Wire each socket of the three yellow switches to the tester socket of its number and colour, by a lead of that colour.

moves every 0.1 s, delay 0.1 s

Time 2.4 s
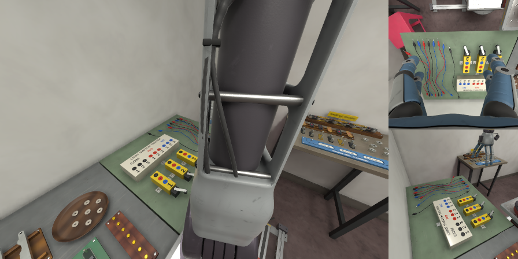C535 R530568374500600499444500417126t518426647i518574647m482574647r482426647e513472288

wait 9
R501501501
R503506505t500504500i500496500m500496500r500504500
R507512512t500507500i500493500m500493500r500507500
R512521520t500510500i500490500m500490500r500510500
R517527527t500510500i500490500m500490500r500510500
R518531529500503500500t500508500i500490500m500490500r500510500
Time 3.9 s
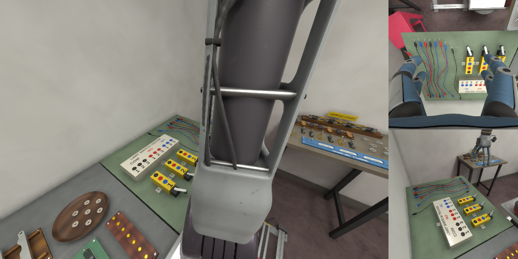C535 R532573379500600499445499417117t518434647i518566647m482566647r482434647e515473295

R517529528500506500500t500506500i500490500m500490500r500510500
R513523521501511500500t500505500i500489500m500489500r500511500
R509515513501515500500t500506500i500489500m500489500r500511500
R505510507501517500500t500507500i500489498m500489498r500511498
R502508506500517500500t500508499i500489493m500489493r500511493
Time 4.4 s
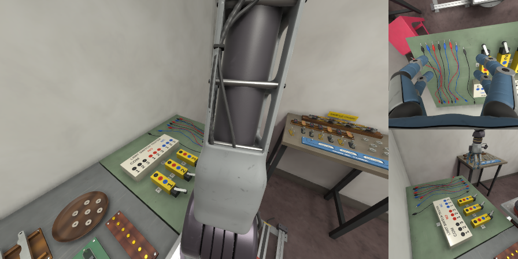C535 R540585390500600499433499425089t518445647i518550647m482550647r482450647e520477311

R501506505500516500500t500508500i500489489m500489489r500511489
R501504504501513500500t500508497i500490486m500490486r500510486
R501503502501510500500t500509493i500491490m500491490r500509490
R501502501500506500500t500509490i500496495m500496495r500504495
R500501500500503500500t500509488i500497498m500497498r500503498
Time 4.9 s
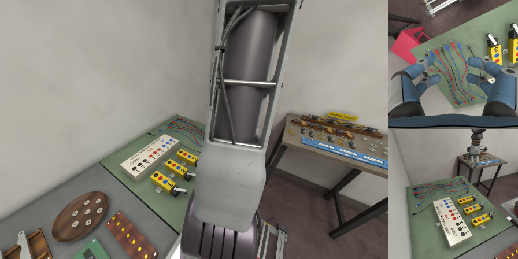C535 R541588393500600500417500445058t518458644i518532632m482532632r482468632e520478314

R500501500t500509490
Rt500508499i500493498m500493498r500507498
Rt500496504i500499500m500499500r500501500
Rt500497500
Rt500501496
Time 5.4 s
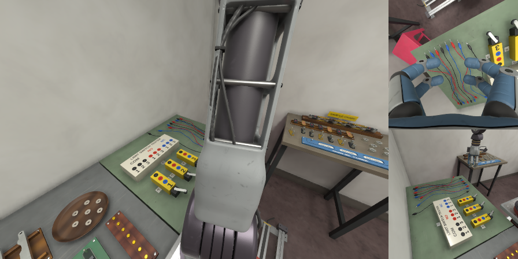C535 R541589393500600500415500447041t518470635i518526630m482526630r482474630e520478314

Rt500504497i500495498m500495498r500505498
Rt500509498i500487495m500487495r500513495
R501500501t500501499i500502501m500502501r500498501
R503504505500503500500t500500499i500506502m500506502r500494502
R505509509500507500500t500497500
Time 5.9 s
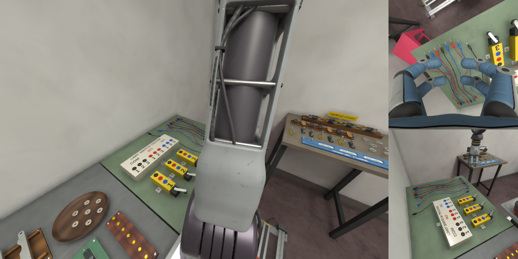C535 R541589393500600500415500447031t518474631i518521628m482521628r482479628e521478314

R505512510500512500500t500499500
R504510509500516500500
R503509508500519500500
R502508508501520500500
R501507507501520500500
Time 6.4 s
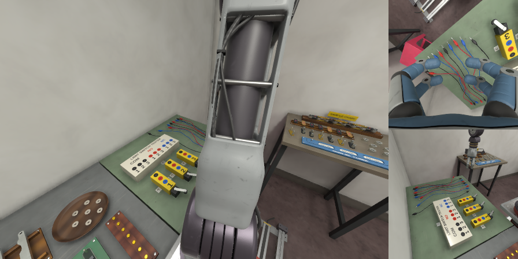C535 R543594397500600500406500467042t518471631i518529630m482529630r482471630e522481320

R501507506501519501500
R501506506501519500500
R501506506500520500500
R500506506500520500500
R501507506501520500500
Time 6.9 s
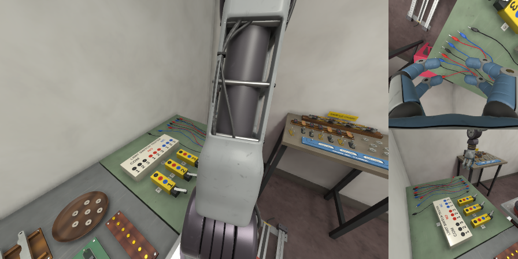C535 R544597401500600501400500505042t518471631i518529630m482529630r482471630e523483325

R501506507501519500500
R501506507501519500500
R501506507500520500500
R501506507500520500500
R501507508500520500500
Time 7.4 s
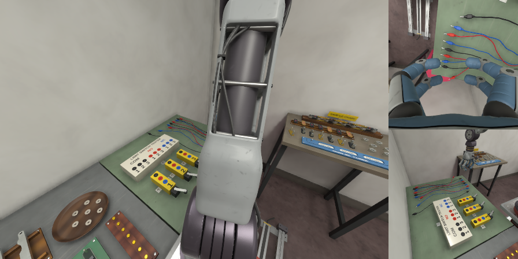C535 R544600404501600502407500535042t518471631i518529630m482529630r482471630e524484327

R501506508501520500500
R501507508501519500500
R501506508501519500500
R502506509500520499500
R502506509500520499500
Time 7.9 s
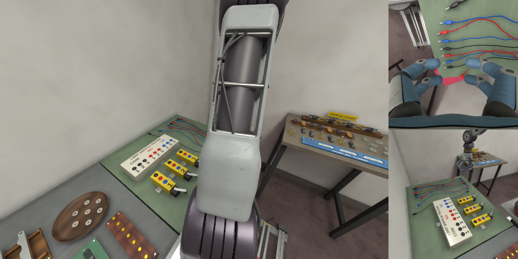C535 R545604409502600503427500568042t518471631i518529630m482529630r482471630e524487333

R502507509500520500500
R502506509501519500500
R502507509501519500500
R502507508500520500500
R502506509500520500500
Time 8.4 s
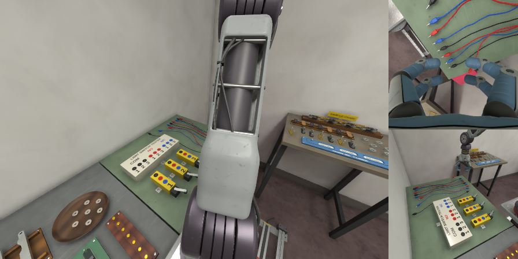C535 R546607413504600502451500587042t518471631i518529630m482529630r482471630e525490336

R503507509500520499500
R503507509500519499500
R503507509500519499500
R503507509500520500500
R503507509500520500500
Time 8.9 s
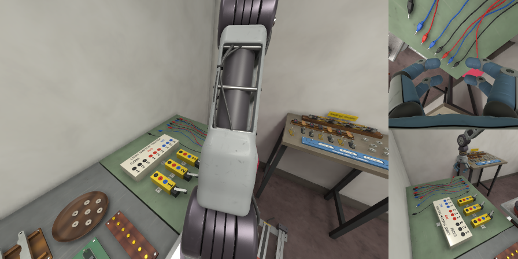C535 R547611418506600500488501599042t518471631i518529630m482529630r482471630e526495343

R503507509500520500500
R503507509500519499500
R504507509500519499500
R504508509500519499500
R505509509500520500500
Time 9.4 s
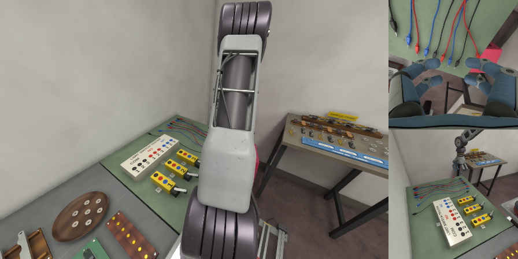C535 R549614422506600498523501597042t518471631i518529630m482529630r482471630e527499348

R505510509500520500500
R506513509500518500500
R505515509500514499500
R505516508500509499500
R504514506
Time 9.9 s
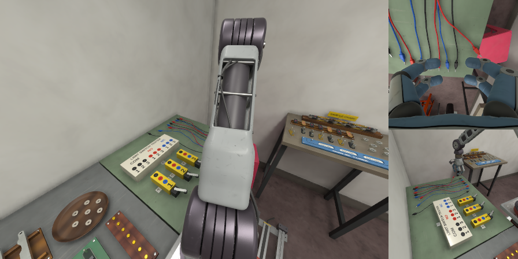C535 R551620426506600496550501587042t518471631i518529630m482529630r482471630e529505353

R502509503
hold
hold
hold
R500500500500501500500
hold
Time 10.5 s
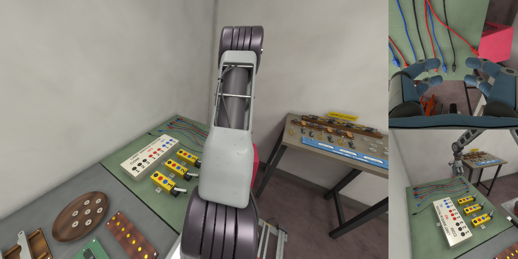C535 R552624428506600496552500585042t518471631i518529630m482529630r482471630e530507355

hold
hold
R503506499499502501500t500506500i500497500m500497500r500503500
R505512499498504502500t500507500i500493500m500493500r500507500
R508520498497509503500i500490500m500490500r500510500
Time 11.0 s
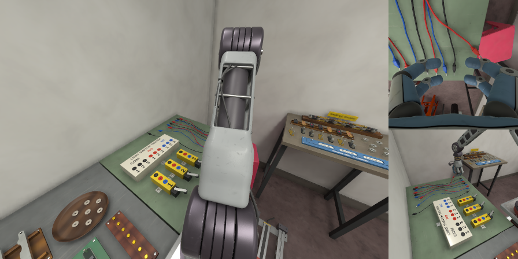C535 R553625428505600495555502584038t518474631i518527630m482527630r482473630e530508356

R509523498495512504500i500495500m500495500r500505500
R509525498495512504500i500495500m500495500r500505500
R508524498496509503500t500501500
R505522498t500502500
R502519499t500504500
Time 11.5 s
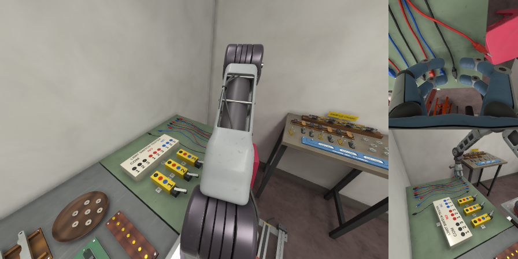C535 R557636426498599487568511573024t518479631i518519630m482519630r482481630e536517362

R500513500t500502499i500496499m500496499r500504499
R500508500t500501500i500499500m500499500r500501500
R500504500t500501500i500498500m500498500r500502500
Ri500502501m500502501r500498502
Rr500497502
Rr500496502
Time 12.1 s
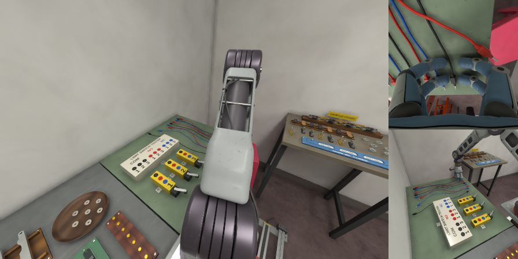C535 R557641426498599487568511573019t518482631i518516630m482517630r482485629e537520364

hold
Ri500502501r500496502
R499502499500501500500r500496502
Ri500503501
Rr500496502
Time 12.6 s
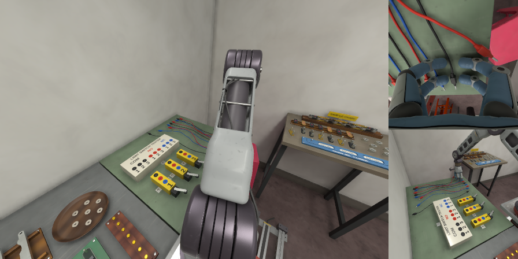C535 R557641426498599487568511572019t518482631i518517630m482518631r482483630e537520364

R500502500r500496503
R500501500t500502500i500500501m500498500r500499502
Rt500505500i500496501m500495500r500504501
R500500499t500505500m500495500r500505500
Rt500504500i500495500m500495500r500505500
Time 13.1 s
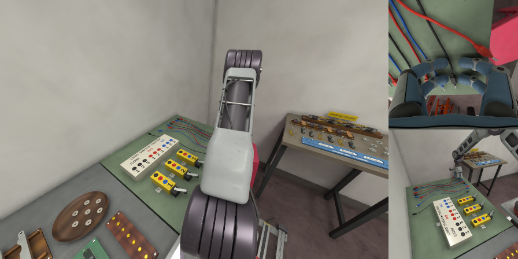C535 R557641426498599487568511572013t518486631i518515630m482514631r482485631e537520364

Rt500503500i500495500m500495500r500505500
Rt500503500i500495500m500495500r500505500
Rt500503500i500495500m500500499r500500499
Rt500504500i500495500m500500499r500500499
Rt500504500i500495500
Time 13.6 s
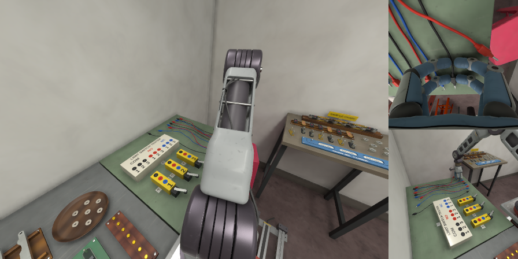C535 R557641426498599487568511572001t518491631i518508631m482512631r482487631e537520364

Rt500504500i500495500
Rt500504500i500495500
Rt500505499i500494499
Rt500504497i500494496m500494498r500505498
Rt500510492i500484489m500485492r500515492
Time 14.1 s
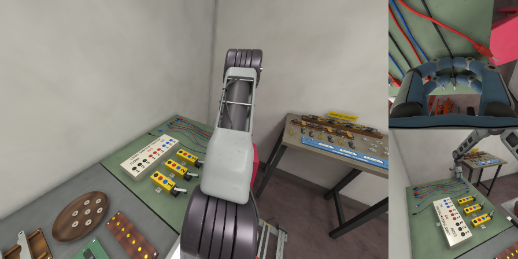C535 R557641426498599487568511572000t518493633i518506633m482512631r482487631e537520364

Rt500516487i500477481m500478485r500522485
Rt500517486i500475479m500477483r500524483
Rt500516487i500475480
R499495501
R497486503
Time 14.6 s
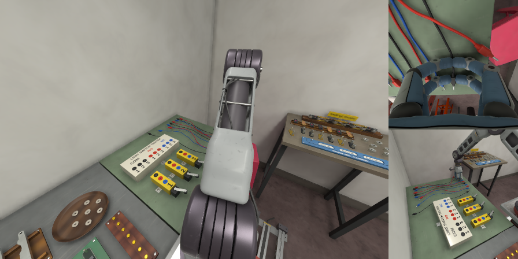C535 R557641426498599487568511572000t519494631i518506631m482511630r482488630e537520364

R491477498501499500500
R482471486501499501500
R474470472503498503500
R470476463505495506500
R470481460508492509500
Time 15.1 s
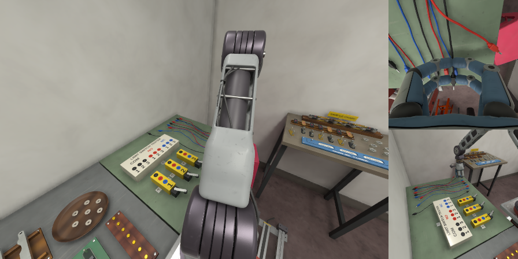C535 R547628417495599492565510575000t519494631i518505631m482511630r482488630e531505353

R471484462509491511500
R473484466510490512500
R474486470510489513500
R475485472510489514500
R475485473509490515500
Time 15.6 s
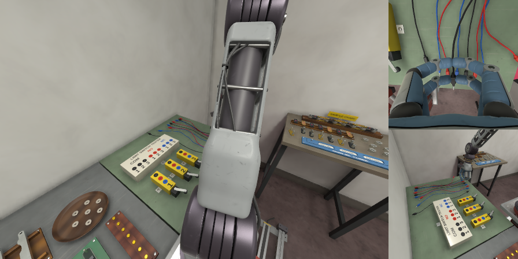C535 R534621402476597505550508586000t519494631i518505631m482511630r482488630e529492339

R475485474508490515500
R475485475508489516500
R474485475508489516500
R475485475507489516500
R474486475506489516500
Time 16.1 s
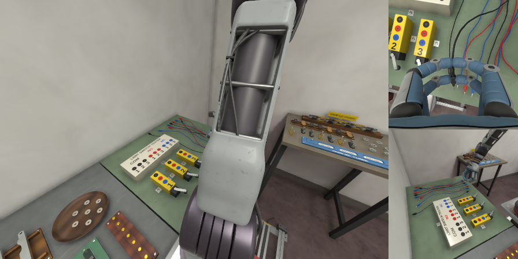C535 R519613389450586512532505594000t519493631i518505631m482511630r482488630e530485327

R474487475505489517500
R473488476505489517500
R473490476504489517500
R472492476503490517500
R472493477502490517500
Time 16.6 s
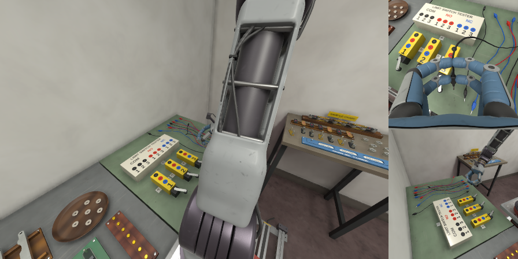C535 R504606375424564507511503599000t519493631i518505631m482511630r482488630e532485326

R471494477502489518500
R471496477501489518500
R471497478501490518500
R471498478500490517500
R470498479499490517500
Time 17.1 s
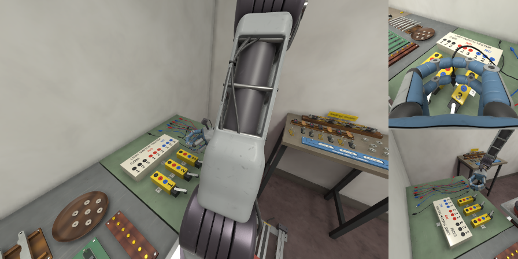C535 R490602365409541495495501600000t519493631i518505631m482511630r482488630e533489333

R470498479498489517500
R468498477497489518500
R463499474497490517500
R459504473497492514500
R456511473497494510500
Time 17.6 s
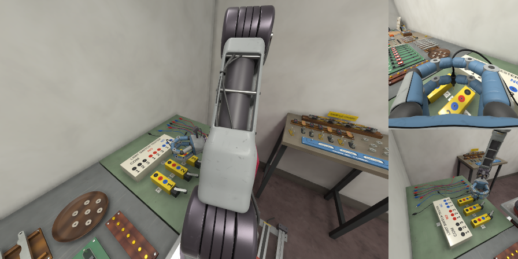C535 R473601352404512477477501597000t519494631i518505631m482511630r482488630e530499348

R461520477498496507500
R470528485
R481529492
R488523496
R494513498
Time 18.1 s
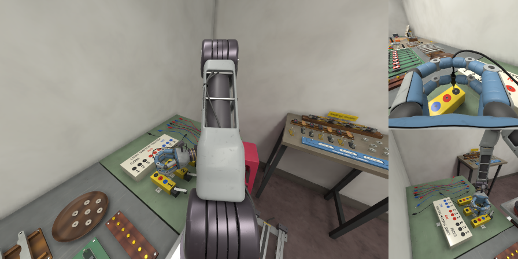C535 R457612343404503472472501596000t519494631i518505631m482511630r482488630e517516365

R497506499
hold
R500500500
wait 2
R497503501501500500500
R493506502
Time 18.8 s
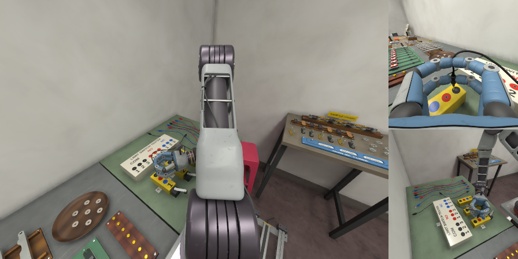C535 R456614343404504472472501596000t519494631i518505631m482511630r482488630e515518366

R492508502501499500500
R495507501
R496506500
R497505499
R499504500
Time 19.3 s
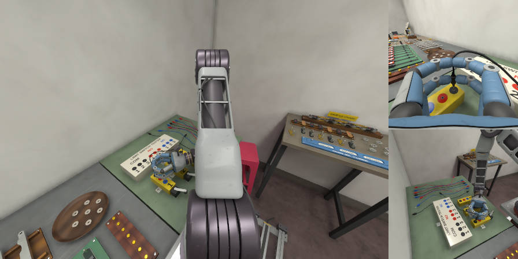C535 R453617344404504471471499596000t519494631i518505631m482511630r482488630e513521368

hold
R502501501
R503501501
hold
R501502500
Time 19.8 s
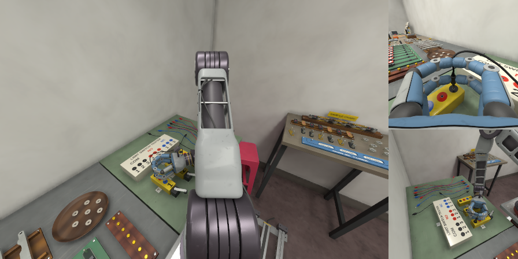C535 R453618344404504471471499596000t519494631i518505631m482511630r482488630e513522368

hold
hold
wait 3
R500501500
R501502500
R501504500
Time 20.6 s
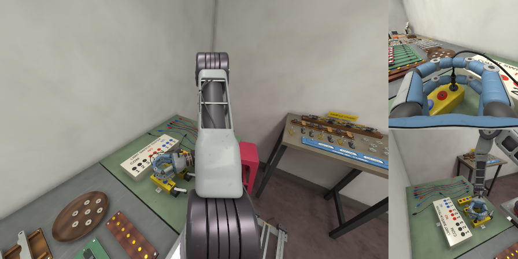C535 R453619344404504471471499596000t519494631i518505631m482511630r482488630e513522369

R500505500
R500506500
R500506500
hold
hold
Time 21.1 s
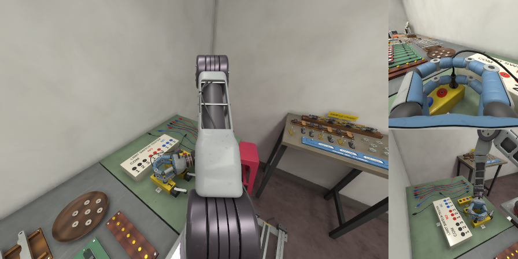C535 R454621344404504471471499596000t519494631i518505631m482511630r482489630e513525370

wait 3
Rt500513489i500479483m500480486r500520486
R500501500t500499497i500496493m500494494r500506494
Rt500484499i500516498m500511499r500489499
R501500501t500478500i500524500m500518500r500482500
R509499503t500480502i500525502m500520502r500480502
R518494506t500490500i500513501m500511501r500489501
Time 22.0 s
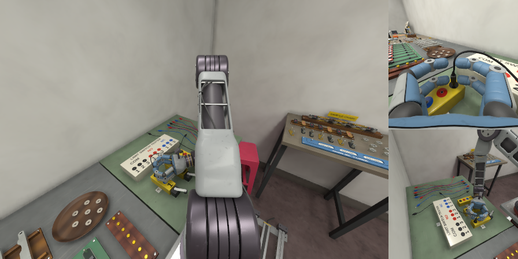C535 R454621344404504471471499596021t519480630i518516629m482519629r482481629e514524370

R524480508501499498500t500497500
R525464508501497496500
R519457510503495491500t500501500r500501500
R512461513505492486500
R507472518506490484500
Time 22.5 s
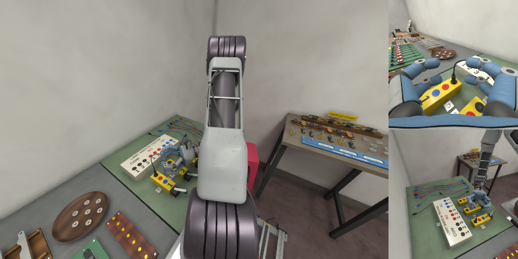C535 R464609348406511468468499595043t519470631i518529631m482529630r482470630e522509358

R505483523507490484500
R504492527507491484500
R503496527508490484500
R503501528509490484500
R502503528509490485500
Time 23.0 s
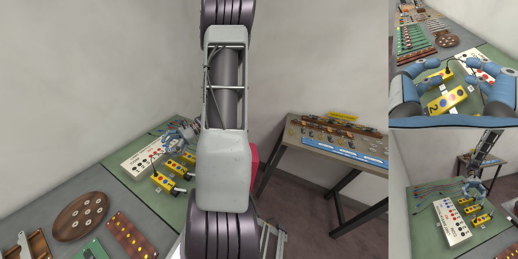C535 R468602359420541456452500588043t519471631i518529631m482529630r482471630e515493342

R503504527510491485500
R503505527510491485500
R503504526511491486500
R502506527511490486500
R503505527512490486500
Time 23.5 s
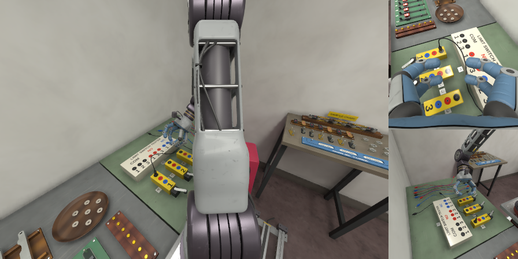C535 R470605373443567454437500578043t519471631i518529631m482529630r482471630e508491340

R503506527512490487500
R504505526513491488500
R503506526514491488500
R504505526514490488500
R504506526514490488500
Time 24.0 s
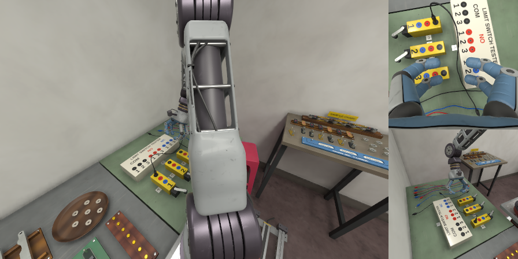C535 R473608387468587463425500566043t519471631i518529631m482529630r482471630e502492340

R504506526514491489500
R504507526515491489500
R505508527516490490500
R505508527516490491500
R506511531516490491500
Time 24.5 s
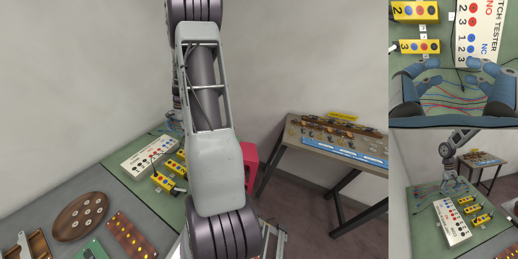C535 R476612401490598483415501552043t519471631i518529631m482529630r482471630e497492339

R506515534515491492500
R507521535512493494500
R506523531508496496500
R505521523504498498500
R503514515
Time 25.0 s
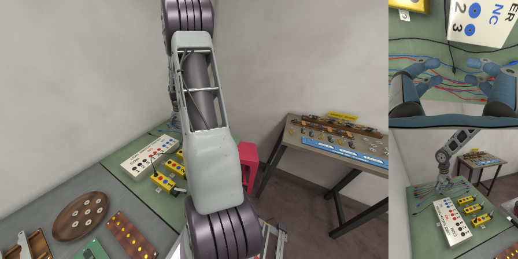C535 R479620418503600504408501540043t519471631i518529631m482529630r482471630e494497345

R501507507
R500503502
hold
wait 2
R502505502500499500500t500504500i500497500m500497500r500503500
R504511504499498500500t500507500i500493500m500493500r500507500
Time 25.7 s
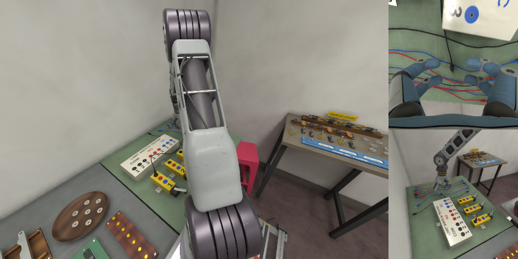C535 R480624422504600505408501539043t519471631i518529631m482529630r482471630e494500349

R507519507498496501500t500510500i500490500m500490500r500510500
R508524508498494501500t500500499i500498499m500498499r500502499
R507526507498494501500t500504497i500491496m500491496r500509496
R505524505499496501500t500497500i500498500m500498500r500502500
R503520503t500502501i500496501m500497501r500503501
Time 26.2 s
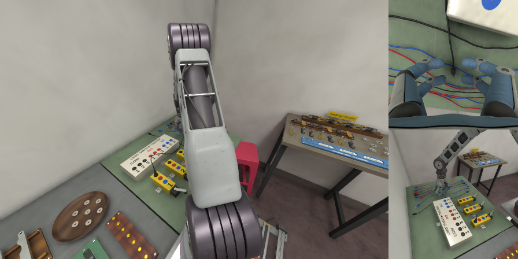C535 R483635425502600502405501532025t519479629i518520629m482520628r482481628e495508357

R501516502500499500500t500502501m500499502r500500502
R500511501t500503499i500496499m500496499r500504499
R500507500t500508496i500487494m500487494r500513494
Rt500502501i500501501m500500501r500500501
R500502500t500500502i500504502
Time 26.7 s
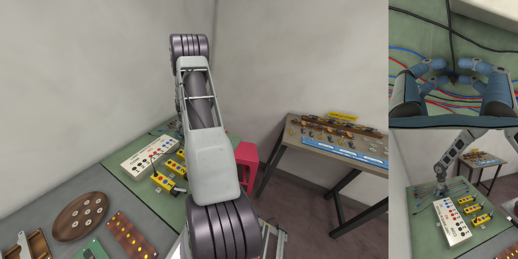C535 R484641426502600502405501530016t519482629i518514628m482514628r482486628e495511359

Rm500506503r500493503
Rm500503501r500497501
hold
Rm500502501
hold
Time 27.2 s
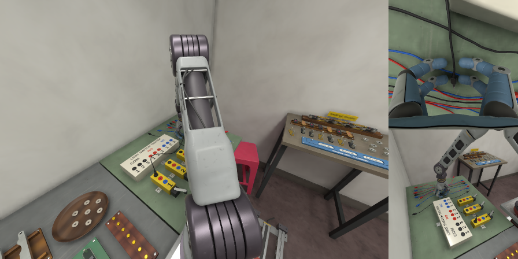C535 R484641426502600502405501531020t519482631i518518630m482517630r482482631e495511360

hold
R500500500t500502500i500499500m500499501r500502500
Rt500505500i500495500m500496500r500505500
R500499500t500505500m500495500
Rt500504500i500495500m500495500r500505500
Rt500503500i500495500m500495500r500505500
Rt500503500i500495500m500495500r500505500
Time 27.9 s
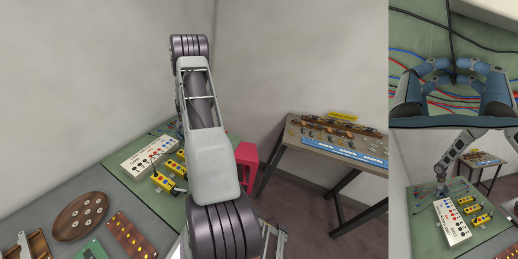C535 R484641426502600502405501530008t519488631i518512630m482513631r482487631e495511359

Rt500503500i500495500m500500499r500499500
Rt500504500i500495500m500501499r500499499
R500501500t500504500i500495500
Rt500505500i500495500
Rt500505499i500494499
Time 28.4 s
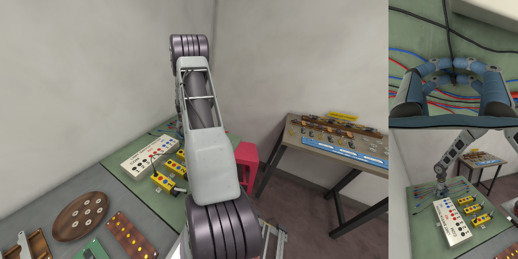C535 R484641426502600502405501530000t519492632i518508632m482513630r482487631e495511359

Rt500501498i500498498
Rt500507494i500489492m500491495r500510495
Rt500513490i500480485m500482489r500518489
Rt500517487i500475480m500477484r500523484
Rt500515489i500477483r500522486
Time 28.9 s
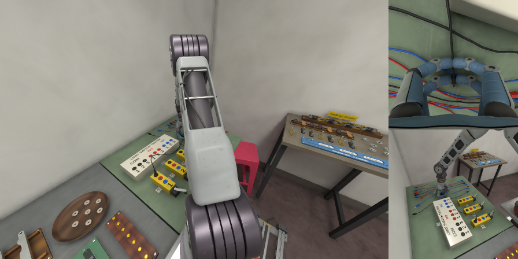C535 R484641426502600502405501530000t519495630i518504629m482512630r482489629e495511359

hold
Rr500521486
R500498500
R500493499
R499486497
R498479495
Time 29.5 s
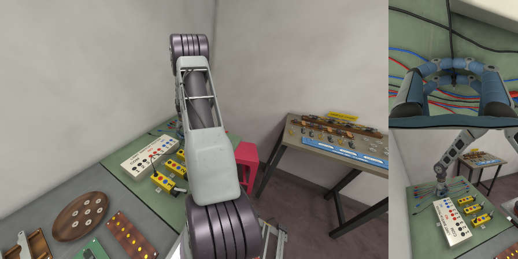C535 R484640426502600502405501531000t519495630i518505630m482512630r482489629e495511359

R498475495
R499479496
R499486498
R500494499
hold
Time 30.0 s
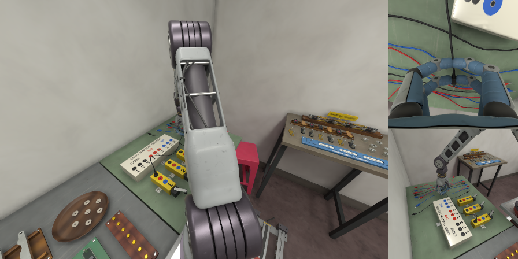C535 R483630424502600502405501531000t519495630i518505630m482512630r482489629e496505354

hold
hold
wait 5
R496493494
R492485487
R487474478498500501500
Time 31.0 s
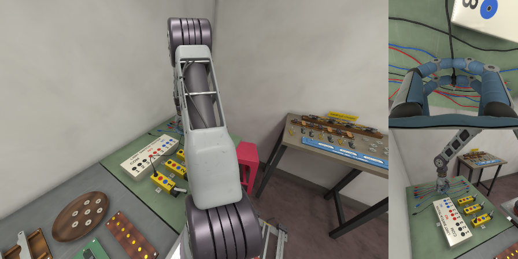C535 R482628422502600502405501531000t519495630i518505630m482512630r482489629e496504353

R484468472495501502500
R482465469489502503500
R483467471484502505500
R484472475481502506500
R486477476481502507500
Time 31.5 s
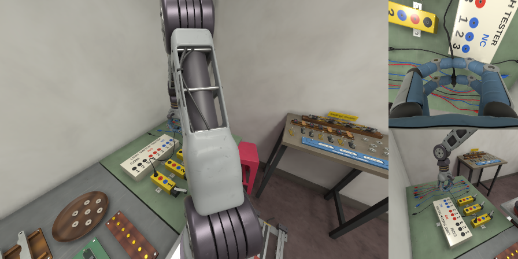C535 R474612408496599487406501533000t519495630i518505630m482512630r482489629e495495343

R485482477481503507500
R486485476481503507500
R485488475480502507500
R485490475481502508500
R484493474481503508500
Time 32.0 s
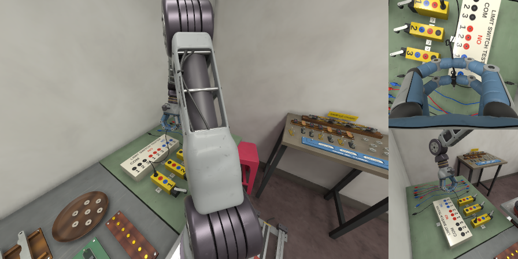C535 R466604394484588456407501536000t519495630i518505630m482512630r482489629e495497345

R485496474481503508500
R485498474481502508500
R485499474482502508500
R484499474482503508500
R485500474482503508500
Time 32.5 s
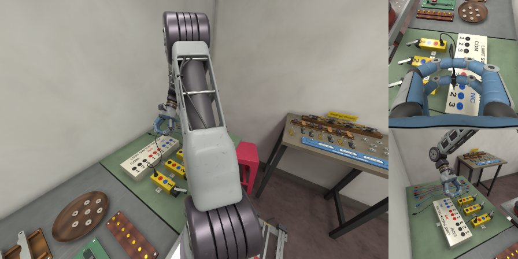C535 R458601380470567432409501540000t519495630i518505630m482512630r482489629e494501350

R485500474481502508500
R485500474482502509500
R485500474482503509500
R485500474482503509500
R483502473482502509500
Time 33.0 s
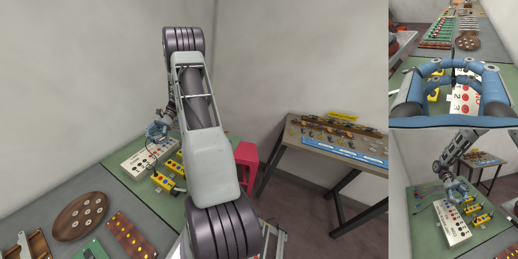C535 R449600367459537417411501545000t519495630i518505630m482512630r482489629e491508355

R481505473482502509500
R475510472484502508500
R469516472486502507500
R467522480491501505500
R470525491496501502500
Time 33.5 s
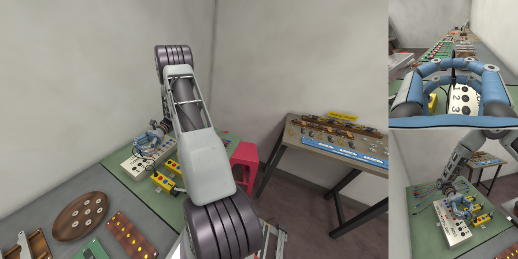C535 R435605352453506412412501547000t519495630i518505630m482512630r482489629e481520362

R477520498
R485513499
R493507500
hold
hold
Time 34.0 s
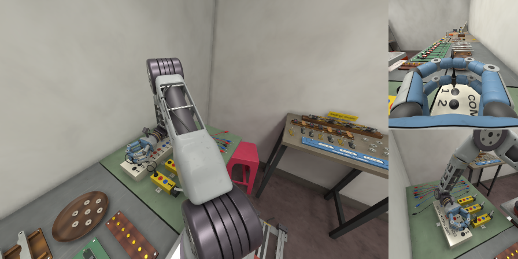C535 R428611352453505412412501548000t519495630i518505630m482512630r482489629e475526364

hold
hold
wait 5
R499503499500500501500
R498507498500500502500
R497508497500500502500
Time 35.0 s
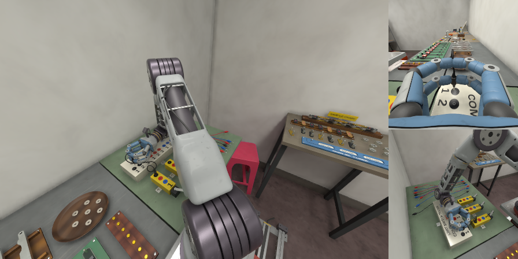C535 R428612352452505412412501548000t519495630i518505630m482512630r482489629e475526364

R498507497
R498506497
R498506497
R499505498
R500504499
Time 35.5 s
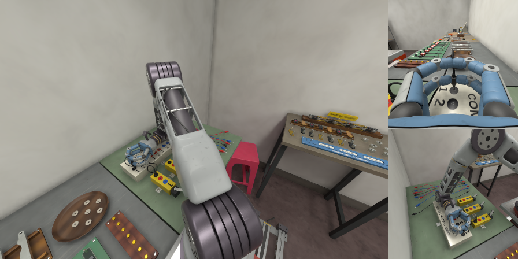C535 R427615350452504412412499548000t519495630i518505630m482512630r482489629e474529365

hold
hold
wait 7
R500502501
R500503502
R501504501
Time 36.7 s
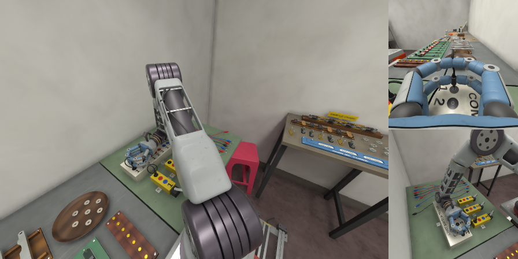C535 R427616350452504412412499548000t519495630i518505630m482512630r482489629e473530365

R500505500
R500506500
R500507501
hold
R500503500
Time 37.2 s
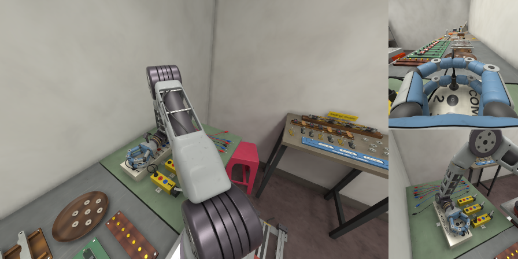C535 R427618350452504412412499548000t519495630i518505630m482512630r482489629e473532366

R500502500500500500500
hold
hold
R500503500
R499505500
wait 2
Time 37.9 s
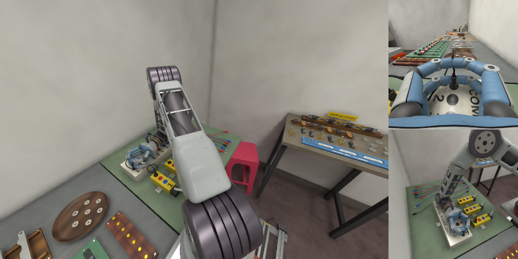C535 R427619350452504412412499548000t519495630i518505630m482512630r482489629e473532366

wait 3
R500503500t500511491i500481486m500481487r500518488
Rt500498498i500497495m500494494r500505495
R500501500t500483501i500517500m500511500r500488501
R501501501t500478501i500522501m500517500r500482501
R504500508t499477502i500526502m500519502r500480503
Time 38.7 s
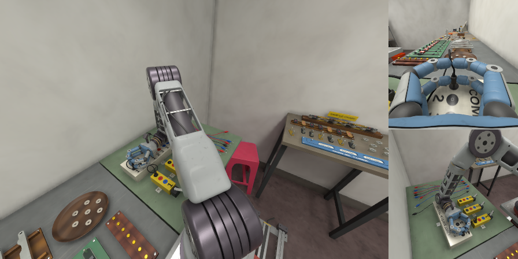C535 R427619350452504412412499548010t519485630i518511629m482516629r482485629e473532366

R508496516t499489500i500514501m500511501r500488501
R512482522501501499500t500497500i500506500m500504500r500496500
R514467524503504498500
R516460519507507496500m500499500r500501500
R517464513510511494500t500501500
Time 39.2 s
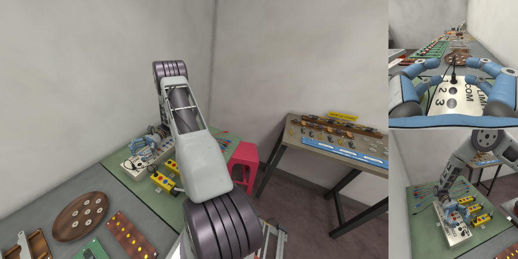C535 R432610359449508414414500551044t519470631i518530630m482530630r482470630e479528366

R520474509511513492500
R522485508511513491500
R523493507511513491500
R523497506511513490500
R523500506510513489500
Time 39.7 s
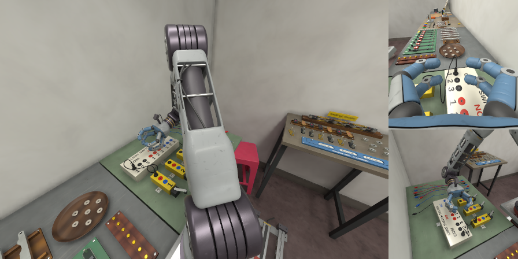C535 R442601364435531431427499569043t519471631i518530630m482529630r482471630e493507355

R523502506510513489500
R523503506509513489500
R523503505509513488500
R522503505508513487500
R522503506508513487500
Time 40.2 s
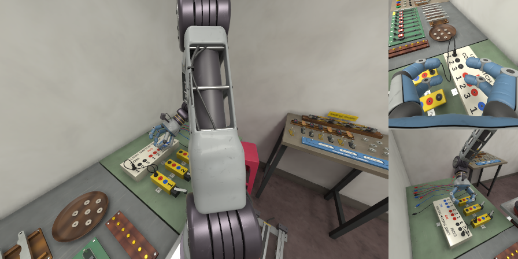C535 R455604368430557456447500585043t519471631i518530630m482529630r482471630e504492340

R522504507507513487500
R522503506506512487500
R521504506506512486500
R522504507505513486500
R522504507505513486500
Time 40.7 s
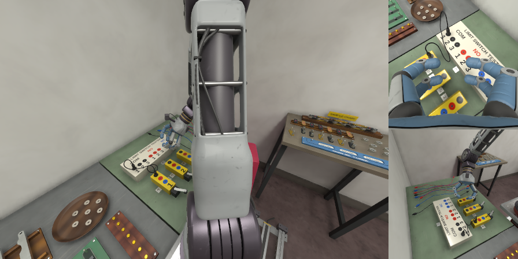C535 R465606371437574476465500594043t519471631i518530630m482529630r482471630e508485330

R522504508504513486500
R521504507503513485500
R522505508502513485500
R522505508502513485500
R522505508502513485500
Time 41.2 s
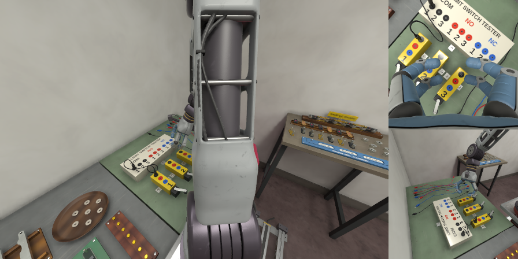C535 R477609375454589494488501599043t519471631i518530630m482529630r482471630e509480320

R522504508501513485500
R522505509500513485500
R522505510499513485500
R523506509498514485500
R524507509498514485500
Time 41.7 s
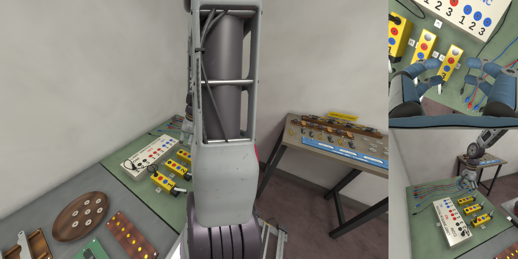C535 R489612380478598502511501599043t519471631i518530630m482529630r482471630e508479317

R525508510497513485500
R529511511497513486500
R534515513496513487500
R535519512497510490500
R530522510498506493500
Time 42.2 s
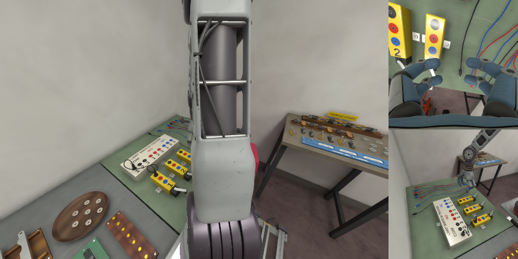C535 R506618386504600497535501594043t519471631i518530630m482529630r482471630e508484327

R523519506
R514514504
R507506502
R502502501
hold
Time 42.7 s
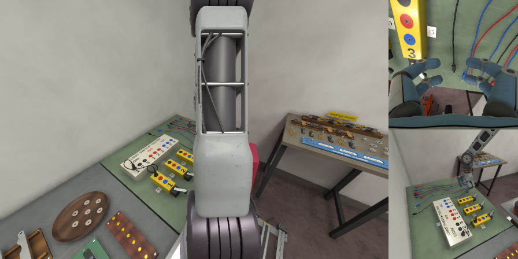C535 R513624388506600497537501593043t519471631i518530630m482529630r482471630e510487333

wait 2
R502505499t500504500i500497500m500497500r500503500
R504512498t500507500i500493500m500493500r500507500
R507520497500499500500t500510500i500490500m500490500r500510500
R508524497t500500499i500498499m500498499r500502499
R508525497500499500500t500504497i500491496m500491496r500509496
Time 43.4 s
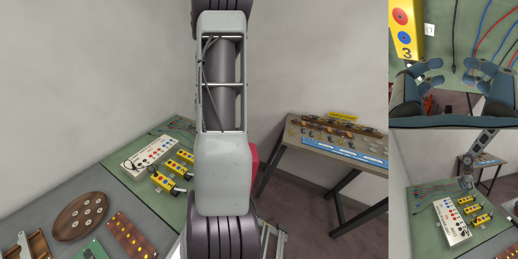C535 R515630387506600497536501593028t519479631i518522630m482522630r482478630e511490338

R505524498t500497500i500498500m500498500r500502500
R503520499t500502501i500497501m500497501r500503501
R501517499t500503501i500499502m500500502r500500502
R501512499t500503499i500496499m500496499r500504499
R500508500t500508496i500487494m500487494r500513494
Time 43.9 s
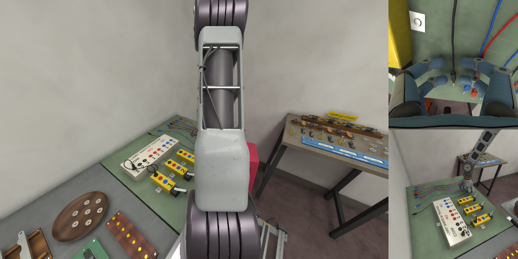C535 R517640387506600497535501594024t519480630i518519630m482518630r482482630e512494344

Rt500501501i500500501m500500501r500500501
hold
Rm500507504r500493504
Rm500504501r500497501
Ri500503501m500501500
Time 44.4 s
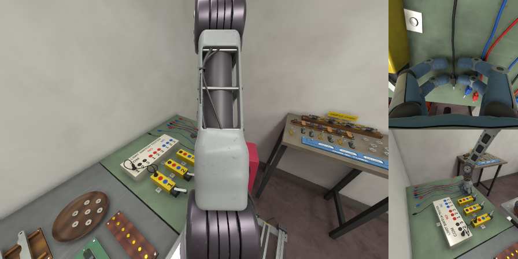C535 R517642387506600497535501594017t519483630i518516630m482517631r482483630e512495345

Rt500498501
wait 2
Rt500501501i500500501m500498500r500502500
R500500500t500505501i500496501m500495500r500505500
Rm500495500
R500500500t500504500i500495500m500495500r500505500
Rt500503500i500495500m500495500r500505500
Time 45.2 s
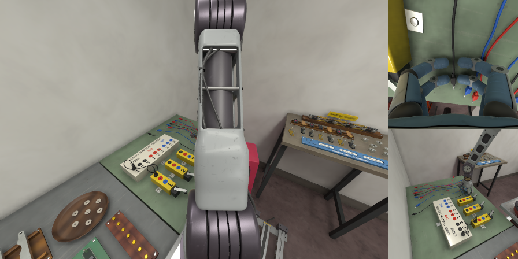C535 R517641387506600497535501594013t519486631i518515631m482514631r482486631e512495345

Rt500503500i500495500m500495500r500505500
Rt500503500i500495500m500500499r500499500
Rt500504500i500495500r500499499
Rt500504500i500495500m500500499
Rt500504500i500495500
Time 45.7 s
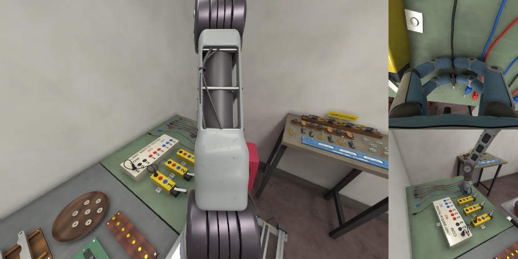C535 R517641387506600497535501594001t519491631i518508631m482513631r482487631e512495345

Rt500504500i500494500
Rt500502499i500498499
Rt500506495i500490493m500491495r500509495
Rt500512490i500481486m500482489r500518489
Rt500516487i500476480m500477484r500523484
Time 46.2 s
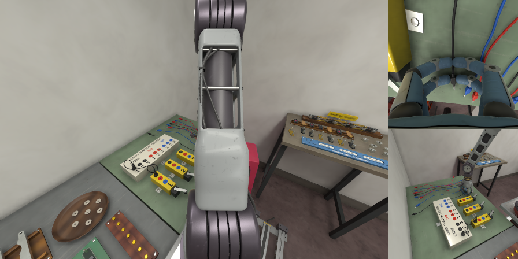C535 R517641387506600497535501594000t519493631i518507632m482512630r482488630e512495345

hold
Rt500515489i500477482
hold
R500498500
R498489501
R495479501
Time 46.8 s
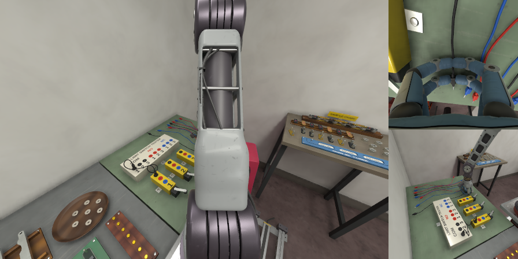C535 R517641387506600497535501594000t519494630i518505630m482511630r482488630e512494344

R490466499502498504500
R488459496503496509500
R489461493504495514500
R491470494505494516500
R492475493505494517500
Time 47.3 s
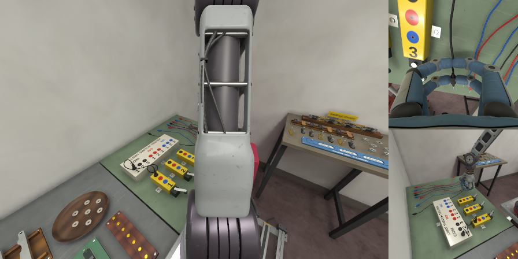C535 R512625385496600501531501595000t519494630i518505630m482511630r482488630e513486331

R492476494505494518500
R492476493504493519500
R491477492504493519500
R489478491504493519500
R487480491503493519500
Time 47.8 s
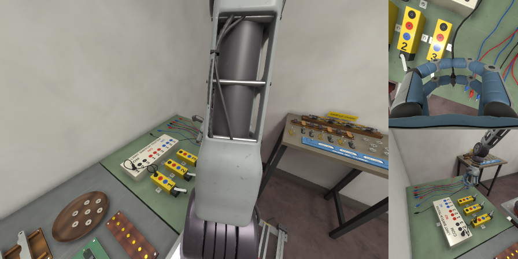C535 R507613382465593507520501598000t519494630i518505630m482511630r482488630e519480320

R486482491503493520500
R485485490503493520500
R484488489502493520500
R482491489501493519500
R481494490501493519500
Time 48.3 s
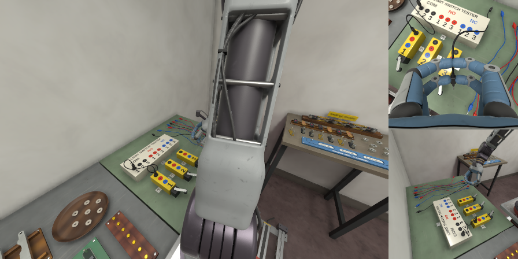C535 R499603377435576505508500600000t519494630i518505630m482511630r482488630e523481319

R481495489500493520500
R481497490500494520500
R481499490499494520500
R480501490499493520500
R481502490499493519500
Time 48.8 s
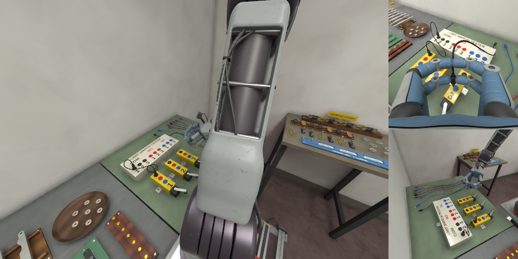C535 R488600371413549497497500600000t519494630i518505630m482511630r482488630e528487330

R480504490498493519500
R480506490498493519500
R476511490497493520500
R474516489497494518500
R474526491497495513500
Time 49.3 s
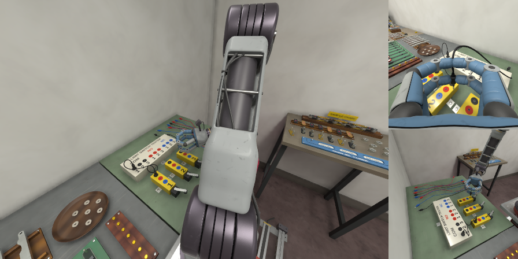C535 R477601366403517485485500599000t519494630i518505630m482511630r482488630e530501349

R479530493499497507500
R485526496
R491517498500500501500
R496508500
R499503500
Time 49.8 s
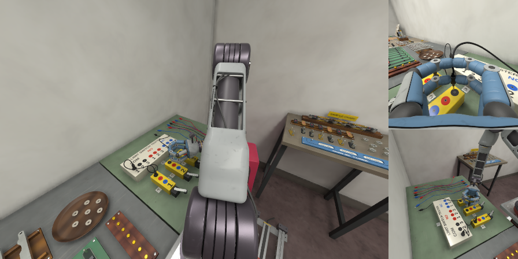C535 R468613363402504480480500598000t519494630i518505630m482511630r482488630e527517364

R500500500
hold
hold
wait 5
R500504500501500500500
R500508500502500500500
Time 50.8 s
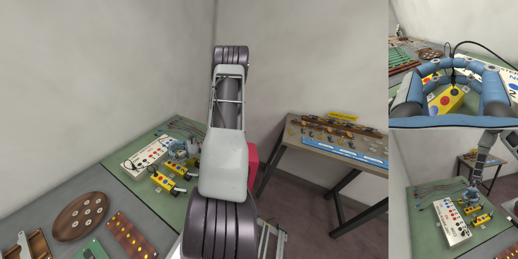C535 R467614363402504480480500598000t519494630i518505630m482511630r482488630e526518365

R498509500502500500500
R497507500
R496506500
R497506500
R498505499
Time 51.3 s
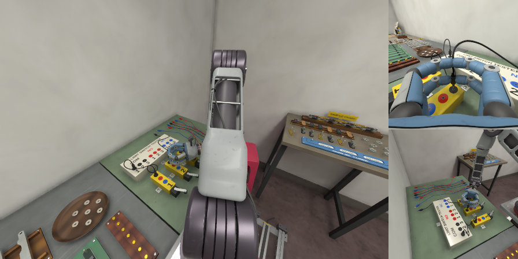C535 R466618363402504480480498598000t519494630i518505630m482511630r482488630e526521367

R499504500r500523485
hold
R500501500
hold
hold
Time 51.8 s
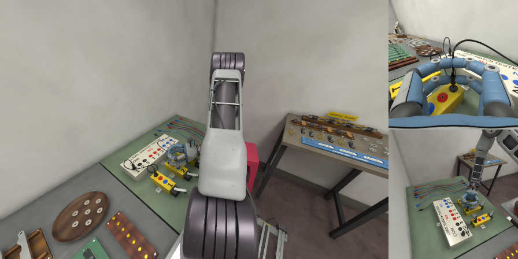C535 R466619363402504480480498598000t519494630i518505630m482511630r482488630e526522368

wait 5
R501502500
R501503500
R501505500
R500505500
R500506500
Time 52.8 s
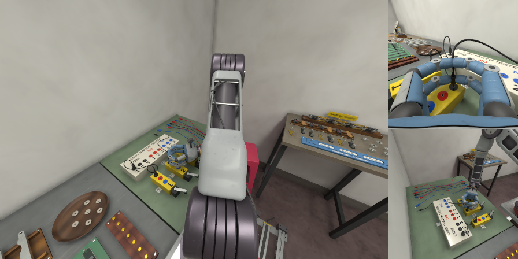C535 R466620363402504480480498598000t519494630i518505630m482511630r482488630e526524368

R500506500r500523484
R500505500
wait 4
R500503500t500511492i500480485m500481487r500520487
R500502500t500499498i500496494m500495494r500506494
R500501500t500483501i500516500m500512500r500489500
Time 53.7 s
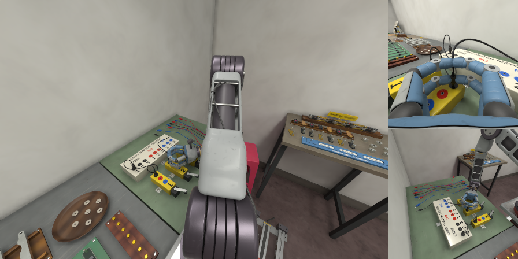C535 R466621363402504480480498598000t519494630i518505630m482511630r482488630e526525369

R502500501t500477501i500524500m500518500r500483500
R510499502t500479502i500525502m500520502r500480502
R518495504t500490500i500514501m500511501r500489501
R524481505500497498500t500498500i500504500m500504501
R524467506501494496500r500501500
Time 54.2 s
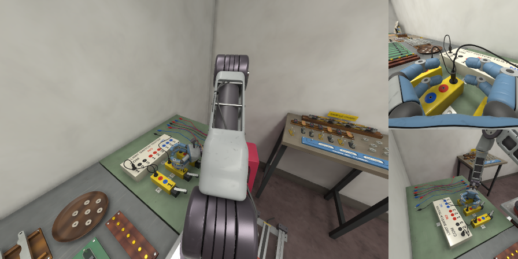C535 R471620364402504480480498598044t519470631i518530631m482530630r482470630e529524368

R518462505502489493500m500499500r500501500
R508467506503485491500
R500474508504483490500
R495481512505483490500
R492488514505483490500
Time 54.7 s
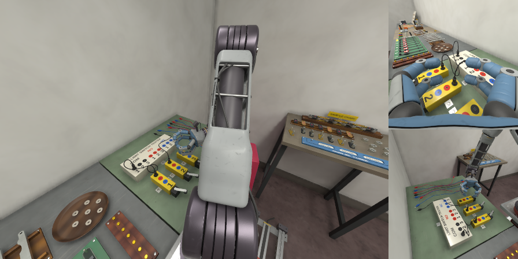C535 R477604367411520459458498591043t519471631i518529631m482529631r482471630e527507356

R490492514505483490500
R489495514506483491500
R489497515507483491500
R489499515507484492500
R488501514508484492500
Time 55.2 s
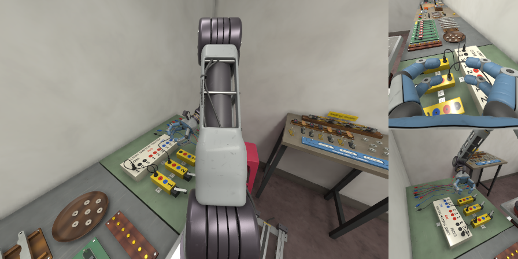C535 R473602374432539438432499574043t519471631i518529631m482529631r482471630e515503354

R488502514508484492500
R488502513509483493500
R489503513509483494500
R489503513510483494500
R489503514510483494500
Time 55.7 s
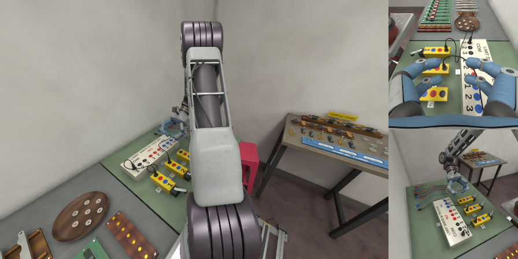C535 R468603380458556429414499551043t519471631i518529631m482529631r482471630e503505355

R489502513510483495500
R490503513510484496500
R490503512511484497500
R490504513511483497500
R490503513511483497500
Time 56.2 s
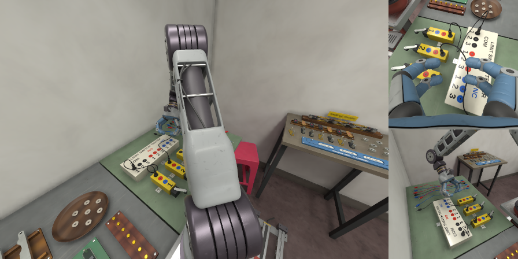C535 R464605387483571432403499523043t519471631i518529631m482529631r482471630e493507355

R491503513511483498500
R491503513512484499500
R491504513512484500500
R491503513512483500500
R492503513511483501500
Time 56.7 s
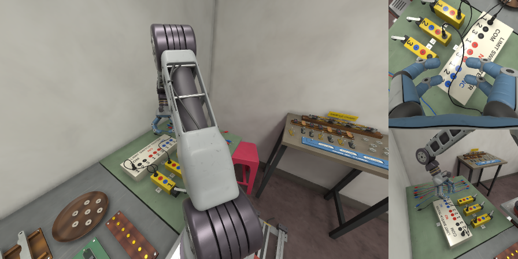C535 R460607394503584446400500494043t519471631i518529631m482529631r482471630e485507353

R491503513511483502500
R492504514511483503500
R492504514511483503500
R493504514511484504500
R492504514511484504500
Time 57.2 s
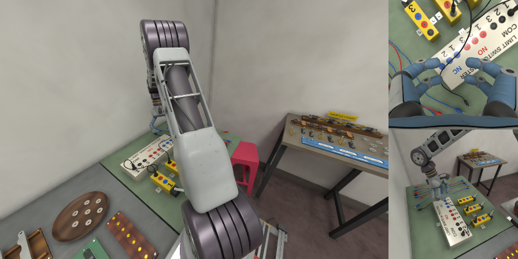C535 R456610403513594467408500461043t519471631i518529631m482529631r482471630e480504348

R492504514511483505500
R492505515510483505500
R493504515510483506500
R492505515509484507500
R492505516509483508500
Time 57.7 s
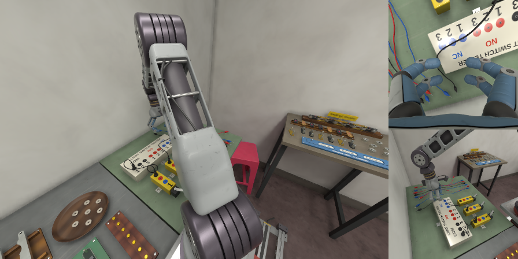C535 R452612411510599488423500436043t519471631i518529631m482529631r482471630e479502345

R491507518509483508500
R490509520508483508500
R488512523507484508500
R486518525506487507500
R486521525504491506500
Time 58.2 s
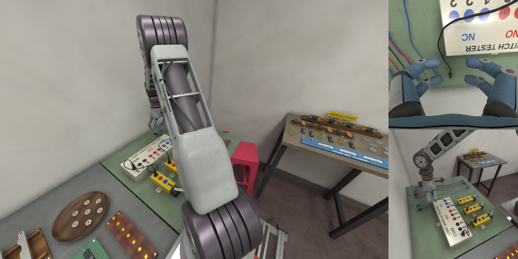C535 R446617421499600501443500418043t519471631i518529631m482529631r482471630e479503347

R488520519
R492514513501498502500
R496507506
hold
hold
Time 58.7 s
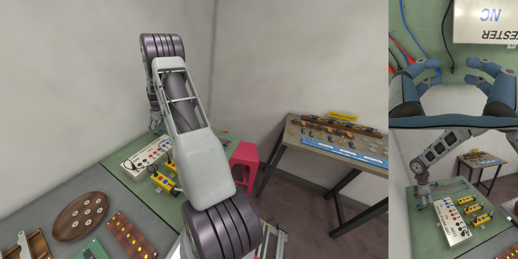C535 R442624428495600503448500414043t519471631i518529631m482529631r482471630e477511353

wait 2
R497506501500502500500t500504500i500497500m500497500r500503500
R494512504500503500500t500507500i500493500m500493500r500507500
R491520506500505500500t500510500i500490500m500490500r500510500
R489523508500507500500t500500499i500497499m500497499r500503499
R489526507500507500500t500504497i500490496m500490496r500509496
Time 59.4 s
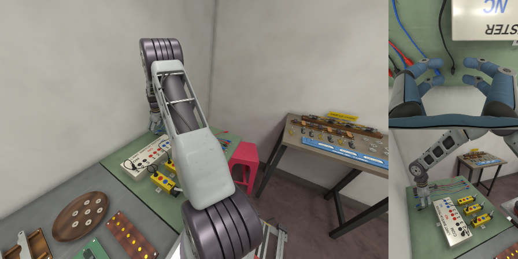C535 R440628430495600504445500417030t519478631i518523631m482523631r482477631e476514356

R491524506500505500500t500498500i500498500m500498500r500502500
R495521503t500502501i500497501m500498501r500503501
R498517501t500503501r500500502
R500512500t500504498i500494498m500494498r500506498
R500508500t500509495i500485493m500485493r500514493
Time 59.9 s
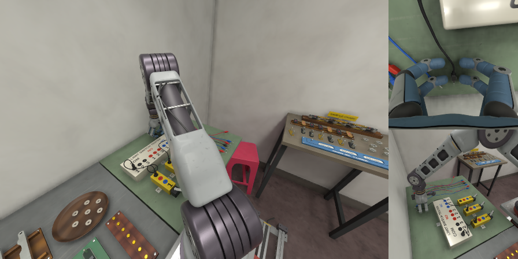C535 R436640432495600504439500421023t519480631i518518630m482518630r482482630e472523360

R500504500t500501500i500499500m500499500r500501500
Rt500499502i500506503m500505503r500495503
Ri500509504m500507504r500493504
hold
Rt500498501i500503501m500502500r500498500
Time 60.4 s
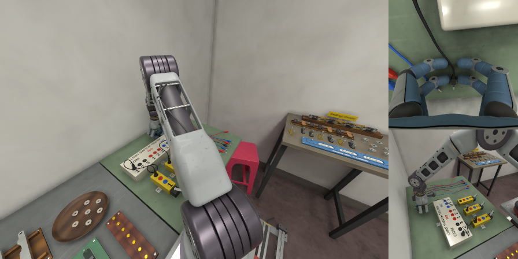C535 R436642432495600504439500421016t519483630i518516630m482517630r482483630e472524361

hold
Rt500498501i500502501m500500499
hold
Rt500501501i500500501m500498500r500502500
R499501501t500505501i500496501m500495500r500505500
R498500502
Rt500504500i500495500m500495500r500505500
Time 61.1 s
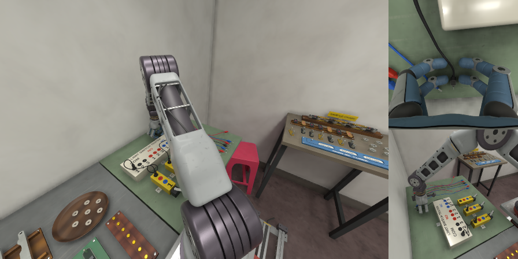C535 R436642432495600504439500421017t519484630i518517630m482517630r482483630e472524361

Rt500503500i500495500m500495500r500505500
Rt500503500i500495500m500495500r500505500
Rt500503500i500495500m500501500r500499500
Rt500503500i500495500r500499499
Rt500504500i500495500m500501499
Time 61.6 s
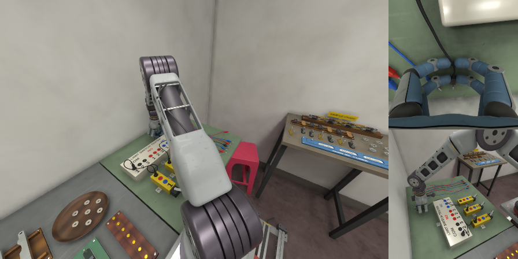C535 R436642433495600504439500421004t519490631i518509631m482512631r482488631e471524361

Rt500504500i500495500
Rt500504500i500495500
Rt500503498i500494497m500495498r500505498
Rt500509493i500485490m500486492r500514492
Rt500514488i500478482m500478486r500521486
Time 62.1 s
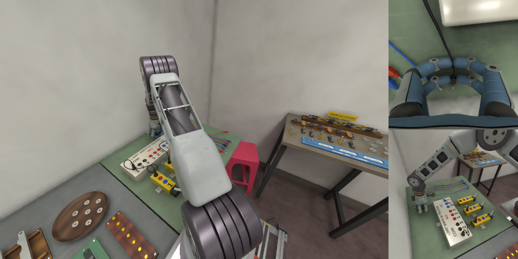C535 R436641433495600504439500421000t519492632i518508632m482513630r482487630e471524361

Rt500515488i500476481m500478485r500522484
Ri500477483r500522485
Rt499512493i500480485
hold
Rm500479486
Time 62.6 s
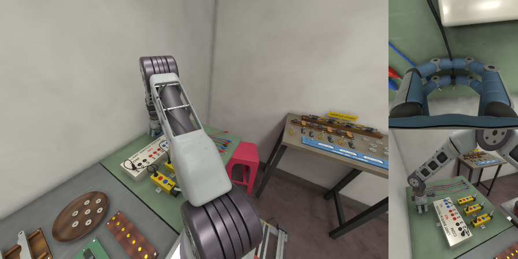C535 R436642433495600504439500421000t519495628i518504629m482511629r482488630e471524361

Rt500512492
hold
R500499500
R502491498
R504481496
R510467491499502498500
R515460487497504496500
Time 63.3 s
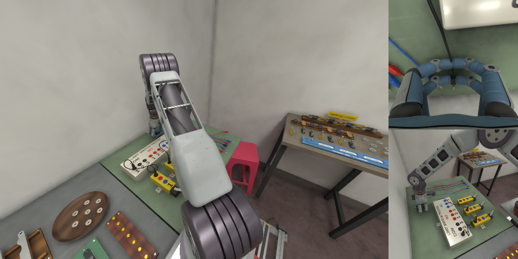C535 R436638432495600504439500421000t518494628i518504629m482511629r482488630e472521359

R518458484495508493500
R517464483492511491500
R514469484490513490500
R512473487489513490500
R510478488488513490500
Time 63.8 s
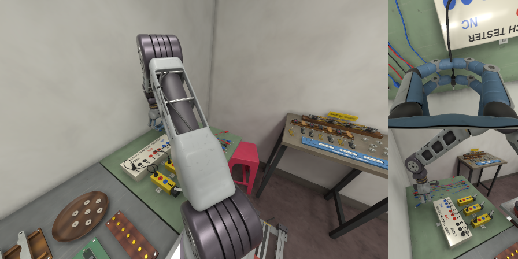C535 R445619424507600494428501431000t518494628i518504629m482511629r482488630e475511353

R510479488488513491500
R509480487487513491500
R509480485487513492500
R507483483487513493500
R506484481487513493500
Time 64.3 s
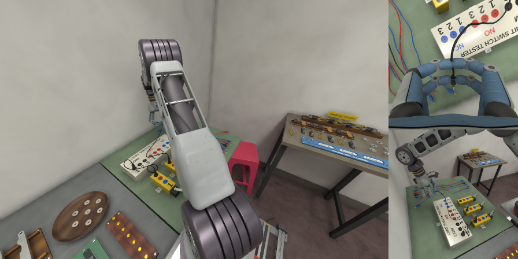C535 R450608417518594470414501449000t518494628i518504629m482511629r482488630e475514355

R504487480486513494500
R503489478486513494500
R501492477486513495500
R499495476485513496500
R498496477485513497500
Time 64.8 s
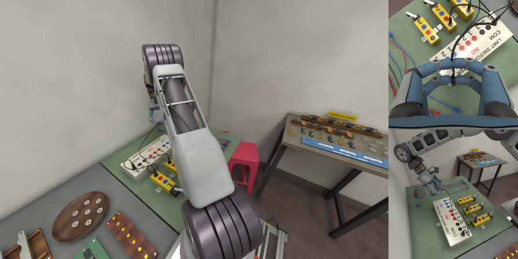C535 R452600404517581443404501472000t518494628i518504629m482511629r482488630e476518358

R497498476485513497500
R496499476485513498500
R497501476485513499500
R497501477485513499500
R497501477485514500500
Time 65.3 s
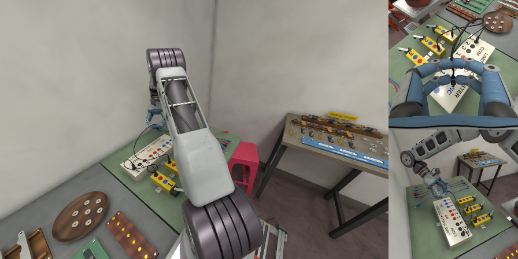C535 R450599392506565424400500493000t518494628i518504629m482511629r482488630e478519360

R496501477485514501500
R497501477486513501500
R497502476486513502500
R498501476486513503500
R498501477486513503500
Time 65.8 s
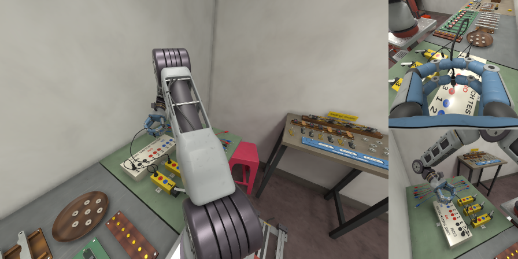C535 R448599380486543411401500516000t518494628i518504629m482511629r482488630e482519362

R498502477486513504500
R496503474486513505500
R494505472486513505500
R488511468487512505500
R482518467489511505500
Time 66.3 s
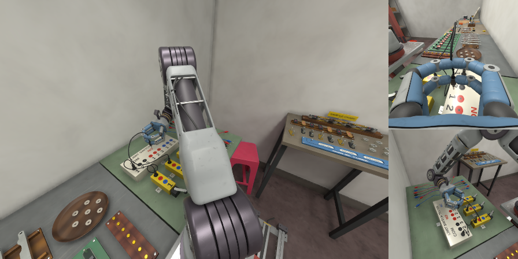C535 R445600367462519409408500538000t518494628i518504629m482511629r482488630e486518363

R475523476494507503500
R474525490498503502500
R478520498
R485514500
R493506499
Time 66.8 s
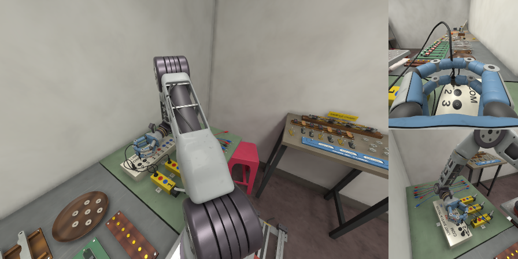C535 R433610357452507412412500548000t518494628i518504629m482511629r482488630e479526365

R497503500
hold
hold
hold
hold
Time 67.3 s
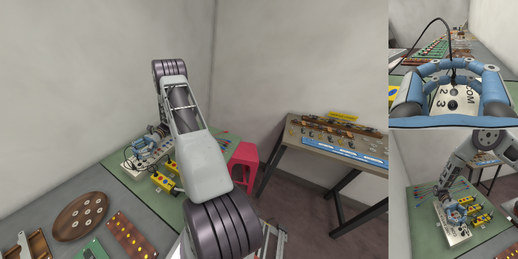C535 R431611357452508412412500548000t518494628i518504629m482511629r482488630e478527365

R500502500504500498500
R499504499508500496500
R499505498
R498507497503500498500
R499507498
R499506498
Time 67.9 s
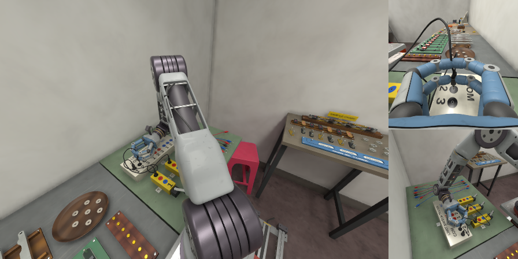C535 R431614357453516413412500548000t518494628i518504629m482511629r482488630e478524364

R499505499
R499504499
R500503500
hold
hold
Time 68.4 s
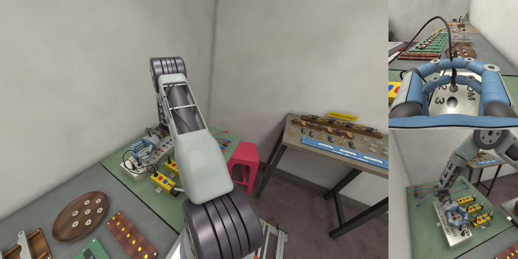C535 R431616356453516413412500548000t518494628i518504629m482511629r482488630e478526364

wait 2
R500501501
R500502501
R501504501
R500505500i500479484r500523484
R500506500
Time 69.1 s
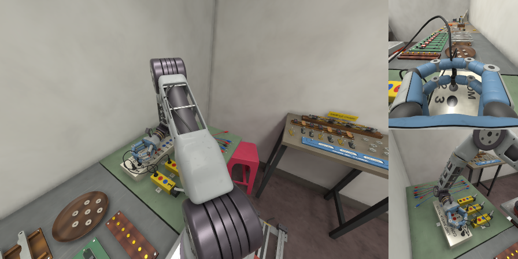C535 R431617356453516413412500548000t518494628i518504629m482511629r482488630e478527365

R500507500
hold
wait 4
Rt500510493i500483487m500482488r500520486
R500501500t500497499i500498496m500495496r500506495
Rt500483503i500517501m500512501r500489500
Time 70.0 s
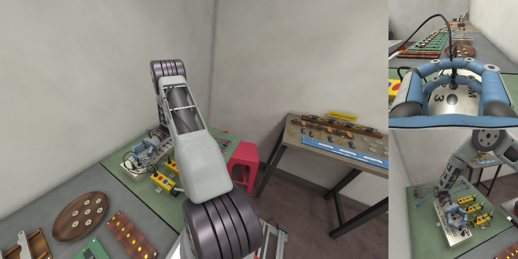C535 R431618356453516413412500548000t518494628i518504629m482511629r482488630e477527365

R501500502t500481502i500522502m500518502r500483501
R505499509t501478502i500527502m500520502r500481501
R509495516t501489501i500514501m500511501r500489501
R512482522500501500500t500496501i500506500m500504500r500496500
R514468524502503499500t500501500
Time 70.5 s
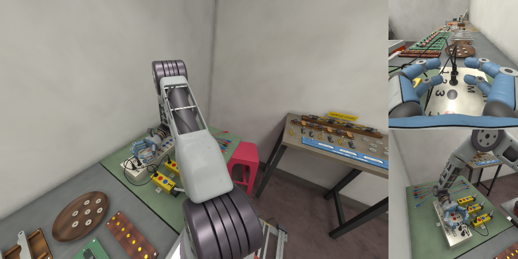C535 R433617360453516413412500548044t519469631i518530630m482530631r482470631e480527366

R519460522505507497500r500501500
R525463518508510495500
R529474514509513494500
R530487512510514493500
R530497510510514491500
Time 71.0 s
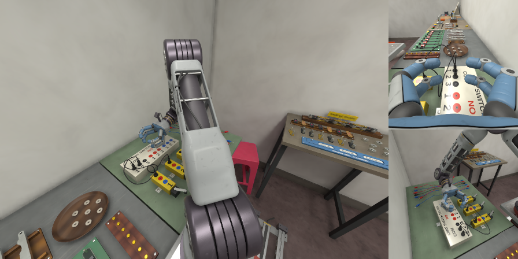C535 R444602370441529425421500561043t519471631i518530630m482530631r482471631e495509358

R529500509510514491500
R527502509509515490500
R527502509508515490500
R527503509508514489500
R527503509508514489500
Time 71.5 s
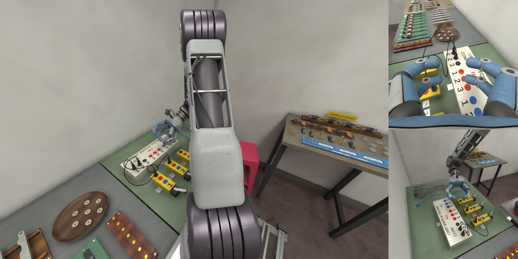C535 R457602375432549445437500578043t519471631i518530630m482530631r482471631e505499349

R526503509507514489500
R526503510506514488500
R526503510506514488500
R526503510506515488500
R526504510505515488500
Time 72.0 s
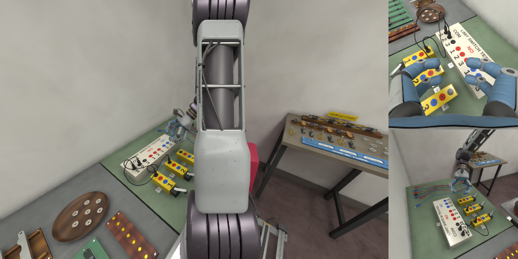C535 R472605381433569472461500592043t519471631i518530630m482530631r482471631e513489337

R527504511504515487500
R526503511503514487500
R526503511503514487500
R526504511502514486500
R527504511501515486500
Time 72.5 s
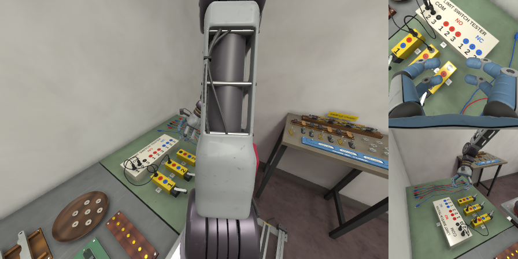C535 R484607386444582490483500599043t519471631i518530630m482530631r482471631e515485330

R527504512501515486500
R527505512500515487500
R526505512499514487500
R527504512499514487500
R527504513498514487500
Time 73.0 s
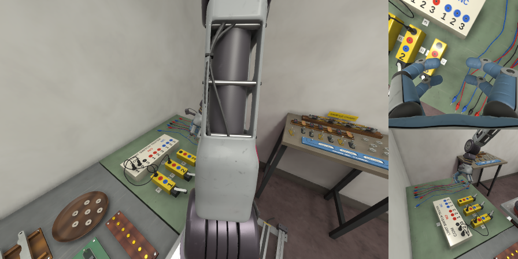C535 R499610393464593503509501600043t519471631i518530630m482530631r482471631e515483326

R527504513497515487500
R527505513497515487500
R528505513496515487500
R530507514495515487500
R533508515495514487500
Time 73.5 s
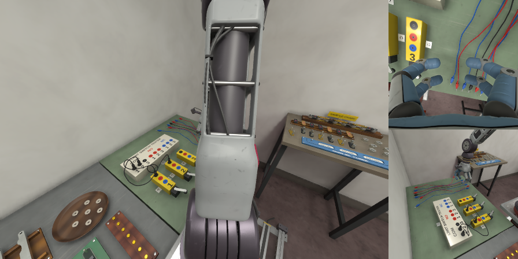C535 R515612400489599503537501593043t519471631i518530630m482530631r482471631e516486331

R538512516495513489500
R542516517495512490500
R540520515496509493500
R533520513498505496500
R524517509
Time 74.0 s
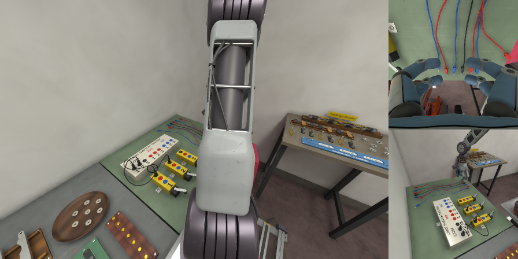C535 R533619407505600496554501584043t519471631i518530630m482530631r482471631e520493341

R515512505
R507505502
hold
R500500500
hold
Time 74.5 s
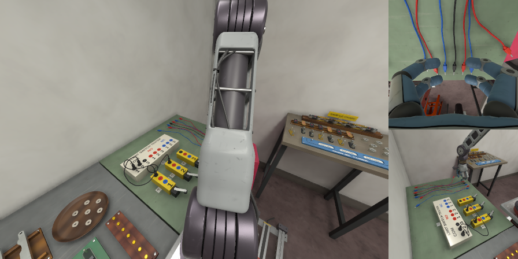C535 R541624410506600495555500583043t519471631i518530630m482530631r482471631e524497345

hold
R499507502500501500500t500504500i500497500m500496500r500504500
R498514505500503500500t500507500i500493500m500493500r500507500
R497521507500505500500t500510500i500490500m500490500r500510500
R496523507500506500500t500508500i500495500m500495500r500505500
R497524506500505500500t500500499i500495500m500495500r500505500
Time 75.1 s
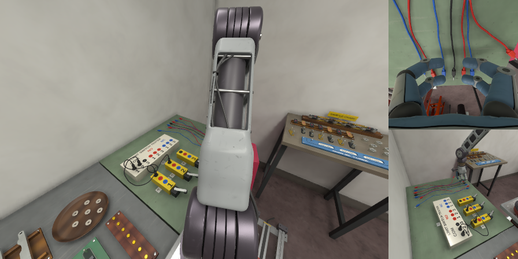C535 R540630412506600495559500581027t519479631i518522630m482522631r482479631e524500349

R498523505500504500500t500499500i500496500m500497500
R500521503500503500500t499500500m500497500
R501519500t500503500
R505512496t500502499i500496499m500495498r500505498
R509506492t500501500i500500501m500499500r500501500
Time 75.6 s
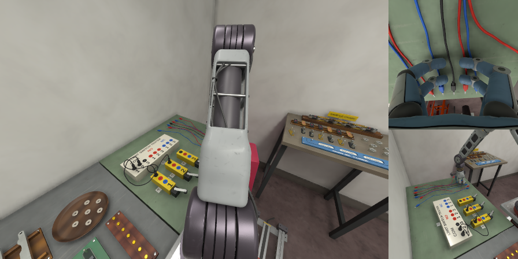C535 R540641413506600495564501577020t518481630i518517630m482517630r482483630e525507356

R511501491i500501501m500501500r500499500
R510501491m500502501r500498501
R508501493i500503502
R507502494
R505502495i500503502
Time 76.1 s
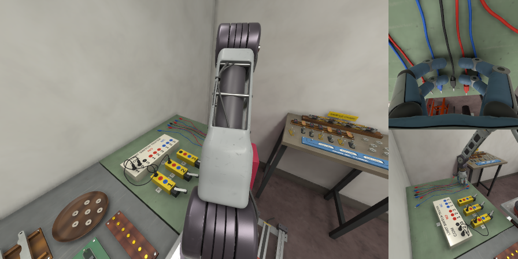C535 R544641409506600495564500577019t518482631i518517629m482518631r482483631e528506354

R504503496
Ri500503503r500499500
Ri500503503
hold
Ri500504504
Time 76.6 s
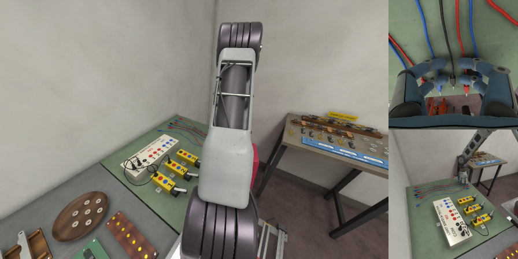C535 R545641409506600495563500577019t518482631i518517629m482518631r482482630e528505354

hold
Ri500505504
Ri500505504
hold
Rt500502500i500502503m500498500r500501500
R501501499t500505500i500497502m500495500r500505500
R500500499t500505500i500497501
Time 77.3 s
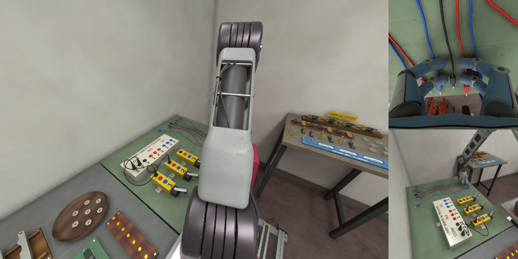C535 R545641409506600495563500577019t518482631i518517629m482518631r482482630e528505354

Rt500504500i500496501m500495500r500505500
R500501499t500503500i500495500m500495500r500505500
Rt500503500m500495500r500505500
Rt500503500i500495500m500499500r500499500
Rt500504500i500496501r500499500
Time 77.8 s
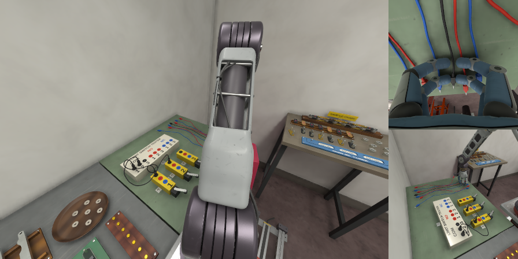C535 R545641409506600495564500577007t518489631i518512630m482511631r482488631e528505354

Rt500504500i500496501
Rt500504500i500495501
Rt500504500i500495500
Rt500504500i500499500
Rt500505500i500501500
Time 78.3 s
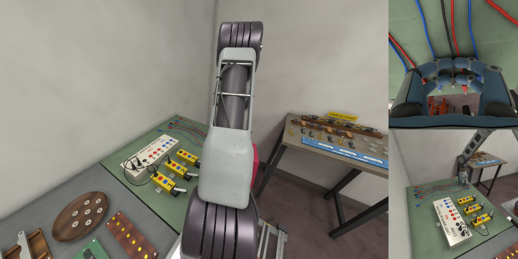C535 R545641409506600495564500577000t518494631i518508631m482511631r482487631e528505354

Rt500502498i500495498m500495498r500505498
Rt500503497i500492497m500493497r500507497
hold
Ri500492496m500494496
Rt500504497i500491496m500493496r500507496
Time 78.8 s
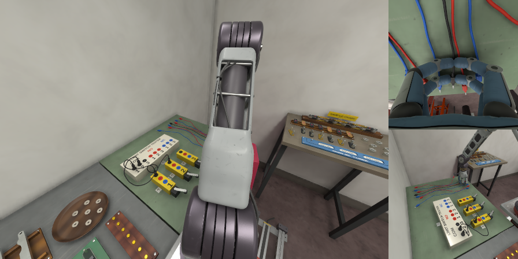C535 R545641409506600495564500577000t518495631i518509631m482510631r482488631e528505354

Rt500505496i500490495m500492495r500508495
Rm500491495r500509495
Rt500506496i500489495m500490495r500510495
R499500499i500488494m500490494r500511494
R497493500t500507495i500487493m500489493
R495482501500499500500m500488493r500512493
R494466501502498502500t500508494i500486492m500487492r500513492
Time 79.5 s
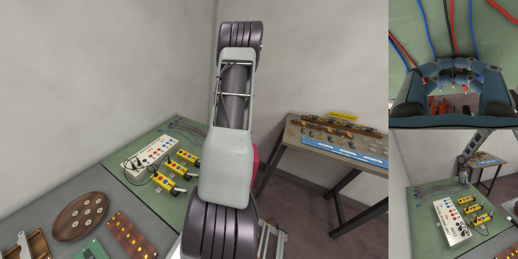C535 R544639409506600495564500577000t518495631i518508631m482510631r482488631e527503352

R493456498504497505500t500509494i500486491m500486492r500514492
R493454495506494509500t500509493i500485490m500486491r500515491
R494460492508492512500t500510493i500484490m500485491
R495466491509491513500t500510492i500484489m500484490r500516490
R495471490509491514500t500511492i500483489r500517490
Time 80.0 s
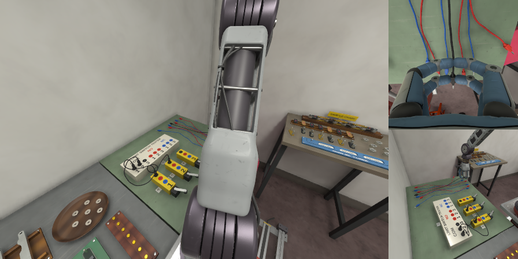C535 R541619407492600505556500583000t518495631i518508631m482510631r482488631e528490336

R492474490508490515500i500482488m500483489r500518489
R490476490508490515500t500512491m500482488r500518488
R486480490508491515500i500481487m500481488r500519488
R484484489507491516500t500513490i500480486m500480487r500520487
R481487489506490516500m500480486
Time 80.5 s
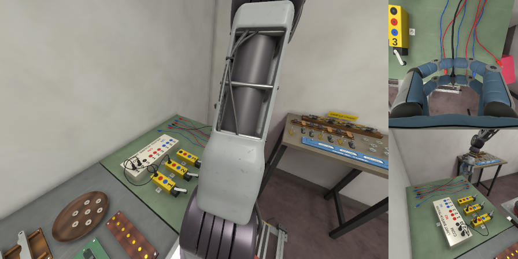C535 R534607402466593516542500591000t518495631i518507631m482510631r482488631e531485327

R479490490506490516500i500479485m500479486r500521486
R478493490506490516500t500514489i500478484m500478485r500522485
R478496490505491516500i500478483m500478484r500523484
R478498490504491517500t500515488i500477483m500477483
R478499491504491517500i500477482r500524483
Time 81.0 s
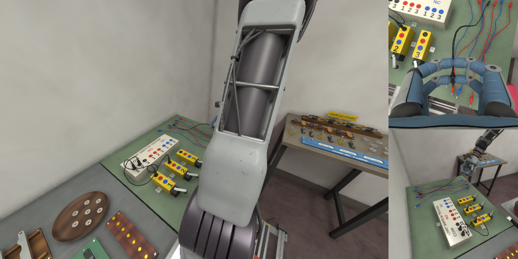C535 R523602397439577516526500597000t518495631i518507631m482510631r482488631e534486327

R478499491503490517500t500516488
R478499491503490517500
R478500491502490517500
R478500491502491517500i500476482
R478500492501491517500
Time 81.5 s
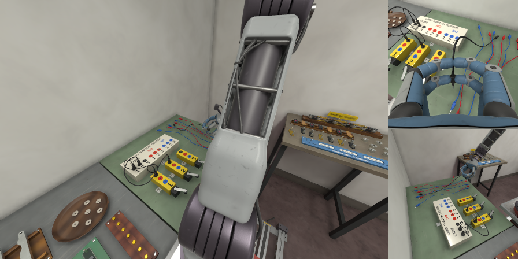C535 R512601392419558509511500599000t518495631i518507631m482510631r482488631e537491334

R479500492501491517500
R479501493500491517500
R478502493500491517500
R477503493499490517500
R475505492498490517500
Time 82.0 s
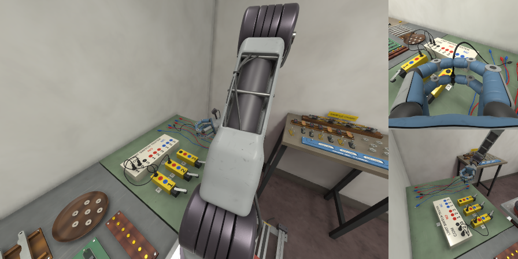C535 R500600388405531496495500600000t518495631i518507631m482510631r482488631e540501345

R470511491498491517500
R466518490498492515500
R470526492498495510500
R477529494499497505500
R485525496
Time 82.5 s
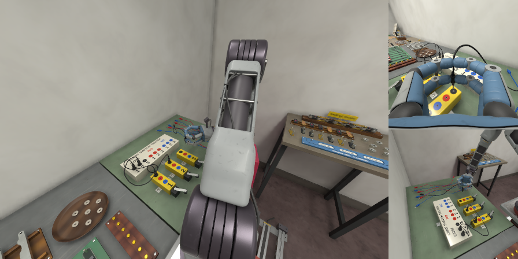C535 R486606383402505481481500598000t518495631i518507631m482510631r482488631e536516361

R490518498
R496509499
hold
hold
hold
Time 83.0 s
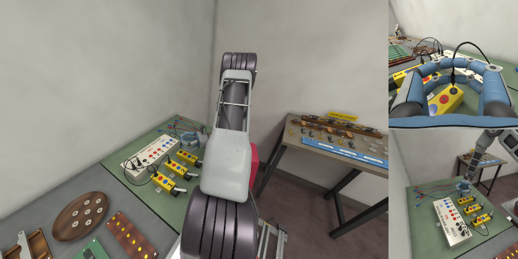C535 R481614382402504480480500598000t518495631i518507631m482510631r482488631e534522366

hold
R500503500
R500506500501500499500
R499508499
R497507499501500500500
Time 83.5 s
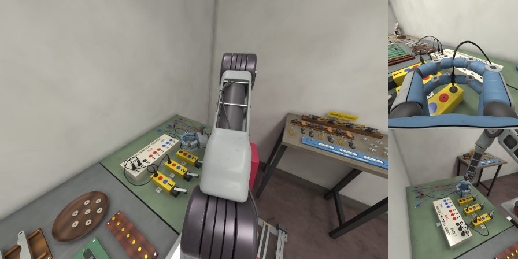C535 R481615382402505480480499598000t518495631i518507631m482510631r482488631e534523366

R496507500
R496506500
R498505500
R500504500
Rm500476483
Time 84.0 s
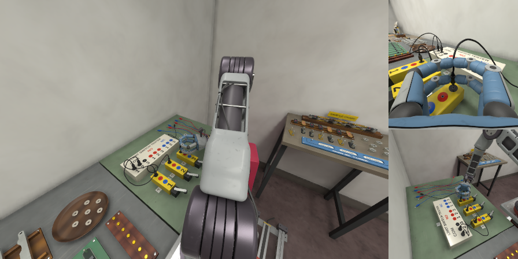C535 R480619382402505480480499598000t518495631i518507631m482510631r482488631e534526368

hold
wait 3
R500501500
R501502500
R501504500
R501505500m500476482
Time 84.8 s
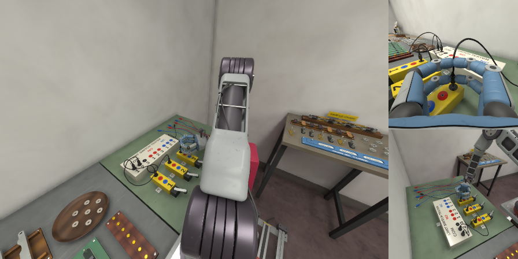C535 R480619382402505480480499598000t518495631i518507631m482510631r482488631e534526368

R500506500
R500506500
R501505500
R501503500
hold
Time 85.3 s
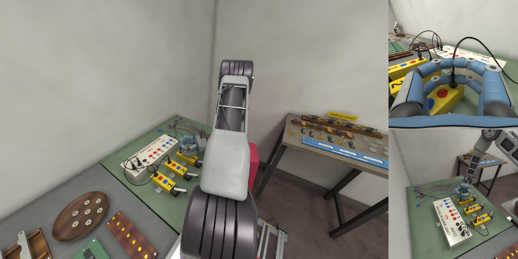C535 R480621382402504480480499598000t518495631i518507631m482510631r482488631e534528369

hold
hold
R500504500
R500505500
hold
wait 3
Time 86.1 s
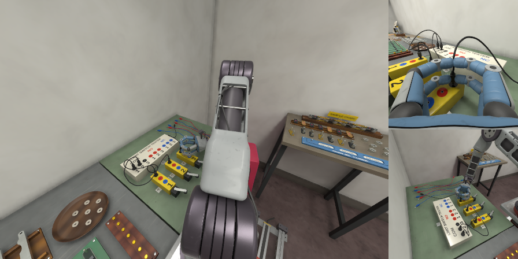C535 R480621382402504480480499598000t518495631i518507631m482510631r482488631e534528369

hold
R500503500t500512489i500480484m500480484r500521485
R500502500t500498497i500495494m500494494r500507494
R500501500t500483500i500515499m500512499r500490499
R502500500t500477501i500522501m500519500r500483500
R510499502t500480501i500523502m500521501r500481501
R518495504t500490500i500512501m500512501r500489501
R524481505500498498500m500504500r500496500
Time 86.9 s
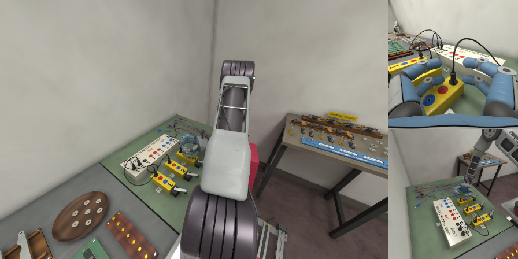C535 R482621383402505480480499598039t518472631i518527630m482528631r482472630e535528369

R524466506501496495500
R517460506503492491500
R508463508503488489500t500501500
R500472512504486487500
R496481516505486487500
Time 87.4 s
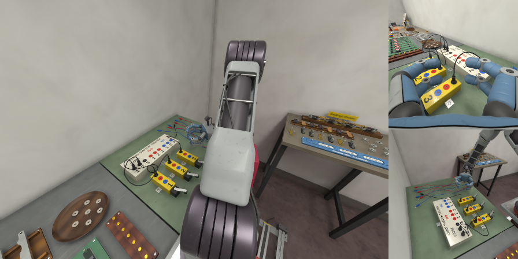C535 R491606386407518468467499595042t518471631i518529630m482530631r482471631e536515360

R492489519506486487500
R490493520506486487500
R489497520507486488500
R489499520507486488500
R489502520508486488500
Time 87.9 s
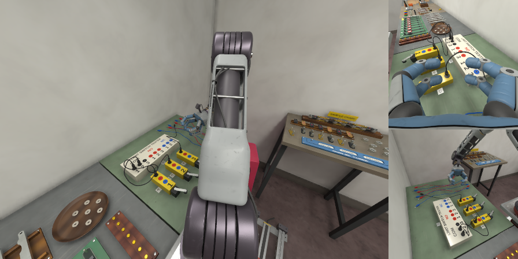C535 R487602396427545449443499582042t518471631i518529630m482530631r482471631e523510359

R488503519509486489500
R489503519509486490500
R489504519510486490500
R489504519510486490500
R489504518511487490500
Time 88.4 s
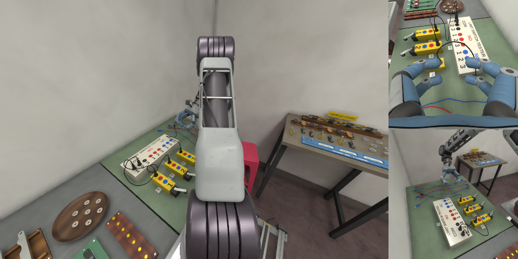C535 R482604406451565442424500565042t518471631i518529630m482530631r482471631e512513362

R490504518512487491500
R490504518512486492500
R490504519512486493500
R490504519512486493500
R491504518513486493500
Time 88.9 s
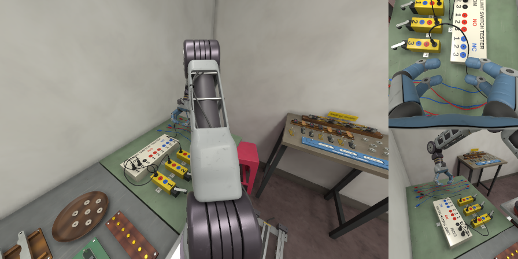C535 R478607415475582449410500545042t518471631i518529630m482530631r482471631e502515363

R490505518514486494500
R491504518514486495500
R492505518514486496500
R492505518514486496500
R492505519514487497500
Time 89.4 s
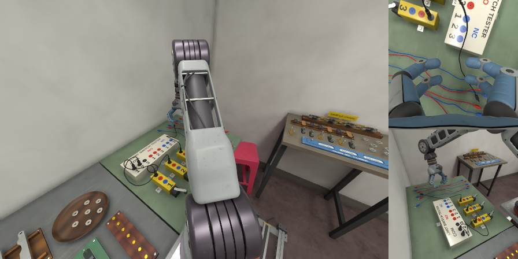C535 R474610425493594466402500521042t518471631i518529630m482530631r482471631e495514361

R491506519514487498500
R493506519515486498500
R492506519515486499500
R492507520515486500500
R491510524514486501500
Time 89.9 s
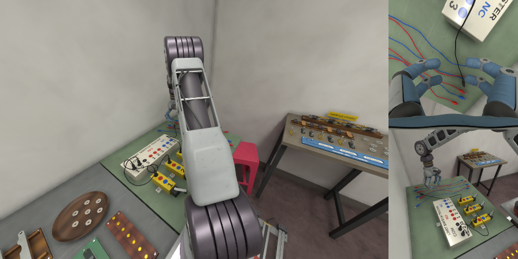C535 R471613435501599487400501499042t518471631i518529630m482530631r482471631e491512359

R489513527514487501500
R489520529511490501500
R489522527508493501500
R491521521
R494514513
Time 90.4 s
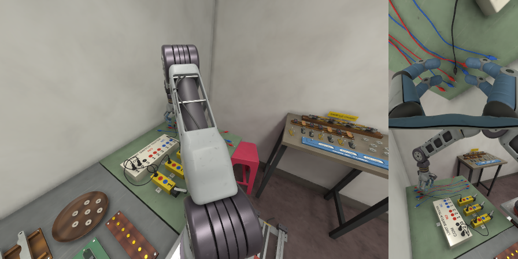C535 R466622449500600505402501481042t518471631i518529630m482530631r482471631e488517362

R498507506501500500500
hold
R500500500
hold
R500500500
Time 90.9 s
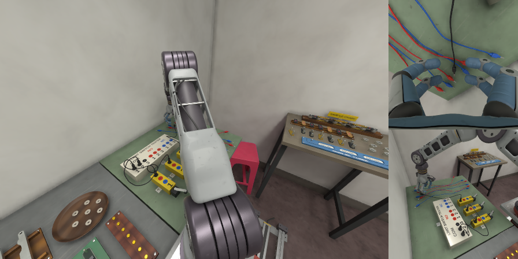C535 R465624451500600507402501481042t518471631i518529630m482530631r482471631e487521365

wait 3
R501507497499500500500t500504500i500497500m500496500r500503500
R501514493498499500500t500507500i500493500m500493500r500507500
R502520490497499500500t500510500i500490500m500490500r500510500
R502522490496499499500t500500499i500498499m500498499r500502499
R502524491496500499500t500504497i500491496m500491496r500509496
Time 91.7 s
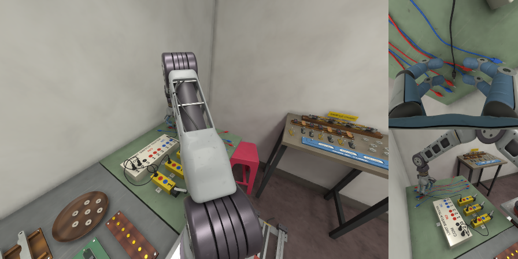C535 R465629449500600504402501480029t518478631i518523630m482524631r482476631e487522366

R501523494497500499500t500497500i500498500m500498500r500502500
R500519498498500500500t500502501i500497501m500497501r500503501
R499517504t500502501i500500502r500501502
R498510510t500503499i500496499m500495499r500504499
R497505514t500508496i500487494m500487494r500513494
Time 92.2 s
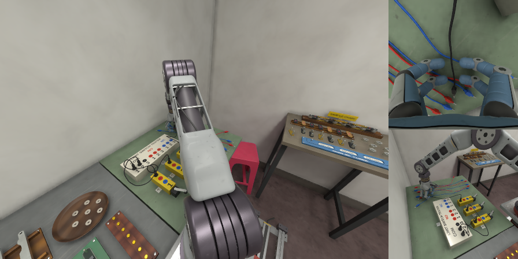C535 R465640447501600499402501479022t518480630i518518630m482518630r482482630e486530370

R497500515t500502501i500500501m500500501r500500501
R497500513m500504502
R498500512
R498501510r500497501
R498500509
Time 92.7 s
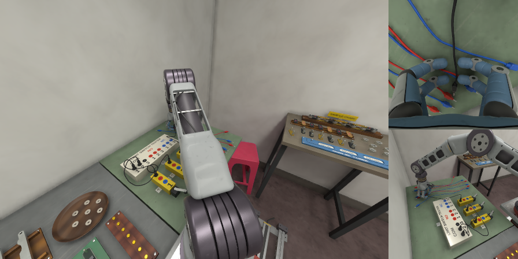C535 R464641454501600499402501479018t518483631i518517631m482517630r482483631e485537373

R498500507i500501500
R499501506
R499501504
hold
hold
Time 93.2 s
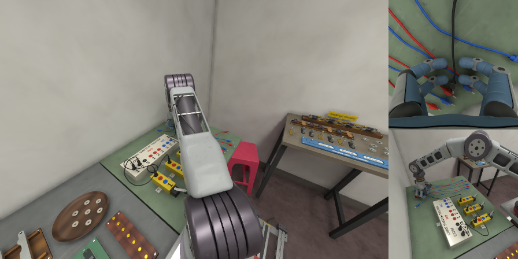C535 R463641457501600499402501479020t518482631i518518631m482518630r482482631e485540374

hold
hold
hold
R500500502t500504500i500496500m500497501r500504500
R500500504t500505500i500495500m500495501r500505500
Rt500505500i500495500m500495500r500505500
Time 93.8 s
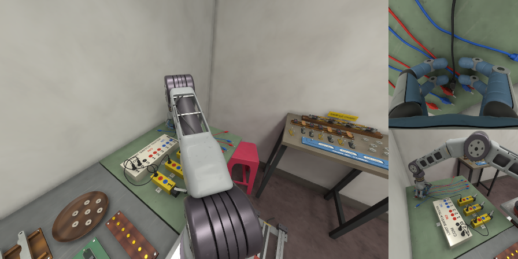C535 R463641458501600500402500479016t518485631i518516631m482516631r482484631e485540374

Rt500504500i500495500m500494500r500505500
R500499500t500503500i500495500m500495500r500505500
Rt500503500i500495500m500495500r500505500
Rt500504500i500495500m500494500r500505500
Rt500504499i500495499m500494499r500500499
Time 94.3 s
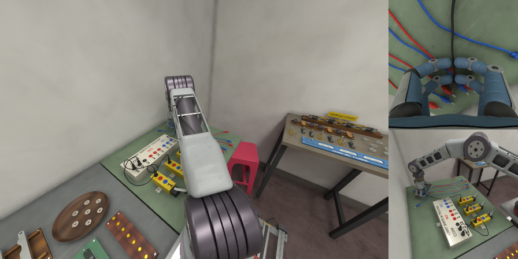C535 R463641458501600500402500479001t518491631i518508631m482510632r482491631e485541374

Rt500504500i500495500m500493499r500499500
R500501500t500505499i500494499m500498498
Ri500494499
Rt500504497i500494496m500493496r500506497
Rt500505496i500492495m500491496r500507497
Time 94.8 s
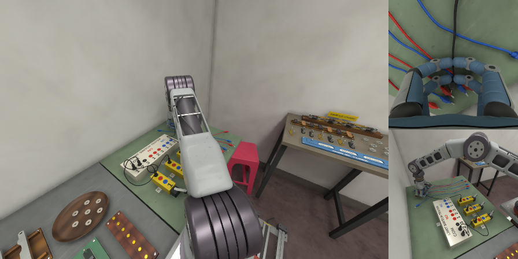C535 R463641458501600500402501479000t518493633i518507633m482507631r482489631e485541374

Rr500507497
Rt500505496i500492495m500492496r500507496
Rt500506495i500491494m500491495r500508495
Ri500490494m500490494r500509495
Rt500507495i500489493m500489494r500510494
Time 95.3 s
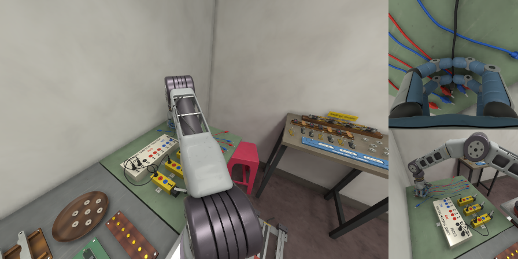C535 R463641458501600500402501479000t518493632i518506632m482506631r482490631e485541374

Rt500508495m500489493r500511494
Rt500508494i500488492m500488492r500512493
Rt500509494i500487492m500487492
Ri500486491m500487491r500513492
Rt500510493i500485490m500486490r500514491
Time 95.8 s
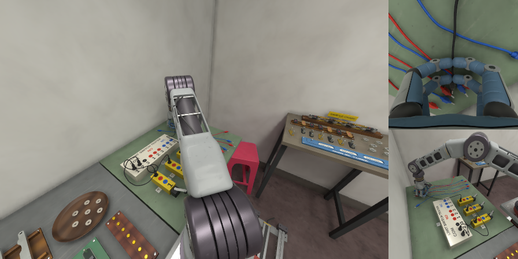C535 R463641458501600500402501479000t518493632i518506632m482505631r482490631e485541374

Rm500485490r500515491
Rm500486490r500514491
Rt500502496i500495494m500495495r500506495
Rt500488499i500512498m500512499r500491499
Rt500479500i500522499m500522500r500482500
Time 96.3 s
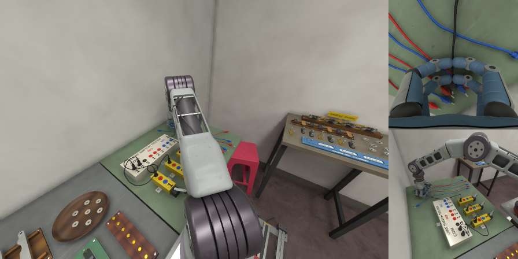C535 R463641458501600500402501479000t518492631i518506630m482506631r482490630e485541374

Rt500478502i500524501m500524501r500480501
Rt500488501i500515501m500515501r500487501
Ri500506500m500508500r500495500
Rt500496502i500498499m500499499r500503499
Rt500499502i500492498m500492498r500508498
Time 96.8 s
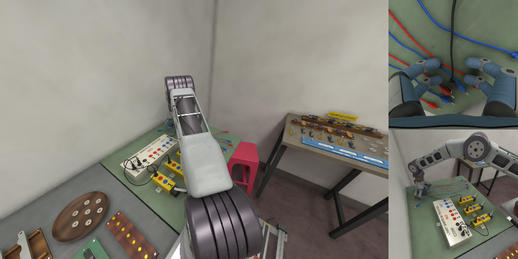C535 R463641458501600500402501479043t518470632i518529630m482528630r482471631e485541374

Rt500503501i500487496m500486496r500513496
Rt500506498i500487495m500486495r500513495
Rt500505497i500492498m500492498r500507498
Rt501498498i500511504m500513504r500488504
R500499500
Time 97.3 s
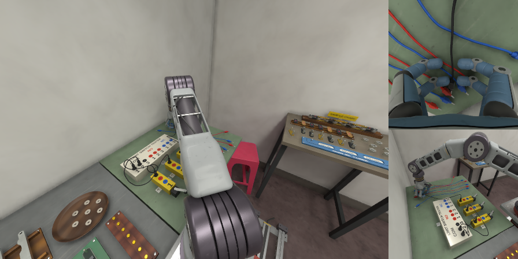C535 R463641458501600500402501479025t518475630i518515626m482514626r482485626e485541374

R500498500r500488503
R500493499
R500486497
R501476494
R502470491
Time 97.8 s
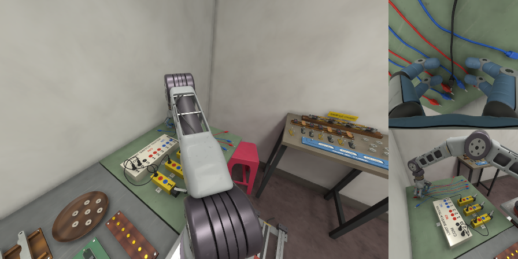C535 R463637457501600500402501479042t519470630i518528631m482529631r482471631e485539374

R503469489
R502475489
R502482492
R501488495
hold
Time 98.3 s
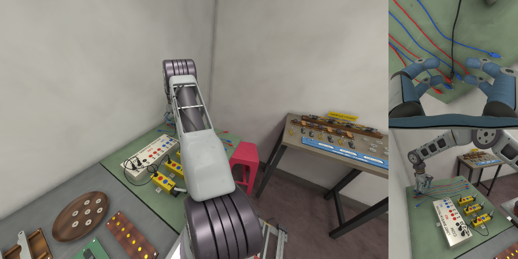C535 R464624452501600500402501479042t519470630i518529631m482529631r482471631e486527368

R500498499
hold
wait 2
R500508503t499503501i500498500m500498500r500502500
R500516507500501500500t499507501i500494500m500494500r500506500
R500523510500502500500t500510500i500491500m500491500r500509500
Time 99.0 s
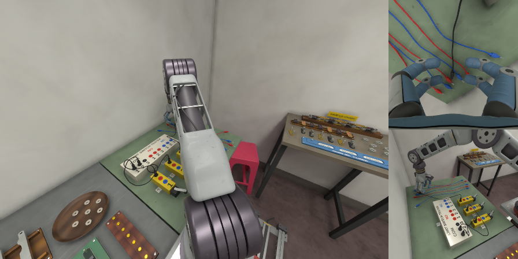C535 R464625453501600500402501479040t519472631i518528631m482528631r482472631e486527368

R500525511500503500500t500509500i500495500m500495500r500505500
R499526509500503500500t500501500i500495500m500495500r500505500
R499524507t500499500i500496500m500496500r500504500
R499519506t500500499i500497500r500504500
R500516506t500503500
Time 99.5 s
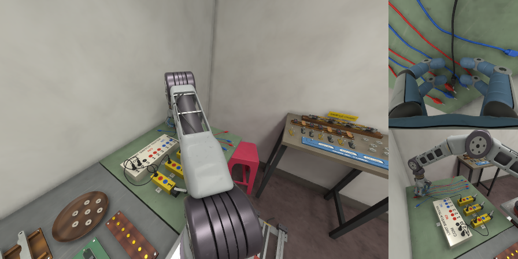C535 R464638458501600499401501483023t518480631i518518631m482519631r482481631e485540374

R499509508t500502499i500495498m500495498r500504498
R499504509t500500501i500499500m500499500r500501500
R498501509t500501500i500501500
R499502506i500502501r500499501
hold
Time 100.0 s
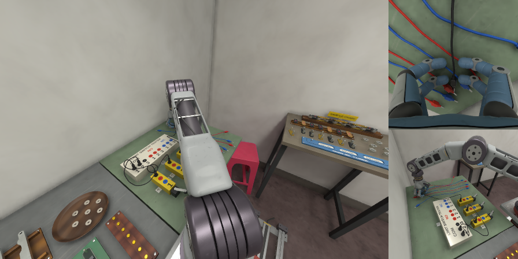C535 R464641461501600499401501483020t518482631i518517630m482517630r482483630e485545376

R500500501m500501500r500499500
hold
hold
hold
hold
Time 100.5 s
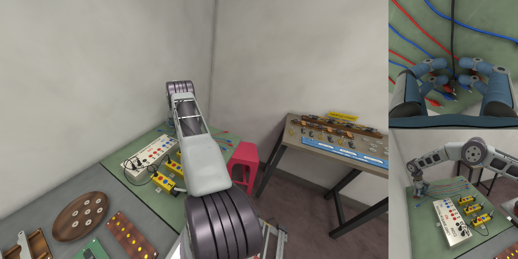C535 R463641462501600499401501483019t518482631i518518631m482518630r482482631e485546376

R500500502t500504500i500496500m500497500r500503500
R499500504t500505500i500495500m500495500r500505500
Ri500495500r500505500
Rt500503500i500495500m500495500r500505500
R500500501t500503500i500495500m500495500r500499500
Rt500503500i500495500m500494500r500499500
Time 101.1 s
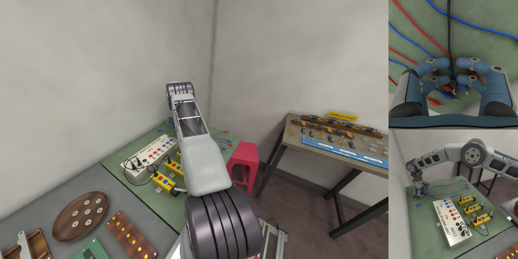C535 R463641463501600499401501483009t518487631i518512631m482514631r482486631e485548377

Rt500503500i500495500m500494499
Rt500504500i500495500m500493499
Rt500504500i500495500m500493499
Rt500504500i500495500m500493499
Rt500505499i500494499m500498498
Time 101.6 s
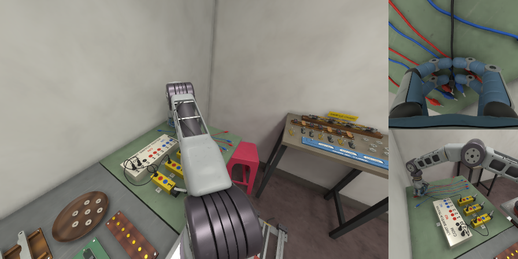C535 R463641463501600500401501483000t518492632i518506632m482510633r482484631e485548377

Rt500503497i500494496m500492495r500506497
Rt500510493i500484489m500483488r500516492
Rt500515488i500477481m500475481r500523485
Rt500517487i500475480m500473479r500525484
hold
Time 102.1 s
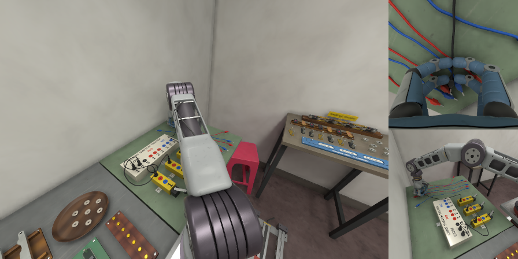C535 R463641463501600499401501483000t518493631i518506632m482508632r482484630e485548377

Rm500474479
hold
hold
R500494498
R501486497
R501478496
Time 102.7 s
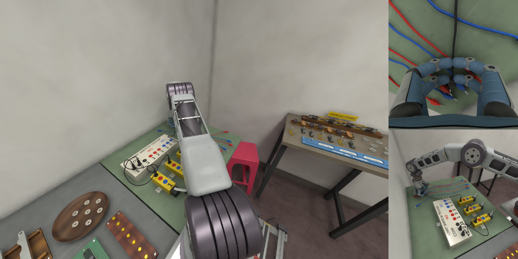C535 R463641463501600499401501483000t518493631i518506632m482508632r482485630e485548377

R501477495
R500479495
R500485496m500476481
hold
hold
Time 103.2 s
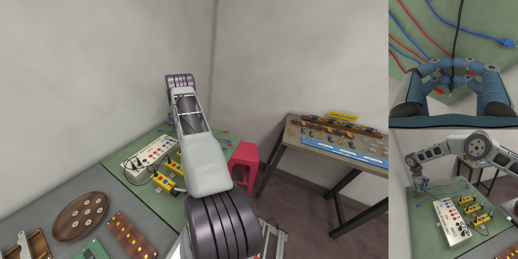C535 R464631461501600500401501483000t518493631i518506632m482506631r482486629e486539374

R500500500
hold
hold
hold
R501503500
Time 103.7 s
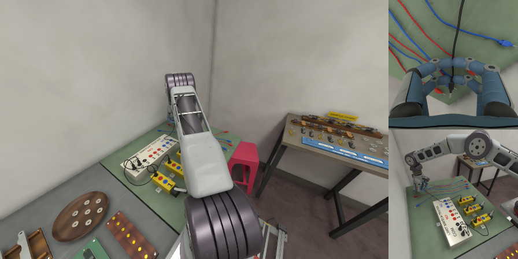C535 R464630461501600499401501483000t518493631i518506632m482506631r482486629e486539374

R501507499
R501511498
R500513498
R500511499
R500507499
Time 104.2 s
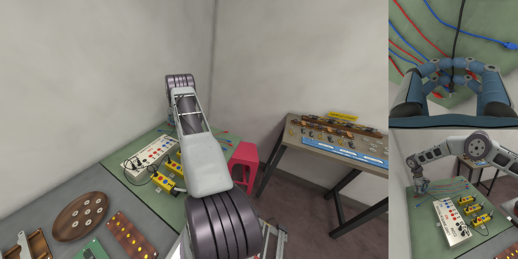C535 R464635460501600499401501483000t518493631i518506632m482506631r482486629e486540374

R501503499
hold
hold
hold
hold
Rm500511505r500493500
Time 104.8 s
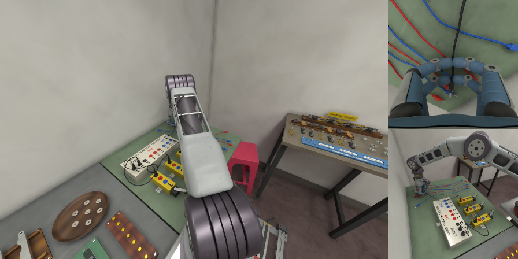C535 R464636460501600499401501483000t518493631i518506632m482506631r482486629e486540374

Rm500512506r500489505
Rm500512506r500488505
Rm500513505r500494504
Rm500505504r500504503
Rm500500503
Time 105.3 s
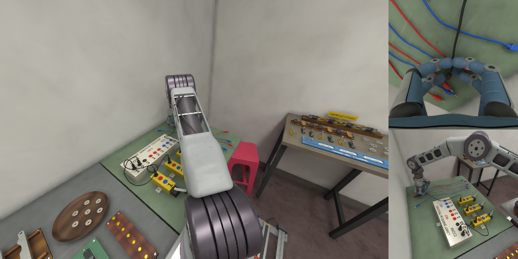C535 R464636460501600499401501483000t518493631i518506632m482521639r482476634e486540374

Rm500497502r500506502
Rm500498502r500506502
Rm500500503r500504502
Rm500502503r500502503
Rm500503503r500499503
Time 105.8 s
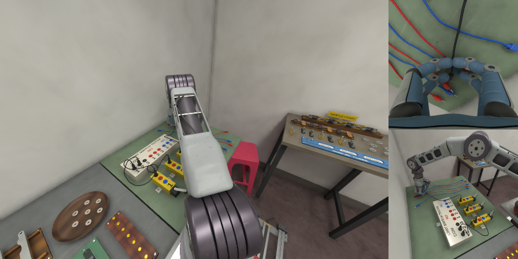C535 R464636460501600499401501483000t518493631i518506631m482521644r482484638e486540374

Rm500504503r500498503
Rr500497503
Rr500497503
Rr500497503
Rr500497503
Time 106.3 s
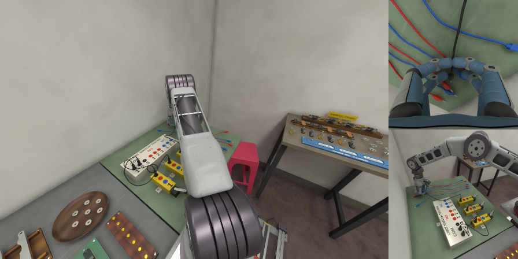C535 R464636460501600499401501483000t518493631i518506631m482525647r482480643e486540374

Rr500496503
hold
hold
hold
hold
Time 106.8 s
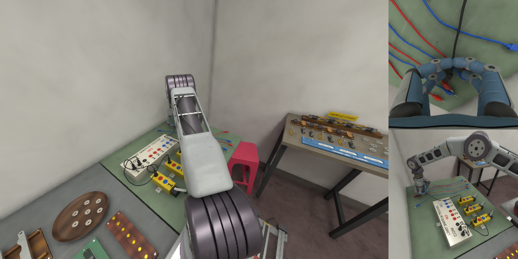C535 R464636460501600499401501483000t518494631i518506632m482525647r482476646e486540374

R500492500
R499483499
R494474494500498500500
R487472487500496500500
R479477479501490500500
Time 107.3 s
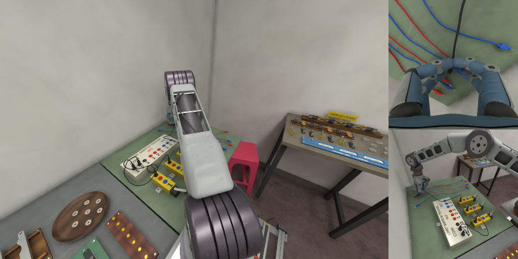C535 R463628458501600499402501482000t518495631i518506632m482525647r482476646e486537373

R473487473501484500500
R469496468501480500500
R469500468501480500500
R469501469501480501500
R469501469501480501500
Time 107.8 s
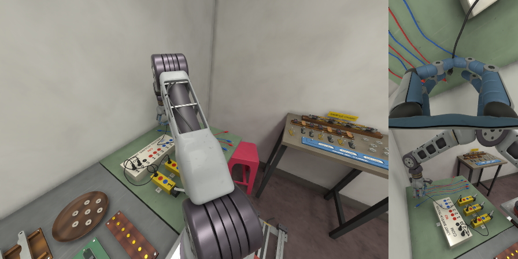C535 R448624444500600502411501454000t518495630i518506632m482525647r482476646e479523363

R470503468501482501500
R471507469500486500500
R477515474500492500500
R486522480
R497525486
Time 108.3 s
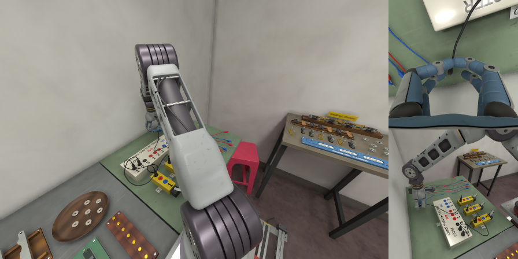C535 R435628429499600503425501434000t518495630i518506632m482525647r482476646e472517356

R503522490
R506516493
R505509495
R503504497
hold
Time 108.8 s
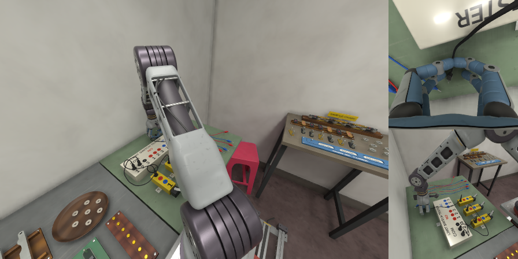C535 R436637425499600503425501434000t518495630i518506632m482525647r482476646e471518356

hold
hold
hold
hold
Rt500511491i500477482m500504500r500495500
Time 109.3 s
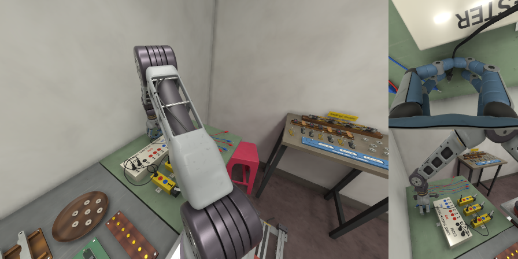C535 R436637425499600503425501434000t518495630i518506632m482525647r482476646e471518356

Rt500480511i500497498m500515495r500484495
R500499500t500463513m500511490r500488490
Rm500504487r500496487
R500498500m500496489r500504489
Rm500492493r500508493
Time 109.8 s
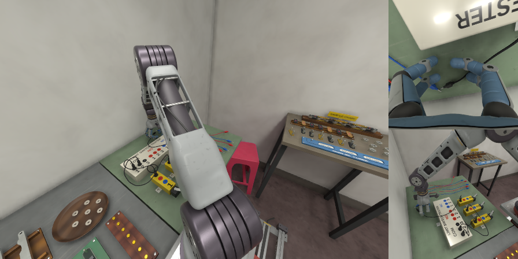C535 R436636425499600503425501434026t518461643i518503630m482533635r482467635e471517356

Rt500499500m500491497r500510497
R500499500m500494499r500506499
Rm500495500r500505500
Rt500502499i500505500m500499499r500501499
Rt500516492i500507496m500490496r500510496
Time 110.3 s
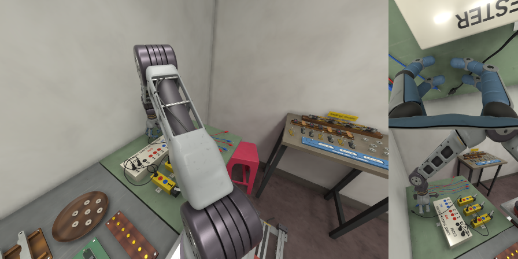C535 R436636425499600503425501434029t518459643i518503630m482523631r482477631e471517356

Rt500509489i500516500m500498500r500501500
Rt500508490m500498501r500502501
Rt500505494
Rt500508498r500500501
Rt500507499
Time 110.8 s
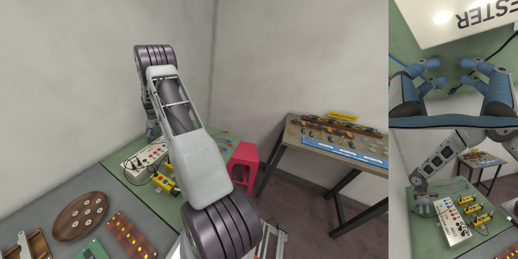C535 R436636425499600503425501434030t518473631i518519630m482520631r482480630e471517356

R498500500500501500500t500503500i500503500m500503500r500497500
R494500501500503500500
R490500503500507500500r500498500
R488500504500512500500
R487500503500515501500
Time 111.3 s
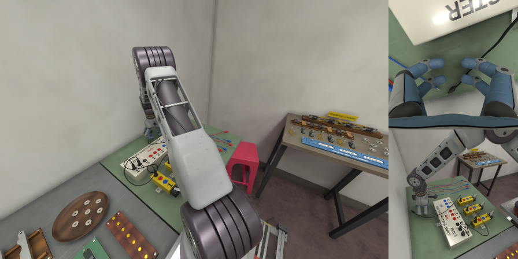C535 R433636426499600503421501439028t518478631i518522630m482522631r482478630e470518356

R486500503500516501500
R486500503500515500500
R487500503500514500500
R489500503500511500500
R491500503500507500500
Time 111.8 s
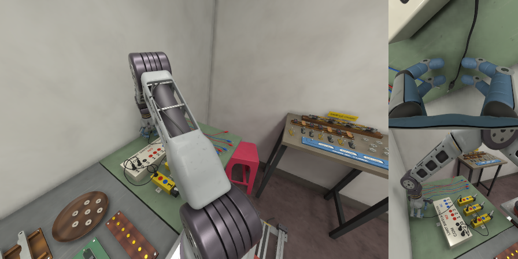C535 R427636427499600503407501462028t518478631i518522630m482522631r482478630e466522356

R494501502500503500500
hold
hold
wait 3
R499503501t500504500i500497500m500496500r500503500
R498507501t500503499i500498499m500497499r500503499
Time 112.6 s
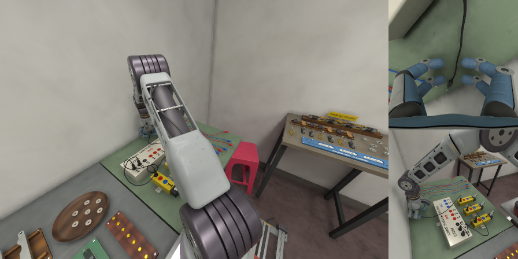C535 R425636428499600503406501466028t518478631i518522630m482522631r482478630e465523357

R497511502t500507497i500491496m500490496r500509496
R497512502t500502500i500498500m500498500r500502500
R498511502t500501499i500497499m500496499r500503499
R499508501t500504498i500492497m500491497r500509497
Rt500498501i500501501m500500501r500500501
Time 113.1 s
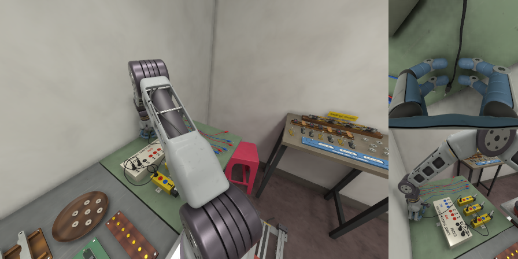C535 R424641429500600503406501466018t518483630i518517629m482516629r482483629e464527358

Rt500498502i500503503m500504502r500497502
Rr500494503
hold
hold
R500500499t500505500i500496500m500497500r500503500
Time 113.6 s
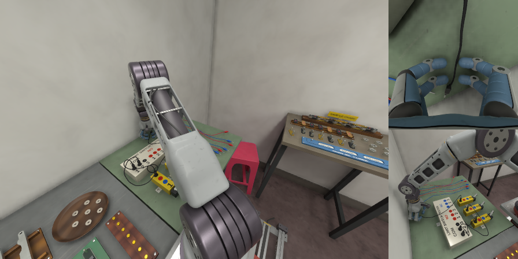C535 R423642429499600503406501466020t518482631i518518631m482517630r482482630e463527359

Rt500506500i500495500m500495500r500505500
R500500499t500506500i500495500
Rt500504500i500495500m500495500r500505500
Ri500495500m500495500r500505500
Rt500503500i500495500m500495500r500505500
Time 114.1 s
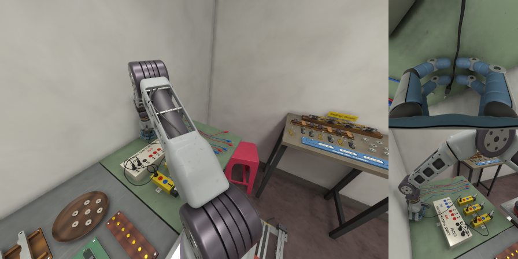C535 R423642428499600503406501466005t518490631i518511631m482511630r482489630e463527358

Rt500503500i500495500m500495500r500505500
Rt500504500i500495500m500495500r500505500
Rt500504500i500495500m500495500r500505500
Rt500505500i500494500m500495500r500506500
Rt500503499i500496499m500494499
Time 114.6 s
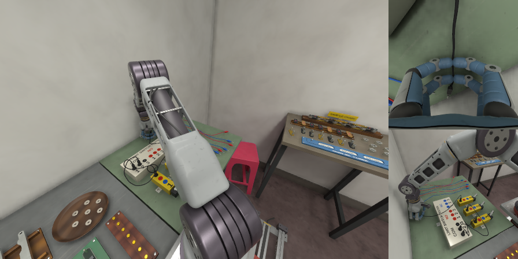C535 R423641429499600503406501466000t518492632i518507632m482507632r482493632e463527358

Rt500504496i500493495m500493495r500507495
Rt500511492i500483488m500483488r500517488
Rt500517487i500476481m500476480r500524480
Rt500518487i500474480m500474479r500526479
hold
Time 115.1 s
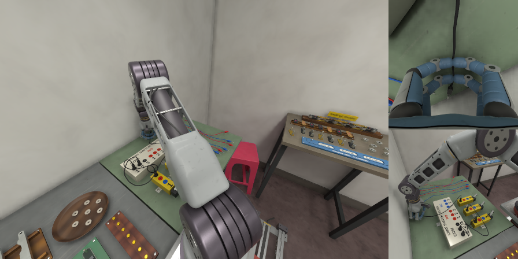C535 R423641429499600503406501466000t518494631i518506632m482507632r482493632e463527358

hold
R503500497
R506499494
R510499490
R512500488
R513500487
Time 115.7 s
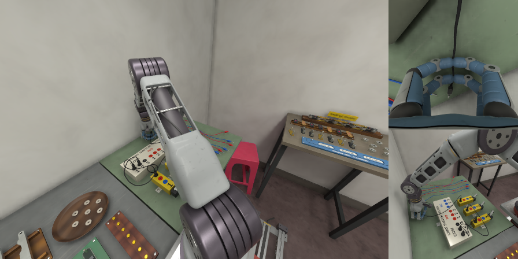C535 R426641426499600503406501466000t518494632i518506632m482506632r482493632e465524357

R511500488
R508501491
R506501494
hold
hold
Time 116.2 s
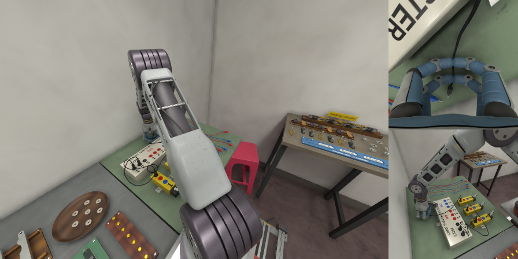C535 R430641421499600503406500466000t518494632i518506632m482506632r482493632e467519355

hold
hold
hold
R500500500t500514488i500478482m500478482r500522482
Rt500503494i500492491m500492491r500508491
Rt500488499i500511498m500510498r500490498
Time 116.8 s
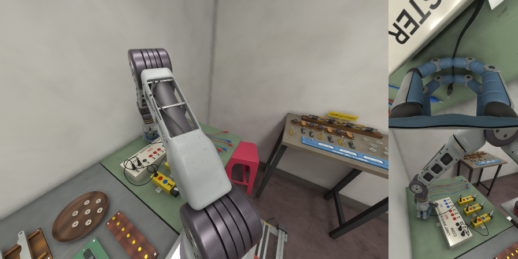C535 R431641421499600503406501466000t518494632i518506632m482507632r482493632e467519355

Rt500483501i500518499m500517499r500483499
Rt500482503i500520501m500519501r500481501
Rt500491502i500511501m500512501r500489501
Rm500504500r500496500
hold
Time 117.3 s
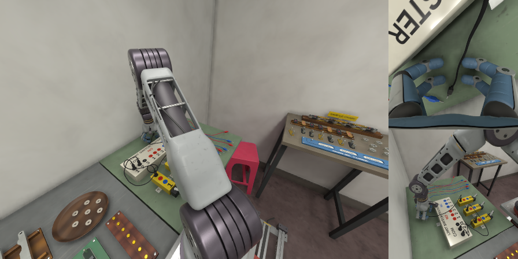C535 R431641421499600503406501466033t518476632i518524630m482524631r482476631e467519355

Rt500499500
Rt500500498
hold
Rt500501499
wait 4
R499498501
R499495502
R499491504
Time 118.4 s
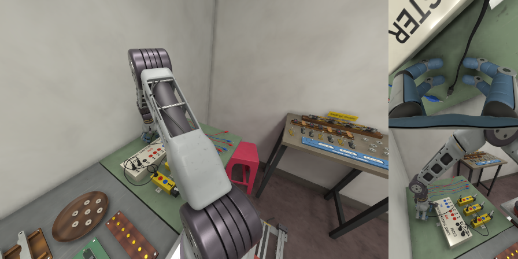C535 R431641421499600503406501466033t518476630i518524630m482524630r482476631e467519355

R498487506i500499500
R497485508
R497485507
R498488506
R499492504
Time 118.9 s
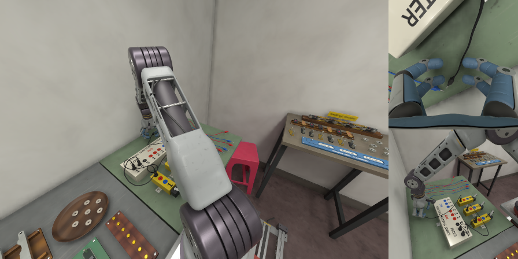C535 R429634424499600503406501466032t518476630i518524630m482524630r482476631e468518354

R499495503
R500498501
hold
hold
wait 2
R499502502500503500500t500503500i500497500m500497500r500503500
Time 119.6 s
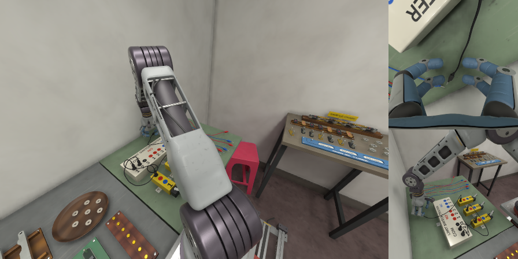C535 R429633425499600503406501466032t518476630i518523630m482524630r482476631e468518354

R498504505500507500500t500505500i500496500m500495500r500505500
R497505507501511500500i500496500
R497505507502514501500t500503500i500497500m500496500r500504500
R497506507502515501500t500499500m500498500
R497507507501515500500t500503498i500492497m500492497r500508497
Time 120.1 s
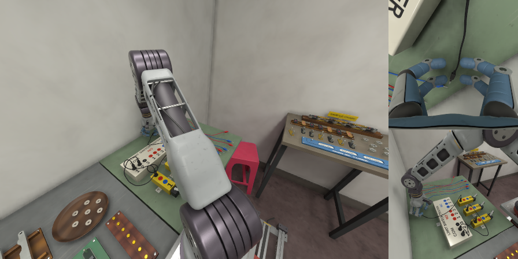C535 R428635428499600505402500482022t518481630i518519630m482519630r482481630e467520356

R497508507501513500500t500501500i500499500m500499500r500501500
R497510506501511500500t500502499i500497499m500496499r500504499
R499512504501507500500t500500502i500503502m500503502r500497502
R499512502t500500501m500502501
R500509501r500497501
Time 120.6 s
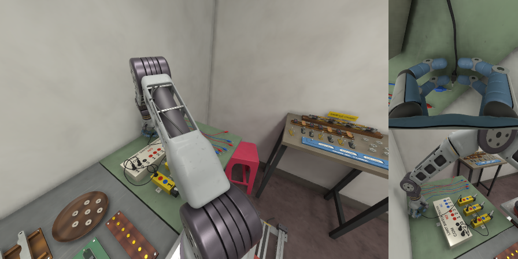C535 R427640431501600507400501501019t518482631i518517630m482517630r482483631e465525358

R500507500
R500503500
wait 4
Rt500504500i500497500m500497500r500504500
R500500500t500505500i500495500m500495500r500505500
Rt500505500r500505500
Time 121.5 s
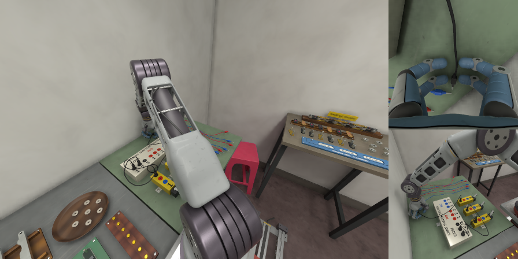C535 R427642431501600507400501501016t518484630i518516630m482516630r482484631e465526359

Rt500503500i500496500m500495500r500505500
Rt500503500i500495500m500495500r500505500
Rm500501500r500501500
Rt500503500i500495500m500501499r500500499
Rt500503500i500495500
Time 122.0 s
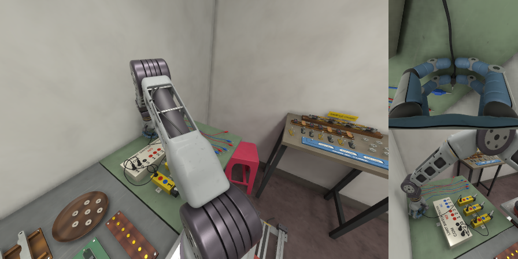C535 R427642431501600507400501501004t518490630i518510630m482513631r482488631e465526359

Rt500504500i500495500
Rt500504500i500495500
Rt500504500i500495500
Rt500500499i500499499
Rt500506495i500490493m500491495r500510495
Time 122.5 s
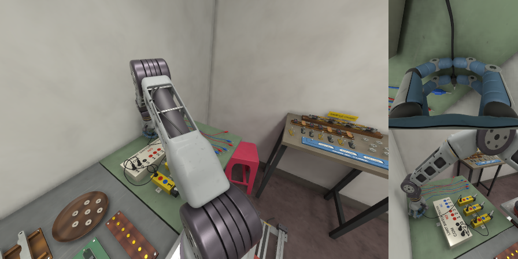C535 R427641431501600507400501501000t518492632i518507632m482514630r482487631e465526359

Rt500512491i500481486m500482490r500518489
Rt500516488i500476481m500477485r500523484
Rm500478486
hold
Ri500477482
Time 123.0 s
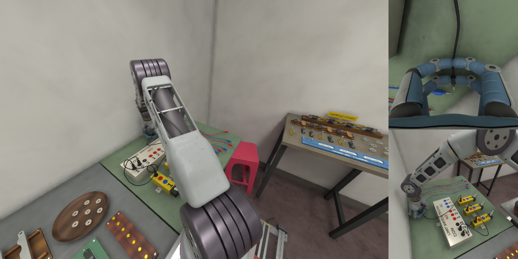C535 R427642431501600507400501501000t518493630i518506630m482511629r482488630e465526359

R500493498
R500484496
R502470490498501500500
R504461483495502500500
R506456479490504501500
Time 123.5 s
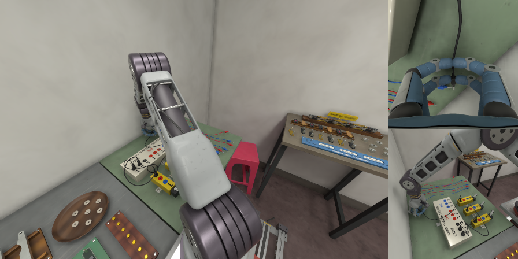C535 R428633428501600505400501502000t518493630i518506630m482511629r482488630e466522356

R506460480485506501500
R507467482482507501500
R506472484481508501500
R506475484481508502500
R506477484481508503500
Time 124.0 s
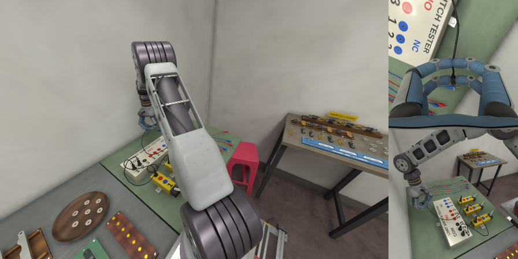C535 R431614417497597476401501514000t518493630i518506630m482511629r482488630e472516355

R508479482482507504500
R508482481482507504500
R509483479481508504500
R508486478481508504500
R509489477482507505500
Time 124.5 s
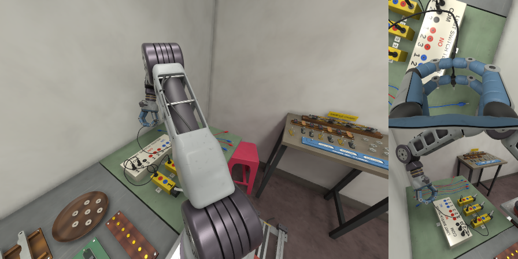C535 R434605407487586450404500526000t518493630i518506630m482511629r482488630e476516357

R509492477482507506500
R511494477482508506500
R511497476482508506500
R510498475483507507500
R510499475483507508500
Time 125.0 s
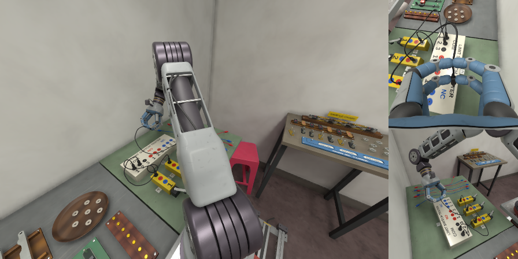C535 R439601394471565430408501539000t518493630i518506630m482511629r482488630e483515359

R511500475483508508500
R511500475484508508500
R511501476484507509500
R511500475484507509500
R511502475484507510500
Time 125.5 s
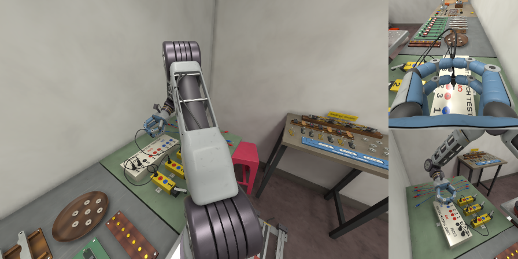C535 R443600381453537420414500551000t518493630i518506630m482511629r482488630e489515361

R510502473485507510500
R505509470485507510500
R499515464486507510500
R488522472490505507500
R478524487
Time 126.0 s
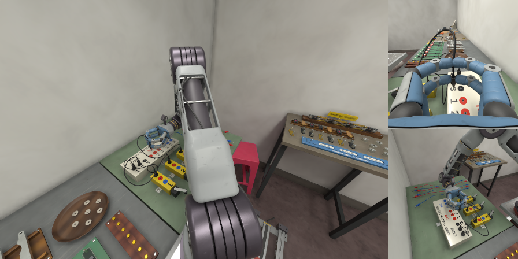C535 R445603365439507421421500562000t518493630i518506630m482511629r482488630e493519365

R476522497499500501500
R482515500
R490508501
hold
R499501500500501500500
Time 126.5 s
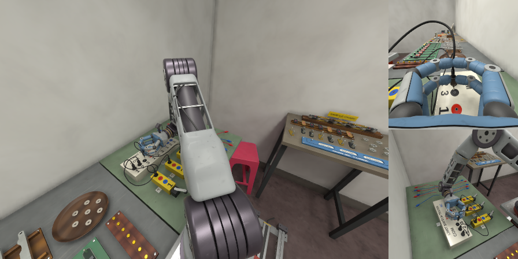C535 R436611364438504422422500562000t518493630i518506630m482511629r482488630e487526368

R500500500
hold
hold
hold
R500503500
R499507501
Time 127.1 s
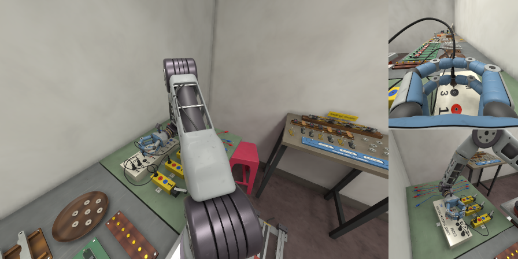C535 R436611364437504422422500563000t518493630i518506630m482511629r482488630e487526368

R498508500
R497507498
R498506497
R498506497
R499505499
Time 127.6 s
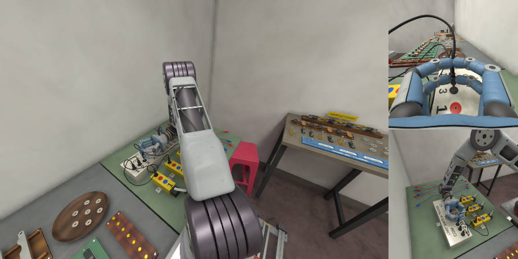C535 R435615363437504422422500563000t518493630i518506630m482511629r482488630e486529369

R499504500
hold
R500501500
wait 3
R500502500
R501503501
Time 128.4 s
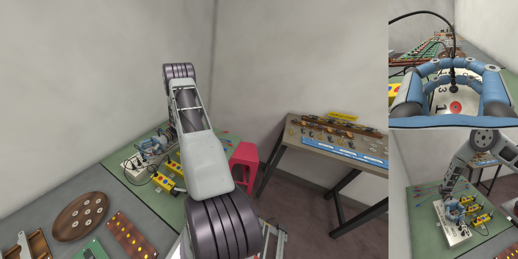C535 R435616363437504422422500563000t518493630i518506630m482511629r482488630e485530370

R501504501
R500505500
R500506500500499499500
R500507500
hold
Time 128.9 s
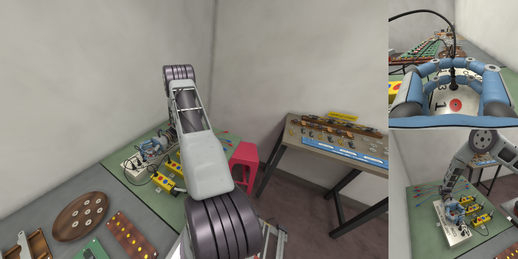C535 R435618363438504422422500562000t518493630i518506630m482511629r482488631e485532370

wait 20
Rt500514490i500478483m500480486r500522484
R500502500t500505494i500488490m500489492r500513490
R500501500t500489501i500509498m500506499r500495498
R501500501t500479501i500522500m500517501r500483500
R506499507t500478502i500525502m500520502r500481501
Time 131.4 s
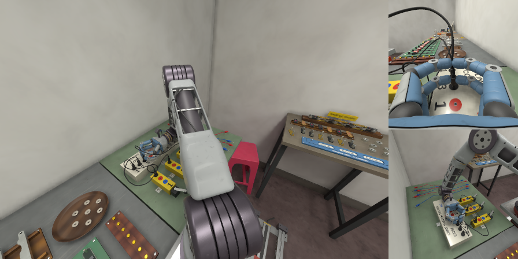C535 R435618363438505422422500562014t518483630i518513629m482516629r482484629e485532370

R512495514t500486501i500517502m500515502
R516482520500501500500t500496500m500506501r500494501
R518468522501501499500i500502500m500501500r500499500
R522460522504502497500
R526462521507502494500
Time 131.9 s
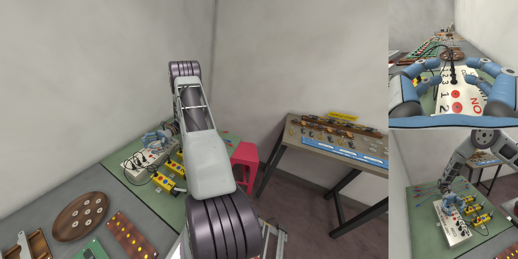C535 R442610371437506422422501563043t518471631i518529630m482530631r482470631e491529370

R533473522510504492500
R537487523512505489500
R539497523513506488500
R537501521514505487500
R536503521513505487500
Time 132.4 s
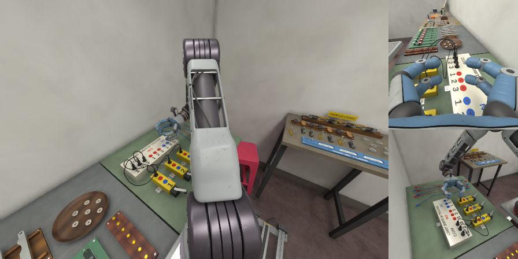C535 R459601383434531431428501569043t518471631i518529630m482530630r482471631e504514363

R535503521513505487500
R535505521513506487500
R535504520513505486500
R535504520512505486500
R535504521512506485500
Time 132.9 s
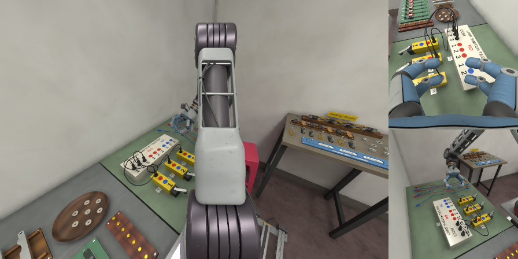C535 R480605395441563449435501576043t518471631i518529630m482530630r482471631e514504355

R535505521512506485500
R535505521512505485500
R535505522511505485500
R535505522511506485500
R535505522511506484500
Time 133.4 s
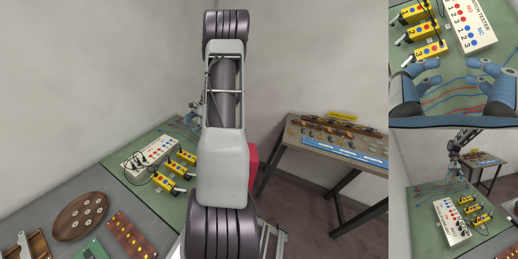C535 R498608406456584469443501582043t518471631i518529630m482530630r482471631e518500350

R535505521510505484500
R535506522510505484500
R536506522510506484500
R535506522510506483500
R536507523509506483500
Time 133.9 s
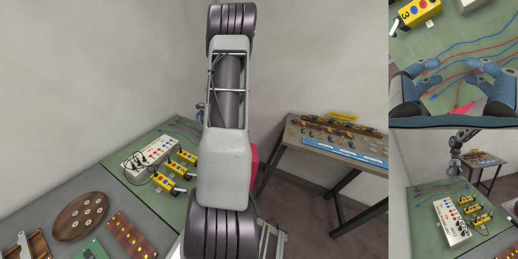C535 R515611417477596487451500587043t518471631i518529630m482530630r482471631e520498348

R537508524508505483500
R540510525508505484500
R541514526507504487500
R541518525505503490500
R537520523503502493500
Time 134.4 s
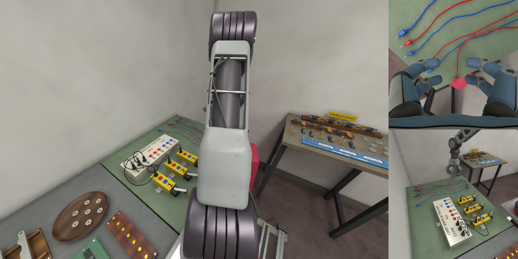C535 R536616430502600500459500591043t518471631i518529630m482530630r482471631e522501351

R530519519
R522516513
R514511508
R507506504
hold
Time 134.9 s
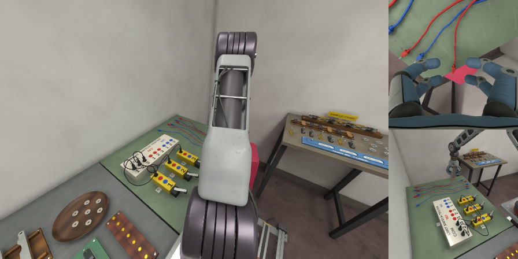C535 R548624437506600502460501592043t518471631i518529630m482530630r482471631e528510358

hold
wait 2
R502505501500501499500t500504500i500497500m500497500r500503500
R504512502500502499500t500508500i500493500m500493500r500507500
R507520503500503500500t500510500i500490500m500490500r500510500
R509524504500504500500t500500499i500498499m500498499r500502499
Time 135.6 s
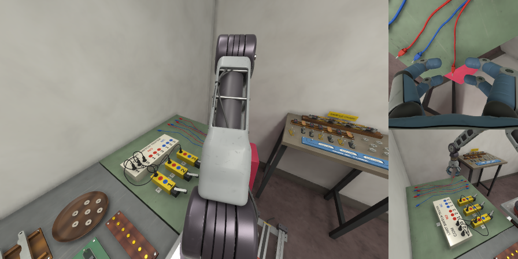C535 R549626438507600502461501592036t518475631i518527630m482527630r482473631e528512360

R509525504500503500500t500503497i500491496m500491496r500509496
R507524503500502500500t500497500i500498500m500498500r500502500
R504520502t500502501i500497501m500497501r500503501
R501516501t500503501i500499502m500499502
R500511500t500503499i500497499m500497499r500504499
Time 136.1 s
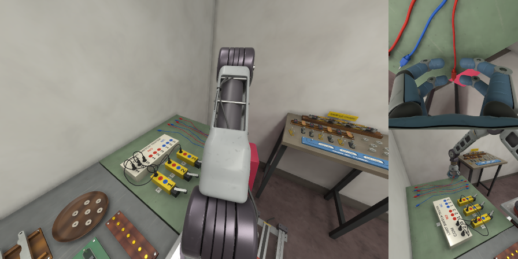C535 R553639440507600501465501594025t518479630i518519630m482519630r482481630e531520365

R500508500t500508496i500488494m500488494r500513494
R500504500t500501501i500500501m500500501r500500501
Rt500503500i500496500m500496500r500503500
Rt500497502i500506503m500506503r500493503
Rt500498501m500504502r500496502
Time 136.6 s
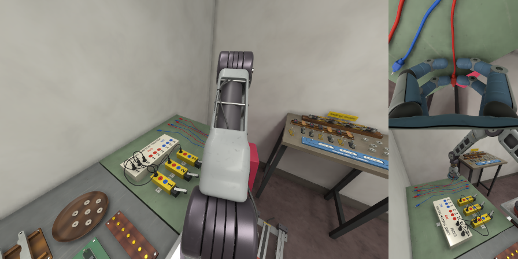C535 R553642440507600502465501594014t518484630i518514629m482514629r482486629e531521366

hold
Ri500502501
hold
Rt500499501
Rt500502501i500499501m500498500r500502500
Rt500505501i500495501m500495500r500505500
R501500500t500505500i500495500m500495500r500505500
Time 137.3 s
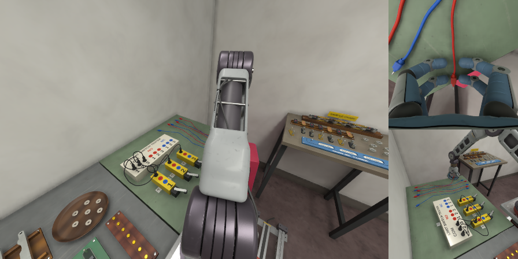C535 R553641440507600502465501594016t518484631i518516631m482516631r482484631e531521366

Rt500504500i500495500m500495500r500506500
Rt500503500i500495500m500495500r500506500
Rt500503500i500495500m500499500r500501500
Rt500503500i500495500r500500499
Rt500504500i500495500m500500499
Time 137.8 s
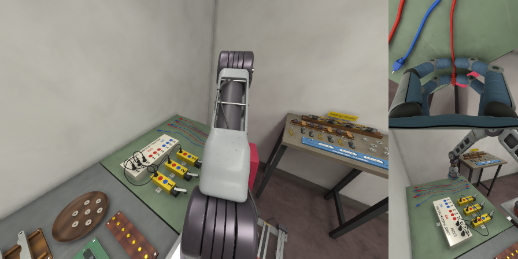C535 R553641440507600502465501594004t518490631i518510631m482513632r482488632e532521366

Rt500504500i500495500
R500500500t500504500i500494500
Rt500505499
Rt500501498i500498498m500499499r500501499
Rt500507494i500489492m500489494r500511494
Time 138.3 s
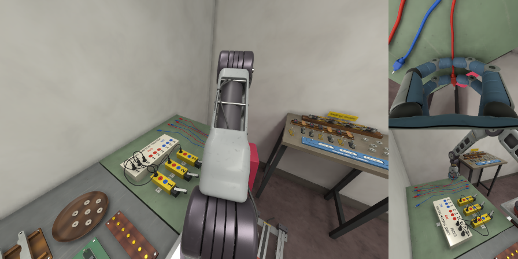C535 R553641440507600502465501594000t518492632i518507632m482513631r482487631e532521366

Rt500512490i500481485m500481488r500519488
Rt500516488i500475481m500476484r500524484
Ri500476482
hold
hold
R498494500i500477482m500478484
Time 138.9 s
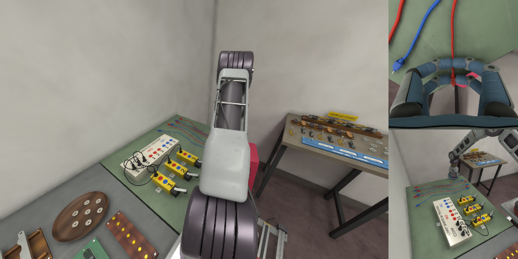C535 R553641440507600502465501594000t518494630i518505630m482511630r482488631e532521366

R496485499r500524483
R490473493
R484465485
R478461477499500503500
R475463471498501506500
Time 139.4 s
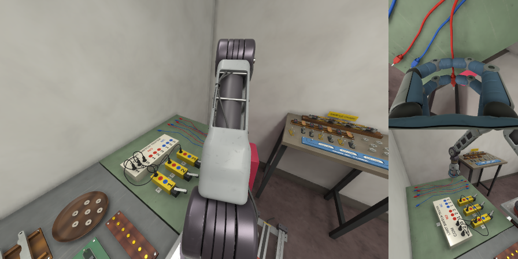C535 R548630436507600502465501594000t518494630i518505630m482511630r482488631e529514361

R473465468496501510500
R473466467494501514500
R474468468493500517500
R475470468493501519500
R475474468493501519500
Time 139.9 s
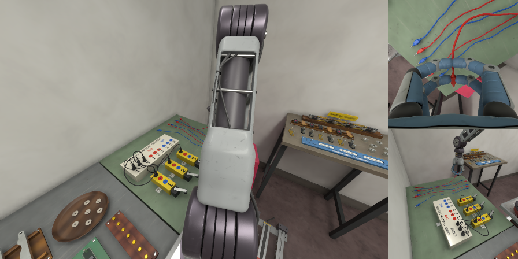C535 R533611417482598493467501594000t518494630i518505630m482511630r482488631e526497346

R474478468493501520500
R472483467493500520500
R472487466493501520500
R471491465493501519500
R472495465493501519500
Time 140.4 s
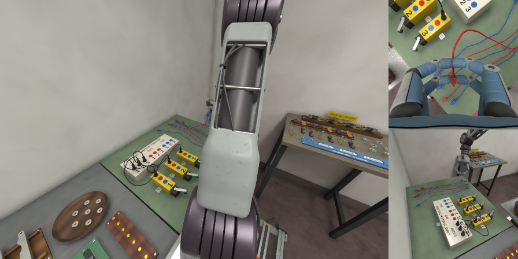C535 R519603402454587484468500595000t518494630i518505630m482511630r482488631e528492339

R471498466493500520500
R471499466493501520500
R471500465493501520500
R472499465494501519500
R472500465494500519500
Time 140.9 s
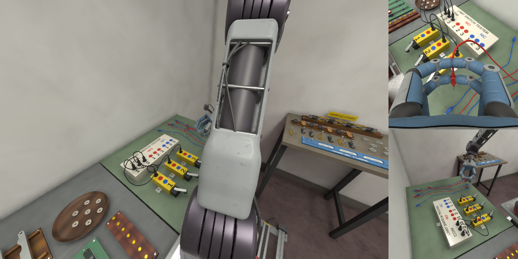C535 R502601382425562476470500595000t518494630i518505630m482511630r482488631e530492337

R471500465494501519500
R471500465494501519500
R471500465494501519500
R471501465494500519500
R471501464494500519500
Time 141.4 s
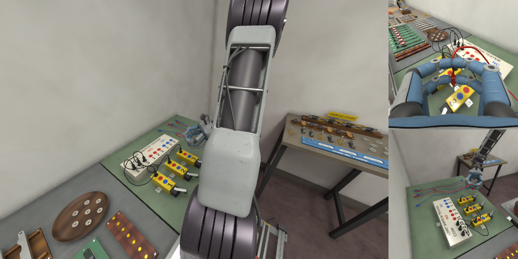C535 R488600366410535473471500596000t518494630i518505630m482511630r482488631e531494340

R469502462494500518500
R466503460495501516500
R464508461496500513500
R463514464497500509500
R467523472
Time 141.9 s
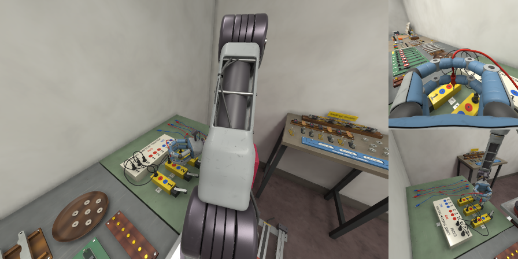C535 R471601347404506472472500596000t518494630i518505630m482511630r482488631e529502351

R475530482
R483529492500500500500
R489522496
R494512498
hold
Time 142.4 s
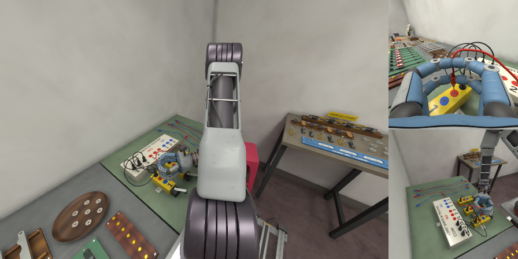C535 R460613340404504472472500596000t518494630i518505630m482511630r482488631e521517365

hold
hold
hold
hold
hold
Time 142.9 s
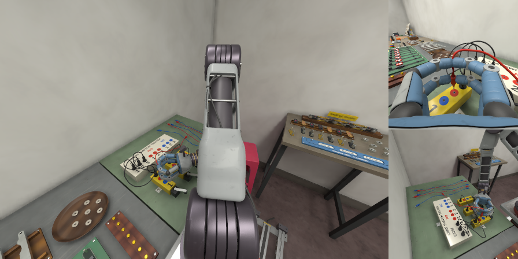C535 R460614340404504472472500596000t518494630i518505630m482511630r482488631e521517365

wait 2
R501504500501500500500
R501507501
R499508501
R497507500
R496506499
R497506499
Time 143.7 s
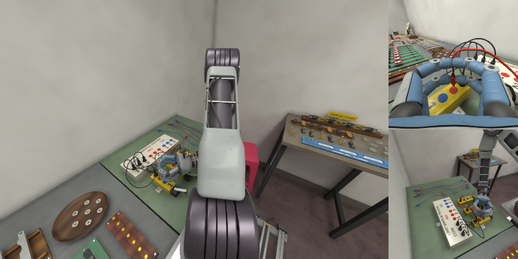C535 R460617340404504472472500596000t518494630i518505630m482511630r482488631e520521367

R498505499
R500504500
hold
hold
hold
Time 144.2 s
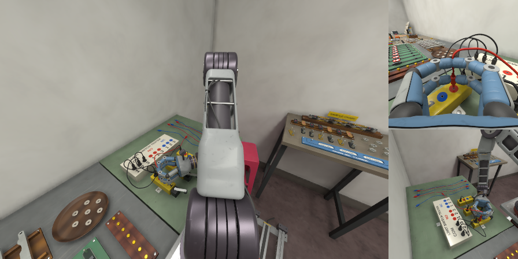C535 R459619340404504472472500596000t518494630i518505630m482511630r482488631e520522368

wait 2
R500502500
R501503500
R501504501
R501505500
R500506500
R500507500
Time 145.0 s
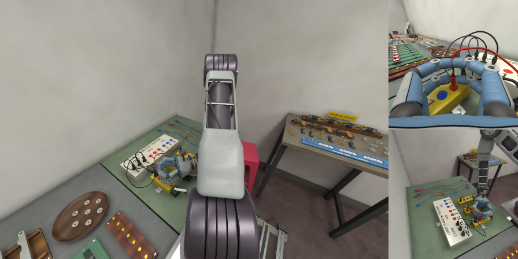C535 R459620340404504472472500596000t518494630i518505630m482511630r482488631e520524369

hold
hold
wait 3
Rt500512491i500481485m500481487r500520485
R501502501t500499498i500497494m500495494r500506493
R501501501t500484501i500517500m500512500r500489499
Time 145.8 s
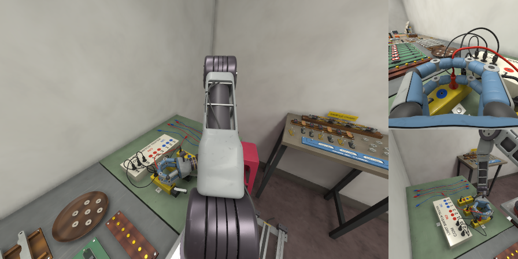C535 R459621340404504472472500596000t518493630i518505630m482511630r482488631e520525370

R502500501t500478501i500524501m500518501r500483500
R509499502t500479502i500524502m500520502r500481502
R517495504t500490500i500513500m500516501r500489501
R523482507501499499500m500508500r500496500
R524468508501497497500i500501500m500501500
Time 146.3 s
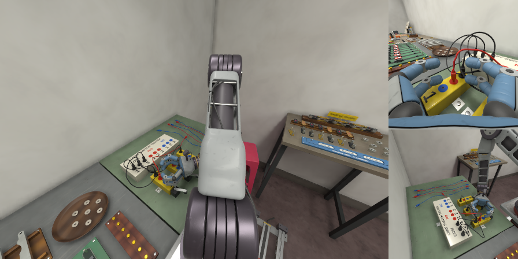C535 R464620341404504472472500596043t518470631i518529630m482531630r482471631e524524369

R519460509503495492500t500501500m500497500
R512461511504492487500
R507470515506491485500
R504481520506490485500
R503490523507490485500
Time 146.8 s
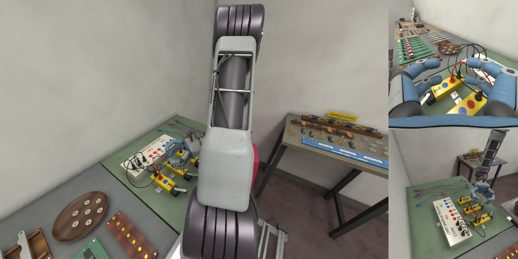C535 R472603347411524462461499592043t518471631i518530630m482530630r482471630e524499348

R502495524507491485500
R502499525508491485500
R501501525508491486500
R501503525509491486500
R501504525509491486500
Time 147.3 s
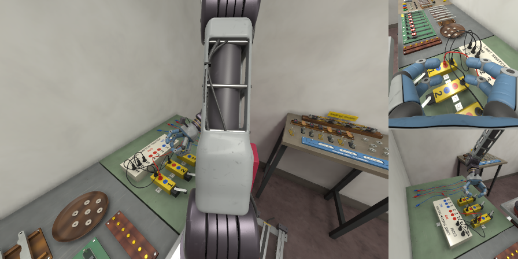C535 R473603359428551453446500584043t518471631i518530630m482530630r482471630e516491339

R500504525510491487500
R501504524511491487500
R501505524511490487500
R501505524511490487500
R502505524511491488500
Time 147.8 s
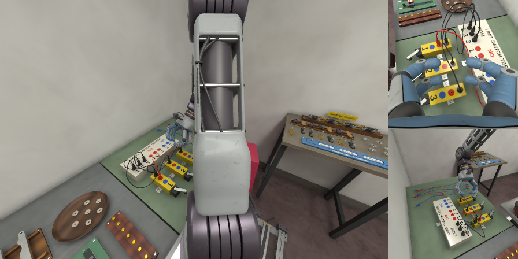C535 R475606373454576455431500572043t518471631i518530630m482530630r482471630e508489337

R502504524512491489500
R502505524513491489500
R502506524513491489500
R503506524513491489500
R503506524514491490500
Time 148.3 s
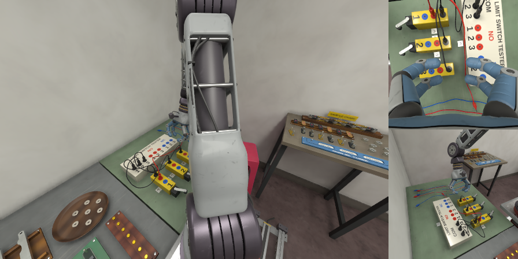C535 R477609385476592468420501560043t518471631i518530630m482530630r482471630e502489336

R503505523514491490500
R503506523514490491500
R503507524515490491500
R504508525515491492500
R504511529515491492500
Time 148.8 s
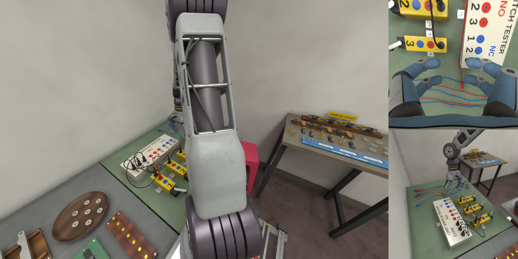C535 R479612397494599487412500547043t518471631i518530630m482530630r482471630e499489335

R504516533514491493500
R504520533511493495500
R505522529508496497500
R504519522
R502514514
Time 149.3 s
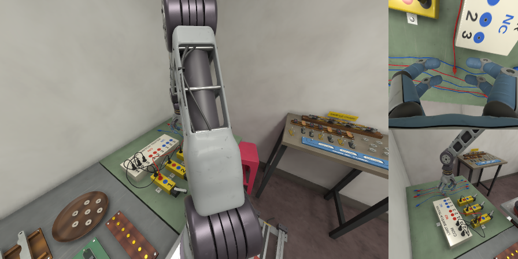C535 R482622413503600505407501537043t518471631i518530630m482530630r482471630e496494341

R501507507
hold
hold
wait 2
R501506502t500503500i500497500m500497500r500503500
R502512505t500507500i500493500m500493500r500507500
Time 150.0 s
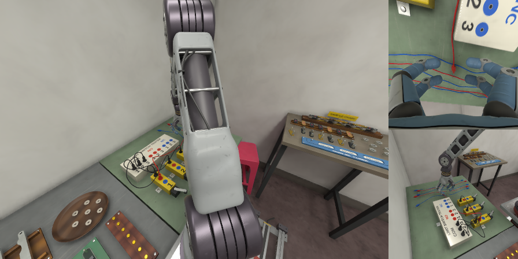C535 R482624416503600506407500537043t518471631i518530630m482530630r482471630e495497345

R504520509t500510500i500490500m500490500r500510500
R505523511t500500499i500498499m500498499r500502499
R504525510t500504497i500491496m500491496r500509496
R503523507t500497500i500498500m500498500r500502500
R502520505t500502501i500497501m500497501r500503501
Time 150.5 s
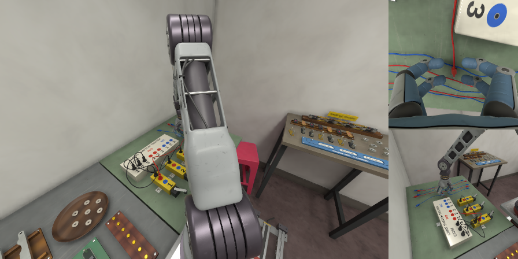C535 R484635420503600506407501537025t518479629i518520628m482520628r482480628e495504353

R501517502t500502501i500499502m500499502r500501502
R500511500t500501500i500498500m500498500r500502500
R500508500500499500500t500507497i500489495m500489495r500511495
Rt500501500i500500501m500500501r500500501
Rt500502500i500499500m500499500r500501500
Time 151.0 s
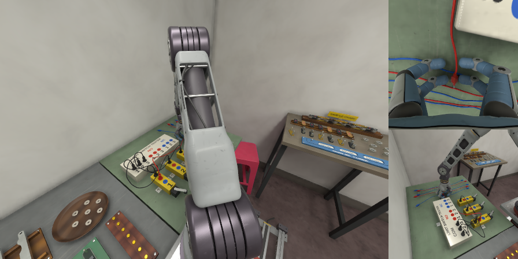C535 R484641421503600506407501536019t518481630i518516629m482516629r482484629e495508356

Rt500499502i500505503m500505503r500495503
Rr500497501
hold
Ri500501500
hold
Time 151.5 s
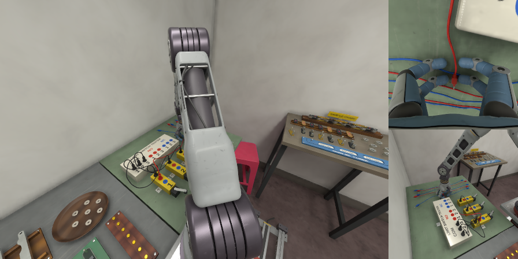C535 R484641421503600506407501536020t518482631i518518631m482517631r482483630e495508356

hold
hold
R500500499t500504500i500497500m500496500r500503500
Rt500506500i500495500m500495500r500505500
Rm500495500
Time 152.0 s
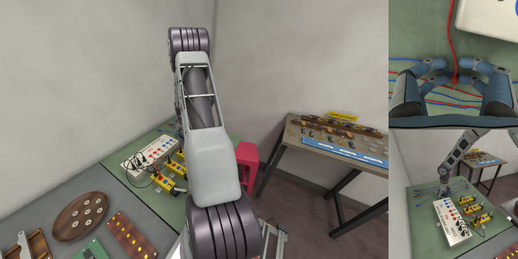C535 R484641421503600506407500536019t518483631i518517630m482517631r482483630e495508356

Rt500504500i500495500m500495500r500505500
Rt500503500i500495500m500495500r500505500
Rt500503500i500495500m500499500r500501500
Rt500503500i500495500r500499500
Rt500504500i500495500m500500499
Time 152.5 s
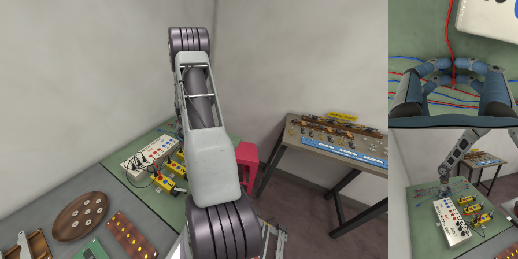C535 R484641421503600506407500536004t518490631i518510631m482512632r482488631e495508356

Rt500504500i500495500
Rt500505499i500494499
Rt500505499i500496499
Rt500504497i500493496m500494497r500506497
Rt500509492i500484489m500485491r500516491
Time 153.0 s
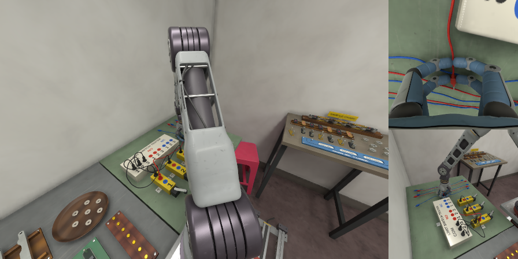C535 R484641421503600506407501536000t518493632i518507632m482512631r482486631e495508356

Rt500515488i500477482m500478486r500523485
Rt500516487i500476480m500477484r500523483
R500499500t500515488i500476481r500523484
R499493498t500514489i500477482
R499486497
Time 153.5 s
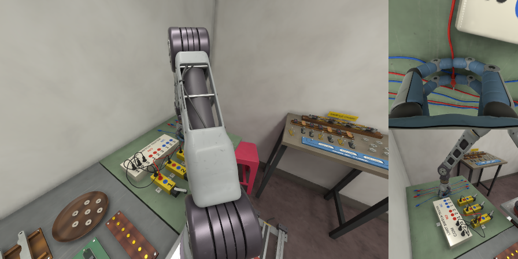C535 R484641421503600506407501536000t518494630i518506630m482511630r482488630e495508356

R498479496
R498476495
R498479496
R499486497
R499494498
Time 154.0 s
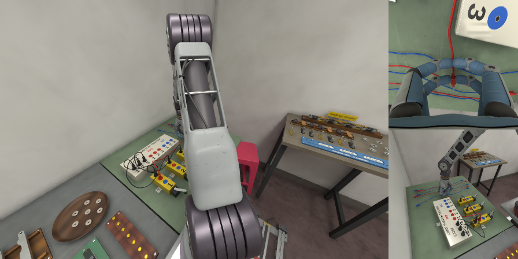C535 R484632419503600506407500536000t518494630i518506631m482511630r482488630e495502351

hold
hold
hold
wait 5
R497492496
R494483490
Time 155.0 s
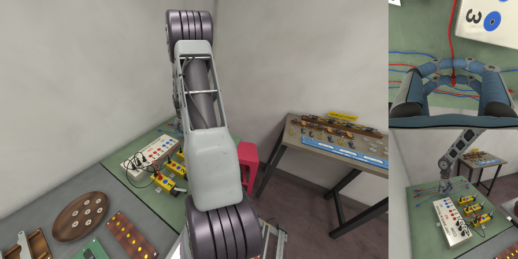C535 R483630418503600506407501536000t518494630i518506631m482511630r482488630e495501349

R491470484496501501500
R489465480491503503500
R489465481486504506500
R490471484484504507500
R492478487482505508500
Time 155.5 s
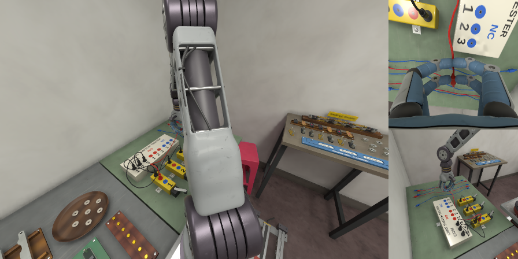C535 R478615409498600493408501540000t518494630i518506631m482511630r482488630e496494342

R491481486482505508500
R491484486482505509500
R490485484483504509500
R491488484483504509500
R490490483483505510500
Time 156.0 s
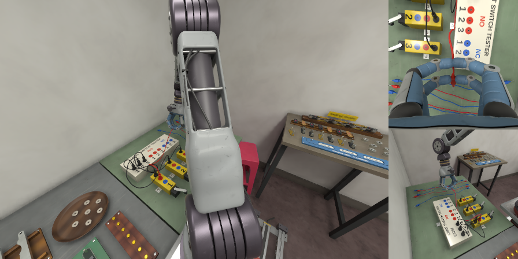C535 R473605400480590462412501548000t518494630i518506631m482511630r482488630e499497346

R490492483483505510500
R490493482483505510500
R490495482483504510500
R490498482483504511500
R490499482484505511500
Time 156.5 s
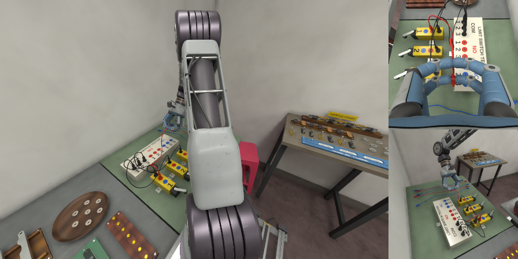C535 R467601390462571440416500555000t518494630i518506630m482511630r482488630e501502352

R490500481484505511500
R490500481484505511500
R489501482484505511500
R489501482485505512500
R489502483485504512500
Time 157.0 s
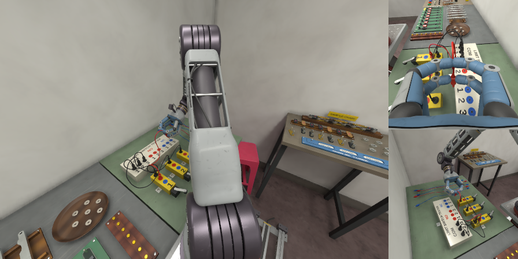C535 R461600381446546430421501561000t518494630i518506630m482511630r482488630e502506356

R488504483485504512500
R486506484485505512500
R481510485486505513500
R477515486487504512500
R472521492490503509500
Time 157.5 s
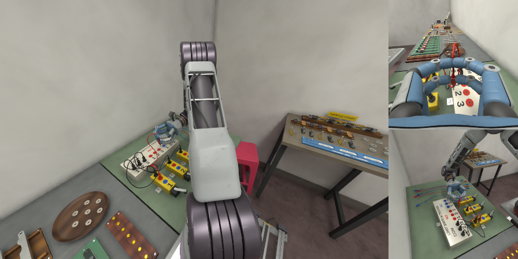C535 R453602373434514427426500567000t518494630i518506630m482511630r482488630e501515364

R471523497494502505500
R476519501
R484512501
R493506501
hold
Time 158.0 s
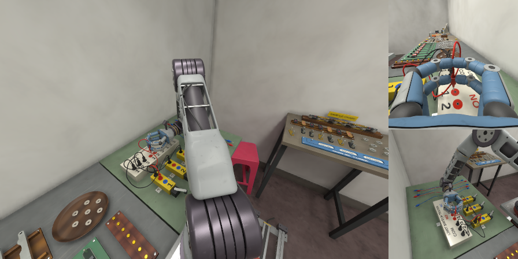C535 R442611372431504427427501569000t518494630i518506630m482511630r482488630e493527370

hold
R500500500
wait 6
R499504500500500501500
R498507499
R498509498
R498507498
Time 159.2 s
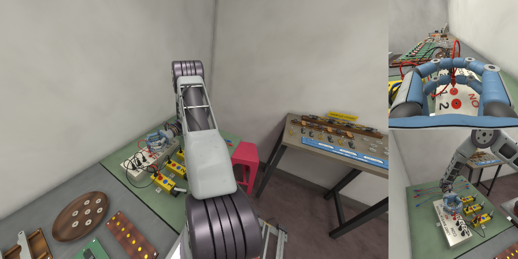C535 R441613372431504427427500569000t518494630i518506630m482511630r482488630e493529371

R497506498
R497505498
R498505498
R500504499
R500503500
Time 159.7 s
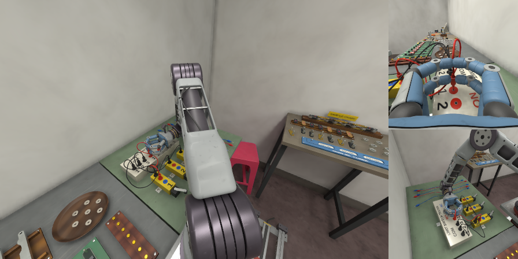C535 R440616371431504427427500569000t518494630i518506630m482511630r482488630e492531372

hold
hold
hold
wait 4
R501501501
R501503501
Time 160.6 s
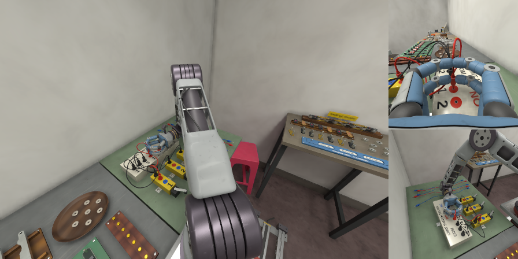C535 R440616371431504427427500569000t518494630i518506630m482511630r482488630e492531372

R501504501
R500505500
R500506500
R500507500
R500505500
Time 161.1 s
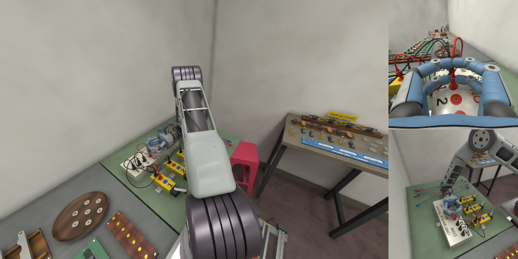C535 R440618371431504427427500569000t518494630i518506630m482511630r482488630e492533373

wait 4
Rt500511491i500480485m500481486r500520486
R500503500t500499498i500496494m500495494r500506494
R500502500t500483501i500516500m500512500r500489500
R501500501t500478501i500524501m500518501r500483501
R506499507t500479501i500524501m500520502r500481502
R512496513t500490500i500513500m500511501r500489501
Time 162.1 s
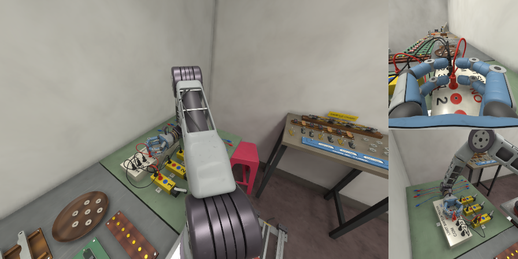C535 R441618372431504427427500569029t518476631i518521631m482522630r482477630e493533373

R517483518501501499500m500504500r500496500
R520468519502503498500t500501500
R524460517505506495500t500501500
R526463513507509492500
R529473510509511490500
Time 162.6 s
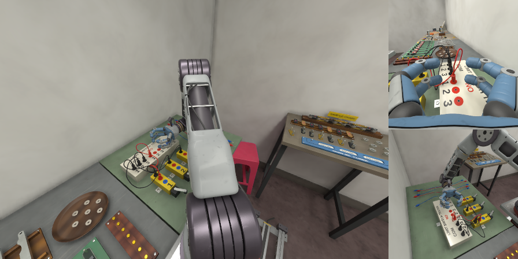C535 R449608380429509431430500572043t518471631i518530630m482529630r482470631e500525370

R530486509509512489500
R530496508509512488500
R529500507508512488500
R528502507508512487500
R527502507508513487500
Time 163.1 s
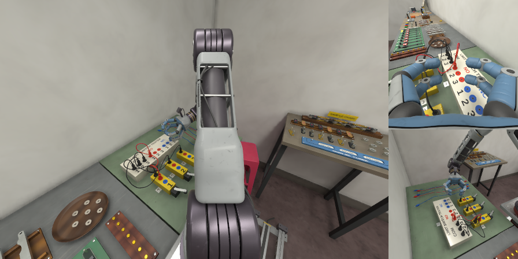C535 R465602385420535452449500586043t518471631i518530630m482529630r482470631e514505355

R527502507507513486500
R528503507506512486500
R527503507505512486500
R527504507505512486500
R527504508504513485500
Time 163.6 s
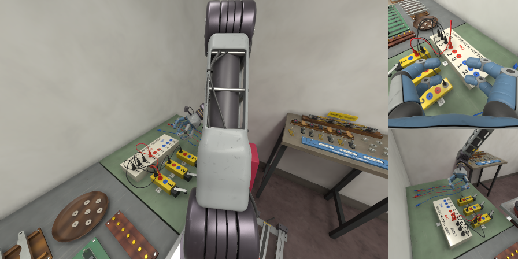C535 R479604389423558475469500595043t518471631i518530630m482529630r482470631e520495344

R527504508504513485500
R527503508503512485500
R527503509502512485500
R527504509501512484500
R527504509501513484500
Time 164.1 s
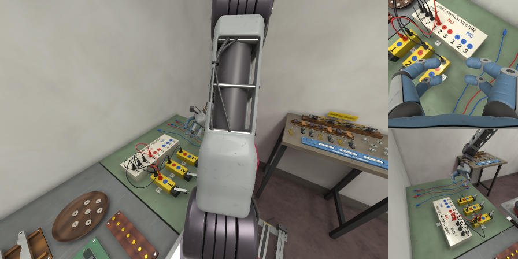C535 R493607394437578494491500600043t518471631i518530630m482529630r482470631e521488334

R527505509501513485500
R528504509500513485500
R528505510499512485500
R527504510498512485500
R527505510498512485500
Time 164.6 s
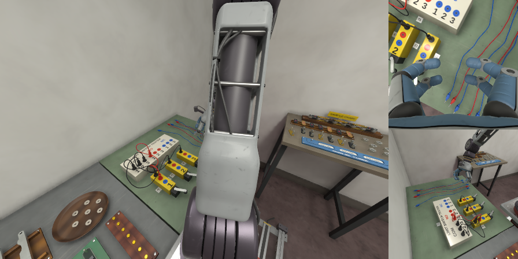C535 R507609398458590504511500599043t518471631i518530630m482529630r482470631e521486330

R528505510497513485500
R528506510496513485500
R529506511496513485500
R530506511495512485500
R532508512494512486500
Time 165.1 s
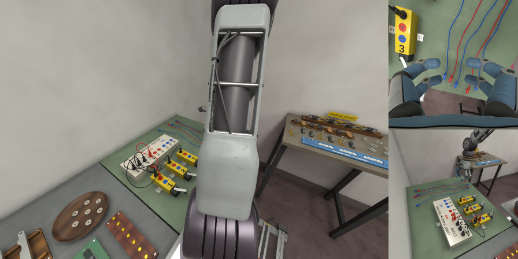C535 R522612404483598505532500595043t518471631i518530630m482529630r482470631e520487332

R537512513494512487500
R542516513495511488500
R540520512496508491500
R534521510497504495500
R524518507
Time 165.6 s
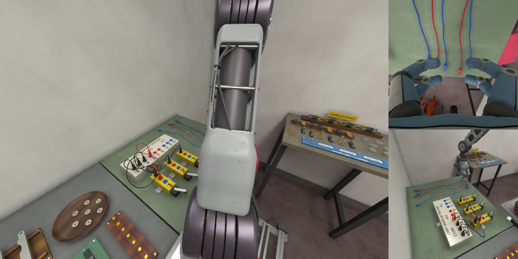C535 R542619410505600497550500587043t518471631i518530630m482529630r482470631e524494342

R516512504
R507506502
hold
hold
hold
hold
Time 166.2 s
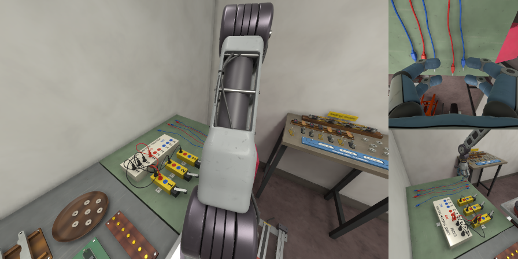C535 R549624412506600496551501586043t518471631i518530630m482529630r482470631e528498347

R502505498501501499500t500504500i500497500m500497500r500504500
R504511497502502499500t500507500i500493500m500493500r500507500
R507519495504503498500t500510500i500490500m500490500r500510500
R509524494506504496500t500500499i500498499m500498499r500502499
R508525495506504496500t500504497i500491496m500491496r500509496
R505523496504503497500t500497500i500498500m500498500r500502500
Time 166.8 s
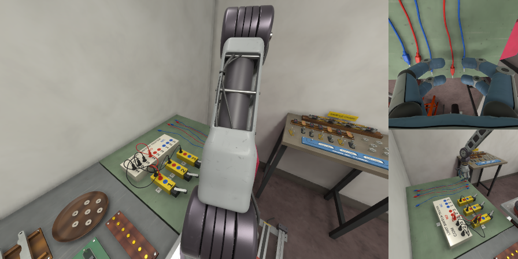C535 R552631410509600501554494584028t518479630i518522630m482522630r482478631e529500348

R503520498t500502501i500497501m500497501r500503501
R501516499t500502502i500499503
R501512500t500502500i500498500m500497500r500503500
R500507500t500507497i500489495m500488495r500512495
R500504500t500502500i500499500m500500501r500500501
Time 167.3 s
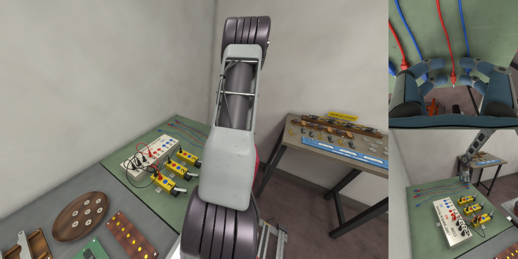C535 R554641409512599504556490582022t518480630i518518630m482517630r482483630e531504352

Rt500504499i500495499m500496499r500504499
Rt500498502i500505503m500506503r500494503
Rr500496501
hold
hold
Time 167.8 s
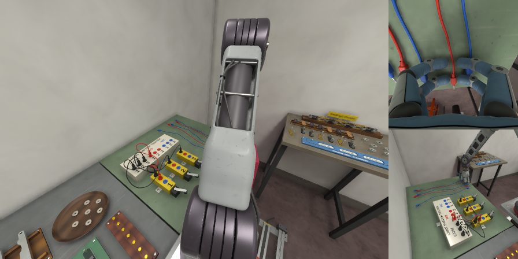C535 R553641409512599504556490582016t518483630i518516630m482516630r482484630e531504352

Ri500502500
Rt500498501
hold
hold
Rt500498502i500500501
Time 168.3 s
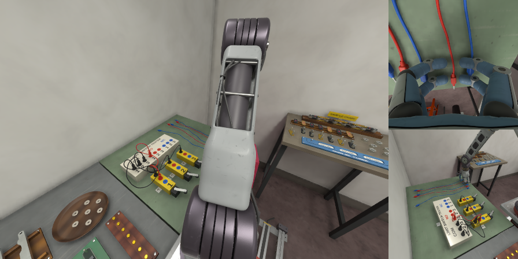C535 R553641409512599504556490582020t518483630i518518630m482518631r482482631e531504352

Rt500502501i500497500m500497500r500503500
R501500499t500504501i500495500m500495500r500505500
Ri500495500m500495500r500505500
Rt500504500i500495500m500495500r500505500
Rt500503500i500495500m500495500r500505500
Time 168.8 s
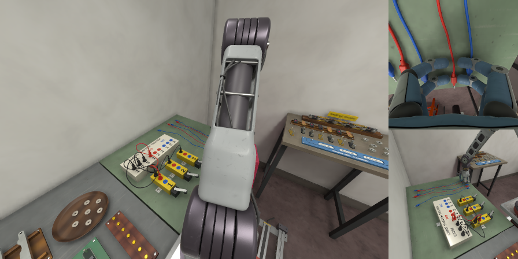C535 R554641409512599504556490582013t518486631i518515631m482514631r482486631e531504352

Rt500503500i500495500m500495500r500505500
Rt500503500i500495500m500500499r500500499
Rt500504500i500495500r500499499
Rt500504500i500495500m500500499
Rt500504500i500495500
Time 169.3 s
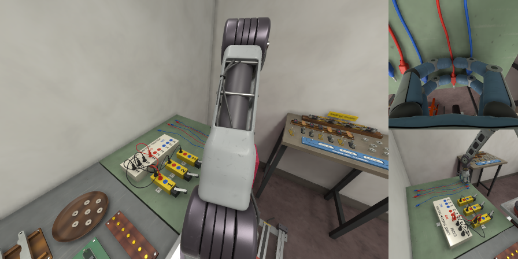C535 R554641409512599504556490582001t518491631i518508631m482512631r482488631e531504352

Rt500504500i500494500
Rt500500499i500498499
Rt500506495i500490493m500490495r500509495
Rt500512490i500481485m500482489r500518489
Rt500517487i500476480m500477484r500523484
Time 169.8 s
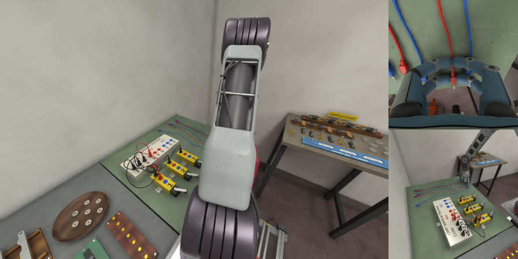C535 R554641409512599504556490582000t518492631i518506631m482511630r482488630e531504352

hold
hold
R498491501i500476481
R495480502501500500500
R488467498502499502500
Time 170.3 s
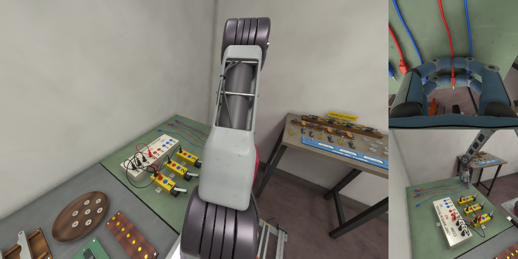C535 R553640409512599504556490582000t518493631i518506631m482511630r482488630e531503351

R481459492502498504500
R477457486504495508500
R476461482506493512500
R480467482507492515500
R482473484507491516500
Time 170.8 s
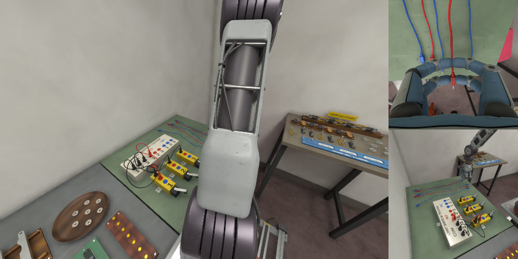C535 R544621405501599510552490585000t518493631i518506631m482510630r482488630e526490336

R483477484506491516500
R481478484506491516500
R480480483506491517500
R480482483506491517500
R479484483505490517500
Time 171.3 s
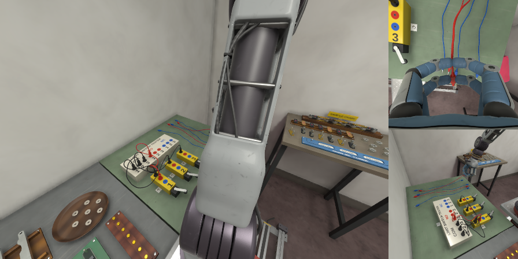C535 R533609396472594520541493591000t518493631i518506631m482510630r482488630e528483322

R478487483504490518500
R477490482504490518500
R477493482504491518500
R476496482503490517500
R476498482502490518500
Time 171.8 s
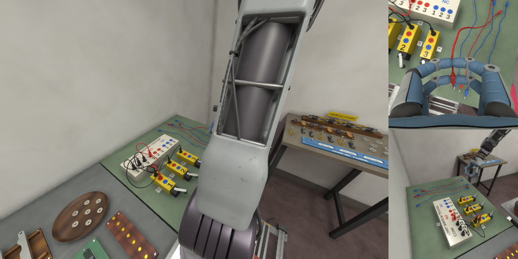C535 R519602386439577520526496597000t518493631i518506631m482510630r482488630e531482320

R476499483502490518500
R477499483501491518500
R476500483501490517500
R476500483501490517500
R476501483500490518500
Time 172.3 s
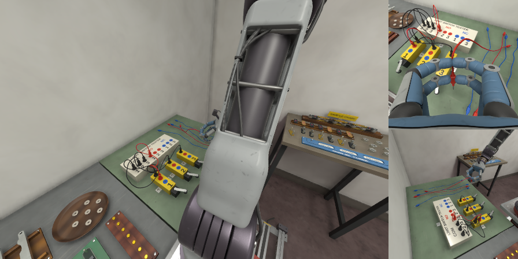C535 R508600378418557510511498599000t519493631i518506631m482510630r482488630e535486326

R476500483499490518500
R476501484499490518500
R476501484499490517500
R475502484498490517500
R472504483498490517500
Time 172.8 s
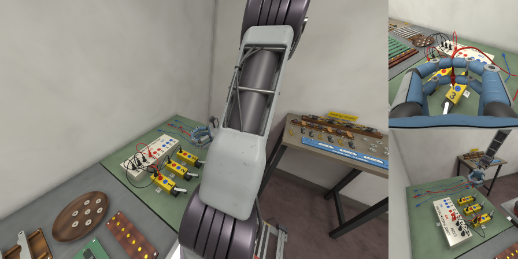C535 R495600369404529495494500600000t519493631i518506631m482510630r482488630e539495339

R466511481498491516500
R462518480498493513500
R466526484498495508500
R475530490499498504500
R485527496
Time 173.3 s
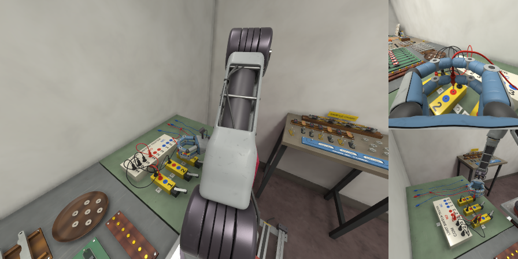C535 R478606360402505481481500598000t519493631i518506631m482510630r482488630e535510356

R491518498
R496509499
hold
hold
hold
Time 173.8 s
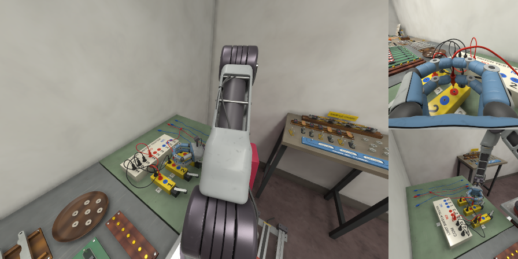C535 R474614359402504480480500598000t519493631i518506631m482510630r482488630e533518363

hold
R500503501500500499500
R500507501501500499500
R499508500
R497507500
R496506500
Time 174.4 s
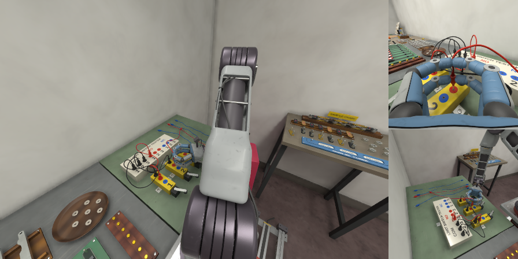C535 R474616359402505480480499598000t519493631i518506631m482510630r482488630e533519364

R497506500
R499505499
R500504500
hold
hold
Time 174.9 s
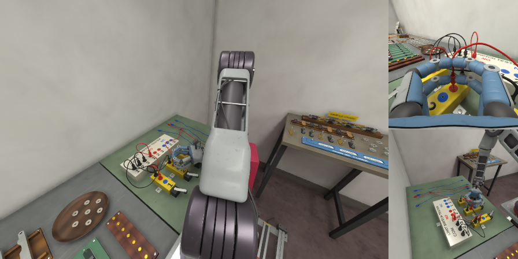C535 R472618359402505480480499598000t518493631i518506631m482510630r482488630e532522366

Rr500524484
hold
hold
hold
R501502500
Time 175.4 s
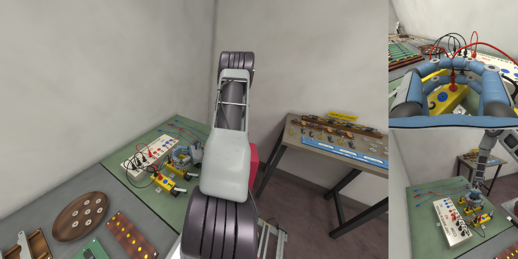C535 R472619359402505480480499598000t518493631i518506631m482510630r482488631e532522366

R501503500
R501504500r500524483
R500505500
R500506500
R500507501
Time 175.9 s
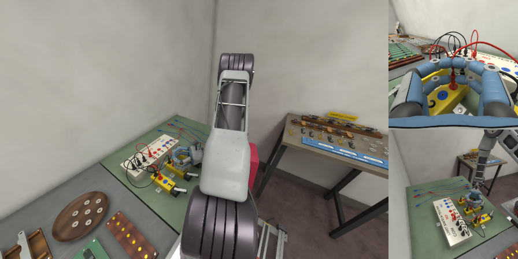C535 R472620359402504481480499598000t519493631i518506631m482510630r482488631e532523367

hold
hold
R501502500
hold
hold
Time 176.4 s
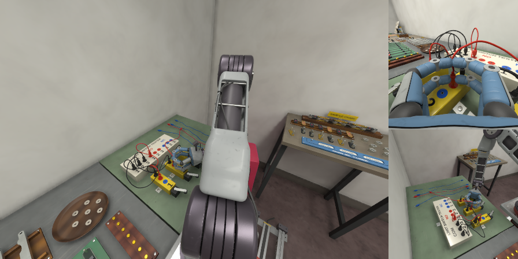C535 R473621359402505481480499598000t519493631i518506631m482511630r482488631e533524367

hold
R500503500
R500505500
hold
hold
hold
Rm500477483
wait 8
R500502501m500478484r500523484
Rt500507493i500486488m500486489r500515489
R500501500t500492499i500507497m500504497r500497497
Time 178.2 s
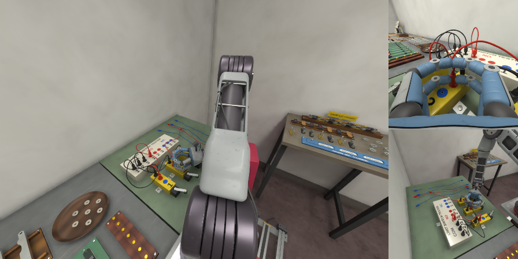C535 R473622359402505480480499598000t519493631i518505631m482511631r482488631e533525368

R501500501t500480501i500522500m500517500r500484500
R509499502t500478503i500525501m500519501r500481501
R519495504i500519502
R525480505500499498500t500494500i500508500r500493500
R525464506501497496500t500499500m500502500r500498500
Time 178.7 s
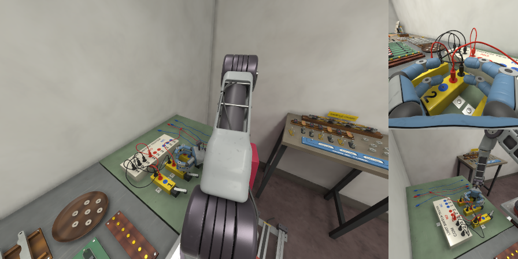C535 R479619360402506480480499598043t519470632i518529631m482529631r482471631e537521364

R518456508503493491500
R509459513504490487500t500501499
R501469519504488485500r500501500
R498481524505488485500
R495492527506488485500
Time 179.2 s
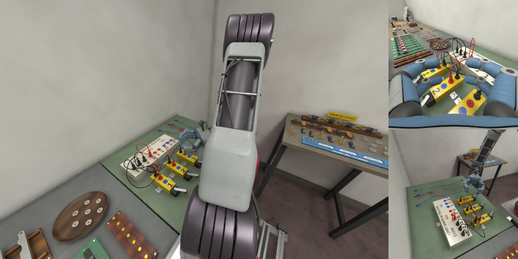C535 R484603366409525467466499594043t519470631i518529630m482529631r482471630e532502350

R494497528506489485500
R493501529507489485500
R493502528508488486500
R493503527509488486500
R493504527509489486500
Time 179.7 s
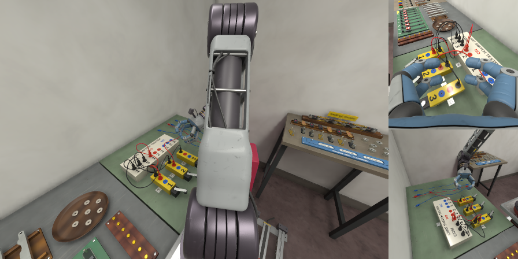C535 R481603381430554454445500583043t519470631i518529630m482529631r482471630e518498348

R493504527510489486500
R493505527510489487500
R493504526511488488500
R493505526512488488500
R494505526512488488500
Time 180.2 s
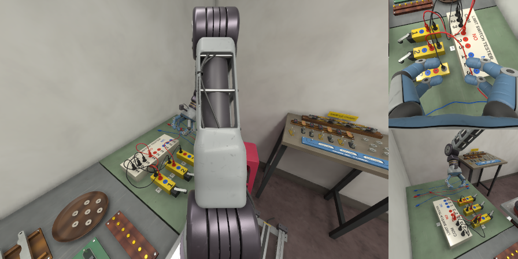C535 R479606395455576454429500570043t519470631i518529630m482529631r482471630e509499350

R495505526512489489500
R495505526513489489500
R494505526514489490500
R494506526514488490500
R495506526514488491500
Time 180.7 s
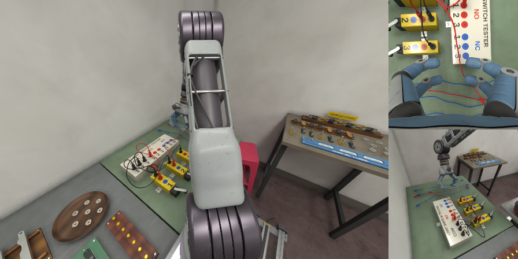C535 R477609409479592466416501554043t519470631i518529630m482529631r482471630e501501351

R495506526515488492500
R496506526515489492500
R496507526515489493500
R496508528516488493500
R496511533516488494500
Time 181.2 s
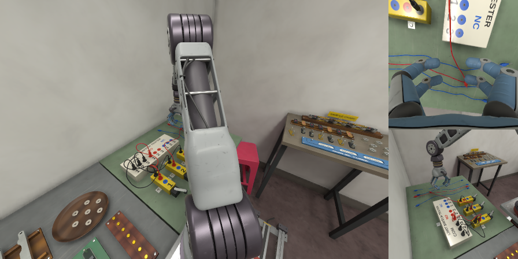C535 R476612422495599486407501538043t519470631i518529630m482529631r482471630e496502351

R495515536515489495500
R495520536512492497500
R495522532508495498500
R496520524
R498514515
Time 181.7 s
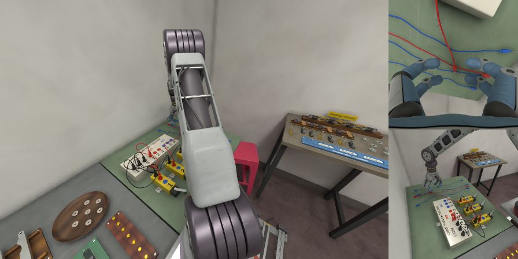C535 R473622440502600506403501523043t519470631i518529630m482529631r482471630e491511358

R499507508
hold
R500500500
hold
hold
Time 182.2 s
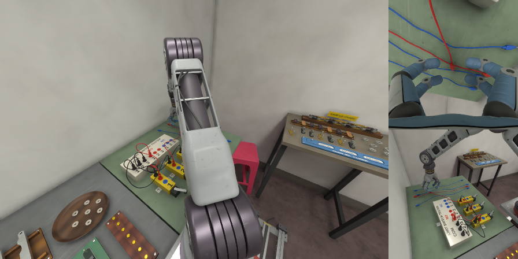C535 R473624442502600506403501524043t519470631i518529630m482529631r482471630e491513360

hold
R501505501500499500500t500504500i500497500m500497500r500503500
R502511503498498500500t500508500i500493500m500493500r500507500
R504518505496495501500t500510500i500490500m500490500r500510500
R505523506495493501500t500500499i500498499m500498499r500502499
R505524506495494501500t500504497i500491496m500491496r500509496
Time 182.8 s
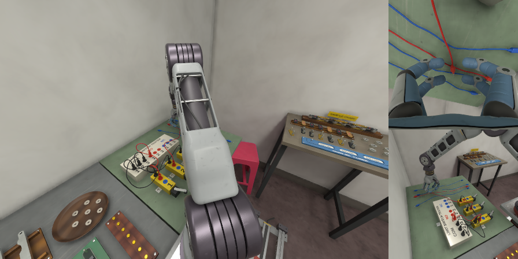C535 R474629443501600503402501519027t519479631i518522630m482522631r482478631e491516362

R503523504496496501500t500498500i500498500m500498500r500502500
R502519502t500502500i500497501m500497501r500503501
R501515501500499500500t500503501r500500502
R500510500t500504499i500495498m500495498r500505498
R500507500t500509496i500486493m500486493r500514493
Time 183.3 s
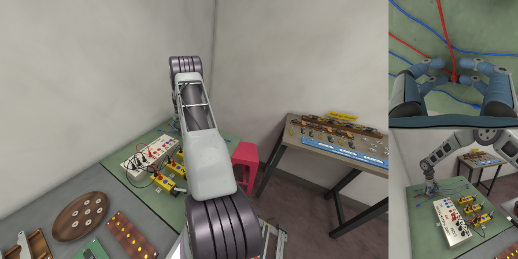C535 R476639445501600498401501514021t519481630i518518630m482518630r482483630e491525368

R500504500t500501501i500500501m500500501r500499501
hold
Rm500506504r500493504
Rm500503501r500497501
hold
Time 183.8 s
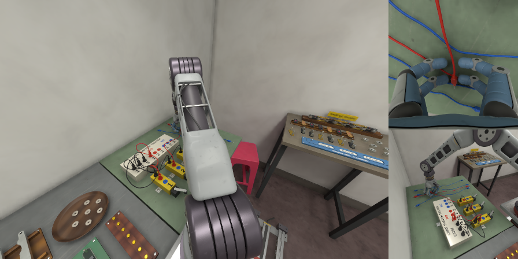C535 R476640445501600499401501514019t519483631i518517630m482518631r482482631e491526369

hold
Rt500505500i500497500m500496500r500504500
R500499501t500506500i500495500m500495500r500505500
Rt500506500i500495500m500495500r500505500
Rt500504500i500495500m500495500r500505500
Ri500495500m500495500r500505500
Rt500503500i500495500m500499500r500502500
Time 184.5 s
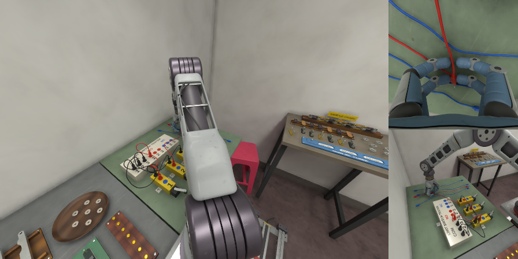C535 R476640445501600499401501514008t519489631i518512631m482513631r482487631e491526369

Rt500504500i500495500r500499500
Ri500495500m500500499
Rt500505499i500494499
Rt500505499i500494499
Rt500503497i500494497m500496498r500505498
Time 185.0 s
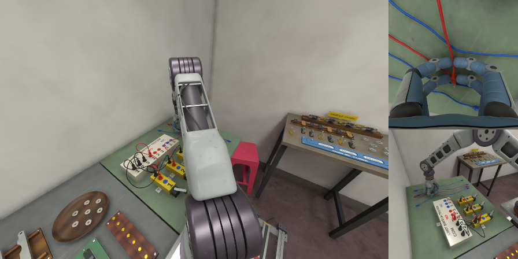C535 R476640445501600499401501514000t519492632i518508632m482513631r482487631e491526369

Rt500509492i500485490m500486492r500514492
Rt500515488i500477482m500478486r500522486
Rt500517487i500475480m500476483r500523484
hold
Rt500513490i500479484
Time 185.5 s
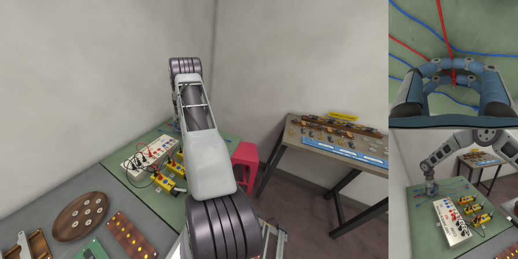C535 R476640445501600499401501514000t519496629i518504629m482512631r482489629e491526369

R500498499
R499492498
R499484496
R499477495
R500476495
R499481496
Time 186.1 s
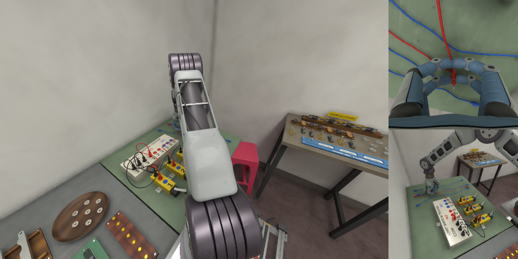C535 R475633444501600499401501514000t519495630i518505629m482512631r482489629e492520365

R499488497
hold
hold
hold
hold
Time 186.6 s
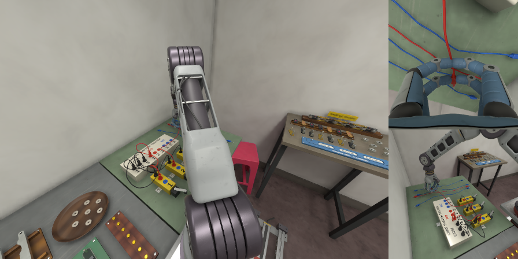C535 R475629442501600499401501514000t519495630i518505629m482512631r482489629e492518364

hold
R499492494
R498484486499500500500
R495471477496502501500
R494466472492504501500
R494464473487506502500
R494471476483508503500
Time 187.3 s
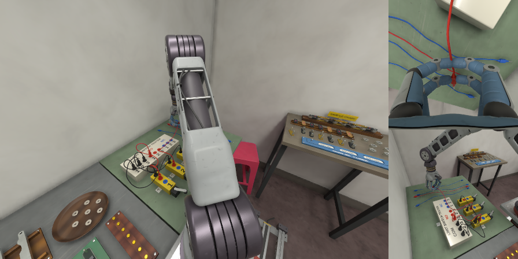C535 R473619434500600494401501516000t519495630i518505630m482512631r482489629e492510358

R495477479482509504500
R495481479482508505500
R495484479482508506500
R495486479482508506500
R496489478482509506500
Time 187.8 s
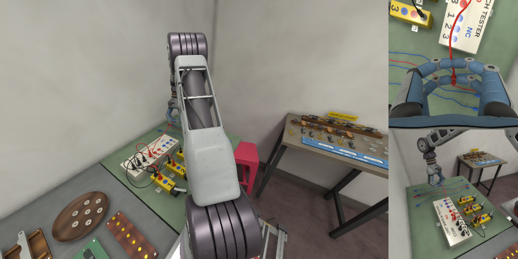C535 R470606421488592463405500531000t519495630i518505630m482512631r482489629e495511359

R496491477482509507500
R495493476482509508500
R495495476483508508500
R496497476483508508500
R496498476483509509500
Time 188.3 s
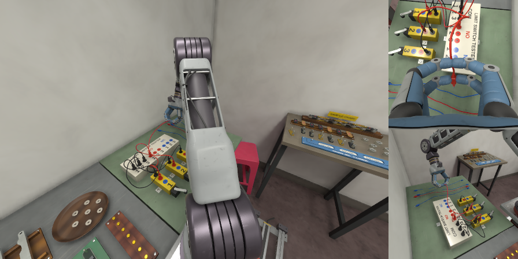C535 R467601408470575441411501545000t519495630i518505630m482512631r482489629e499513362

R496500476484509510500
R497500476484509510500r500522485
R496500476485508511500
R496500476485508511500
R497501475485509511500
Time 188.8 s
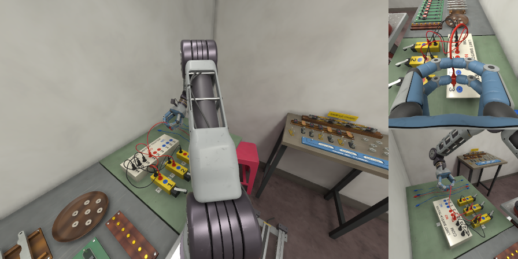C535 R464600397451552430418500557000t519495630i518505630m482512631r482489629e502514363

R496502475485509511500
R495503476486508512500
R492504476487508513500
R486510475487508513500
R478517476488508512500
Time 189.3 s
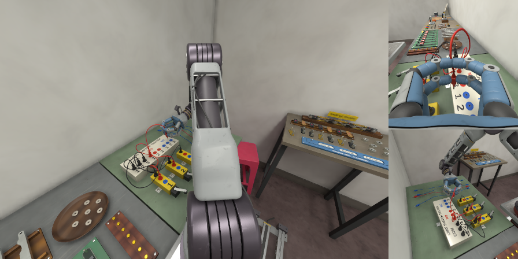C535 R461600384433522430428500569000t519495630i518505630m482512631r482489629e506517365

R472523485492505508500
R470524495496503504500
R476520501
R484513502
R493506501
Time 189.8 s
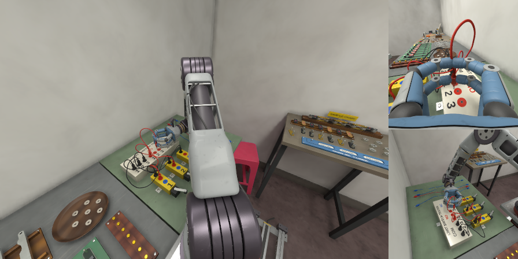C535 R447610378425504434434500575000t519495630i518505630m482512631r482489629e499528371

R497502501
hold
hold
hold
hold
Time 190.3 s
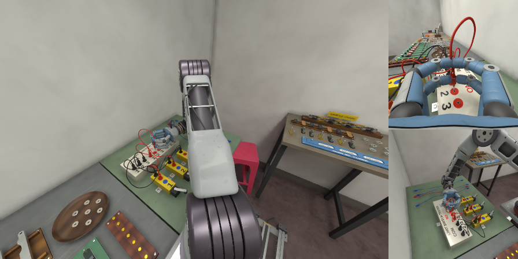C535 R446611378425505434434500575000t519495630i518505630m482512631r482489629e499528371

R499504500
R498507500500500499500
R497508499
R497506498
R497506498
R497506498
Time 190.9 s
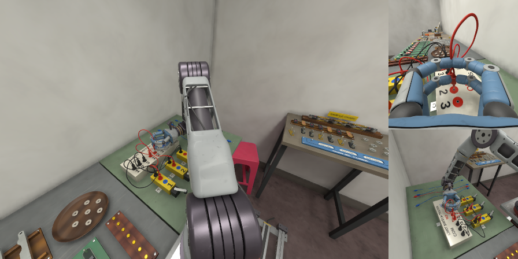C535 R445614378425505434434501575000t519495630i518505630m482512631r482489629e498530372

R498505499
R500504499
hold
R500502500
hold
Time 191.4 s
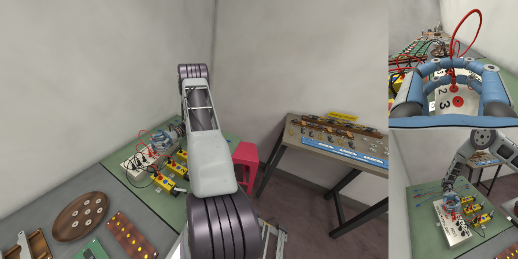C535 R444616377425505434434501575000t519495630i518505630m482512631r482489629e498531373

hold
hold
R500501501
R501502501
R501504501
R500505500
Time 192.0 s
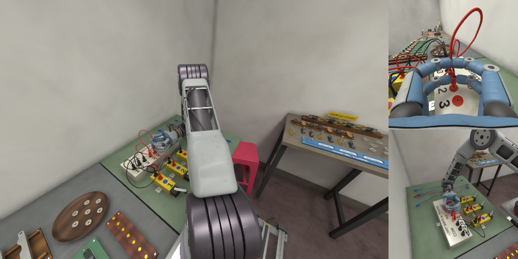C535 R445617378425505434434501575000t519495630i518505630m482512631r482489629e498532373

R500506500
R500506500
R500505501
hold
hold
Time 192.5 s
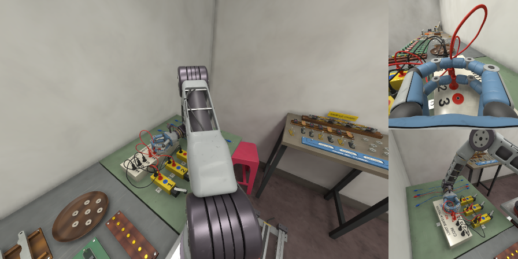C535 R444619378425505434434501575000t519495630i518505630m482511631r482489629e497533374

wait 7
R500504500
R499505499
hold
hold
hold
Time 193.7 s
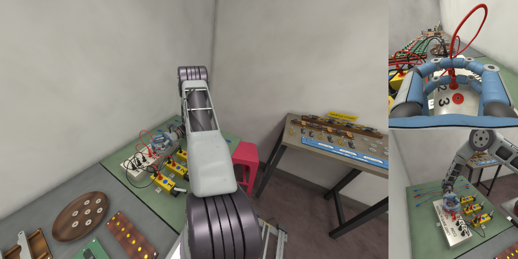C535 R444619377425506434434501575000t519495630i518505630m482511631r482489630e497533374

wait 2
Rt499511491i500482486m500480485r500519487
R499503500t499498498i500498495m500494493r500506495
R499502500t500483501i500517501m500511499r500488501
R501501501t500478501i500522501m500518500r500482501
R507500506t500478502i500527503m500520502r500480503
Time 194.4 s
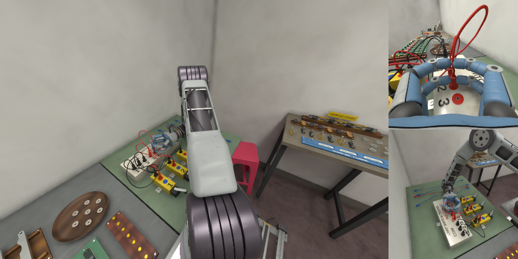C535 R444619377425506434434501575011t519485630i518511629m482515629r482485629e497533373

R514496512t500490500i500515501m500511501r500489501
R519482517501502499500i500506500r500496500
R520467517503504497500t500501500m500499500
R520461513506507493500i500499500m500499500r500501500
R519466508508510490500
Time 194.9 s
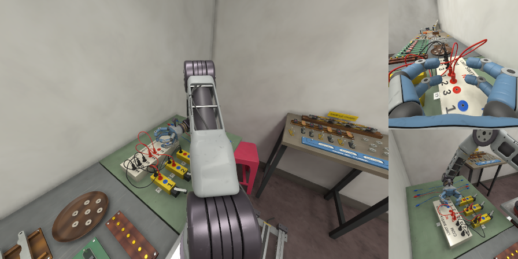C535 R452610384423510437437501577044t518470631i518530630m482529631r482470631e503528372

R520475505508512488500
R521485504508512487500
R522493503508512487500
R523496503508513487500
R522500503506513486500
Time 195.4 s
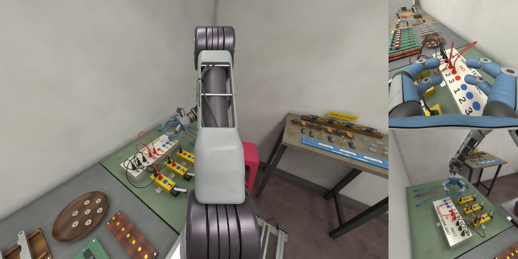C535 R462602387417535457454500589043t518471631i518529630m482529631r482471631e512507358

R522501503506512485500
R522503503505512485500
R522503502505512485500
R522504502504512485500
R522503503504512485500
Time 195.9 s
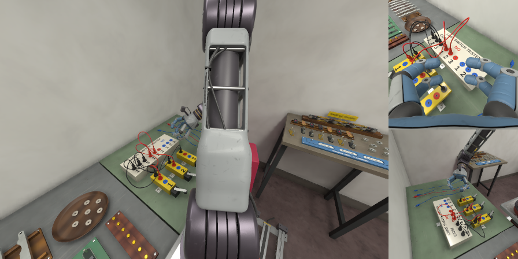C535 R475604389423561482477501597043t518471631i518529630m482529631r482471631e517493342

R522504504503513485500
R521504504502513485500
R522504504501513484500
R522504504500512484500
R522505504500512484500
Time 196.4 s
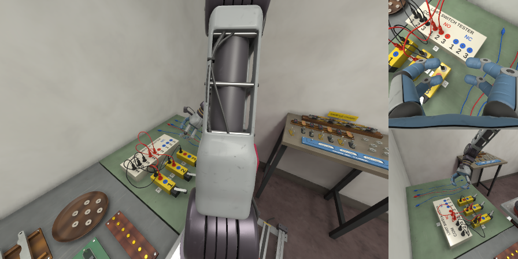C535 R487607391440580499500501600043t518471631i518529630m482529631r482471631e517486331

R522505505500512484500
R522505505499513485500
R522505505498513485500
R523505505497512485500
R523505506496512484500
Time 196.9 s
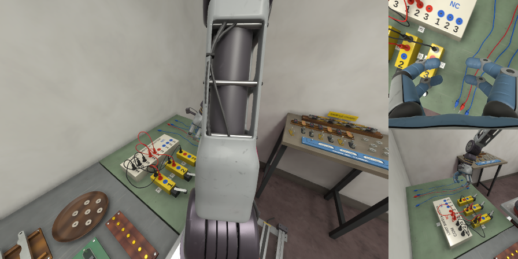C535 R499610394464593507522501598043t518471631i518529630m482529631r482471631e516483325

R523506506496513485500
R523506506495513485500
R524507505495513485500
R525508506494512485500
R529511506493512486500
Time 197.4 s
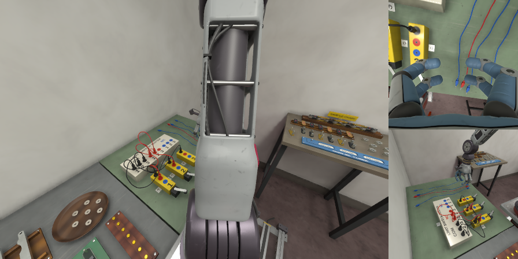C535 R512613397491599504542500591043t518471631i518529630m482529631r482471631e514484328

R533515507493512487500
R533520506494510490500
R530522505496506493500
R523520504498503497500
R515514502
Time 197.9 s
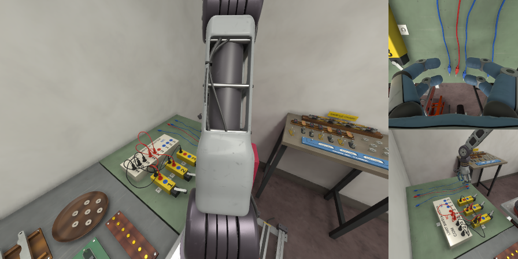C535 R527622399505600495555501584043t518471631i518529630m482529631r482471631e516490337

R506507501
R502502500
hold
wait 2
R500507501500502499500t500504499i500497500m500497500r500504500
R501515502500504499500t500507499i500493500m500493500r500507500
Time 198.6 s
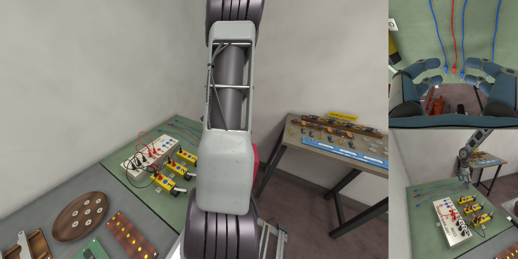C535 R529624400506600496555501583042t518471631i518529630m482529631r482471631e518492340

R502522504500507500500t500510500i500490500m500490500r500510500
R503524504500509500500t500508500i500495500m500495500r500505500
R502525504500509500500t500500501i500495500m500495500r500505500
R502523502500507500500t500499500i500497500
R503520500t500501500
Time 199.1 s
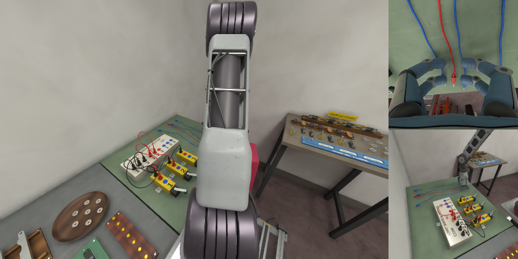C535 R531637402505600494566501575025t518479631i518520630m482519631r482481631e520499349

R504516497t500499500i500499500
R506510495t500502498i500495498m500495498r500505498
R508504492t500501500i500499500m500499500r500501500
R508501492t500502499i500499500m500498499r500502499
R507501493t500501501i500502502m500502501r500498501
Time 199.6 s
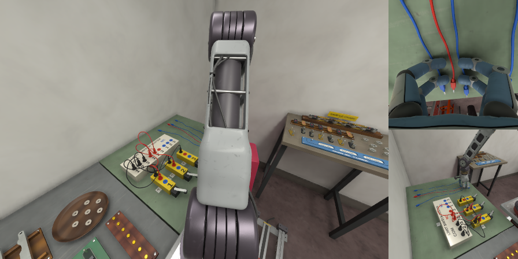C535 R534641399505600495567500574019t518481630i518516629m482516630r482484630e522501350

R505502495
R504502497i500503503
R502502498i500504503
hold
Ri500505504
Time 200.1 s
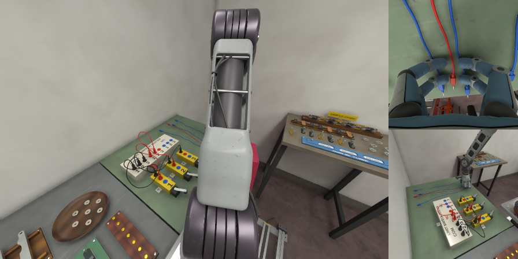C535 R535641398505600495567500574018t518482631i518516629m482518630r482483631e523500350

hold
Ri500505504
Ri500506504
Ri500506505
hold
R500502500500501500500i500507505
R500501500501500502500i500507505
R500500500503500503500
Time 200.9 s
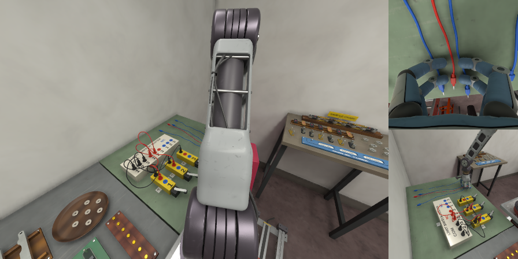C535 R535641397505600495567500574019t518482631i518516629m482518631r482483631e523500349

R500500500503500503500i500508505
R500500500502500503500
hold
R501501500501500501500
R500501500i500504502
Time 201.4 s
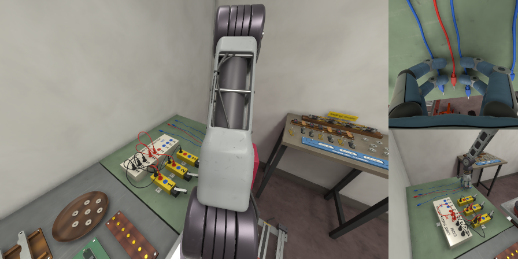C535 R535641397500600499567500575022t518482631i518520632m482518631r482483631e525499348

hold
Ri500503501
hold
Ri500502501
Ri500502501
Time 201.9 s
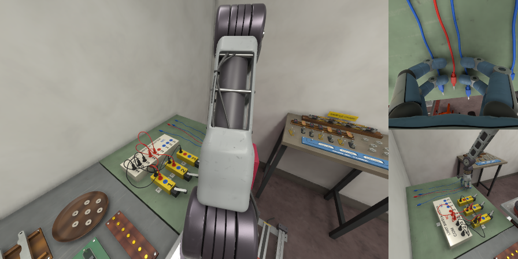C535 R535641397500600500567500575023t518482631i518520632m482518631r482483631e525499348

Ri500501500
Rt500502500i500498499m500498500r500502500
Rt500505500i500494499m500495500r500505500
R500499500i500494499
R500499500t500504500i500494499m500495500r500505500
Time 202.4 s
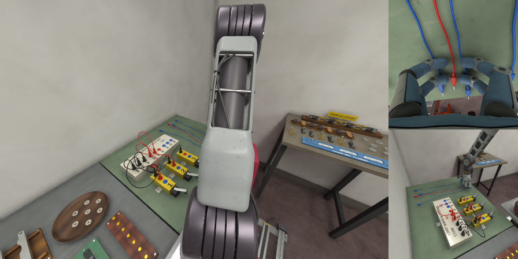C535 R535641397500600500567500575019t518484631i518518631m482516631r482484631e525499348

Rt500503500i500494500m500495500r500505500
Rt500503500i500495500m500495500r500505500
Rt500503500i500495500m500500499r500500499
Rt500504500i500495500m500501500r500499500
Rt500504500i500495500
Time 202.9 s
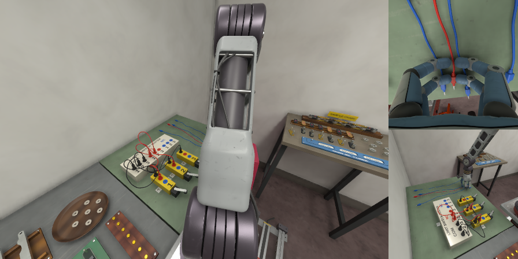C535 R535641397500600500567500575005t518490631i518510631m482512631r482489631e525499348

Rt500504500i500495500
Rt500504500i500494500
Rt500505499i500494499
Rt500505499
Rt500505499i500495498
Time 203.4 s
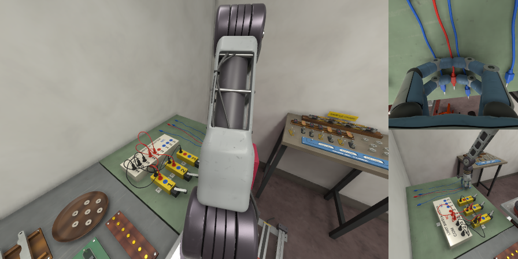C535 R535641397500600500567500575000t518494632i518505633m482513631r482488631e525499348

Rt500504497i500492495m500494497r500506497
Rt500504496i500490494m500493497r500507497
R500499500t500504496
R499494501t500505496i500490494m500494497r500507497
R497487502t500506496i500489493m500493496r500507496
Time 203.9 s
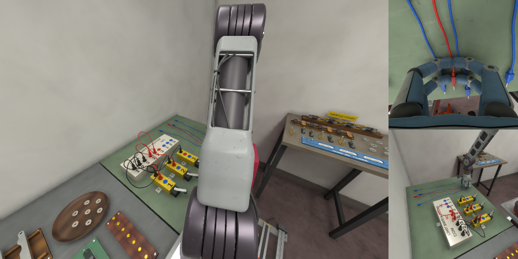C535 R535640397500600500567500575000t518494631i518505633m482511631r482489631e525498347

R496479503i500488493m500492496r500508496
R496476504t500507495i500488492m500491495r500509495
R497479503i500487491r500510494
R498486502t500508495i500486491m500489494r500511494
R499493501i500485490r500512493
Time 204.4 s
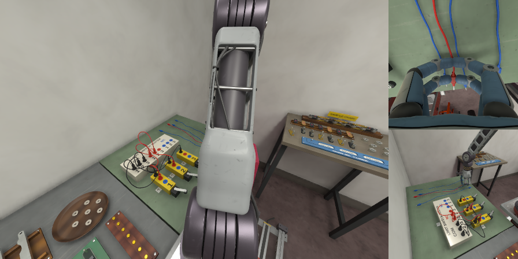C535 R533631399500600500567500575000t518495631i518505632m482511631r482489631e522493342

Rt500509494m500488493
Ri500484489m500487492r500513492
Rt500510494i500483489m500486492r500514492
Rt500510493i500482488m500485491r500515491
Rt500506496i500488493m500491495r500509495
Rt500502498i500495496m500496498r500504498
hold
Rt500502498
R499499500t500502498i500495496
R496492499i500496497
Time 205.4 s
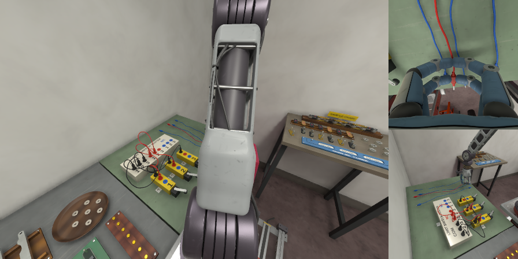C535 R533630399500600500567500575000t518493631i518505632m482511631r482489631e522493341

R492483497500499501500t500502498
R487473494503497504500
R485467492506494508500t500501499
R486469492509492511500
R489476493509490512500
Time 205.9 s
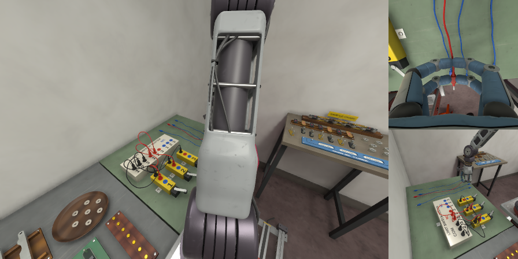C535 R528620397495600504564500577000t518493630i518505631m482511631r482489631e520487333

R491482493509490513500
R491483494509490514500i500497497
R490485493508490515500
R489486493508490515500i500497498
R488487493508490515500t500501499
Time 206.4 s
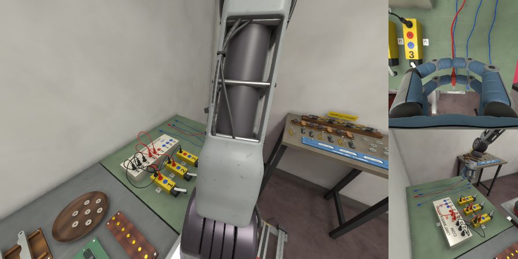C535 R521609393468593517548501588000t518493630i518505631m482511631r482489631e524481321

R488488493507490515500
R487491492506490515500i500497498
R486492492506490515500
R486493492506490516500
R486495492505489516500
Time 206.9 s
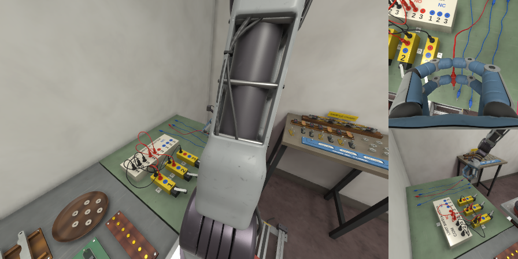C535 R514604390444581520534500594000t518493630i518505631m482511631r482489631e527482320

R486497492504489516500
R486497493503490516500
R487498493503490517500
R486499493502490517500
R486501492502490517500t500501499
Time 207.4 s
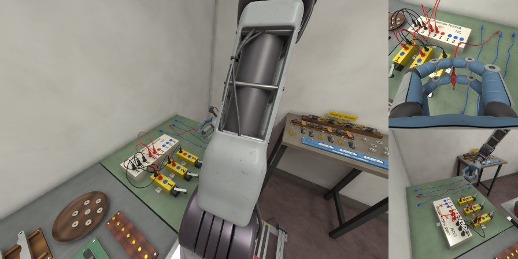C535 R506601386421560513516500599000t518493630i518505631m482511631r482489631e533487328

R486501492501490516500
R486503493501490516500
R486504494500490517500
R486505494499490517500
R486506494499490517500i500498498
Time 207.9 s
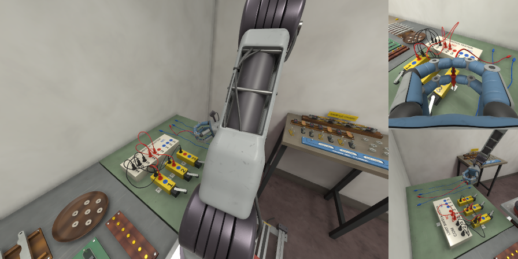C535 R499601382406534499499500600000t518492630i518505631m482511631r482489631e539497341

R484510494499490516500
R483515495498491516500
R482523495498493512500
R483528496499495508500
R486525497499497504500
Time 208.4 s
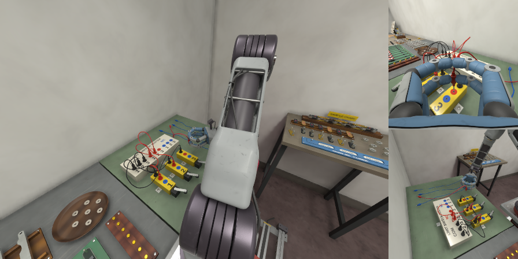C535 R490608379402507482482500598000t518492629i518505630m482511631r482489631e540517360

R491517498
R496508499
hold
hold
R500500500
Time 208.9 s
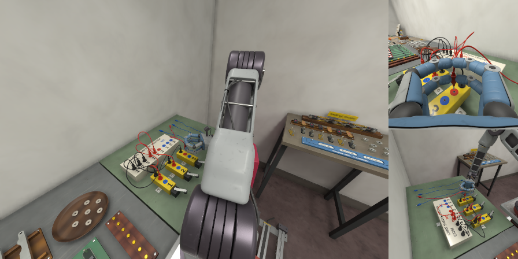C535 R487614378402504480480500598000t518492629i518505630m482511631r482489631e539521364

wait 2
R499504500
R498508499501500500500
R497509499
R497507499
R496507500
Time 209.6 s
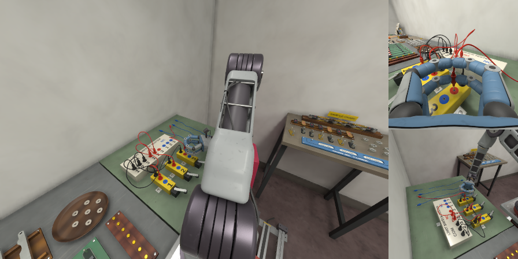C535 R486617377402504480480500598000t518492629i518505630m482511631r482489631e539523365

R497506500
R499504500
R502502500
R504501501
R504501501
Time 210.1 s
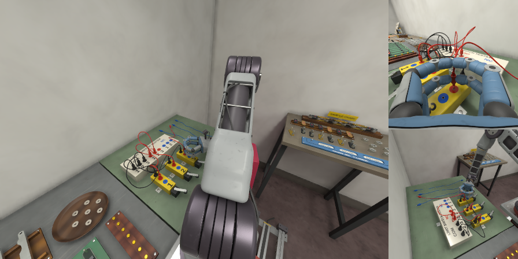C535 R485618378402504480480500598000t518492629i518505630m482511631r482489631e539525366

hold
R500502500
Rt500507496i500489493m500488493r500512493
Rt500513492i500480486m500480487r500520487
Rt500516490i500477482m500477483r500524483
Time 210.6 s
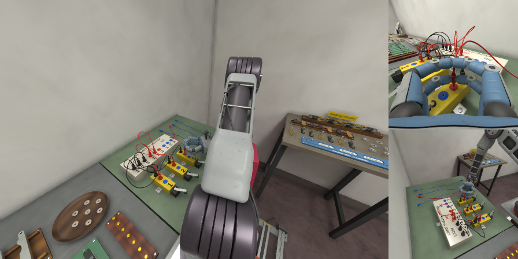C535 R486619378402504480480500598000t518494629i518505630m482511631r482489631e539525366

hold
Ri500477483
Rt500515490i500476482
hold
hold
Ri500475481
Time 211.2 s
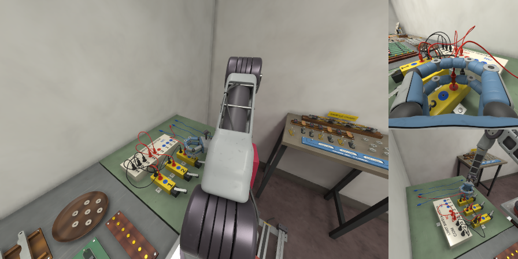C535 R486619378402504480480500598000t518495630i518505630m482511630r482489631e539525366

Rt500516489
hold
hold
R500501500
R500502500
R500504500
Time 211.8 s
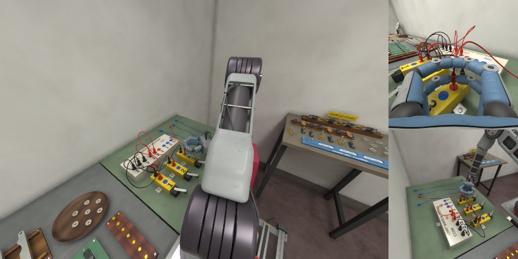C535 R486619378402504480480500598000t518495630i518505631m482511631r482489631e539526366

R500505500
R500506500
R500506500
R500505500
hold
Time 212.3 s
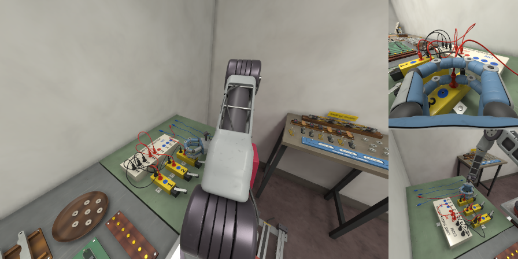C535 R486621378402504480480500598000t518495630i518505631m482511631r482489631e540527367

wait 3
R500502500t500513491i500479484m500480486r500520486
Rt500499497i500496494m500494494r500506494
R500501500t500483501i500517499m500511499r500489499
R502500501t500480502i500525500m500518500r500482500
R510498502t500480503m500520502r500480502
R518494504i500513501m500511501r500489501
R524481505500498498500
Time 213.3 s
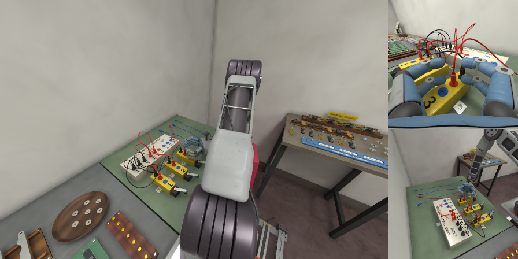C535 R488621378402504480480500598037t518473632i518527631m482528630r482472631e542527366

R525466506501496496500
R518459507502492492500t500500499
R507462509503488489500m500499500
R497472513504485488500
R492482518505485488500
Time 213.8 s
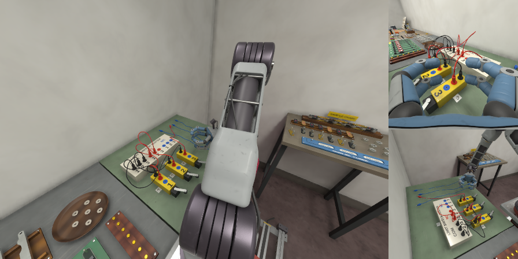C535 R497606381406515471470500595043t518471631i518529631m482530630r482471631e540514358

R488490520505486488500
R487494520506486488500
R486498520507486489500
R486501519507485489500
R485503519508486489500
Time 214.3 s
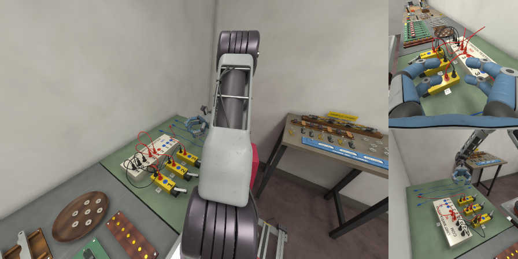C535 R492602391424540449444500583043t518471631i518529631m482529630r482471631e525510359

R485503519509486489500
R486503518509486490500
R486503518509486491500
R486503518510486491500
R486503518511485491500
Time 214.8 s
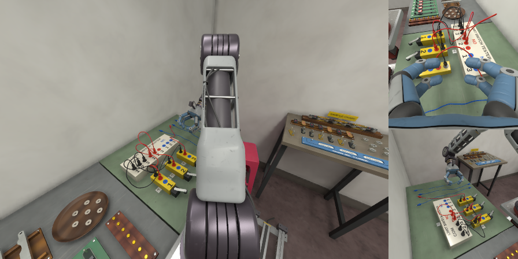C535 R486604399445558440427500568043t518471631i518529631m482529630r482471631e516511361

R487504517511485492500
R487504517511486493500
R487504517512486493500
R487504517512486494500
R488504517513486494500
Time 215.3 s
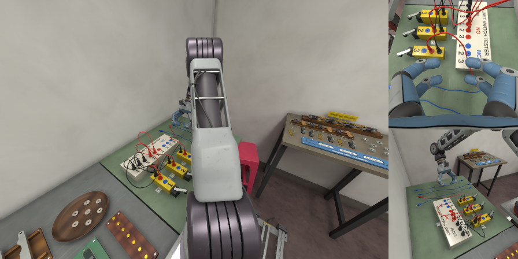C535 R480606408469576442412500547043t518471631i518529631m482529630r482471631e505513362

R489504518513486495500
R488504518513486495500
R488505518513485496500
R488504517513485497500
R489504517514486498500
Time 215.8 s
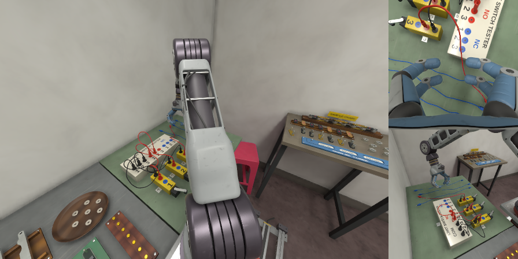C535 R474609419492590458402501520043t518471631i518529631m482529630r482471631e494513361

R489504517514486498500
R490504518514486499500
R490505519514486500500
R490505518514486500500
R489506518514485501500
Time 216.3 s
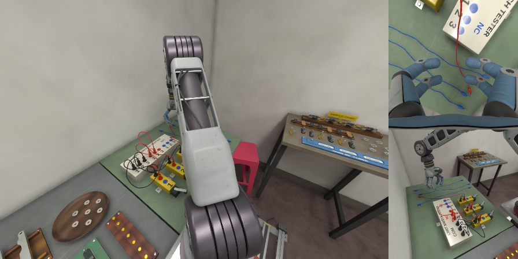C535 R469612429501598480400500496043t518471631i518529631m482529630r482471631e489511358

R489508520513485502500
R487510525513486503500
R484514528513487503500
R484519529510490502500
R485522527507493502500
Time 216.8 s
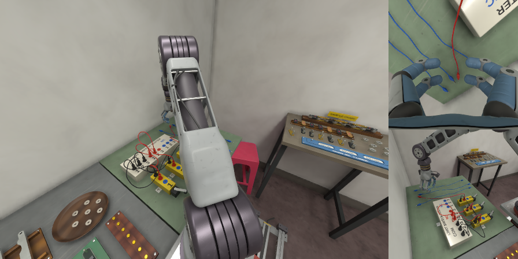C535 R463616440500600500404500473043t518471631i518529631m482529630r482471631e487513359

R488520520
R492513512
R496507506
hold
hold
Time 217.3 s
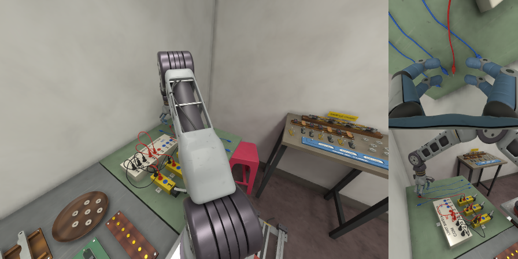C535 R458624449498600506406500467043t518471631i518529631m482529630r482471631e484522364

hold
hold
R499506503500501500500t500504500i500496500m500497500r500504500
R497512506500503500500t500507500i500493500m500493500r500507500
R495520509500508500500t500510500i500490500m500490500r500510500
R495523511501511500500t500501499i500497499m500497499r500503499
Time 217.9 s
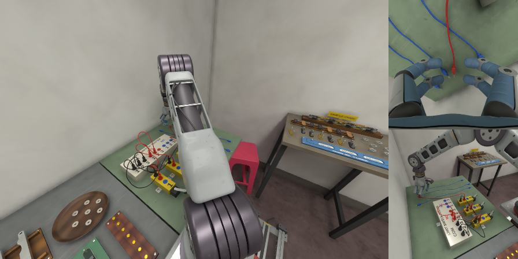C535 R457627451498600506405500470033t518476631i518525631m482525630r482475631e484524365

R495526510500510500500t500505496i500490495m500491495r500510495
R496524508500507500500t500497500i500498500m500498500r500502500
R497521505500504500500t500501501i500498502m500498502r500502502
R499517502t500502502
R500512501t500505499i500494498m500494498r500507498
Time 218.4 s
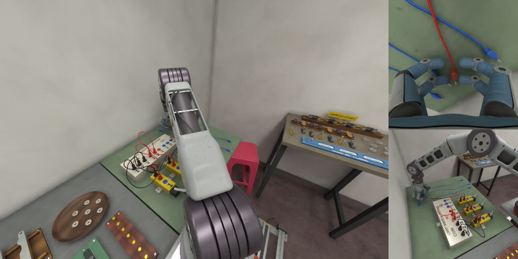C535 R455640455499600506401501483023t518479631i518518631m482519631r482481631e481535371

R500508500t500510495i500485492m500485492r500516492
Rt500501500i500499500m500499500r500501500
Ri500505503m500505503r500494503
Ri500509504m500507504r500492503
hold
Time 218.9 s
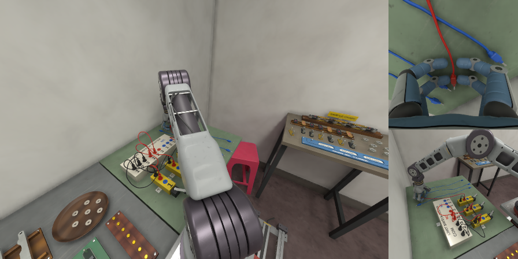C535 R455642455499600506402501483017t518483630i518516630m482517630r482483630e481536371

Rm500502500r500498500
Rt500499501i500502501
Rt500499501m500499500r500501500
hold
hold
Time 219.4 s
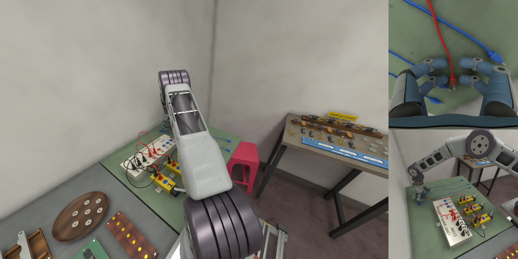C535 R455642455499600506402501483019t518483630i518517630m482518631r482482631e481536371

Rt500499501i500502501
hold
hold
hold
Rt500502501i500498501m500496500r500503500
R500500500t500504500i500495500m500494499r500505500
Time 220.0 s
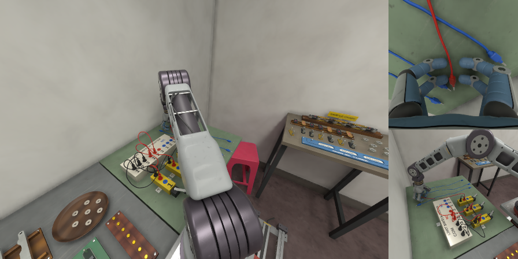C535 R455642455499600506402501483020t518482630i518518630m482518631r482482631e481536371

Rt500504500r500505500
Rt500504500i500495500m500495500r500505500
Rt500503500i500495500m500495500r500505500
Rt500503500i500495500m500501500r500500499
Rt500504500i500495500m500501499r500499499
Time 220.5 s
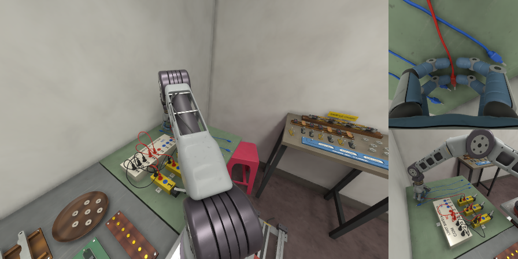C535 R455641455499600506402501483008t518488631i518512631m482512631r482487631e481536371

Rt500504500i500495500
Rt500504500i500495500
Rt500504500i500495500
Ri500494499
Rt500500499i500498499
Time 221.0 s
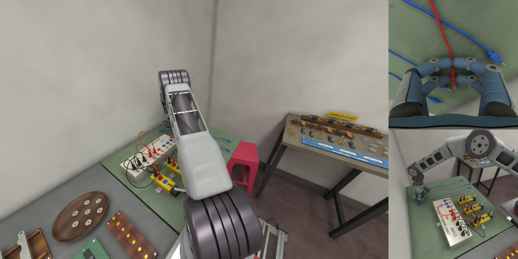C535 R455641455499600506402501483000t518492631i518507632m482513630r482486630e481536371

Rt500506495i500489493m500490495r500510495
Rt500512491i500481486m500482489r500518489
Rt500514490i500480484m500482488r500519488
Ri500480485m500482488
Ri500479484m500481487r500520487
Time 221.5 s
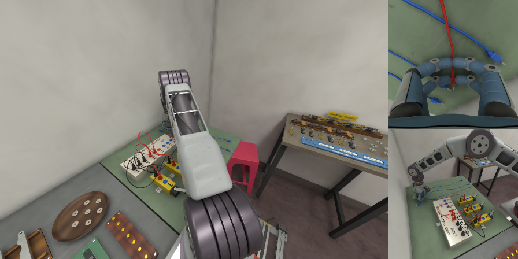C535 R455642455499600506402501483000t518493630i518506631m482511629r482488629e481536371

R501495499t500514490i500478484m500480487
R501486497i500478483r500521487
R501473491499501500500t500515489i500477482m500479486r500522486
R502462484496503499500i500477482m500478485r500523485
R502457479492505499500t500515489
R502460478488508499500
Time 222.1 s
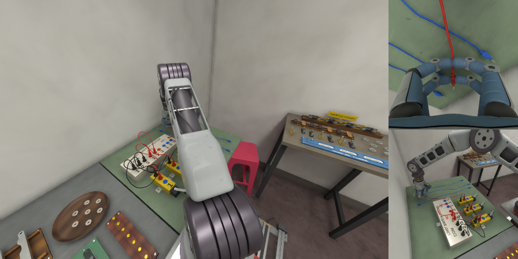C535 R456632451500600504401501484000t519493630i518506631m482511630r482488630e482529368

R502467480485510499500r500523484
R502472482483511499500
R501476484482511499500
R501478483482511500500
R502480483483511501500
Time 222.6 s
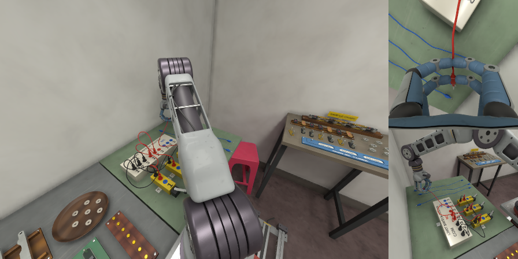C535 R457614440500597477400501503000t519493630i518506631m482511630r482488630e483528368

R503481481483510502500
R503484480483510502500
R503485479483511503500
R503488478483511504500
R504491477483511504500
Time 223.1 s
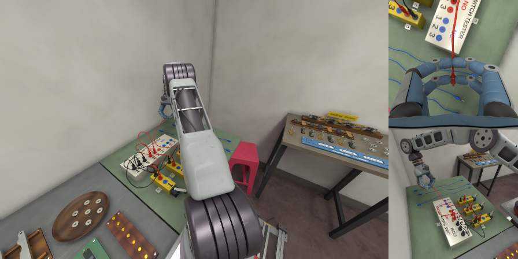C535 R458604429489586451402500522000t519493630i518506631m482511630r482488630e488531371

R504493476484511505500
R505495476484511505500i500476481
R505496476484511506500
R504499476485510507500
R506499476485510507500
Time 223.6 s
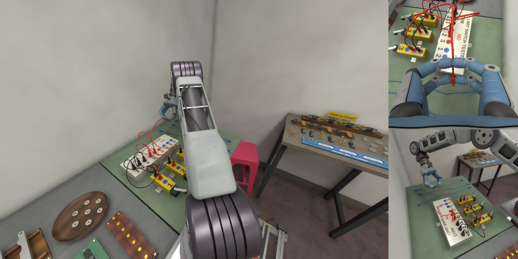C535 R459601417473570434408501539000t519493630i518506631m482511630r482488630e493529370

R505500475485511508500
R506500475485511508500
R506499475486511509500
R506501476486510509500
R506500475487511510500
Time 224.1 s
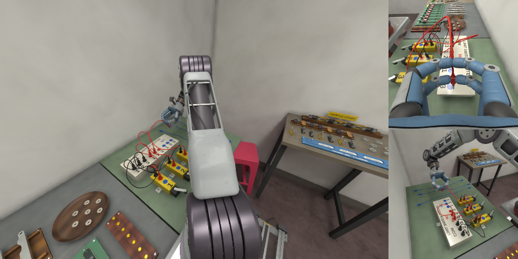C535 R461600403449544426418500557000t519493630i518506631m482511630r482488630e502524369

R506501475487511510500
R505502473487510511500
R499508471488510511500
R491514467489510511500
R483520473492507508500
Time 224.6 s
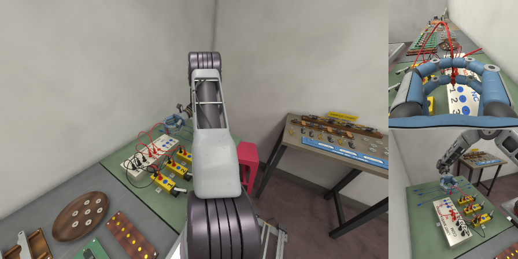C535 R461601389430517431430500571000t519493630i518506631m482511630r482488630e508522369

R475524487495504504500
R474521498
R479516501
R488509501
R495504501
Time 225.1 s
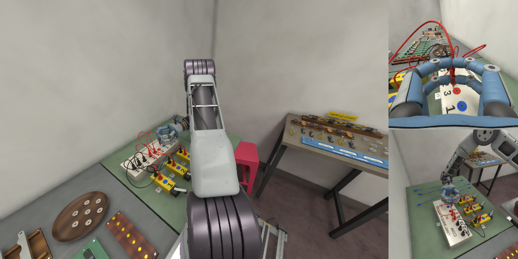C535 R451610384425508434434501575000t519493630i518506631m482511630r482488630e503528372

hold
hold
hold
hold
R500500500500500501500
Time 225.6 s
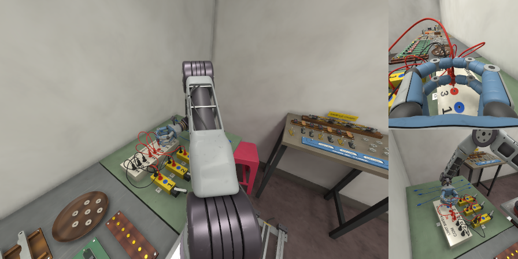C535 R450611385425508434434501575000t519493630i518506631m482511630r482488630e502529372

hold
hold
hold
R500504500500500501500
R499509500499500502500
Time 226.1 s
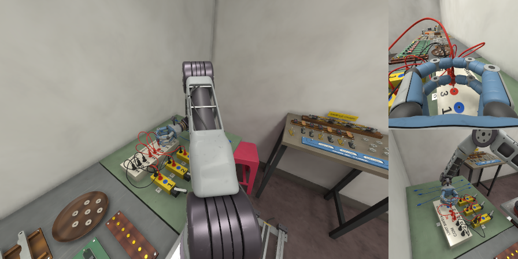C535 R450611385425508434434500575000t519493630i518506631m482511630r482488630e502529372

R498510499
R498508498
R498506498
R497506498
R498505499
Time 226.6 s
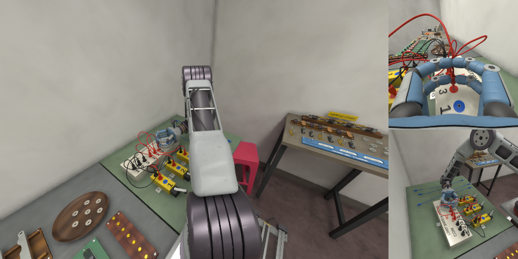C535 R449616384425506434434500575000t519493630i518506631m482511630r482488630e501533374

R500504500
hold
R500501500
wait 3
R500502500
R500503500
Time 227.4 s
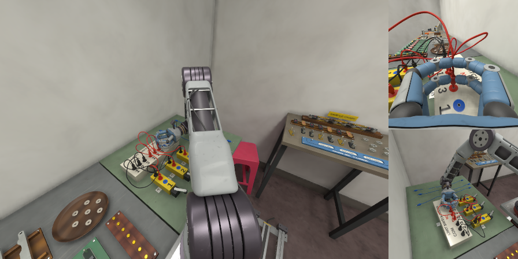C535 R449616384425506434434500575000t519493630i518506631m482511630r482488630e501534374

R500504500
R500505500
R500507500
R500507500
R500505500
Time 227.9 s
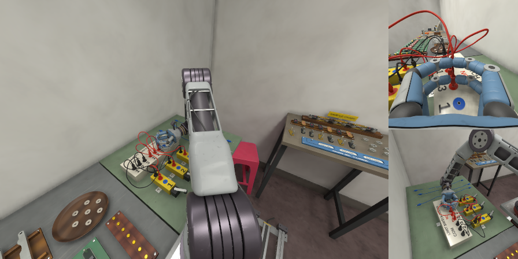C535 R449618384425506434434500575000t519493630i518506631m482511630r482488630e501535375

hold
hold
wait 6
R500502500
Rt500508493i500485488m500485490r500516490
R500501500t500493500i500505497m500502498r500499497
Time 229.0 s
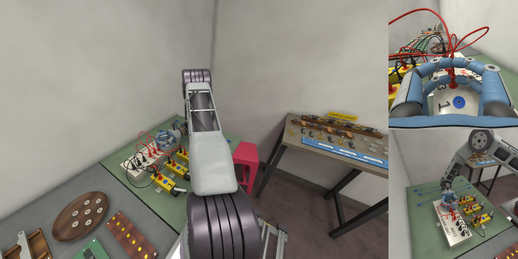C535 R449619384425506434434500575000t519493630i518506631m482511630r482488630e501536375

R501500501t500480500i500521499m500516500r500485500
R507499506t499477502i500525501m500519501r500482501
R514495512i500520502m500517502r500484502
R519481516501501499500t500494500i500509501m500508501r500493501
R521467518502503498500i500502500m500502500r500498500
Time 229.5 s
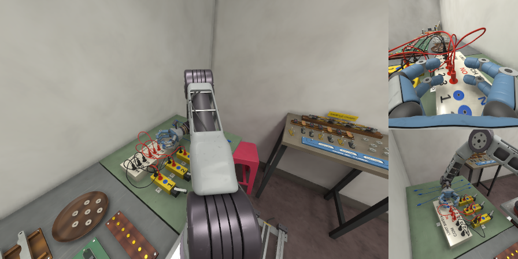C535 R454616388425506434434500575044t518470631i518529631m482529631r482471631e504535375

R524460515505506494500t500501500
R525464512507509491500t500501500
R527473509509511488500
R527486509509512487500
R527495507508512487500
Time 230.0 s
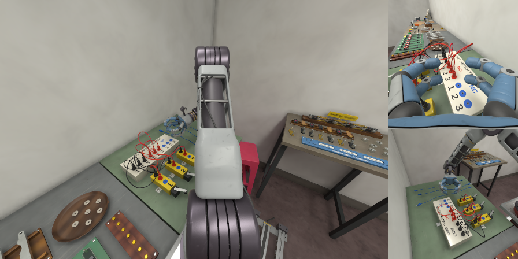C535 R466602395418527449447500585043t518471631i518529631m482529631r482471631e515515364

R527500507507512487500
R527502507507512486500
R527502507507512485500
R526503507506512485500
R526503507505512485500
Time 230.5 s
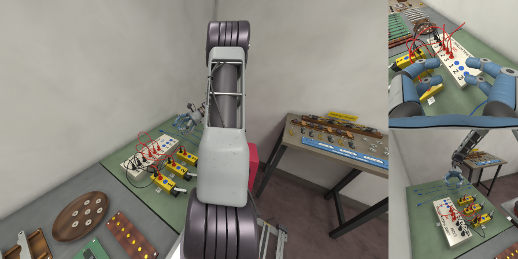C535 R479603398419549469464500593043t518471631i518529631m482529631r482471631e520505355

R526504507504512485500
R526504507504512484500
R526504508503512484500
R526503509503512484500
R526504509502512484500
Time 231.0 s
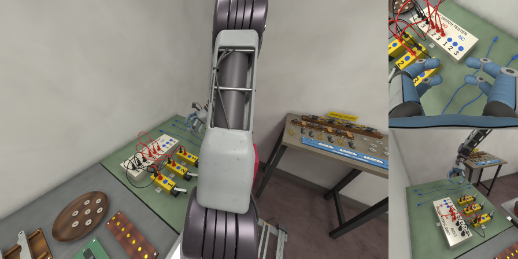C535 R492606402430571489485500599043t518471631i518529631m482529631r482471631e523496344

R525505508501511484500
R526505508501512484500
R526505509500512484500
R526504509499512484500
R526505510499512484500
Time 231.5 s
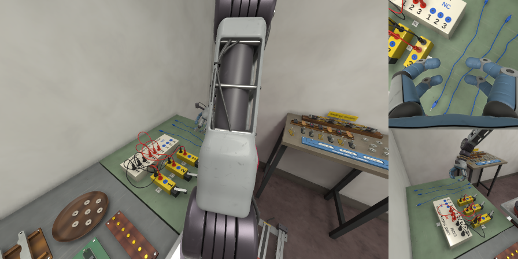C535 R506609407452588502506501600043t518471631i518529631m482529631r482471631e523491338

R527505510498512484500
R527505510497512484500
R527506510497512485500
R527506510496512485500
R528507510495512485500
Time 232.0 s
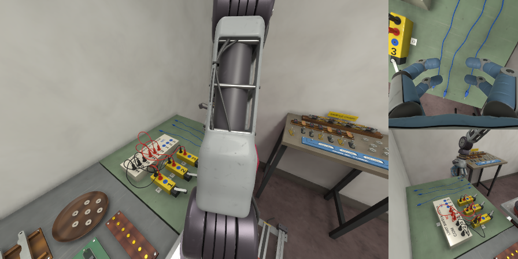C535 R521612412478597506527500596043t518471631i518529631m482529631r482471631e522490337

R530508511495512485500
R535512512495512485500
R539516513494511486500
R538520512495508490500
R533522510497504495500
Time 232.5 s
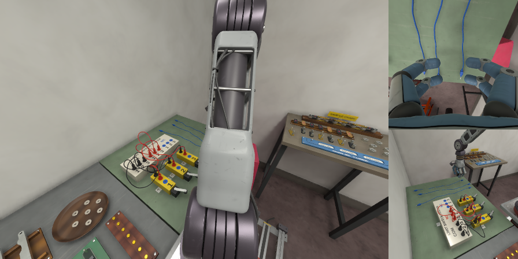C535 R541619419504600497546501589043t518471631i518529631m482529631r482471631e524498347

R524519507499502498500
R515513504
R507506502
hold
hold
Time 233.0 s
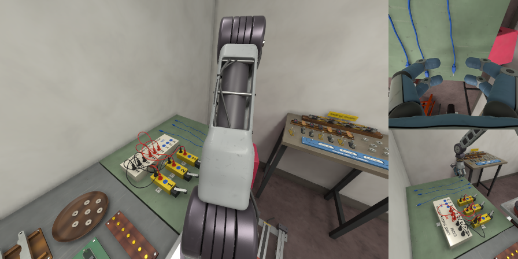C535 R548624421506600496548501588043t518471631i518529631m482529631r482471631e528503352

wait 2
R502505499t500504500i500496500m500497500r500504500
R505512498500502500500t500507500i500493500m500493500r500507500
R508520496500504500500t500510500i500490500m500490500r500510500
R510524496500505499500i500495500m500495500r500505500
R509525496500505499500t500500499i500495500m500495500r500505500
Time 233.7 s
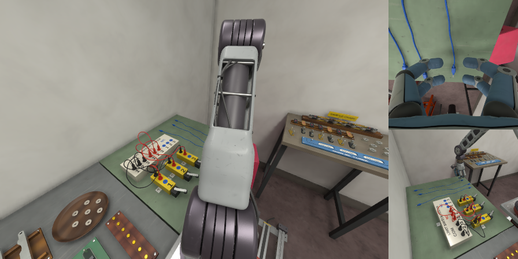C535 R550630420506600496551501586027t518479631i518522631m482522631r482479631e530506354

R507524497500504500500t500499500m500497500
R504520498t500501500
R502516500t500501500m500499500
R500511500t500502498i500495498m500495498r500505498
R500508500t500501500i500499500m500499500r500501500
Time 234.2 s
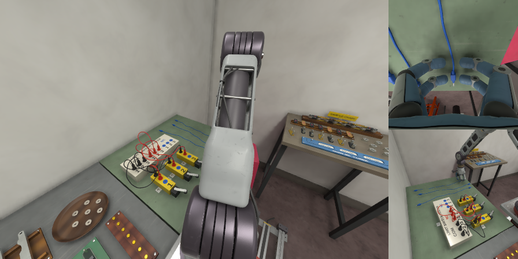C535 R553640419506600495555501584022t518480631i518518631m482518631r482482631e532511358

Rt500501499i500498499m500498499r500502499
Rt500501501i500502501m500502501r500498501
hold
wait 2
Rt500502500i500499500m500498500r500502500
R500500500t500505500i500496500m500495500r500505500
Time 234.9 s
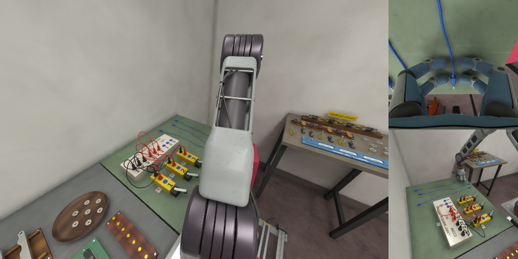C535 R553642419506600495555501584019t518482630i518517630m482518631r482483631e532511358

hold
Rt500504500i500496500m500495500r500505500
Rt500503500i500496500m500495500r500505500
Rt500503500i500496500m500498500r500501500
Rt500503500i500496500m500500499
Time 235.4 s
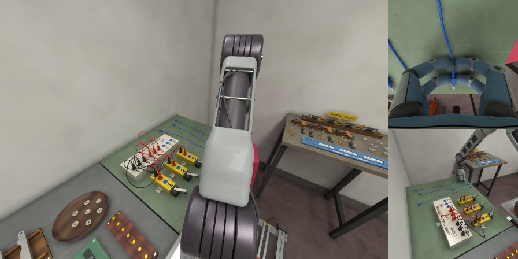C535 R553642419506600495555501584007t518488630i518512630m482512631r482488631e532511358

Rt500503500i500495500m500501499r500500499
R500500500t500504500i500495500
Rt500504500i500495500
Rt500504500i500495500
Rt500504500i500494500
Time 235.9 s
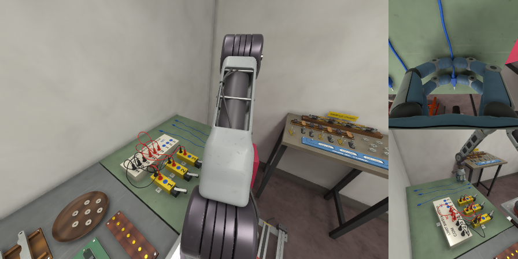C535 R553641419506600495555501584000t518492631i518507631m482514631r482487631e532511358

Rt500502498i500495497m500496498r500505498
Rt500509493i500486490m500486493r500514492
Rt500515488i500478482m500479486r500521485
Rt500516488i500476481m500478485r500523484
hold
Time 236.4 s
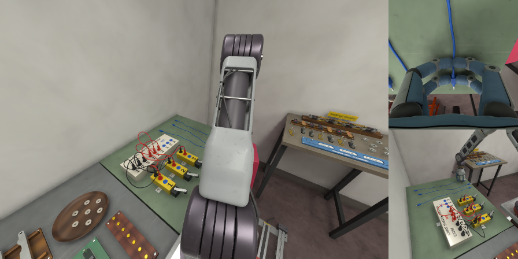C535 R553641419506600495555501584000t519494630i518506631m482511629r482488630e532511358

hold
Rr500524483
R499495501
R497486502
R492475499501500500500
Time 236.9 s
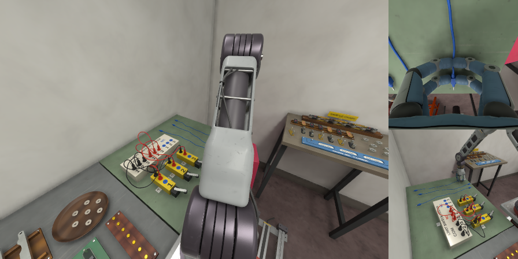C535 R553639419506600495555501584000t519494630i518506631m482511629r482488631e532510357

R485465492501499501500
R479460482502498503500
R476460475504496507500
R476464471506494510500
R477468472507492513500
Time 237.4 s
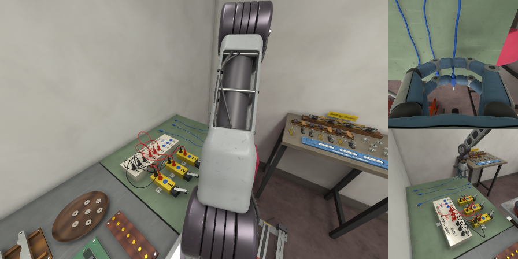C535 R542621410498600502550500587000t519494630i518506631m482511629r482488631e527494342

R479472473507491515500
R480474474507491516500
R480477475506491516500
R480480475506490516500
R479483474506490517500
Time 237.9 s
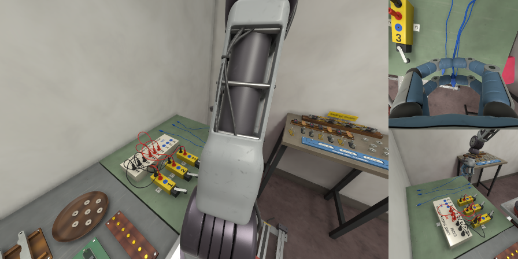C535 R531609398473596510537500593000t519494630i518506631m482511629r482488631e527485328

R478486473505490517500
R477489473504491517500
R477492473504491517500
R477494473504491517500
R476497473503490517500
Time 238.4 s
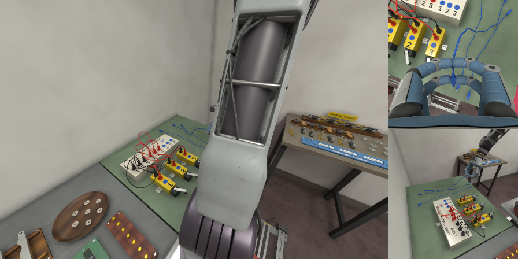C535 R518602383442581512520500598000t519494630i518506631m482511629r482488631e529481318

R476499473502490517500
R476500473502490517500
R477499473501491517500
R476499474501491518500
R477500474500490518500
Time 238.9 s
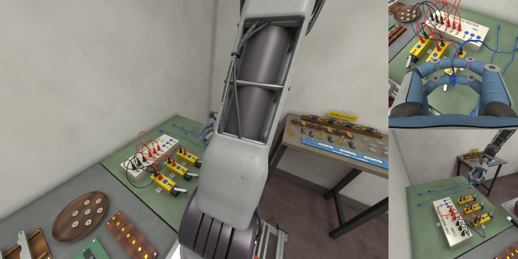C535 R506601371422562504505500600000t519494630i518506631m482511629r482488631e532483321

R477500474500490517500
R477500474499490517500
R476501474498491517500
R476501475498491517500
R476501475498490517500
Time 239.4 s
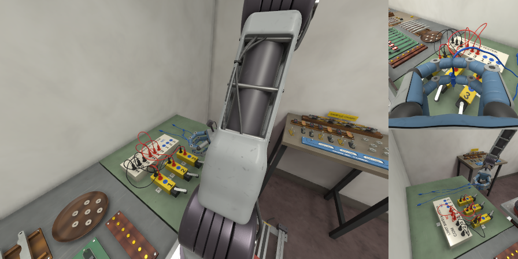C535 R493600357407536490489500599000t518494630i518506631m482511629r482488631e536489331

R474502473497490517500
R470503470496491516500
R466507467496492514500
R463514468497494511500
R466522474498496507500
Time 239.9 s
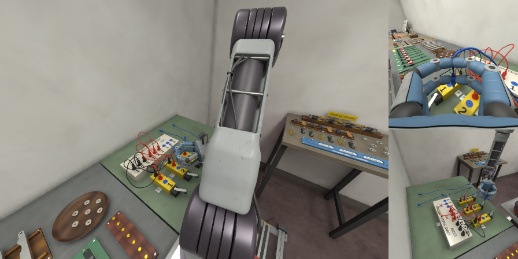C535 R478601342404509474474500597000t518494630i518506631m482511629r482488631e536500347

R473528483
R482528491
R489522496
R494513498
hold
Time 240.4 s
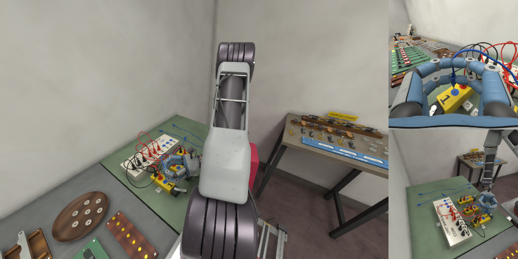C535 R467613335404504472472500596000t518494631i518506631m482511629r482488631e529517363

hold
hold
hold
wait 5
R499503501501500500500
R498505502
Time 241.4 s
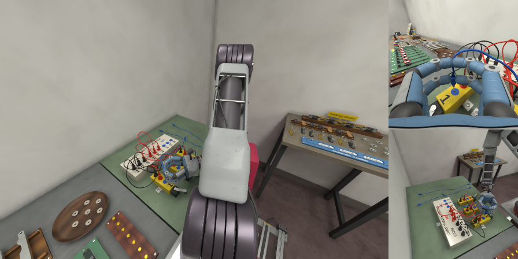C535 R467613335404504472472500596000t518494630i518506631m482511629r482488631e529517363

R497506501
R497506500
R497506500
R497506499
R498505499
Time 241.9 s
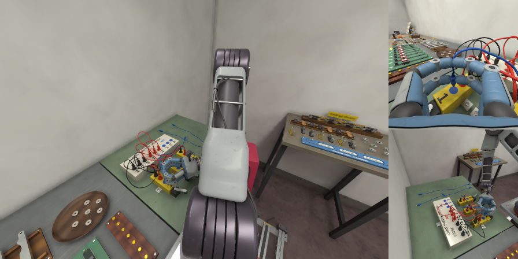C535 R466616336404505472472499596000t518494631i518506631m482511629r482488631e528520366

R500504500
hold
hold
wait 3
R501501500
R501503501
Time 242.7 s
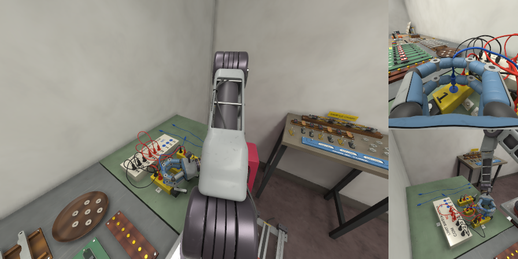C535 R465618335404504472472499596000t518494630i518506631m482511629r482488631e528522367

R501504501
R500505500
R500506500
R500506500
hold
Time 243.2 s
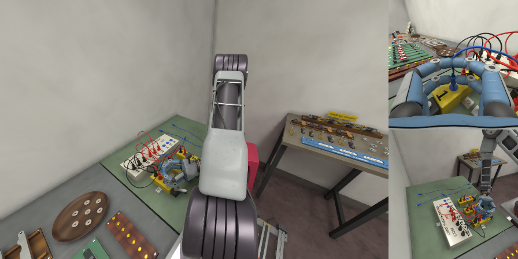C535 R466620335404504472472500596000t518494630i518506631m482511629r482488631e528524368

R501502500
hold
Rm500478485
hold
hold
hold
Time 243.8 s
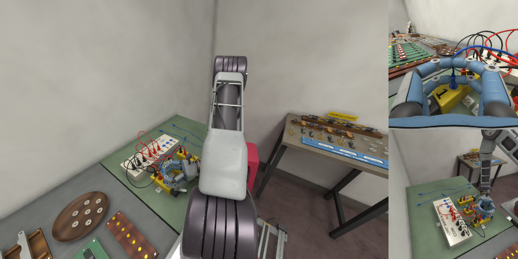C535 R466621335404504472472499596000t518494631i518506631m482511629r482488631e528525369

hold
hold
R500502500
R500503500
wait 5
Rt500512490i500480484m500481487r500521485
R500502500t500499496i500496493m500495495r500507493
R500501500t500484501i500516499m500512500r500489499
R502500501t500478501i500523500m500518501r500483499
R510499503t500479502i500524502m500520502r500480501
R518495505t500490500i500513501m500511501r500489501
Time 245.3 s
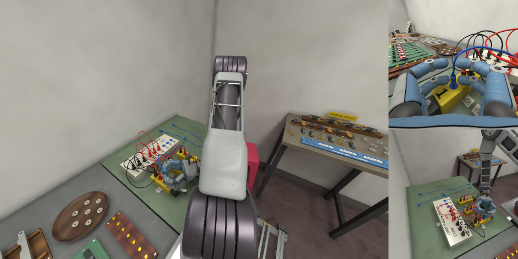C535 R466621336404505472472499596021t519480631i518517629m482519629r482481630e529525369

R523481507501498498500m500504501
R524465508502496495500t500501500
R519458509503493491500r500501500
R511462512504491487500m500499500
R504472517506489485500
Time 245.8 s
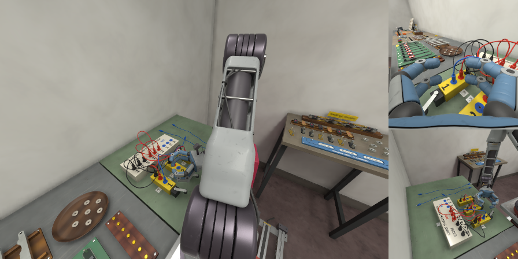C535 R476609339406512467467499594043t519471631i518529630m482530631r482470631e533508355

R502482521507489485500
R501491525507489486500
R500496525507489486500
R499500526508489486500
R499502525509489487500
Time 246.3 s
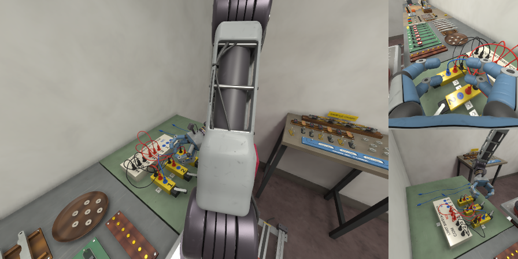C535 R478602349421540453449500586043t519471631i518529630m482529631r482471631e521491339

R499503525510489487500
R499504525510489487500
R499504525511489488500
R499505524511489488500
R499504524512489488500
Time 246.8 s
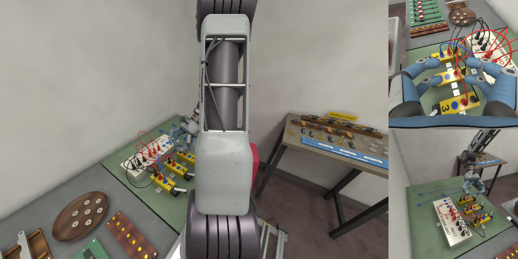C535 R479604363445566449431500573043t519471631i518529630m482529631r482471631e511489336

R499505524512489489500
R500505524513489489500
R500505524513489490500
R500504524514488490500
R500505524514488491500
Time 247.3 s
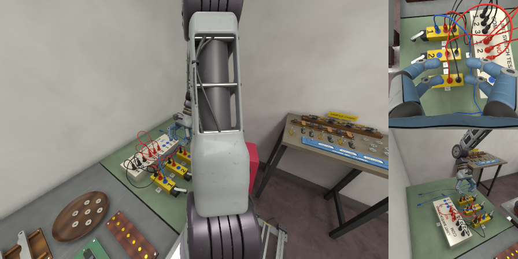C535 R479607374467583456419500559043t519471631i518529630m482529631r482471631e506489336

R500505524514489491500
R501506524514489492500
R501506524515489492500
R502506524516489493500
R502506524516489494500
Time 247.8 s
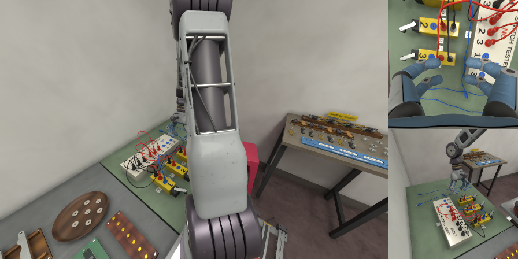C535 R480611389490596476408501540043t519471631i518529630m482529631r482471631e500488334

R502508525516489495500
R502511529516489495500
R502515533515489495500
R502520534512492497500
R502523530508495498500
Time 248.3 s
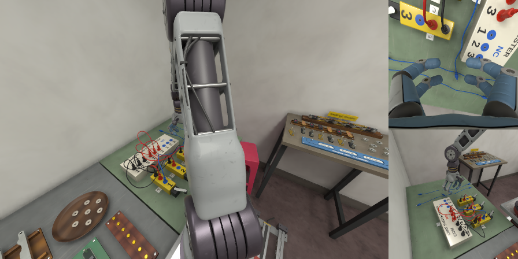C535 R482616402500600499403501523043t519471631i518529630m482529631r482471631e497489335

R502520523
R501514515502499500500
R501507507
R500502502
hold
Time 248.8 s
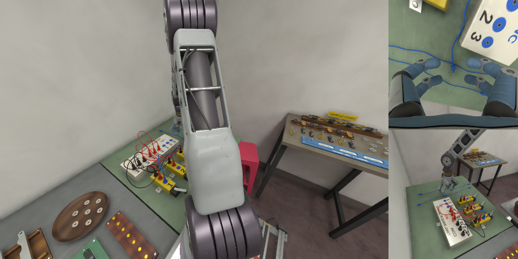C535 R482624413502600507402500518043t519471631i518529630m482529631r482471631e496495343

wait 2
Rt500504500i500497501m500496500r500503500
Rt500507500i500493501m500493500r500507500
Rt500510500i500490500m500490500r500510500
Ri500495500m500495500r500505500
Rt500500499i500495500m500495500r500505500
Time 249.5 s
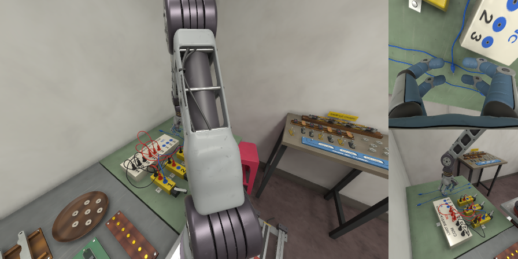C535 R482624413502600507402500518025t519481631i518522631m482521631r482479631e496495343

Rt500499500i500496500
Rt500501500
Rt500501500i500499500
Rt500502499i500495498m500495498r500505498
Rt500501500i500499500m500499500r500501500
Rt500501500i500501500m500501500
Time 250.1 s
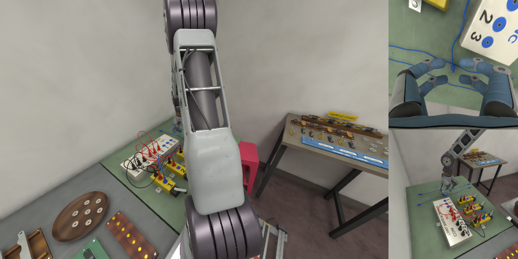C535 R482624413502600507402500518021t519481630i518517630m482517630r482482630e496495343

Ri500502501r500498501
R500503501
R501508503500499500500
R503516506500498500500
R504522509500497500500
R503525509500497500500
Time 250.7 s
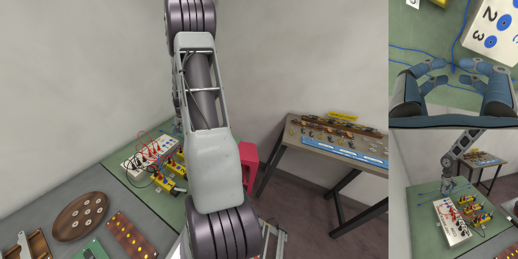C535 R483628415501600507401500516020t519482630i518518631m482518631r482482631e496499348

R502524508
R502522506500499500500
R501519503
R501514501
R500509500
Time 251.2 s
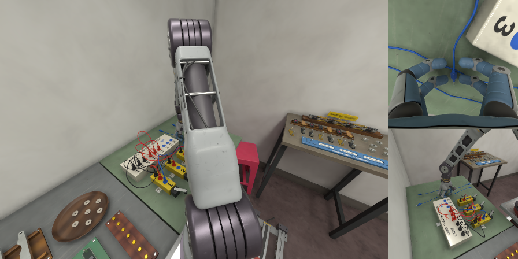C535 R484639418501600506401500514020t519482630i518518631m482518631r482482631e495505354

R500505500
hold
R500501500
hold
hold
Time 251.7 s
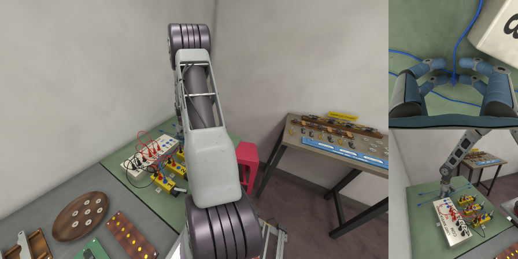C535 R484641418501600506401500514020t519482630i518518631m482518631r482482631e495506355

hold
Rt500504500i500496500m500497500r500503500
R500500501t500505500i500495500m500495500r500505500
Rt500505500i500495500r500505500
Rt500503500i500495500m500495500r500505500
Rt500503500i500495500m500495500r500505500
Rt500503500i500495500m500495500r500501500
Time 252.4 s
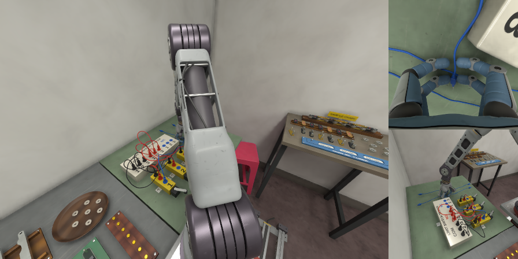C535 R484641418501600506401500514009t519487630i518512631m482514631r482487631e495506355

Rt500503501i500495500m500500499r500499500
Rt500504500i500494499m500500499
Rt500504500i500494499
Rt500505499i500494499
Ri500498499
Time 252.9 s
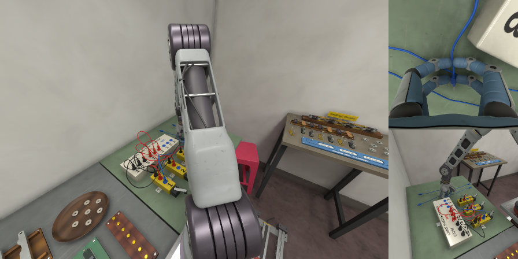C535 R484641418501600506401500514000t519491631i518507632m482513631r482487631e495506355

Rt500505496i500490494m500491496r500510495
Rt500511491i500481486m500482489r500519488
Rt500515488i500475480m500476484r500524483
Rr500522485
Ri500478482
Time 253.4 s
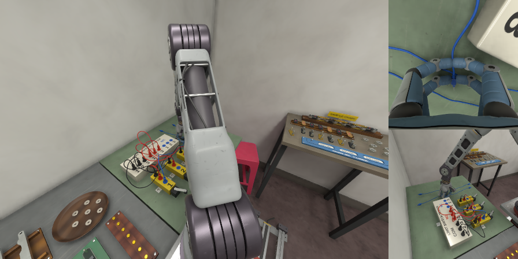C535 R484641418501600506401500514000t519494629i518505630m482512630r482489629e495506355

Ri500478483
R500497499m500477483
R500491498
R500483496
R499477495
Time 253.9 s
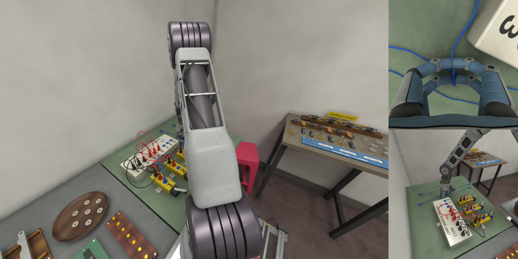C535 R484639417501600506401500514000t519494629i518504630m482512631r482489629e495505354

R499476495
R499482496
R500489498
R500495499
hold
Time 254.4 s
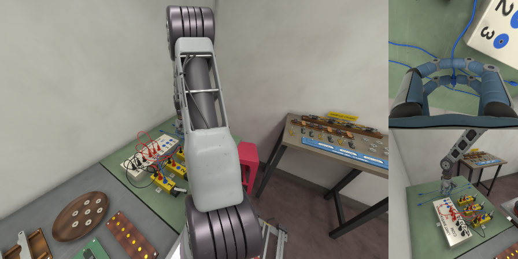C535 R484630415501600506401500514000t519494629i518504630m482512631r482489629e496499348

hold
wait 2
R498491497
R497481494499500500500
R495471491494503501500
R495469491488506502500
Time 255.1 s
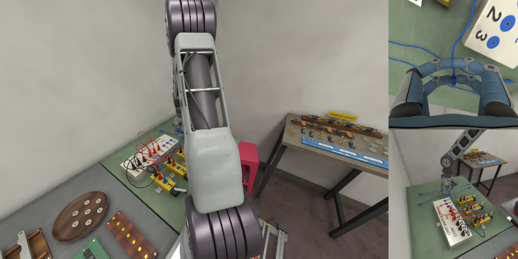C535 R483625414501600505401500514000t519494629i518504630m482512631r482489629e496497346

R495471493484508503500
R496476495482509504500
R496481496482509505500
R496482495482509505500
R496484494482509505500
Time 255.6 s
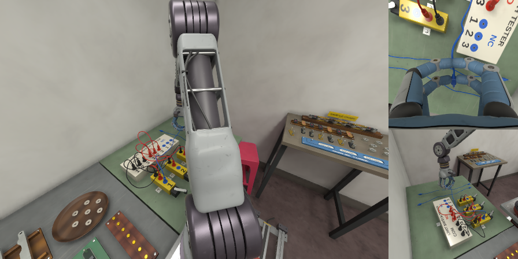C535 R481612410494597478404500528000t519494629i518504630m482512631r482489629e498497346

R496485493483509506500
R496486492483509507500
R495487491483509508500
R494490490483509508500
R495491489484510508500
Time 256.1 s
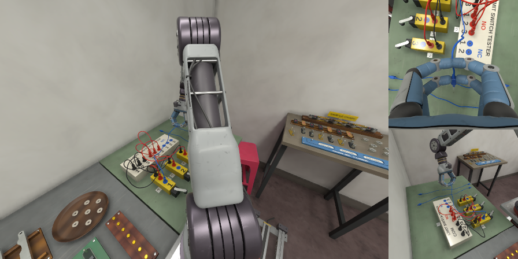C535 R477604404476583450411500545000t519494629i518504630m482512631r482489629e502504354

R494494488484509509500
R495495488484509510500
R495498488484509510500
R495499487485509510500
R494501487486509511500
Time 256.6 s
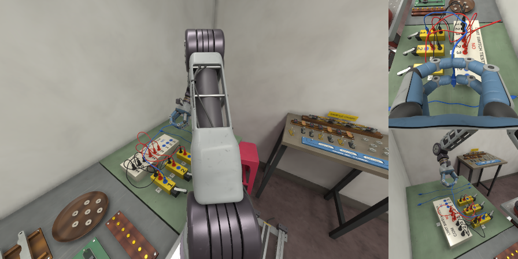C535 R474601398454562436419501559000t519494629i518504630m482512631r482489629e506510359

R493502488486509511500
R492503489486509512500
R491505490486509512500
R490506492487509513500
R489508494487509513500
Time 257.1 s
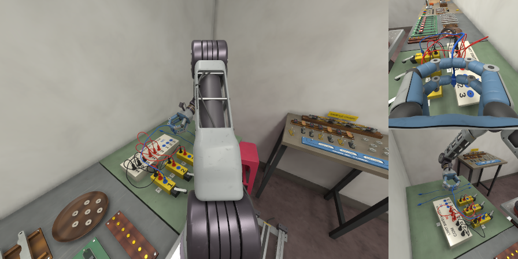C535 R469601392436537433428501570000t519494629i518504630m482512631r482489629e510514363

R488510496488509513500
R485513498488509513500
R480517501491508512500
R477520503494506509500
R479517503497503504500
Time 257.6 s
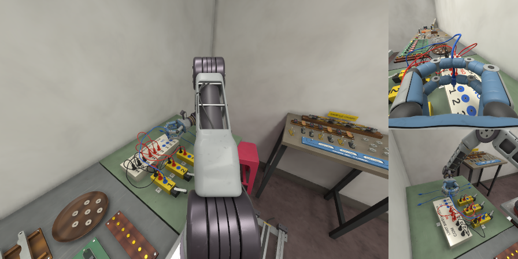C535 R460608392420508440440500580000t519494629i518504630m482512631r482489629e510528372

R485512502
R492506501500500500500
hold
hold
hold
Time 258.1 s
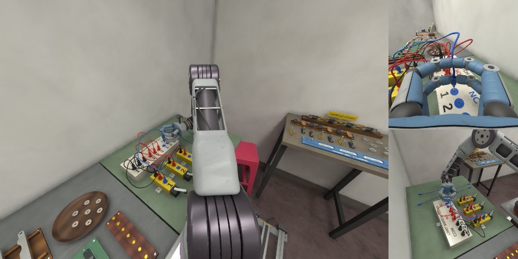C535 R455611392420506440440500580000t519494629i518504630m482512631r482489629e507532374

hold
hold
R500503499501500501500
R499506499501500502500
R498507498
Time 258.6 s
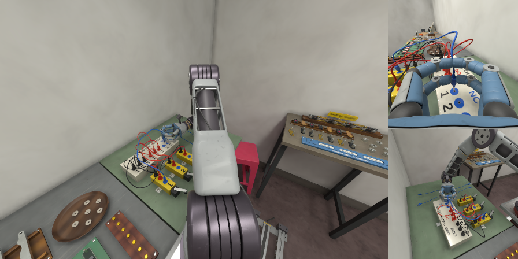C535 R455612392420505440440499580000t519494629i518504630m482512631r482489629e507533374

R497506498
R497506498
R497506498
R499505499
R500504500
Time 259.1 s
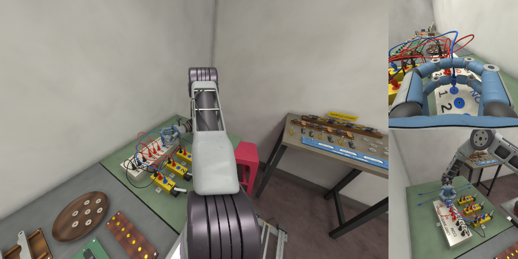C535 R454615391420505440440498580000t519494629i518504630m482512631r482489629e507534375

hold
hold
hold
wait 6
R501502500
R501503500
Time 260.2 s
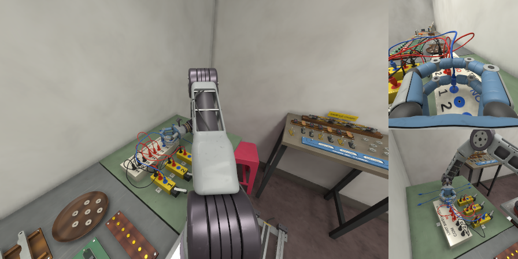C535 R454616391420505440440498580000t519494629i518504630m482512631r482489629e507535375

R501504500r500522485
R500504500
R500506500
R500507500
hold
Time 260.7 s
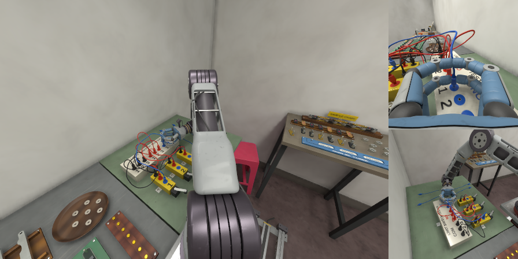C535 R454618391420505440440498580000t519494629i518504630m482512631r482489629e507536376

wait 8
R500503500
R500504500
R500505500
hold
hold
R500504500
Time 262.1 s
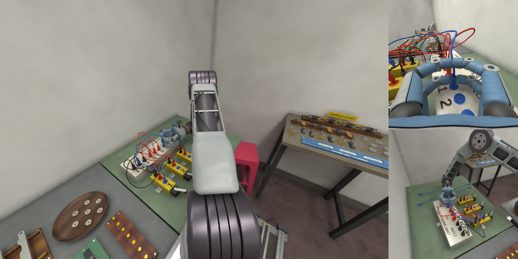C535 R454619391420505440440498580000t519494629i518504630m482512631r482489629e506537376

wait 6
R500503500t500510492i500481485m500480485r500519487
R500502500t500498499i500497495m500494494r500505496
R500501499t500482501i500517500m500511499r500488500
R501500500t500479502i500522500m500517500r500482501
R507500505t500479503i500526501m500519501r500479502
R515496511500501500500t500490502i500515501m500511501r500489502
R520483515501502499500t500497501i500506501m500504501r500496501
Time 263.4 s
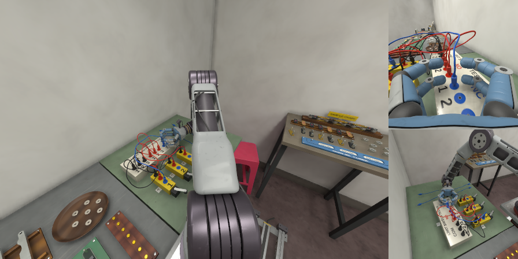C535 R456618392420505440440499580040t519471631i518527630m482528630r482472630e508538376

R522468516503503497500
R522462512505506493500t500501499i500499500m500499500
R521465506506509490500
R521475501507511487500
R522485500507511486500
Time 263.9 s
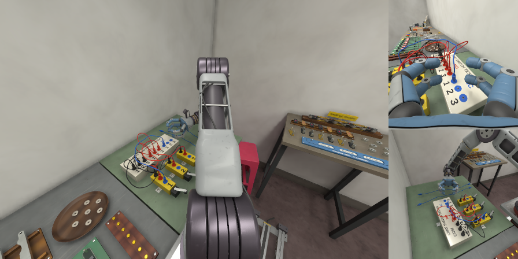C535 R466605398416516448447498585043t519471631i518529631m482529631r482470631e515524370

R523493500507511486500
R523497499507511486500
R523500498506511485500
R524501498505511485500
R523503499504511485500
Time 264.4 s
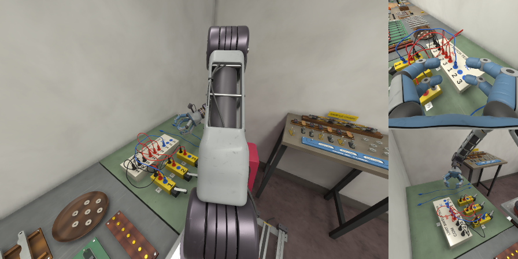C535 R478602398415545471467499594043t519471631i518529631m482529631r482470631e522503353

R523503499504511485500
R522504499503511485500
R523504499503512485500
R523504499502512484500
R523504499502511484500
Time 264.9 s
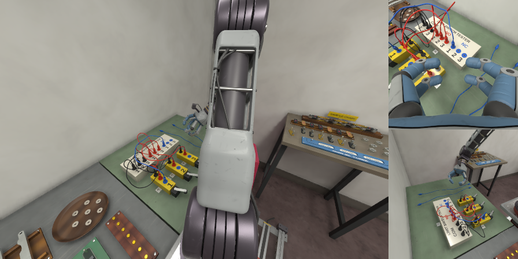C535 R489605398424564488484500599043t519471631i518529631m482529631r482470631e524495343

R522504500501511484500
R523504500500511484500
R523505500499511484500
R523505500499511484500
R522505500498512484500
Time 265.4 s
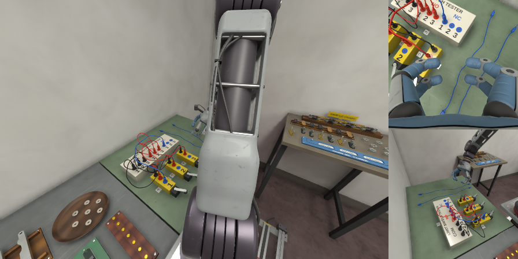C535 R501607398444583502504500600043t519471631i518529631m482529631r482470631e523488333

R523505500498512484500
R523505501497511485500
R523505501497511485500
R523506502496511485500
R524506501496511485500
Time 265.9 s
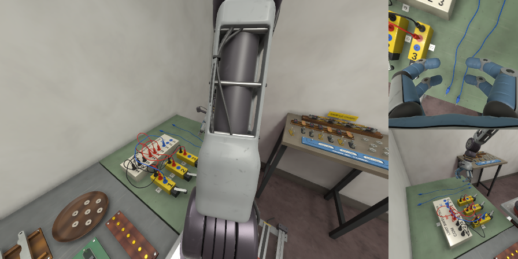C535 R514611399469595507524501597043t519471631i518529631m482529631r482470631e521485329

R525507501495512485500
R526507501494512485500
R530511502493512485500
R534515501494511486500
R534520501495508490500
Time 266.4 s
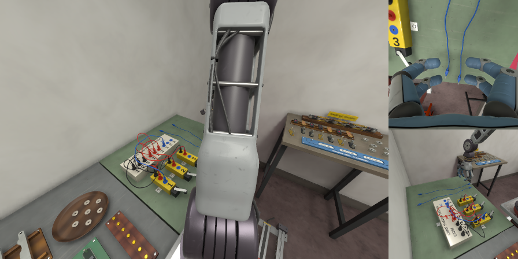C535 R528614399496600501543501590043t519471631i518529631m482529631r482470631e520486332

R530522500497505494500
R523519499498502497500
R514513499
R507507500
hold
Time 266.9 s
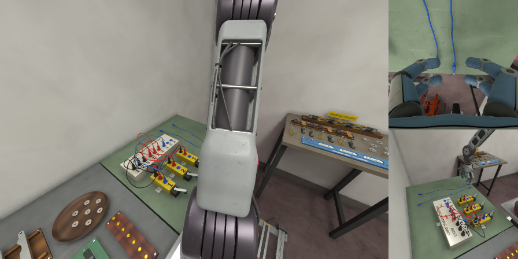C535 R542624399506600496550501586043t519471631i518529631m482529631r482470631e524492339

hold
hold
hold
R502505499500501500500t500504500i500497500m500496500r500504500
R504512497t500507500i500493500m500493500r500507500
R507520496500502500500t500510500i500490500m500490500r500510500
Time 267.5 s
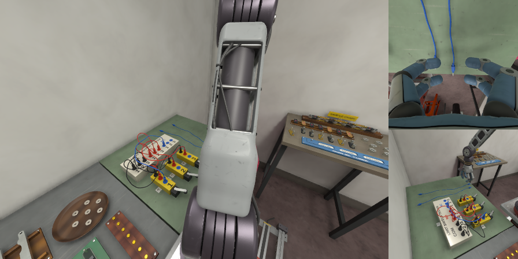C535 R543625399506600496551501586039t519473631i518528631m482527631r482472631e525492340

R508524495500503500500t500508500i500495500m500495500r500505500
R508526496500503500500t500500499i500495500m500495500r500505500
R506524496t500499500i500497500r500503500
R504520498t499500500i500497500
R501516499t500501500i500499500r500501500
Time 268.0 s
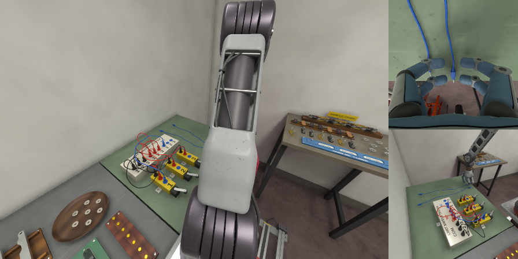C535 R546637397506600495554501584024t519479631i518519631m482519631r482481631e528498346

R500512500t500502499i500495498m500495498r500505498
R500508500t500501500i500499500m500499500r500501500
R500504500t500501499i500498499m500498499r500502499
Rt500501500i500502501m500502501r500498501
Rt500501501
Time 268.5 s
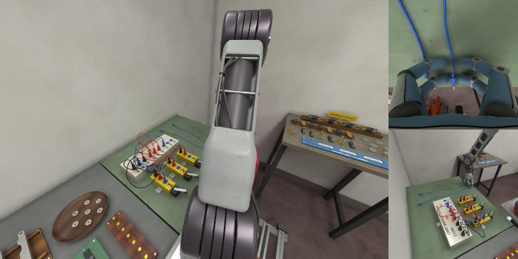C535 R547642397506600496554501584019t518481630i518516630m482516630r482484630e530501349

R500500500
Ri500502501
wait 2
Rt500503501i500497501m500496500r500504500
R501500500t500505500i500496500m500495500r500505500
Ri500495500m500495500r500505500
R500500500t500504500i500495500m500495500r500505500
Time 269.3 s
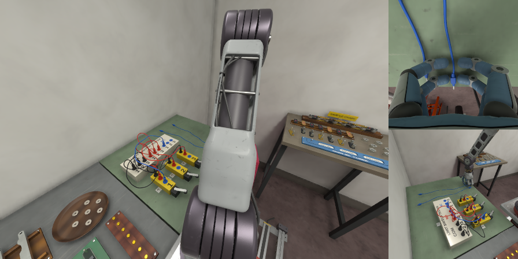C535 R547642396506600496554501584012t518487630i518514630m482513631r482486631e530501349

Rt500503500i500495500m500495500r500505500
Rt500503500i500495500m500500499r500500499
Rt500503500i500495500m500500499r500500499
Rt500504500i500495500
Rt500504500i500495500
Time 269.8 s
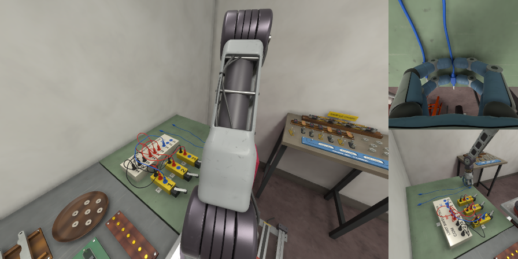C535 R547641397506600496554501584001t518491631i518508631m482513631r482487631e530500349

Rt500504500i500495500
Rt500504500i500494500
Rt500502498i500495497m500496498r500505498
Rt500509493i500486490m500486492r500514492
Rt500514488i500478482m500479486r500522486
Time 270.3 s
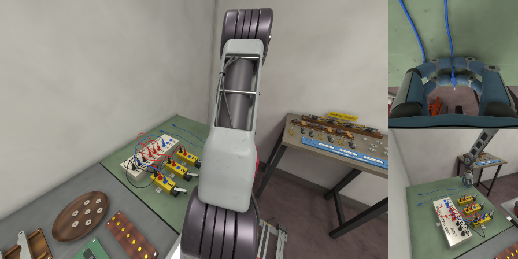C535 R547641397506600496554501584000t518492632i518506632m482512630r482488630e529500349

Rt500516488i500476481m500477484r500523484
hold
hold
R498490501
R495479502
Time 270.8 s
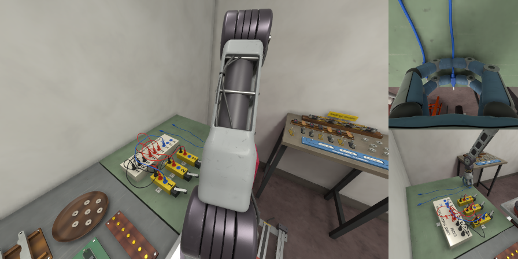C535 R547641396506600495554501584000t518494630i518505630m482511630r482488630e530501349

R489465498502499502500
R483458493503497505500
R481457487506495510500
R481463485507493514500
R484468484508492516500
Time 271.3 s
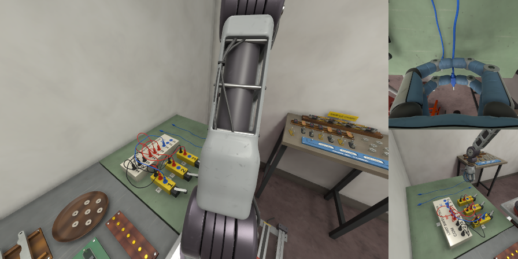C535 R539623394496600502550500587000t518494630i518505630m482511630r482488630e526490336

R485473486508491517500
R486476486508491517500
R485478486507491517500
R483480485506491517500
R482482485506491518500
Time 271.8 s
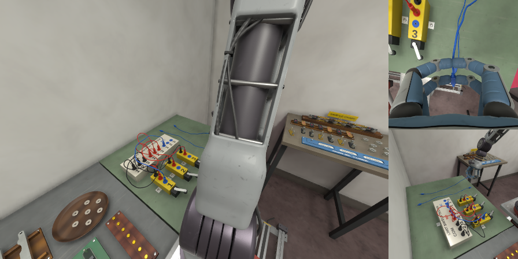C535 R530610386467594512536500593000t518494630i518505630m482511630r482488630e527482321

R481485484506491518500
R481487484505491518500
R479490484504491518500
R479493483504491518500
R478496483503491518500
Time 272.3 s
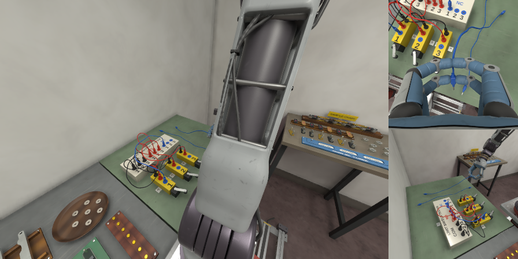C535 R519602378438577513521500598000t518494630i518505630m482511630r482488630e530481317

R478498484503491519500
R478499485502491519500
R479499484501491518500
R478500484501491518500
R478500484500491519500
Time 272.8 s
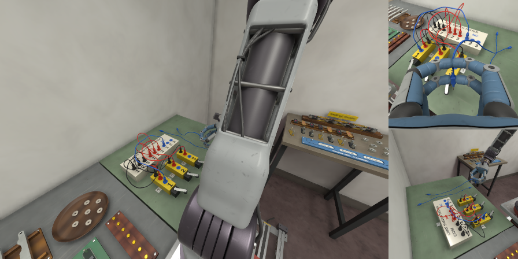C535 R506600369414550503504500600000t518494630i518505630m482511630r482488630e537487326

R478501485500491519500
R478501485499491518500
R478502485499491518500
R476505485498491518500
R470511483498491518500
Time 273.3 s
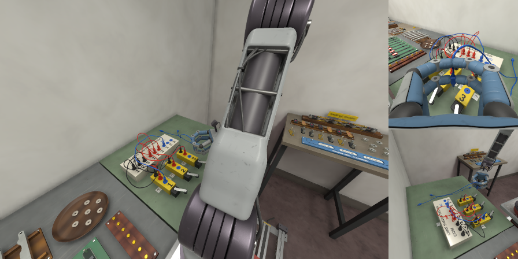C535 R494600361403520488488500599000t518494630i518505630m482511630r482488630e542498341

R465517482497492516500
R469525485498495510500
R476530491499498505500
R485527495
R490519498
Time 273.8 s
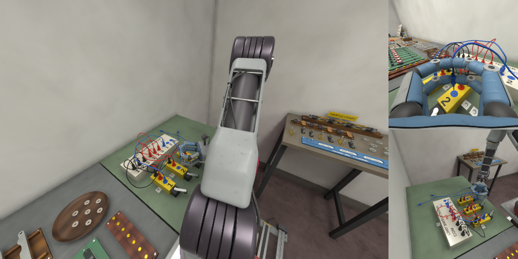C535 R481610355402504481481500598000t518494630i518505630m482511630r482488630e539512357

R496509499
hold
hold
hold
hold
R500503500
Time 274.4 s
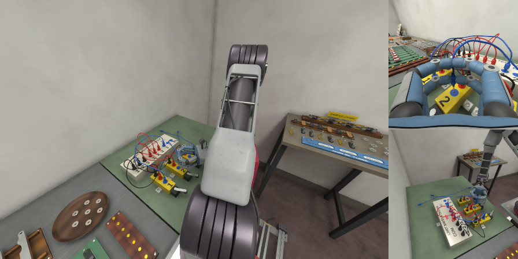C535 R479614355402504481481500598000t518494630i518505630m482511630r482488630e539517361

R500507500501499500500
R499508500
R497507500
R496506500
R497506500
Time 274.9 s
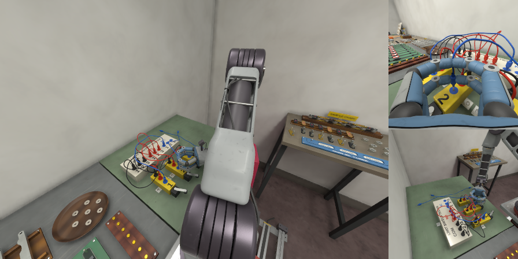C535 R479617354402504480480499598000t518494630i518505630m482511630r482488630e538520363

R499505500
R500504500
hold
hold
hold
hold
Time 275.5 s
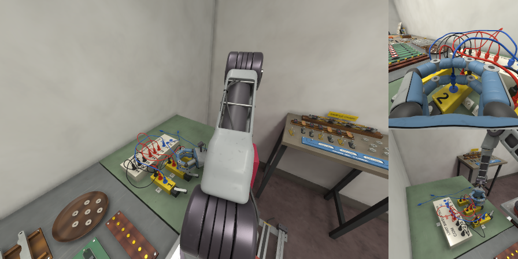C535 R478618354402504480480500598000t518494630i518505630m482511630r482488630e538522364

hold
R501502500
R502503500
R502504501
R501505501
R500506500
R500506500
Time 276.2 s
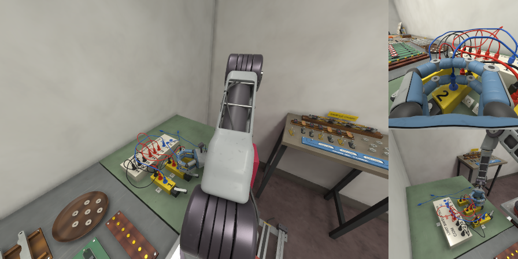C535 R478620355402504480480500598000t518494630i518505630m482511630r482488630e539523365

hold
R501503500
hold
hold
hold
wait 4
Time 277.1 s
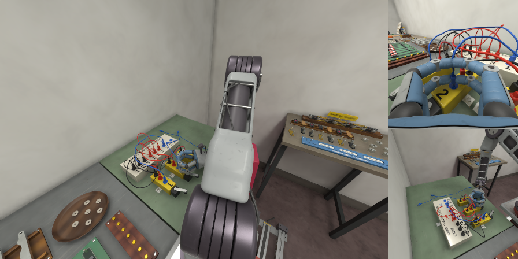C535 R478621354402504480480499598000t518494630i518505630m482511630r482488631e539525366

R500503500
R499504500
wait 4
R500504500
hold
hold
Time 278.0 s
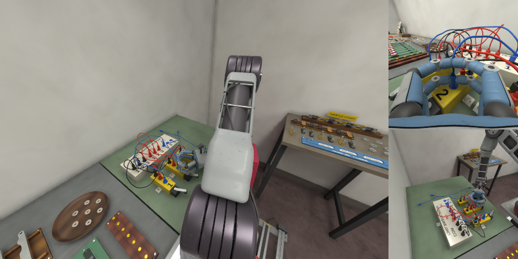C535 R478621354402504480480499598000t518494630i518505630m482511630r482488631e539525366

R500503500t500512491i500481485m500481487r500520486
Rt500499497i500497495m500494495r500506494
R500501500t500484501i500517500m500512500r500489499
R501500501t500478501i500524501m500518501r500483500
R509500502t500478502i500525502m500520502r500481502
R518496504t500490501i500513501m500511501r500489501
R524482505500499498500m500504500r500496500
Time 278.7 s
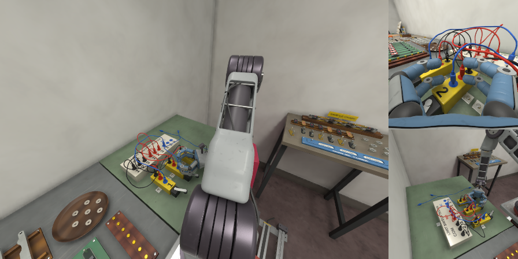C535 R480621355402504480480499598041t518471631i518527631m482528631r482472631e540524366

R524466505501496496500t500501500
R518459506502492492500t500501499
R510462509503489489500
R501471514504487487500
R497480518505486487500
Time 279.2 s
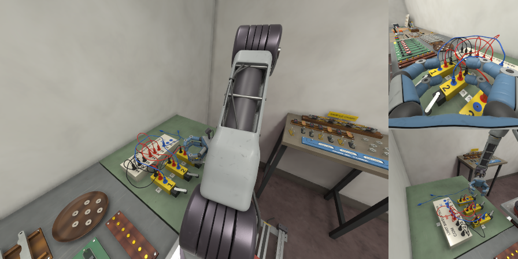C535 R489605358406517469469500595043t518471630i518529631m482530631r482471630e539507352

R494489521505486487500
R493494522506487487500
R492498523507487488500
R492500522508487488500
R492502522508487488500
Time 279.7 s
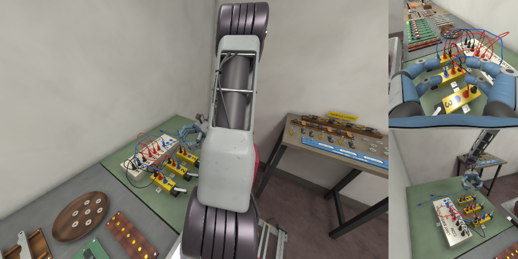C535 R487602369425544450444500583043t518471630i518529631m482530631r482471630e524498347

R491502522509487488500
R491503522509487489500
R492503521510487490500
R492504521510487490500
R492504521511487490500
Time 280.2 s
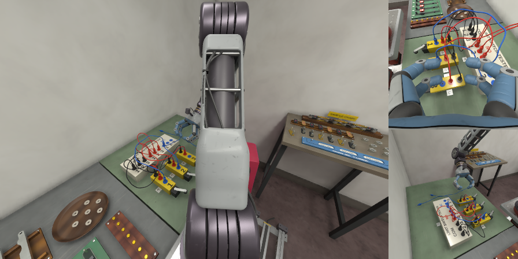C535 R483604380449565444427500568043t518471630i518529631m482530631r482471630e513498348

R492504521511487491500
R493504520512487492500
R493504520512487492500
R493504520513487492500
R493505521513487493500
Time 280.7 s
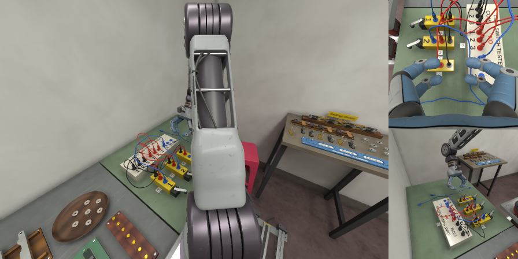C535 R481607391472582450413500549043t518471630i518529631m482530631r482471630e505498348

R494504520513487494500
R494505521513487494500
R494504520514487494500
R494505521514486495500
R495504521514486496500
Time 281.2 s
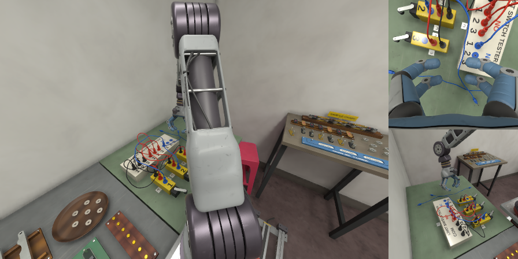C535 R478609401490593465404501529043t518471630i518529631m482530631r482471630e499498347

R495506521514487497500
R495506520515487498500
R495507521515487498500
R495507523515487499500
R494510527514487499500
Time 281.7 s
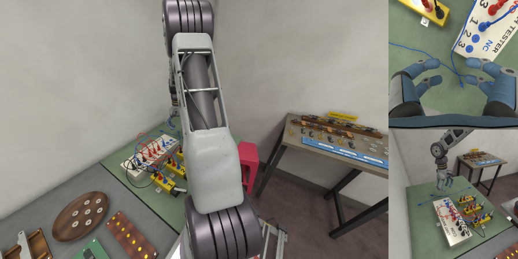C535 R476613414500600490400500504043t518471630i518529631m482530631r482471630e494497345

R493514530514487500500
R492520532511490500500
R493522530508494501500
R494520523
R497513514
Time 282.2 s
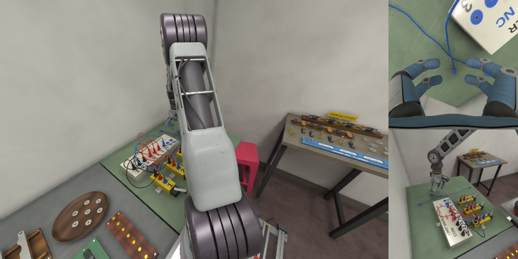C535 R472622429500600506401501489043t518471630i518529631m482530631r482471630e492504352

R499507506
R500503502
R500500500
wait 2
R500505503500498500500t500504500i500496500m500496500r500503500
R500511506499497500500t500507500i500493500m500493500r500507500
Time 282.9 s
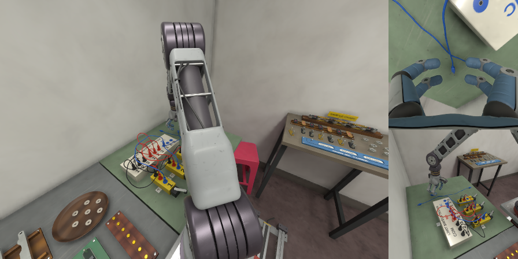C535 R472625431500600507401500488041t518472630i518529631m482529631r482471630e491506354

R501518510498495500500t500510500i500490500m500490500r500510500
R501522513498494499500t500508500i500495500m500495500r500505500
R501524512498494499500t501500500i500495500m500495500r500505500
R500523509499495500500t500499500m500497500r500503500
R500519505t500501500m500497500r500503500
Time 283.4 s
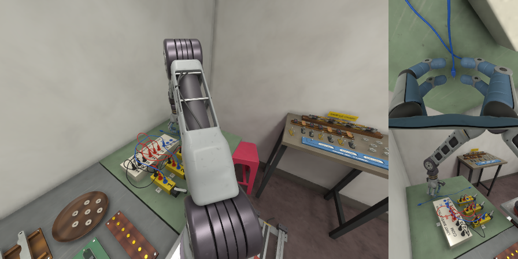C535 R473634436500600503402501480024t519480631i518520631m482520631r482480630e490514360

R500516502t500503500
R500511501t500502499i500495498m500495498r500504499
R500508501t500501500i500499500m500499500r500501500
Rm500501500
Ri500502501m500502501r500499501
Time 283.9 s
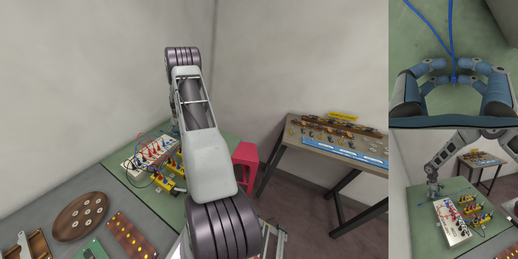C535 R472641437500600503402500478019t518482630i518516630m482516630r482483630e490519364

hold
Ri500501500
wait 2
Rt500504500i500496500m500497500r500504500
R500499499t500505500i500495500m500495500r500505500
Rt500505500i500495500m500495500r500505500
Rt500504500i500495500m500495500r500505500
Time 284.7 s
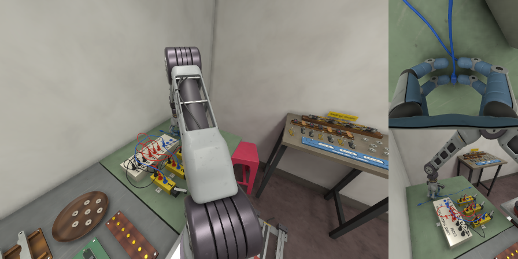C535 R472640437500600504402500478013t518486631i518514631m482515631r482486631e490519364

Rt500503500i500495500m500495500r500505500
Rt500503500i500495500m500495500r500505500
Rt500503500i500495500m500500499r500500499
Rt500504500i500495500
Rt500504500i500494500
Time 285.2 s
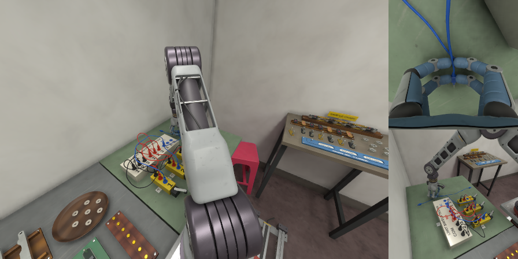C535 R472640437500600504402500478002t518491631i518508631m482512631r482489631e490518364

Rt500505500i500494499
Rt500505499i500493499
Rt500504497i500493495m500495498r500505498
Rt500504496i500491494m500494497r500507497
Rt500505496m500494498
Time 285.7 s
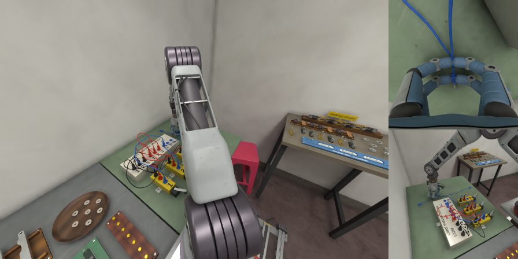C535 R472640437500600503402500478000t518493632i518506632m482512630r482489631e490518364

Rt500505496i500491494m500493497r500507496
Rt500506496i500490494m500492497r500508496
Rm500492496r500509496
Rt500507496i500489494m500491496r500510495
R500499500t500507495i500488493m500490495r500511494
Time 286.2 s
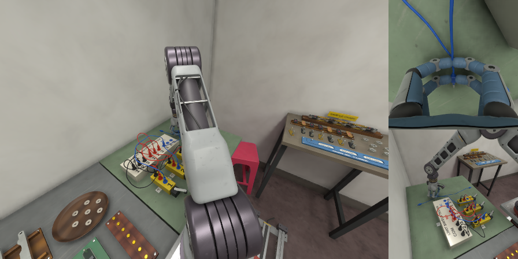C535 R472640437500600504402500478000t519493631i518505631m482511630r482489631e490518364

R501494499t500508495i500488492m500489494r500512493
R501487497i500487492
R501479495t500508494i500487491m500488493r500513492
R501476494t500509494i500486490m500487492r500514491
R501479496i500485490m500486492r500515491
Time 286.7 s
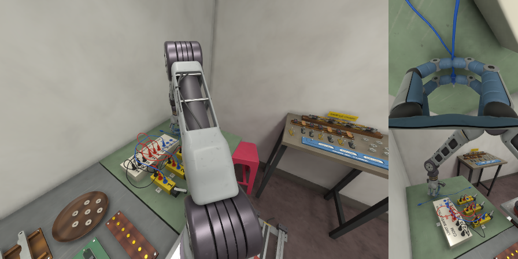C535 R473633435500600504402500478000t518494631i518505631m482511631r482489631e491513360

R501486497m500486491
R500493498t500510493i500484489m500485491r500516490
Ri500483488m500484490r500517489
Rt500511493r500518489
Rt500511492i500482487m500483489r500519488
Rt500512491i500481486m500482488r500519487
Rm500481488r500520487
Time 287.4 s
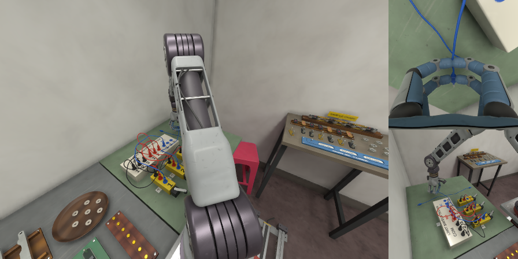C535 R473629434500600503402500478000t519494630i518504631m482511631r482489631e491511358

Rt500512491i500480485m500480487r500521486
Rt500513491m500480486r500521485
R500499500i500479484m500479486r500522485
R501492496t500514490i500478483m500478485r500523484
R501482491499501499500m500478484r500523483
R501472487495504499500i500477482m500477484r500524483
R499469486489508498500t500515489m500477483r500524482
R499471488486511498500
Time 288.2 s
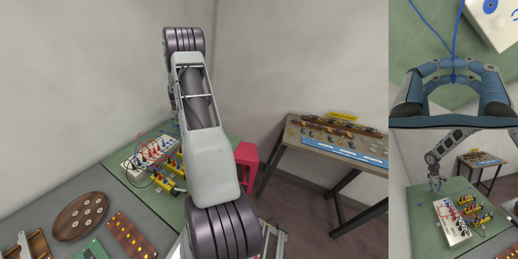C535 R473623431501600501402501480000t519494630i518505631m482511630r482489631e492507355

R499477490485512498500
R500482491484512499500
R500484491484512500500
R500486491484512501500
R500486490484512501500
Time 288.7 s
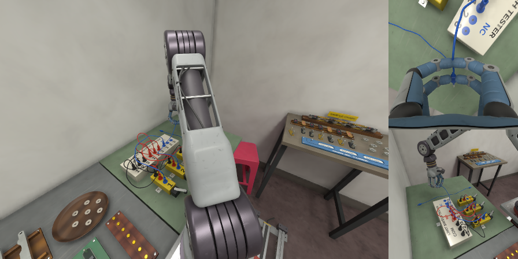C535 R473610425500596473400501503000t519495630i518505631m482511630r482489631e492511359

R500488490484512502500
R500489488484512502500
R501490488484512503500
R502492487484513504500
R502493487485513505500
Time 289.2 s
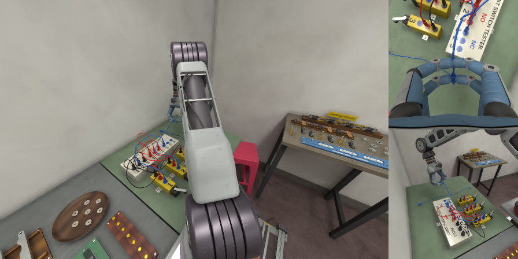C535 R473604419490587451402501522000t519495630i518505631m482511630r482489631e495516363

R502495486485512505500
R502496485485512505500
R502498485485512506500
R503498486486512507500
R503500486486512508500
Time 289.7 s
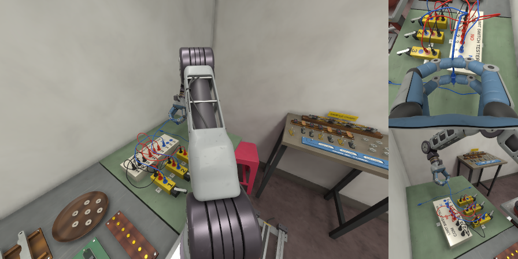C535 R473601411470570435410501543000t519495630i518505631m482511630r482489631e501519366

R503500485486512508500
R501502485486512509500
R501502485487512509500
R500503485488513510500
R498504486488513510500
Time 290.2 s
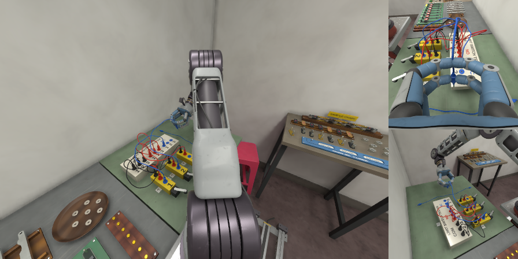C535 R473601403444545430422501563000t519495630i518505631m482511630r482489631e510521368

R495507488489512511500
R491511491489512511500
R487514493490512511500
R481519498492509509500
R476521501495506507500
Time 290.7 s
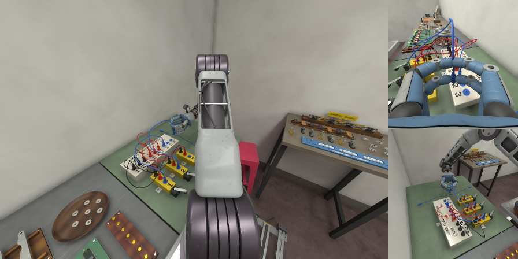C535 R469604398425522437436501577000t519495630i518505631m482511630r482489631e514525370

R478519502497503504500
R485512502
R492506501
hold
hold
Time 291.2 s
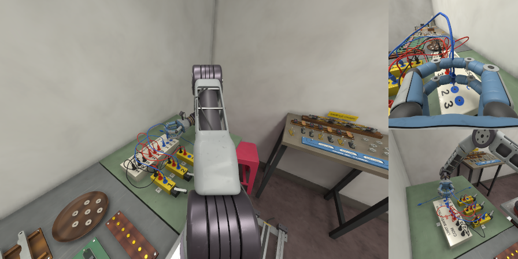C535 R460612399421513440440501580000t519495630i518505631m482511630r482489631e510532374

hold
hold
hold
R499503500502501499500
R498507500503501498500
R498508499
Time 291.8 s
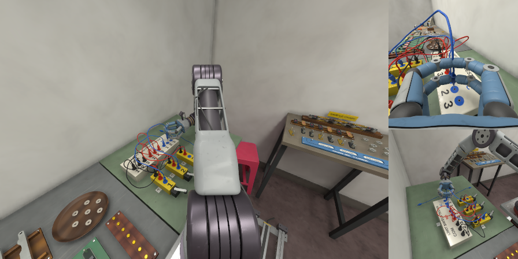C535 R460612399420514441441500580000t519495630i518505631m482511630r482489631e510532374

R497507499501500499500
R497506498
R497506498
R499505499
R500504500
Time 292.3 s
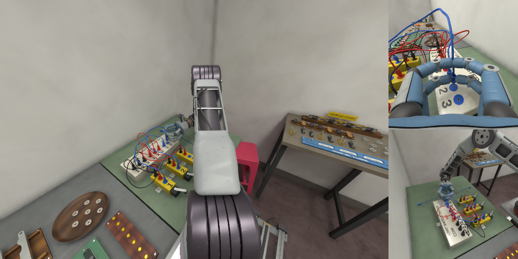C535 R458616398420517442441499581000t519495630i518505631m482511630r482489631e509533374

hold
hold
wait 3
R500502501
R501503501
R501504501
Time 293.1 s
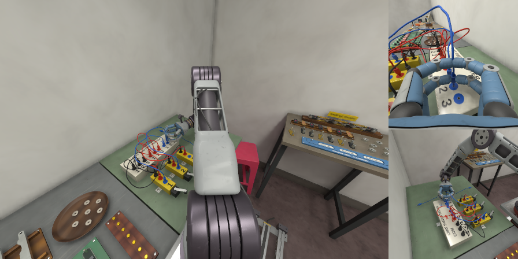C535 R458617398421517442441500581000t519495630i518505631m482511630r482489631e509533375

R500505500
R500507500
R500507500
hold
hold
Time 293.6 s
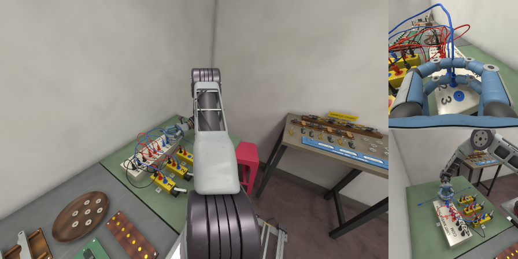C535 R459619398420517442441499581000t519495630i518505631m482511630r482489631e509535376

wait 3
Rt500511491i500480484m500480486r500521485
R500502500t500499498i500497494m500494494r500507493
R500501500t500483501i500517500m500511500r500489499
R501500501t500480502i500522501m500518501r500482500
R507499506t500477502i500526501m500520501r500480501
R514495511t500489501i500516501m500511501r500489501
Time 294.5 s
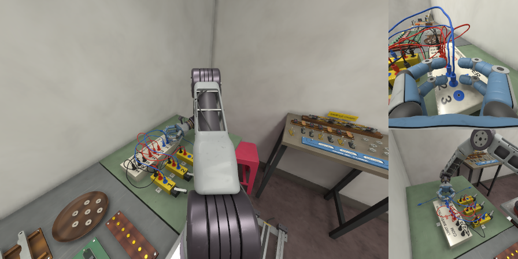C535 R459619398420517442441499581027t519478631i518520630m482522631r482478630e509535375

R520482515501502498500t500496500i500506500m500504500
R522468515503504496500
R519463511505507493500i500499500
R516468504507510489500
R516477498507512487500
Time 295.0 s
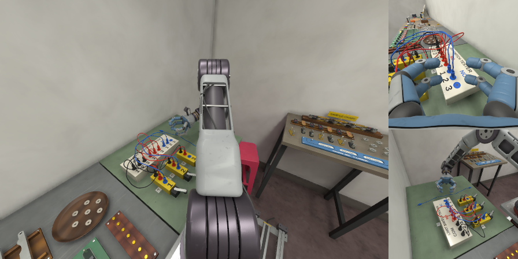C535 R468607405418525449447500585044t519470631i518530631m482529631r482471631e515527372

R518486496507513487500
R519494496506513486500
R520496495506512486500
R519499494505512486500
R519501494505512485500
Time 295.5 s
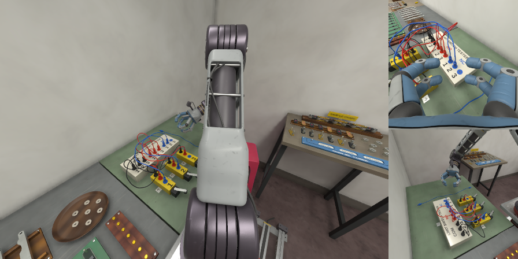C535 R479603403419552473469500595043t519470631i518530631m482529631r482471631e521504354

R519502494504512485500
R519503494503512485500
R519504494502513485500
R519504494502513485500
R519504495501512484500
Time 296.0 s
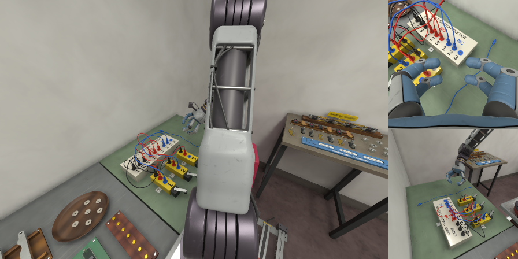C535 R488605401430571492488500599043t519470631i518530631m482529631r482471631e521494342

R519504495501512484500
R519505495500512485500
R519506495499512485500
R519506496498512484500
R519505496498512484500
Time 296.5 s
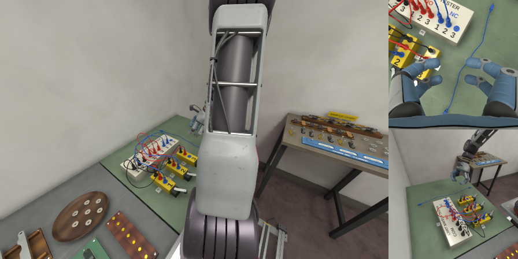C535 R499608398454588505512500599043t519470631i518530631m482529631r482471631e519485330

R520505495497513485500
R520505496497513485500
R520506496496512485500
R520507497495512485500
R520507497495513486500
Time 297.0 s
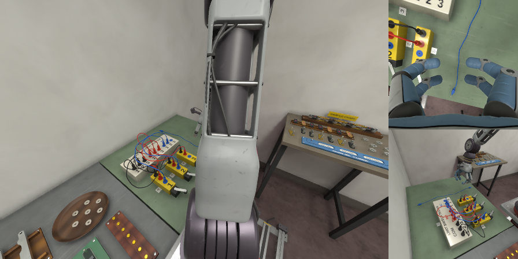C535 R509611396477597507531500595043t519470631i518530631m482529631r482471631e516483326

R521507496494513486500
R524510496493513486500
R527513496493512487500
R527519494494510489500
R526522494496507492500
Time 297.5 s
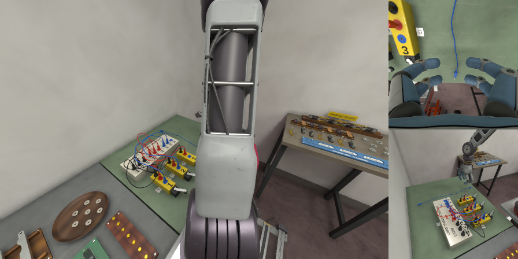C535 R523617394503600498552500585043t519470631i518530631m482529631r482471631e516486331

R520521495498504496500
R513515496
R506508498
hold
hold
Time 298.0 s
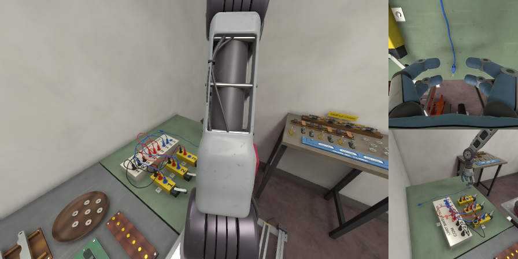C535 R530624392506600496555500583043t519470631i518530631m482529631r482471631e518489335

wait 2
R502505499500501500500t500504500i500497500m500496500r500504500
R505512497500502500500t500508500i500493500m500493500r500507500
R509520496499505500500t500510500i500490500m500490500r500510500
R510524495499506500500t500500499i500497499m500497499r500503499
R510525496500506500500t500504497i500491496m500491496r500509496
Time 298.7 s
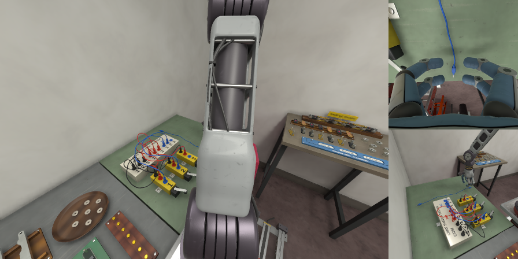C535 R532630391506600495559501581028t519479631i518522631m482522631r482478631e520492340

R508524496501504500500t500498500i500498500m500498500r500502500
R504521498t500502500i500497501m500497501r500503501
R502517499500501500500t500503501m500500502
R500512499t500504499i500495498m500495498r500505498
R500507500t500509496i500486493m500486493r500514493
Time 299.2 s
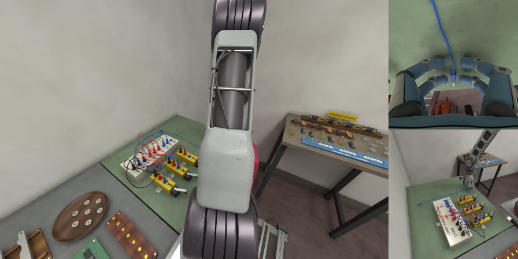C535 R535640390505600495563500578023t519479630i518519630m482518630r482482630e523496345

R500503500t500501501i500500501m500501501r500499501
Rt500499502
Rm500507504r500493504
Rm500503501r500497501
hold
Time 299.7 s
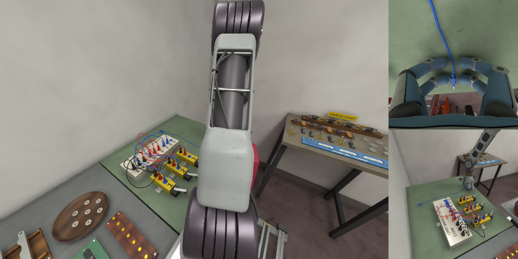C535 R535642390505600495563501578017t519483630i518516630m482517631r482483631e523497347

Rt500499500
Ri500501500
Rt500499500
Rt500502500i500499500m500498500r500502500
Rt500505500i500495500m500495500r500505500
R500499500
Rt500504500i500495500m500495500r500505500
Rt500503500i500495500m500495500r500505500
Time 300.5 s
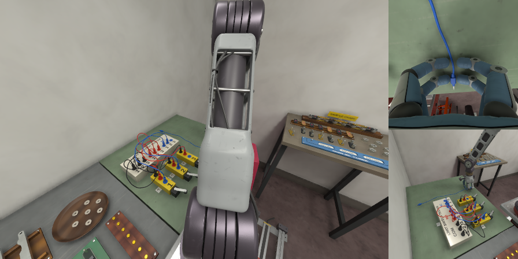C535 R535641390505600495563501578011t519487630i518513630m482514631r482486631e523497346

Rt500503500i500495500m500495500r500505500
Rt500503500i500495500m500500499r500500499
Rt500503500i500495500m500500499r500499499
Rt500504500i500496500
Rt500504500i500495500
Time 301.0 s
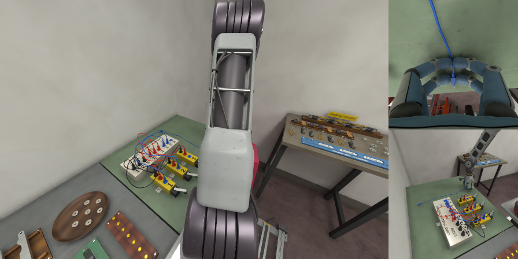C535 R535641390505600495563501578000t519491631i518507631m482512631r482487631e523497346

Rt500504500i500495500
Rt500503499i500499499
Rt500506495i500490493m500491495r500509495
Rt500512490i500481486m500482489r500518489
Rt500516487i500475480m500477484r500523484
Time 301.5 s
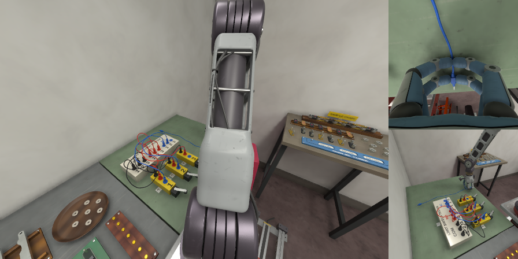C535 R535641390505600495563501578000t519493631i518506631m482511630r482488630e523497346

hold
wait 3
R498491501
R495481502
R490470502504497504500
R487466501507494509500
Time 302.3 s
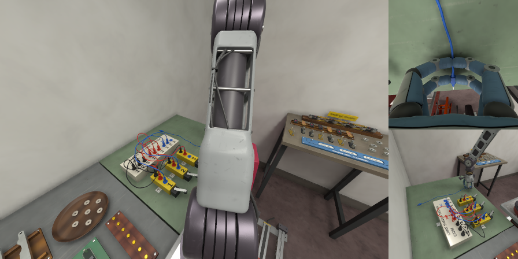C535 R534638390506600495563501578000t519493631i518506631m482511630r482488630e522495344

R487469498508492512500
R489477497508492512500
R490482496508492513500
R491484497508491513500
R491484497508491514500
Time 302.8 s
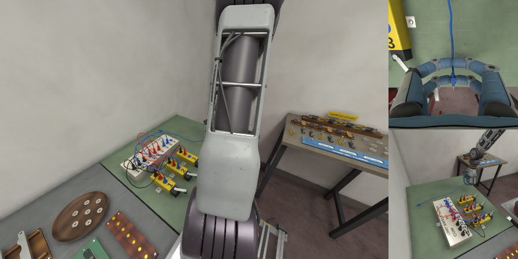C535 R527624390487599508553500585000t519493631i518506631m482511630r482488630e523486331

R491484497508490515500
R490483496508490516500
R490484496507490517500
R490484496507490517500
R490485496506490517500
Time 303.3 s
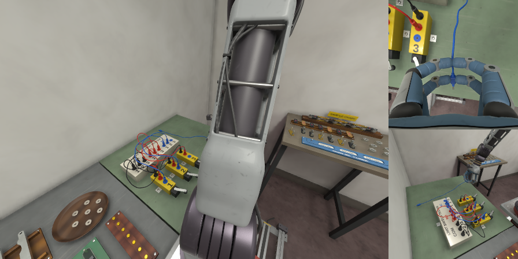C535 R521616388459590516538500592000t519493631i518506631m482511630r482488630e528484325

R489486494505490517500
R489487494505490517500
R489487494504491517500
R488488493503491517500
R488490493503490518500
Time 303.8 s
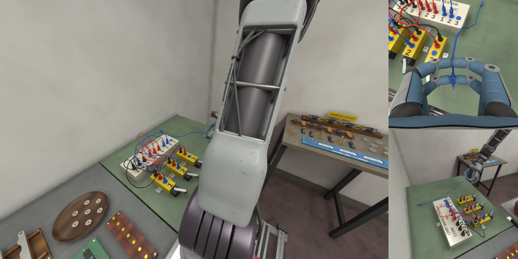C535 R515608385432572515522500598000t519493631i518506631m482511630r482488630e534486326

R488491492503490518500
R488493492502490518500
R487494491501490517500
R487497491500490517500
R486498491500490518500
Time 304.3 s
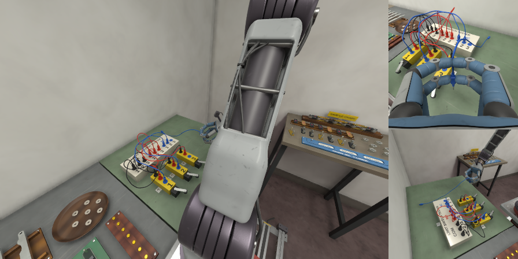C535 R507602381411545503503500600000t519493631i518506631m482511630r482488630e541494336

R486501491499490518500
R486503492499491518500
R485507492498491518500
R483513492498491517500
R482523493498492513500
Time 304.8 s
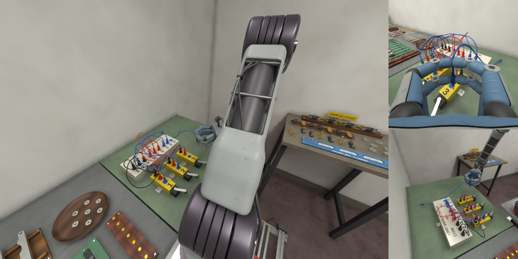C535 R500603376402515487487501599000t519493631i518506631m482511630r482488630e545509352

R483529495499495509500
R486526497
R491518498500499501500
R496508499
R498503500
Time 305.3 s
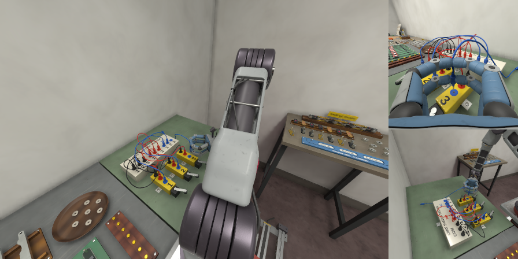C535 R493613374402504480480500598000t519493631i518506631m482511630r482488630e544521362

hold
R500500500
hold
hold
hold
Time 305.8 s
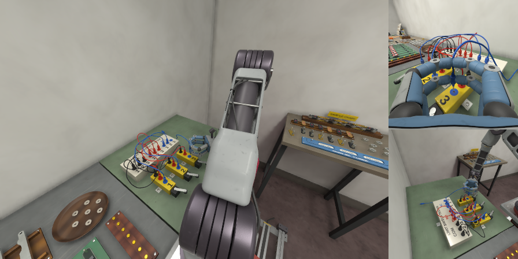C535 R493614374402504480480500598000t519493631i518506631m482511630r482488630e544520361

hold
hold
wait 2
R500503500
R500507500
R498508500500500501500
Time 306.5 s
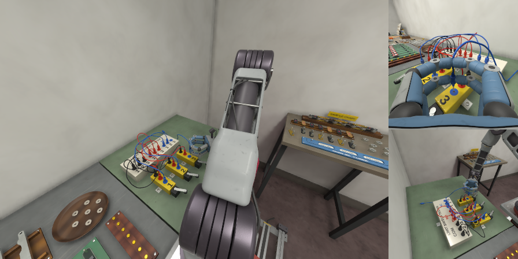C535 R493614374402504480480500598000t519493631i518506631m482511630r482488630e544521362

R497507500
R496506499
R497506499
R498505500
R500504501
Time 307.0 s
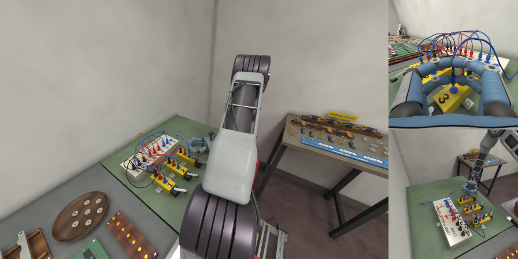C535 R491617373402504480480500598000t519493631i518506631m482511630r482488630e544524364

hold
hold
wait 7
R501502500
R501503500
R501504500
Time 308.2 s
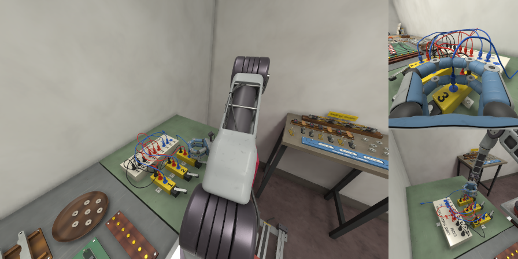C535 R492619374402504480480500598000t519493631i518506631m482511630r482488630e544525364

R500505500
R500506500
R500506500
R500505500
hold
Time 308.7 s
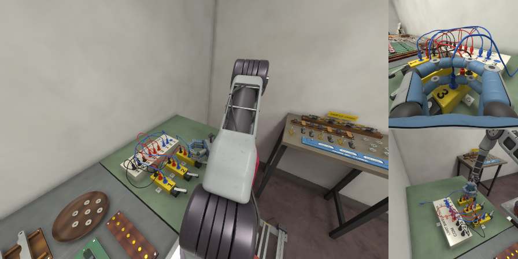C535 R492621374402503480480500598000t519493631i518506631m482511630r482488630e545527366

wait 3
R500502500t500512490i500480484m500481487r500520487
R500501500t500499496i500496494m500495495r500506495
Rt500484501i500516499m500512500r500489500
R502500500t500479501i500524500m500518501r500483501
R509498502t500480502i500524502m500520502r500480502
R518494503t500491500i500513501m500511501r500489501
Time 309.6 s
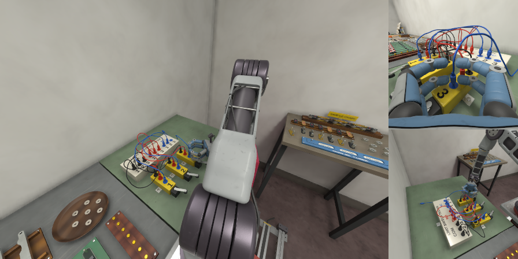C535 R492621374402504480480500598021t519480631i518517630m482519630r482481630e545527365

R524481505501498498500m500504500r500496500
R525467506501495496500
R517460507502491493500r500501500
R506464507503487491500
R496472510504485489500
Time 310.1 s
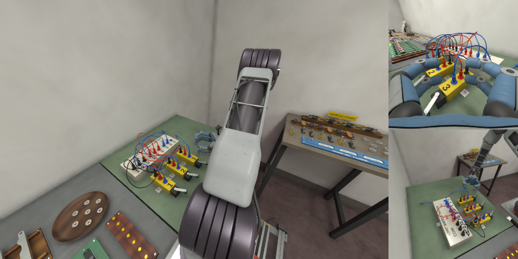C535 R502610376404509474474500597043t519471631i518529631m482529631r482470631e547518358

R490482514504484489500
R486490515505484489500
R485494515506485490500
R484497515506485490500
R484500515506485490500
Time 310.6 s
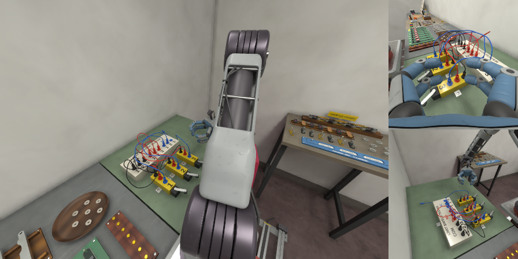C535 R497601382420532450447499585043t519471631i518529631m482529631r482471631e531509357

R483501514507485490500
R484501513508485491500
R484502514509485492500
R484503514509485492500
R484503513509485492500
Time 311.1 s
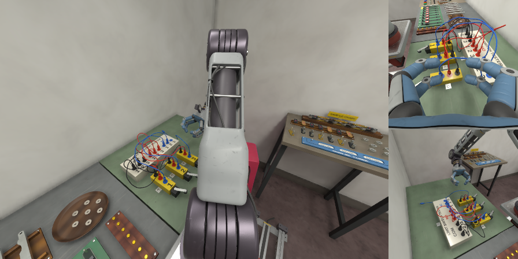C535 R490603389442551436426500567043t519471631i518529631m482529631r482471631e518509359

R484503512509485493500
R485503513510485494500
R485504513511484494500
R485503513511484494500
R485503512511485495500
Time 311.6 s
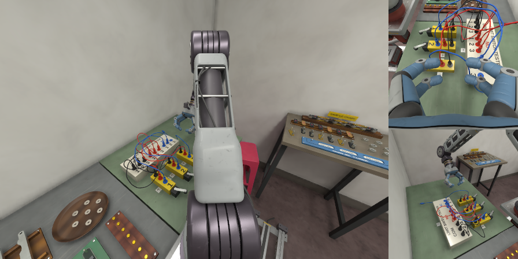C535 R484605395465567434412500547043t519471631i518529631m482529631r482471631e508509359

R486503512511485496500
R486503512512485496500
R486504513512485497500
R486504513512485498500
R487504513512485498500
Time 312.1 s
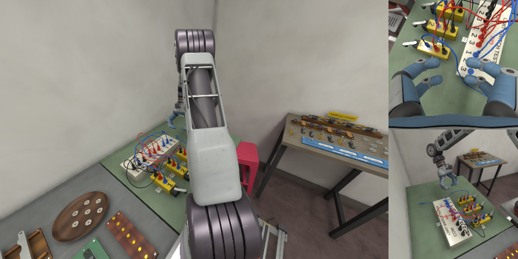C535 R477607403489582444402500519043t519471631i518529631m482529631r482471631e496509357

R487503512512485498500
R487504513512485499500
R487504513512484500500
R488503513513484501500
R487504513513485502500
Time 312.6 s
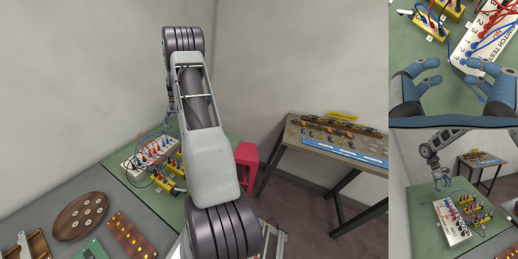C535 R471609409503591459400500494043t519471631i518529631m482529631r482471631e490507355

R488504514512485502500
R488505514512485503500
R488504513512485503500
R488505514512485504500
R487506515511485505500
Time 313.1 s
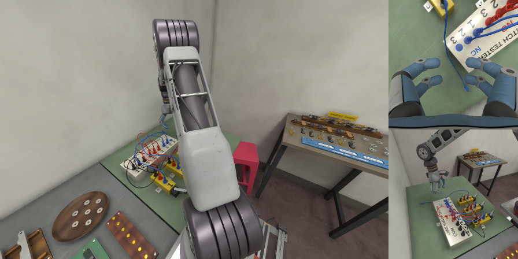C535 R465612417507598481405500467043t519471631i518529631m482529631r482471631e487504351

R487507516511485505500
R484509519511485506500
R481513522510485506500
R480519524508488505500
R480522522505493504500
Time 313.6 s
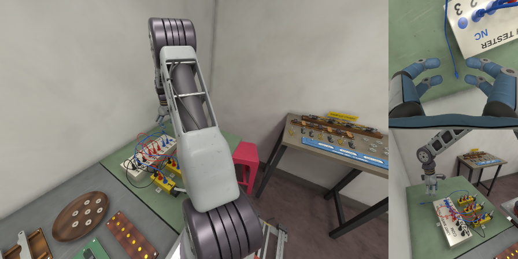C535 R456617428499600502419500441043t519471631i518529631m482529631r482471631e484506352

R485519517503497502500
R490513511
R495506505
R498503502
hold
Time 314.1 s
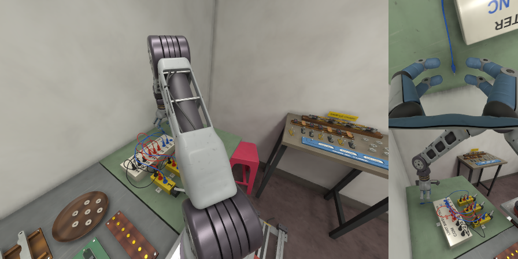C535 R450624434497600505422501438043t519471631i518529631m482529631r482471631e481512356

hold
hold
R499505502500499500500t500502500i500498500m500498500r500502500
R498511504500497500500t500506500i500495500m500495500r500505500
R496519507500494500500t500509500i500492500m500491500r500508500
R495523509500492501500t500509500m500495500r500505500
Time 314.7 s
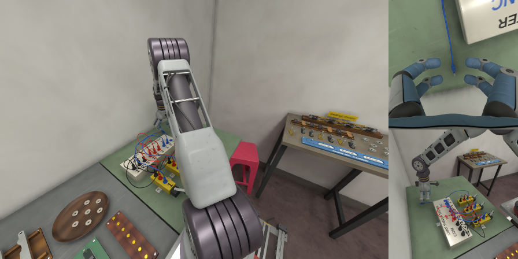C535 R450627435497600505423501436036t519474631i518526631m482526631r482474631e480515358

R495526509500493500500t500501500i500495500m500495500r500505500
R497524507500495500500t500499500i500495500m500495500r500505500
R498521504t500500499m500496500
R499516502t500503500
R499512500t500500499m500498499r500502499
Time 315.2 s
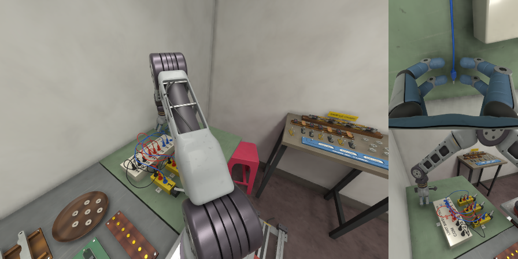C535 R448639439496600504429500429024t519479631i518519630m482519631r482482631e478524363

R500507500t500503498i500493497m500493497r500507497
R500504500t500502500i500500501m500500501r500500501
Rt500502500i500497499m500498500r500502500
Rt500500501i500503501m500503501r500497501
hold
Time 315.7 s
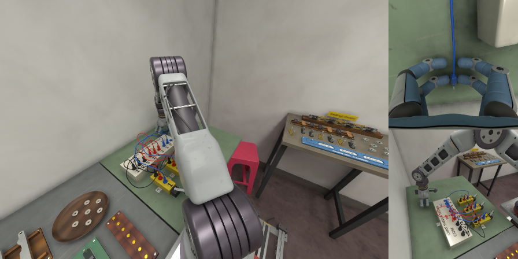C535 R448642439496600504429500429017t519482630i518515630m482516630r482484630e478525364

hold
Rt500503500i500496500m500496500r500504500
R501499499t500506500
hold
Rt500504500i500496500m500495500r500505500
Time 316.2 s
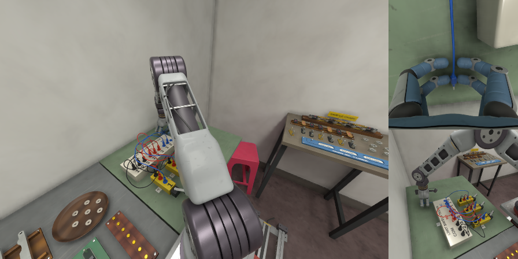C535 R448641439496600504429500429011t519487630i518513630m482513630r482487630e478524364

Rt500503500i500496500
Rt500503500i500496500m500501500r500499500
Rt500503500i500496500m500501500r500499500
Rt500504501i500496501
Rt500504500i500496500
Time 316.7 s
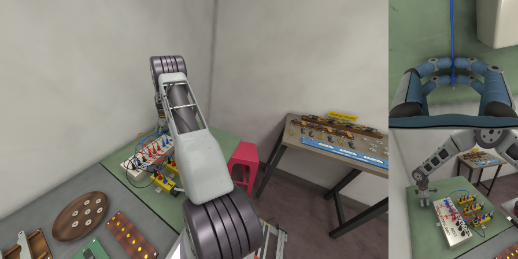C535 R448641439496600504429500429002t519491630i518509630m482513631r482487631e478524364

Rt500504500i500495500
Rt500505499i500494499
Rt500501499i500498499m500499500r500501500
Rt500507495i500489493m500490495r500510495
Rt500512490i500481486m500482489r500519489
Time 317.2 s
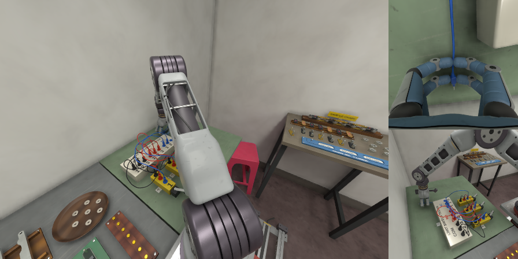C535 R448641439496600504429500429000t519493632i518507632m482513631r482487631e478524364

Rt499516487i500476480m500477484r500523483
Ri500477481
Rt500515489i500477482
Ri500478483
hold
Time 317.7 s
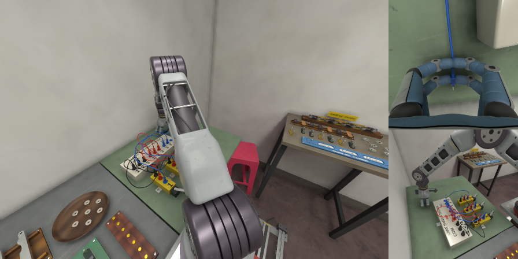C535 R448641439496600504429500429000t518495630i518505630m482510629r482488631e478524364

R501493499
R503484497r500524483
R507474492498503498500
R510469485495507496500i500477482
R511471482493511494500
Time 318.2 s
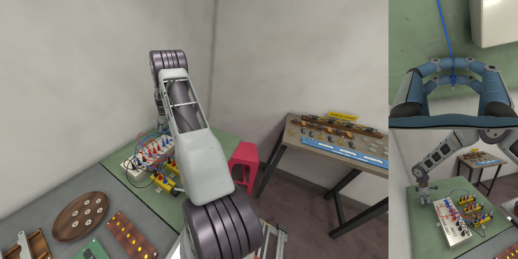C535 R450634436497600503427500431000t519494630i518506630m482510629r482488631e479520362

R510477483491513493500
R507484486490514492500
R506487488489515493500
R505489489489515494500
R506490490488515494500
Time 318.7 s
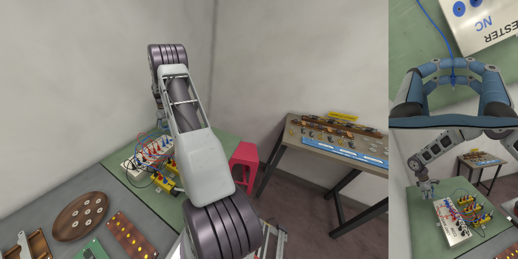C535 R455624428508599486413500451000t519494630i518506630m482510629r482488631e479517359

R505489490488515494500
R505490490488515495500
R506490490488515496500
R506490490488515497500
R506490491487514498500
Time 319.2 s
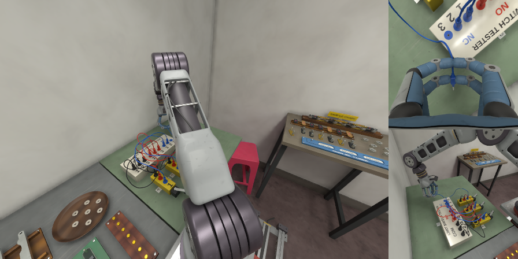C535 R457618422510593464403501475000t519494630i518506630m482510629r482488631e480522363

R506490491487514498500
R507490491487515499500
R507490490487515499500
R506491491487515500500
R507490491487515501500
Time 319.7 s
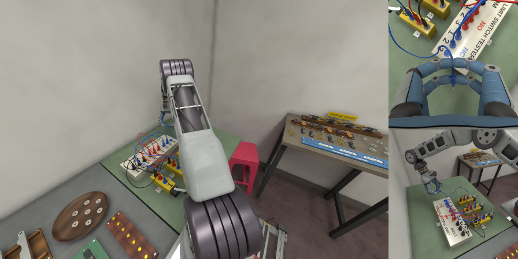C535 R460612416498581441400501504000t519494630i518506630m482510629r482488631e485528368

R508490491487515502500
R508491491487515502500
R507491491488514502500
R508490492488514503500
R508490492488515504500
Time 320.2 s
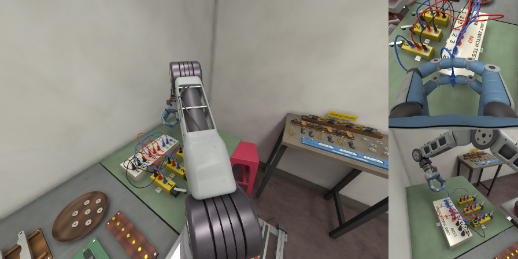C535 R463607412479566428404501529000t519494630i518506630m482510629r482488631e493529371

R509491491488515505500
R509491491488515506500
R510492491488515506500
R511493492489515506500
R511492491490515507500
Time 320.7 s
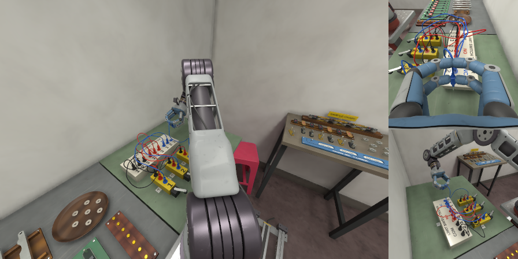C535 R467602407456550425414500551000t519494630i518506630m482510629r482488631e501527371

R512493491490515507500
R513494491490515508500
R514496492491514509500
R515497493491514509500
R515502495491515509500
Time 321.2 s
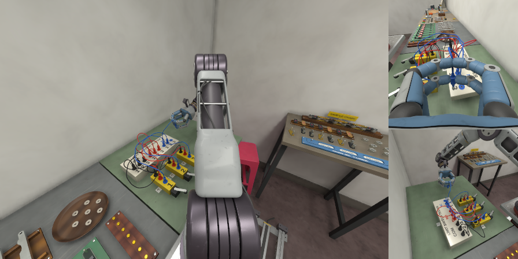C535 R472598403432530433430500572000t519494630i518506630m482510629r482488631e512524370

R514508497492515510500
R505514500493515510500
R492519502493514510500
R480522504495511508500
R473523505497507506500
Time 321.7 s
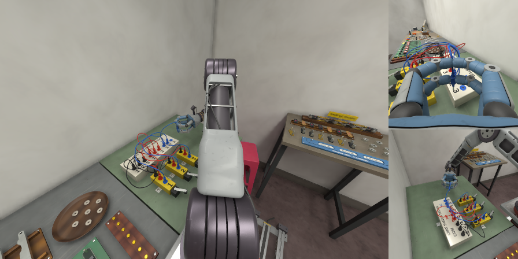C535 R474604403413508451451500587000t519494630i518506630m482510629r482488631e521527371

R475519505499504503500
R481514503
R491507502
hold
R500500500
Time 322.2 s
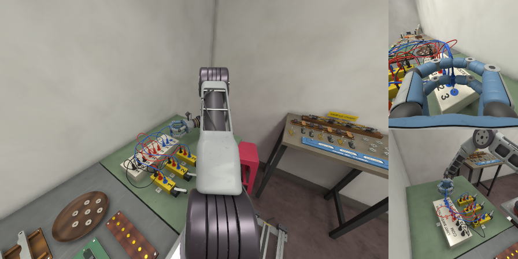C535 R464611405411504455455500589000t519494630i518506630m482510629r482488631e517534375

hold
hold
hold
R499504500
R498507500
R496508500
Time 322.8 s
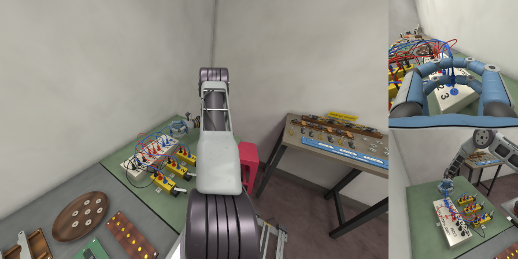C535 R464612405411504455455500589000t519494630i518506630m482510629r482488631e516535375

R496506499
R496506499
R498506499
R499506499
R500504499
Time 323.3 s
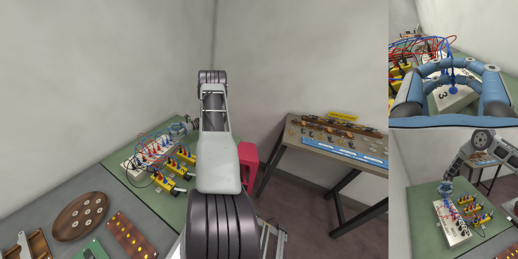C535 R462615405411504455455500589000t519494630i518506630m482510629r482488631e515537376

R500502500
hold
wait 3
R501502500
R501503500
R501504500
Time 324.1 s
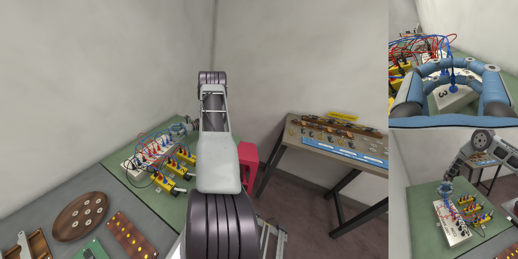C535 R462616405411504455455500589000t519494630i518506630m482510629r482488631e515538377

R500504500
R500506500
R500506500
R501505500
hold
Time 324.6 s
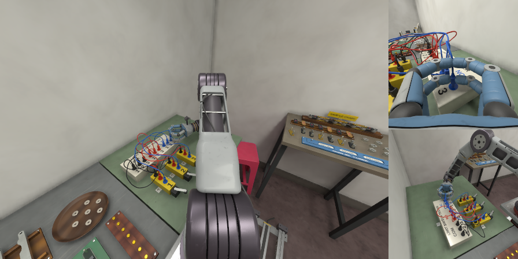C535 R462618405411504455455500589000t519494630i518506630m482510629r482488631e516540377

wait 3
R500503500
R500505500
hold
hold
R500504500
hold
hold
R500503500t500512491i500480486m500482488r500521486
R500502500t500496501i500498499m500497500r500505498
R500501500t500477507i500522507m500519508r500483506
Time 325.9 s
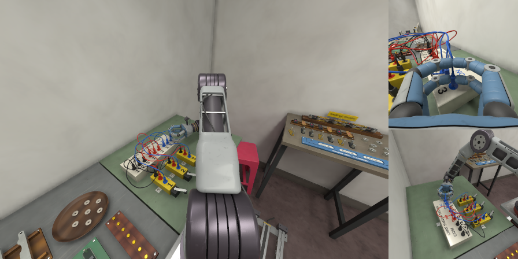C535 R462619405411504455455500589000t519494631i518506631m482510629r482488631e515540377

R501501501t500470507i500532507m500527508r500474507
R507500504t500474505i500531506m500529507r500472506
R514497507t500487501i500517501m500515502r500485502
R521486510500500499500t500496500i500506500m500505500r500495500
R523473511501500498500
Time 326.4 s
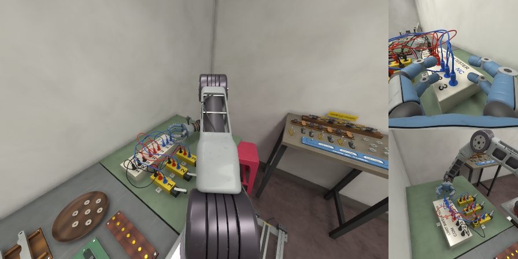C535 R465619406411504455455500589058t519463638i518537638m482538638r482462638e517541377

R523462511503500495500m500499500r500501500
R521459511504500492500
R526466513505500490500
R533477517505500490500
R535489518504500492500
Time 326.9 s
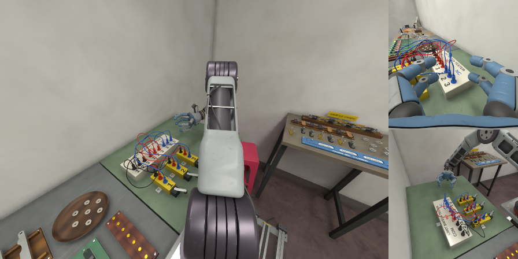C535 R479601413412518456456500590060t519462638i518538638m482538638r482462638e525527371

R532496516502500494500
R524500511501500497500
R516500507
hold
R502500501
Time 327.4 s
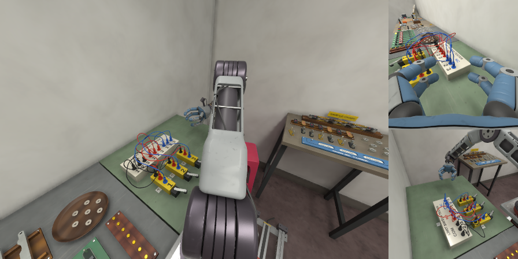C535 R491600419413526457456500590060t519462638i518538638m482538638r482462638e530529371

hold
hold
hold
hold
hold
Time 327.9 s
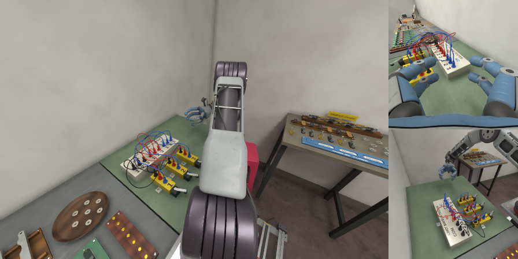C535 R492600419413526457456500590060t519462638i518538638m482538638r482462638e530529371

hold
hold
hold
hold
hold
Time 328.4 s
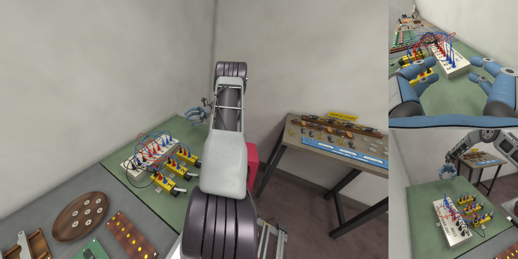C535 R492600419413526457456500590060t519462638i518538638m482538638r482462638e530529371

done
